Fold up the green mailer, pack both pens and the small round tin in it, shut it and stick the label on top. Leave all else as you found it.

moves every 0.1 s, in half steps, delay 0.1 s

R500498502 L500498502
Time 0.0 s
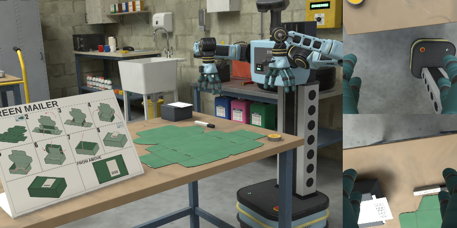C513 R542579724500600500545500411112t519434631i519566631m481566631r481434631e541535800 L611570663500600500454500589112t519566631i519434631m481434631r481566631e682539654

R502496502 L500494502
R502486502e500488498 L502486502e498488500
R502474504e500476500 L502474504e500474500
R502460504e500460500 L502462504e500460500
R500448504e500452498 L500448504e498448500
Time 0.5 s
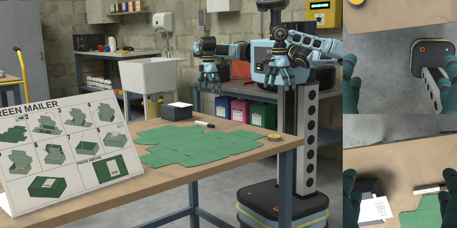C513 R542576724500600500545500411112t519434631i519566631m481566631r481434631e541531800 L611567663500600500454500589112t519566631i519434631m481434631r481566631e682535654

R500438502e502444498 L500436502e496442500
R500436502e502444496 L500434502e496442500
R502444502e502450498 L502444502e498448500
R502452502e500454498 L502452504e498452500
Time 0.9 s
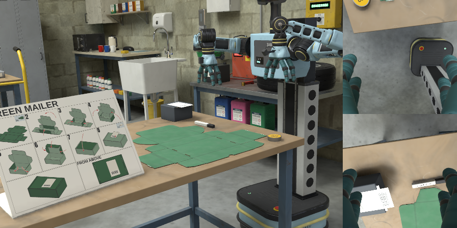C513 R542566724500600500545500411112t519434631i519566631m481566631r481434631e541522800 L610556663500600500454500589112t519566631i519434631m481434631r481566631e682526654

R502452502e500454498 L502452504e498452500
R500450504e500450498 L500448504e498448500
R500450504e500450500 L500450502e498448500
R500450504e500450500 L500448502e498448500
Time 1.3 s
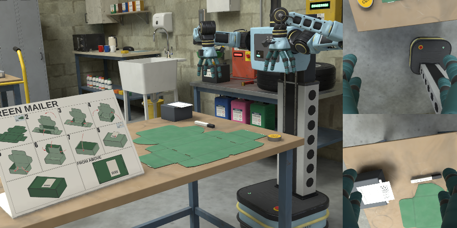C513 R542557724500600500545500411112t519434631i519566631m481566631r481434631e541513800 L610548663500600500454500589112t519566631i519434631m481434631r481566631e682517654

R502452502e500452498 L502450502e500450500
R502446502e500450498 L502446504e500448500
R502444502e500448498 L502444504e498444500
R500442504e500446498 L500444504e498442500
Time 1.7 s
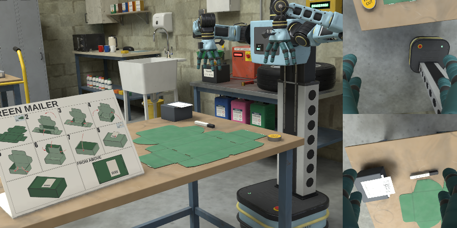C513 R542548724500600500545500411112t519434631i519566631m481566631r481434631e541504800 L610539663500600500454500589112t519566631i519434631m481434631r481566631e682508654

R500444504e500444498 L500444502e498442500
R500444504e500444500 L500444502e500444500
R502446502e500446498 L502446502e500444500
R502452502e500448500 L502452504e502448500
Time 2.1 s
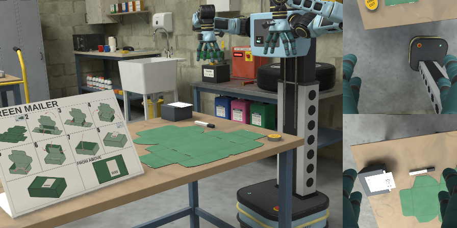C513 R542539724500600500545500411112t519434631i519566631m481566631r481434631e541495800 L610529663500600500454500589112t519566631i519434631m481434631r481566631e682499654

R502464504e500458500 L502462504e502456500
R500478504
R500490504
hold
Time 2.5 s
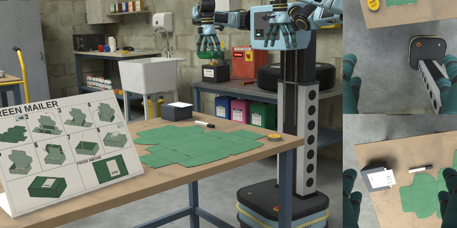C513 R542533724500600500545500411112t519434631i519566631m481566631r481434631e541489800 L611524663500600500454500589112t519566631i519434631m481434631r481566631e682493654

L500496502
hold
hold
R500500506t500501500i500499500m500499500r500501500 L498498506500506500500t500499500i500501500m500501500r500499500
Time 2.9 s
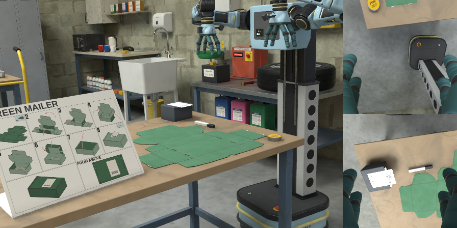C513 R542533724500600500545500411112t519434631i519566631m481566631r481434631e541489800 L610524663500600500454500589112t519566631i519434631m481434631r481566631e682493654

R495512520496502498500t500512500i500488500m500488500r500512500 L484510512500538500500t500488500i500512500m500512500r500488500
R487526536492502496500 L467524523500576500500
R479534549488504496500t500511500i500489500m500489500r500511500 L455534529500602500500t500489500i500511500m500511500r500489500
R477538553488504496500t500510499i500490499m500490499r500510499 L449536533500612500500t500489500i500511500m500511500r500489500
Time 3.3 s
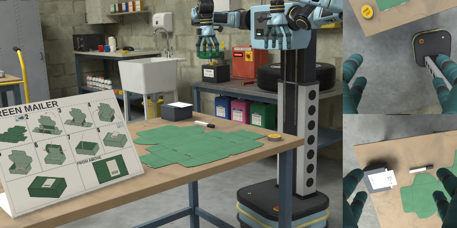C513 R540537729501600496544496410092t519446631i519555632m481555632r481445632e539492807 L606527665501600500489500599093t519554631i519445631m481445631r481555631e679490653

R479538553488504496500t500511500i500490500m500490500r500510500 L449536533500616502500t500489500i500511500m500511500r500489500e458466493
R481538553490504494500t500511500i500489500m500489500r500511500 L451536531500616502500t500499500i500501500m500501500r500499500e454466495
R481538551490504494500t500512500i500489500m500489500r500511500 L453536531500616502500t500492500i500514500m500514500r500486500e452470495
R479538551490504494500t500512500i500489500m500489500r500511500 L451538531502616502500t500497500i500503500m500503500r500497500e446472497
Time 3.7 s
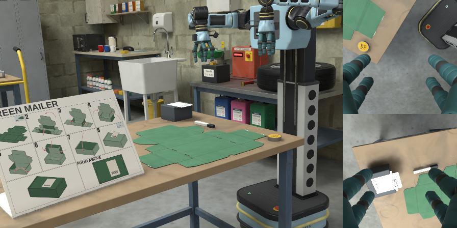C513 R536543737504599489542489410068t519459631i519543631m481543631r481457631e536497819 L597534670501600499555500584078t519547632i519453632m481453632r481547632e670484652

R479540551490504494500t500512500i500489500m500489500r500511500 L451538531502616502500
R477540553488504494500t500512500i500489500m500489500r500511500 L449538531502616502500t500493499i500510499m500510499r500490499
R479538553488504496500t500510500i500488500m500488500r500512500 L451538531500616502500t500500499i500500499m500500499r500500499
R479538553488504496500t500505500i500489500m500489500r500511500 L451538533500616502500t500501500e436486504
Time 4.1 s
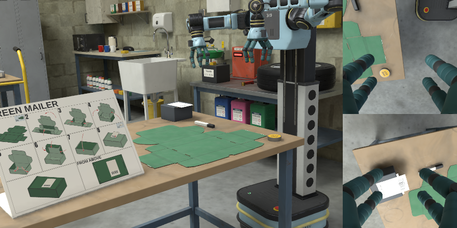C513 R532551745506598482539481410041t519473631i519531632m481531632r481469632e537502832 L588541675501600500596499528062t519539631i519461631m481461631r481538631e660481652

R479538551490504496500t500503500i500494500m500494500r500506500 L451538531500616502500e434488506
R479538551490504494500t500503499i500495499m500495499r500505499 L451536531500616502500e432492508
R479540551490504494500t500511497i500487496m500487496r500513496 L449538531500616502500e432502508
R479540551488504494500t500501500i500498500m500498500r500502500 L449538531500616502500e434504510
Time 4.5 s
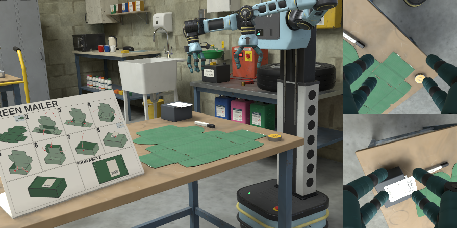C513 R529557754509597475536474411027t519479630i519522631m481522631r481478631e539505843 L579547681501600500592499460069t519543631i519458631m481458631r481542631e649479653

R481540551488504496500 L451538531500616500500e434508512
R481538551488504496500 L451536529500616500500e436510514
R479538551490506496500 L451538529500616502500e436514516
R479538551490506496500t500499500 L451538529500614502500e438516518
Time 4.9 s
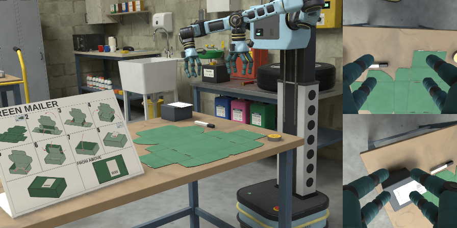C513 R525564762510594468533466412028t519477631i519522631m481522631r481478631e543508853 L570554686501600499544499410069t519543631i519458631m481457631r481543631e637481655

R479538551490504496500i500501500m500501500r500499500 L451538531500614502500e438520520
R481540551488504496500 L451538529500614500500e441522522
R479538551488504496500 L451538529500616502500e443524524
R479540551488504494500 L451538529500616502500e445526525
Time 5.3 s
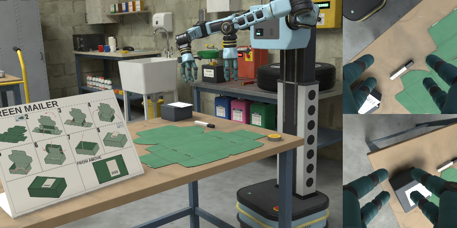C513 R521571771512591461530459414030t519477631i519523631m481523631r481477631e548509860 L561561691501600500476500403069t519543631i519457631m481457631r481543631e627484659

R479538551490504494500 L451538529500616502500e443528530
R481538549490504496500 L451538529500616500500e445530531
R481538549490504496500 L451538529500614502500e447530533
R481538547490504496500 L455536527500608502500e453528533
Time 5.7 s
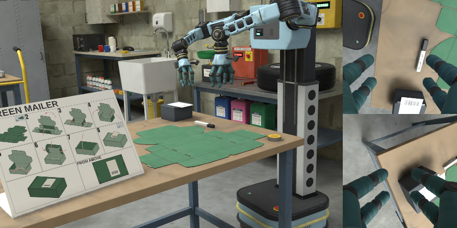C513 R517578779514588455527453416030t519477631i519523631m481523631r481477631e552510865 L552568696501600500419501441069t519543631i519457631m481457631r481543631e617489664

R489526532492504498500 L470524519500576502500e469522523
L486512508500540502500
hold
hold
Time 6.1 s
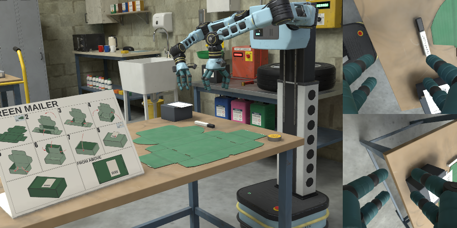C513 R515582783514586452525450417030t519477631i519523631m481523631r481477631e553510867 L547571699500600500404500472069t519543631i519457631m481457631r481543631e613492667

hold
hold
hold
L504498500
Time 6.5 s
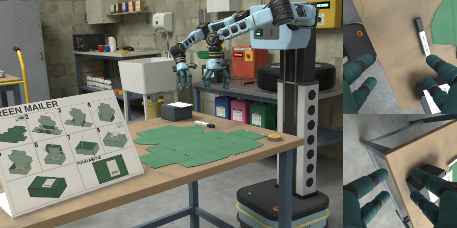C513 R515582783514586452525450417030t519477631i519523631m481523631r481477631e553510867 L547571698500600500404500472069t519543631i519457631m481457631r481543631e613492667

R504496500
hold
L504498500
hold
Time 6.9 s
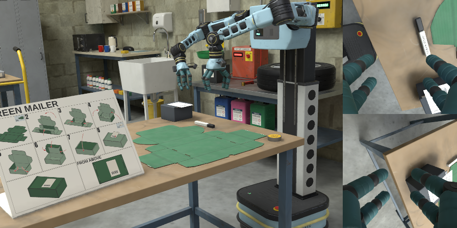C513 R516582783514586452525450417030t519477631i519523631m481523631r481477631e553510867 L548571698500600500404500472069t519543631i519457631m481457631r481543631e613492667

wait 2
B500501499
B500504498
B499509495
R504498496 B498514493
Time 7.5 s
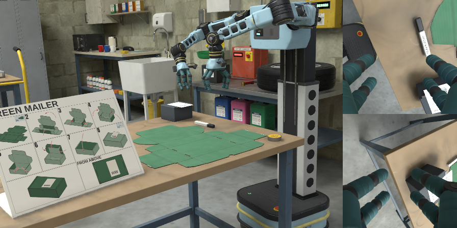C513 R516582783514586451524450417030t519477631i519523631m481523631r481477631e555510866 L548571698500600500404500472069t519543631i519457631m481457631r481543631e614492665

B498519490
B498524488
B497528485
B497533483
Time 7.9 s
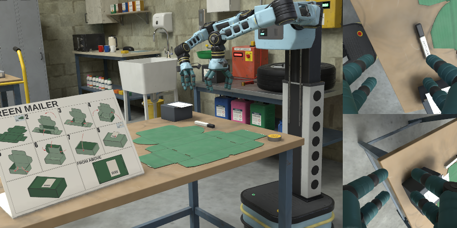C513 R522582779512586451521450416030t519477631i519523631m481523631r481477631e563510861 L551571693500600500403500476069t519543631i519457631m481457631r481543631e615492658

B497537480
B497541478
B496545476
B496549474
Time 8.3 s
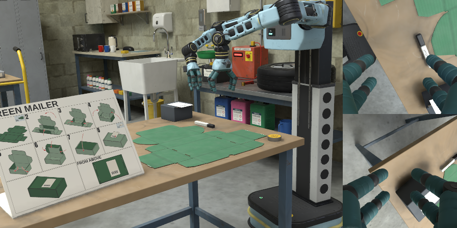C513 R531582772509586450516450415030t519477631i519523631m481523631r481477631e578510851 L554571685500600500402500482069t519543631i519457631m481457631r481543631e616492646

B496553472
B495556470
B495559469
B495562467
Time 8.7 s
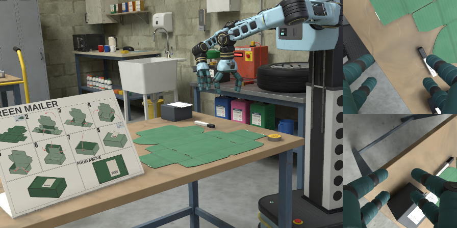C513 R543582762504586450508450414030t519477631i519523631m481523631r481477631e597510837 L559571672500600500400500491069t519543631i519457631m481457631r481543631e617492628

B495565466
B495568464
B495570463
B495571462
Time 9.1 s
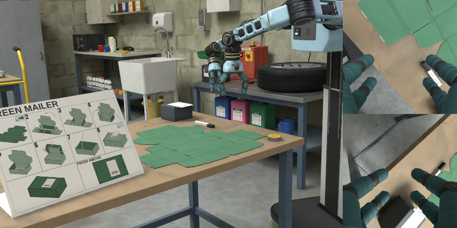C513 R557582748499586450499450414030t519477631i519523631m481523631r481477631e618510817 L562571657500600500400500502069t519543631i519457631m481457631r481543631e615492607

B495572462
B495574461
B494575460
B494575460
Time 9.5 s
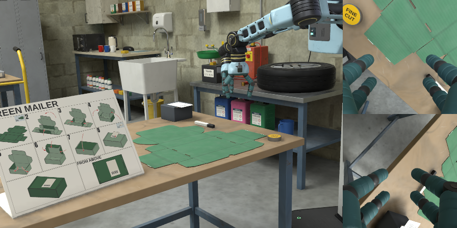C513 R569582731493586450489450414030t519477631i519523631m481523631r481477631e638510792 L564571641500600500401500513069t519543631i519457631m481457631r481543631e611492585

B495575460
B495576460
B495576460
B495575461
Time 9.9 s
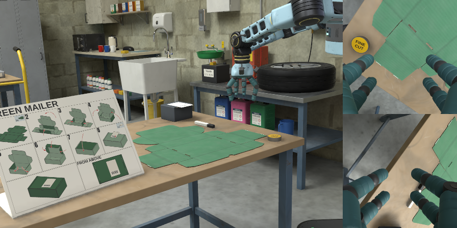C513 R580582712487586451478450416030t519477631i519523631m481523631r481477631e656510765 L564571623500600500403500525069t519543631i519457631m481457631r481543631e604492562

B495573462
B494572462
B494570462
B495569463
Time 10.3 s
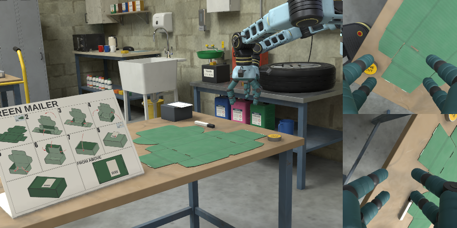C513 R589582693481586453469450419030t519477631i519523631m481523631r481477631e670510736 L563571606500600500407500536069t519543631i519457631m481457631r481543631e595492541

B495566465
B495564467
B496561468
B496558469
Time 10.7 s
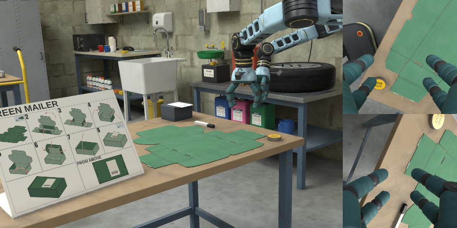C513 R594582675477587456461450423030t519477631i519523631m481523631r481477631e679510710 L559571592500600500411500545069t519543631i519457631m481457631r481543631e585492524

B495555471
B495552473
B496548474
B497543476
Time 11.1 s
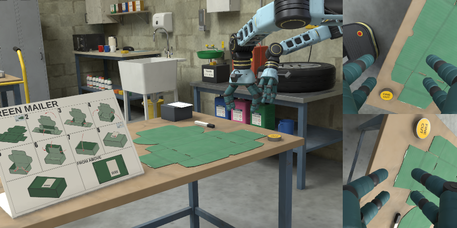C513 R597581660473587458455450426030t519477631i519523631m481523631r481477631e685510688 L556571580500600500415500553069t519543631i519457631m481457631r481543631e576492510

B497539479
B497535482
B497531484
B497527486
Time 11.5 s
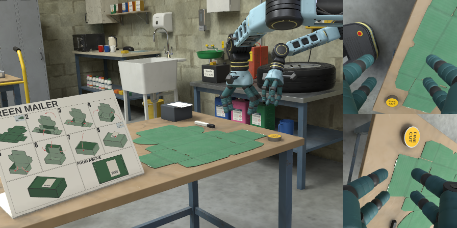C513 R598582650471587459450450429030t519477631i519523631m481523631r481477631e688510673 L552571573500600500418500557069t519543631i519457631m481457631r481543631e568492502

B498522488
B498517491
B499512494
B499508496
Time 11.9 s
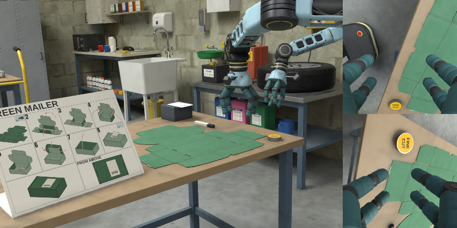C513 R599582645470587460448450431030t519477631i519523631m481523631r481477631e689510665 L550571568500600500420500560069t519543631i519457631m481457631r481543631e565492497

B501504498
B505504496
B512509491
B521516485
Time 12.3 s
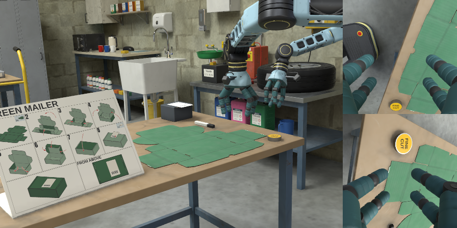C513 R598581645469586460447450432030t519477631i519523631m481523631r481477631e688510664 L549571570499600500421500561069t519543631i519457631m481457631r481543631e561492498

B529523480
R494500494500500498500 B536529476
B543533471
B548536468
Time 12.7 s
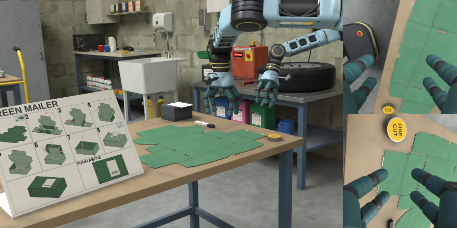C513 R587582646467587463442450435030t519477631i519523631m481523631r481477631e678511659 L532571574500600500425500566069t519543631i519457631m481457631r481543631e540492502

B551539465
B553540464
B554541463
B553540464
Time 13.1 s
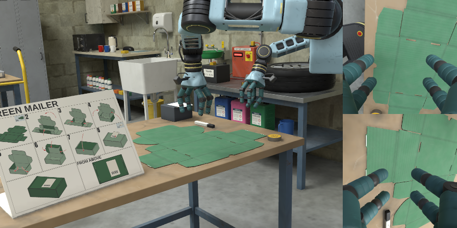C513 R571582651463587466436450442030t519477631i519523631m481523631r481477631e663511653 L509571585500600500433500574069t519543631i519457631m481457631r481543631e509492512

B551539465
B547536468
B542532471
B536527476
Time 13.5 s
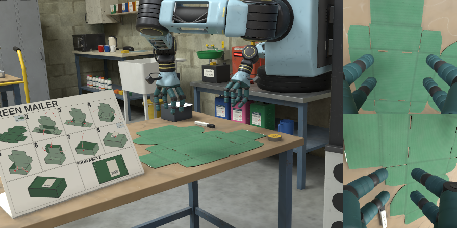C513 R557582656460587470430450449030t519477631i519523631m481523631r481477631e649510649 L488571597500600500440500580069t519543631i519457631m481457631r481543631e482492524

B528522480
B520517486
B512510491
hold
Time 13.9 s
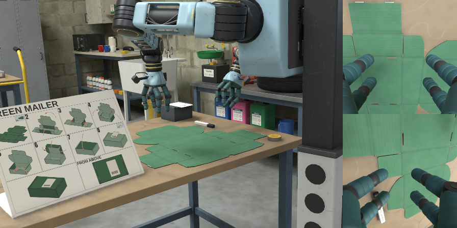C513 R551582659459587472428450452030t519477631i519523631m481523631r481477631e643510648 L480571603500600500444500583069t519543631i519457631m481457631r481543631e469491530

hold
R504522502498500504500 L537532519
R498544504494500508500 L563570536
R492562506492500510500 L583600552
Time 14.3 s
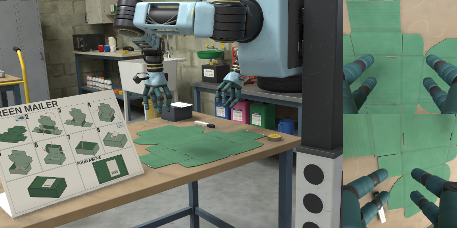C513 R552585659457585471429448452030t519477631i519523631m481523631r481477631e642512648 L485576605500600500444500583069t519543631i519457631m481457631r481543631e471494535

R492566506492500512500 L589604556e554560583
R496566504492500512500 L595604554e564564582
R500564502494500512500 L595602552e574568578
R498562502494500512500 L589608548502498500500e584578570
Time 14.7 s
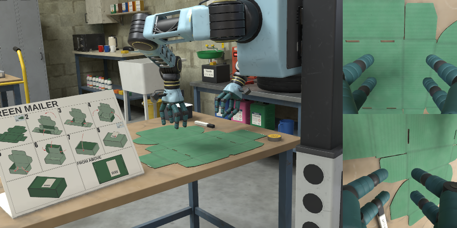C513 R550596660451580466433440455030t519477631i519523631m481523631r481477631e639518648 L500594615500600499444501583069t519543631i519457631m481457631r481543631e482506549

R496562500494500512500 L575610542
R492556498 L551592529
R488544492498500504500 L524564513
R488528488 L508534502
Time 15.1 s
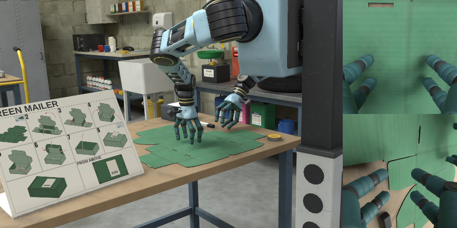C513 R549606660447576463437435457030t519477631i519523631m481523631r481477631e635524646 L510611622500600499443501582069t519543631i519457631m481457631r481543631e494518557

R488514486
R484506488
R482504488 Lm500499501
R484500490 Li500499501
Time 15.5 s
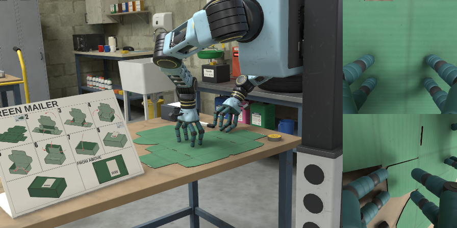C513 R546608658447576464437435457030t519477631i519523631m481523631r481477631e632526646 L510611622499600500443500582069t519543631i519458630m481458630r481543631e495518557

R490498492 Lr500500501
R490486492500500498500 Lm500499501
R490474492502500496500
R486462490506500492500
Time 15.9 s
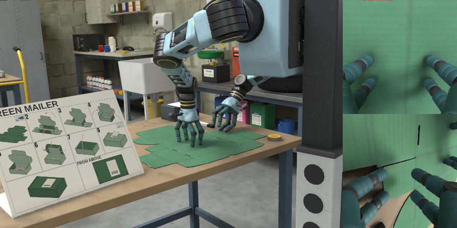C513 R546607658448578465436437457032t519475631i519523631m481523631r481475631e632525647 L510611622500600500443500582069t519542631i519457631m481457631r481542631e495518557

R482456488510500488500
R476454483512500484500t500503500
R476458483510498486500t500504500r500504499e486470514 Lt499501500r500501500
R496478496504498496500 Li500499500
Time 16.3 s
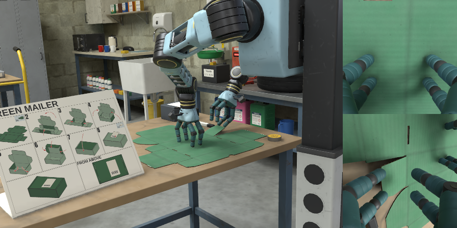C513 R543599656455584470430446453033t519474632i519523631m481523631r481474632e632520649 L510611622500600500443500582069t519543631i519457631m481458631r481543631e495518557

R520506513494500508500t500505499r500505499
R539536525488500516500t500504499 Lm500498500
R541556527485500520500t500500499r500501500
R522550513489500520500t500499500r500499500
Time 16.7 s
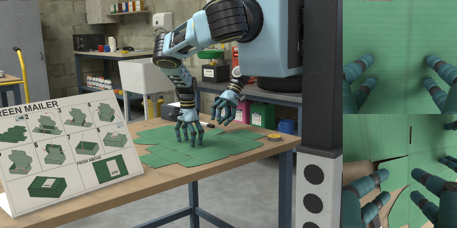C513 R547603659450579465435439455028t519478631i519523631m481523631r481478631e634522648 L510611622500600500443500582069t518543631i519458631m481458631r481543631e495518557

R500534498490502514500
R478514483496502508500 Li500498501m500498501
R463502477t500499500
R465488475502500498500
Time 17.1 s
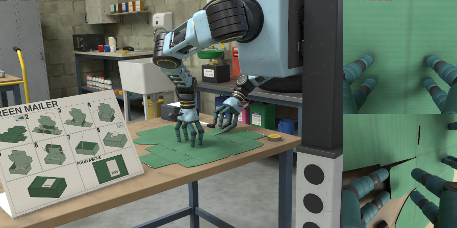C513 R546608658445574463438433458031t519475631i519523631m481523631r481476631e633526646 L510611622500600500443500582069t518543631i519457631m481457631r481543631e495518557

R467474477504498496500 Lt500501500
R467460475i500498499m500498499
R467448477502500496500t500506499i500488497m500488497r500510498
R459448471t500510497i500482494m500482494r500516495e488476512
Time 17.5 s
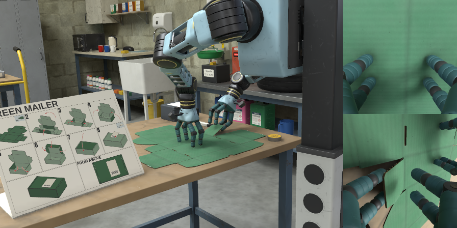C513 R540602654446576464437435457028t519476631i519521631m481521631r481477631e632523647 L511611622500600499443501582071t518543631i519456632m481456632r481543631e495518557

R449454465i500486496m500486496r500514496 Li500500499
R441468460t500505499i500493499m500493499r500508498
R439484458t500493503i500514504m500514504r500491503 Lt501500501
R441502458t500492503r500487504 Li500501500r500500501
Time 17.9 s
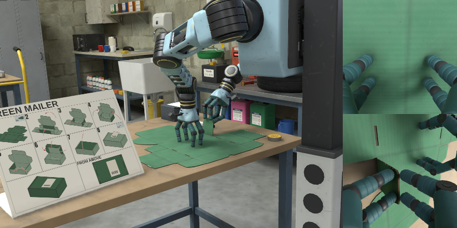C513 R531596648447577464437436457010t519484629i519510628m481510628r481486629e627522649 L511611622500600500443500582071t518543631i519456631m481457631r481543631e495518557

R445516461r500486503 Lm500500499
R455528467t500497500r500489502
R463534473r500496500
R473536481t500499500r500502499
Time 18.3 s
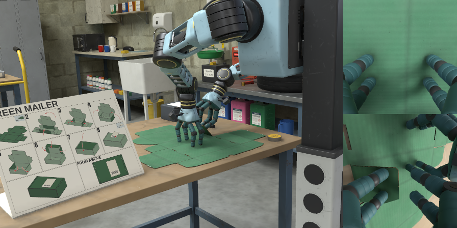C513 R523600642447577463437436457030t519477631i519523631m481523631r481473632e620525648 L511611622499600500444499583070t519543631i519457631m481456631r481543631e495518557

R480534487r500504499 Lm500501501
R488524492r500505499
R494512496 Lt501499500
hold
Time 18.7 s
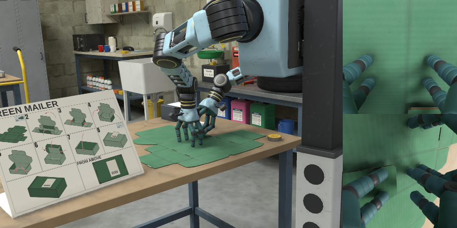C513 R520604640447576463437436457030t519476631i519523631m481523631r481477631e617528647 L511611622500600500444499583070t519543632i519457631m481456631r481543631e495518557

hold
Rt500501500r500499500 Li500501501
Rr500499500 Lt500499500
Lm500502501r500499500
R498500500
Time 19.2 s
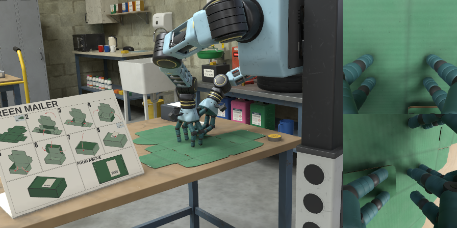C513 R520604640447576464437436457029t519477631i519523631m481523631r481477631e617528647 L511611622500600500444500583070t519543631i519457631m481456631r481543631e495518557

R498502500 L500512494500500500500t500499499
Rt500499500 Lm500502500
R498500500 Li500501500m500502500
Lt500501500m500502500
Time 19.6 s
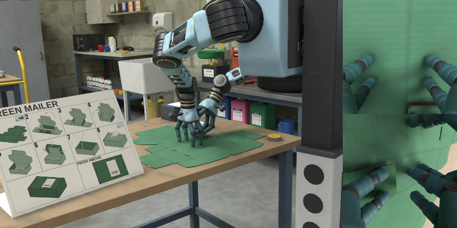C513 R520605641447576464437436457029t519477631i519523631m481523631r481477631e616528647 L511611622500600500444500583068t519542630i519457631m481457631r481544631e495518557

L498512496
Lr500498500
R506480502e508484508
R518446508e528464515
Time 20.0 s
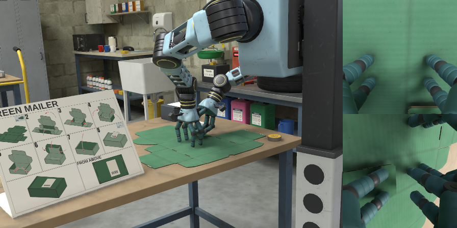C513 R520604641447576464437436457030t519477631i519523631m481523631r481477631e617528647 L511611622500600500444500583069t519543631i519457631m481457631r481544631e495518557

R530416511e547446521 Lt500500501r500498500
R538402513502500498500e556446517
R536420511510498486500e534448515 L498508496i500501501r500497500
R528454515521498465500 L498502496r500498500
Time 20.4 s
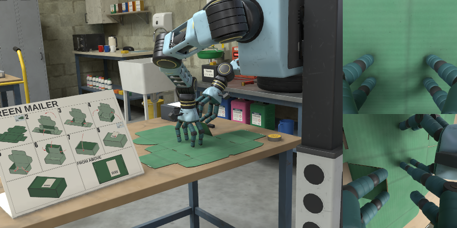C513 R526589643448578466435438456030t519477631i519523631m481523631r481477631e625518651 L511611622500600500444500583069t519543631i519457631m481457631r481542631e495518557

R519484520533498449500 L498496496t499500500r500500501
R513500524540500439500 L498490496m500502500r500501500
R511502524542500437500 L498484496m500499500
R513504524544500437500 L500480496m500499500
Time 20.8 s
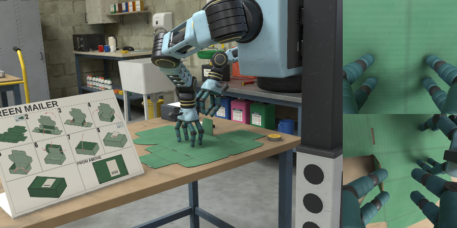C513 R530588648477596483421471446030t519477631i519523631m481523631r481476631e616512653 L510610622500600500444500583069t518543631i519458632m481458631r481542631e493517556

R513502520537502447500 L502482496t501500500i500499499
R508500510525500467500
hold
hold
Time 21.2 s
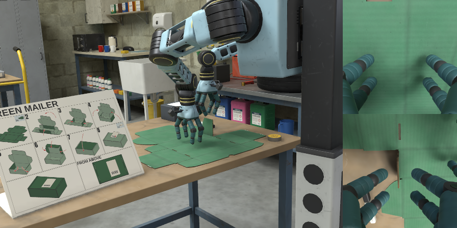C513 R532589651499600499417499444030t519477631i519523631m481523631r481477631e605510652 L510608621500600500444500583069t519543631i519457631m481458631r481543631e493516556

hold
hold
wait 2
R500498496 L498500496
hold
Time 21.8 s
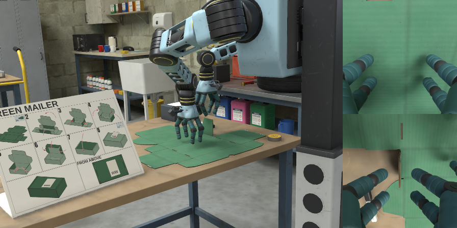C513 R532589651500600500418500443030t519477631i519523631m481523631r481477631e605510652 L510608622500600500444500583069t519543631i519457631m481458631r481543631e493516556

hold
hold
R504536500t500505500i500495500m500495500r500504500e490510496 L519474469t500494500i500506500m500505500r500494500
R506572502 L537452445t500488500i500513500m500512500r500488500e459450481
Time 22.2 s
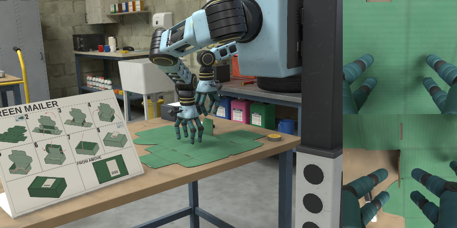C513 R532589651500600500418500443030t519477631i519523631m481523631r481477631e605510652 L510608621500600500444500583069t519543631i519457631m481458631r481542631e491515556

R506590500t500505500i500495500m500495500r500504500 L535450445t500488500r500488500
R504582498t500505500i500495500m500495500r500504500 L519468465t500488500i500512500m500512500r500488500
R502554498t500505500i500495500m500495500r500504500 L508482484t500496500i500504500m500505500r500496500
R502528498t500505500i500495500m500495500r500504500 L506486492t500492498i500511498m500512497r500489498
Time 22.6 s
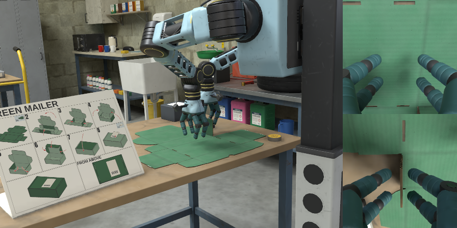C513 R532603651500600500418500443018t519483631i519517631m481517631r481481631e602516650 L515601614500600501444499583042t519529631i519470631m481470631r481530631e486508553

Rt500505500i500495500m500495500r500504500 L504486492t500495500i500504500m500505500r500496500
Rt500505500i500495500m500495500r500504500 L504486492i500505500m500505500r500495500
Rt500505500i500495500m500495500r500504500 L504488492t500495499i500509498m500509498r500492498
Rt500505500i500495500m500495500r500504500 L504488492t500485495i500524492m500524492r500476492
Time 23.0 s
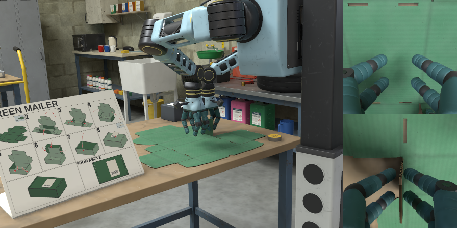C513 R533605651500600500418500443006t519489631i519512631m481512631r481486631e602517650 L516598613500600500444500583031t519523631i519476631m481477631r481524631e485507553

Rt500505500i500495500m500495500r500504500 L504488492t500501500i500500501m500499500r500500501
Rt500503500i500495500m500494500r500504501 L504490494m500493502
Rt500500499i500500499m500500499r500504501 L502492496
Rt500510495i500486493m500486493r500511495
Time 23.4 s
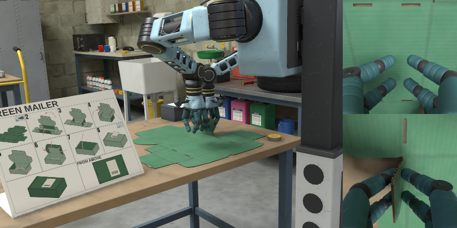C513 R533605651500600500418500443000t519492632i519508632m481508632r481490631e602517650 L517597612500600500444500583024t519521630i519481630m481481630r481519630e485506552

Rt500519490i500474484m500474484r500523486
Rt500525485i500465475m500465475r500531477
hold
Rm500467476r500529479
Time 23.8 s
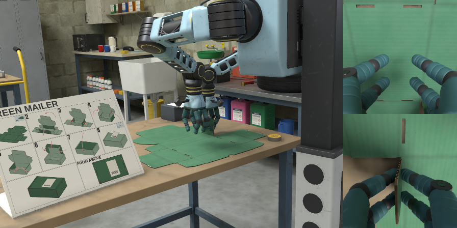C513 R533605651500600500418500443000t519494630i519506631m481506631r481493630e602517650 L517596612500600500444500583030t519523631i519477631m481477631r481523631e485505552

hold
B500499502
B495494512
B486485529
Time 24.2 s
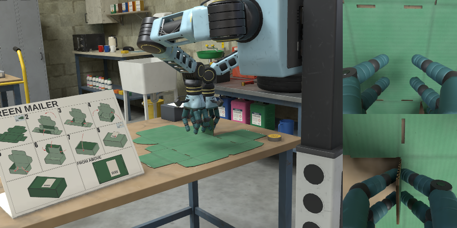C513 R532606651500600500418500442000t519494630i519506631m481506630r481493630e601517650 L516596612500600500443500582030t519523631i519477631m481477631r481523631e486505551

L504498496 B477475547
B472468558
B470465563
B471466561
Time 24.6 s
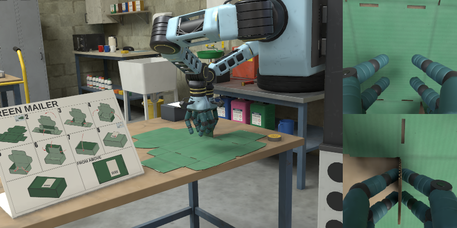C513 R531605641500600500428500430000t519494630i519507631m481506630r481493630e599516653 L522596600500600500430500572030t519523631i519477631m481477631r481523631e500505536

B475471553
B482479539
B491489521
hold
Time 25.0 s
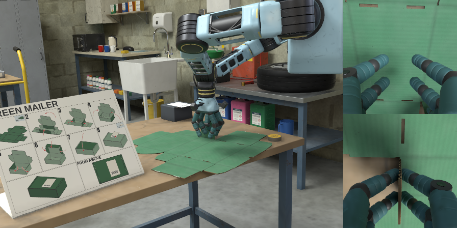C513 R531605635500600500438499422000t519494630i519507631m481506630r481493630e596517654 L527596593500600500422500563030t519523631i519477631m481477631r481523631e513506526

hold
hold
hold
hold
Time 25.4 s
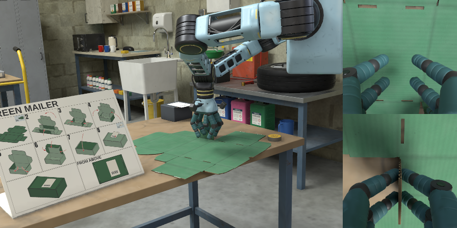C513 R530605635500600500438500422000t519494630i519507631m481506630r481493630e597517654 L526596593500600500422500563030t519523631i519477631m481477631r481523631e513506526

hold
hold
hold
R487498526500486500500 L532502489510496516500
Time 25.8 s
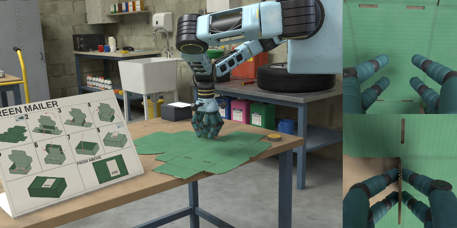C513 R530605635500600500437500422000t519494630i519507631m481506630r481493630e597517654 L526596593500600500422500563030t519523631i519477631m481477631r481523631e513506527

R475498555500474500500 L566502482519492530500
R470498569500468500500 L593504476525490539500
R474498561500472500500 L599506473527488541500
R483498538502480502500 L601508473529488541500
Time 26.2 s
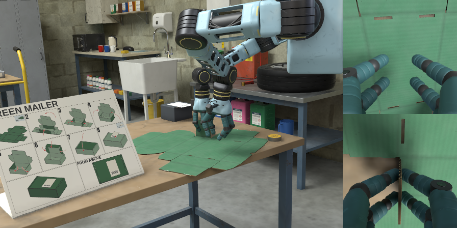C513 R525605645500600499451499413000t519494630i519507631m481506630r481493630e594517652 L538597590479597512422476557030t519523631i519477631m481477631r481523631e515502530

R490498518502490502500 L599506475529488543500
L597506475531488543500e560554562
R500498500 L597506477531488543500e569586554
R500498500500498500500 L597506477531488541500e579608542
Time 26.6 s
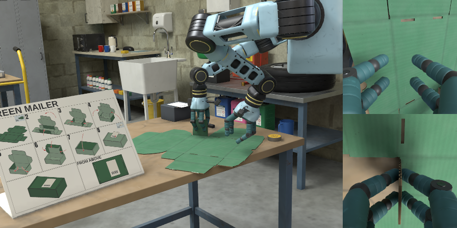C513 R524605648500600500454499411000t519494630i519507631m481506630r481493630e594517652 L555598587454585526428447545030t519523631i519477631m481477631r481523631e524510541

L593506478529488541500e587612532
L568504482521492529500e569582518
R500498498i500466474r500529480
hold
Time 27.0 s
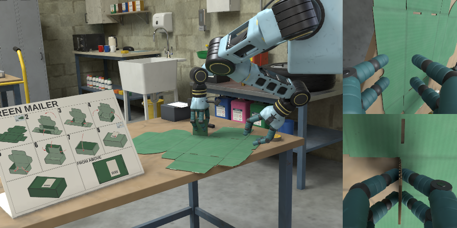C513 R524605648500600499455499411000t519494630i519507631m481506630r481493630e593518652 L567599584438571534438429533030t519523631i519477631m481477631r481523631e536525545

hold
hold
hold
hold
R504496498 L502498498
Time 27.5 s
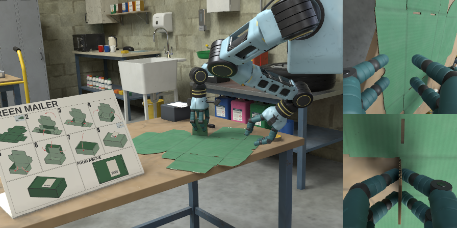C513 R524605648500600499455499411000t519494630i519507631m481506630r481493630e593518652 L567599584438571534438429533030t519523631i519477631m481477631r481523631e537525545

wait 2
L502500498
hold
R502498498
hold
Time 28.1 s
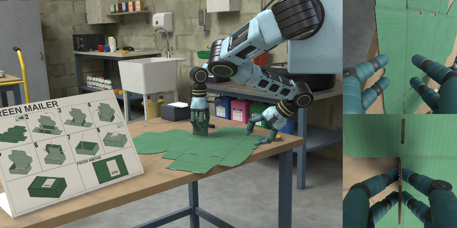C513 R524605648500600499455499411000t519494630i519507631m481506630r481493630e594517652 L567599584438571534438429533030t519523631i519477631m481477631r481523631e537525545

R498494502498502494500 L498516498e500518490
R492488506494504482500 L492548500e503544476
R490486504491506476500r500528481 L482560504e499554466
R492488500 L470546511e489542462
R500496496500502498500 L462520517e479526465
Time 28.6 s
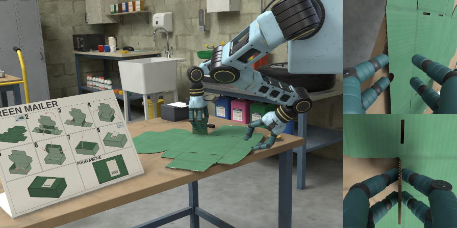C513 R523604649509599495453500412000t519494630i519507631m481506630r481493630e588518647 L565606585437571533438429533030t519523631i519477631m481477631r481523631e537532541

R508504496508500516500 L461502521e475516465
R514508494511500522500 L466498517e479512473
hold
L492498502
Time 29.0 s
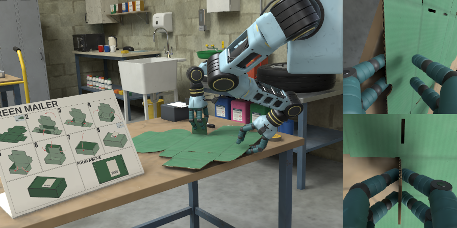C513 R524605649502600499453500412000t519494630i519507631m481506630r481493630e593517652 L559607589438571533438429533031t519523631i519476632m481477631r481523631e534535536

hold
Li500501499
hold
R502496498t500512494i500480489m500482490r500515492 Lt500496500m500505500r500494499
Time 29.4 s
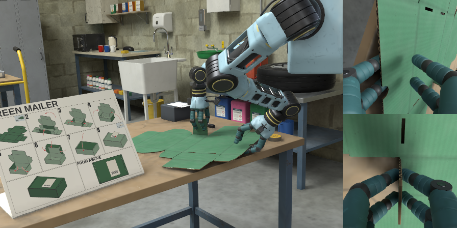C513 R524605649501600500452500412000t519494630i519507631m481505630r481493630e593517652 L558607589438571534438429533031t519523631i519476631m481477631r481523631e533535536

R502494498t500501500i500501500m500499500r500499500 L504500496r500494500e500508492
R500464496t500498500i500502500m500502500r500498500 L506502494t500496500i500500501e502516488
R500418496t500496500i500504500m500504500r500496500 L506504494t500496500i500499500m500499500r500496500e504518486
R500400484502480502500t500489499i500510499m500511499r500490500 L506502494t500498500i500504500m500504499r500496499e504516488
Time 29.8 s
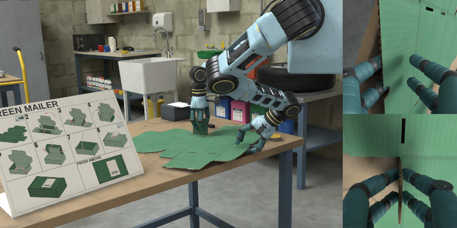C513 R524602648501600500453500412001t519492631i519509631m481508631r481490630e594515653 L558608588438571534438429533027t519519631i519476631m481481631r481518631e534537534

R501422462500446500500t500474499i500525499m500525499r500477500 Lt500488496i500520493m500519493r500481492
R500458440500414500500t500467501i500532500m500533500r500468501e490478500 Lt500479490i500535483m500535482r500468481
R500484426500394498500t500475500r500475500e484488492 L502500498t500473485i500540474m500540473r500462473
R500504426500386498500t500487500i500515500m500516500r500485500e482498488 Lt500507504i500494504m500493503r500509504
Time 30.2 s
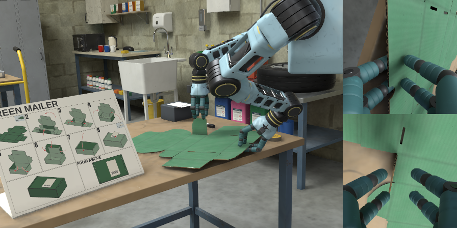C513 R524590642500600500485500401052t519465631i519533631m481532631r481467631e595509655 L559608588438570534438429533000t519507627i519491627m481491628r481507627e534538533

R502526432500382498500e480508485 Lt500511506i500491506m500491504r500511505
R504544440500382500500 Lt499512506i500490506m500489504r500513505
R505556444500382500500 Lm500492503r500510504
R503568448500394500500r500499500 Lt500501500i500499500m500498501r500502501
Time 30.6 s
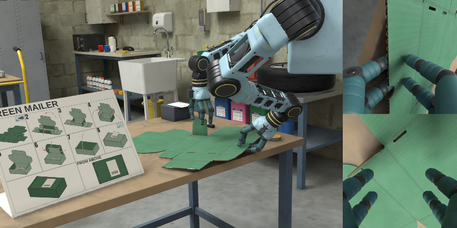C513 R524595631500600500553500415069t519457631i519542631m481542631r481458631e591512652 L559608588438570534438429533018t519517632i519483632m481483631r481516631e534538533

R499582452500412500500 Lt500498499m500502500r500498500
R499584462500440500500 L502496496i500503499m500503499r500497499
R499570476500468502500 L504492496t500498499i500502499r500498499
R500546490 L504488496i500502498
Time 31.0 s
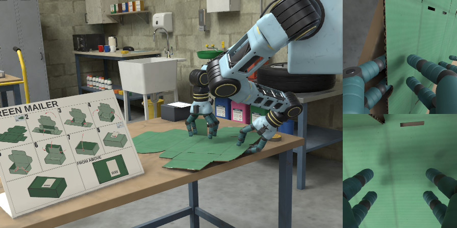C513 R524608623501600500587499451069t519457631i519543631m481543631r481457631e587519646 L559608588438571534438429533017t518517632i519483632m481484632r481517632e534538533

L504486496502500502500
L496474502i500504498
L480458509500500498500m500504499
Rm500500501 L462448519496500496500i500506498m500505498
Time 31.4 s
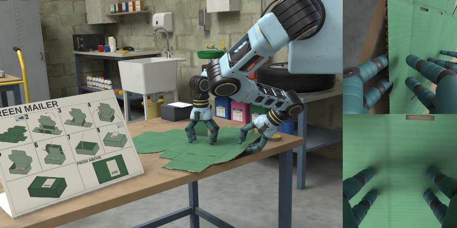C513 R524611623501600500588499453069t519457631i519543631m481543630r481457631e587520646 L559605588437570534438429533018t518516631i519481631m481481632r481516631e532536533

L449448527496500494500i500507498m500506498
Ri500500501 L439460532496500494500m500507497
L431474536496500492500i500507499m500507498
Rt500500501 L429492536496500492500i500507499m500507498
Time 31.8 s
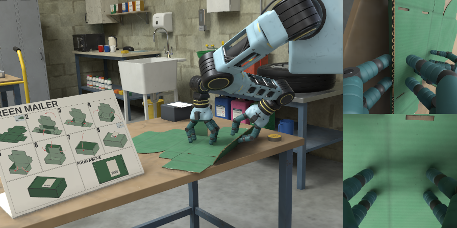C513 R524611623500600500588500453069t519457631i519543631m481543631r481457631e587520646 L551597592440573532436432535016t518516631i519483631m481482631r481516631e526530532

L433506534498498492500i500506499m500507498
L441520530498498494500
L451526523498500494500
Rm500501501 L464526515498500494500i500501500
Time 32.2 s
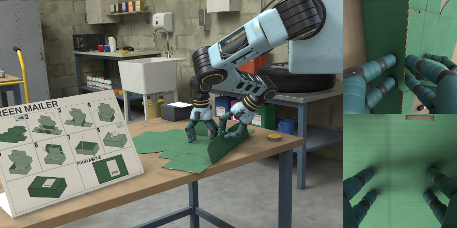C513 R524611623500600500588500453069t519457631i519543631m481542631r481457631e587520646 L541598598443577530432436536012t518516631i519488630m481485630r481516631e523529530

L478516507498500496500i500498501
Li500496501m500504500
Li500496501m500503500
L494504500i500495501m500502501
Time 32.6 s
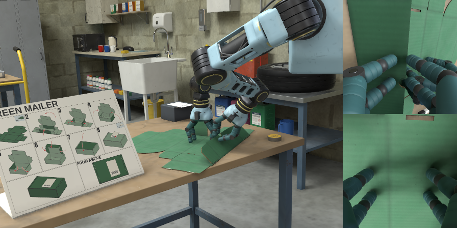C513 R524611623500600500588500453069t519457631i519543631m481542631r481457631e587520646 L538601599446579530431438537012t518516631i519488630m481487630r481516631e523529529

Li500496501
L500494494504502508500m500501501
Rt499500500 L512476482511504520500i500499500
L531466469517506532500m500500501
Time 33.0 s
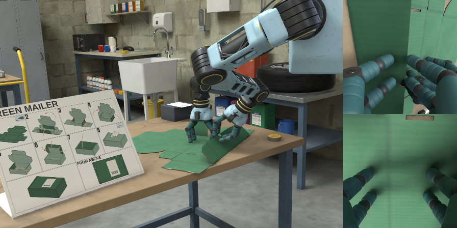C513 R523611623500600500588500453069t519457631i519543631m481543631r481457631e587520646 L539600599444577531432436537016t518516631i519484631m481487631r481516631e522528529

L553466459521504539500i500501500m500499500
R504514498 L569476452517502532500
L581486446508500516500m500499500
R502512498 L570496438516494490500
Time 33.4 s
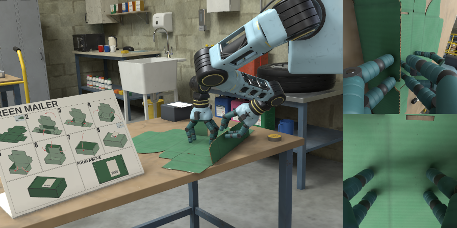C513 R523611623500600500588500453069t518457631i519543631m481543631r481457631e587520646 L548594592432562540447421531015t518516631i519484631m481486631r481516631e527531532

R502508498500502500500 L544502429539488459500m500499500e472518443
R500502500500504500500 L518508424560482438500
R500498500 L506510422572478426500
R498492498500504500500m500501500 L506510422576476422500
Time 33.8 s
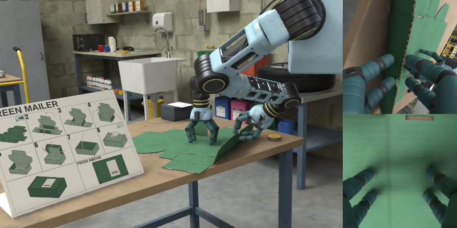C513 R523611623500600500588500452069t518457631i519543631m481543632r481457631e587520646 L555595581444565551428431509015t518516631i519484631m481485631r481516631e520534518

R498488498500504500500t501500500 L508510422578476420500e469520309
R502484498e498486502 L508510424574476420500e498524278
R510484494500504502500m500499500 L504512424564478420500e528512269
R526488483 L492514428534478419500e521472311
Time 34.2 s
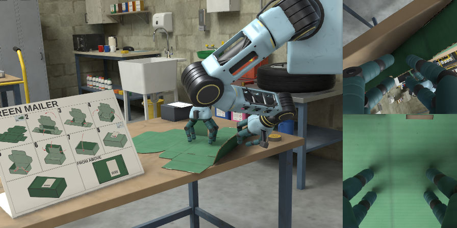C513 R523609623500600500587500451069t519457631i519543631m481544632r481457631e587518647 L556596569465559573406477474015t518516631i519485631m481485631r481516631e518538484

R547494471 L476516437494484414500e493426374
R565498460 L467516449464488409500e462392435
R575500456500500498500 L461512457447492405500e445372481
R571504458 L463512461449488403500e450378503
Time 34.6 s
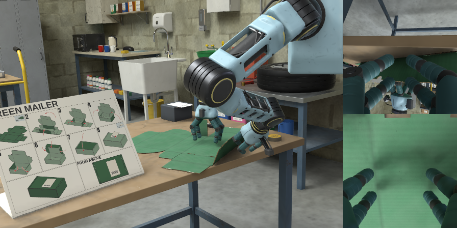C513 R531608617499600500587501450069t519457631i519543631m481543632r481457631e591516651 L553600558491573567410523462015t518516631i519485631m481485631r481516631e514523468

R559510464 L463510467459476403500e464402513
R541516475 L461510477474466415500e474426519
R524518485 L460512489488464436500e483454522
R510518494 L460516495497466456500e485468526
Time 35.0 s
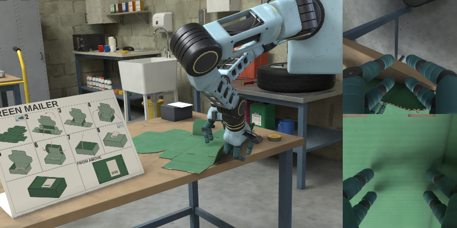C513 R540610612500600500586500450069t519457631i519543631m481543632r481457631e594517652 L548603552527582551439555443015t518516631i519485631m481485631r481516631e509509469

R504516498 L460518497499468468500e483468538
R502512500 L446514511499476480500e494496514
L433508530e506522492
R502512500m500500499 L431498544e514544484
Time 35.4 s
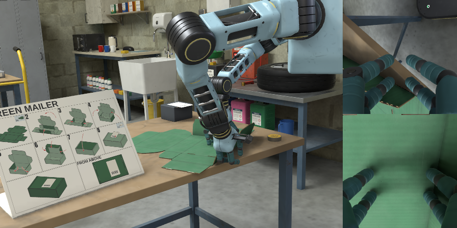C513 R541611611500600500587500450069t519457631i519543631m481543631r481457631e593518652 L539605552532577555460564434015t518516631i519485631m481485631r481516631e508508472

Ri500500499 L435492548500500498500e508536498
Rt499500500 L441488556e498522518
L448486567e491516540
L458486577e486508558
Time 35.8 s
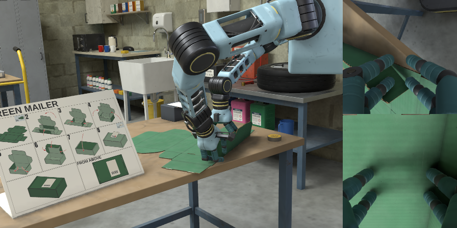C513 R541611611500600500586500450069t519457631i519543630m481543630r481457631e593518652 L528604561533577555461564434015t518516631i519485631m481485631r481516631e509513473

Ri500500501m500500501r500501501 L470488585
L490492582m500499500
L510496574
L528500561m500498500
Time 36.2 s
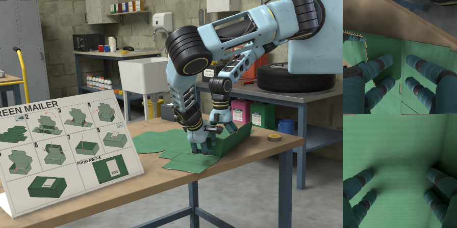C513 R541611611500600500587500450070t518457631i519543631m481543631r481457631e593518652 L524603575533577555461564434014t518516631i519485631m481485631r481516631e506514485

Rm500499501 L537504549m500499500
L543508535i500497501
Rt500499501i500499501 L545510523e497490546
L542510513
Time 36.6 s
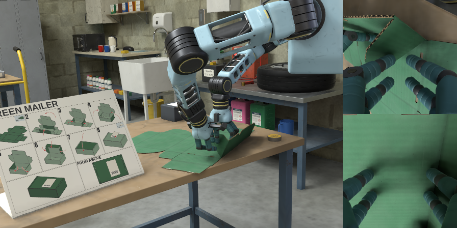C513 R541611611500600500587500450070t518457631i519543631m481543631r481457631e594518652 L530603583532577556461564434013t518516631i519486631m481484631r481516631e506514494

L538510505i500497500
Rt501500500 L526506501
Li500499500
Rt500502500i500496500m500495500r500504500 Li500501500
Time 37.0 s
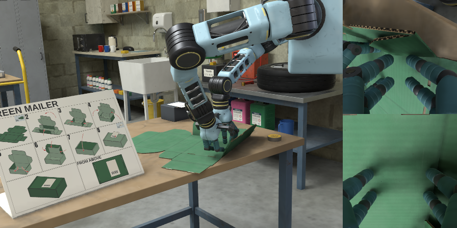C513 R541611611500600500587500450070t518457631i519543631m481543631r481457631e593518652 L535605584532577556461564434016t518516631i519483631m481484631r481516631e505511498

Rt500507499i500489499m500489499r500511499
Rt500510500i500484499m500484499r500516499
Rt500509499i500486499m500486499r500514499
Rt500504500i500493500m500493500r500507500 L482496490t501509500i500493500m500493500r500507500
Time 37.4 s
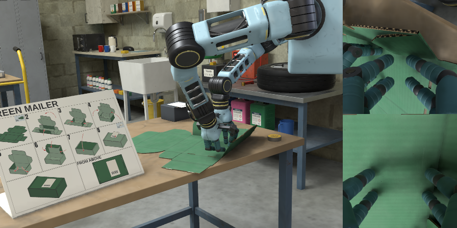C513 R541611611500600500587500450059t519462631i519537631m481536631r481463631e593518652 L536605584532577556461564434015t518516631i519484631m481484631r481516631e505511499

R504510502t500501500i500499500m500501500r500500501 L441486472t501510500
R502504502t500497501i500502501m500503501r500497501 L407476444t501511500i500493500
R502492502i500504501m500505501r500496501 L398470415t500504500
R490484510t500496500i500505500r500495500 L402466413500500500500t500499500
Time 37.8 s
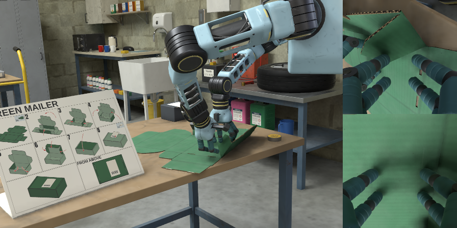C513 R541611611500600500587500450055t519463631i519535631m481534631r481466631e594518652 L525602579532577555461564434032t519526631i519478631m481478631r481522631e506514484

R463482525t500497500m500505500r500495500 L404464440496500502500m500499500e508484440
R431484544t500496500i500506500m500506500r500494500 L401462481492500506500e496480496
R404492561r500495500 L396464519488500508500e487480538
R421496552 L423474528490500506500
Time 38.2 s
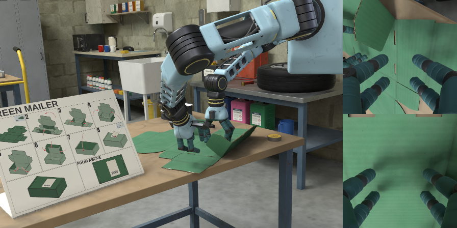C513 R533608616501600500587499450065t519459631i519540631m481540631r481460631e590517650 L508596569531579553460562432031t519524631i519477631m481477631r481523631e507512479

hold
R488498510 L490494506
hold
hold
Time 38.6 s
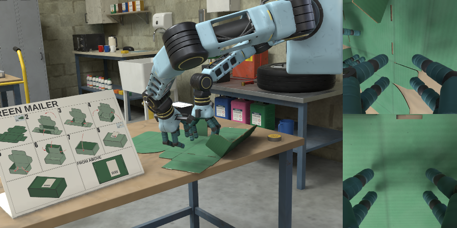C513 R525608621501600500587499450069t519457631i519543631m481542631r481458631e588517648 L500594573530581551459559430031t519524631i519477631m481477631r481523631e506511482

hold
R500500502 L500500502
R492502506 L494496506498500500500
R484504512 L480494513496500502500
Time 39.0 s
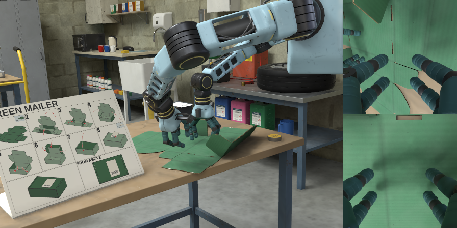C513 R525608622500600500587500450069t519457631i519543631m481543631r481457631e587517647 L500594573529581551459558430031t519524631i519477631m481477631r481523631e506511482

R486518510 L443502528490500506500
R492530506 L411510540484500510500
R498528502 L423510536486500508500
hold
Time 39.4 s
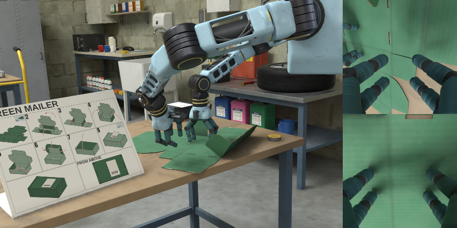C513 R522611623500600500586500450068t519458631i519543631m481543631r481458631e586519645 L489595577527585545457553427031t519524631i519477631m481477631r481523631e505513493

hold
R504514500500500500500
Rt500498500
Rr500498500
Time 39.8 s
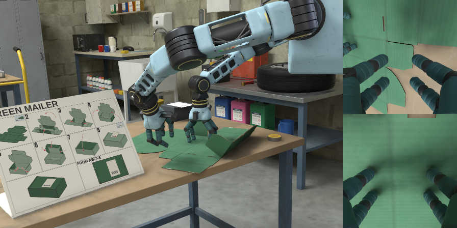C513 R522611623500600500586500450068t519458631i519543631m481543631r481458631e586520645 L486595579526586543456551426031t519524631i519477631m481477631r481523631e506513495

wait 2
Rt500498500 L498500502
hold
Rt500497500
hold
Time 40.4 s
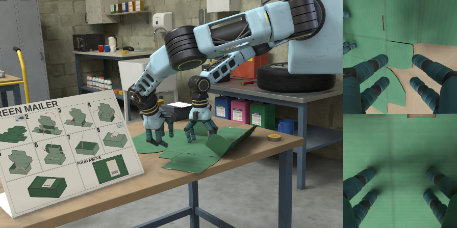C513 R522611623500600500586500450069t519458631i519543631m481543631r481458631e586520645 L486595579526586544456550426031t519524631i519477631m481477631r481523631e506513496

Rm500499500
hold
Rr500498500
L498520506508500496500
L496556516524500485500
L499574520530500483500e531584533
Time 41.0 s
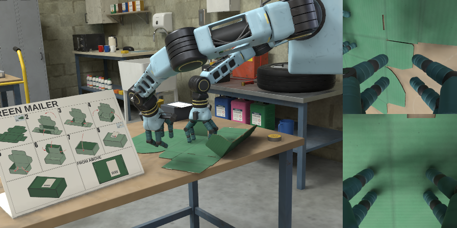C513 R522611623500600500586500450069t519457631i519542631m481543631r481457631e586520645 L486598580528583547458555428031t519524631i519477631m481477631r481523631e507517497

Rr500498501 L504570518522498487500e529568535
Rm500500501 L508546516512498496500
L510528514
Rr500497501 L508514516
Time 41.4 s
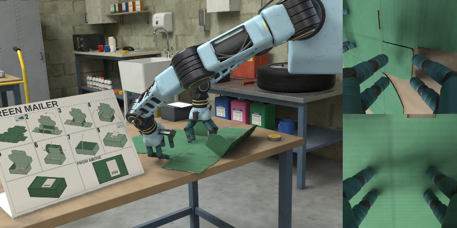C513 R522611623500600500587500450071t519456631i519543631m481543631r481458631e586520645 L487608583533576556462565434031t519524631i519477631m481477631r481523631e511527502

Rt500501500 L511506520
L510502518
Rt500502500 L510500516t499500500r500501500
L508494514
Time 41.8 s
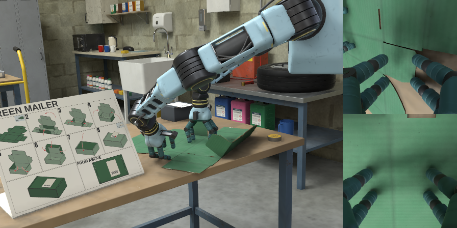C513 R522611623500600500587500450070t519456631i519543631m481543631r481458631e586520645 L488608585532577556461564433031t519524631i519477631m481477631r481524631e511527503

L508482514498502500500r500499500
L510470516494502502500t500499500i500502499m500502499
Rr500496500 L513460520488500506500t500493498i500509497m500509497r500489497
L517456526484500508500m500509498
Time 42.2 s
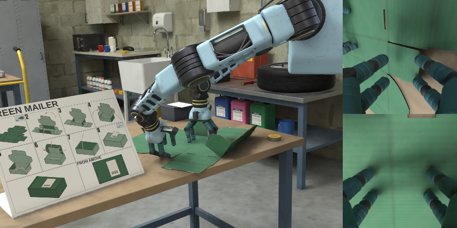C513 R522611623500600500586500450070t519457631i519543631m481543631r481458631e586520645 L488604586530580552460560431032t518527631i519479630m481479630r481527632e509523502

Rm500499500 L521456531482500510500e485448520
L515470520e490464514
L500494494502502498500e498496494
R502514500 L485524472516502490500t500495500i500502500m500502500r500491499
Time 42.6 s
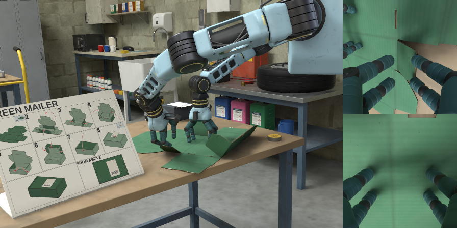C513 R522611623500600500587500450069t519457631i519543631m481543631r481457631e586520645 L489598588526585546457553427019t518521629i519485628m481486629r481520630e507516504

Ri500501501 L477550459522500485500t500495499i500503499m500503499r500491498
L481556466522500487500t500504502i500491503m500491502r500506502
L494546486518498490500
L508526512512500494500
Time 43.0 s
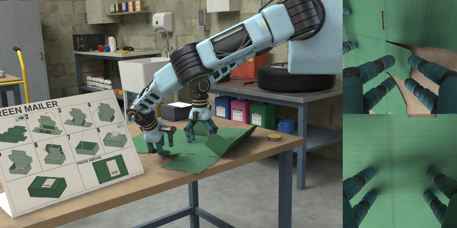C513 R522611623500600500587500450069t519457631i519543631m481543631r481457631e586520645 L487607583533576556462565434024t518521631i519481630m481482630r481519630e510526502

L521510531
L523494537
L521482533496498504500
Rr500496500 L517468528494498504500
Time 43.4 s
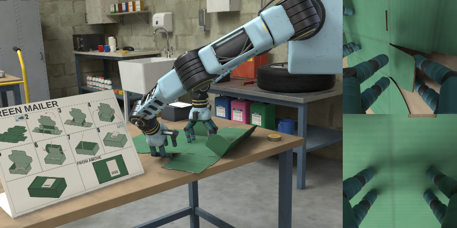C513 R522611623500600500587500450069t519457631i519543631m481543631r481457631e586520645 L490607588534575557462566435030t518523631i519477631m481477631r481523631e511527504

L517454530e484462500
L521448537
L527450547r500499500
L533462555500502500500t500499499
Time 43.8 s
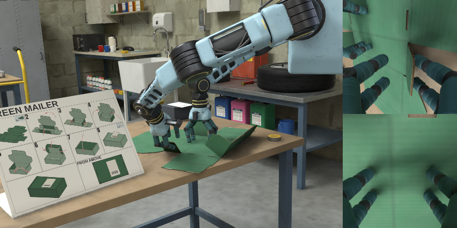C513 R522611623500600500587500450069t519457631i519543631m481543631r481457631e586520645 L493599594532577556462564434031t518524632i519477631m481477631r481524631e509521505

L538476561
L538494563t500498499
L536510561r500498500
L531524553
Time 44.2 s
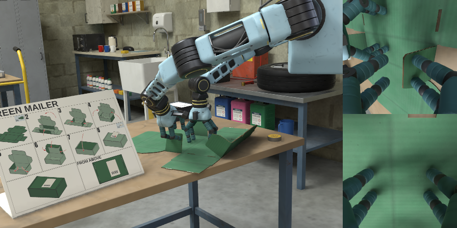C513 R522611623500600500587500450069t519457631i519543631m481543631r481457631e586520645 L499597605533577555461564434030t518523631i519477631m481477631r481524631e511521512

Ri500500499 L527532543
Ri500500499 L519536532r500498499
Ri500499500 L515536524t500501500
Ri500500501 L508530514
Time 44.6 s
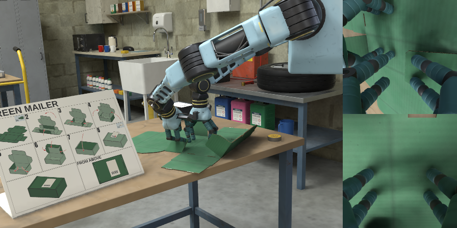C513 R522611623500600500587500450070t519457631i519543631m481543631r481457631e586520645 L503602612533576555461565434030t518523630i519477631m481477631r481522631e516526520

Ri500500501 Lt500501501
Rt499499501 L500508502r500501500
hold
hold
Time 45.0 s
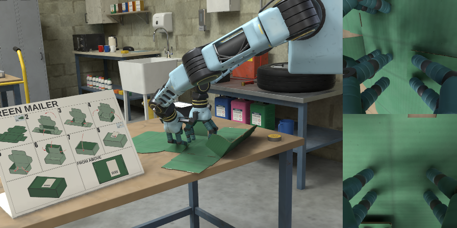C513 R522611623500600500586500450070t518457631i519543631m481543631r481456631e586520645 L504605612533576555461564434030t518523631i519477631m481477631r481522631e517527522

Rm500498501r500498500
Rr500502500 L498482494t500513500i500488500m500488500r500512501e486480484
R504512500t500499500r500503500 L494448482t500525499i500480500m500480500r500520501e463456461
R504496500 L489416468t500527498e448436439
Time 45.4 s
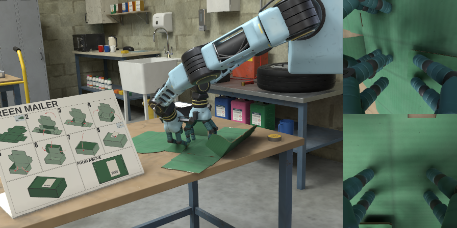C513 R522611623500600500586500449069t518457631i519543631m481543631r481455631e586520645 L503601612532577556461564434049t518534632i519469632m481469631r481531631e515524519

R504470502i500499500 L491402458t501521498e450428427
R504456502m500498500 L495414462t500506499
R506462500m500500499 L501444474t500495501
R506480500m500501500 Lt500491501
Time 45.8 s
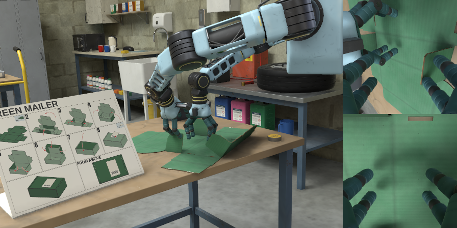C513 R522606623500600500586500450070t518457631i519542631m481541631r481457631e587517648 L502587606532577556461564434077t519550630i519457631m481458631r481542632e507514509

Rt500501500m500502500
hold
Ri500501500
R502500498
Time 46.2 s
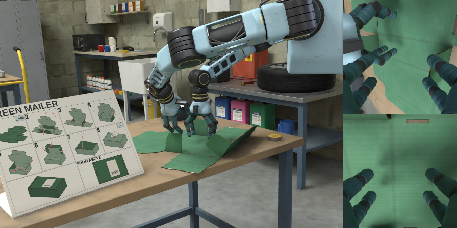C513 R523605624500600500586500450069t518457631i519542631m481543631r481457631e587516648 L502587605533577555461564434070t519544631i519457631m481458631r481542632e507513508

hold
R502502498 L504498496
hold
hold
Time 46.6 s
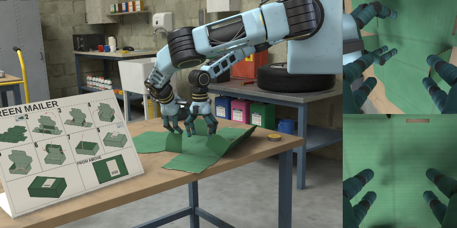C513 R523605624500600500586500450069t518457631i519543631m481543632r481457631e587516648 L502586605533576555461564434070t519544631i519457631m481458631r481542632e507513508

hold
R516458512496510502500t500505500i500494500m500495500r500506500 L514502496491528522500
R533418523492524502500t500511500i500488500m500489500r500512500 L528506493483556544500
R553400531484548504500t500511500r500512500e578450564 L536508493476576563500e510450564
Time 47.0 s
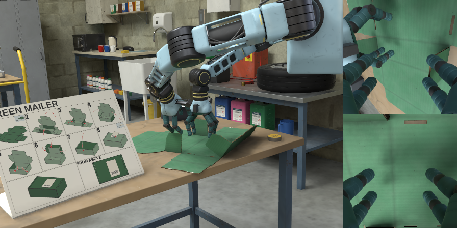C513 R524600625499600498584500445061t518462631i519539631m481539632r481461631e591514651 L504587604531582548446557438070t519543631i519457631m481458631r481542632e507511511

R569412532474570507500t500512500i500488500m500489500r500512500e600460563 L540508493474582567500e514446570
R579436530466584507500t500512500i500488500m500488500r500512500e620474559 L544512495476582561500e522454571
R587458528460590505500t500513500i500488500m500488500r500512500e633488547 L548516497479582551500e524472567
R591482526454590501500t500512500i500487500m500487500r500513500e637496534 L554522501483578536500e530490563
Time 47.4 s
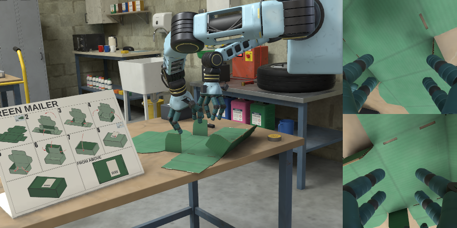C513 R537587630490598484551491415032t518477632i519525631m481526632r481475631e611508662 L511590603516596523407523470070t519543631i519457631m481457631r481542632e510503522

R595498524450590497500t500506500i500494500m500494500r500506500 L558526502485576528500
R597508523444588493500t500504500i500494500m500493500r500506500 L564530504487574522500
R599512521442586488500t500504498i500495498m500494498r500505498 L566532506487574520500
R599514521438582484500t500508497i500488496m500488496r500512496 L566530506486574518500
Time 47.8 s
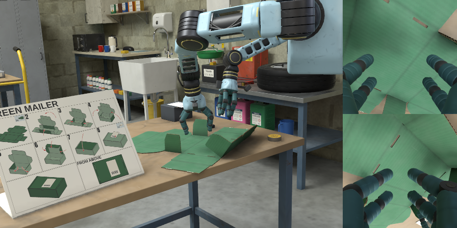C513 R553587634478590462502461408016t518484631i519517631m481517631r481483631e635508665 L521595604508599509401507513070t519543631i519457631m481457631r481542632e515504531

R601514519439576482500t501500500i500499500m500499500r500501500 L564532504486570518500e543514555
R608512501450560483500t500498501m500501501 L558540498490556514500e537522543
R615512479466540487500 L552552491494538510500e529536527
R623518459480520493500 L542560485496520506500e522546513
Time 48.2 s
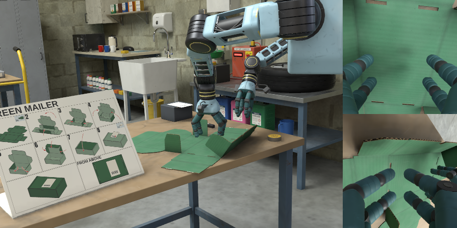C513 R571590635468578446465438430013t519485631i519515631m481514631r481485631e652504661 L531602605501600500412501547070t519543631i519457631m481457631r481542632e522508539

R619532453t500499500 L534562481e516552502
R587560474 L520550485e512548496
R544582503 L510536492e510538496
R491576526 L502520498
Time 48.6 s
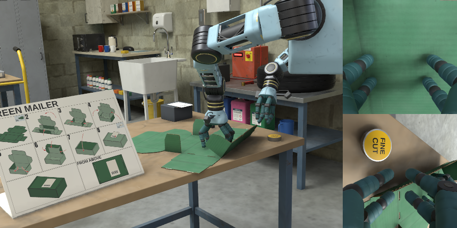C513 R587598630467576444462435434015t518484631i519515631m481515631r481485631e659502659 L535611602500600500414500550070t519543631i519457631m481457631r481542631e524515538

R453554537 Lr500501500
R433524538502500498500
R427504532 Li500501500
R421492522m500501500 L502512498r500502500
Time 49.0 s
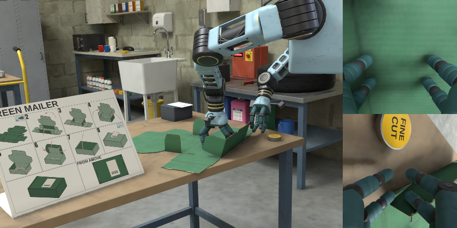C513 R578605637468576444462435434015t518484631i519515631m481515631r481484631e649509662 L535611602500600500414500550071t519543631i519456631m481457631r481542631e524516538

R414488512
R410486496 Lm500500501
R412488482e436514508 Lt500499501
R425492466 Lr500502501
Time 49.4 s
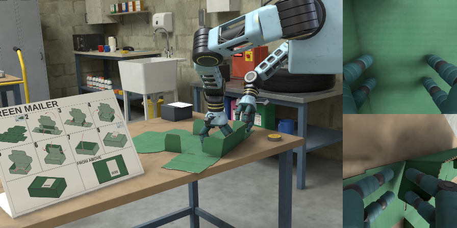C513 R563603637468576444462435434015t518484631i519515631m481515631r481484631e639512663 L535611602500600500414500550071t519544631i519457631m481457631r481542631e524516538

R441496456
R461500447 Lt499499500i500502501r500502501
R476504443
R491508444
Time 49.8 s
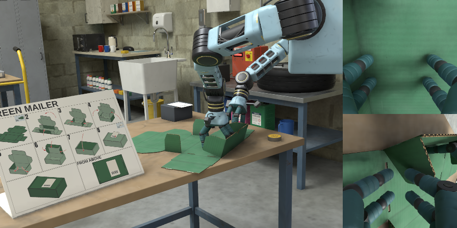C513 R554603629468577444461436434013t518484631i519514631m481516631r481484631e632514663 L535611602500600500414500551070t518543631i519457631m481457631r481543631e524516538

R503510448i500503501 Lt500499500
R511510458
R515508466
R511504478
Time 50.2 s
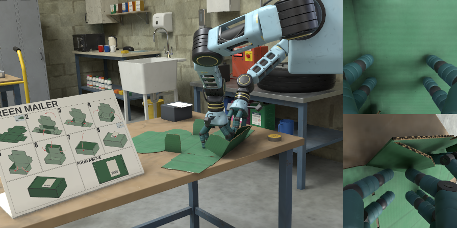C513 R555605621468577445461436434015t518484631i519516631m481516631r481484631e631515663 L535611602500600500414500551070t518543631i519457631m481457631r481543631e524516538

hold
Ri500499500 Lm500499501r500503500
hold
hold
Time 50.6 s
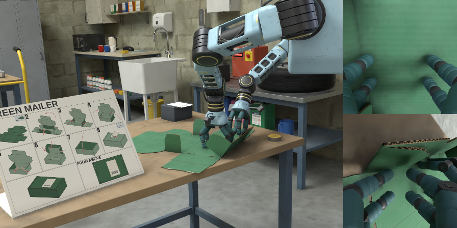C513 R556605620468577445462436434015t518484631i519516631m481516631r481484631e632515663 L535611602500600500414500551070t518543631i519457631m481458631r481543631e524516538

R497492544t501494500i500506500m500506500r500494500
R494482588t501482500i500516500m500515500r500484500e512490502 L500510498
R509474620t500479500e522480503 L502502500
R525470621502500500500t500489500m500511500 L502494502
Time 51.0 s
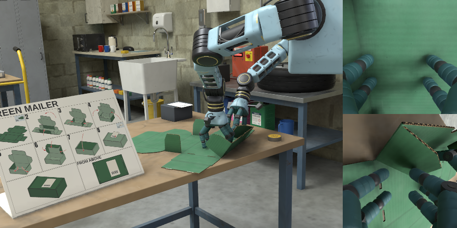C513 R556603632468577444461436434040t519470631i519526632m481526631r481474631e634513664 L535611602500600500414500551069t518543631i519457631m481458631r481543631e524516538

R521462609510502496500t500498500 L500488506
R498454592522500487500t500503500 L500484510m500499500r500501500
R456444565537500477500 L498486518502500500500i500499499m500500499r500498500
R417438542553500469500 L497492524
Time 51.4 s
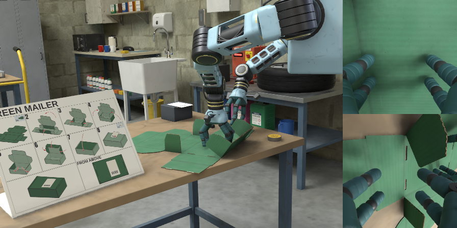C513 R557596649473584452458445428047t519468631i519531631m481531631r481469631e636509664 L535609605500600500414500551068t518542631i519458632m481456632r481545631e524515539

R389444521561500464500 L497498526m500501499
R374456505563500464500e342468486 L497502522t500501500i500499500
R368476483559502468500e321476465 L498502516
R373496467553502473500e322486443 L500504508
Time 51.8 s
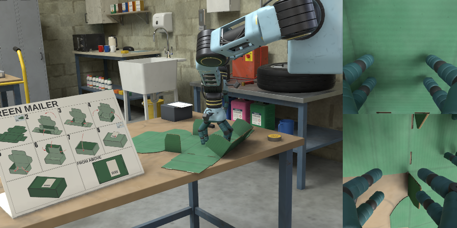C513 R537589652492598484450482415046t519469631i519532631m481531631r481468631e612504663 L535609609501600500414501551070t518543631i519457631m481457631r481543631e528517542

R411518466538500483500 L502508502
R453534477 L502514500
R486544490 L502518498e512524502
R498546496 L502518500e512528498
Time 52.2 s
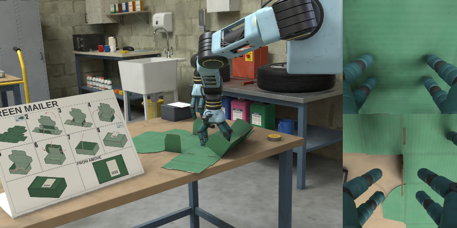C513 R526594649500600499449500414046t519469631i519532631m481531631r481468631e595506656 L534611610500600500414500550070t518543631i519457631m481457631r481543631e530519543

R502534498 L502516498
L502516498
Lt500499500
Lr500499500
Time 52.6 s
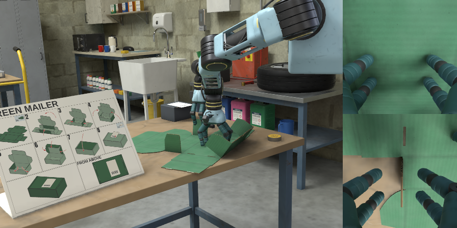C513 R526598649500600500450500414046t519469631i519532631m481531631r481468631e594508655 L534611610500600500414500551070t519543631i519457631m481458631r481543631e530521542

Lm500499501
hold
Li500501501
R498498500
R496498502 Lt500500501r500499501
hold
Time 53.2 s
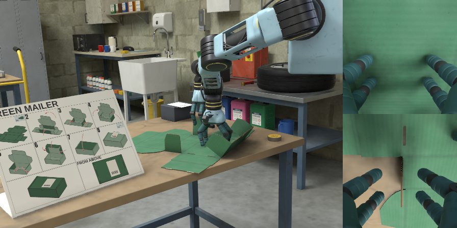C513 R526598649500600500450500414046t519469631i519532631m481531631r481468631e594508655 L534611610500600500414500551070t519543631i519457631m481457631r481543631e530521542

hold
R500500500
Lm500499501
hold
Rm500489500r500511500
Rm500483497r500517497 Li500502501
Rm500483496r500517496
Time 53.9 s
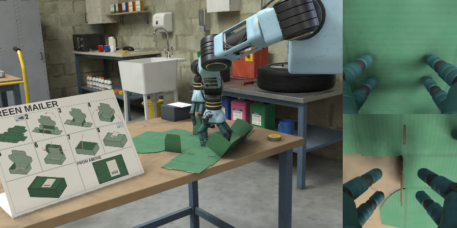C513 R526598649500600500450500414046t519469631i519532631m481527631r481473631e594508655 L534611610500600500414500551070t519543631i519457631m481457631r481543631e530521542

Rm500483495r500517495
Rm500484494r500516494
Rm500484493r500516493 Lr500499500
Rm500485492r500515492
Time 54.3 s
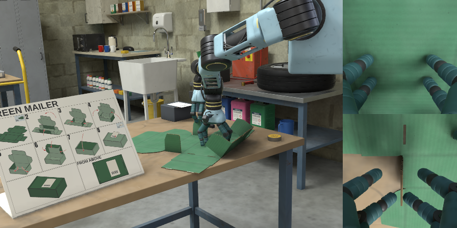C513 R526598649500600500450500414046t519469631i519532631m481508626r481492626e594508655 L534611610500600500414500551070t519543631i519457631m481457631r481543631e530521542

Rm500485491r500515491 Li500502500
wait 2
R510492494
R522484487
R535478479
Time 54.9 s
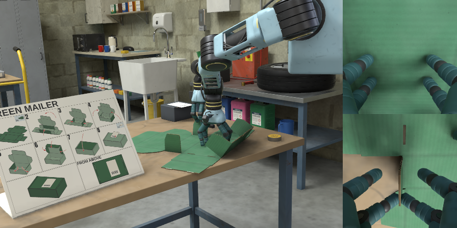C513 R526597648500600500450500414046t519469631i519532631m481507626r481493625e595507656 L534611610500600500414500551070t519543631i519457631m481457631r481543631e530520542

R545478473 Lm500499500
R553484469 Lt500500499
R559490466 Li500503500m500499500r500499500
R561500464e536488517 Lm500499500
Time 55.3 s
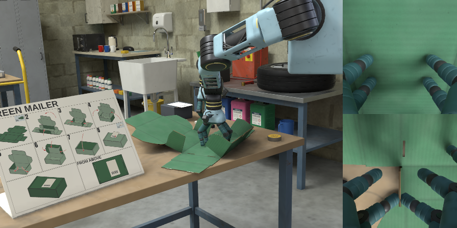C513 R534594644499600500450500414046t519469631i519532631m481507625r481493625e602505659 L534611610500600500414500551070t519542631i519456631m481457631r481543631e530520542

R559510464498500496500e526492511
R555518467496500492500 Lt500500501
R551526471494500488500
R545532475494500488500 Li500504501
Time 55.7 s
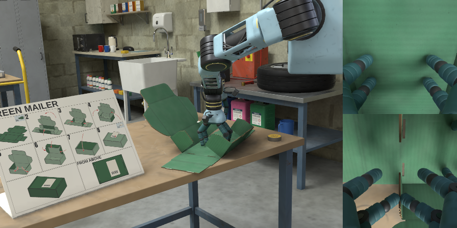C513 R543596638501600499450500414046t519469631i519532631m481507625r481493625e606504661 L534611610500600500414500551070t519543631i519456631m481457631r481543631e530521542

R537534479494500488500
R528532483494500490500
R520528487494500490500
hold
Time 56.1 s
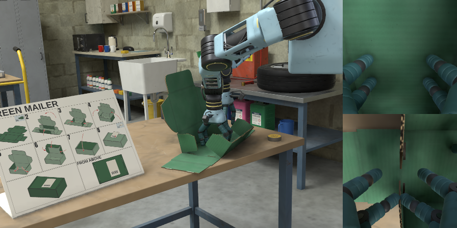C513 R549601635507600496449500414046t519469631i519532631m481507625r481493625e606506661 L535611610500600500414500551070t519543631i519457631m481457631r481543631e530521542

hold
R502506500 Li500504501m500499501
hold
Lr500499501
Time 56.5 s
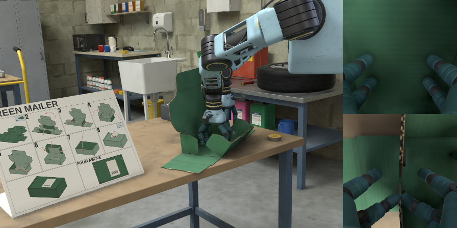C513 R550602634508600495450500414046t519469631i519532631m481507625r481493625e606507661 L535611610500600500414500551070t519543631i519457631m481457631r481543631e530521542

R500506500500500500500
R496516502506502508500
R492528502510502518500
R488540504510500516500 Li500504500
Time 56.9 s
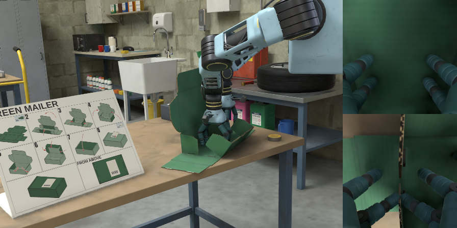C513 R550603634504600498449500414046t519469631i519532631m481506625r481493625e607507661 L535611610500600500414500551070t519544631i519457631m481458631r481544631e530521542

R486546506 L500514498r500498500
R486548506 L500500498m500497500r500497500
R490544506 L500480498
R496534502 L510444494m500496500r500497500
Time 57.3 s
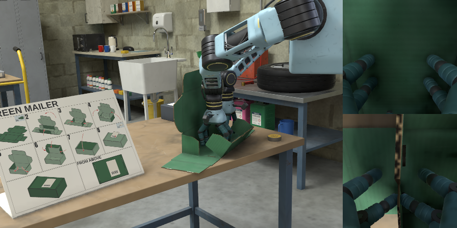C513 R549609635500600500449500414046t519469631i519532631m481506624r481493624e606510660 L535610610500600500414500551067t519543631i519460631m481457631r481542631e529520542

L520410487i500498500m500499500r500499500
L531394479i500497500m500501500r500501500e455430481
R500514500e490502496 L539400475e466432485
L559434462
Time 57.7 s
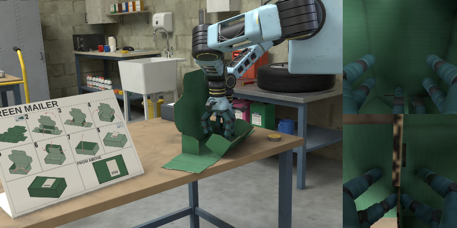C513 R548610635499600501449500414046t519469631i519532631m481506624r481493624e605511660 L539594607499600501414499551068t519543631i519458631m481456631r481542631e522509538

L579470452
R500514500498500498500 L589502446
L585522448
L561556462e512524510
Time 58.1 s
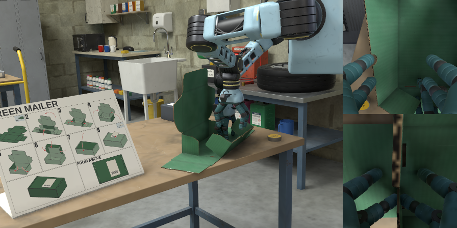C513 R548610635499600500449500414046t519469631i519532631m481506624r481493624e605510660 L553592599499600501414499550069t519543631i519458631m481457631r481542631e520506537

L526582483
L472572515
L433542538498500496500
L429524540492500486500
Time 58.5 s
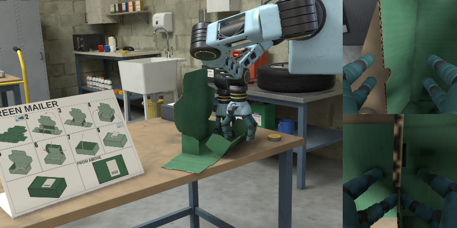C513 R548610635499600500449500414046t519469631i519532631m481506624r481493624e605510660 L552603600500600500414501551069t519543631i519458631m481457631r481542631e523513538

L449522527483500472500
L468528517479500465500
R502510500 L480528511479500463500
R502490500 L488520506485500472500
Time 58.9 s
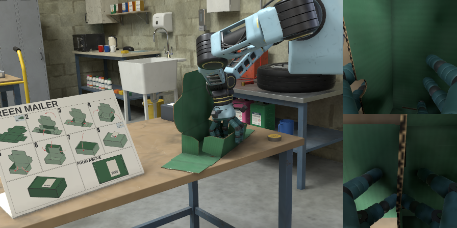C513 R548610635499600500449500414046t519469631i519532631m481506624r481493624e605510660 L545607603519597488416523549069t519543631i519457631m481457631r481543631e529521541

R504472498
R502472498 Lt500501500m500501499
R504482496 Lr500503500
Lt500504500r500505500
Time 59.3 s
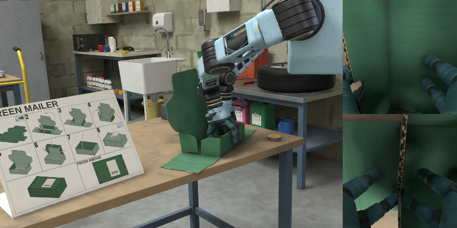C513 R548607635500600500449500414046t519469631i519532631m481506625r481493625e606508661 L545608604525596485417529549066t519540631i519457631m481457631r481539631e532523542

Lt500505500r500506500
R502498498
Rt500509500i500492500 Lt500506500r500507500
Rt500517501i500490501 L500506496t500507500r500508500
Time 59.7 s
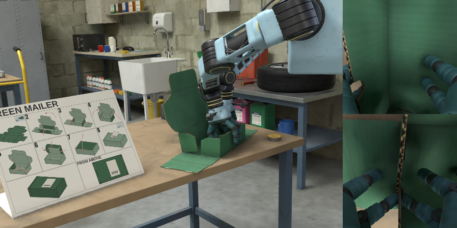C513 R549606635500600500449500414044t519470631i519531631m481506625r481493625e606508661 L545608604524596485417529549066t519540631i519457631m481457631r481539631e532523542

Rt500522497i500483496
Rt500522495i500483495 Lt500508500m500500501r500509500
Rt500521493i500483495 Lr500509500
Ri500484493 Lt500508500r500510500
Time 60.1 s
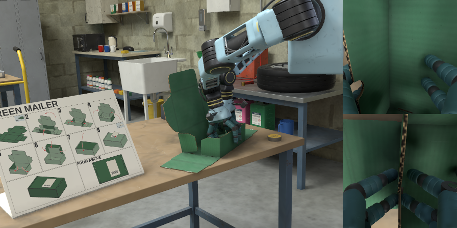C513 R549606635500600500449500414000t519496627i519513628m481506625r481493625e606508661 L545608604524596485417529549067t519541631i519457631m481457631r481540631e531523542

Rt500511496i500484493 Lt499509500
Rt499516492 Lr500511499
hold
Lt500509499
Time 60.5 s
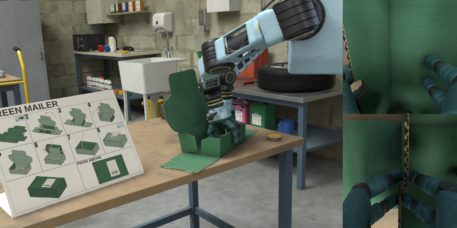C513 R549606635500600500449500414000t518500627i519513629m481506625r481493625e606508661 L545608604524596485417528549068t518542631i519457631m481457631r481542631e531523542

Rt500509493 Lr500510499
Rt501510492
Lt500508500r500509500
hold
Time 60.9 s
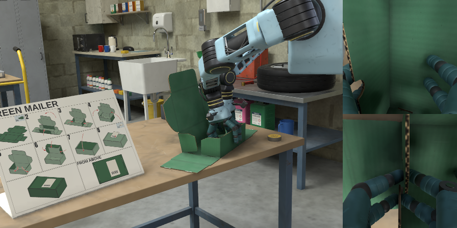C513 R549606635500600500449500414000t519500627i519513628m481506625r481493625e606508661 L545608604524596485417528549070t518543631i519457631m481457631r481544631e531523542

R500502498
R500510498t500510493
R500522500 L498502496500500500500r500508500
R500530500 L498472496508500512500
R500534500 L500438496515500526500t500503500i500502500m500501500r500502500e445434477
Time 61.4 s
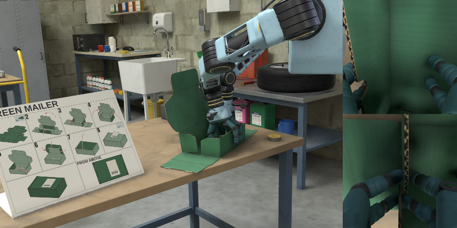C513 R549608635500600499449499414000t519499626i519513628m481506624r481493625e606509660 L545607604522597487417526549075t518549631i519457631m481457631r481549631e530522542

R500536500 L502408496521500535500t500487500i500514499m500513499r500483500
R498540502 L506404494523500537500t500474498i500531495m500531495r500463495
R498536502 L504432494517500526500t500499500i500499500m500500499r500499500
Lt500505500i500489500m500489500r500507500
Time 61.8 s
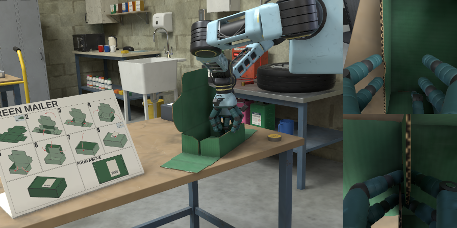C513 R549610635500600499449499414000t519500625i519513628m481506624r481493624e605511660 L546592603501600500414501551040t518532631i519476630m481475630r481527630e521507538

L498490500r500516501
hold
Lt500501500m500496500
hold
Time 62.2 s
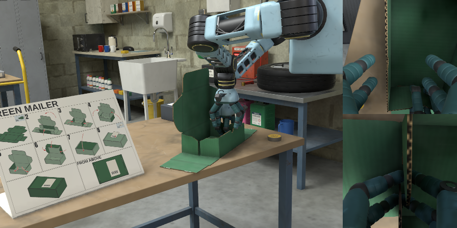C513 R549610635500600499449499414000t519500624i519513628m481506624r481493624e605511660 L546591603500600500414500551068t518543631i519458631m481457631r481542631e520506537

hold
L496502500
L492502502
hold
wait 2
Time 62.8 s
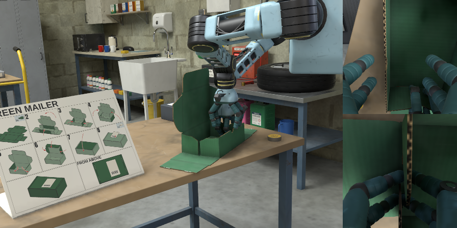C513 R549610635500600499449499414000t519500624i519513628m481506624r481493624e605511660 L545591603500600500414500551068t518543631i519458631m481457631r481542631e520506537

L463490523500504500500t500494500i500507500m500506500r500494500
L429474544500508500500t500488500i500513500m500512500r500488500
L405454553500508500500t500488500m500512500r500488500
L403438545t500488500i500512500m500512500r500488500e506476512
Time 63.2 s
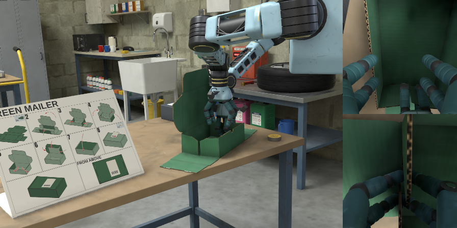C513 R549610635500600499449499414000t519500624i519513628m481506624r481493624e605511660 L536587609501600500416501554050t518533631i519467631m481466631r481534631e521506539

L403428533t500488500i500512500m500512500r500488500
L410428516502494502500t500488500i500512500m500512500r500488500
L439454474504466498500t500489500i500512500m500512500r500488500
L474484429508432492500t500494500i500504500m500505500r500494500
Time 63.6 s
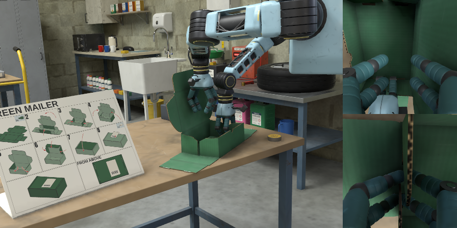C513 R548610635499600499449499414000t519500624i519513628m481506624r481493624e605511660 L522575612500600501413500549023t518519631i519480631m481479631r481519631e520501537

L495510400510410488500t500496500i500504500m500505500r500496500e427480390
L497522396510400486500t500493498i500509497m500509497r500491497e437484390
Re490506494 L490530410506398484500t500484493i500524490m500524490r500477489
L480534426502398484500t500501500i500501500m500501500r500501500
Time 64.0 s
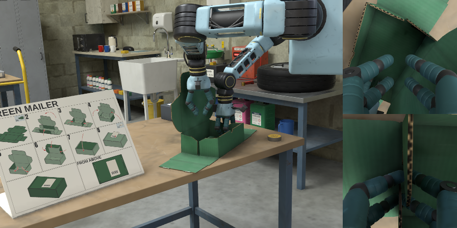C513 R548610635500600499449499414000t519500624i519513628m481506624r481493624e605511660 L520577595504599509400505496004t518510629i519490628m481489629r481509629e509498519

L472536435500398482500
L470538439498400482500i500490504
L466536439498400482500
L470542443498406482500
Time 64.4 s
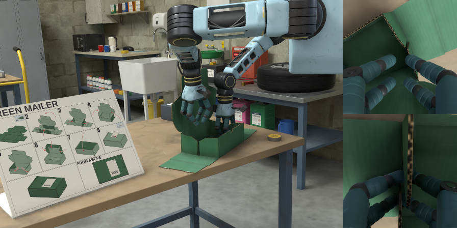C513 R548610635500600499449499414000t519500624i519513628m481506624r481493624e605510660 L515583584508599513422514439014t518515631i519486630m481485631r481515631e505501507

L479568459498430486500e497532464
L492594482500458490500e504544496
L514588516514482486500
L533562543528494481500
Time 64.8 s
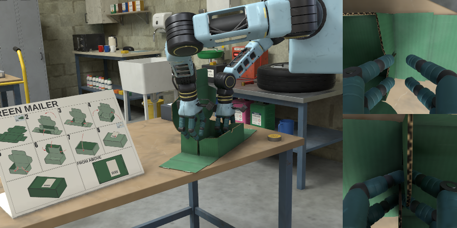C513 R548610635500600499449499414000t519501624i519513628m481506624r481493624e605510660 L514597580511598517447520418015t518516631i519485631m481485631r481515631e505508503

L536530567528500483500
L530514581i500492503
L514506584i500490504m500497501
L502500574i500493502
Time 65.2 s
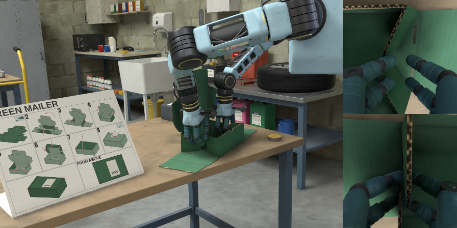C513 R548611635500600499449499414000t519501624i519513628m481506624r481493624e605510660 L519600592519594528449534421014t518516631i519485631m481486630r481516631e508515509

L491500554
L487500538i500501500m500498501
L489500522502500500500
hold
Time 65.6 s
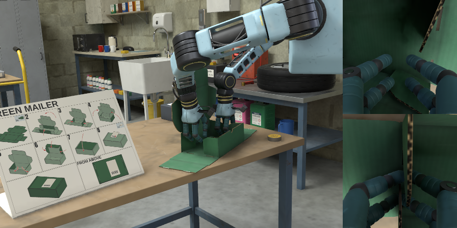C513 R548611635500600499449499414000t519500624i519513628m481506624r481493624e605510660 L517600600519594528449534421017t518516631i519483631m481484631r481516631e510517515

hold
hold
hold
L502492486t500508500i500493500m500491500r500508500e492486484
L505480472m500489500e483474470
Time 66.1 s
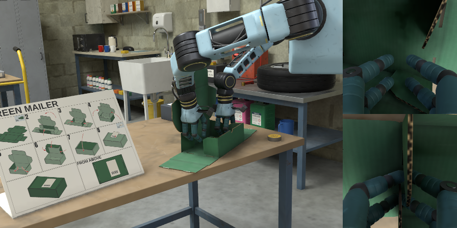C513 R548611635500600499449499414000t519501624i519513628m481506624r481493624e605510660 L517600599519594529449534421018t518517631i519483631m481482632r481517631e510516515

L501456464t500506500m500489500
L495436462m500494499
L482428442502498498500m500500499
L472434417506496494500m500503500
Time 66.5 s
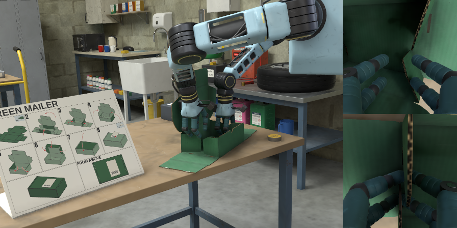C513 R548611635500600499449499414000t519501624i519513628m481506624r481493624e605510660 L516590592518594530449535421029t518523631i519477631m481473631r481523631e506509506

L459460391512490484500m500504500e488478366
R500524502 L449488377519484477500
L437516380523478477500
L427534386526474483500
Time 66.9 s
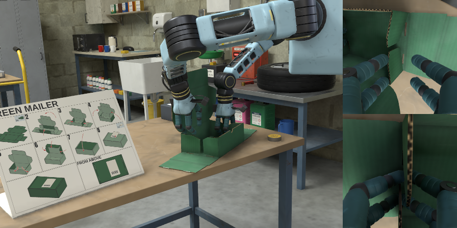C513 R548611635500600499449499414000t519500624i519513628m481506624r481493624e605510660 L508586573524588541460548422030t518523631i519477631m481476631r481523631e506508481

L417546396526470491500
L415558404526468495500
L432580424526474495500
L452598443526482495500e531560475
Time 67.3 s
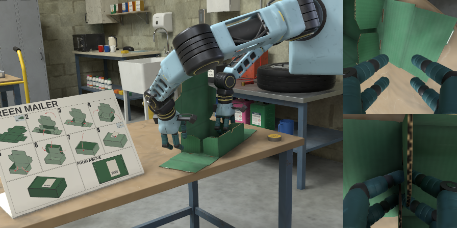C513 R548610635500600499449499414000t519500624i519513628m481506624r481493624e605510660 L495595556520579558476562425030t518523631i519477631m481477631r481524631e512515464

L475590471520492497500e520554499
L492564492510496500500
L504536508
L508516516
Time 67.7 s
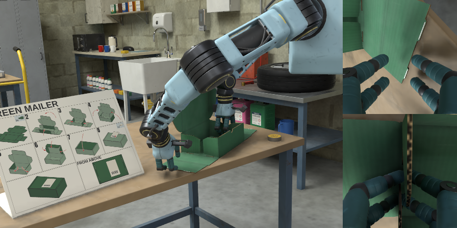C513 R548611635500600499449499414000t519500624i519513628m481506624r481493624e605510660 L492607553519573566480568430030t518523631i519477631m481477631r481524631e515522465

L513506524
L515502528
L513500524
hold
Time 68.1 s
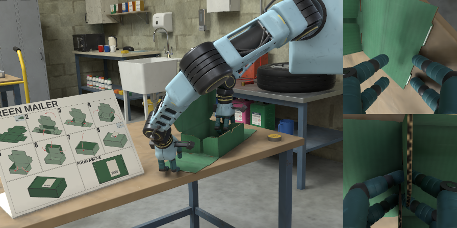C513 R548610635500600500449499414000t519500624i519513628m481506624r481493624e605510660 L494608555518573565480568429032t518525631i519477631m481477631r481524631e514523466

hold
Lt501496500
hold
L506504512t501495500
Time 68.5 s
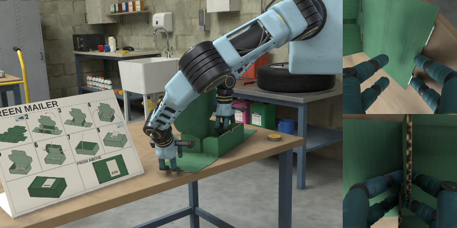C513 R548611635500600500449499414000t519500624i519513628m481506624r481493624e605510660 L494608555518574565479567429033t518526631i519477631m481477631r481524631e514522467

L506500512500500498500t501494500
L506494512498498498500
L508482516494498500500t501493499
L508472518490498502500t501491499
L513462524486500502500
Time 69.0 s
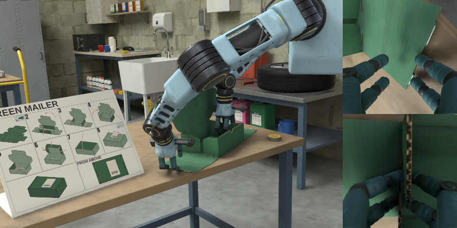C513 R548611635500600499449499414000t519500624i519513628m481506624r481493624e605510660 L494606556517576563479565427035t519528632i519477631m481477631r481524631e513519467

L515460528482500502500t500489498
L517460530482500502500t500488498
L517466530484498502500t501488497
L515472530488498502500t501488497e485470522
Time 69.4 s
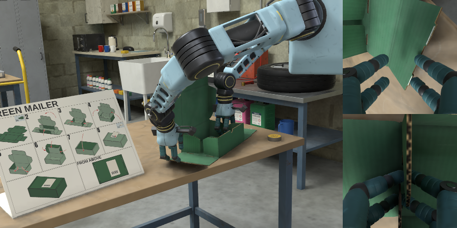C513 R548611635500600499449499414000t519500624i519513628m481506624r481493624e605510660 L495599558515583554477556421032t518525632i519477631m481477631r481524631e510512469

L515480526492498502500
L509488520
L504496512498500500500
L502500508t500499500
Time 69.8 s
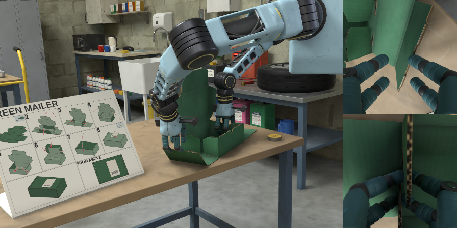C513 R548611635500600499449499414000t519500624i519513628m481506624r481493624e605510660 L497595561514586550476552418024t519517629i519477631m481477631r481524631e508509471

Lt500500501
Lt499501501
L500502506t499503501i500499500m500499500r500501500
L488510492506500498500t499516501i500488500m500488500r500512500
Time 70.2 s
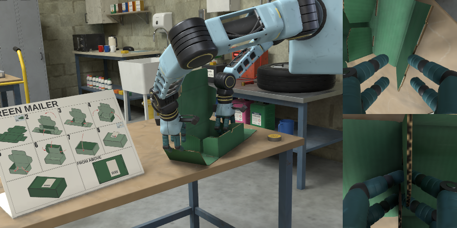C513 R548611635500600499449499414000t519500624i519513628m481506624r481493624e605510660 L497595561514586550476551418025t519519630i519477631m481477631r481524631e508509472

L469518475516500494500t500518501
R500512502 L473542457524524489500t500517500
R500494502 L493564448530554487500t500511499
R500488502 L513562466530558487500t500501500
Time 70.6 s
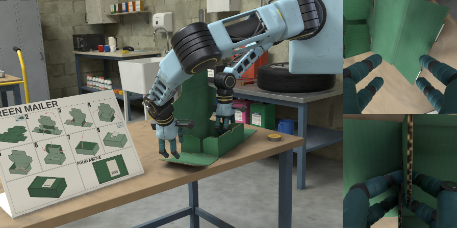C513 R548610635500600499449499414000t519500625i519514628m481506624r481493624e605510660 L494599556522580555473559424055t518538631i519467631m481466631r481534631e511517468

R500488502 L524542493526538491500t500497500
R504506502 L531516525518514494500t500495500
R504528500 L539502547
R504534500 L535496545504500498500e495506522
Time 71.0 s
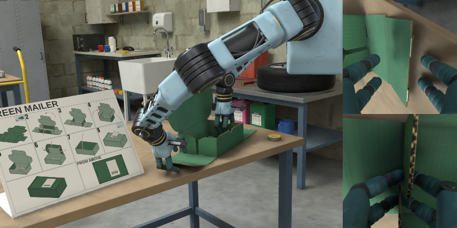C513 R548610635500600500449500414000t519500625i519514629m481507625r481493625e605510660 L498606556539570559462571441053t518535631i519466631m481465631r481535631e513524472

L523498529e494500516
hold
hold
hold
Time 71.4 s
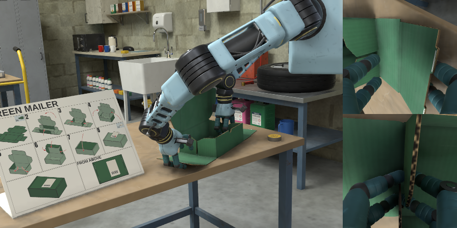C513 R548610635499600499449499414000t519501625i519514628m481506624r481493624e605511660 L502606561539570560462572442054t518535631i519465631m481465631r481535631e512524474

hold
hold
hold
L502498504
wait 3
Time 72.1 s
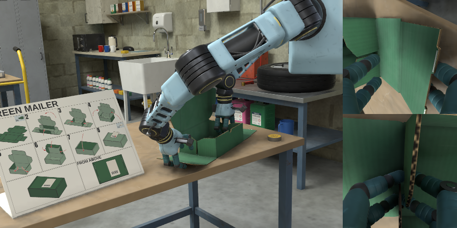C513 R548611635499600499449499414000t519501624i519513628m481506624r481493624e605511660 L502605561539570560462572442054t518535631i519465631m481465631r481535631e512524474

L498476516504502498500
R504524500 L499452532508504496500
L509432544514504492500
L521426547520502485500
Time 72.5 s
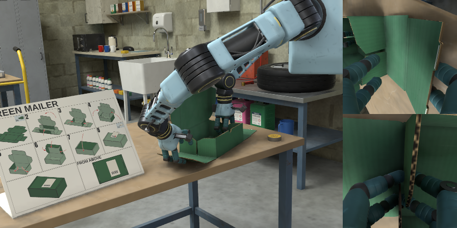C513 R548611635500600499449499414000t519500624i519513628m481506624r481493624e605511660 L502599565542566562463575445054t518536631i519465631m481465631r481536631e512523474

L531424553529502479500
L538428559539500473500r500499500
L544436563547500467500
L546446567553500465500r500498501e535574521
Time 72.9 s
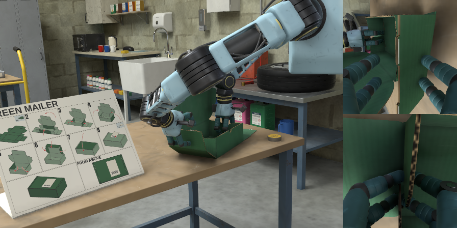C513 R548611635500600499449499414000t519500624i519513628m481506624r481493624e605511660 L508585574550546573474589462054t518536631i519465631m481465631r481536631e513527474

L548460571555500463500t500499501e547594537
L544478567553500465500e557602551
L527506539539498473500e553584549
L506534510r500498500e543560537
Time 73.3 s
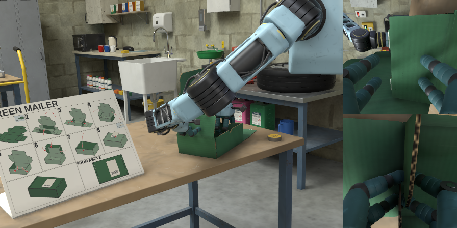C513 R548611635499600499449499414000t519500624i519513628m481506624r481493624e605511660 L515580585556512582493599490053t518535632i519465631m481465631r481535632e521542481

L496550494e533540529
L498556494496500502500t500503500r500502500e525530523
L506552506474500517500t500505500e508508500
L512546516455500529500t500507500r500506500
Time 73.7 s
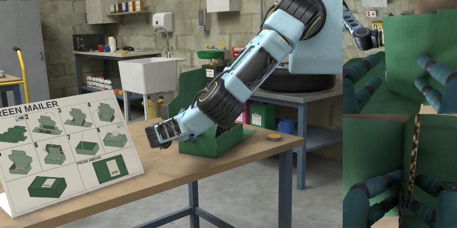C513 R548610635499600500449499414000t519500625i519513628m481506624r481493624e605511660 L514587584556513582493599490045t518527630i519465631m481465631r481527630e525547485

L512534518459498527500t500512501r500511501
L510526514474498517500t500519502r500518502
L506514514t500513501r500518502
Lt500501500r500512501
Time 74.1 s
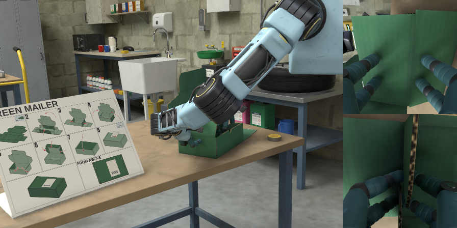C513 R548611635499600499449499414000t519500624i519513628m481506624r481493624e605511660 L515591585552534578481594472058t518539631i519465631m481465631r481536631e523544482

Li500503500m500503500r500501501
Lt500488499i500516497m500517497r500481498
L506506508484502510500t500477495i500533490m500532490r500462490
L512508518457502529500t500467490i500546479m500544479r500449478
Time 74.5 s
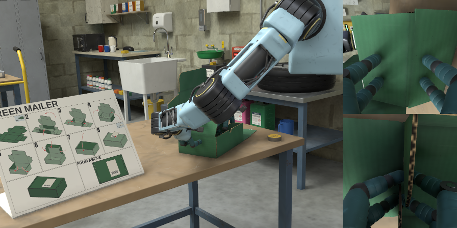C513 R548610635499600499449499414000t519500625i519513628m481506624r481493624e605511660 L515592585552536577480593470037t518529630i519476630m481478629r481530631e522543482

L519512526433502546500t500469488i500542477m500540478r500452475
L523516531423502552500t500478491i500530482m500528484r500461478
L523522531425500552500t500485495i500517493m500517493r500471485e444422577
L519528528429500550500t500488496i500511497m500511497r500475488
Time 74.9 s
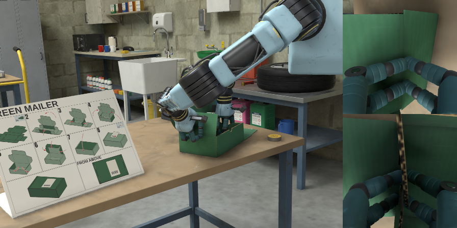C513 R548611634500600500449500414000t519500625i519513628m481506624r481493624e605511660 L517594587537576553458565437000t518511625i519503619m481502619r481510626e512530487

L515538522433500546500t500506506i500486512m500486512r500512505
L513544520439502542500t500504505i500487511m500486511r500512504
L510552518447502535500i500487511m500487511
R500504506 L498502506500500498500t500497501i500487511m500486511
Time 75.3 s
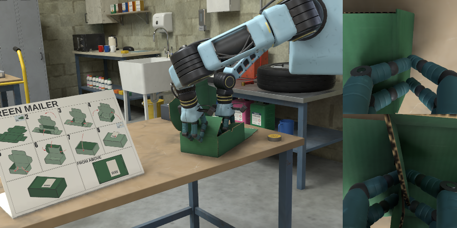C513 R548611635499600500449500414000t519500625i519513628m481506624r481492624e605511660 L517597588515596523446527420000t518517631i519508619m481507619r481520630e509523504

L498504508500500498500t500494500i500486512m500486512
Lt500493499i500487510m500487511
Lt500493499i500491507m500491508
R500506500 L506508506t500492499m500492507
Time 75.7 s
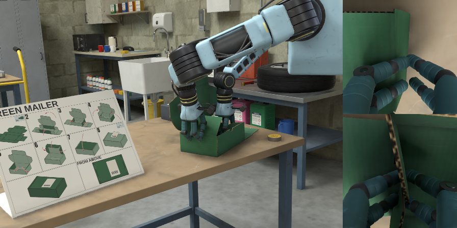C513 R548610636500600500449500414000t519500625i519513628m481506624r481492625e605511660 L516596588516596524446529421000t518515632i519505625m481504625r481522631e509523502

Lt500492499i500491506
R500514496 L510530506488500508500t500491498i500490505
R500526492500500502500 L516564508470500519500t500494497i500492504m500493504r500497499
R500530492 L518580508465500523500t500492497i500494504m500496503r500494499
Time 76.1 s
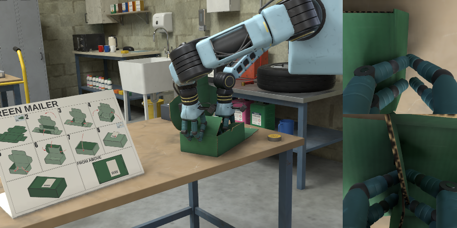C513 R548610635499600500449500414000t519500625i519513628m481506624r481492625e605511660 L516597588512598519445522419000t518514633i519506624m481506626r481522631e509522505

R502530494 L518584506467500521500i500493505
R498502508 L496504510500500500500t500492497i500492505
R498502508
hold
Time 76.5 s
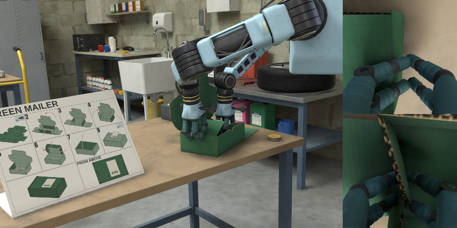C513 R548610636500600500449499414000t519500625i519513628m481505624r481491625e606511660 L516597588511598517445520419000t518514633i519505624m481505626r481519631e509522506

Lt500493498i500493504
Lt500494498
R500506496 L506504500502500500500t500496498i500491504m500494502r500498499
R500510498 L504500496512502492500t500505500i500480506m500483505r500504500
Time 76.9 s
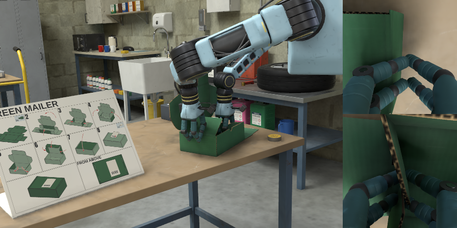C513 R548610636499600500449499414000t519500625i519513628m481505624r481491625e606511660 L515597589511598517445520419000t518513633i519504625m481505627r481518631e509522506

R500514498 L502496490522502483500t500518500i500466506m500469505r500512501
R500518498 L498494488529504479500t500523500i500460505m500464504r500515501
R500520496 L498494490535504477500i500462503m500464502
L504496500543502471500t500508499i500464502m500466500
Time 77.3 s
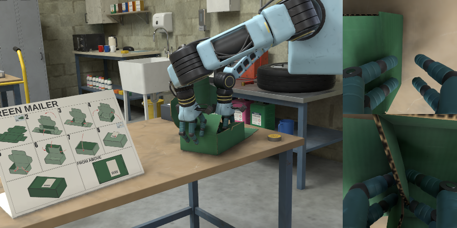C513 R548610636499600500449500414000t519499625i519513628m481505624r481491625e606511660 L514596586522593531447538424035t518534633i519483628m481484630r481530631e509524496

L508500508549502465500i500468501m500469499
L510502512553502463500i500471501m500471499
L510504514551500465500t500499499i500473501m500473499
L510506516545500469500i500476502m500475500
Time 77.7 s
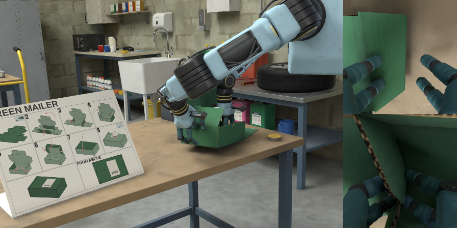C513 R548610636499600500449499414000t519498626i519512627m481504623r481490625e606511660 L515594586540573556458569441053t518535632i519466628m481467628r481533631e513532486

L512508518539500475500i500479502m500478500
L513510520535498477500
L513508520530498481500t500499500i500490501m500489501e526534507
L513506520i500495501m500496501
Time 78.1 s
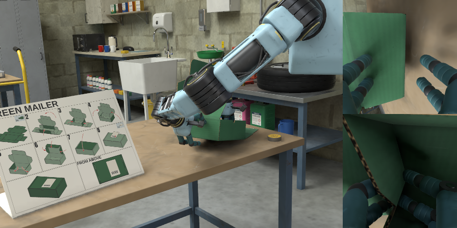C513 R548610636499600500449499414000t519497627i519510626m481503622r481489626e606511660 L516594588550551570470586459064t518535631i519454631m481450629r481533631e519540485

L513502520506500496500i500498502m500502502
L515500522i500501502m500506502
L517500524i500504502m500509502
L517502526i500505501m500511502
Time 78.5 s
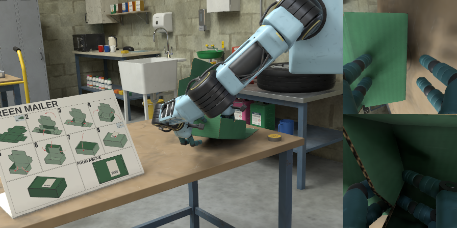C513 R548610636499600500449500414000t519496627i519509625m481502622r481488626e606511660 L516593589551546573473589463061t518534631i519457632m481452631r481533631e520541486

L519504526i500505501m500513501
Li500505501m500513501
Li500504501m500512501
Lm500511501
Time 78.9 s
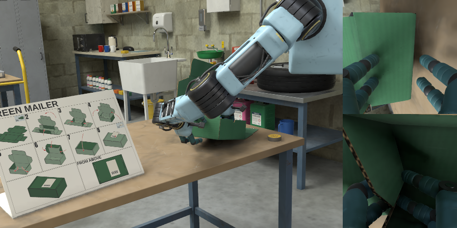C513 R548610636499600500449500414000t519496627i519509625m481502622r481488626e606511660 L517592589551545573473589464050t518534631i519468632m481464631r481533631e520541485

Li500498501m500508501
R500522498 Li500494501
Li500490501
Li500486501m500499502
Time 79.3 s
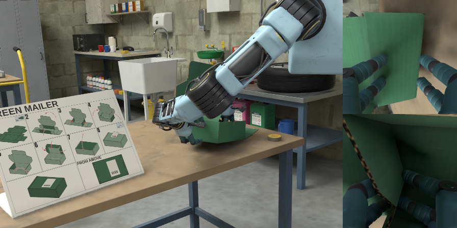C513 R548610636499600500449500414000t519496627i519509625m481502622r481488626e605511660 L516592589550545573473589463041t518534631i519477630m481473630r481533631e520541485

L517512520492502504500i500483501m500497503
L514516514486502506500i500481501m500495503
L510522510480502511500i500479501m500494503
L508526506476502513500i500479501m500493503
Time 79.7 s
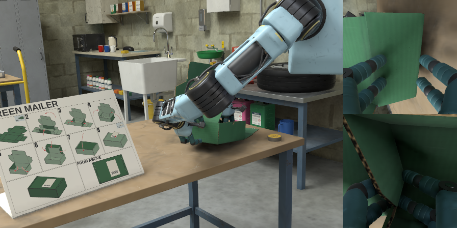C513 R548610636500600500449500414000t519496627i519509626m481502622r481488626e606511660 L516593589549550572471587460044t518534631i519473630m481472630r481533631e519540485

L506526504476502515500i500479501m500492503
L504526502476502515500i500479501m500491503
L504526500476502515500i500479501m500491503
L504528500474502515500i500479501m500490503
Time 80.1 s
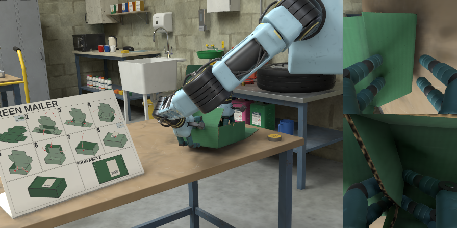C513 R548611636500600500449500414000t519496627i519510626m481502622r481488626e605511660 L514597586545561565464579451049t518534631i519469630m481470631r481533631e517537485

L502526500476500515500
L502524500476500515500i500480501m500490502
L502522500476500515500i500481500m500490501
L502522500476502515500m500491500
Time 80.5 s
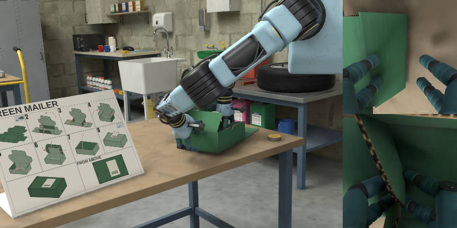C513 R548611636499600500449500414000t519496627i519510626m481502622r481488626e605511660 L513600584539572557458569441052t518534631i519465631m481467633r481533631e515534486

L498522496478502513500e486480518
L490516482484500510500
L477512465492500504500
L458510441502500498500i500490500m500501499
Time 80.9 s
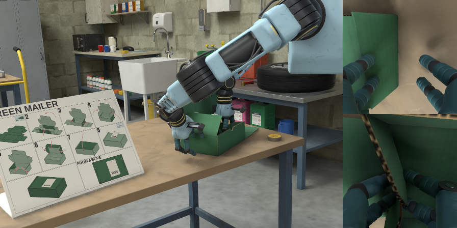C513 R548611636499600500449500414000t519497627i519510627m481503623r481489626e605511660 L511603581535579550454562436064t518534631i519454632m481460633r481533631e513531486

L444506421514500490500i500502500m500505499
L442498420531500477500i500513500m500506499
L450492429543500471500i500515500
L469492455535500477500i500512500
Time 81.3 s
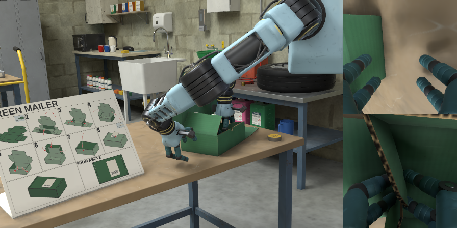C513 R548611636499600500449500414000t519497627i519510627m481503623r481489626e605511660 L502603568544566561462575446058t518534631i519460632m481465632r481533631e517534477

hold
L496498494
L500500500502500498500
hold
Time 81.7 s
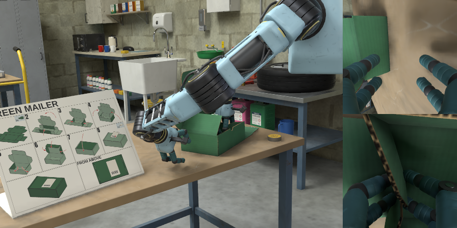C513 R548611636499600500449500414000t519497627i519510627m481503623r481489626e605511660 L500602566547559566466581453052t518534631i519466632m481466631r481533631e518536476

L500502500
hold
L504498508t500499500i500502500m500501500r500499500
L523486533506500496500t500492499i500512498m500512498r500488498
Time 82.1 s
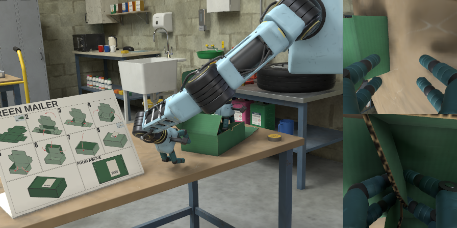C513 R548611636499600500449500414000t519497627i519510627m481503623r481489626e605511660 L500602566547558566466581453051t518534631i519466632m481466631r481533631e518536477

L544472563510498494500t500499500i500502500m500502500r500498500e496504516
L558464584514498490500t500490498i500515497m500515497r500485497
L564462592514498490500t500502500i500497500m500497500r500504500
L567470594512498492500
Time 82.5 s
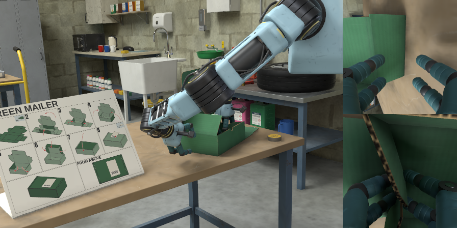C513 R548611636499600500449500414000t519497627i519510627m481503623r481489626e605511660 L509596579549551570470586458034t518526630i519476630m481475630r481523630e518537480

L562480590506500496500r500508501
L548490571496500502500
L531496547486500510500e485484528
L521500525474500519500e473464523
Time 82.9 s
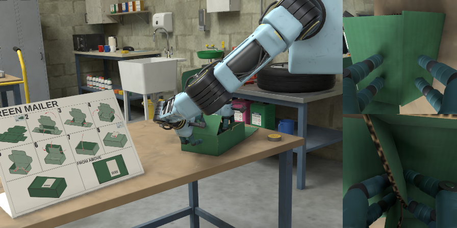C513 R548611636499600500449500414000t519497627i519510627m481503623r481489626e605511660 L518594592549552570470585457045t518531631i519470631m481469631r481531631e518539487

L512504516467500525500e465450527
L510506514461500527500
L510508514461498527500
L506506510472498519500i500499501
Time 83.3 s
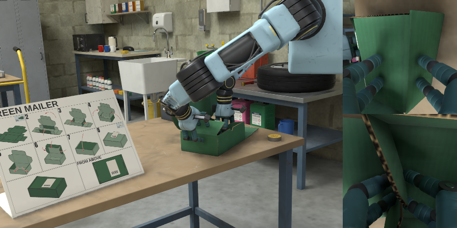C513 R548611636499600500449500414000t519497627i519511627m481503623r481489626e605511660 L520595594539572557459569441046t518531631i519469631m481469631r481532631e512530492

L504504506484500510500m500500501
Lt500499501
Li500498501
hold
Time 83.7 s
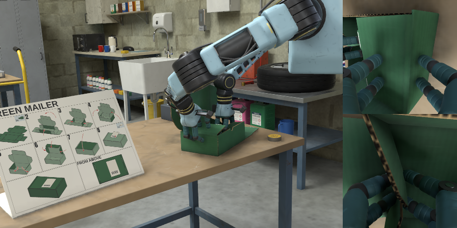C513 R548611636499600500449500414000t519497627i519511627m481503623r481489626e605511660 L520595594536577552456563436046t518531632i519469631m481469631r481532631e511527494

R500512496 L502504502500500500500
R500504496 Lr500499501
R502496496 Li500499500
R502496496 Lm500499500
R500496496 Lr500499500
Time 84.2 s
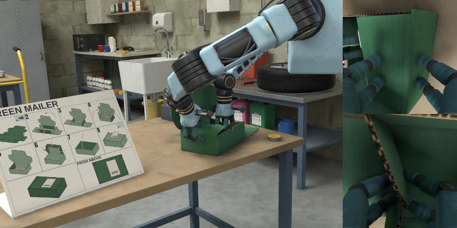C513 R548611636499600500449500414000t519497627i519511627m481503623r481489626e606511660 L520595594536578552456563436047t519531632i519468632m481469631r481532632e511527494

hold
Lt500499500
R500498496 Lt500499499i500501500
R500496496 Lr500498500
R500492496
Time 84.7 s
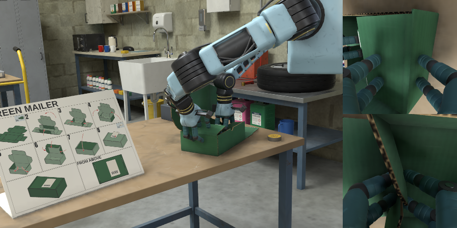C513 R548611636499600500449500414000t519497627i519511627m481504623r481489626e606511660 L520595595536578552456563436048t519532631i519468631m481468631r481532631e511527494

R500490496
R498490496 Lm500500499
hold
Li500501499r500498499
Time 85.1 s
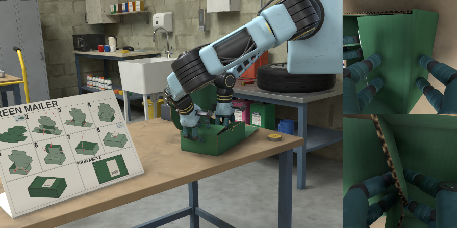C513 R548610636500600500449500414000t519497627i519511627m481504623r481489626e606510660 L520595595536578552456563436047t519532631i519468631m481469631r481532632e511527494

hold
hold
R500496498 L504504502496500502500i500501500m500501501
R502496500 L504508502490500506500t500494499i500509499m500509499r500490499
L506512502480500513500r500491499
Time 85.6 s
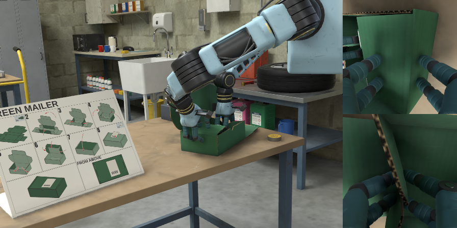C513 R548609636500600500449500414000t519497627i519511627m481504623r481489626e606510660 L520596595535579550455561435046t519531631i519469631m481469631r481531631e510527495

L506514504472500519500
R500498498 L508516508467500523500
L508518508467500525500
L508516506476500519500
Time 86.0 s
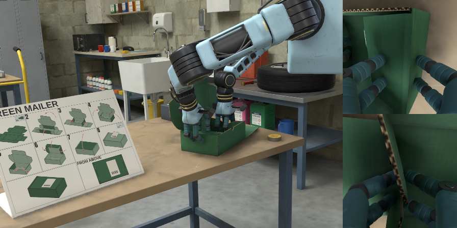C513 R548609637500600500449500414000t519497627i519511627m481504623r481489626e607510660 L520598595524590535449543426037t519528630i519474630m481474630r481527630e509523503

L506512504i500503500m500502500
L504508502496500502500i500501500
hold
hold
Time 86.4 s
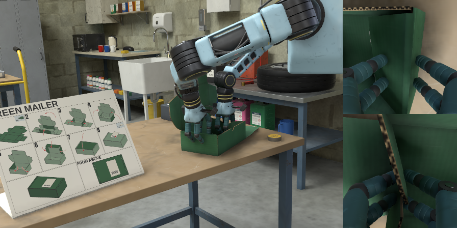C513 R548610637500600500449500414000t519497627i519511627m481504623r481489626e607510660 L520599595520593530447536423036t519527630i519476630m481476630r481527630e510522507

hold
hold
R498506496 L506516502484500510500
R498512496 L506528504469500521500e516488572
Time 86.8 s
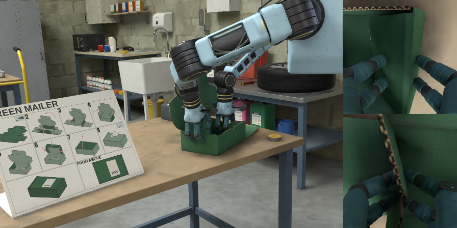C513 R548610637500600500449500414000t519497627i519511627m481504623r481489626e607510660 L520599595519594528447534423035t519527630i519476630m481476630r481526630e510522508

R498512496 L506536504463500525500
L502536500467500523500
L500534496472500519500t500498500i500502500m500502500r500495499
L498530494480500515500t500497500i500504499m500504499r500493499
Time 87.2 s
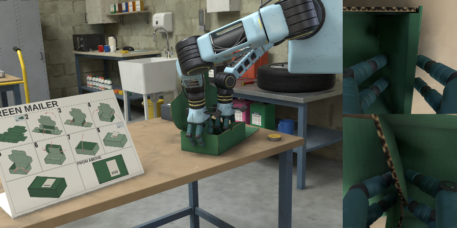C513 R548611637499600500449499414000t519497627i519511627m481504623r481489626e606511660 L520605596506599509443511418035t519527630i519476630m481476630r481526630e513520520

L496522492488500508500t500492499i500509498m500510498r500489498
L496514492t500492499i500511498m500511498r500488498
L496508492t500492498i500512497m500512497r500487497
L496506492t500492498i500512497m500512497r500487496
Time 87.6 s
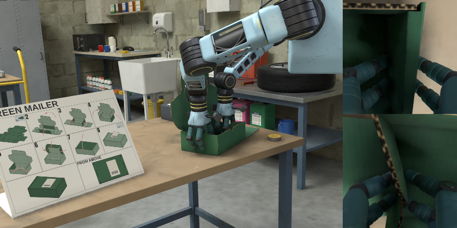C513 R548611637499600500449500414000t519497627i519511627m481504623r481489626e606511660 L520608595502600504443504418023t519520629i519482629m481481629r481520629e515521523

L496506492t500492498i500512496m500513496r500486496
L496506492t500492498i500513496m500513496r500485495
L496504492t500492498i500515495m500515495r500485495
Li500516494m500516494r500484494
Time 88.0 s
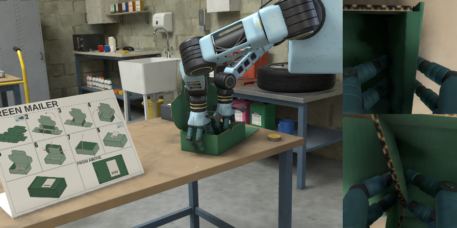C513 R548611637499600500449499414000t519497627i519511627m481504623r481489626e606511660 L519608594502600504443505418020t519518629i519482629m481482629r481518629e515521522

Lt500491497i500518493m500518493r500483493
Lt500490497i500519493m500519493r500482493
Li500520492m500520492r500481493
Lt500489496i500521491m500521491r500480492
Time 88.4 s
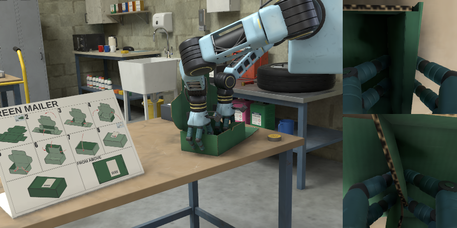C513 R548611637499600500449499414000t519497627i519511627m481504623r481490626e606511660 L519608594502600504443505418019t519518629i519482629m481482629r481517629e515521522

Lt500488496i500522491m500522491r500479491
Lt500487495i500523490m500523490r500478490
Li500524489m500524489r500477489
Lt500486495i500523489m500524489r500476489
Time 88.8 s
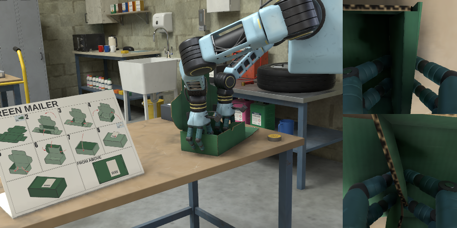C513 R548611637499600500449499414000t519497627i519511627m481504623r481490626e606511660 L519608594502600504443504418013t519516629i519487628m481487628r481515629e515521522

Lt500487495r500476488
R500504498 Li500513493m500514493r500479489
L502498500t500489495i500514492m500515492r500478488
L502496500i500515491m500516491r500477487
L502494500t500488494i500516491m500517490r500476486
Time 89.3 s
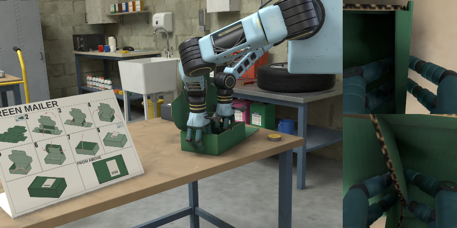C513 R548611637499600500449500414000t519497627i519511627m481504623r481489626e606511660 L519608593502600503443504418004t519513627i519493626m481492626r481512627e515521522

Lt500487493i500517490m500518489r500475485
L502492500i500518490m500519489r500474485
Lt500486493i500520488m500520488r500473484
Lt500485493m500521487r500472483
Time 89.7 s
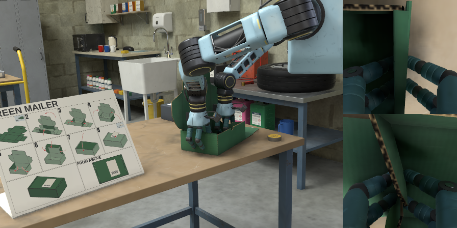C513 R548611637499600500449499414000t519497627i519511627m481504623r481489626e606511660 L519608593502600503443504418003t519512627i519492626m481492626r481511627e514521522

Li500522486m500522486r500472482
Lt500484492m500523485r500471481
Li500523485m500524484r500470480
R500504498500502500500t500508496i500491497m500493497r500511495 Lt500483491i500524484m500525483r500469479
R502500498500506500500t500501499i500498499m500499499r500502499
R504496500500508500500t500498500i500502500m500502500r500498500
R504494502502512500500t500496500i500504500m500504500r500497500
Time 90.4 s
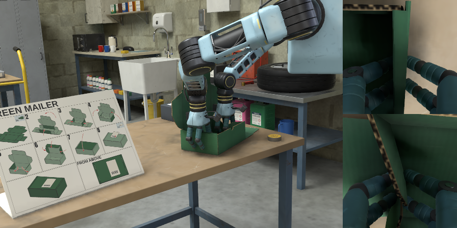C513 R548611637499600500448499415000t519496627i519512628m481504624r481488627e607511660 L519608593502600503443504418003t519512627i519493626m481492626r481511627e514521522

R506472504502510500500t500488501i500509501m500510502r500491501
R512424512t500470502i500525502m500529506r500473503 L502498498
R510390510498494500500t500461503i500535503m500539507r500463504e545448521
R502388496494472504500t500469502i500528502r500470503e538446517
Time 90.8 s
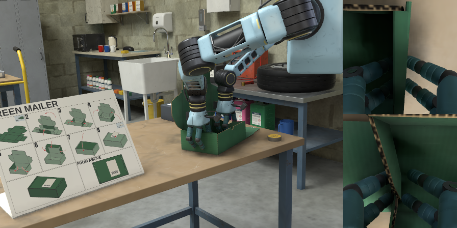C513 R550603638499600501443500418033t519477629i519526629m481520628r481474629e612506663 L519608594502600503443504418003t519512627i519492626m481492626r481511627e514521522

R485414472490446508500m500521502r500485501
R469446449486418514500t500493500r500495500
R456468433485400520500
R450480423485390526500m500502500
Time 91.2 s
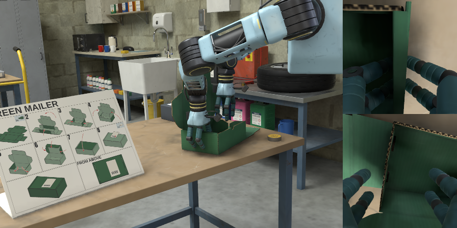C513 R547589633494600493475492403079t519452631i519548631m481547631r481452631e613502663 L519607594502600503443504418003t519512627i519492626m481492626r481511627e514521522

R450484421487390532500e474506493
R450484419491390538500m500501500e470506491
R448482421493392542500e472508491
R448482419495392546500e470514489
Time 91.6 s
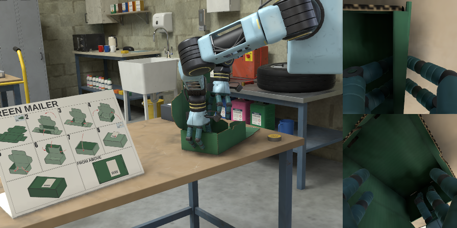C513 R537586620484596479542487410080t519451631i519548631m481548631r481452631e608503662 L519607594502600503443504418003t519512627i519492626m481492626r481511627e514521522

R444492413497406544500e455520481
R433514400499440530500e429530466
R433532402e415532454
R454544431e433530460
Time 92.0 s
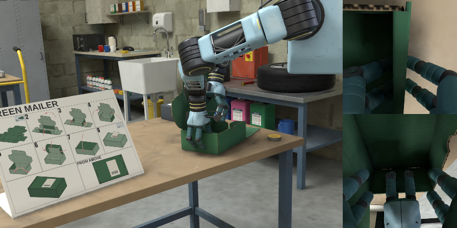C513 R527586604477592467582499442080t519451631i519548631m481548631r481452631e597507657 L519607594502600503443504418003t519512627i519492626m481492626r481511627e514521522

R479546465
R498544490
R504538498
Rr500499500
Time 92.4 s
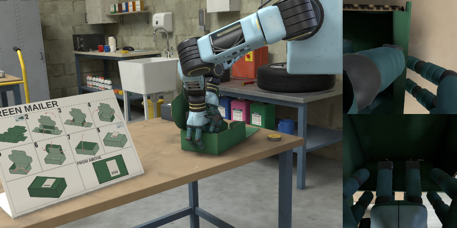C513 R522594598477591467582500443080t519451631i519548631m481549631r481452631e593510654 L519608593502600503443504418003t519512627i519492626m481492626r481511627e514521522

R504520500
hold
hold
Rr500498501 L500496500
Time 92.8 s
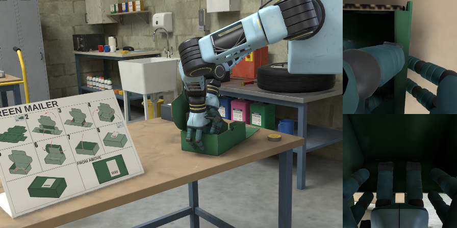C513 R522594598475591466582501443080t519451631i519548631m481550631r481452631e594511654 L519608593502600504443504418003t518512627i519492626m481492626r481511627e515521522

Rm500498501 L498498500t500484492i500523486m500524485
Li500522486r500471480
hold
Rm500498501 L498498500
Rr500498500 Lt500485493i500521487m500523486r500471481
hold
Lt500488494i500518490m500520488r500475484
Rr500497501 Lt500492497i500512495m500513493r500481490
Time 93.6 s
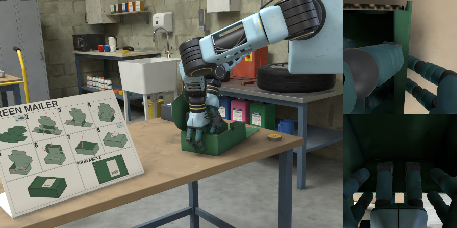C513 R522594598475591466582501443080t519451631i519548631m481549631r481452631e594511654 L519608593502600504443504418004t518512627i519492627m481491627r481511627e515521522

Lt500496498i500507497m500509496r500486493
Lt500498500i500504499m500505498r500489495
Rm500498502 Lt500499500i500501500m500503499r500491496
Lt500500501i500499500m500501499r500493496
L498500500t500501500i500498500m500499500r500495497
Lt500502500i500497501m500498500r500496498
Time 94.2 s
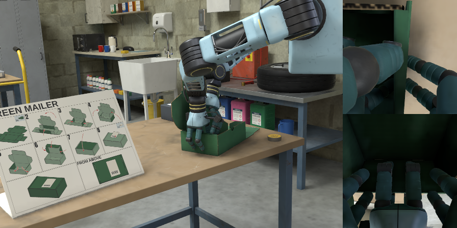C513 R522594598475591466582501443080t519451631i519548631m481549631r481452631e594511654 L519608593502600504443504418007t518513628i519490628m481490627r481512628e515521522

Lt500502500i500497501m500498501r500497499
Rm500497501 Lt500499500i500503499m500503499r500496499
Lt500493497i500513493m500513494r500487494
Lt500483492i500526484m500525485r500474485
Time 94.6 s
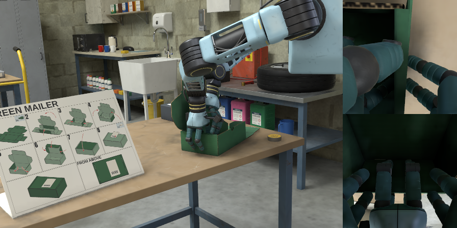C513 R522594598475591466582501443080t519451631i519548631m481549632r481451631e594511654 L519608593502600504443504418007t518514628i519490627m481490627r481512628e515521522

Lt500481490i500528481m500528481r500469480
Lr500469479
Rm500497500
R502520500 L498500500
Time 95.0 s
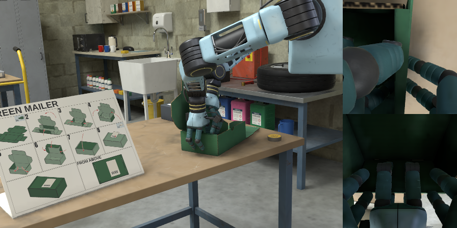C513 R522594598475591466582501443080t519451631i519548631m481549631r481451631e594511654 L519608593502600504443504418003t518511627i519492626m481492626r481511627e515521522

L498502500
R500522500 L498506500
R500522498r500498500 L498508498
L498510498
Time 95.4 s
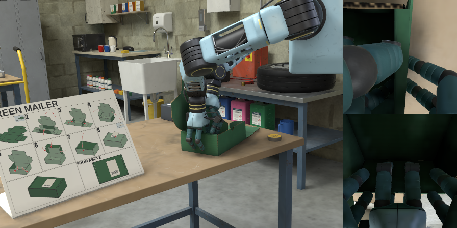C513 R522594598475591466582501443080t519451631i519548631m481549631r481451631e594511654 L519608593502600504443504418003t518511627i519492626m481492626r481511627e515522522

hold
L498512500
Rr500499500
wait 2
R500524500 L498510500
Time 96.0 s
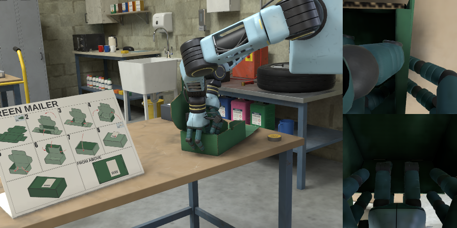C513 R522594597475590465582501443080t519451631i519548631m481548631r481450631e593511654 L518609593502600504443504418003t518511627i519492626m481492626r481511627e515522522

R500528500m500498502r500501500
R500530500m500499502 L498508500
R500532500r500501501
R500532500r500501501
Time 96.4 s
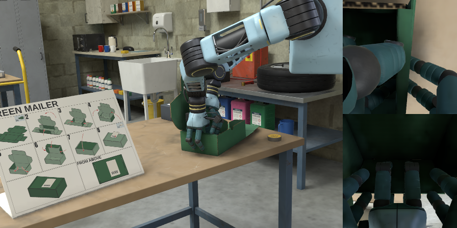C513 R522594597475590465582500443080t519451631i519548631m481548631r481450630e593512654 L518609593502600504443504418003t518511627i519492626m481492626r481511627e515522522

Li500525483r500470479
L500508500
Rr500501502
Rm500498502r500502502
L498502500
hold
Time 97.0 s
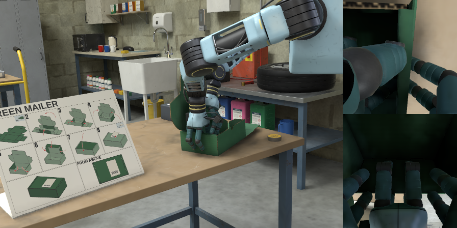C513 R522594597474590464582501443080t519451631i519548631m481549631r481451631e594512654 L518609593502600504443504418003t518511627i519492626m481492626r481511627e515522522

hold
hold
Rm500497502 L498502500
Rr500501502
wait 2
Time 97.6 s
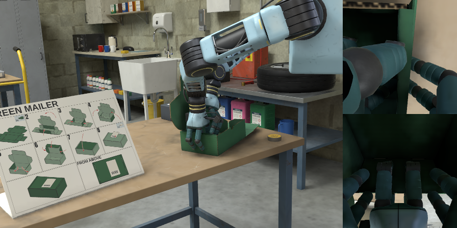C513 R522594597474590464582501443080t519451631i519548631m481549631r481451631e594512654 L518608593502600504443504418003t518511627i519492626m481492626r481511627e515522522

hold
Lt500486493i500521487m500523486r500473482
L498506500t500489495i500518490m500520489r500476485
Rm500496501r500501501 L500506500t500490495i500516491m500518490r500478486
Lt500491496i500515492m500516491r500479487
Lt500492496i500514493r500479488
Lt500492497i500513494m500515493r500480489
L498504500i500512494m500514493
Rr500502500
Lt500492497r500481489
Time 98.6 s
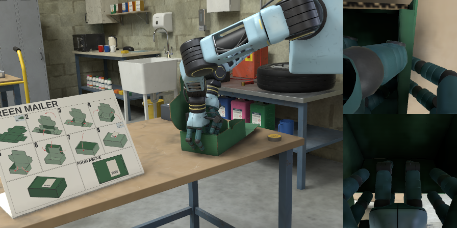C513 R522594597474590465582501443080t519451631i519548631m481549631r481451631e594512654 L518608593502600504443504418004t518512627i519492626m481491627r481511627e515522522

hold
Lt500493497i500511495m500513493r500481490
hold
hold
R502520502 L500502500t500495498i500508496m500509495r500487493
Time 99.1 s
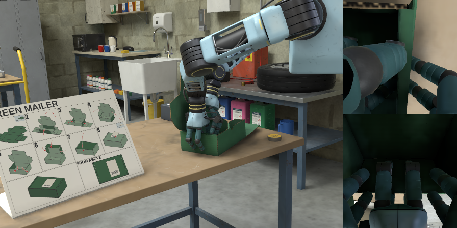C513 R522594597475590464582501443080t519451631i519548631m481549631r481451631e594512654 L518608593502600504443504418004t518512627i519492626m481491627r481511627e515522522

R504506502 Lt500499499i500502499m500503499r500496498
R502494502m500496502r500502502 L498500500t500501500i500499500m500499500r500501500
R502482500 L498498498t500502500i500498500m500499500r500502500
R502482498m500496501 L500498498i500499500m500499500r500501500
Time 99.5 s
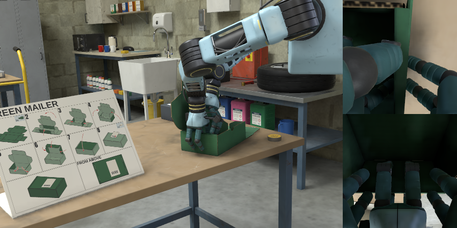C513 R522593598476591466582500443080t519451631i519548631m481547632r481452632e594511654 L518608594502600504443504418008t518514627i519490627m481489627r481513628e514522522

Rm500501499r500500499
Rr500499499
Rm500503498
R502500498m500502499
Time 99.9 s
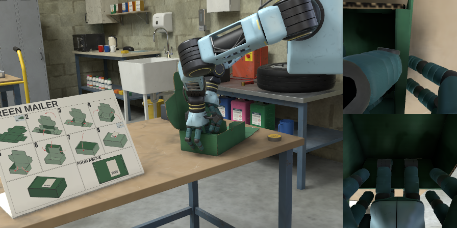C513 R522592598476591467582501443080t519451631i519548631m481548631r481452631e594510654 L518608593502600504443504418009t518515627i519489627m481489627r481514628e514521522

Lr500499500
hold
L502500496m500501499
R504502496 L504500494i500501499
hold
Lr500498499
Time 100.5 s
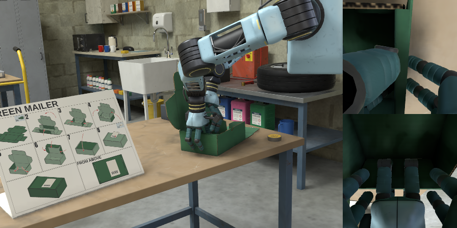C513 R522592598477591467582500443080t519451631i519548631m481548631r481452631e594510654 L518608593502600504443504418009t518515627i519489627m481489627r481514628e514521521

Lm500501500
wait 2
Lt500502503i500491504m500491504r500507503
hold
Lt500502503
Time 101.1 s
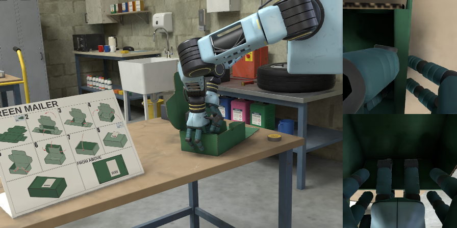C513 R523592598477591467582500443080t519451631i519548631m481548631r481452631e594510654 L518608593502600504443504418016t518516630i519484629m481484629r481517629e514521521

Lt500498502
Lt500497501i500498501r500502501
Lt500495500i500498501
Lt500494500
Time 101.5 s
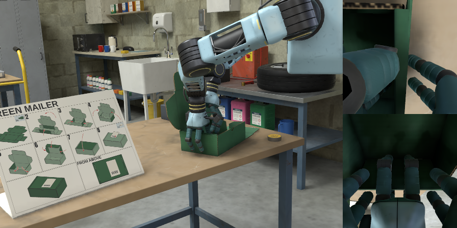C513 R523592598477591467582500443080t519451631i519548631m481548631r481452631e594510654 L518608593502600504443504418018t518514631i519480631m481480631r481520631e514521521

hold
Lt500495500
Lt500494499
Lt500498499i500502500m500501500r500498500
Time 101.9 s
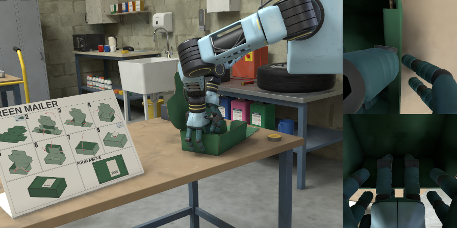C513 R523592598477591467582500443080t519451631i519548631m481548631r481452631e594510654 L518608593502600504443504418012t518508631i519480631m481480631r481521631e514521521

Lt500496498i500508498m500507498r500492498
Lt500493497i500514496m500513496r500486496
Lt500492496i500515495m500515495r500485495
Lt500492496i500511496m500511496r500490496
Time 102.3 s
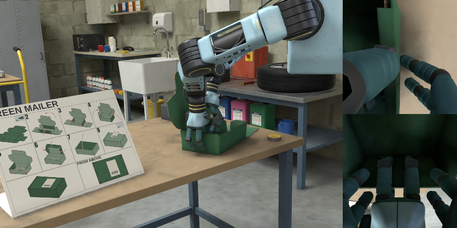C513 R523592598477591467582500443080t519451631i519548631m481548631r481452631e594510654 L518608593502600504443504418005t518506630i519485630m481487629r481510628e514521521

Lt500490496i500511496m500508498r500494498
Lt500491496m500506498
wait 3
Rt500489500i500512500m500512500r500489500
R502500498t500484500i500516500m500516500r500484500
R502502498
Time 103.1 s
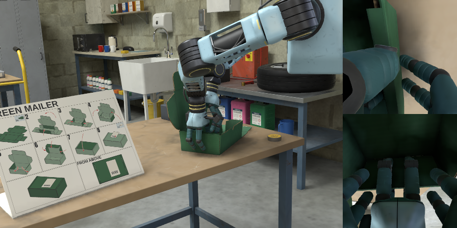C513 R523592598477591467582500443090t519446631i519553631m481553631r481447632e594510654 L518608593502600504443504418004t519505630i519485630m481488629r481509628e514521521

Ri500508500
R500502498
R500502498
R500502498
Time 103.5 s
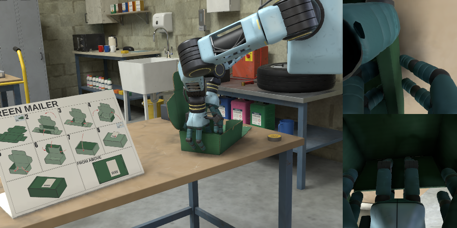C513 R522592598477591467582500443112t519435631i519564631m481564631r481436631e593510654 L518608593502600504443504418004t519505630i519485630m481488629r481509628e514521521

R502502498
R502502500
R502504498
R504502496
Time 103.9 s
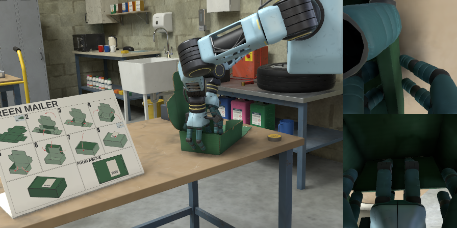C513 R522593598477591467582500443112t519435631i519564631m481564631r481436631e593510654 L518608593502600504443504418004t519505630i519485630m481488629r481509628e514521521

R508500494
hold
hold
hold
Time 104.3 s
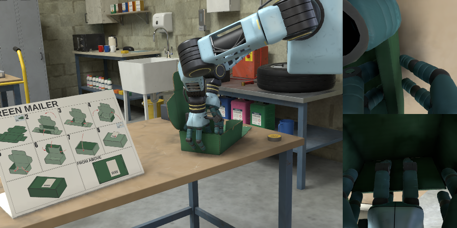C513 R523593597476591467582501443112t519435631i519564631m481564631r481436631e594510654 L518608593502600504443504418004t519505630i519485630m481488629r481509628e514521521

hold
R498498504500490500500
R496496508500482500500
R496504508500484500500
R498512504
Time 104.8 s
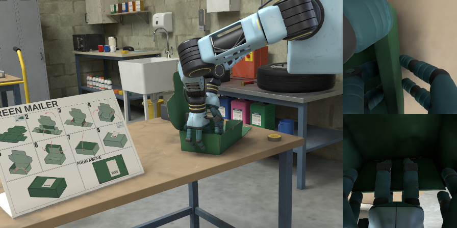C513 R523593598479591466585500448112t519435631i519564631m481564631r481436631e594511654 L518608593502600504443504418004t519505630i519485630m481488629r481509628e514521521

R500520500
R502520500
R502518498
R502516498m500498501r500501500 Li500512495m500506498r500494497
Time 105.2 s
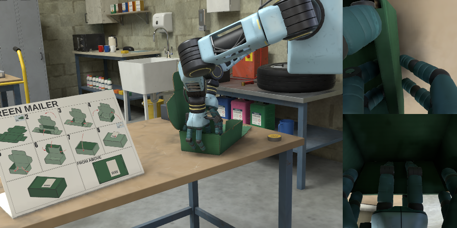C513 R523595599479591465587500450112t519435631i519564631m481566630r481434631e594512653 L518609593502600504443504418004t519505630i519485630m481488629r481509628e514521521

Rm500497501
Rm500497502r500503501
Rm500496502r500503501
R502498498t500507500i500494500m500491501r500508500
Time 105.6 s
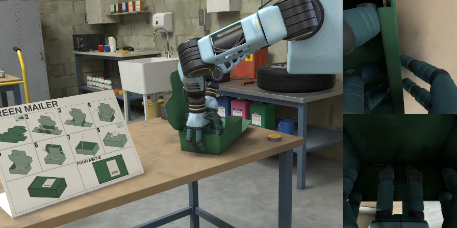C513 R522597599480591465587500450112t519435631i519564631m481566631r481435631e593513653 L518609593502600504443504418004t519506630i519485630m481488629r481510628e514521521

R502488500t500513500i500488500m500487500r500513500
R504476502t500512500i500488500r500513500
R504468502t500508500m500499501r500509501e502482506
R502466498t500504502i500491502m500486504r500511503e502478506
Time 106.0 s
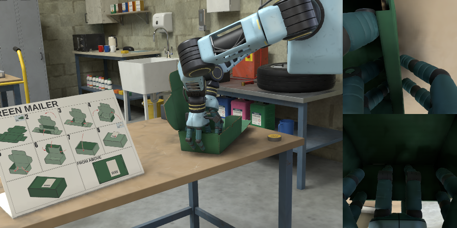C513 R523595599479591465587500450089t519448631i519553631m481559630r481446631e594511654 L518608593502600504443504418004t519505630i519485630m481488630r481509628e514521521

R502476496t500522500i500468499m500464500r500533499
Rt500534496i500451491m500445492r500550491
R502494496t500498498i500504498m500505497r500496498
Rt500492499i500512499m500511498r500487499
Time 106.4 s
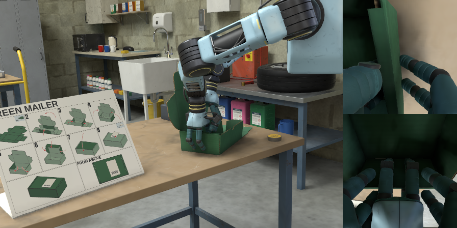C513 R523591599480592465586500450041t519470631i519527631m481524632r481475631e594509654 L519608593502600504443504418004t519505630i519485630m481487630r481509628e514521521

R500498496t500480500i500525499m500528499r500473499
Rt500490500i500515499m500513499r500484499
R500500496t500494500i500508500m500507500r500492500
Rm500501500
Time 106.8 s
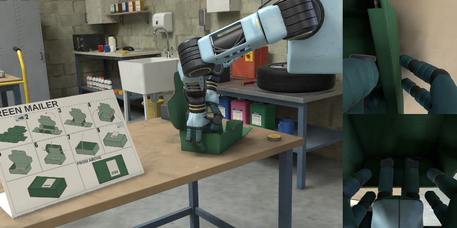C513 R523591599480591465586500450081t519451631i519549631m481549631r481451631e594509654 L518608593502600504443504418004t519505630i519485630m481487630r481509628e514521521

hold
R502498498
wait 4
R502498498
hold
hold
Lt499484491i501523489m501517492r501484491
Lt499476484i501536478m501530482r501472480
Lt500473481i501539473m501534477r501468476
Li501539472m501534477
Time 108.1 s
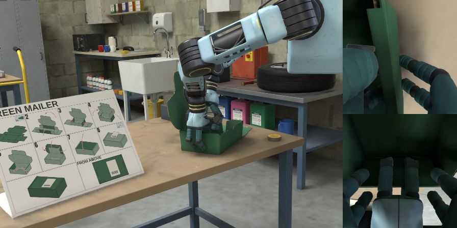C513 R523591599479591465586500450082t519451631i519549631m481549631r481451631e594509654 L518608593502600504443504418002t519504629i519485630m481488629r481507627e514521521

Lt500474482m501534477
Lm501534477
Lm501534477
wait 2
R500506500
R500514500500498500500
R500520500
R500522498
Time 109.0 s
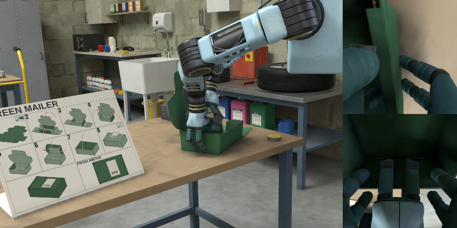C513 R523592599480591465587500450082t519451631i519549631m481549631r481451631e594510654 L518608593502600504443504418002t518504629i519485630m481488629r481507627e514521521

R502522498
R504522498500500500500
R504522498
hold
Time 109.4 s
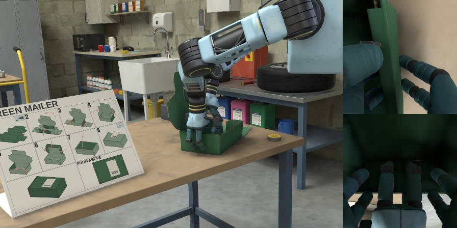C513 R523594599479591464587501451082t519451631i519549631m481549631r481451631e594512654 L518609593502600504443504418002t518504629i519485630m481488629r481507627e514521521

Rm500499501
hold
Rr500501501
Lt500480487i501532481m501527484r501476484
Rm500498501 Lt500493497i500512496m500510496r500491496
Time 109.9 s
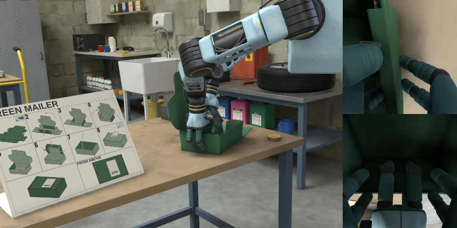C513 R522594599478590463587501451082t519451631i519549631m481550630r481451631e594512654 L518609593502600504443504418002t518504629i519485630m481488629r481507627e515522521

Lt500501500i500499500m500499500r500501500
Lt500501500i500499500m500499500r500501500
hold
Rm500497502
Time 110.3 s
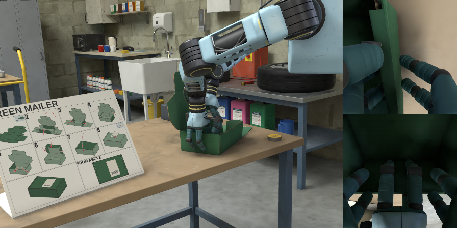C513 R523594599478590463587501451082t519451631i519549631m481549630r481451631e594512654 L519608593502600504443504418007t518507630i519483631m481486630r481510628e514521521

Lt500499499
hold
Li500501499r500498499
Rr500501501 Lt500498499
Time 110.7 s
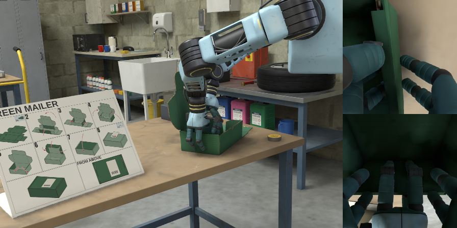C513 R523595599479590463587500451082t519451631i519549631m481549631r481451631e594512654 L519608593502600504443504418008t518507630i519483630m481486630r481510628e514521521

R504510498t500506500i500494500m500493501r500507501 Li500506498m500505498r500499500
R506482502t500512500i500488500m500488500r500513500 L498498498504500498500t500488494i500523490m500522490r500483493
R510450514504504496500t500512500m500489500r500512500 L498498496510500494500t500478486i500537477m500535477r500470480
R529434547502522490500t500505500i500491500m500490499r500511500e541458531 Lt500475483i500539473m500537473r500465475
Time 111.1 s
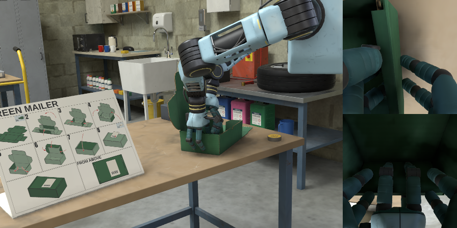C513 R523592600480591464587500450064t519461631i519541631m481541632r481459631e595511655 L518608593503600506443507418003t518506629i519486630m481489629r481509628e514522520

R552440583500542482500t500504500m500496500r500505500e569454542 Li500537474m500536474r500466475
R569452606497556476500t500503500i500496500m500496500r500504500e587458544
R575462616495560474500t500513498i500482497m500483497r500518497e595470538 Lt500477485
R573472620491564472500t500505499i500491499m500491499r500509499e597480529 L500500498502500500500
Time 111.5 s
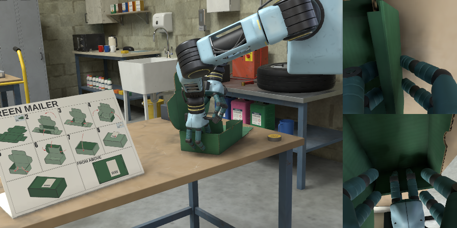C513 R533583616480593469569490428050t519466631i519533631m481534631r481467631e609503662 L518608593505600508443509418002t519505628i519487629m481489629r481508628e513522518

R573484622487566472500t500498500i500502500m500501500r500498500e595486522
R573496622483568474500m500508501e590494514 L500500496504500498500
R575504624481570476500e586500508 L500498496506500498500
R575510624479572477500e582498504 L500498496506500496500
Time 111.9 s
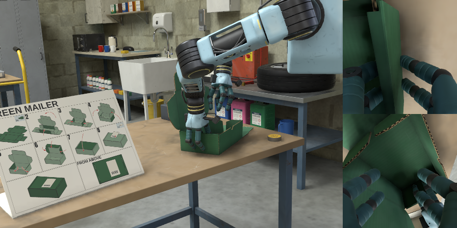C513 R545581638482593468532475409052t519465631i519534631m481534631r481467631e626501665 L518608593505599509443511418002t519505628i519487630m481489629r481508628e513522517

R575514624477572477500 L500500496506500496500
R571524622471568479500 L500500496508500496500
R569536620465566481500 L498498494512500494500
R565552616458562483500 L498500492514500492500
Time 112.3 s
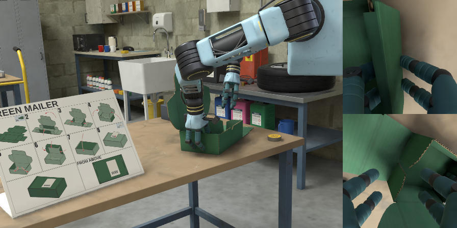C513 R558585659478589460489457410054t519465631i519535631m481535631r481465631e637503665 L518608592508599514444516419002t519505628i519486630m481489630r481507628e512523514

R561564610452556487500 L498500492516500492500
R546574587452540497500 L498500494512500494500m500537472
R530582559456526507500 L498500496508500496500
R513580524464514513500e421600470
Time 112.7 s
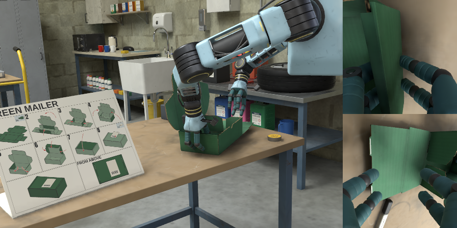C513 R566597676469576442465434433054t519465631i519535631m481535631r481465631e630513664 L518608592512597520445524420002t519505628i519486630m481488630r481507627e511524510

R487554474478508511500e463574475 L502498496504500498500
R470528439e504538486 L502498496500500500500
R472504443e522510497 L504498498494500504500
R485492466 L504498502486500508500
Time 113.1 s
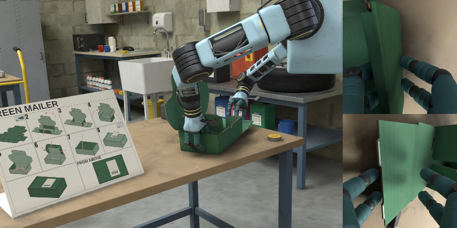C513 R563604670464568436466427441054t519465631i519535631m481535631r481465631e627522661 L518609592512597520445523420002t519505628i519486630m481488630r481507627e511524510

R494490484 L504498504482500510500
L504498506482500510500
R498494494 L502496502488500508500
hold
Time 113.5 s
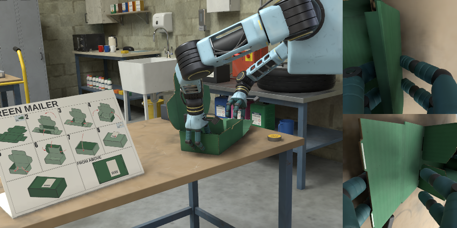C513 R562603668464568436466427441054t519465631i519535631m481535631r481465631e629521661 L518608593506599510444512418002t519505628i519486630m481489630r481507628e513522517

L502498496
hold
hold
R502498496500502500500 L502500502496500502500t500485492i500526486m500527484r500477486
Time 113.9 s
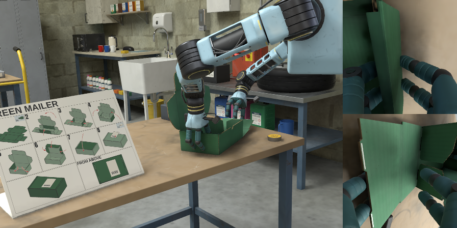C513 R562603668464568436466427441054t519465631i519535631m481535631r481465631e629521662 L518608592505599510443511418002t519505628i519486630m481489630r481507628e513522517

R504498492 L504500506490498504500t500496498i500507497m500507497r500494497
R504496490 L506502508486496506500t500502500i500498500m500498500r500502500
R504496490500504500500 L508502510486496508500t500503500i500496500m500496500r500503500
R504496490 L508504512486496508500t500508500i500493500m500493500r500507500
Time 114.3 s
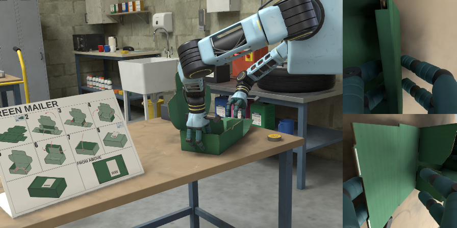C513 R562603667463568437465427441054t519465631i519535631m481535631r481465631e631520662 L519609594502600503445504417008t519508629i519484630m481486630r481510628e515522522

R506496490500504500500 L508504512486496510500t500521501i500482501m500482501r500520502
R506496490 L508504512484496510500t500525501i500486501r500523502
R506494490500502500500 L508504510486496510500t500516501i500492501m500490501r500515502
R502488488498502502500 L508510508t500505501r500506501
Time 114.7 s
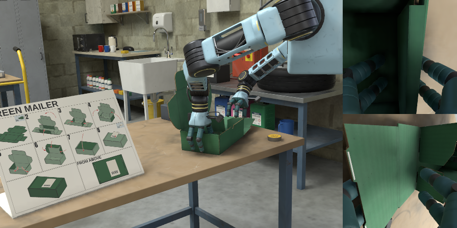C513 R563602666462568438464427442054t519465631i519535631m481535631r481465631e633519662 L520610596497600494447493416044t519531630i519470631m481471631r481529630e519523529

R498474486496502504500 L504514502496498504500t500498501r500500501
R489452478490500506500 L502514498
R481432466480500511500
R471424453468500519500 Li500497501m500497501
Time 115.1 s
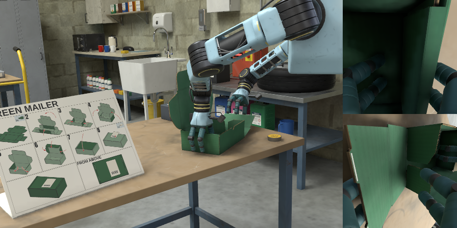C513 R562595662459564435466423446055t519464631i519535631m481535631r481464631e636517662 L521610597495600493447492415040t519529631i519473630m481473630r481529631e521523531

R464424443459500527500t500501500 Lm500496501
R460434437451500531500e496536488 Li500496502
R458442433447498533500r500502500e488554482 Li500495502m500495502
R456458427445500535500e479572475
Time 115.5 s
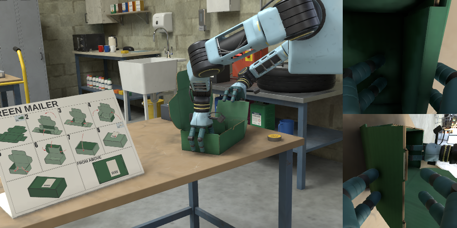C513 R555583652451537421480407468054t519464631i519535631m481535631r481464631e636521661 L521610597496600493447492415040t519529631i519473630m481473630r481529631e521523531

R456476429447500533500e471580465 Li500495502m500494502
R475504459461500525500e465578463 Li500494502
R496530490476500515500e463566465 Lm500494502
R506546504492500506500e465552469 Li500494502m500493502
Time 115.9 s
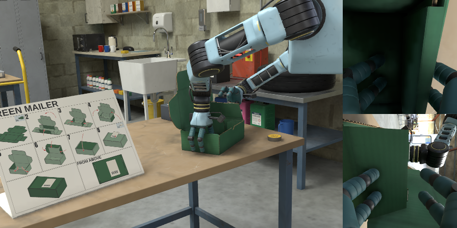C513 R550581645447509415496400492052t519466631i519535631m481535631r481467631e631533656 L521610597496600494447492415040t519529631i519473631m481473631r481529631e521523531

R504554500504500498500r500499501e475538475 Li500493502
R496550488526500483500t500496501r500496501e512512492 Lm500492502
R489544480545500471500t500493501r500493501e540490507 Li500492502
R489532478541500473500t500488502r500487502e540484509 Lm500491501
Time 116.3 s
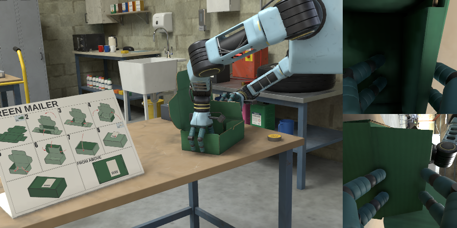C513 R551589645448522417489402481049t519470631i519535631m481535631r481476629e632536654 L521610597495600493447492415039t519529631i519473631m481474631r481529631e521523531

Rt500492501r500485503 Li500491502
Rt500498500r500478504 Li500490502m500490501
R494508490502500498500t500502500r500474504 L500512498m500490501
Rr500471504 Li500490502m500490501
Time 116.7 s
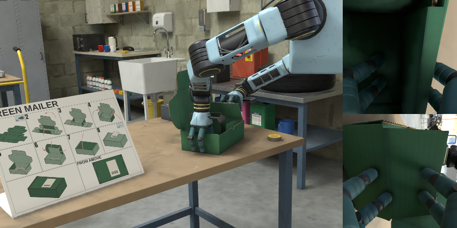C513 R550590645450534420483406471057t519463631i519536631m481536631r481481628e635534655 L520610597496600493448492415040t519529631i519473631m481472631r481529631e521523531

Rr500467504
Ri500499500r500464503 Li500489502m500490501
Rr500461502
Rr500459501
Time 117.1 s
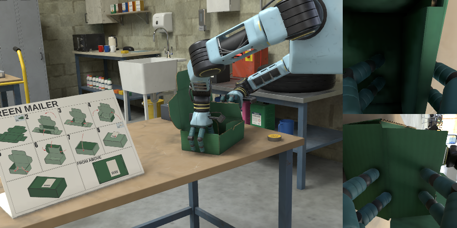C513 R550590645449534421483406471054t519465631i519535631m481536631r481479629e635534655 L520610597495600493448492415040t519529631i519472631m481470631r481529631e521523531

Rr500456500 Li500488501
Rr500454499
Rr500453498
Ri500501501r500452497 Li500488502m500493502
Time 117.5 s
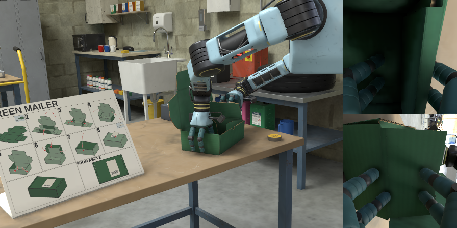C513 R550589644449534421483406471053t519465631i519534631m481536631r481478629e636534655 L520610597495600493448492415041t519529631i519472631m481469631r481529631e521523531

Ri500502501r500450496 Li500488502
Rr500449495
Rr500447494 Li500488501m500494501
Ri500502500r500446493 Li500488501m500494501
Ri500502500r500445492
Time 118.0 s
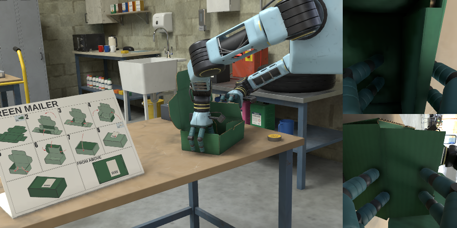C513 R550589644449533421484406471054t519465631i519535631m481536631r481476629e636534655 L520610597495600494448492415042t519529631i519471631m481469631r481529631e521523531

Rr500445491
Lm500495501
hold
Rr500446492
R496520496i500502499 Lm500496501
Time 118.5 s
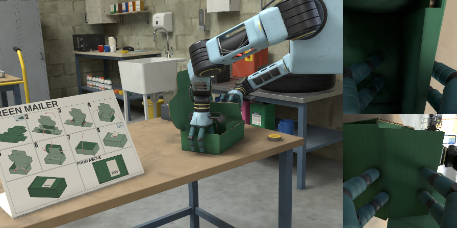C513 R550589644449533421484406471054t519465631i519535631m481536631r481475628e636534655 L520610597495600494448492415042t519529631i519470631m481469631r481529631e521523531

R496520500
R498520502500500496500
R498520504500502496500
R498520504i500500501 Lm500497500
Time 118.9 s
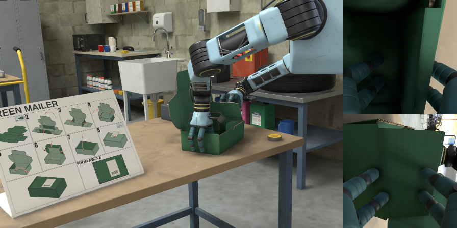C513 R550589644449533420484406471056t519465631i519537631m481536631r481475628e635534655 L520610596495600494448492415043t519529631i519470631m481469632r481529631e521523531

R498520504i500499500 Li500490501
Ri500498501m500499500r500497500 Lm500498500
Rr500529506 Lm500497501
Ri500497500m500498500r500534506
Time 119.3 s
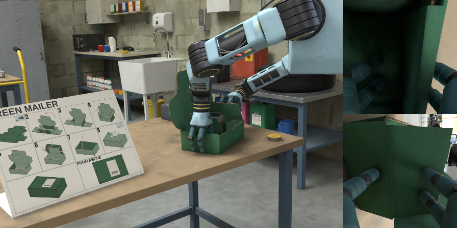C513 R550591645449534421482406472056t519465631i519537631m481536631r481433626e635535655 L520610597496600493447492416042t519529631i519471631m481470631r481529631e521523531

Ri500497500m500499500r500525503
hold
R496502492516500490500t500505500i500495500m500495500
R491506480545500469500r500505500 Lm500497502
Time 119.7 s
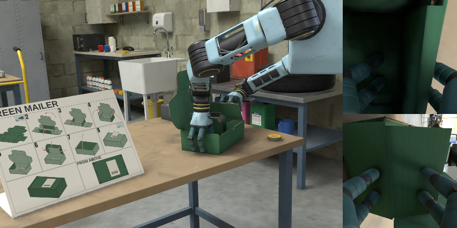C513 R550591645449534421482406471055t519465631i519536631m481535631r481463631e635534655 L520610597496600493447492416042t519529631i519471631m481470631r481529631e521523531

R487512474569500454500t500505500i500495500m500495500r500505500 Li500488502
R487516474579500450500t500506500i500495500m500495500r500505500 Lm500497502
R487520478577500452500t500501500i500495500m500495500r500505500
R490526484575500454500t500499500i500495500m500495500r500505500
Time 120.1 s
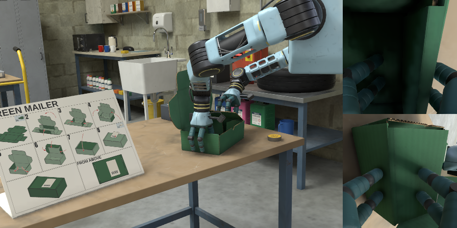C513 R549594642463572441461431439044t519471631i519532631m481532631r481468631e637524660 L520610597495600493447492415043t519529631i519470631m481471631r481529631e521523531

R492532488569500458500i500495500m500495500r500505500 Lm500497501
R494536494561500462500i500499500m500499500r500505500
R496536498551500469500t500501500i500499500m500499500r500501500
R498538500541500473500t500507498i500492498m500492498r500508498 Li500490501
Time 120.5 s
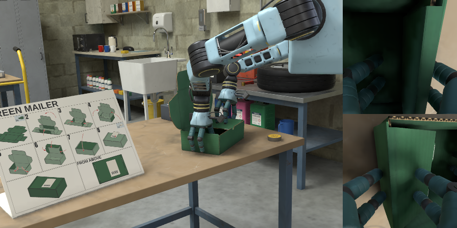C513 R548600641484595474449470420042t519470631i519528631m481528631r481473631e628525660 L520610597496600494447492415043t519529631i519470631m481470631r481529631e521523531

R500536502533500479500i500491498
R502532504526500483500t500506499i500491498m500491498r500508498
R502524506518500490500t500503500i500494499e474506495
R504518506t500504500i500493499m500493499r500507499 Li500491501m500498500
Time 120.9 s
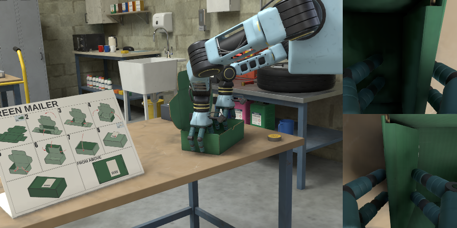C513 R548605641495600493447492416028t519476630i519521629m481521629r481478630e622527658 L520610597496600494447492415043t519529631i519470631m481470631r481529631e521523531

R506512508t500505499i500492499m500492499r500508498
R506510508t500506499i500491498m500491498r500509498
R506508508t500506499i500490498m500490498r500509498
R506510508t500505499i500488497m500489497r500510497 Li500492502m500499501
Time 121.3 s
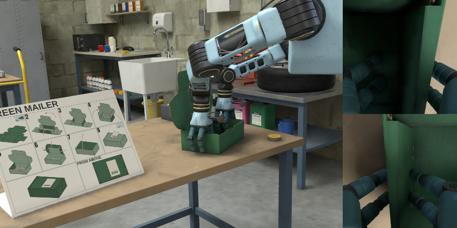C513 R548606642496600496447494416021t519481629i519519629m481519629r481482629e622527659 L520610597496600494447493415044t519529631i519469631m481469631r481529631e521523531

R506508508i500487496m500487496r500511496
Rt500505498i500486495m500487496r500512496 Li500493502m500500501
Rt500506498i500485495m500485495r500513496
Ri500484494m500484494r500514495 Li500493501
Rt500507497i500482493m500483493r500515494 Li500494501
Ri500481492m500481493r500516493 Lm500501500
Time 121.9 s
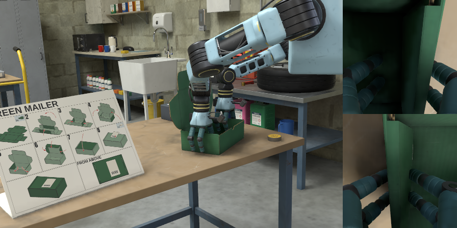C513 R549607642496600496447494416018t519483629i519518629m481518629r481484629e622527659 L520610597496600494447493415043t519529631i519470631m481470631r481529631e521523531

Rt500508497i500480492m500480492r500517493
Rt500509497i500479491m500479492r500518492
R506506506i500478491m500478491r500519492 Li500494501
R506504506t500510496i500477490m500477490r500521491
R506502506t500511496i500476489m500476489r500522490 Li500495501
R504500506t500512495i500475488m500475488r500522489
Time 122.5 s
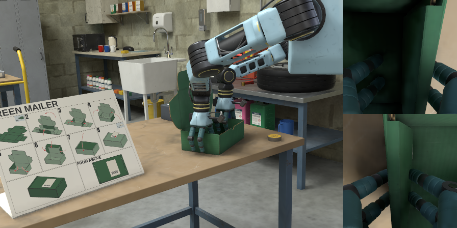C513 R549606642496600496447494416018t519484629i519518629m481518629r481484629e622527659 L520610597496600494447493415043t519529631i519470631m481470631r481529631e521523531

Ri500473487m500474487r500523488
Rt500513495m500474487r500524488
R502498502t500512495m500478489r500524487 Li500495502
Rt500514494i500480490m500480490r500526486 Li500494502
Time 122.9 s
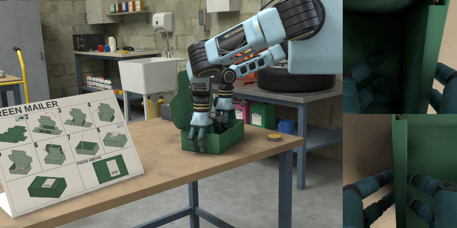C513 R549607643497600496446495416004t519488627i519508626m481508626r481489628e622527659 L521610597496600494447492416042t519529631i519471631m481471631r481529631e521523531

Rt500515494i500479489m500479490r500527485
Rt500515493i500478488m500478488r500527484
Rt500515493i500476486m500476486r500528483
Rt500516492i500475485m500475485r500529482 Lt500505500i500489502m500494501r500505500
R500500498t500517491i500474483m500474483r500530480 L500502500498502502500t500517500i500474500m500480500r500517500
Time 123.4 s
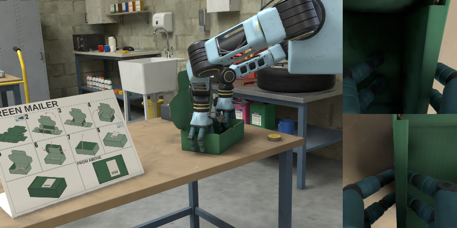C513 R549607643497600496446495416003t519489628i519508627m481509627r481489628e622527659 L521610597496600493447492415042t519529631i519471631m481471631r481529631e521523531

R500504498i500473483m500473483r500531479 L500486508t500519500i500468498m500473499r500519500
Rt500518490i500473482m500473482r500532478 L500442508498502502500i500465497m500472498e488462506
Rt500519490i500472481m500472481r500533477 L500394504498504502500i500480497m500488499
Rt500519489i500471480m500471480r500533476 L508384508504522496500i500502500m500501500
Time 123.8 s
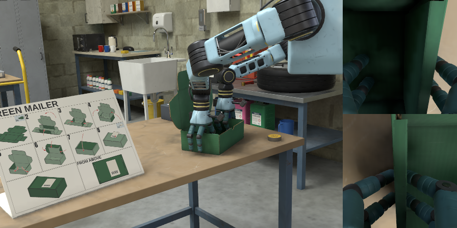C513 R549607644497600496446495416003t519489628i519508627m481508627r481490628e622527659 L520605598495600493446491416090t519548631i519442630m481447630r481547631e519518531

Rt500520489i500470479m500470479r500534475 L517402522510546490500i500511501m500506501
L531438541518576486500i500512502
L540462557526596485500
L546478565532606487500i500504500
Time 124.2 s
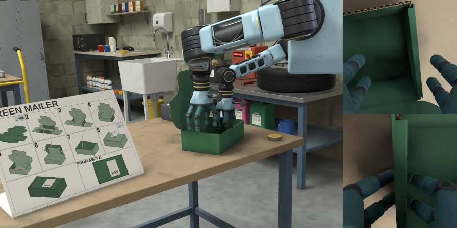C513 R549607644497600496446495416003t519489628i519508627m481508627r481490628e622527659 L524589604500600501423500436084t519548631i519449631m481450631r481548631e516513530

L548484569536610491500i500502500e510506510
L548486569540610495500
L546486569544610501500
L548486569548608507500
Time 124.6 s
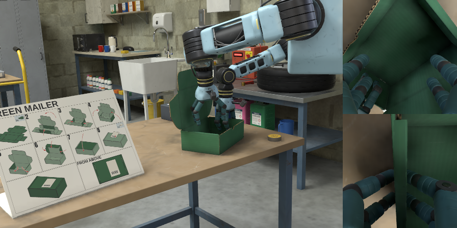C513 R549607644497600496446495416003t519489628i519508627m481508627r481490628e622527659 L532586616512598518401512498081t519548631i519451631m481451631r481549631e519515532

L548490571550600509500
L558506586538572509500
L565528600
L554542581
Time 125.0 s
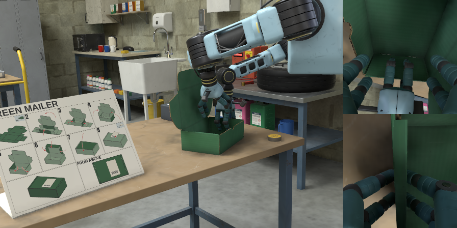C513 R549607643497600496446495416003t519489628i519508627m481508627r481490628e622527659 L541586630522592533415502552081t519549631i519451631m481451631r481549631e527520540

L533544543
L510544512
L500544498
L500532496
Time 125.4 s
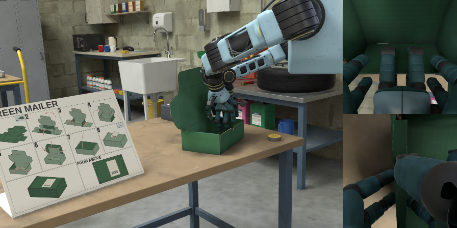C513 R549607644497600496446495416003t519489628i519508627m481508627r481490628e622527659 L547594639522592534416500554081t519549631i519451631m481451631r481549631e536523546

hold
hold
Lm500501501r500500501
hold
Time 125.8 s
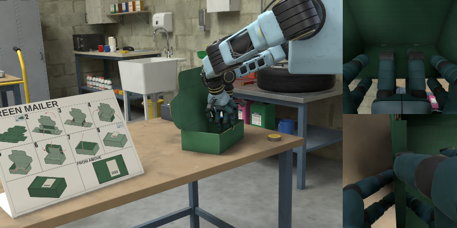C513 R549607644497600496446495416003t518489628i519508627m481509627r481490628e622527659 L547594639522591536416499554081t519549631i519451631m481451630r481549630e536524546

Rr500534474
hold
R500500500500500500500 Lr500500502
hold
Lm500502502
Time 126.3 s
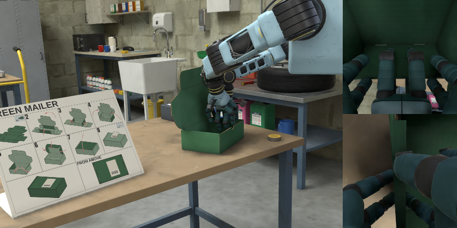C513 R549607644497600496446495416003t518489628i519508627m481509627r481490628e622527659 L547594639522591536416499554081t519549631i519451631m481451630r481549631e536524546

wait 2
L500522496
Lm500503501
hold
Rt500514493i500478487m500477487r500526484 L500518496t500495500i500507500m500508500r500493500
Rt500504498i500493497m500493497r500508496 L498506494i500510500m500511500r500490500
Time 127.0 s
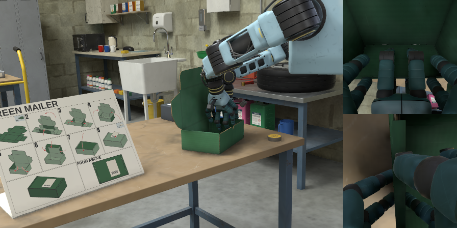C513 R549607644497600496446495416003t518489628i519508628m481509627r481490628e622527659 L547594639522590536416499554081t519548631i519451631m481451631r481548631e536524546

R502502498498500500500t500499500i500501500m500501500r500499500 L498490492t500495500i500505500
Rt500497500i500503500m500503500r500497500 L498472490t500495500i500505500m500506500r500494500
R504490500t500495500i500506500m500506500r500494500 L494456482494494500500t500495500i500503500m500505500r500495500
R504446500t500483502i500518502m500518502r500483502 L475442449482474498500t500495500i500508500m500506500r500494500
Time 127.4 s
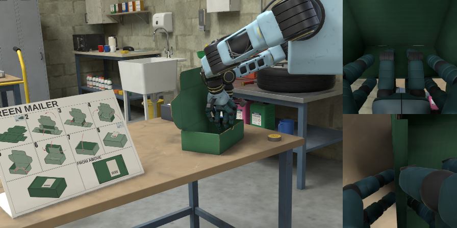C513 R549607644497600495446494416008t518487628i519511628m481512628r481487628e623527659 L546592638521591534415500553067t519542631i519459631m481458631r481541631e533522544

R504400500t500484502i500519502m500518502r500483502 L456434415470450497500t500485499i500524497m500524497r500477497
R508380504t500488502i500514502m500514502r500487502 L445434387464430497500t500493499i500509499m500510499r500490499e418448436
R512388508502498498500i500507501 L441438378466420499500t500502500i500495500m500497500r500504500e422446428
R518408516t500499501i500504501 L441446372472416503500m500491501e428448420
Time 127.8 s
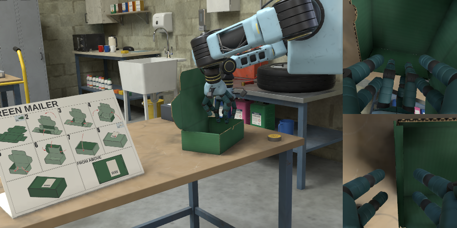C513 R550592645496600496446494416041t518471630i519528630m481528630r481472630e626520662 L539581624513596525404507525041t519531630i519473630m481470630r481527630e519514533

R523424521502496496500t500499501i500502501m500501501r500499501 L445450369476412505500m500492501
R525434523 L446452367482410506500
R527438523 L446452367486408508500
R527440523502498498500 L446454367490408510500
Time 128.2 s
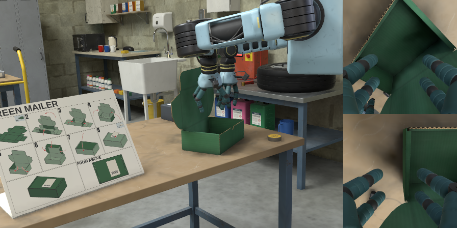C513 R554578648498600497448496415045t518470631i519531631m481530631r481470631e631515663 L529572602499599517404504473060t519538631i519462631m481462631r481538631e508507517

R527442523502496498500 L446454365492408510500e471466403
R527442523504496498500 L446454367496410512500e477466397
R527442523502496498500 L446454367500410514500e485468394
R527444523502496498500 L446454367502410516500e493474394
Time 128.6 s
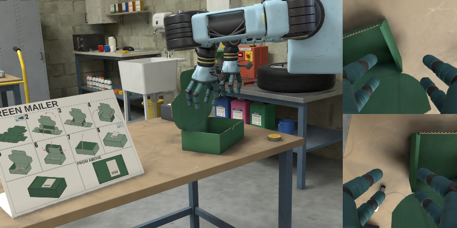C513 R558568653498600498449498414045t518470631i519531631m481530631r481470631e636510664 L519564579485598511432498427061t519538631i519462631m481462631r481539631e504501498

R525442523502496498500 L446454367506408518500e501476392
R527442525 L446454367511410520500e509482390
R525448521502498498500 L451458377511416520500e517484396
R516464514 L466472415508442514500
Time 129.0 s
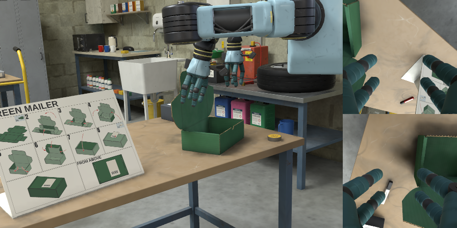C513 R563558658499600499451499413045t518470631i519531631m481530631r481470631e640506664 L509556557470595504479498402061t519538631i519461631m481462631r481539631e505497479

L483486456
R502494502502500498500
hold
L502500498
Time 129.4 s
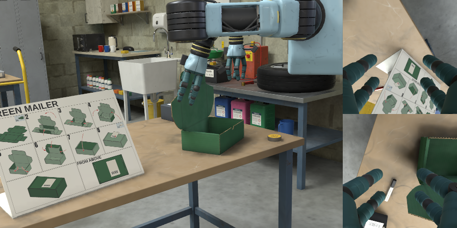C513 R564555659500600500451500413045t518470631i519531631m481530631r481470631e640505664 L506553549466594501498501400061t519538631i519461631m481462631r481539631e506497474

hold
hold
B505502495
B513506488
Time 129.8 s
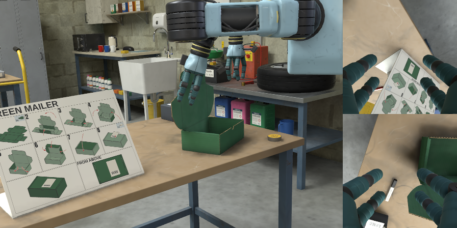C513 R564555659500600500451500413045t518470631i519531631m481530631r481470631e640505664 L506553549466594501498500400061t519538631i519461631m481462631r481539631e505497475

B523509479
B531512472
R494502500 B538515465
B544518460
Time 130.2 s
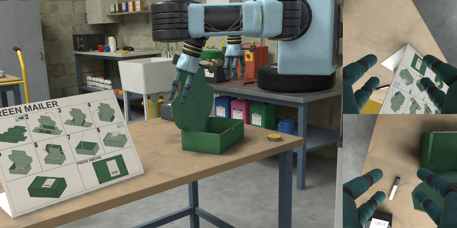C513 R561555664500600500445500416045t518470631i519531631m481530631r481470631e637505664 L496553558466594503491500400061t519538631i519461631m481462631r481539631e488497486

B550519455
B553520452
B555521449
B556522449
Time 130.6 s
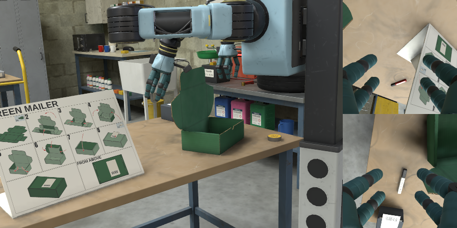C513 R556555674500600500434500425045t518470631i519531631m481530631r481470631e631505663 L477554578467594508477500403061t519538631i519461631m481462631r481539631e458497509

B556521449
B554520452
B549519455
B544517460
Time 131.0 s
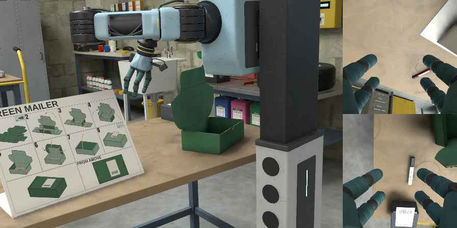C513 R552555686500600500424500435045t518470631i519531631m481530631r481470631e625505664 L459554603468594513463500407061t519538631i519461631m481462631r481539631e431497536

B538515466
B530512472
B521509480
B513505488
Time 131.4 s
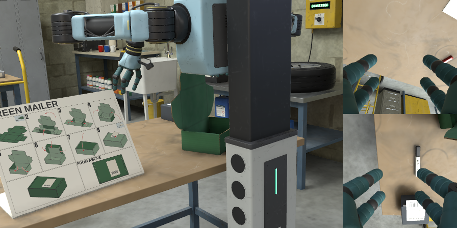C513 R551555694500600500418500443045t518470631i519531631m481530631r481470631e622505665 L450554620470594515454500411061t519538631i519461631m481462631r481539631e417497554

hold
hold
hold
hold
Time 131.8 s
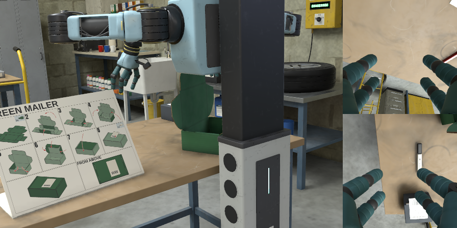C513 R551555694500600500417500444045t518470631i519531631m481530631r481470631e622505665 L450553622470594516453500412061t519538631i519461631m481462631r481539631e416497556

hold
hold
hold
hold
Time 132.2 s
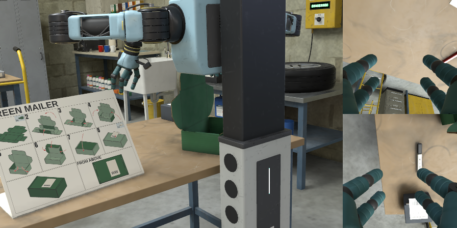C513 R551555695500600500417500444045t518470631i519531631m481530631r481470631e622505665 L450554623470594516453500412061t519538631i519461631m481462631r481539631e416497556

R488520496500498500500 L453520479496512496500t500498500i500502500m500502500r500497500
R474542497498498500500 L403544463490524492500t500495500i500505500m500505500r500495500
R460558497496496500500 L365562450488534490500r500495500
R456560495 L354566444486536490500t500495500i500505500m500505500r500495500
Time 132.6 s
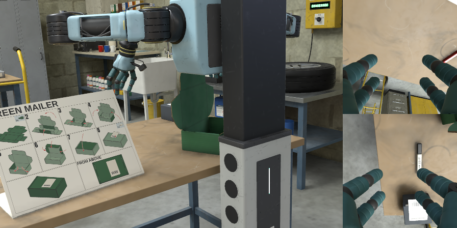C513 R549559695500600499418500443045t518470631i519531631m481530631r481470631e618508667 L440558619474595515446498416056t519536631i519464631m481464631r481536631e415499542

R458560495496496502500 L354564444488536490500t500496500i500505500m500505500r500495500
R462562495 L356564444486536490500t500492499i500512498m500512498r500488498
R462562497496496502500 L358564444486536492500t500498500i500503500m500503500r500497500
R462562497 L359564446486538492500t500489498i500516497m500516497r500484497
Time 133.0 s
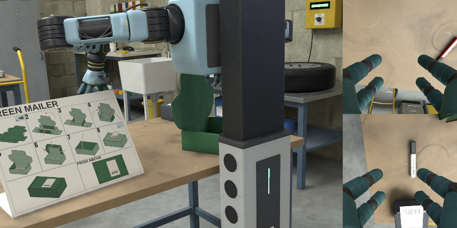C513 R541570694500600496419498442045t518470631i519531631m481530631r481470631e612513669 L415570610484598511428496430041t519529631i519472631m481472631r481528630e417501528

R460562495496496502500 L357564446488536490500t500502501i500497501m500497501r500503501e500504498
R460562493 L357564446488536490500
R458562491498496502500 L357564446488536492500t500506501m500492501
R462560489498496502500 L365560450488534494500
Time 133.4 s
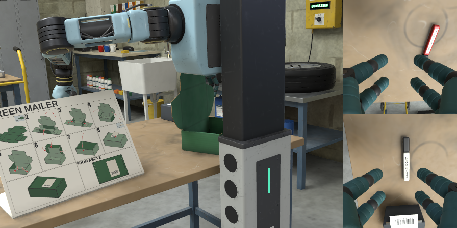C513 R534581694500600494420496440045t518470631i519531631m481530631r481470631e605519671 L390582600492600506414497448040t519529631i519473631m481473631r481527631e417503528

R474542491 L407540466492524496500
R488520494 L456518483
L490502496498504502500
hold
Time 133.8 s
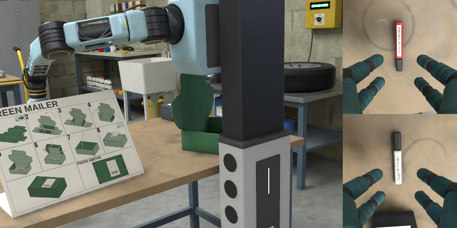C513 R529588693499600493421495439045t518470631i519531631m481530631r481470631e602522671 L375589595496600502408497460044t519530631i519470631m481470631r481530631e416505533

R504498498500500500500
R502500500
R500500500
hold
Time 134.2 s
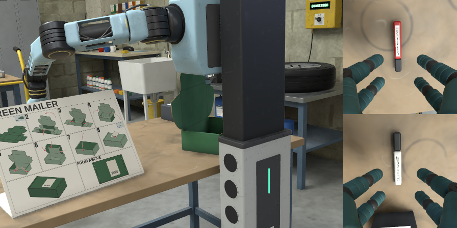C513 R529588692499600493421495439045t518470631i519531631m481530631r481470631e601522671 L375588595495600502408496460044t519530631i519470631m481470631r481530631e416505533

hold
hold
L504496500
hold
hold
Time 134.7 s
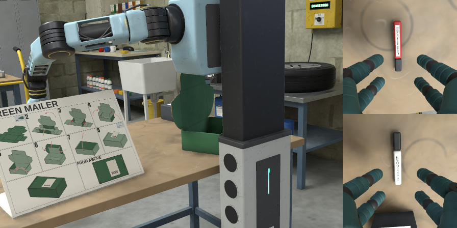C513 R529588692499600493421495439045t518470631i519531631m481530631r481470631e601522671 L375588595495600502408496460044t519530631i519470631m481470631r481530631e416505533

L502498500
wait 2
R500542502t500505500i500495500m500495500r500505500 L506542498t500495500i500505500m500505500r500495500
R498584502 L508584496
R500608502t500505500i500495500m500495500r500505500 L506608496t500495500i500505500m500505500r500495500
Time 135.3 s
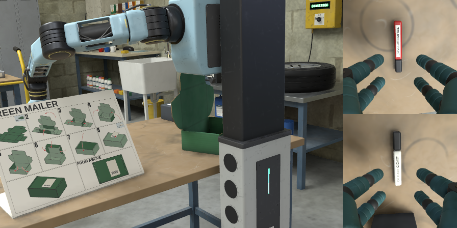C513 R529594693499600493421495439039t518473631i519528631m481527631r481473631e600524670 L376594595495600502408497460038t519527631i519473631m481472631r481527631e416507535

R500602500t500505500i500494500m500495500r500505500e474532493 L504600498t500495500i500506500m500505500r500495500
R502578500t500505500i500494500m500495500r500505500 L502576498t500495500i500506500m500505500r500495500
R504552500t500505500i500494500m500495500r500505500 L504550498t500495500i500506500m500505500r500495500
R504528498t500505500i500494500m500495500r500505500 L504526498t500495500i500506500m500505500r500495500
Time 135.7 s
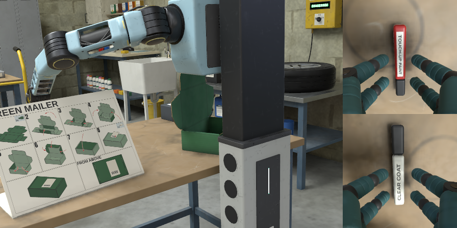C513 R529609693500600492421495439027t518479631i519522631m481522631r481478631e596529669 L376609595496600502408497461026t519521631i519479631m481478631r481522631e417513541

Rt500505500i500494500m500495500r500505500 Lt500495500i500506500m500505500r500495500
Rt500505500i500494500m500495500r500505500 L502502498t500495500i500506500m500505500r500495500
Rt500505500i500494500m500495500r500505500 L502500498500498500500t500495500i500506500m500505500r500495500
Rt500505500i500494500m500495500r500505500 Lt500495500i500506500m500505500r500495500
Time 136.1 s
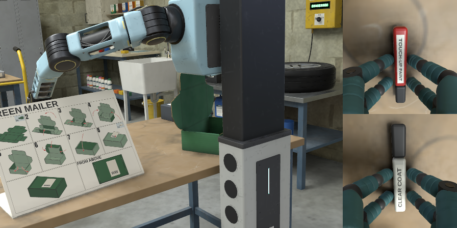C513 R529611693499600493421495439015t518484631i519516631m481516631r481484631e596530669 L376611594495600502408496460015t519516631i519485632m481483631r481516631e417514541

R502496500t501500500i500499500m500495500r500505500 L502496500t500499500i500501500m500505500r500499500
R500484500t500503499i500495498m500496499r500504499 L502484500t500498500i500503499m500501500r500499500
R500464500t500508496i500487494m500489495r500511495 L500464500t500494498i500510496m500508497r500491497e496478492
R502424498t500513494i500481491m500482491r500518491 L500422498t500489495i500518492m500514493r500483493
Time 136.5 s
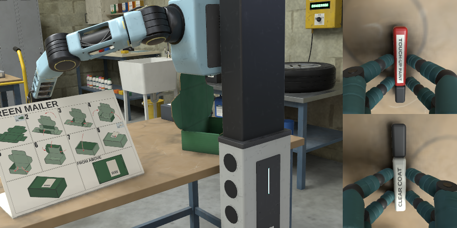C513 R529608693499600493421495439013t519485631i519514631m481515632r481485632e597529669 L376608595495600502409497460014t519515632i519485632m481485631r481516632e417513541

R504386498t500513494i500480490m500481490r500520490 L506384498t500486493i500522489m500519490r500479490
R506370498500498500500i500480491m500481491r500519491 L522368501500496500500m500519491
R510378496500498500500 L544374505500492498500t500487495i500521490r500481491
R516404494500496500500 L578396514500482498500
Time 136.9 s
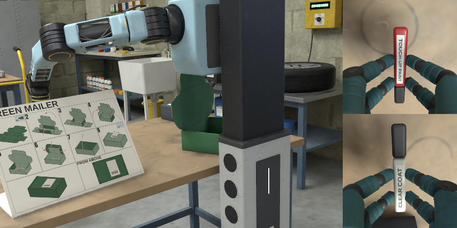C513 R529588693499600494421495438011t519486630i519514631m481514631r481486631e602522671 L379588595495600502409496458011t518514630i519486631m481486631r481514631e416505532

R522428493502494500500 L609418519498476496500
R526444493502492498500 L631430523498470496500
R528448493504492498500 L639436524500468496500
R528448491502492500500 L641436524500468496500e500486496
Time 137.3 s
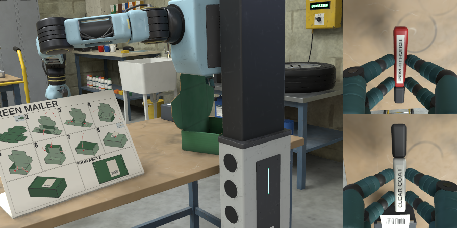C513 R533577692499600495424497435011t519486630i519514631m481514631r481486631e606517671 L399575599495600501417497444011t518514631i519487631m481486631r481514631e418501525

R528448491502492500500 L641436522500468494500e496482508
R528448491502492500500 L639436522500468494500
R528450491504492498500 L639438522498468494500
R528450491504492500500 L641438524498468494500
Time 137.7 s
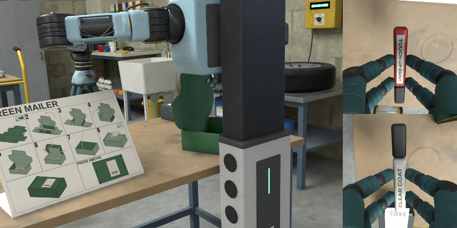C513 R538568690499600497427498432011t519486630i519514631m481514631r481486631e611513670 L422564603497600501430499429011t518514631i519487631m481486631r481514631e417499527

R528448491504492500500 L641438522498468496500
R528448491502492500500 L641436522500470496500
R526452491502494498500 L633440521500470496500
R518466494502496498500 L592458514500480496500
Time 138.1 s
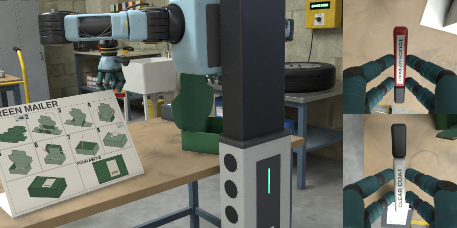C513 R542559689500600500430499428011t519486630i519514631m481514631r481486631e616509668 L446553607498600500444499417011t518514631i519487631m481486631r481514631e415496538

L548478507
R502494496
hold
hold
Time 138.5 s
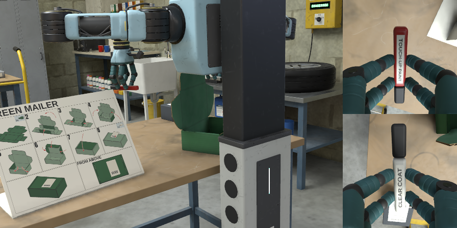C513 R543557689500600500431500428011t519486630i519514631m481514631r481486631e617508668 L452551609499600500448500415011t518514631i519487631m481486631r481514631e415495542

L502500498500500498500
hold
B497499500
B487495499
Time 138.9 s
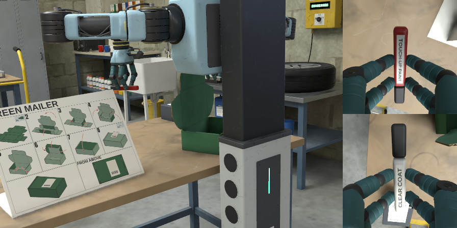C513 R544557689500600500431500428011t519486630i519514631m481514631r481486631e617508667 L452551608500600500448500415011t518514631i519487631m481486631r481514631e416496541

B474489499
B461484498
B452481497
B446479497
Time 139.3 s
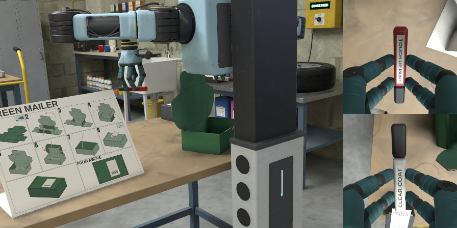C513 R558557679500600500430501428011t519486630i519514631m481514631r481486631e632508657 L466551600500600500447500415011t518514631i519487631m481486631r481514631e429495532

B445478497
B448479497
B455482498
B464486498
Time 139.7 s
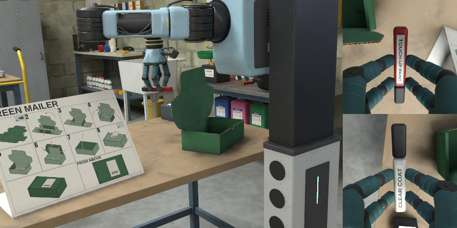C513 R579557666500600500430500429011t519486630i519514631m481514631r481486631e652509644 L487551587500600500447500415011t518514631i519487631m481486631r481514631e449496521

B476491499
B489495499
B493492500
B487481500
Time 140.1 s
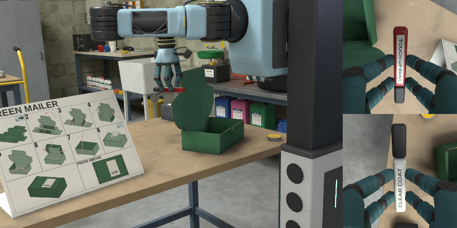C513 R586557662500600500430501429011t519486630i519514631m481514631r481486631e659509640 L493551583500600500446500416011t518514631i519487631m481486631r481514631e455496517

L504498500 B477469500
B470462500
R522496493 B468459500
B471463500
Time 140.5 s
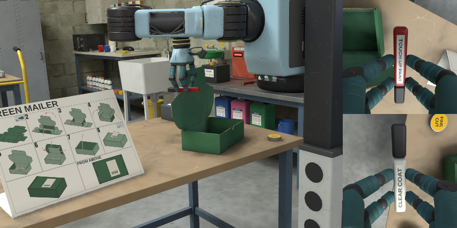C513 R606557660500600500430500429011t519486630i519514631m481514631r481486631e679508638 L514550581500600500446500416011t518514631i519487631m481486631r481514631e474495515

B479472500
B489485500
Rt500511496
hold
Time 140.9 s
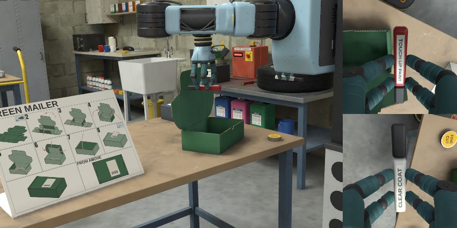C513 R615557660500600500430500429011t519486630i519514631m481514631r481486631e687509638 L523551581500600500446500416011t518514631i519487631m481486631r481514631e484496514

hold
hold
hold
hold
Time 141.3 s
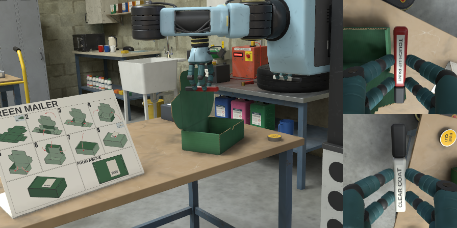C513 R615557660500600500430500429011t519486630i519513631m481514631r481486631e688508638 L522551581500600500446500416011t518514631i519487631m481486631r481514631e484496515

hold
hold
hold
hold
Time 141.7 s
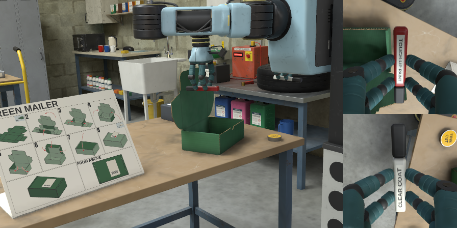C513 R614557660500600500430500429011t519486630i519513631m481514631r481486631e687509638 L522551581500600500446500416011t518514631i519487631m481486631r481514631e484496515

hold
hold
R455512475500496500500 L500514498
R407526454500492500500 L498528496
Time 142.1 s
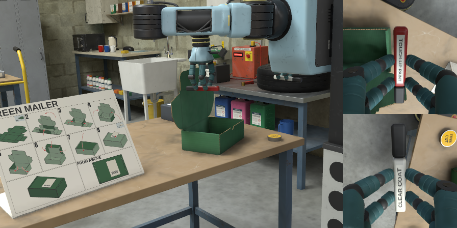C513 R613558659500600500430500429011t519486630i519513631m481514631r481486631e686509638 L522551581500600500446500416011t518514631i519487631m481486631r481514631e484496515

R372536437500490500500 L496538494
R364538432500490500500 L494540494
R364538430500490502500 L496540494
R366538429500490502500 L498538494
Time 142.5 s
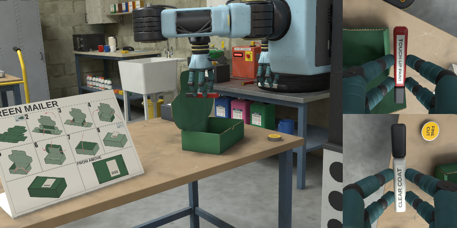C513 R590565649501600500434500425011t519486630i519513631m481514631r481486631e666518644 L521558581500600500446500416011t518514631i519487631m481486631r481514631e484498514

R366538429500490502500 L498538494
R364538430502490502500e362524492 L498540494
R364538430502490502500 L498540494
R364538432502488502500 L498540496
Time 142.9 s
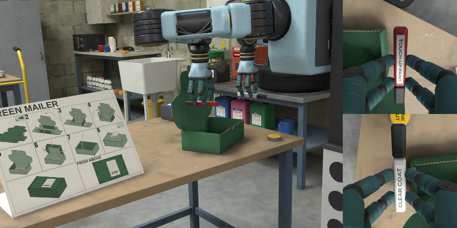C513 R566571637501600500439501421011t519486630i519513631m481514631r481486631e642523644 L521566580500600500446500416011t518514631i519487631m481486631r481514631e484501514

R366538431500490502500 L498540496
R366538431500490504500 L498540496
R366538431500490504500 L498538496
R374536435502490504500 L500536496502498500500
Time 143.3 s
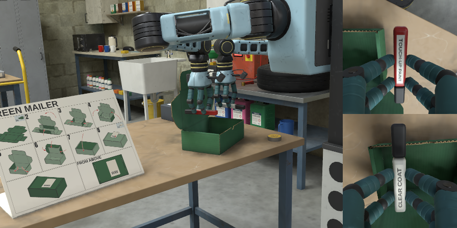C513 R543578625501600499444500417011t519486630i519513631m481514631r481486631e618525634 L520573580500600500446500416011t518514631i519487631m481486631r481514631e484503514

R413524454 L502524496
R457510475502496504500 L502512498
hold
hold
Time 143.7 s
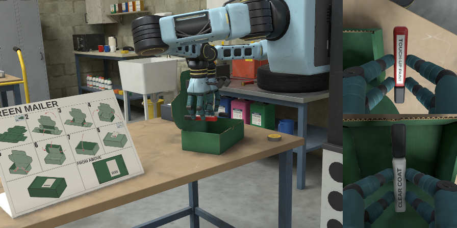C513 R531582619501600500447501415011t519486630i519513631m481514631r481486631e607524626 L519576579500600500447501415011t518514631i519487631m481486631r481514631e484504514

L504498500
hold
hold
L500498498
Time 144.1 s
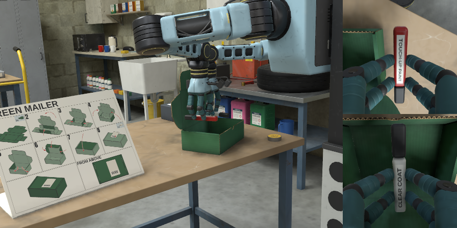C513 R531582619500600500447500415011t519486630i519513631m481514631r481486631e608524626 L519576579500600500447501415011t518514631i519487631m481486631r481514631e484504513

L500498498
hold
hold
hold
R502544500i501480491m501482492r501519491
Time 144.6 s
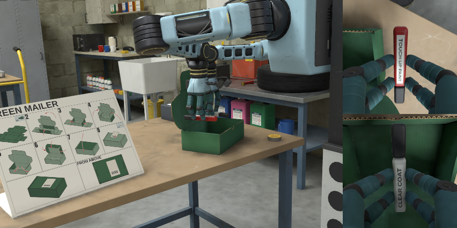C513 R531582619500600500447500415011t519486630i519513631m481514631r481486631e608524626 L519576579500600500447501415011t518514631i519487631m481486631r481514631e484504513

R504590500
R504624500
R504628500
R504606500
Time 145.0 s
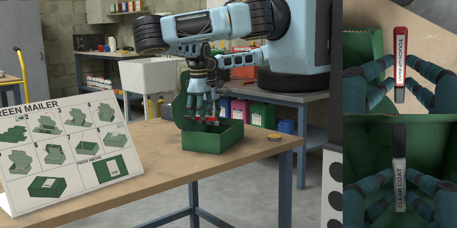C513 R531597620500600500447500415011t519486630i519513631m481514631r481486631e606530621 L519576579500600500447501415011t518514631i519487631m481486631r481514631e484504513

R504578500
R504542500
Ri501481491m501481492r501519491
Rt499511496i501481491m501481492r501519491
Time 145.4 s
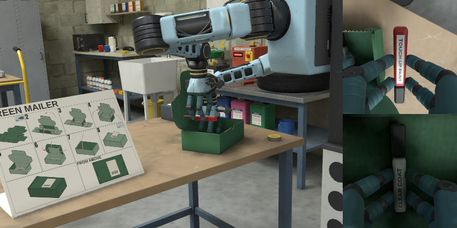C513 R531610619500600500447500415011t519486630i519513631m481514631r481486631e605533617 L519576579500600500447501415011t518514631i519487631m481486631r481514631e484504513

Ri501481491m501481491r501519490
Ri501481491m501481491r501519491
Rt500509497i501485494m501486494r501515493
Rt500503499i500495498m500495498r500505498
R504496500t500499500i500501500m500501500r500499500
R504492500t500497500i500503500m500503500r500497500
R504480498t500495500i500505500m500505500r500495500
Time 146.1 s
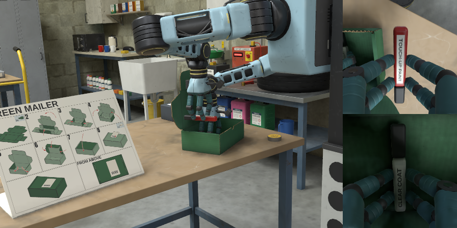C513 R531609620500600500447500415014t518484631i519515631m481515631r481485631e605533617 L519576579500600500447501415011t518514631i519487631m481486631r481514631e484504513

R504438496t500482500i500518500m500518500r500482500e509478532
R510392496t500472500i500529500m500528500r500472500
R532374497500504500500t500477500i500524500m500524500r500476500
R558384496498508498500t500487500 L504500502
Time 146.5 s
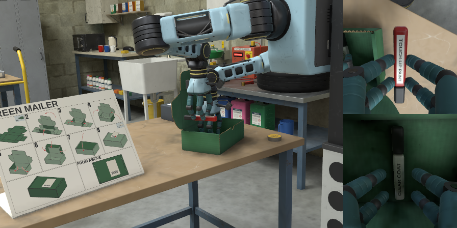C513 R532598619499600501447500415054t518463631i519534632m481534632r481466632e609529625 L519576579500600500447501415011t518514631i519487631m481486631r481514631e484504513

R598426501498514498500 L508502514
R632466505498520498500r500498500 L515506532
R656494506498524498500 L524510559e504502574
R664502508498526498500 L530514583e511510596
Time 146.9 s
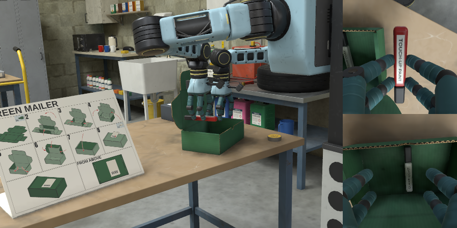C513 R549586619499600501439500420071t518456631i519543631m481544631r481456631e628530636 L520577582501600500447501415011t518514631i519487631m481486631r481514631e484505519

R666504508498526496500 L533516597500500502500e519510610
R666506506498526496500 L535518601
R666512504498526496500 L535518599
R656518502498524496500 L534516593
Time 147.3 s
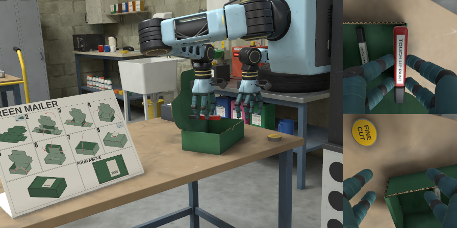C513 R577586621499600500428499431071t518456631i519543631m481544631r481456631e655531640 L525580599500600499447499415011t518514631i519487631m481486631r481514631e488507538

R610514501500516496500 L524510565
R558508500 L513504534
R518502498
hold
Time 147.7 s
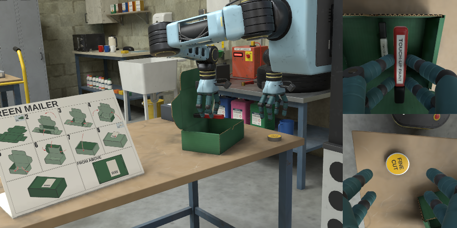C513 R594589622499600501422500437071t518456631i519543631m481544631r481456631e669529639 L529582610500600499447499415011t518514631i519487631m481486631r481514631e492509546

hold
R502544500t500505500i500495500m500495500r500504500 L500542498
R504584502 L500586498
R504608502r500504500e494528486 L500618498
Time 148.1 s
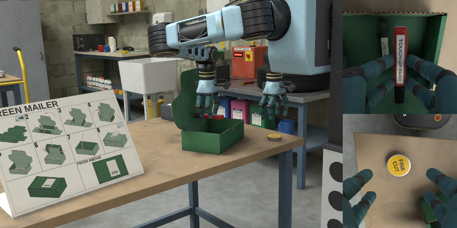C513 R594592622501600500422501438068t518458631i519542631m481542631r481457631e668531638 L529586610500600500447500415011t518514631i519487631m481486631r481514631e493512546

R502600500500500502500t500505500i500495500m500495500r500504500 L500622498
R502578498t500505500i500495500m500495500r500505500 L500600496
R502552498t500505500i500495500m500495500 L500570496
R502528498t500505500i500495500m500495500r500505500 L500538496
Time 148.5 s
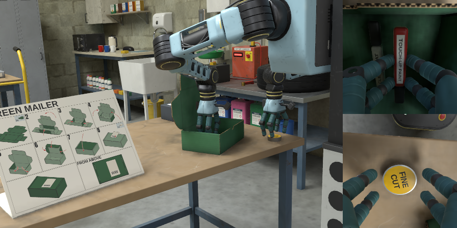C513 R594609622500600500422500438056t518464631i519536631m481537631r481462631e667535636 L529605610500600499447499415011t518514631i519487631m481486631r481514631e496520548

Rt500505500i500495500m500495500r500505500 L502518498e504504504
Rt500505500i500495500m500495500r500505500 L500508498e502498506
Rt500505500i500495500m500495500r500505500 L500504498
Rt500505500i500495500m500495500r500505500 L500504498
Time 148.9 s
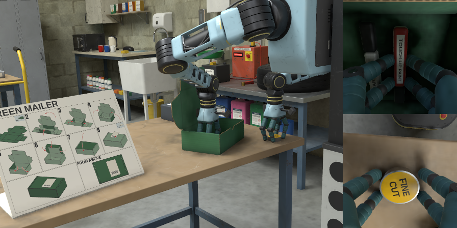C513 R595611622500600500422500438045t518470631i519531631m481532631r481467631e667535636 L529609610500600500447500415011t518514631i519487631m481486631r481514631e497521548

Rt500505500i500495500m500495500r500506500
Rt500501500i500495500m500495500r500506500 L502502498
R502496498i500500499m500500499r500506500 L502502498
R500484498t500504499i500495499m500495499r500505499
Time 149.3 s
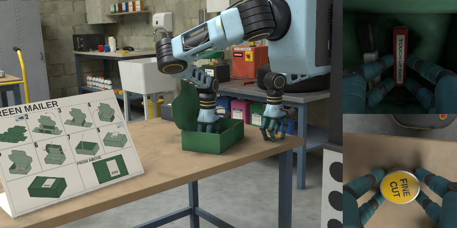C513 R595611622500600500422500438040t518472632i519528632m481529632r481472632e667535636 L529610610500600500447500415011t518514631i519487631m481486631r481514631e497521549

R500466498t500510498i500487497m500487497r500512497
R500436500t500511497i500483496m500483496r500514496
R502410498
R500394498t500510497i500483495m500483495r500516495
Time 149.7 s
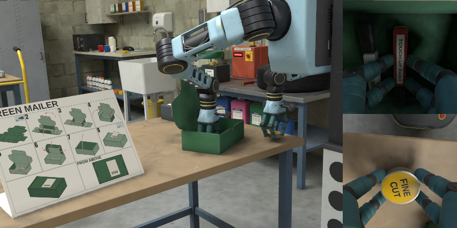C513 R595604622500600500422500438036t518474631i519527631m481528631r481473631e668532637 L529610610499600500447500415011t518514631i519486631m481486631r481514631e497521549

R502394498t500511497i500481494m500481494r500518494
R500424498t500512497i500479494m500479494r500519494
hold
R500488498
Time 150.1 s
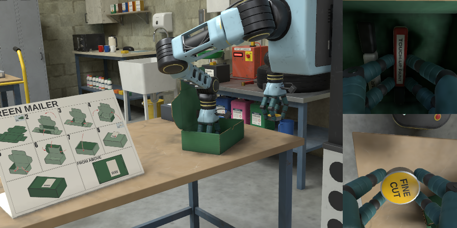C513 R595588622499600500422500438035t519475631i519526631m481527631r481474631e669528639 L529610610499600500447500415011t518514631i519486631m481486631r481514631e497521549

Ri500480494
hold
Lt500491497i500516493m500514494r500486494
L500498498t500497499i500506498m500505498r500495498
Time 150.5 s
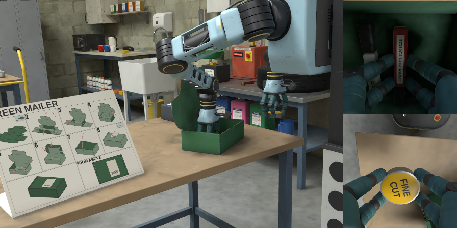C513 R595588622500600500422500438035t519475631i519526631m481527631r481474631e669528639 L529610610499600500447500415011t518514631i519486631m481486631r481514631e497521549

R498498500 L500494498t500501500i500499500m500499500r500501500
R478490509500494500500 L500492498t500503500i500497500m500497500r500503500
R454482517500486500500 L500482498t500505500i500495500m500495500r500505500
R441476524500482500500 L500444498t500508500i500491499m500492500r500508500
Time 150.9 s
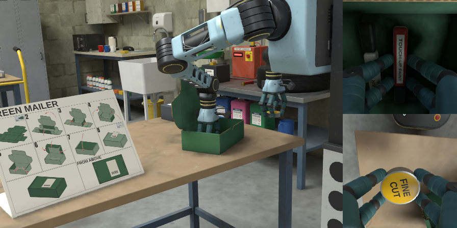C513 R591586623500600500424500435035t519475631i519526631m481527631r481474631e666528640 L529609610500600500447500415018t518517631i519483632m481483631r481517631e497521548

R437476524500482500500 L498404496t500506500i500493499m500494500r500506500
R437476522500482500500 L498380492t500503500i500496500
R430478520502482500500 L496382486i500499500
R408486514502482502500 L485420472
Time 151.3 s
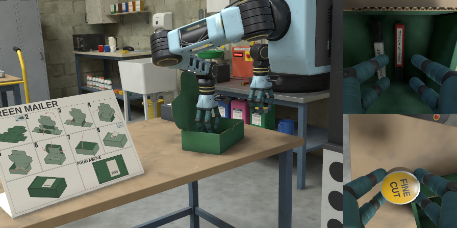C513 R580583628501600499432500427035t519475631i519526631m481527631r481474631e655528642 L528591609500600501447501415029t518523631i519477631m481477631r481523631e492513545

R384494507502482502500 L475462461e477474461
R368500501500482502500 L467492451
R362502500500482502500 L467502447
R362502500502482502500 L467504445
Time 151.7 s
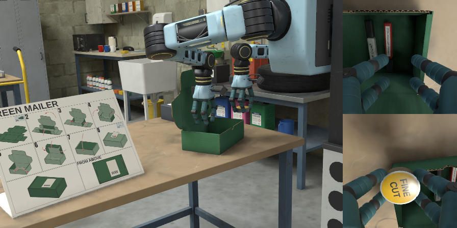C513 R558582629501600499440500420035t519475631i519526631m481527631r481474631e634528640 L523586602500600501447500415029t518523631i519477631m481477631r481523631e488510537

R370502497502482502500 L471504449
R410500498 L479502465
R456498497502494504500
hold
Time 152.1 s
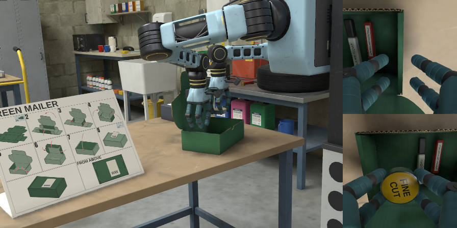C513 R541583629501600499447500416035t519475631i519526631m481527631r481474631e617525633 L519587595500600501447500415029t518523631i519477631m481477631r481523631e486509529

hold
hold
hold
hold
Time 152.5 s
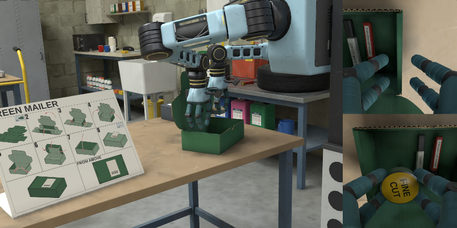C513 R541583629500600500447500415035t519475631i519526631m481527631r481474631e617526633 L519587595500600500447500415029t518523631i519477631m481477631r481523631e486509529

R502544500e496510492
R502588502i501480494m501480494r501520494e496524482
R504622500
R504624500
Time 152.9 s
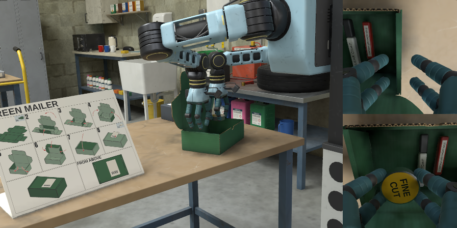C513 R540595629500600500447500415035t519475631i519526631m481527631r481474631e616529631 L519587595500600500447500415029t518523631i519477631m481477631r481523631e486509529

R504604498i501480494m501480494r501519494
R504576500i501480494m501480494r501519494
R504542500i501480494m501480494r501519494
Ri501480494m501480494r501520494
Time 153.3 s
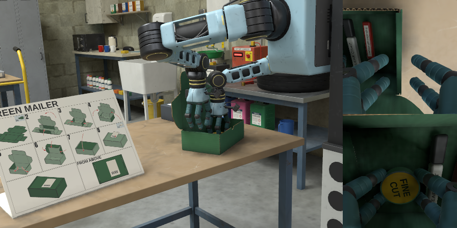C513 R541610629500600500447500415035t519475631i519526631m481527631r481474631e614534626 L519587595500600500447500415029t518523631i519477631m481477631r481523631e486509529

R502504498i501480494m501480494r501520494
Ri501480494m501480494r501520494
Ri501480494m501480494r501519494
Rt499509498i501485496m501485496r501515496
R502494500t500503499i500495499m500495499r500505499
R502492500t500499500i500501500m500501500r500499500
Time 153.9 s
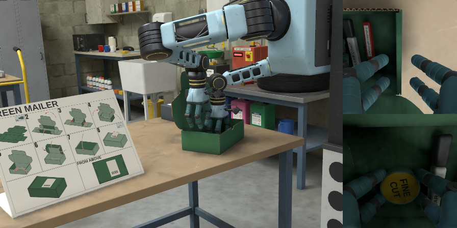C513 R540610629500600500447500415036t519475631i519526631m481527631r481474631e614534626 L519587595500600500447500415029t518523631i519477631m481477631r481523631e486509529

R502490500t500497500i500503500m500503500r500497500
R504482500t500495500i500505500m500505500r500495500
R504442500t500491500i500508500m500508500r500492500
R504398500
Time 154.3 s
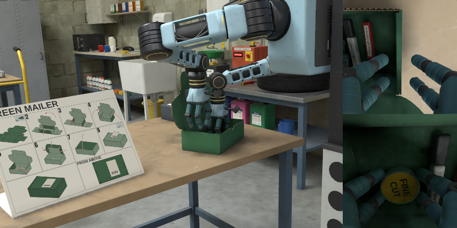C513 R541608629500600500447500415044t519470631i519530631m481531631r481470631e615533627 L519587595500600500447500415029t518523631i519477631m481477631r481523631e486509529

R510378510t500496500i500504500m500503500r500496500
R521386527
R542424561e537464543
R558464588
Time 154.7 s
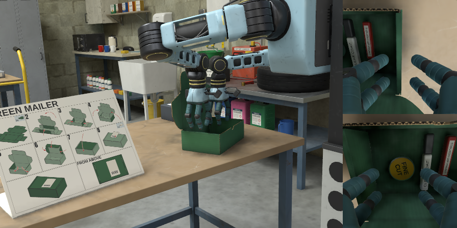C513 R542589632499600500447500415054t519465631i519535631m481536631r481465631e620527635 L519587595500600500447500415029t518523631i519477631m481477631r481523631e486509529

R550490575
R531498541
hold
R504498500
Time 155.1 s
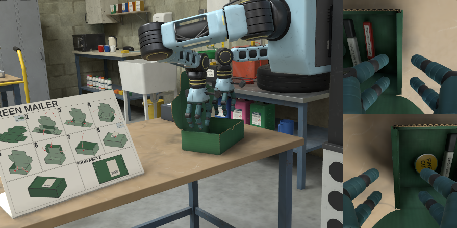C513 R549587643499600500447499415054t519465631i519535631m481536631r481465631e626525638 L519587595500600500447500415029t518523631i519477631m481477631r481523631e486509529

hold
hold
hold
hold
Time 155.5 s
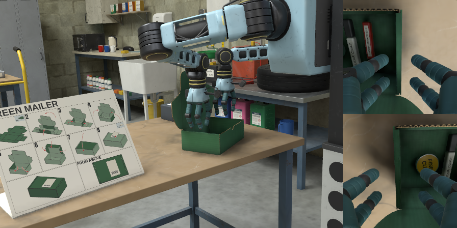C513 R549587643500600500447500415054t519465631i519535631m481536631r481465631e626525638 L519587595500600500447500415029t518523631i519477631m481477631r481523631e486509529

R504500502
hold
hold
hold
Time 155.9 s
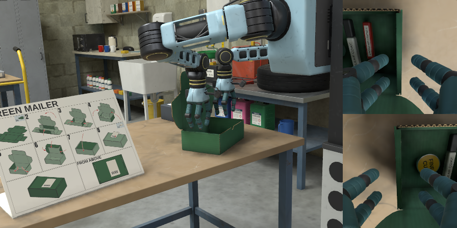C513 R550587643500600500447500415054t519465631i519535631m481536631r481465631e626525638 L519587595500600500447500415029t518523631i519477631m481477631r481523631e486509529

R504528502t500506500i500494500m500494500r500506500 L502528500t500499500i500501500r500499500
R504558504t500512500i500488500m500488500r500512500 L502556500t500495499i500507499m500506499r500494499
R502582504t500512500i500488500m500488500r500512500 L502580500t500499500i500501500m500501500r500499500
R502584502t500501500i500498500m500498500r500503500 L502582500t500495499i500508498m500508498r500492498
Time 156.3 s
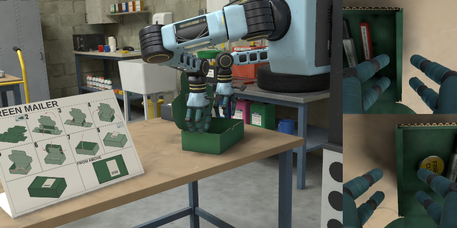C513 R550595644500600500447500415036t519474631i519527631m481527631r481473631e625528636 L519595595500600500447500415023t518520631i519480631m481480630r481520631e487513531

R502560500t500505499i500491498m500491498r500509498 L502558498t500501500i500498500m500499500r500501500e508520514
Rt500502500i500496499m500496499r500504499 L502528498m500499501
Rt500508498i500488497m500489497r500511497 Lm500497501
R504500498t500502501i500499501m500499501r500501501 Lm500498501
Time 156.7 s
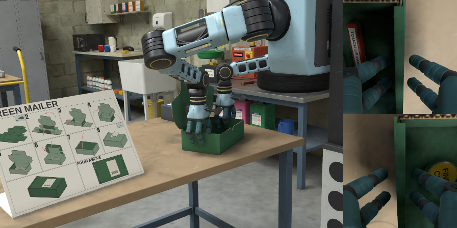C513 R550602644500600500447500415026t519478630i519521630m481521630r481480630e624531634 L519602595500600500447500415025t518520631i519480631m481480631r481520630e488515533

Rt500503499i500495499m500495499r500505499
Rt500498501i500503501m500503501r500498501
Rt500499501m500502501r500497501
Ri500503501
L504498500
Rr500499500
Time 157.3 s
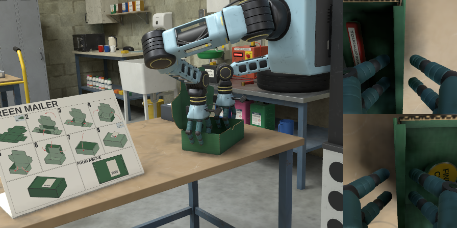C513 R550603644500600500447500415026t519479631i519520631m481521631r481479631e624531634 L519602595500600500447500415026t518521631i519479631m481479631r481520630e488515533

hold
L502500500
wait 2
Rt500506500i500496500m500495500r500505500 Lt500496501i500504501m500505500r500496501
hold
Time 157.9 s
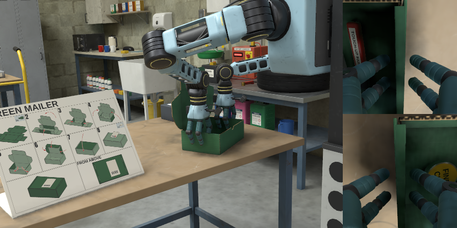C513 R550603644500600500447500415026t519479631i519521631m481521631r481479631e624531634 L519603595500600500447500415026t518521631i519479631m481479631r481520631e488515533

Rt500506500i500495500m500495500 Lt500496500i500504500m500505500
Rt500506499i500496500m500495500r500505500 Lt500494500i500506500m500505500r500495500
Rt500506499i500496500m500495500r500505500 Lt500494500i500506500m500505500r500494500
Rt500506500i500496500m500495500r500505500 Lt500495500m500505500r500494500
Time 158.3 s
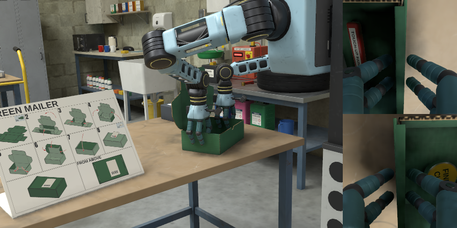C513 R550603644500600500447500415013t519487631i519516631m481515631r481485631e624531634 L519603595500600500447500415014t518515631i519484631m481485631r481516631e488515533

Rt500505500i500496500m500495500r500505500 Lt500494500i500506500m500505500r500494500
R502500500t500499500i500496500m500500499r500505500 Lt500499500i500506500m500505500r500494500
Ri500501500m500500499r500505500 L502500500t500498499i500503499m500502499r500497499
Rt500502499i500499500m500497499r500501500 Lt500487493i500519490m500519490r500481490
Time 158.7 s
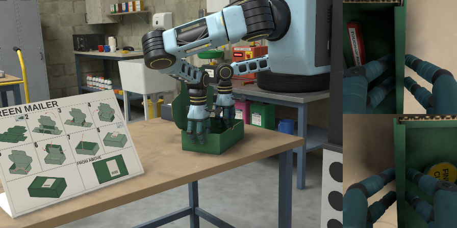C513 R550602644500600500447500415008t519489631i519513631m481514631r481489631e624531634 L519602595500600500447500415007t518511632i519488632m481488632r481511632e488515533

Rt500514495i500482492m500480492r500517492 Lt500476486i500533478m500533478r500467477
R502500498t500524488i500466480m500465480r500531479 Lt500471480i500541467m500541467r500459466
Rt500529481i500459469m500458468r500540467 Lt500472481i500540468m500540468r500460467
Lt500473482r500461468
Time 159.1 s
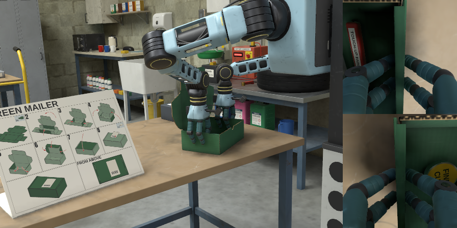C513 R550603644500600500447500415003t519492630i519511631m481511631r481492630e624531634 L519603595500600500447500415002t518509630i519490631m481490630r481509631e488515533

Lt500473483
hold
R502500498500500500500
L502500500
hold
R502502498 L502502500
R504496500 L502496500500502500500
R506488500500502500500 L504486502
R520482499500508500500 L506482508500508500500
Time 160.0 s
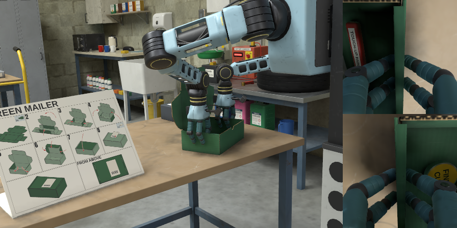C513 R550602644500600500447500415002t519492630i519511631m481511631r481492630e625531634 L519602595500600500446500416002t518509630i519490631m481490630r481509631e488515533

R538486499500518500500 L511486520500518500500
R560492496500528500500 L517492532500528500500
R574498496500536500500 L521496541500536500500
R582498496500540500500 L523496549500538500500
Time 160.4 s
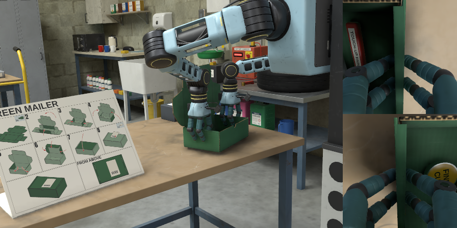C513 R558601644500600500435500424002t519492630i519511631m481511631r481492630e634532638 L521601600500600500435500424002t518509630i519490631m481491630r481509631e490515537

R580498494500540500500r500538469e576502514 L525498551500540500500
R572500492500536500500e566500510 L523500545500536500500
R560504492498532500500 L521502539500530500500
R542510493498524500500 L517508528502522500500
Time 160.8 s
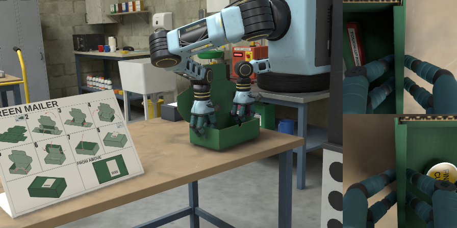C513 R571601643499600500420500440002t519492630i519511631m481511631r481492630e647532640 L524601609500600500420500440002t518509630i519490631m481490630r481509631e493516545

R526514495 L510514516502514500500
R512514496500506498500 L506514506
L502508500
R502504498
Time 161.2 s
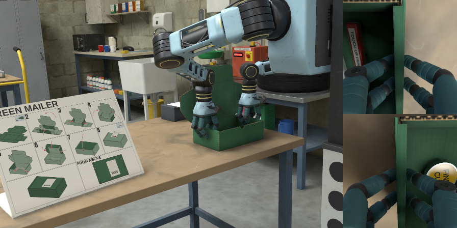C513 R574603643500600500417500445002t519492630i519511631m481511631r481492630e649533639 L526603611500600500417501445002t518509630i519490631m481491630r481509631e495517548

hold
hold
R502498500500500500500 L502498500
hold
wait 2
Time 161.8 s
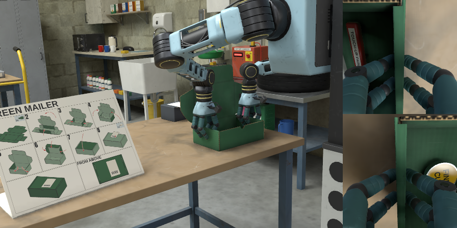C513 R574603643500600500417500444002t519492630i519511631m481511631r481492630e650533639 L526603611500600500417501445002t518509630i519490631m481491630r481509631e495517548

R500500498
Rt500520489i500470481m500469480r500529481 L500500498t500481490i500531480m500530481r500469480
R500502498t500506497i500490496m500490496r500509496 Lt500494498i500510496m500510496r500490496
Rt500499500i500501500m500501500r500499500 L500502496t500501500i500499500m500499500r500501500
Rt500497500i500504500m500503500r500497500 Lt500503500i500497500m500497500r500503500
Rt500495500i500505500m500505500r500494500 L502502498t500505500i500494500m500495500r500506500
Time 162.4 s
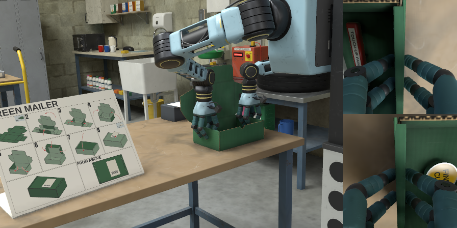C513 R574603643500600500417500445007t519489631i519513631m481513631r481489631e649533639 L526603611500600501417501445007t518511630i519488631m481488631r481511631e495517548

Rt500484500i500515500m500515500r500484500 L502500498t500515500i500485499m500485499r500516499
R502486498t500484500i500513500m500516500 L502486498m500485500r500514500
R502442498t500490500i500509500m500509500r500490500 L502442498t500509500i500491500m500490500r500510500
R508402504498494504500i500503500 L494402494502504498500r500503500
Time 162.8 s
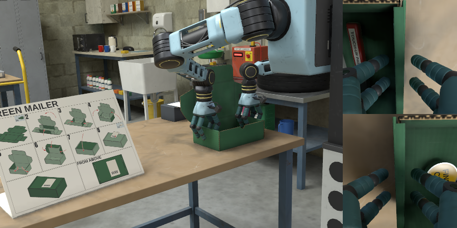C513 R574600643500600500417500445035t519474631i519525631m481526631r481476631e650532640 L526600611500600500417500445034t518525631i519475631m481475631r481525631e494516547

R529394521492472514500m500499500 L464390483510526490500
R549408541487448526500 L431402470517552480500
R559426554485428536500 L411420468527572471500
R558438565487418544500 L407432474535582469500
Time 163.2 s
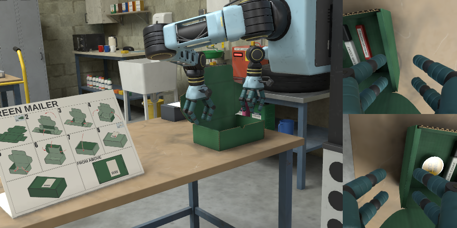C513 R580584649488599493434486426035t519474631i519526631m481526631r481475631e663525642 L517583608511599508406513467034t518525631i519474631m481474631r481525631e487509533

R550446569491414550500 L410442486543586471500
R544450573495416556500 L414446496551586475500e490492432
R536452571500418560500 L422450506557582478500
R528454569506422564500 L432452514562578480500
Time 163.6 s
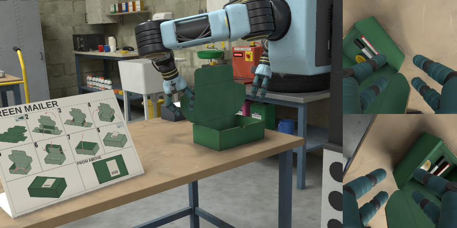C513 R587574660465591476485469406035t519474631i519526631m481525631r481475631e676520640 L503573607535591523408530523034t518525631i519474631m481474631r481525631e485507519

R516454564512424566500 L446454519566574484500
R497454556516428570500 L463456527570572488500
R469454541520432574500 L485460534576568492500
R451458525522440569500 L501466538572560494500
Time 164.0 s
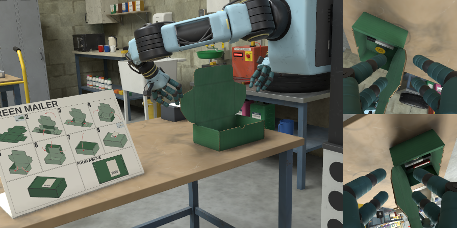C513 R587566670445574462538482409035t519474631i519526631m481525631r481475631e675522640 L496565612556574536431518570034t518525631i519474631m481474631r481525631e485511519

R458470511517460548500 L507480526552540497500
R478484503511482524500 L506490512
hold
hold
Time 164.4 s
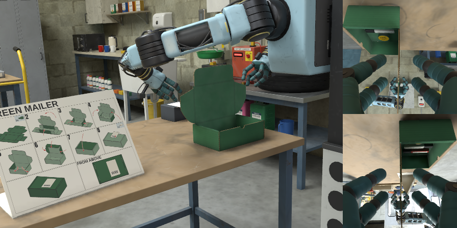C513 R581562672437565457556498417035t519474631i519526631m481525631r481475631e670525641 L496562615564564541445501583034t518525631i519474631m481474631r481525631e486514521

hold
hold
R500500498
R500500496 L500500498
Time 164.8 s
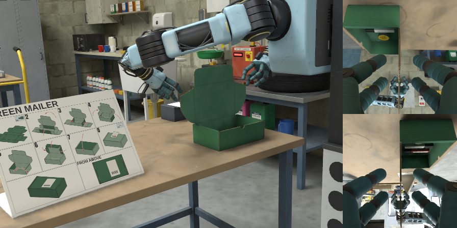C513 R581562672437565457555498417035t519474631i519526631m481525631r481475631e670525641 L497562615564564542445501583034t518525631i519474631m481474631r481525631e486514521

R500500496 Le502510506
R500500496
hold
hold
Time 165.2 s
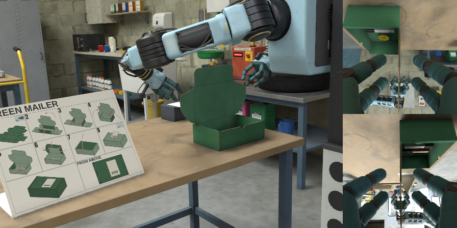C513 R581563672437565457555498417035t519474631i519526631m481525631r481475631e670525641 L496562615564564542445501583034t518525631i519474631m481474631r481525631e486515520

hold
R482518484t500504500i500495500m500495500r500505500 L522520509t500496500i500505500m500504500r500495500
R463538471e478514501 L543538521
R455548465i500495500m500495500 L551548529i500505500m500504500
R459544469500500500500t500504500i500495500m500495500r500505500 L547544527t500496500i500505500m500504500r500495500
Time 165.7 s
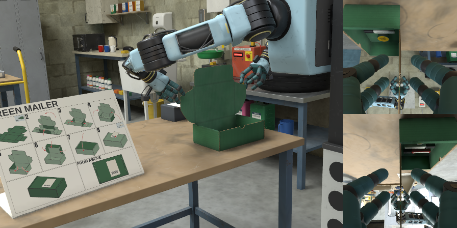C513 R576568668437565457555498417027t519478631i519521631m481521631r481479631e668527640 L502568618564564541445502583027t518521630i519479631m481478631r481521631e487518523

R469532475t500504500i500495500m500495500r500505500 L535532519i500505500m500504500r500495500
R479520481i500495500m500495500 L524522511500498500500t500496500i500505500m500504500
R490510486500504500500t500504500i500495500m500495500r500505500 L514510504500496500500t500496500i500505500m500504500r500495500
R500504490500508500500t500504500i500495500m500495500r500505500 L510504498500490500500i500505500m500504500r500495500
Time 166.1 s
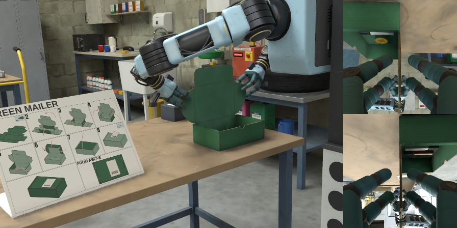C513 R571572665437564457555498417018t519482631i519516631m481516631r481484631e665529640 L506572621564564542444502583017t518517630i519484631m481482631r481516631e488520525

R506500490500518500500i500495500m500495500 L508500492500482500500t500496500i500505500m500504500
R510498488502530500500t500504500i500495500m500495500r500505500 L512498488500470500500i500505500m500504500r500495500
R511500478502548500500t500504500i500495500m500495500r500505500 L517500480500452502500t500496500i500505500m500504500r500495500
R513498468504562502500i500495500m500495500 L525500473502436504500t500496500i500505500m500504500
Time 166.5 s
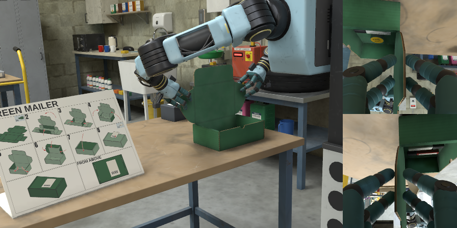C513 R572573663431565468540498409007t519487631i519510631m481510631r481489631e674529638 L508573620556565552431502572008t518513631i519489631m481486631r481511631e487519517

R513498462504566504500t500499500i500495500m500495500r500505500 L529498473504434502500i500505500m500501500r500495500e492464424
R511498462504562504500i500495500m500500499r500505500 L531496475506438502500t500502500i500505500m500498500r500495500
R507500466502558506500m500500499 L530498481506442500500t501500500i500502500m500500501r500497500
R501502466502556506500t500514495i500485492m500483491r500515492 L534500485506444500500t500488495i500516491m500518492r500485492
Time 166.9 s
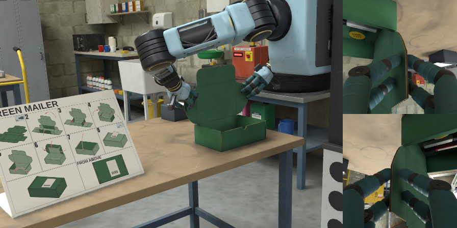C513 R574573658424565499503502400005t519484631i519505631m481510631r481493632e687524633 L512573616530565570409498541003t519514631i519495631m481486631r481506631e486513506

R497502462502556506500t500525488i500472479m500466479r500529480 L536500489506444500500t500476488i500529479m500533481r500472480e513534476
R493500460502558506500t500531481i500465468m500457466r500537468 L538500491508442500500t500469481i500536468m500541469r500464468e521562477
R491502462502562508500t500529482i500467471m500460468r500538468e493576456 L536500495510438500500t500471482i500534470m500537472r500463467e530582491
R485504462504574510500m500463470r500539467 L538502499512426502500t500472483m500535473
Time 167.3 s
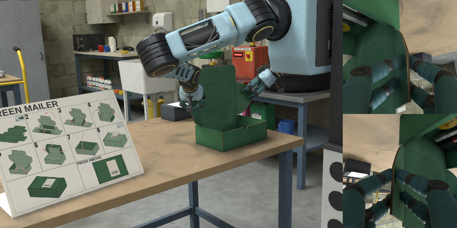C513 R574573652426563526470503405000t519489629i519501628m481504629r481492631e690529628 L517574614505563578400497508000t519510630i519498629m481493629r481505630e489520502

R481504460506586514500t499526484m500464471r500540466 L544502503516414502500r500463468
R481504460508590516500t499526484i500467470m500464469 L544504505520410501500m500535471
R481506462511584520500 L544506505524416501500
R489516460519566524500 L540514495530432507500
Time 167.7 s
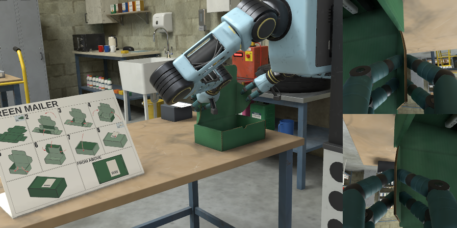C513 R571574647443555561428501431000t519490629i519502629m481504630r481492631e679552613 L523574615466555576408498460000t519510630i519498629m481493629r481506630e500541509

R499526458529548529500 L538526485540450515500
R511536458541528533500 L535538475547470525500
R517544460547512535500 L531544469551488531500e546536485
R519548465549500531500m500463468r500539467 L523546467547500535500e530520483
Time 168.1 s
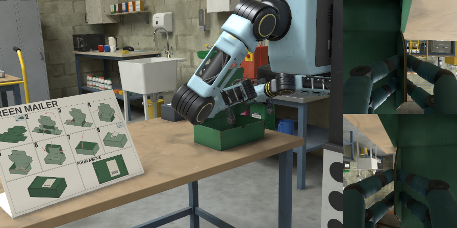C513 R573578642451530582414498449000t519490629i519502629m481504630r481492631e676559599 L528578612444530577420502440000t519510629i519497629m481493629r481506630e511553511

R517546472545492523500 L515546472539508533500
R514534482534486511500 L507536478525512527500
R512520492522484501500 L500524484511514520500
R508510498512488496500 L496512490500512514500t499476485i500537469
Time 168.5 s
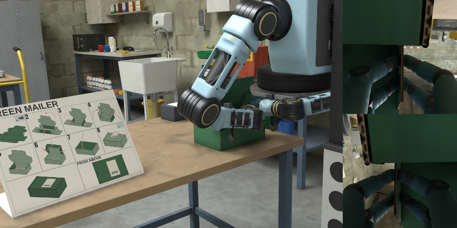C513 R575584638443506582418500443000t519490629i519502629m481504630r481492631e679558598 L530583608446506584416501446000t519507629i519495630m481494629r481506630e513553508

hold
L496506494
Rt500523486i500464469 L496506494498498504500
Lt500478486i500538467m500535471
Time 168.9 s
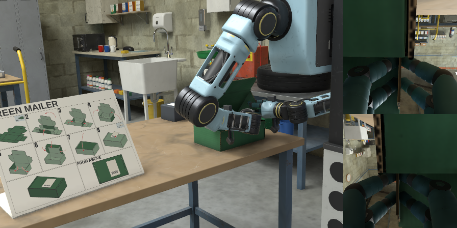C513 R575584638441506581419502441000t519491628i519504629m481504630r481492631e680557599 L530584608449505586414499449000t519507629i519495630m481494629r481506630e512553508

Rt500518490i500471478m500470477r500532477
R504500498t500506497i500489494m500489494r500512494
R506500496t500499500i500501500m500501500r500499500
R508500492t500497500i500503500m500503500r500497500
R514498486t500495500i500504500m500504500r500495500
R543496457t499480501i500522500m500522499r500480499
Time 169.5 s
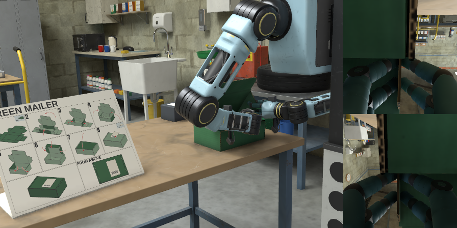C513 R576584637441506581419503441002t519489629i519507630m481508631r481490631e681557598 L530584608449505586414499449000t519507629i519495630m481494629r481506630e512553508

R576492436500500496500t500474502i500534499m500535498r500474500e560468490
R603484459491502478500t500480502i500529500m500527500r500478500e584440508
R608476507483502456500i500515500m500514500e591416538
R576466560476494431500i500503501r500495500e570404572
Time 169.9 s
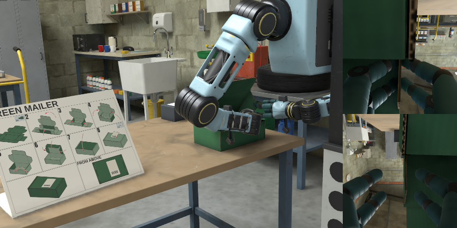C513 R589583630442513580420507441054t519465631i519536630m481536630r481467631e694548600 L530584608448505586414499448000t519507629i519495630m481494629r481506630e512553508

R534460589476482415500e535410597
R495452602477470405500 Lt499479487i500539466
R471448599477460401500
R452436583475450405500
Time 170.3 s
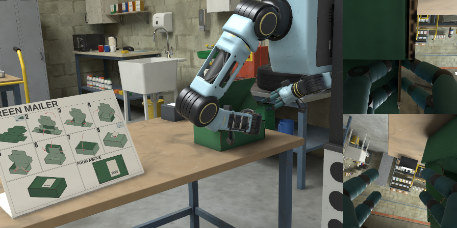C513 R595578646451551571437536431056t519464631i519537631m481537631r481464631e696535617 L530584608448505585414498448000t519507629i519495630m481494629r481506630e512553507

R436424562474440409500
R419412540470432415500
R407406522470426421500
R398408495472426431500
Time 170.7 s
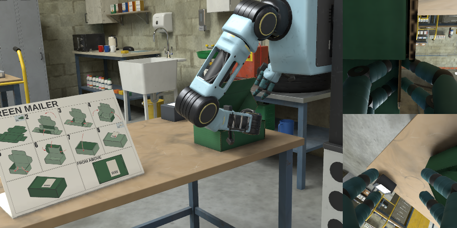C513 R585566657467583546488545411056t519464631i519536631m481537631r481464631e673534635 L530584608448506585414498448000t519507629i519495630m481494629r481506630e512553507

R393418467476430443500
R390430439481436456500e335436542
R390444419487444468500e355412532
R393458403491458478500e374402519
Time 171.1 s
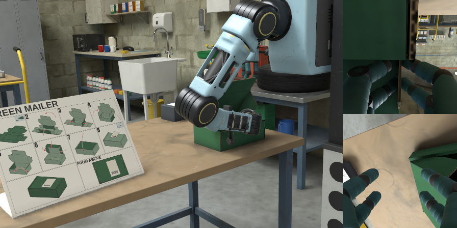C513 R566553651484596523539527412056t519464631i519536631m481537631r481464631e644524643 L530584608448505585414499448000t519507629i519495630m481494629r481506630e512553507

R399472393494474488500e384418501 Lt500479488i500539465
R403484385496488494500e388434483
R413496382e395460469
R439510394
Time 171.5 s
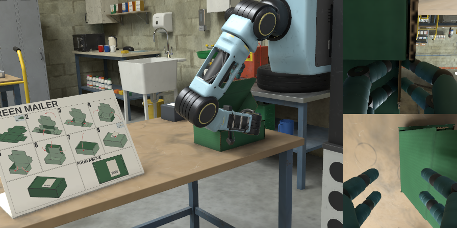C513 R548548632490598518554520419056t519464631i519536631m481537631r481464631e623511642 L530584608448505585414499448000t519507629i519495630m481494629r481506630e512553507

R470526409500500504500
R498538432502500506500
R515544452506500508500
R519546465508500508500
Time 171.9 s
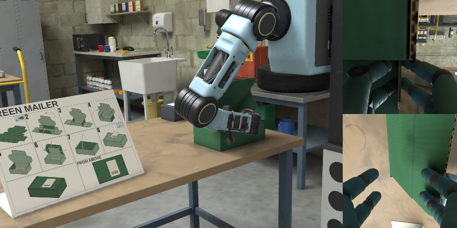C513 R543552617488597519554522419055t519464631i519536631m481536631r481464631e618514638 L530584608448506585414499448000t519507629i519495630m481494629r481506630e512553507

R517552476510500510500
R512556484510500508500i500503500m500502501 Li500540463
R508560494510500508500i500505500m500503501
R502556502510500506500m500504501
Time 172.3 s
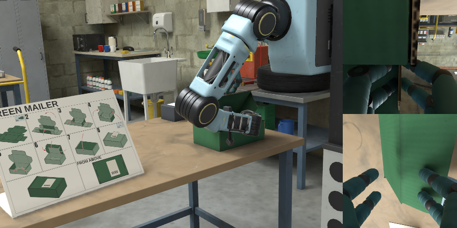C513 R545560613484596525553529421053t519464631i519533631m481534630r481464631e620518638 L530585608448505585415498448000t519507629i519495630m481494629r481506630e512553507

R498550508508500506500i500506500m500504501
R502524502m500505501
R506496496i500501500
R508486494i500499500m500504501
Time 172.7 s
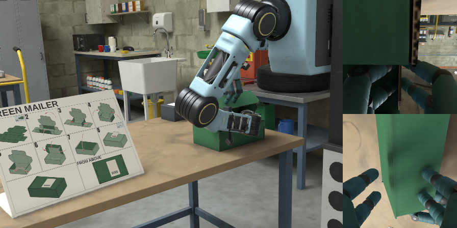C513 R545567614481594528553534422058t519464631i519538631m481536631r481464631e620519638 L530584608448505585415498448000t519507629i519495630m481494629r481506630e512553508

Ri500498500m500503501
hold
hold
L504500496t500484491i500533474m500528480r500470478
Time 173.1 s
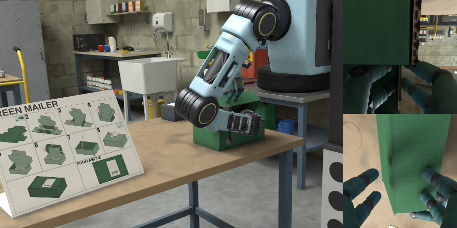C513 R546565613481594528553534422056t519464631i519537631m481538632r481464631e620519638 L530584608448505585415498448000t519507629i519495630m481494629r481506630e512553507

Rm500501500 L506498494t500495497i500513493m500510494r500488494
L506498492t500501500i500499500m500499500r500501500
L510498484t500503500i500497500m500497500r500503500
Rm500499499 L525504449t500505500i500495500m500495500r500504500
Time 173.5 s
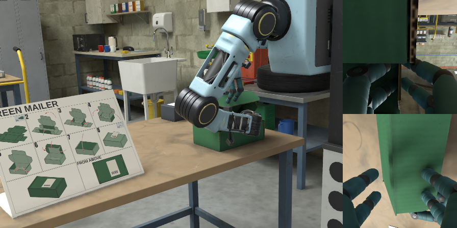C513 R546565613481594528553534422056t519464631i519537631m481539632r481464631e620519638 L530584606448505585415497448001t519509629i519492631m481492630r481509630e512553507

Rm500498499 L534508411498500498500t499517501i500482500m500483501r500518500
Rm500497499 L505506394487498480500t499515502i500480500m500482501
Rm500496500 L461500403475498459500i500484500m500484501r500513501
L420498442462502437500i500494500m500494500r500505500e412382436
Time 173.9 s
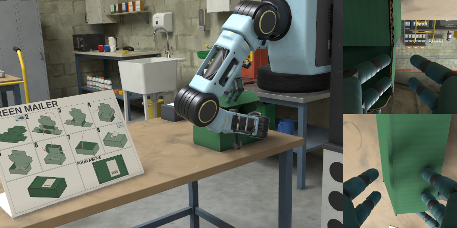C513 R546565613481594528553534422056t519464631i519536631m481538631r481464631e620519638 L531586591448517584415502447033t518524631i519474631m481475631r481524631e509547496

Rm500497500 L402500485454508423500i500501500m500499500
Ri500500501m500497501 L403502527454516419500i500502500m500502500
Rm500497500 L413504552456520421500
L428502562462522427500
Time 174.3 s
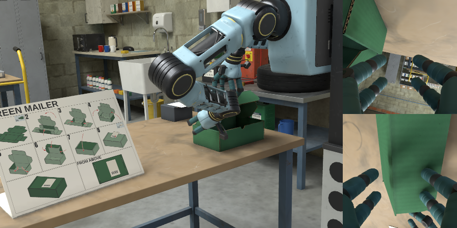C513 R545565613481594528553534422056t519464631i519536631m481537631r481464631e621519638 L515589592472558576418526450034t518525631i519474631m481474631r481525631e494524491

R502500500m500497500 L438498564468520437500
L446496559474518443500
L448498559477518449500
L460502577477522451500
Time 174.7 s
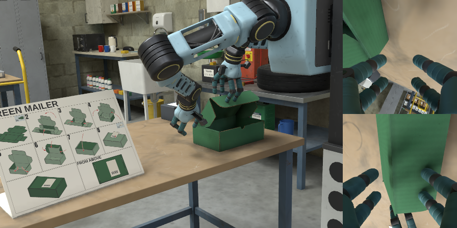C513 R545565613481594528553534422056t519464631i519536631m481535631r481464631e620519638 L505590601504576565425546452034t518525631i519475631m481475631r481525631e489517497

L479508599477528451500e491534616
Ri500501499m500499500 L497510612479534449500
L509512610481534448500
Rm500500501 L511510604481532452500
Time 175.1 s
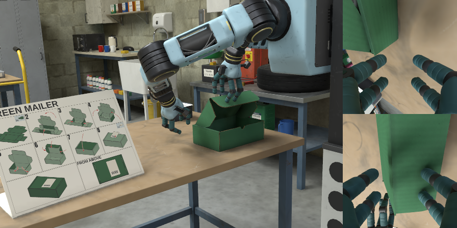C513 R545565613481594528553534422056t519464631i519536631m481535631r481464631e620519638 L502593619538578550433560457034t518525631i519474631m481475631r481525631e489524519

L523514595483528458500
L554524585489518474500
L584532570
Ri500500501m500501500 L587534548
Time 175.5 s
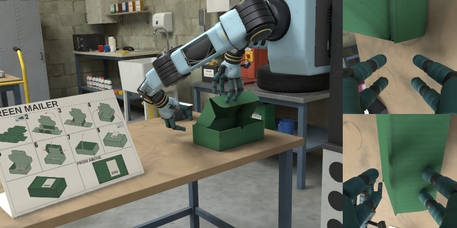C513 R545565613481594528553534422056t519464631i519537631m481536632r481464631e620519638 L510596634559571538440570461034t518525631i519474631m481475631r481525631e499531544

L571526528500498502500
L548518509
L530510499
L516506496
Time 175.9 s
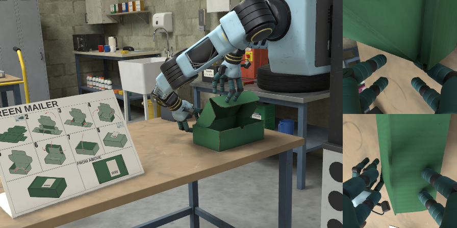C513 R545565613481594528552534422057t519464631i519537631m481535631r481464631e620519638 L520600638558572538440570460034t518525631i519474631m481475631r481525631e502534546

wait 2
Rm500502500
hold
R502506500
R500518500
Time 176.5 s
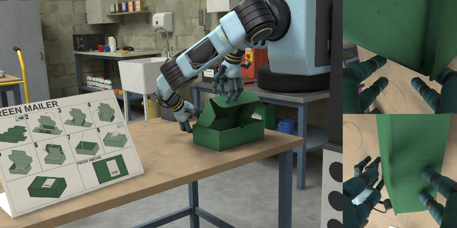C513 R545565613481594528552534422057t519464631i519537631m481536631r481464631e620519638 L521601637558572539440570460034t518525631i519474631m481475631r481525631e502534545

R498534502
R496544504502502502500i500499500m500501500
R496550506i500498499
R498556506
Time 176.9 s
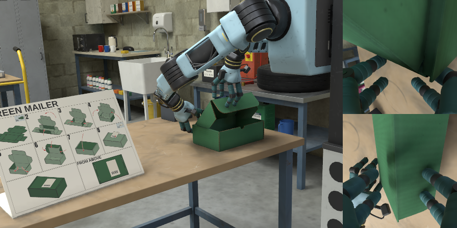C513 R545571614481594529552534422057t519464631i519538631m481538631r481464631e621522637 L521601637558572539440570460034t518525631i519474631m481475631r481525631e502534546

R500560502m500499500
R504560496508500506500i500497500
R508558492518500512500m500498500
R514552486531500519500
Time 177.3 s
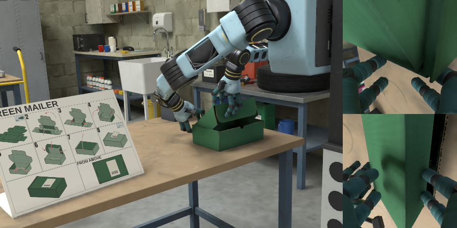C513 R545581614479592533551539423056t519464631i519537631m481538631r481464631e621526636 L521601637558572538440570460034t518525631i519474631m481475631r481525631e502534546

R514544482531498521500m500497500 Lt501501500
R512532482508498508500
R510522488484500490500
R506516492465500479500m500497500
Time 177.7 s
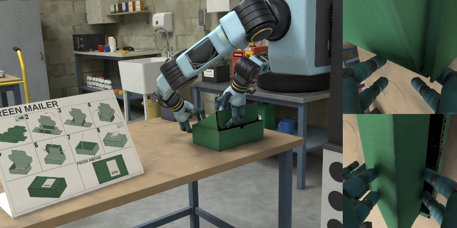C513 R547587611474588540549547427059t519462631i519537631m481538631r481462631e622529634 L521601637558572538440570460035t519526631i519475631m481475631r481525631e502534546

R504512496463500477500t500503500i500495500m500495500r500505500
R502508498474500483500t500506499i500490499m500490499r500510499
hold
Rt500505500 Lt499500500
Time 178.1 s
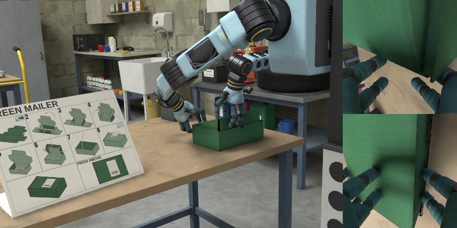C513 R547589610484595525553530420054t519464630i519535631m481536631r481464631e622529635 L521601637558572538440570460035t519526631i519475631m481475631r481525631e502534546

R502502498r500507500
hold
R504504496492500496500t500502500i500496500m500496500r500504500 Lt500499500
R506506492474500483500t500501500i500498500m500498500r500503500
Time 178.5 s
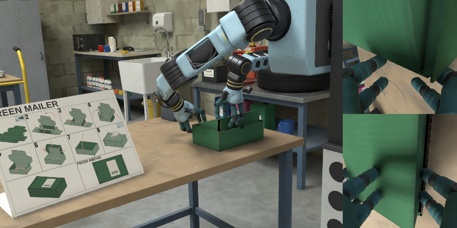C513 R547589610484596524553529420053t519464631i519533631m481534631r481464631e622529635 L521601637558572538440570460035t518526631i519475631m481475631r481525631e502534546

R510510490457500471500i500499500m500499500r500502500
R508514490451500467500t500501500i500499500m500499500r500502500
R506516492455500471500t500502500r500503500
R504514496465500481500i500501500
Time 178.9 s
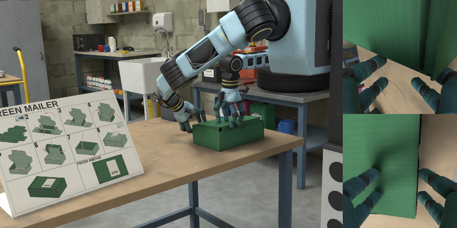C513 R548591608501600500555499416052t519465631i519533631m481534631r481463631e620530633 L521601637558572539440570460034t518525631i519475631m481475631r481525631e502534545

R504510498478500489500r500502500
R504508498488500494500t500499500i500503500m500502500r500500501
Ri500503500
Rt499498501
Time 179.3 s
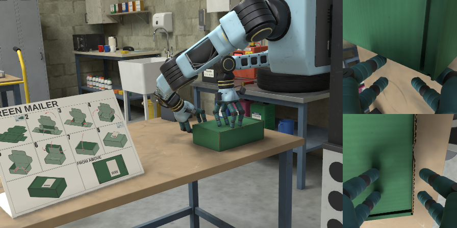C513 R549592608505599490555489417054t519465631i519535631m481535631r481463631e620530632 L521601637558572539440570460034t518525631i519475631m481475631r481525631e502534545

hold
Rm500501500
R500500500500500500500r500502500
hold
Rt500498500
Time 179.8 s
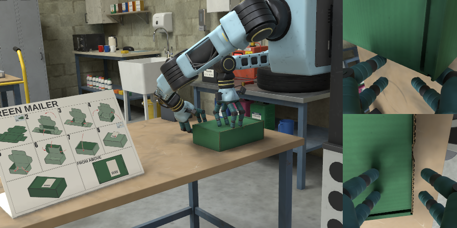C513 R548592608505599491554490417055t518465631i519536631m481536631r481463631e620530632 L521601637558572539440570460034t518525631i519475631m481475631r481525631e502534545

Rr500501500
Rt500497500
R504502498r500499500
R504506498498498498500 L504498498
R504508500
R504508500498498498500
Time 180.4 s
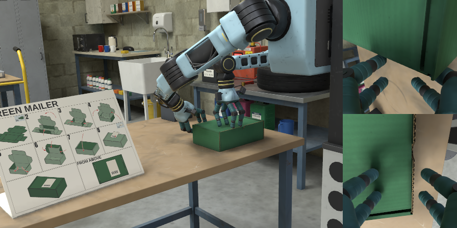C513 R549592608506599490555489417056t519464631i519536631m481536631r481464631e619530632 L521600637558572539440570460034t518525631i519475631m481475631r481525631e502534545

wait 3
L502498500
hold
L504496502
hold
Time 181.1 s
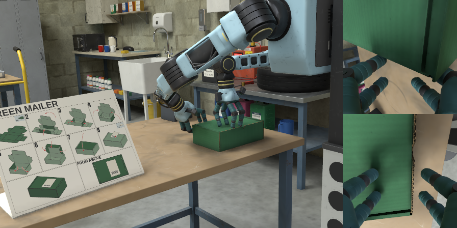C513 R549592608506599491555489417056t519464631i519536631m481536631r481464631e619530632 L521600637558572539440570460034t518525631i519475631m481475631r481525631e502534545

hold
Rt500498501r500500501
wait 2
R512464506t500510500i500489500m500489500r500511500 L466466491t500498500i500503500m500503500r500497500
R524422513t500512500i500488500m500488500r500512500 L431432482t500491498i500513497m500513497r500487497
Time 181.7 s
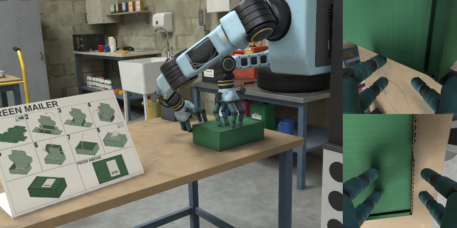C513 R549591608506599491555489417056t519464631i519536631m481536631r481464631e620530632 L521600637558572538440570460034t518525631i519475631m481475631r481525631e502533545

R541396527t500512499i500488500m500488500r500512499 L411400464t500496499i500505499m500505499r500495499
R557404541502508500500t500511500i500489500m500489500r500512500 L423394450496496500500t500501501i500499501m500499501r500501501
R562440562514536502500t500512497i500482495m500482495r500519495 L457418457476476495500t500504501
R558474582526568505500t500504500i500496500m500496500r500504500 L491450474456454489500e475460481
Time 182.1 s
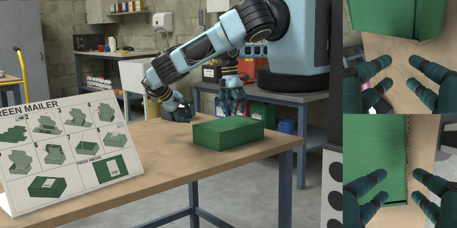C513 R555576613505599491553489416027t519478631i519522631m481522631r481478631e628525639 L507584631557572539441569458025t518521631i519480630m481480630r481520630e493526536

R555498599534590511500t500508497i500488496m500488496r500512496 L514474490444436485500e484464500
R551508605534598517500t500516493i500477489m500478489r500522489 L522484495440428486500m500499500r500501500
R551510605535600523500t500503499i500496499m500496499r500505499 L522486495440426488500
R549508603533598529500t500494503i500509504m500509504r500491504 L524486493442424488500
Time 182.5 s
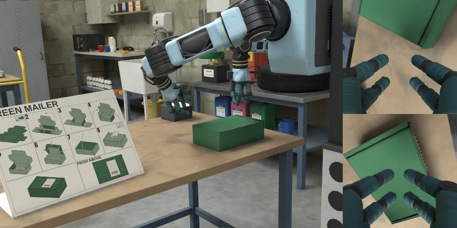C513 R564576631498600509503509400000t519492627i519505625m481506626r481494626e642525643 L508580629549580534469552420030t518523631i519477631m481477631r481523631e491520536

R549508601531598533500 L522484495446422489500
R549510601529596539500 L522484495448418491500
R549510603527596545500 L522486495450416493500e499472520
R549510603525594551500r500498500 L522488495452416495500
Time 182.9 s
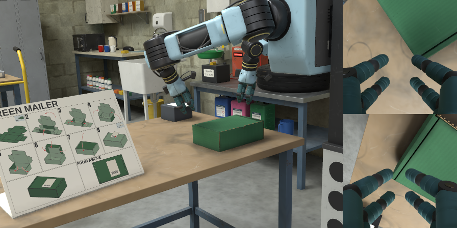C513 R572577649489595531444520419018t519483631i519517631m481517631r481483631e656527643 L512577628540588527515523404030t518523631i519477631m481477631r481523631e490516538

R551510603523590555500t500499500 L522486495456414497500
R549510603524588561500 L522486495458414497500
R549510603522584565500 L522486495460412499500
R549510601518580572500e561506476 L522486495462410501500
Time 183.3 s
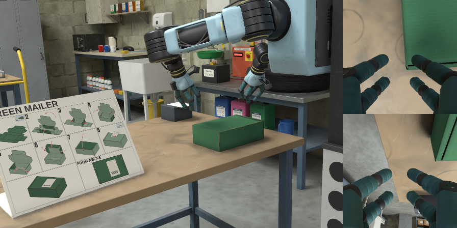C513 R580579668482584551407502463020t519482631i519518631m481518631r481482631e668529639 L515575628529593520562498421030t518523631i519477631m481477631r481523631e491512542

R549510601516576576500 L522486493464410503500
R549510603514572580500 L522486495466410505500e511474530
R549512603514568584500 L522488495470408507500
R549512603512564588500 L522488495472408509500
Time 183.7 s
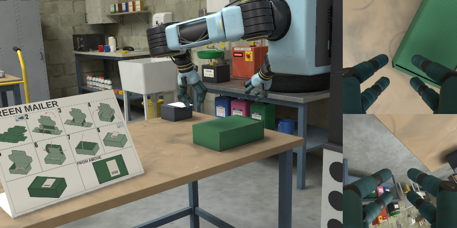C513 R588581687475569568409460507020t519482631i519518631m481518631r481482631e677531635 L518573627518597512593487466030t518523631i519477631m481477631r481523631e492508547

R549512603510558592500 L522486495476406511500
R549512603509554596500 L520486495478406513500
R547510603509548598500 L520486495480406515500
R545512595506542594500 L518488494482410514500e521482535
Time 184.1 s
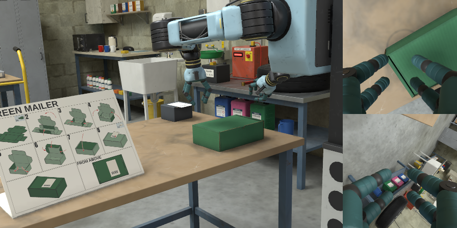C513 R596582706469549582450419530020t519482631i519518631m481518631r481482631e681537629 L522571627507600505597492523030t518523631i519477631m481477631r481523631e495506552

R532510563506528568500 L514492496488438510500e517490526
R519506530 L508494496496468506500e510494518
hold
L500500496
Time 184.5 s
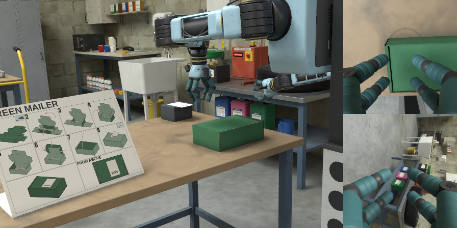C513 R601584717467535588488406533020t519482631i519518631m481518631r481482631e679542625 L524570626500600500583500555030t518523631i519477631m481477631r481523631e497504555

L500500496500500500500
L500500498
B500500501
B504503510
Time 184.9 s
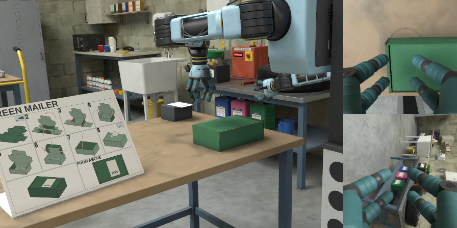C513 R601583717467534588488406532020t519482631i519518631m481518631r481482631e679542625 L524570626500600500583500556030t518523631i519477631m481477631r481523631e497504555

B510509526
B517516543
B521520556
B524523562
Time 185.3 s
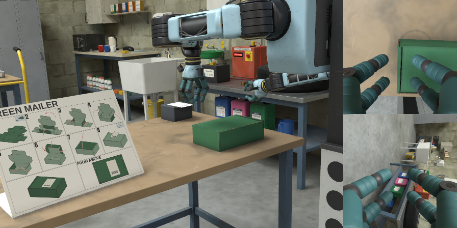C513 R578583717459534585485406531020t519482631i519518631m481518631r481482631e659542634 L510570619499600500578501563030t518523631i519477631m481477631r481523631e487504543

R500498496 B524523562
B521520556
B516515545
B510510529
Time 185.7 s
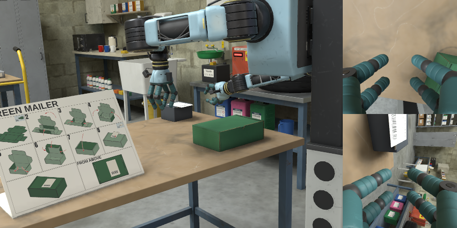C513 R533584710445535576480406528020t519482631i519518631m481518631r481482631e630542643 L482570602500600500566500576030t518523631i519477631m481477631r481523631e474504525

hold
hold
hold
hold
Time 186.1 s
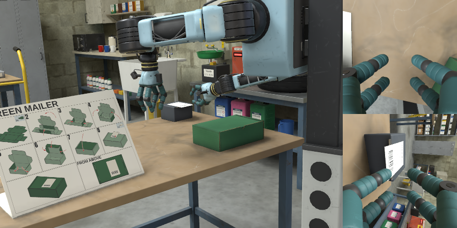C513 R525583708443534574479406527020t519482631i519518631m481518631r481482631e627542644 L478570598500600500563500578030t518523631i519477631m481477631r481523631e473504522

hold
hold
hold
hold
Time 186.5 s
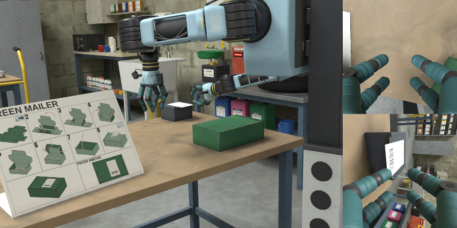C513 R525584708443534574479406527020t519482631i519518631m481518631r481482631e627542644 L478570599500600500563500578030t518523631i519477631m481477631r481523631e473504523

hold
hold
hold
R480518511
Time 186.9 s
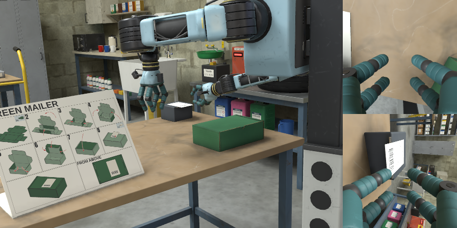C513 R525584708443534574479406527020t519482631i519518631m481518631r481482631e627542644 L478570599500600500563500578030t518523631i519477631m481477631r481523631e473504523

R463538525
R455558529
R461564527
R461548533500498500500
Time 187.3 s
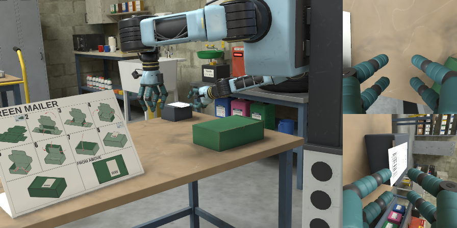C513 R519591712443534574479406527020t519482631i519518631m481518631r481482631e616547641 L478570599500600500563500578030t518523631i519477631m481477631r481523631e473504523

R461524541
R471506531
R484500514
hold
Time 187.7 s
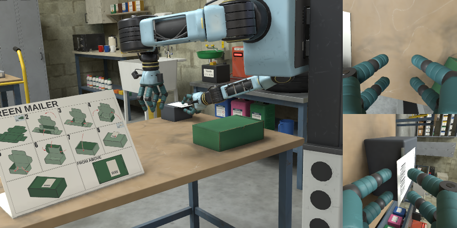C513 R513596718442534574479406527020t519482631i519518631m481518631r481482631e605547640 L478570599500600500563500578030t518523631i519477631m481477631r481523631e473504523

R502498500
hold
Rt500505500i500495500m500495500r500505500
hold
Ri500494500m500495500
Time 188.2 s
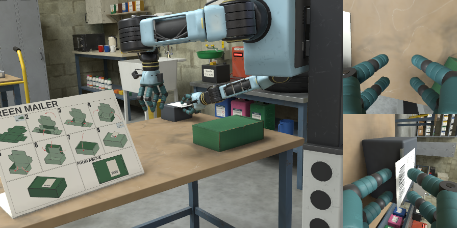C513 R513596719442534574479406527016t519484631i519516631m481516631r481484631e605547640 L478570599500600500563500578030t518523631i519477631m481477631r481523631e473504523

Rt500505500i500494500m500495500r500505500
Rt500505500i500494500m500495500r500505500
Rt500505500i500494500m500495500r500505500
Rt500505500i500494500m500495500r500505500
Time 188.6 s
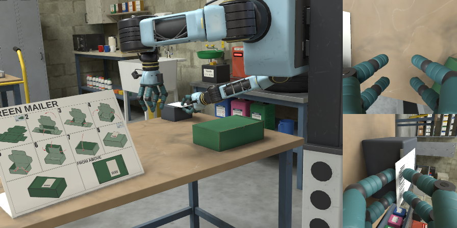C513 R513596719442534574479406527003t519490631i519509631m481510631r481489631e605547640 L478570599500600500563500578030t518523631i519477631m481477631r481523631e473504523

Rt500505500m500495500r500505500
Rt500501500i500498500m500497500r500503500
Rt500504497i500491495m500493496r500507496
Rt500509495i500484491m500486492r500514492
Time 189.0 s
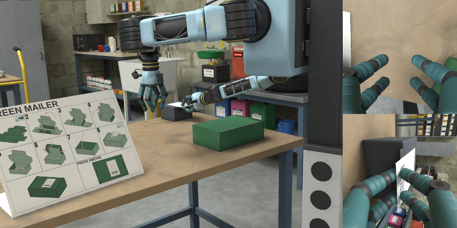C513 R513596719442534574479406527000t519492632i519507632m481507632r481492632e605547640 L478570599500600500563500578030t518523631i519477631m481477631r481523631e473504523

Rt500512493i500479488m500481489r500518489
Ri500481489m500483490
R502498498t500511495m500483491r500516491
hold
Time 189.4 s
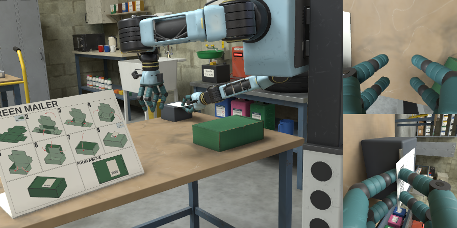C513 R513595719442534574479406527000t518494630i519506631m481506630r481494630e605547640 L478570599500600500563500578030t518523631i519477631m481477631r481523631e473504523

Rt500510495
hold
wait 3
R494482506
R488464514
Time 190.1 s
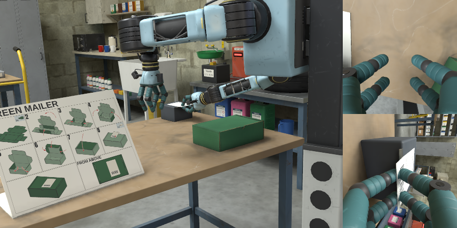C513 R513595719442534574479406527000t518494630i519505631m481506630r481494630e605547640 L478570599500600500563500578030t518523631i519477631m481477631r481523631e473504523

R483448522
R479442529
R475432533
R471424539
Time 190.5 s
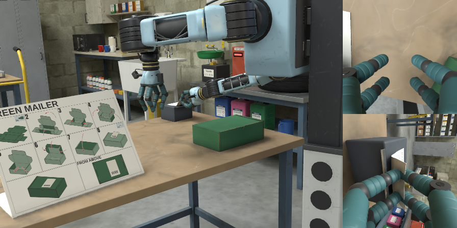C513 R510587722442534574479406527000t519495629i519506631m481506631r481495629e603542644 L478570598500600500563500578030t518523631i519477631m481477631r481523631e473504523

R471418537e473452531
R473412533e475450531
R479410525e483452530
R488416516e495458526
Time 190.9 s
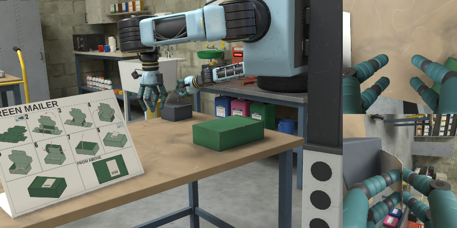C513 R505573729442534574479406527000t519495629i519506631m481506631r481495629e600534649 L478570599500600500563500578030t518523631i519477631m481477631r481523631e473504523

R494440506
hold
hold
hold
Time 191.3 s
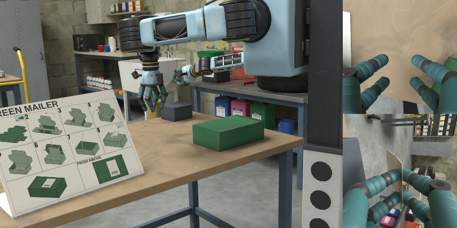C513 R504564731442534574479406527000t519495629i519506631m481506631r481495629e601531652 L478570599500600500563500578030t518523631i519477631m481477631r481523631e473504523

hold
hold
hold
R502496496
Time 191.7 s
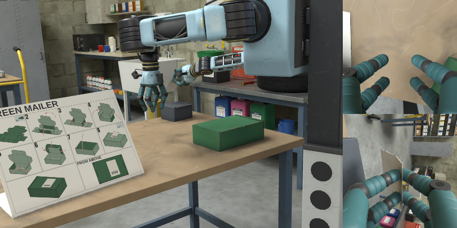C513 R504564731442534574479406527000t519495629i519506631m481506631r481495629e601531652 L478570599500600500563500578030t518523631i519477631m481477631r481523631e473504523

hold
R502496496
hold
hold
R508496442500498500500
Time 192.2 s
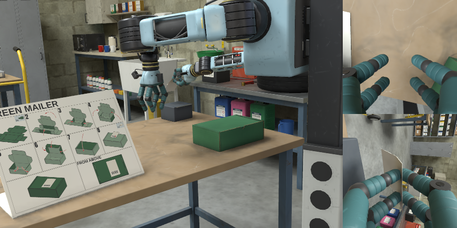C513 R504564731442534574479406527000t519495629i519506631m481506631r481495629e601531652 L478570599500600500563500578030t518523631i519477631m481477631r481523631e473504523

R515496384498496498500
R522494341498494498500
R522492331498494498500
R522494331498494498500e556516491
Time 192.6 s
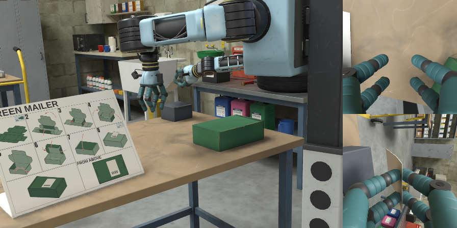C513 R506564712441536572477407527000t519495629i519506631m481506631r481495629e614535651 L478570599500600500563500578030t518523631i519477631m481477631r481523631e473504523

R520494331498492498500e542514489
R520496331e532516487
R520496329498492500500
R520496329498494500500
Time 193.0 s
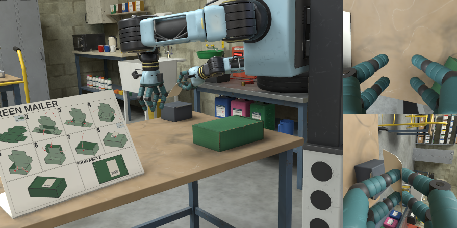C513 R510563683438537569475407527000t519495629i519506631m481506631r481495629e621537649 L478570599500600500563500578030t518523631i519477631m481477631r481523631e473504523

R522496329498494498500
R522494329498494498500
R522496331498494498500e477544465
R520494331498494498500
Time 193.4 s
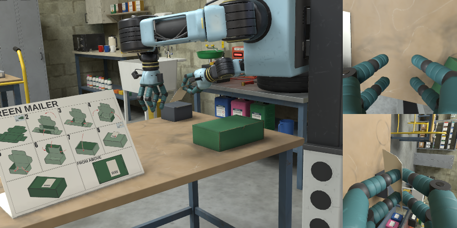C513 R513562654436539566473408528000t519495629i519506631m481506631r481495629e620544643 L478570599500600500563500578030t518523631i519477631m481477631r481523631e473504523

R520494331498492498500
R520494329498492498500
R520494339
R515496386498496500500e463536449
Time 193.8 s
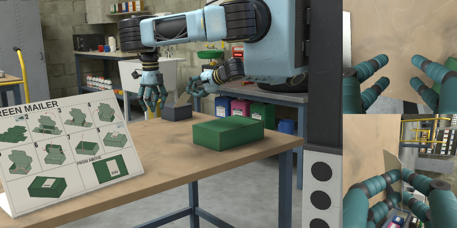C513 R517562625433540563470408527000t519495629i519506631m481506631r481495629e613554633 L478570599500600500563500578030t518523631i519477631m481477631r481523631e473504523

R508496440
hold
hold
hold
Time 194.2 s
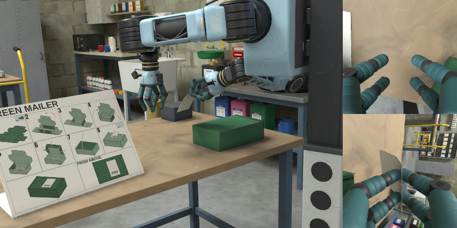C513 R518561614433541562470409528000t519495629i519506631m481506631r481495629e611556630 L478570598500600500563500578030t518523631i519477631m481477631r481523631e473504523

hold
hold
B497498495
B490491481
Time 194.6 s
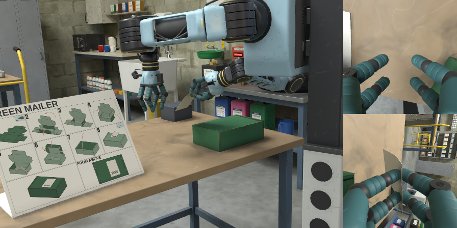C513 R518561614433541562470409528000t519495629i519506631m481506631r481495629e612556630 L478570598500600500563500578030t518523631i519477631m481477631r481523631e474504523

B480483464
R512498502 B471477449
B467475443
B469476445
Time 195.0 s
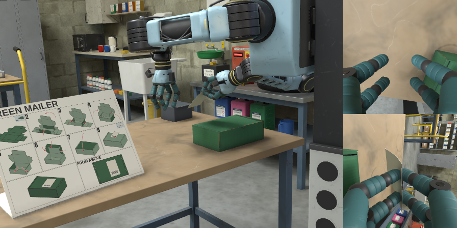C513 R540562622440541569474409531000t519495629i519506631m481506631r481495629e639556625 L498570611500600500572500570030t518523631i519477631m481477631r481523631e487504538

B475480456
Rt500510495i500482490 B485488473
hold
hold
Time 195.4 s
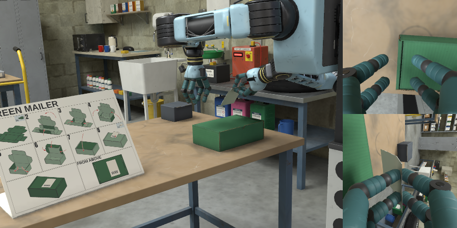C513 R563561626448540575478408534000t519495629i519506631m481506631r481495629e655556620 L520570620499600500579501561030t518523631i519477631m481477631r481523631e497504547

hold
hold
hold
hold
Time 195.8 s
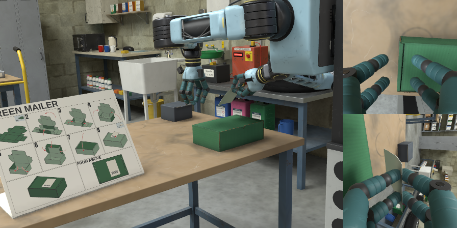C513 R560562626448541575477409534000t519495629i519506631m481506631r481495629e655556620 L518570620500600500579500561030t518523631i519477631m481477631r481523631e497504547

hold
hold
R490530496504500502500 L524514513500502500500
R482560492506500504500 L551526527
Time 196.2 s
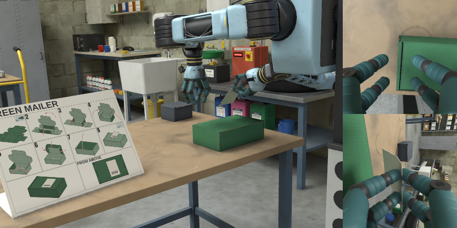C513 R561562626448541575477409534000t519495629i519506631m481506631r481495629e655556620 L518570620500600500579500561030t518523631i519477631m481477631r481523631e497504548

R478582491508498506500 L571534538500504500500
R478584491508498506500 L575534540
R484574492506498504500e492508488 L565532534502504500500
R492560492500498500500e494504494 L553526527
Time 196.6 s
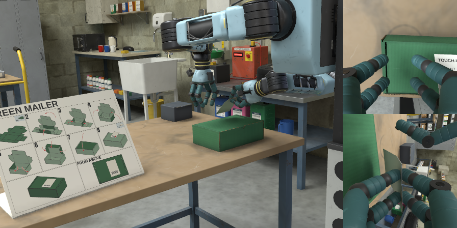C513 R557575625447535577480406529000t519495629i519506631m481506631r481495629e654558617 L530576627500600499580500560030t518523631i519477631m481477631r481523631e504508557

R500548492486500490500 L555528529502504500500
R506542490469500479500 L563532534
R510536488459500473500 L573536540500504500500e565520550
R510528488455498471500 L573540538e567518546
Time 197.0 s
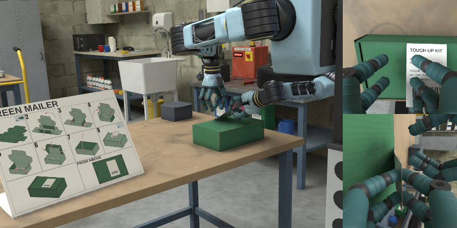C513 R556584624450546573474411538000t519495629i519506631m481506631r481495629e653559616 L539582632500600500581500558030t518523631i519477631m481477631r481523631e513512564

R506522492459498473500 L557544519502504500500
R502518494465500475500 L534548499
R500510496476500483500 L514548490
L504544490502500500500
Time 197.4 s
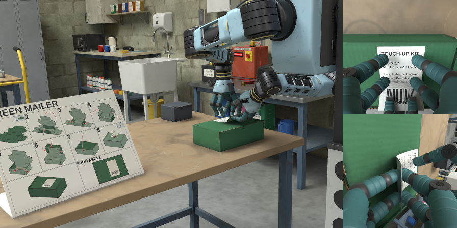C513 R558589623459569559461428557000t519495629i519506631m481506631r481495629e651559616 L549590636500600499582500557030t518523631i519477631m481477631r481523631e519516568

L502530494
hold
hold
R500498498
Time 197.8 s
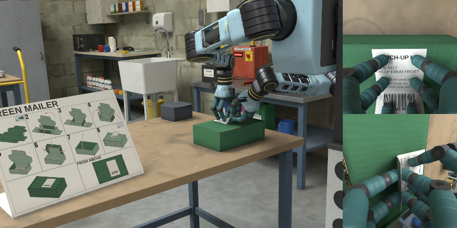C513 R558589622461572557459431559000t519495629i519506631m481506631r481495629e651559616 L549592635500600501582500557030t518523631i519477631m481477631r481523631e520516568

Lt500501501
Rt500508496i500486493m500487493r500512494
R500496498t500503499i500495498m500495498r500504498 Lr500501500
R500494498t500499500i500501500m500501500r500499500 Lt500502501
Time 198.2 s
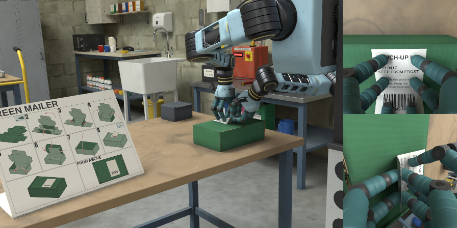C513 R558589622461572557459431559000t518495629i519506631m481506631r481495629e651559616 L549592635500600501582500557030t518522631i519477631m481476631r481523631e520517568

R500490498t500497500i500503500m500503500r500497500
R500490498t500495500i500505500m500505500r500495500 Lr500502501
R500488498t500481501i500519500m500519500r500481501 Lt501502501i500500501
R502488496t500478500r500478500
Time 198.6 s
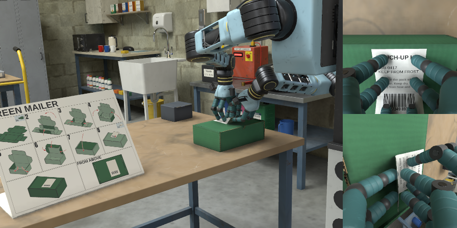C513 R558588622461572557459431559010t518486630i519512631m481512631r481487631e651559616 L549592635500600501582500557030t518522631i519477631m481477631r481523631e520516568

R508488488t500479499r500479499 Lt501503501
R517486474t500486499r500485498
R533480451504500504500t500491499e514504492
R544474433508500506500t500502500i500492499m500493499r500505499e520506485 Li500499502m500500501
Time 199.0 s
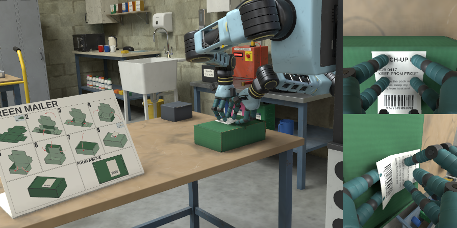C513 R559587620460571558460430558043t518467630i519526631m481526631r481468631e652559615 L550592635500600501583500556028t519523631i519478630m481477631r481524631e519517567

R550462423514500510500t500512499i500484496m500484496r500517497e522508481
R552458421516500512500t500518497i500478493m500478493r500526494e519508475 Lt500501501i500499501
R546466429522500515500 Lt499499500m500497502
R538482441524502517500t500508498i500491497m500491497r500516495 Li500500499m500495502
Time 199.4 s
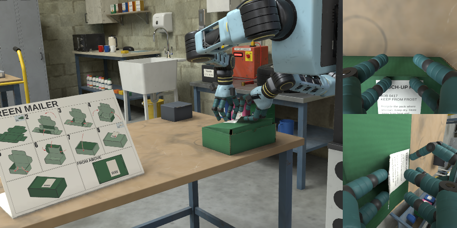C513 R568581608455562564465421551009t518482628i519507626m481508626r481486628e656560612 L549592635501600499582500557032t519525632i519477632m481481629r481523631e520517568

R523496465520502513500t500492503i500519505m500519505r500486504 Lt500498499
Rm500522506r500479506 Lm500492503
R504500496504500502500m500520505r500477505 Lm500491504
Rm500509502r500483502 Lm500491504
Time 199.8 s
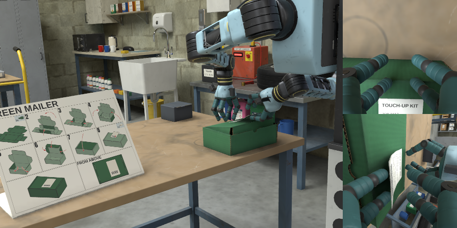C513 R571580604452553570470415544032t518475631i519523631m481524631r481473631e658561610 L549592635501600499582500557030t519523631i519477631m481481629r481523631e520517568

Lm500490504
R500502500t500505500i500495500m500495500r500495500 Lm500489504
R500508498496504498500t500512500i500488500m500488500r500500499 Lm500488505
R500516496494506496500t500507500m500487500r500501499 Lm500487505
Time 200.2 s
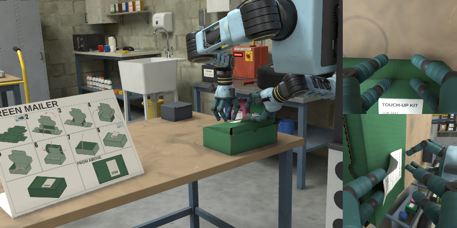C513 R571580603452553570470415544027t518478631i519521631m481522631r481470631e658561610 L549592635500600499582500557030t519523631i519477631m481481629r481523631e521517568

R500524494490506492500t500502499i500497499m500497499r500505499 Lm500486505r500502501
R502530494488504490500t500506498i500491497m500490497r500515498 Lm500485505
R502532496486502490500t500512496i500485493m500485493r500522495 Lm500484505
R502532496484500490500t500514495i500482492m500482492r500521494 Lm500483505
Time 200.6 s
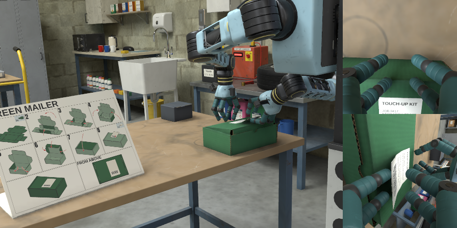C513 R571585602457560567467420550008t518486629i519511629m481511629r481483629e657562608 L549592635500600499582501557030t519523631i519477631m481481630r481523631e521517568

R502530496484500492500i500486494m500486494
R502526496486500492500t500507498i500490497m500491497r500509497 Lm500482504
R502518496488500492500i500492497 Lm500481504
R502512496488500492500e496500504 Lm500480504r500503500
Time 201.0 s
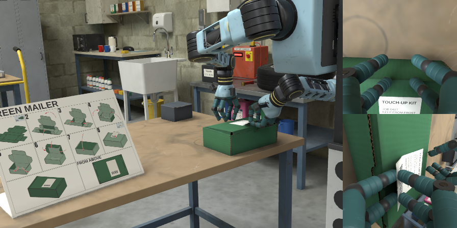C513 R572590602460568562464426557000t518492628i519504627m481504627r481491627e658562607 L549592635500600498582501557030t519523631i519477631m481480630r481522631e521517568

R500506496490500492500i500492496m500491496
Lm500479504r500504500
Rm500491495 Lm500479504
Lm500478504
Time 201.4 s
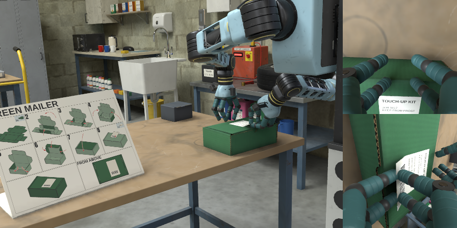C513 R572591602462571559461430560000t518492628i519504627m481504627r481491628e657562608 L550592635500600498582501557030t519523631i519477631m481479630r481524631e521517568

R500500498498500500500 Lm500478504
Lm500477504
hold
L494514496t500496500i500505500m500491504r500497500
L494494498t500495500m500500502r500495500
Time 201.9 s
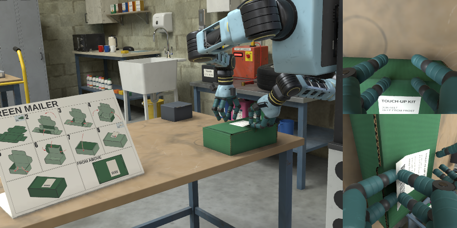C513 R572591602462572558461430561000t518492629i519504627m481504627r481491628e657562608 L550592635500600498582501557030t519523631i519477631m481479631r481525631e521517568

L492468494i500505500m500503501
L483456462514502488500t500495500i500505500m500504500r500495500
L474452419521506471500i500504500r500495500e377484397
R500500496 L473468383529506455500m500504499r500495500e358500348
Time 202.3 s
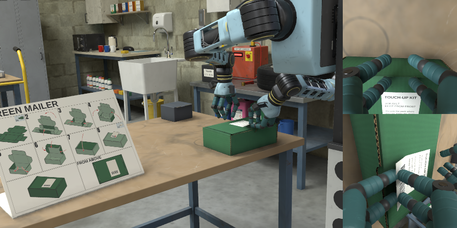C513 R572591602462572558461431561000t518492629i519504627m481504627r481491628e657562608 L548588632503600502582496556018t519517631i519483631m481482632r481520631e510515561

L479480369535506445500t500495498i500509497m500510497r500491497e375514319
L497506374536504439500t500499500i500501500m500501500r500498500
L509528390536502439500
L512544426527500455500t500502501
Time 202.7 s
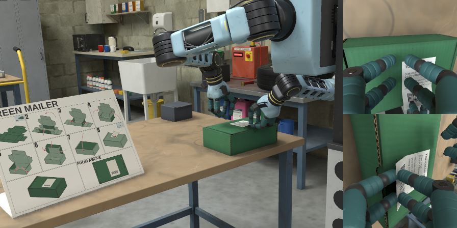C513 R571591601462572558461431561000t518492629i519504627m481504627r481491628e657562608 L546586612534591522577459549009t519513630i519488630m481488630r481514630e492519530

L507546462
L504534486
hold
L504510498i500497501
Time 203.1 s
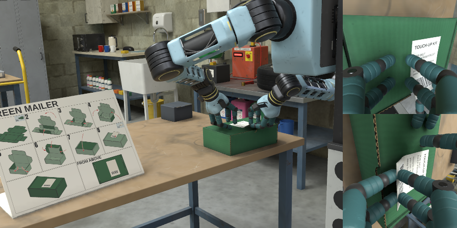C513 R571591601463572558461431561000t518492629i519504627m481504627r481491628e657562608 L547592605547583531570444544010t519515631i519489630m481488630r481515631e492523521

Li500495502m500496501
Li500494502m500495502
Li500492503m500494502
R500496502502500502500 Li500491503m500493503
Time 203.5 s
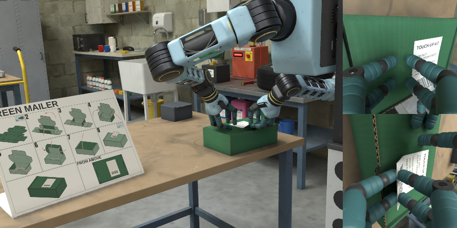C513 R571591601463572558461431561000t518492629i519504627m481504627r481491628e657562608 L547592605547583531570444544009t519515631i519490629m481489629r481515631e492523521

R500492504504500502500 Li500490503m500492503
R498490506506500504500
R498490508 Li500489504m500491503
R496490508504500504500 Li500488504m500491503
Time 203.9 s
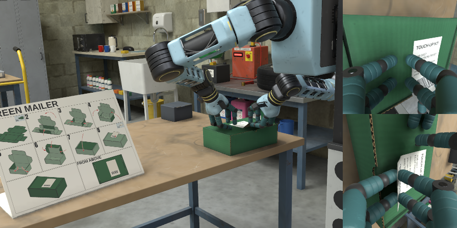C513 R571590602462570560462429559000t518492628i519504627m481504627r481491627e657562608 L547592605547583531570444544010t519515631i519489629m481488630r481515631e492523522

R496490508 Lm500490503
R496490510504500502500 Li500487504
R496490510504500502500 Li500486504m500489504
R496490510504502502500i500490495m500492496r500506497
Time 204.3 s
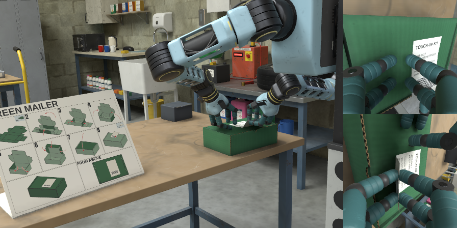C513 R570588603461569561463427558000t518492628i519504627m481504627r481491627e656562609 L547592605547583531570444544010t519515631i519488630m481487630r481515631e492523522

R496488508504502504500 Li500485504m500489504
R496488508504500504500 Li500485504m500488504
R496490510504500504500 Li500484504
R496490510504500502500
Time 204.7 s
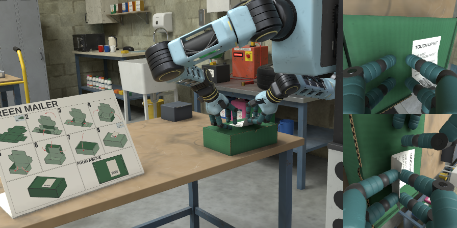C513 R569586605460566563465425556000t518492628i519505628m481504627r481491627e656562609 L547591605547583531570444544011t519515631i519487630m481487631r481515631e492523522

R496490510504500502500 Li500484504m500488503
R498494506504500502500 Li500483504m500487503
hold
hold
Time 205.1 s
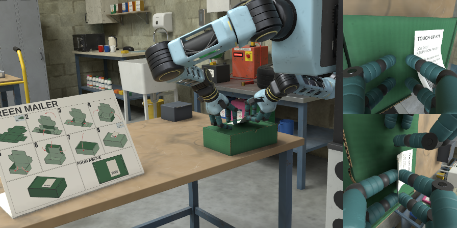C513 R568584606459565564465424555000t518492628i519504627m481503627r481491627e655562610 L547591605547583531570444544012t519515631i519487630m481486631r481515631e492523522

Li500482505m500487504
hold
Li500482505m500486504
Li500481504
R500500502 Li500481504
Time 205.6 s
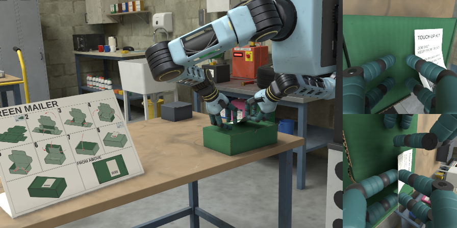C513 R569584606459564565466423554000t518492628i519504627m481503627r481491627e655562610 L547591605547583531570444544012t519515631i519486631m481486631r481515631e492523522

R500502504 Lm500486503
hold
Li500480504
hold
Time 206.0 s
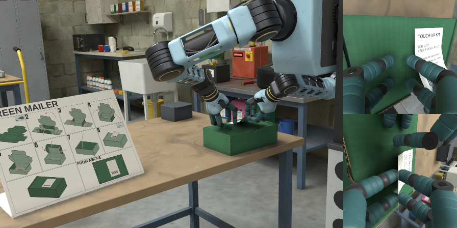C513 R569585607459564565466423554000t518492628i519504627m481503627r481491627e656561610 L547591605547583531570444544012t519515631i519486631m481486631r481515631e492523522

hold
L502486500494502506500t500507500i500472502m500478502r500507500
Ri500489494r500506498 L504462506486502516500t500508500i500469501m500475501r500508500
L509460520475502535500i500469500m500476500
R500500498 L513472536463500555500m500493499e527458629
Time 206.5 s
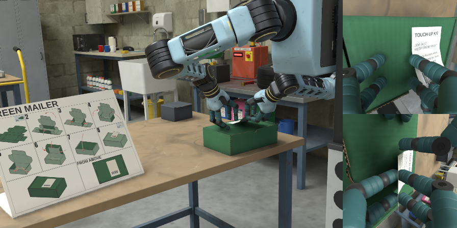C513 R568585607459564565466423554000t518492628i519504627m481503627r481491627e656562610 L547587606540588525575453547044t519522631i519462633m481465633r481522631e492520526

R500502500 L515482546458500569500i500507499m500509499e554454663
L517490552458500571500i500518499m500514499e580456670
R500502500 L529512553469500553500i500520499
L539534551
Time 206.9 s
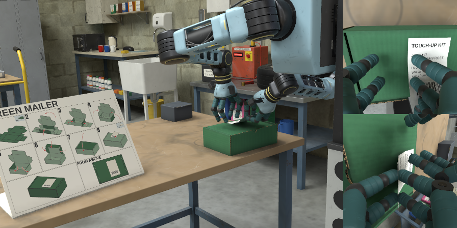C513 R568585607459564565466423554000t518492628i519504627m481503627r481491628e655561610 L550586614505600502585495553036t519523631i519470632m481474632r481523631e503514553

R498500498 L531548533
L516548516
L504534502
L500524498m500501500
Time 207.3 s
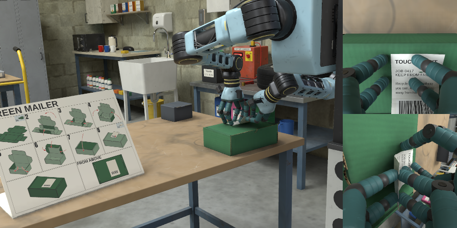C513 R568585607459564565466423554000t518491629i519504627m481503627r481491628e655561610 L554592619501600500585499553031t519523631i519476631m481476631r481520629e510517559

Lr500504503
Lt500501501i500501501r500505503
Li500502501
Rt500505498i500492495m500494497r500505498 Lr500507504
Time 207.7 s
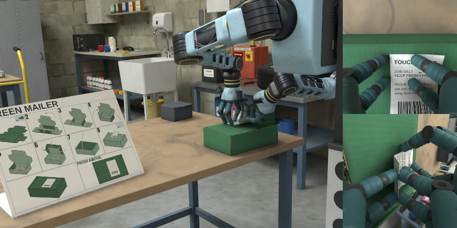C513 R568585607459564565466423554000t518491629i519504627m481503627r481491628e655561610 L554592619501600500585499553030t519522631i519475631m481477631r481520629e510517559

R500500500t500502499i500497498m500498499r500502499 Lt499502501
R498500504t500499500i500501500m500501500r500499500 Li500503501r500508505
R498498504t500497500i500503500m500503500r500497500 Lr500509504
Rt500495500i500505500m500505500r500495500 Lr500510504
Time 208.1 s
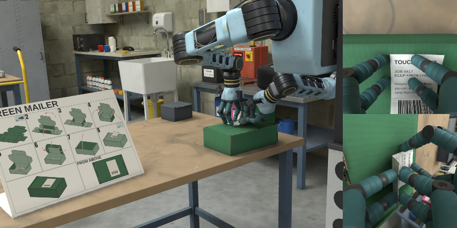C513 R567586607459564565466423554000t518489629i519505628m481505627r481488628e655561610 L554592619501600501585499553030t519523631i519476631m481477631r481520631e510517559

R498496502t500487500i500517502m500516502r500486501 Lt500502500
Rt500485501i500517503m500517503r500483502 L500522498498500502500r500510503
R500496502t500486501i500514503m500515503r500483502 Li500502501r500511503
R500496502t500490501i500508502m500509502r500486502 L500522498
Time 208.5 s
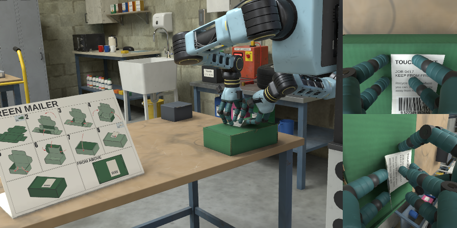C513 R567585608459564565466423554031t518473630i519521630m481520630r481474630e655561610 L553592619500600501585499553030t519524631i519477631m481477631r481521631e510517559

Rr500489501 Lr500512503
Rt500504500i500493499m500494499r500506500 Lr500512502
Rt500517496i500478492m500478492r500526493
Rt500528491i500464481m500464482r500543483 Lr500512502
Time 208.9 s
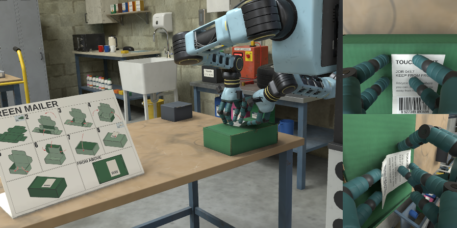C513 R567585608459564565466423554027t518474630i519517630m481517629r481474630e655561610 L553592619500600501585499553030t519524631i519478631m481477631r481522631e510517559

Rt500527489i500465479m500465480r500541480 Lr500512502
R502496496t500514495i500485492m500486493r500524489 Lr500513502
R504500494t500509498i500495500m500494500r500516494 Lt500500501
R502504494t500503501i500504505m500503505r500507499
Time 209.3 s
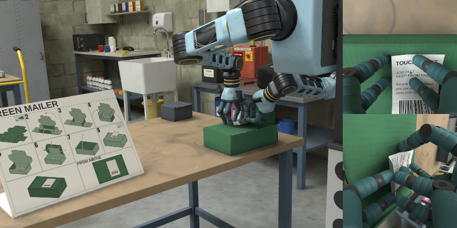C513 R567585608459564565466423554000t518486627i519500623m481500623r481487628e655561610 L553592619501600501585499553031t519525631i519478631m481477631r481522630e510517559

R504506492t500498502i500508506m500507506r500500501 Li500500501r500514503
R506508492t500496502i500509505m500508505r500498501 Lt500499500
R506504490i500508503m500508503r500496501
R508500490t500496501i500507502m500507502r500496501
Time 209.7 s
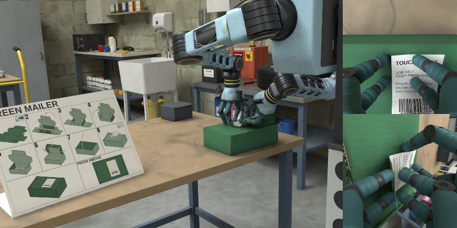C513 R568586606459564565466423554008t518483630i519508628m481508629r481485630e656561609 L553592619500600501585499553031t519524631i519477631m481477631r481524631e509517559

R508498490m500505501r500497500 Lt500498500i500500501
R508496490t500499500i500504501m500504501r500498500 Li500500501
R508494488i500503501m500503501r500498500 Li500499500r500511503
R510490488t501500500
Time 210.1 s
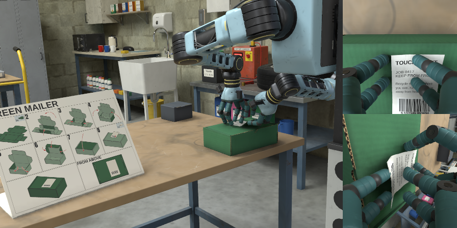C513 R569586605459564565466423554016t518480631i519513630m481513630r481480631e656562609 L553592619501600501585499553030t519523631i519477631m481477631r481524631e509517559

R502500500500500500500t500499500i500502501m500502501 L502500500500500500500
Lr500511503
hold
Lr500505501
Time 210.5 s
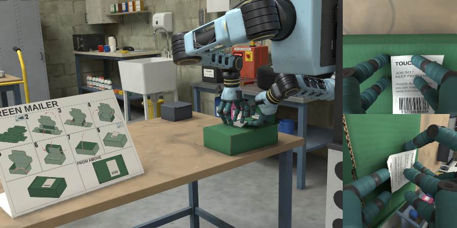C513 R569586605459564565466423554019t518479631i519514630m481514631r481479631e656562609 L554592619501600501585498552030t519522631i519476631m481477631r481531633e509517559

Lt500501500i500501500r500502500
Lr500499500
R500500498 Lr500497499
R500502498496500498500m500501500 L500508498r500495499
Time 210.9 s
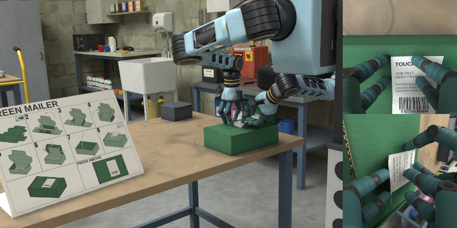C513 R569586605459564565466423554019t518479631i519514630m481514631r481479631e656562609 L554592619501600501585499552030t518523631i519477631m481477631r481532633e509517559

R500506496492500496500 L500518496r500494499
R502508496486500492500 L500522496r500493499
R500512496482500488500 Lr500492498
R500510498476500485500 Lr500491498
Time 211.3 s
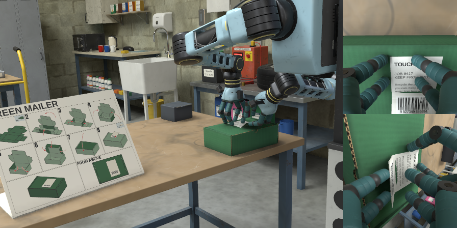C513 R569588605462570560463428559019t518479631i519514630m481515631r481479631e656562608 L554592619501600502585498553030t519523631i519476631m481477631r481530632e509517559

R500508498474500483500 Lr500490498
R502504496474500483500 Lr500491499
R506502490476500485500 Lr500498500
R510496482482500488500r500499500 Lr500501500
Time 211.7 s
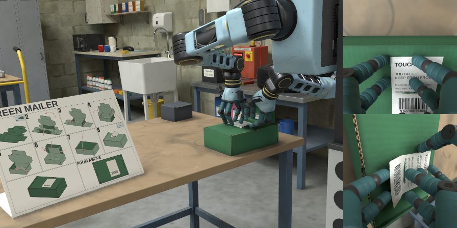C513 R570589604469582549456442569019t518479631i519514630m481515631r481481631e654562607 L554592619500600502585499553030t518523631i519477630m481477631r481520630e509517559

R515490474t500498500i500506500m500505500r500497500 Lr500503501
R513492480494500496500t500496500i500511500m500510500r500495500 Li500500502
Lt500500501m500499501
R502498498
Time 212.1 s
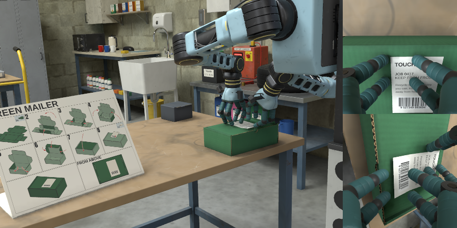C513 R572588600472585544455448572030t518476631i519522631m481522631r481477631e654563605 L554592619500600502585499553030t518524631i519477631m481478631r481522631e509517559

Lr500502500
Lm500498500
hold
hold
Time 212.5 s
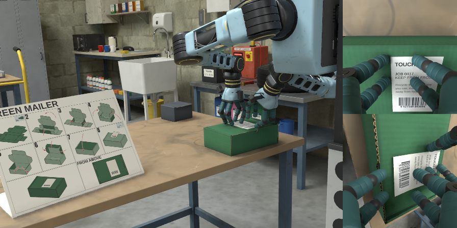C513 R572588600472585544455448572034t518475631i519525631m481525631r481475631e654563605 L554592619500600502585499553030t518523631i519477631m481477631r481524631e509517559

Lm500498500
R498502502
Lr500499500
hold
hold
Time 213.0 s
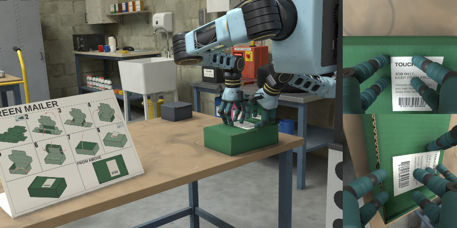C513 R572588600472585544455448572034t518475631i519525631m481525631r481475631e654563605 L554592619500600502585499553030t518523631i519477631m481476631r481523631e509517559

R531498523484498486500t500491500i500509500m500509500r500491500e521490521
R565494550467490473500t500488500i500511500m500511500r500488500 L500518496m500500501
R602490593457466457500 L502504496496500500500
R621486627455438449500 L508488496494502500500i500499502
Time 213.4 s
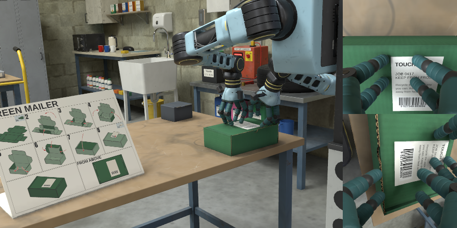C513 R581588607481594529444465575052t518465631i519534631m481534631r481466631e661560611 L554592619499600502585499553030t519524631i519478631m481476631r481523631e509517559

R626480657461410453500 L530484499496514502500t500499501
R620472669467398461500 L548484501500524502500t500499500m500501499
R602468651477404475500 L546496497502522502500i500500499
R579466620484420484500 L528510493t500500499
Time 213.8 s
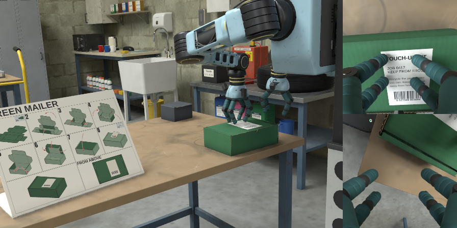C513 R602584634497600503407496536056t518463631i519536631m481536631r481464631e679542628 L560590619498600501590501544030t519523632i519476633m481476631r481523631e512517562

R552470579492442492500 L510522494
R531476547498462496500 L500526494i500500499
R517486522500480500500 L498520496
hold
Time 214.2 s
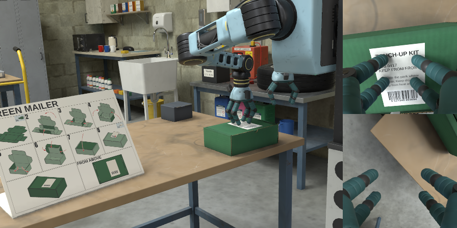C513 R609580645500600499400500508056t518463631i519536631m481536631r481464631e684533631 L561592619498600502591501542030t519523631i519477631m481477631r481523631e513518562

R502500502500498500500
Lm500500501r500501501
R498500500 Lt500501501
L498514496
L498500494e498494502
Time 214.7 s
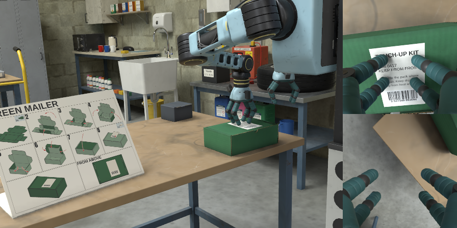C513 R610580646500600499400500507056t518463631i519536631m481536631r481464631e684532631 L561592619498600502591501542030t519523631i519476631m481477631r481523631e513518562

L502488488i500501501
L521490459
L536498435502500502500
L534514439
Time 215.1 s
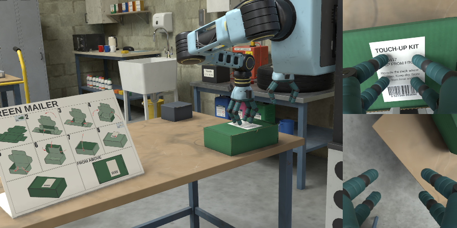C513 R609580646500600499400500507056t518463631i519536631m481536631r481464631e684533632 L564591614498600502591501542030t519524631i519477632m481477632r481524632e511517561

L519526463
L506522488
hold
L500520494i500500499
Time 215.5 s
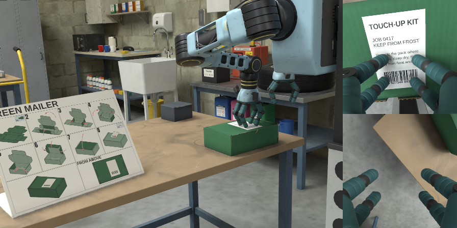C513 R610580646500600499400500507056t518463631i519536631m481536631r481464631e684532632 L566593610498600503591501542030t519523631i519477631m481476631r481523631e511518560

L500520494
Lm500501500
L500516494498500500500t500506500i500494500m500495500r500507500
L498500496t500516500i500487500m500486500r500517500
L494476496496500500500t500518500i500487501m500483500r500520500e494484500
L476442493496502498500t500518500i500487501m500483500r500519500e476464491
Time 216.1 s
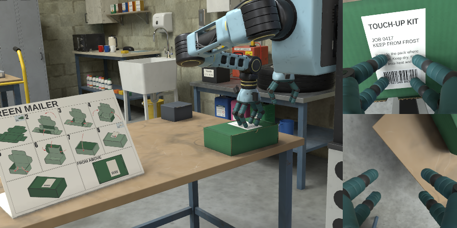C513 R609580646500600499400500507056t518463631i519536631m481536631r481464631e684533632 L566593610498600502591501542043t519530631i519471631m481470631r481530631e511518560

L452412483496504498500t500506500i500494500m500495500r500506500
L421418466498512498500t500498500i500498500m500501500r500498500
L397438453498522498500t500495500r500495500
L385456445498530500500i500501500m500503500
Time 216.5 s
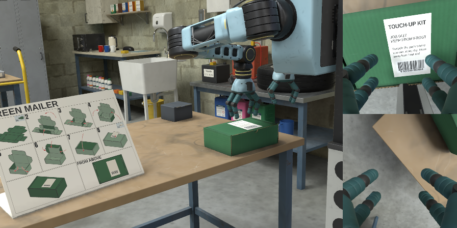C513 R610580646500600499400500507056t518463631i519536631m481536631r481464631e684532632 L557580607499600501592500538061t519540631i519463631m481461631r481540631e501510552

L380462441498532500500e435460402
L380464441498532500500
L380462441498532500500
L380464441498532502500
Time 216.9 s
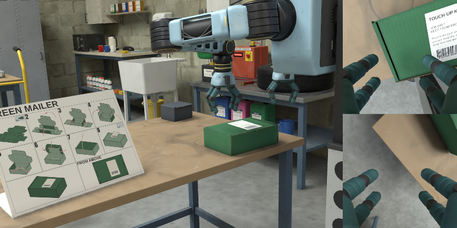C513 R609580646500600499400500507056t518463631i519536631m481536631r481464631e684532632 L537573597500600501598500520057t519537631i519463631m481463631r481537631e490504534

L387466445498532502500
L419476460498522502500
L457486479
hold
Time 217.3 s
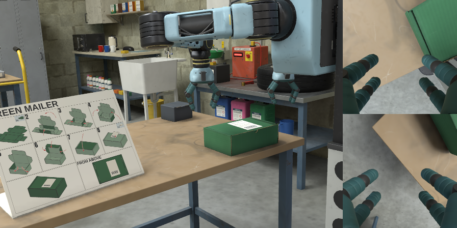C513 R609580646500600499400500507056t518463631i519536631m481536631r481464631e684532632 L520568589500600501600500504057t519537631i519463631m481463631r481537631e487501520

hold
hold
hold
hold
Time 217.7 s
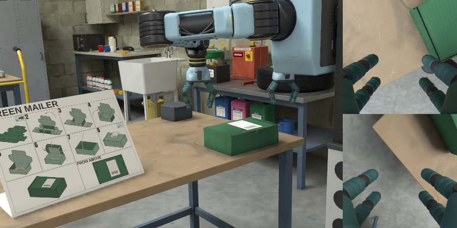C513 R609580646500600499400500507056t518463631i519536631m481536631r481464631e684532632 L519568589499600500600501503057t519537631i519463631m481463631r481537631e487501520

L500500496
L500500496
hold
hold
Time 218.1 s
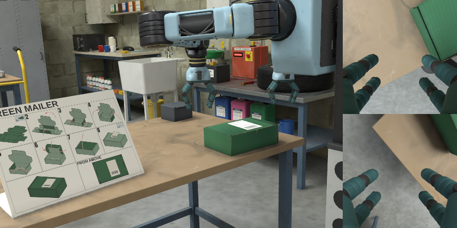C513 R609580646500600499400500507056t518463631i519536631m481536631r481464631e684532632 L519568588499600500600501503057t519537631i519463631m481463631r481537631e487501520

L500500498
hold
hold
hold
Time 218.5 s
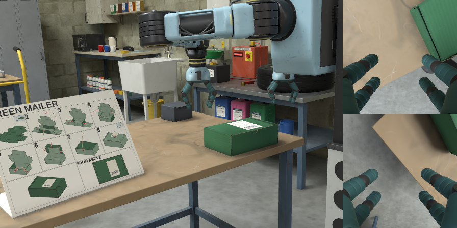C513 R609580646500600499400500507056t518463631i519536631m481536631r481464631e684532632 L519568588499600500600501503057t519537631i519463631m481463631r481537631e487501520

done
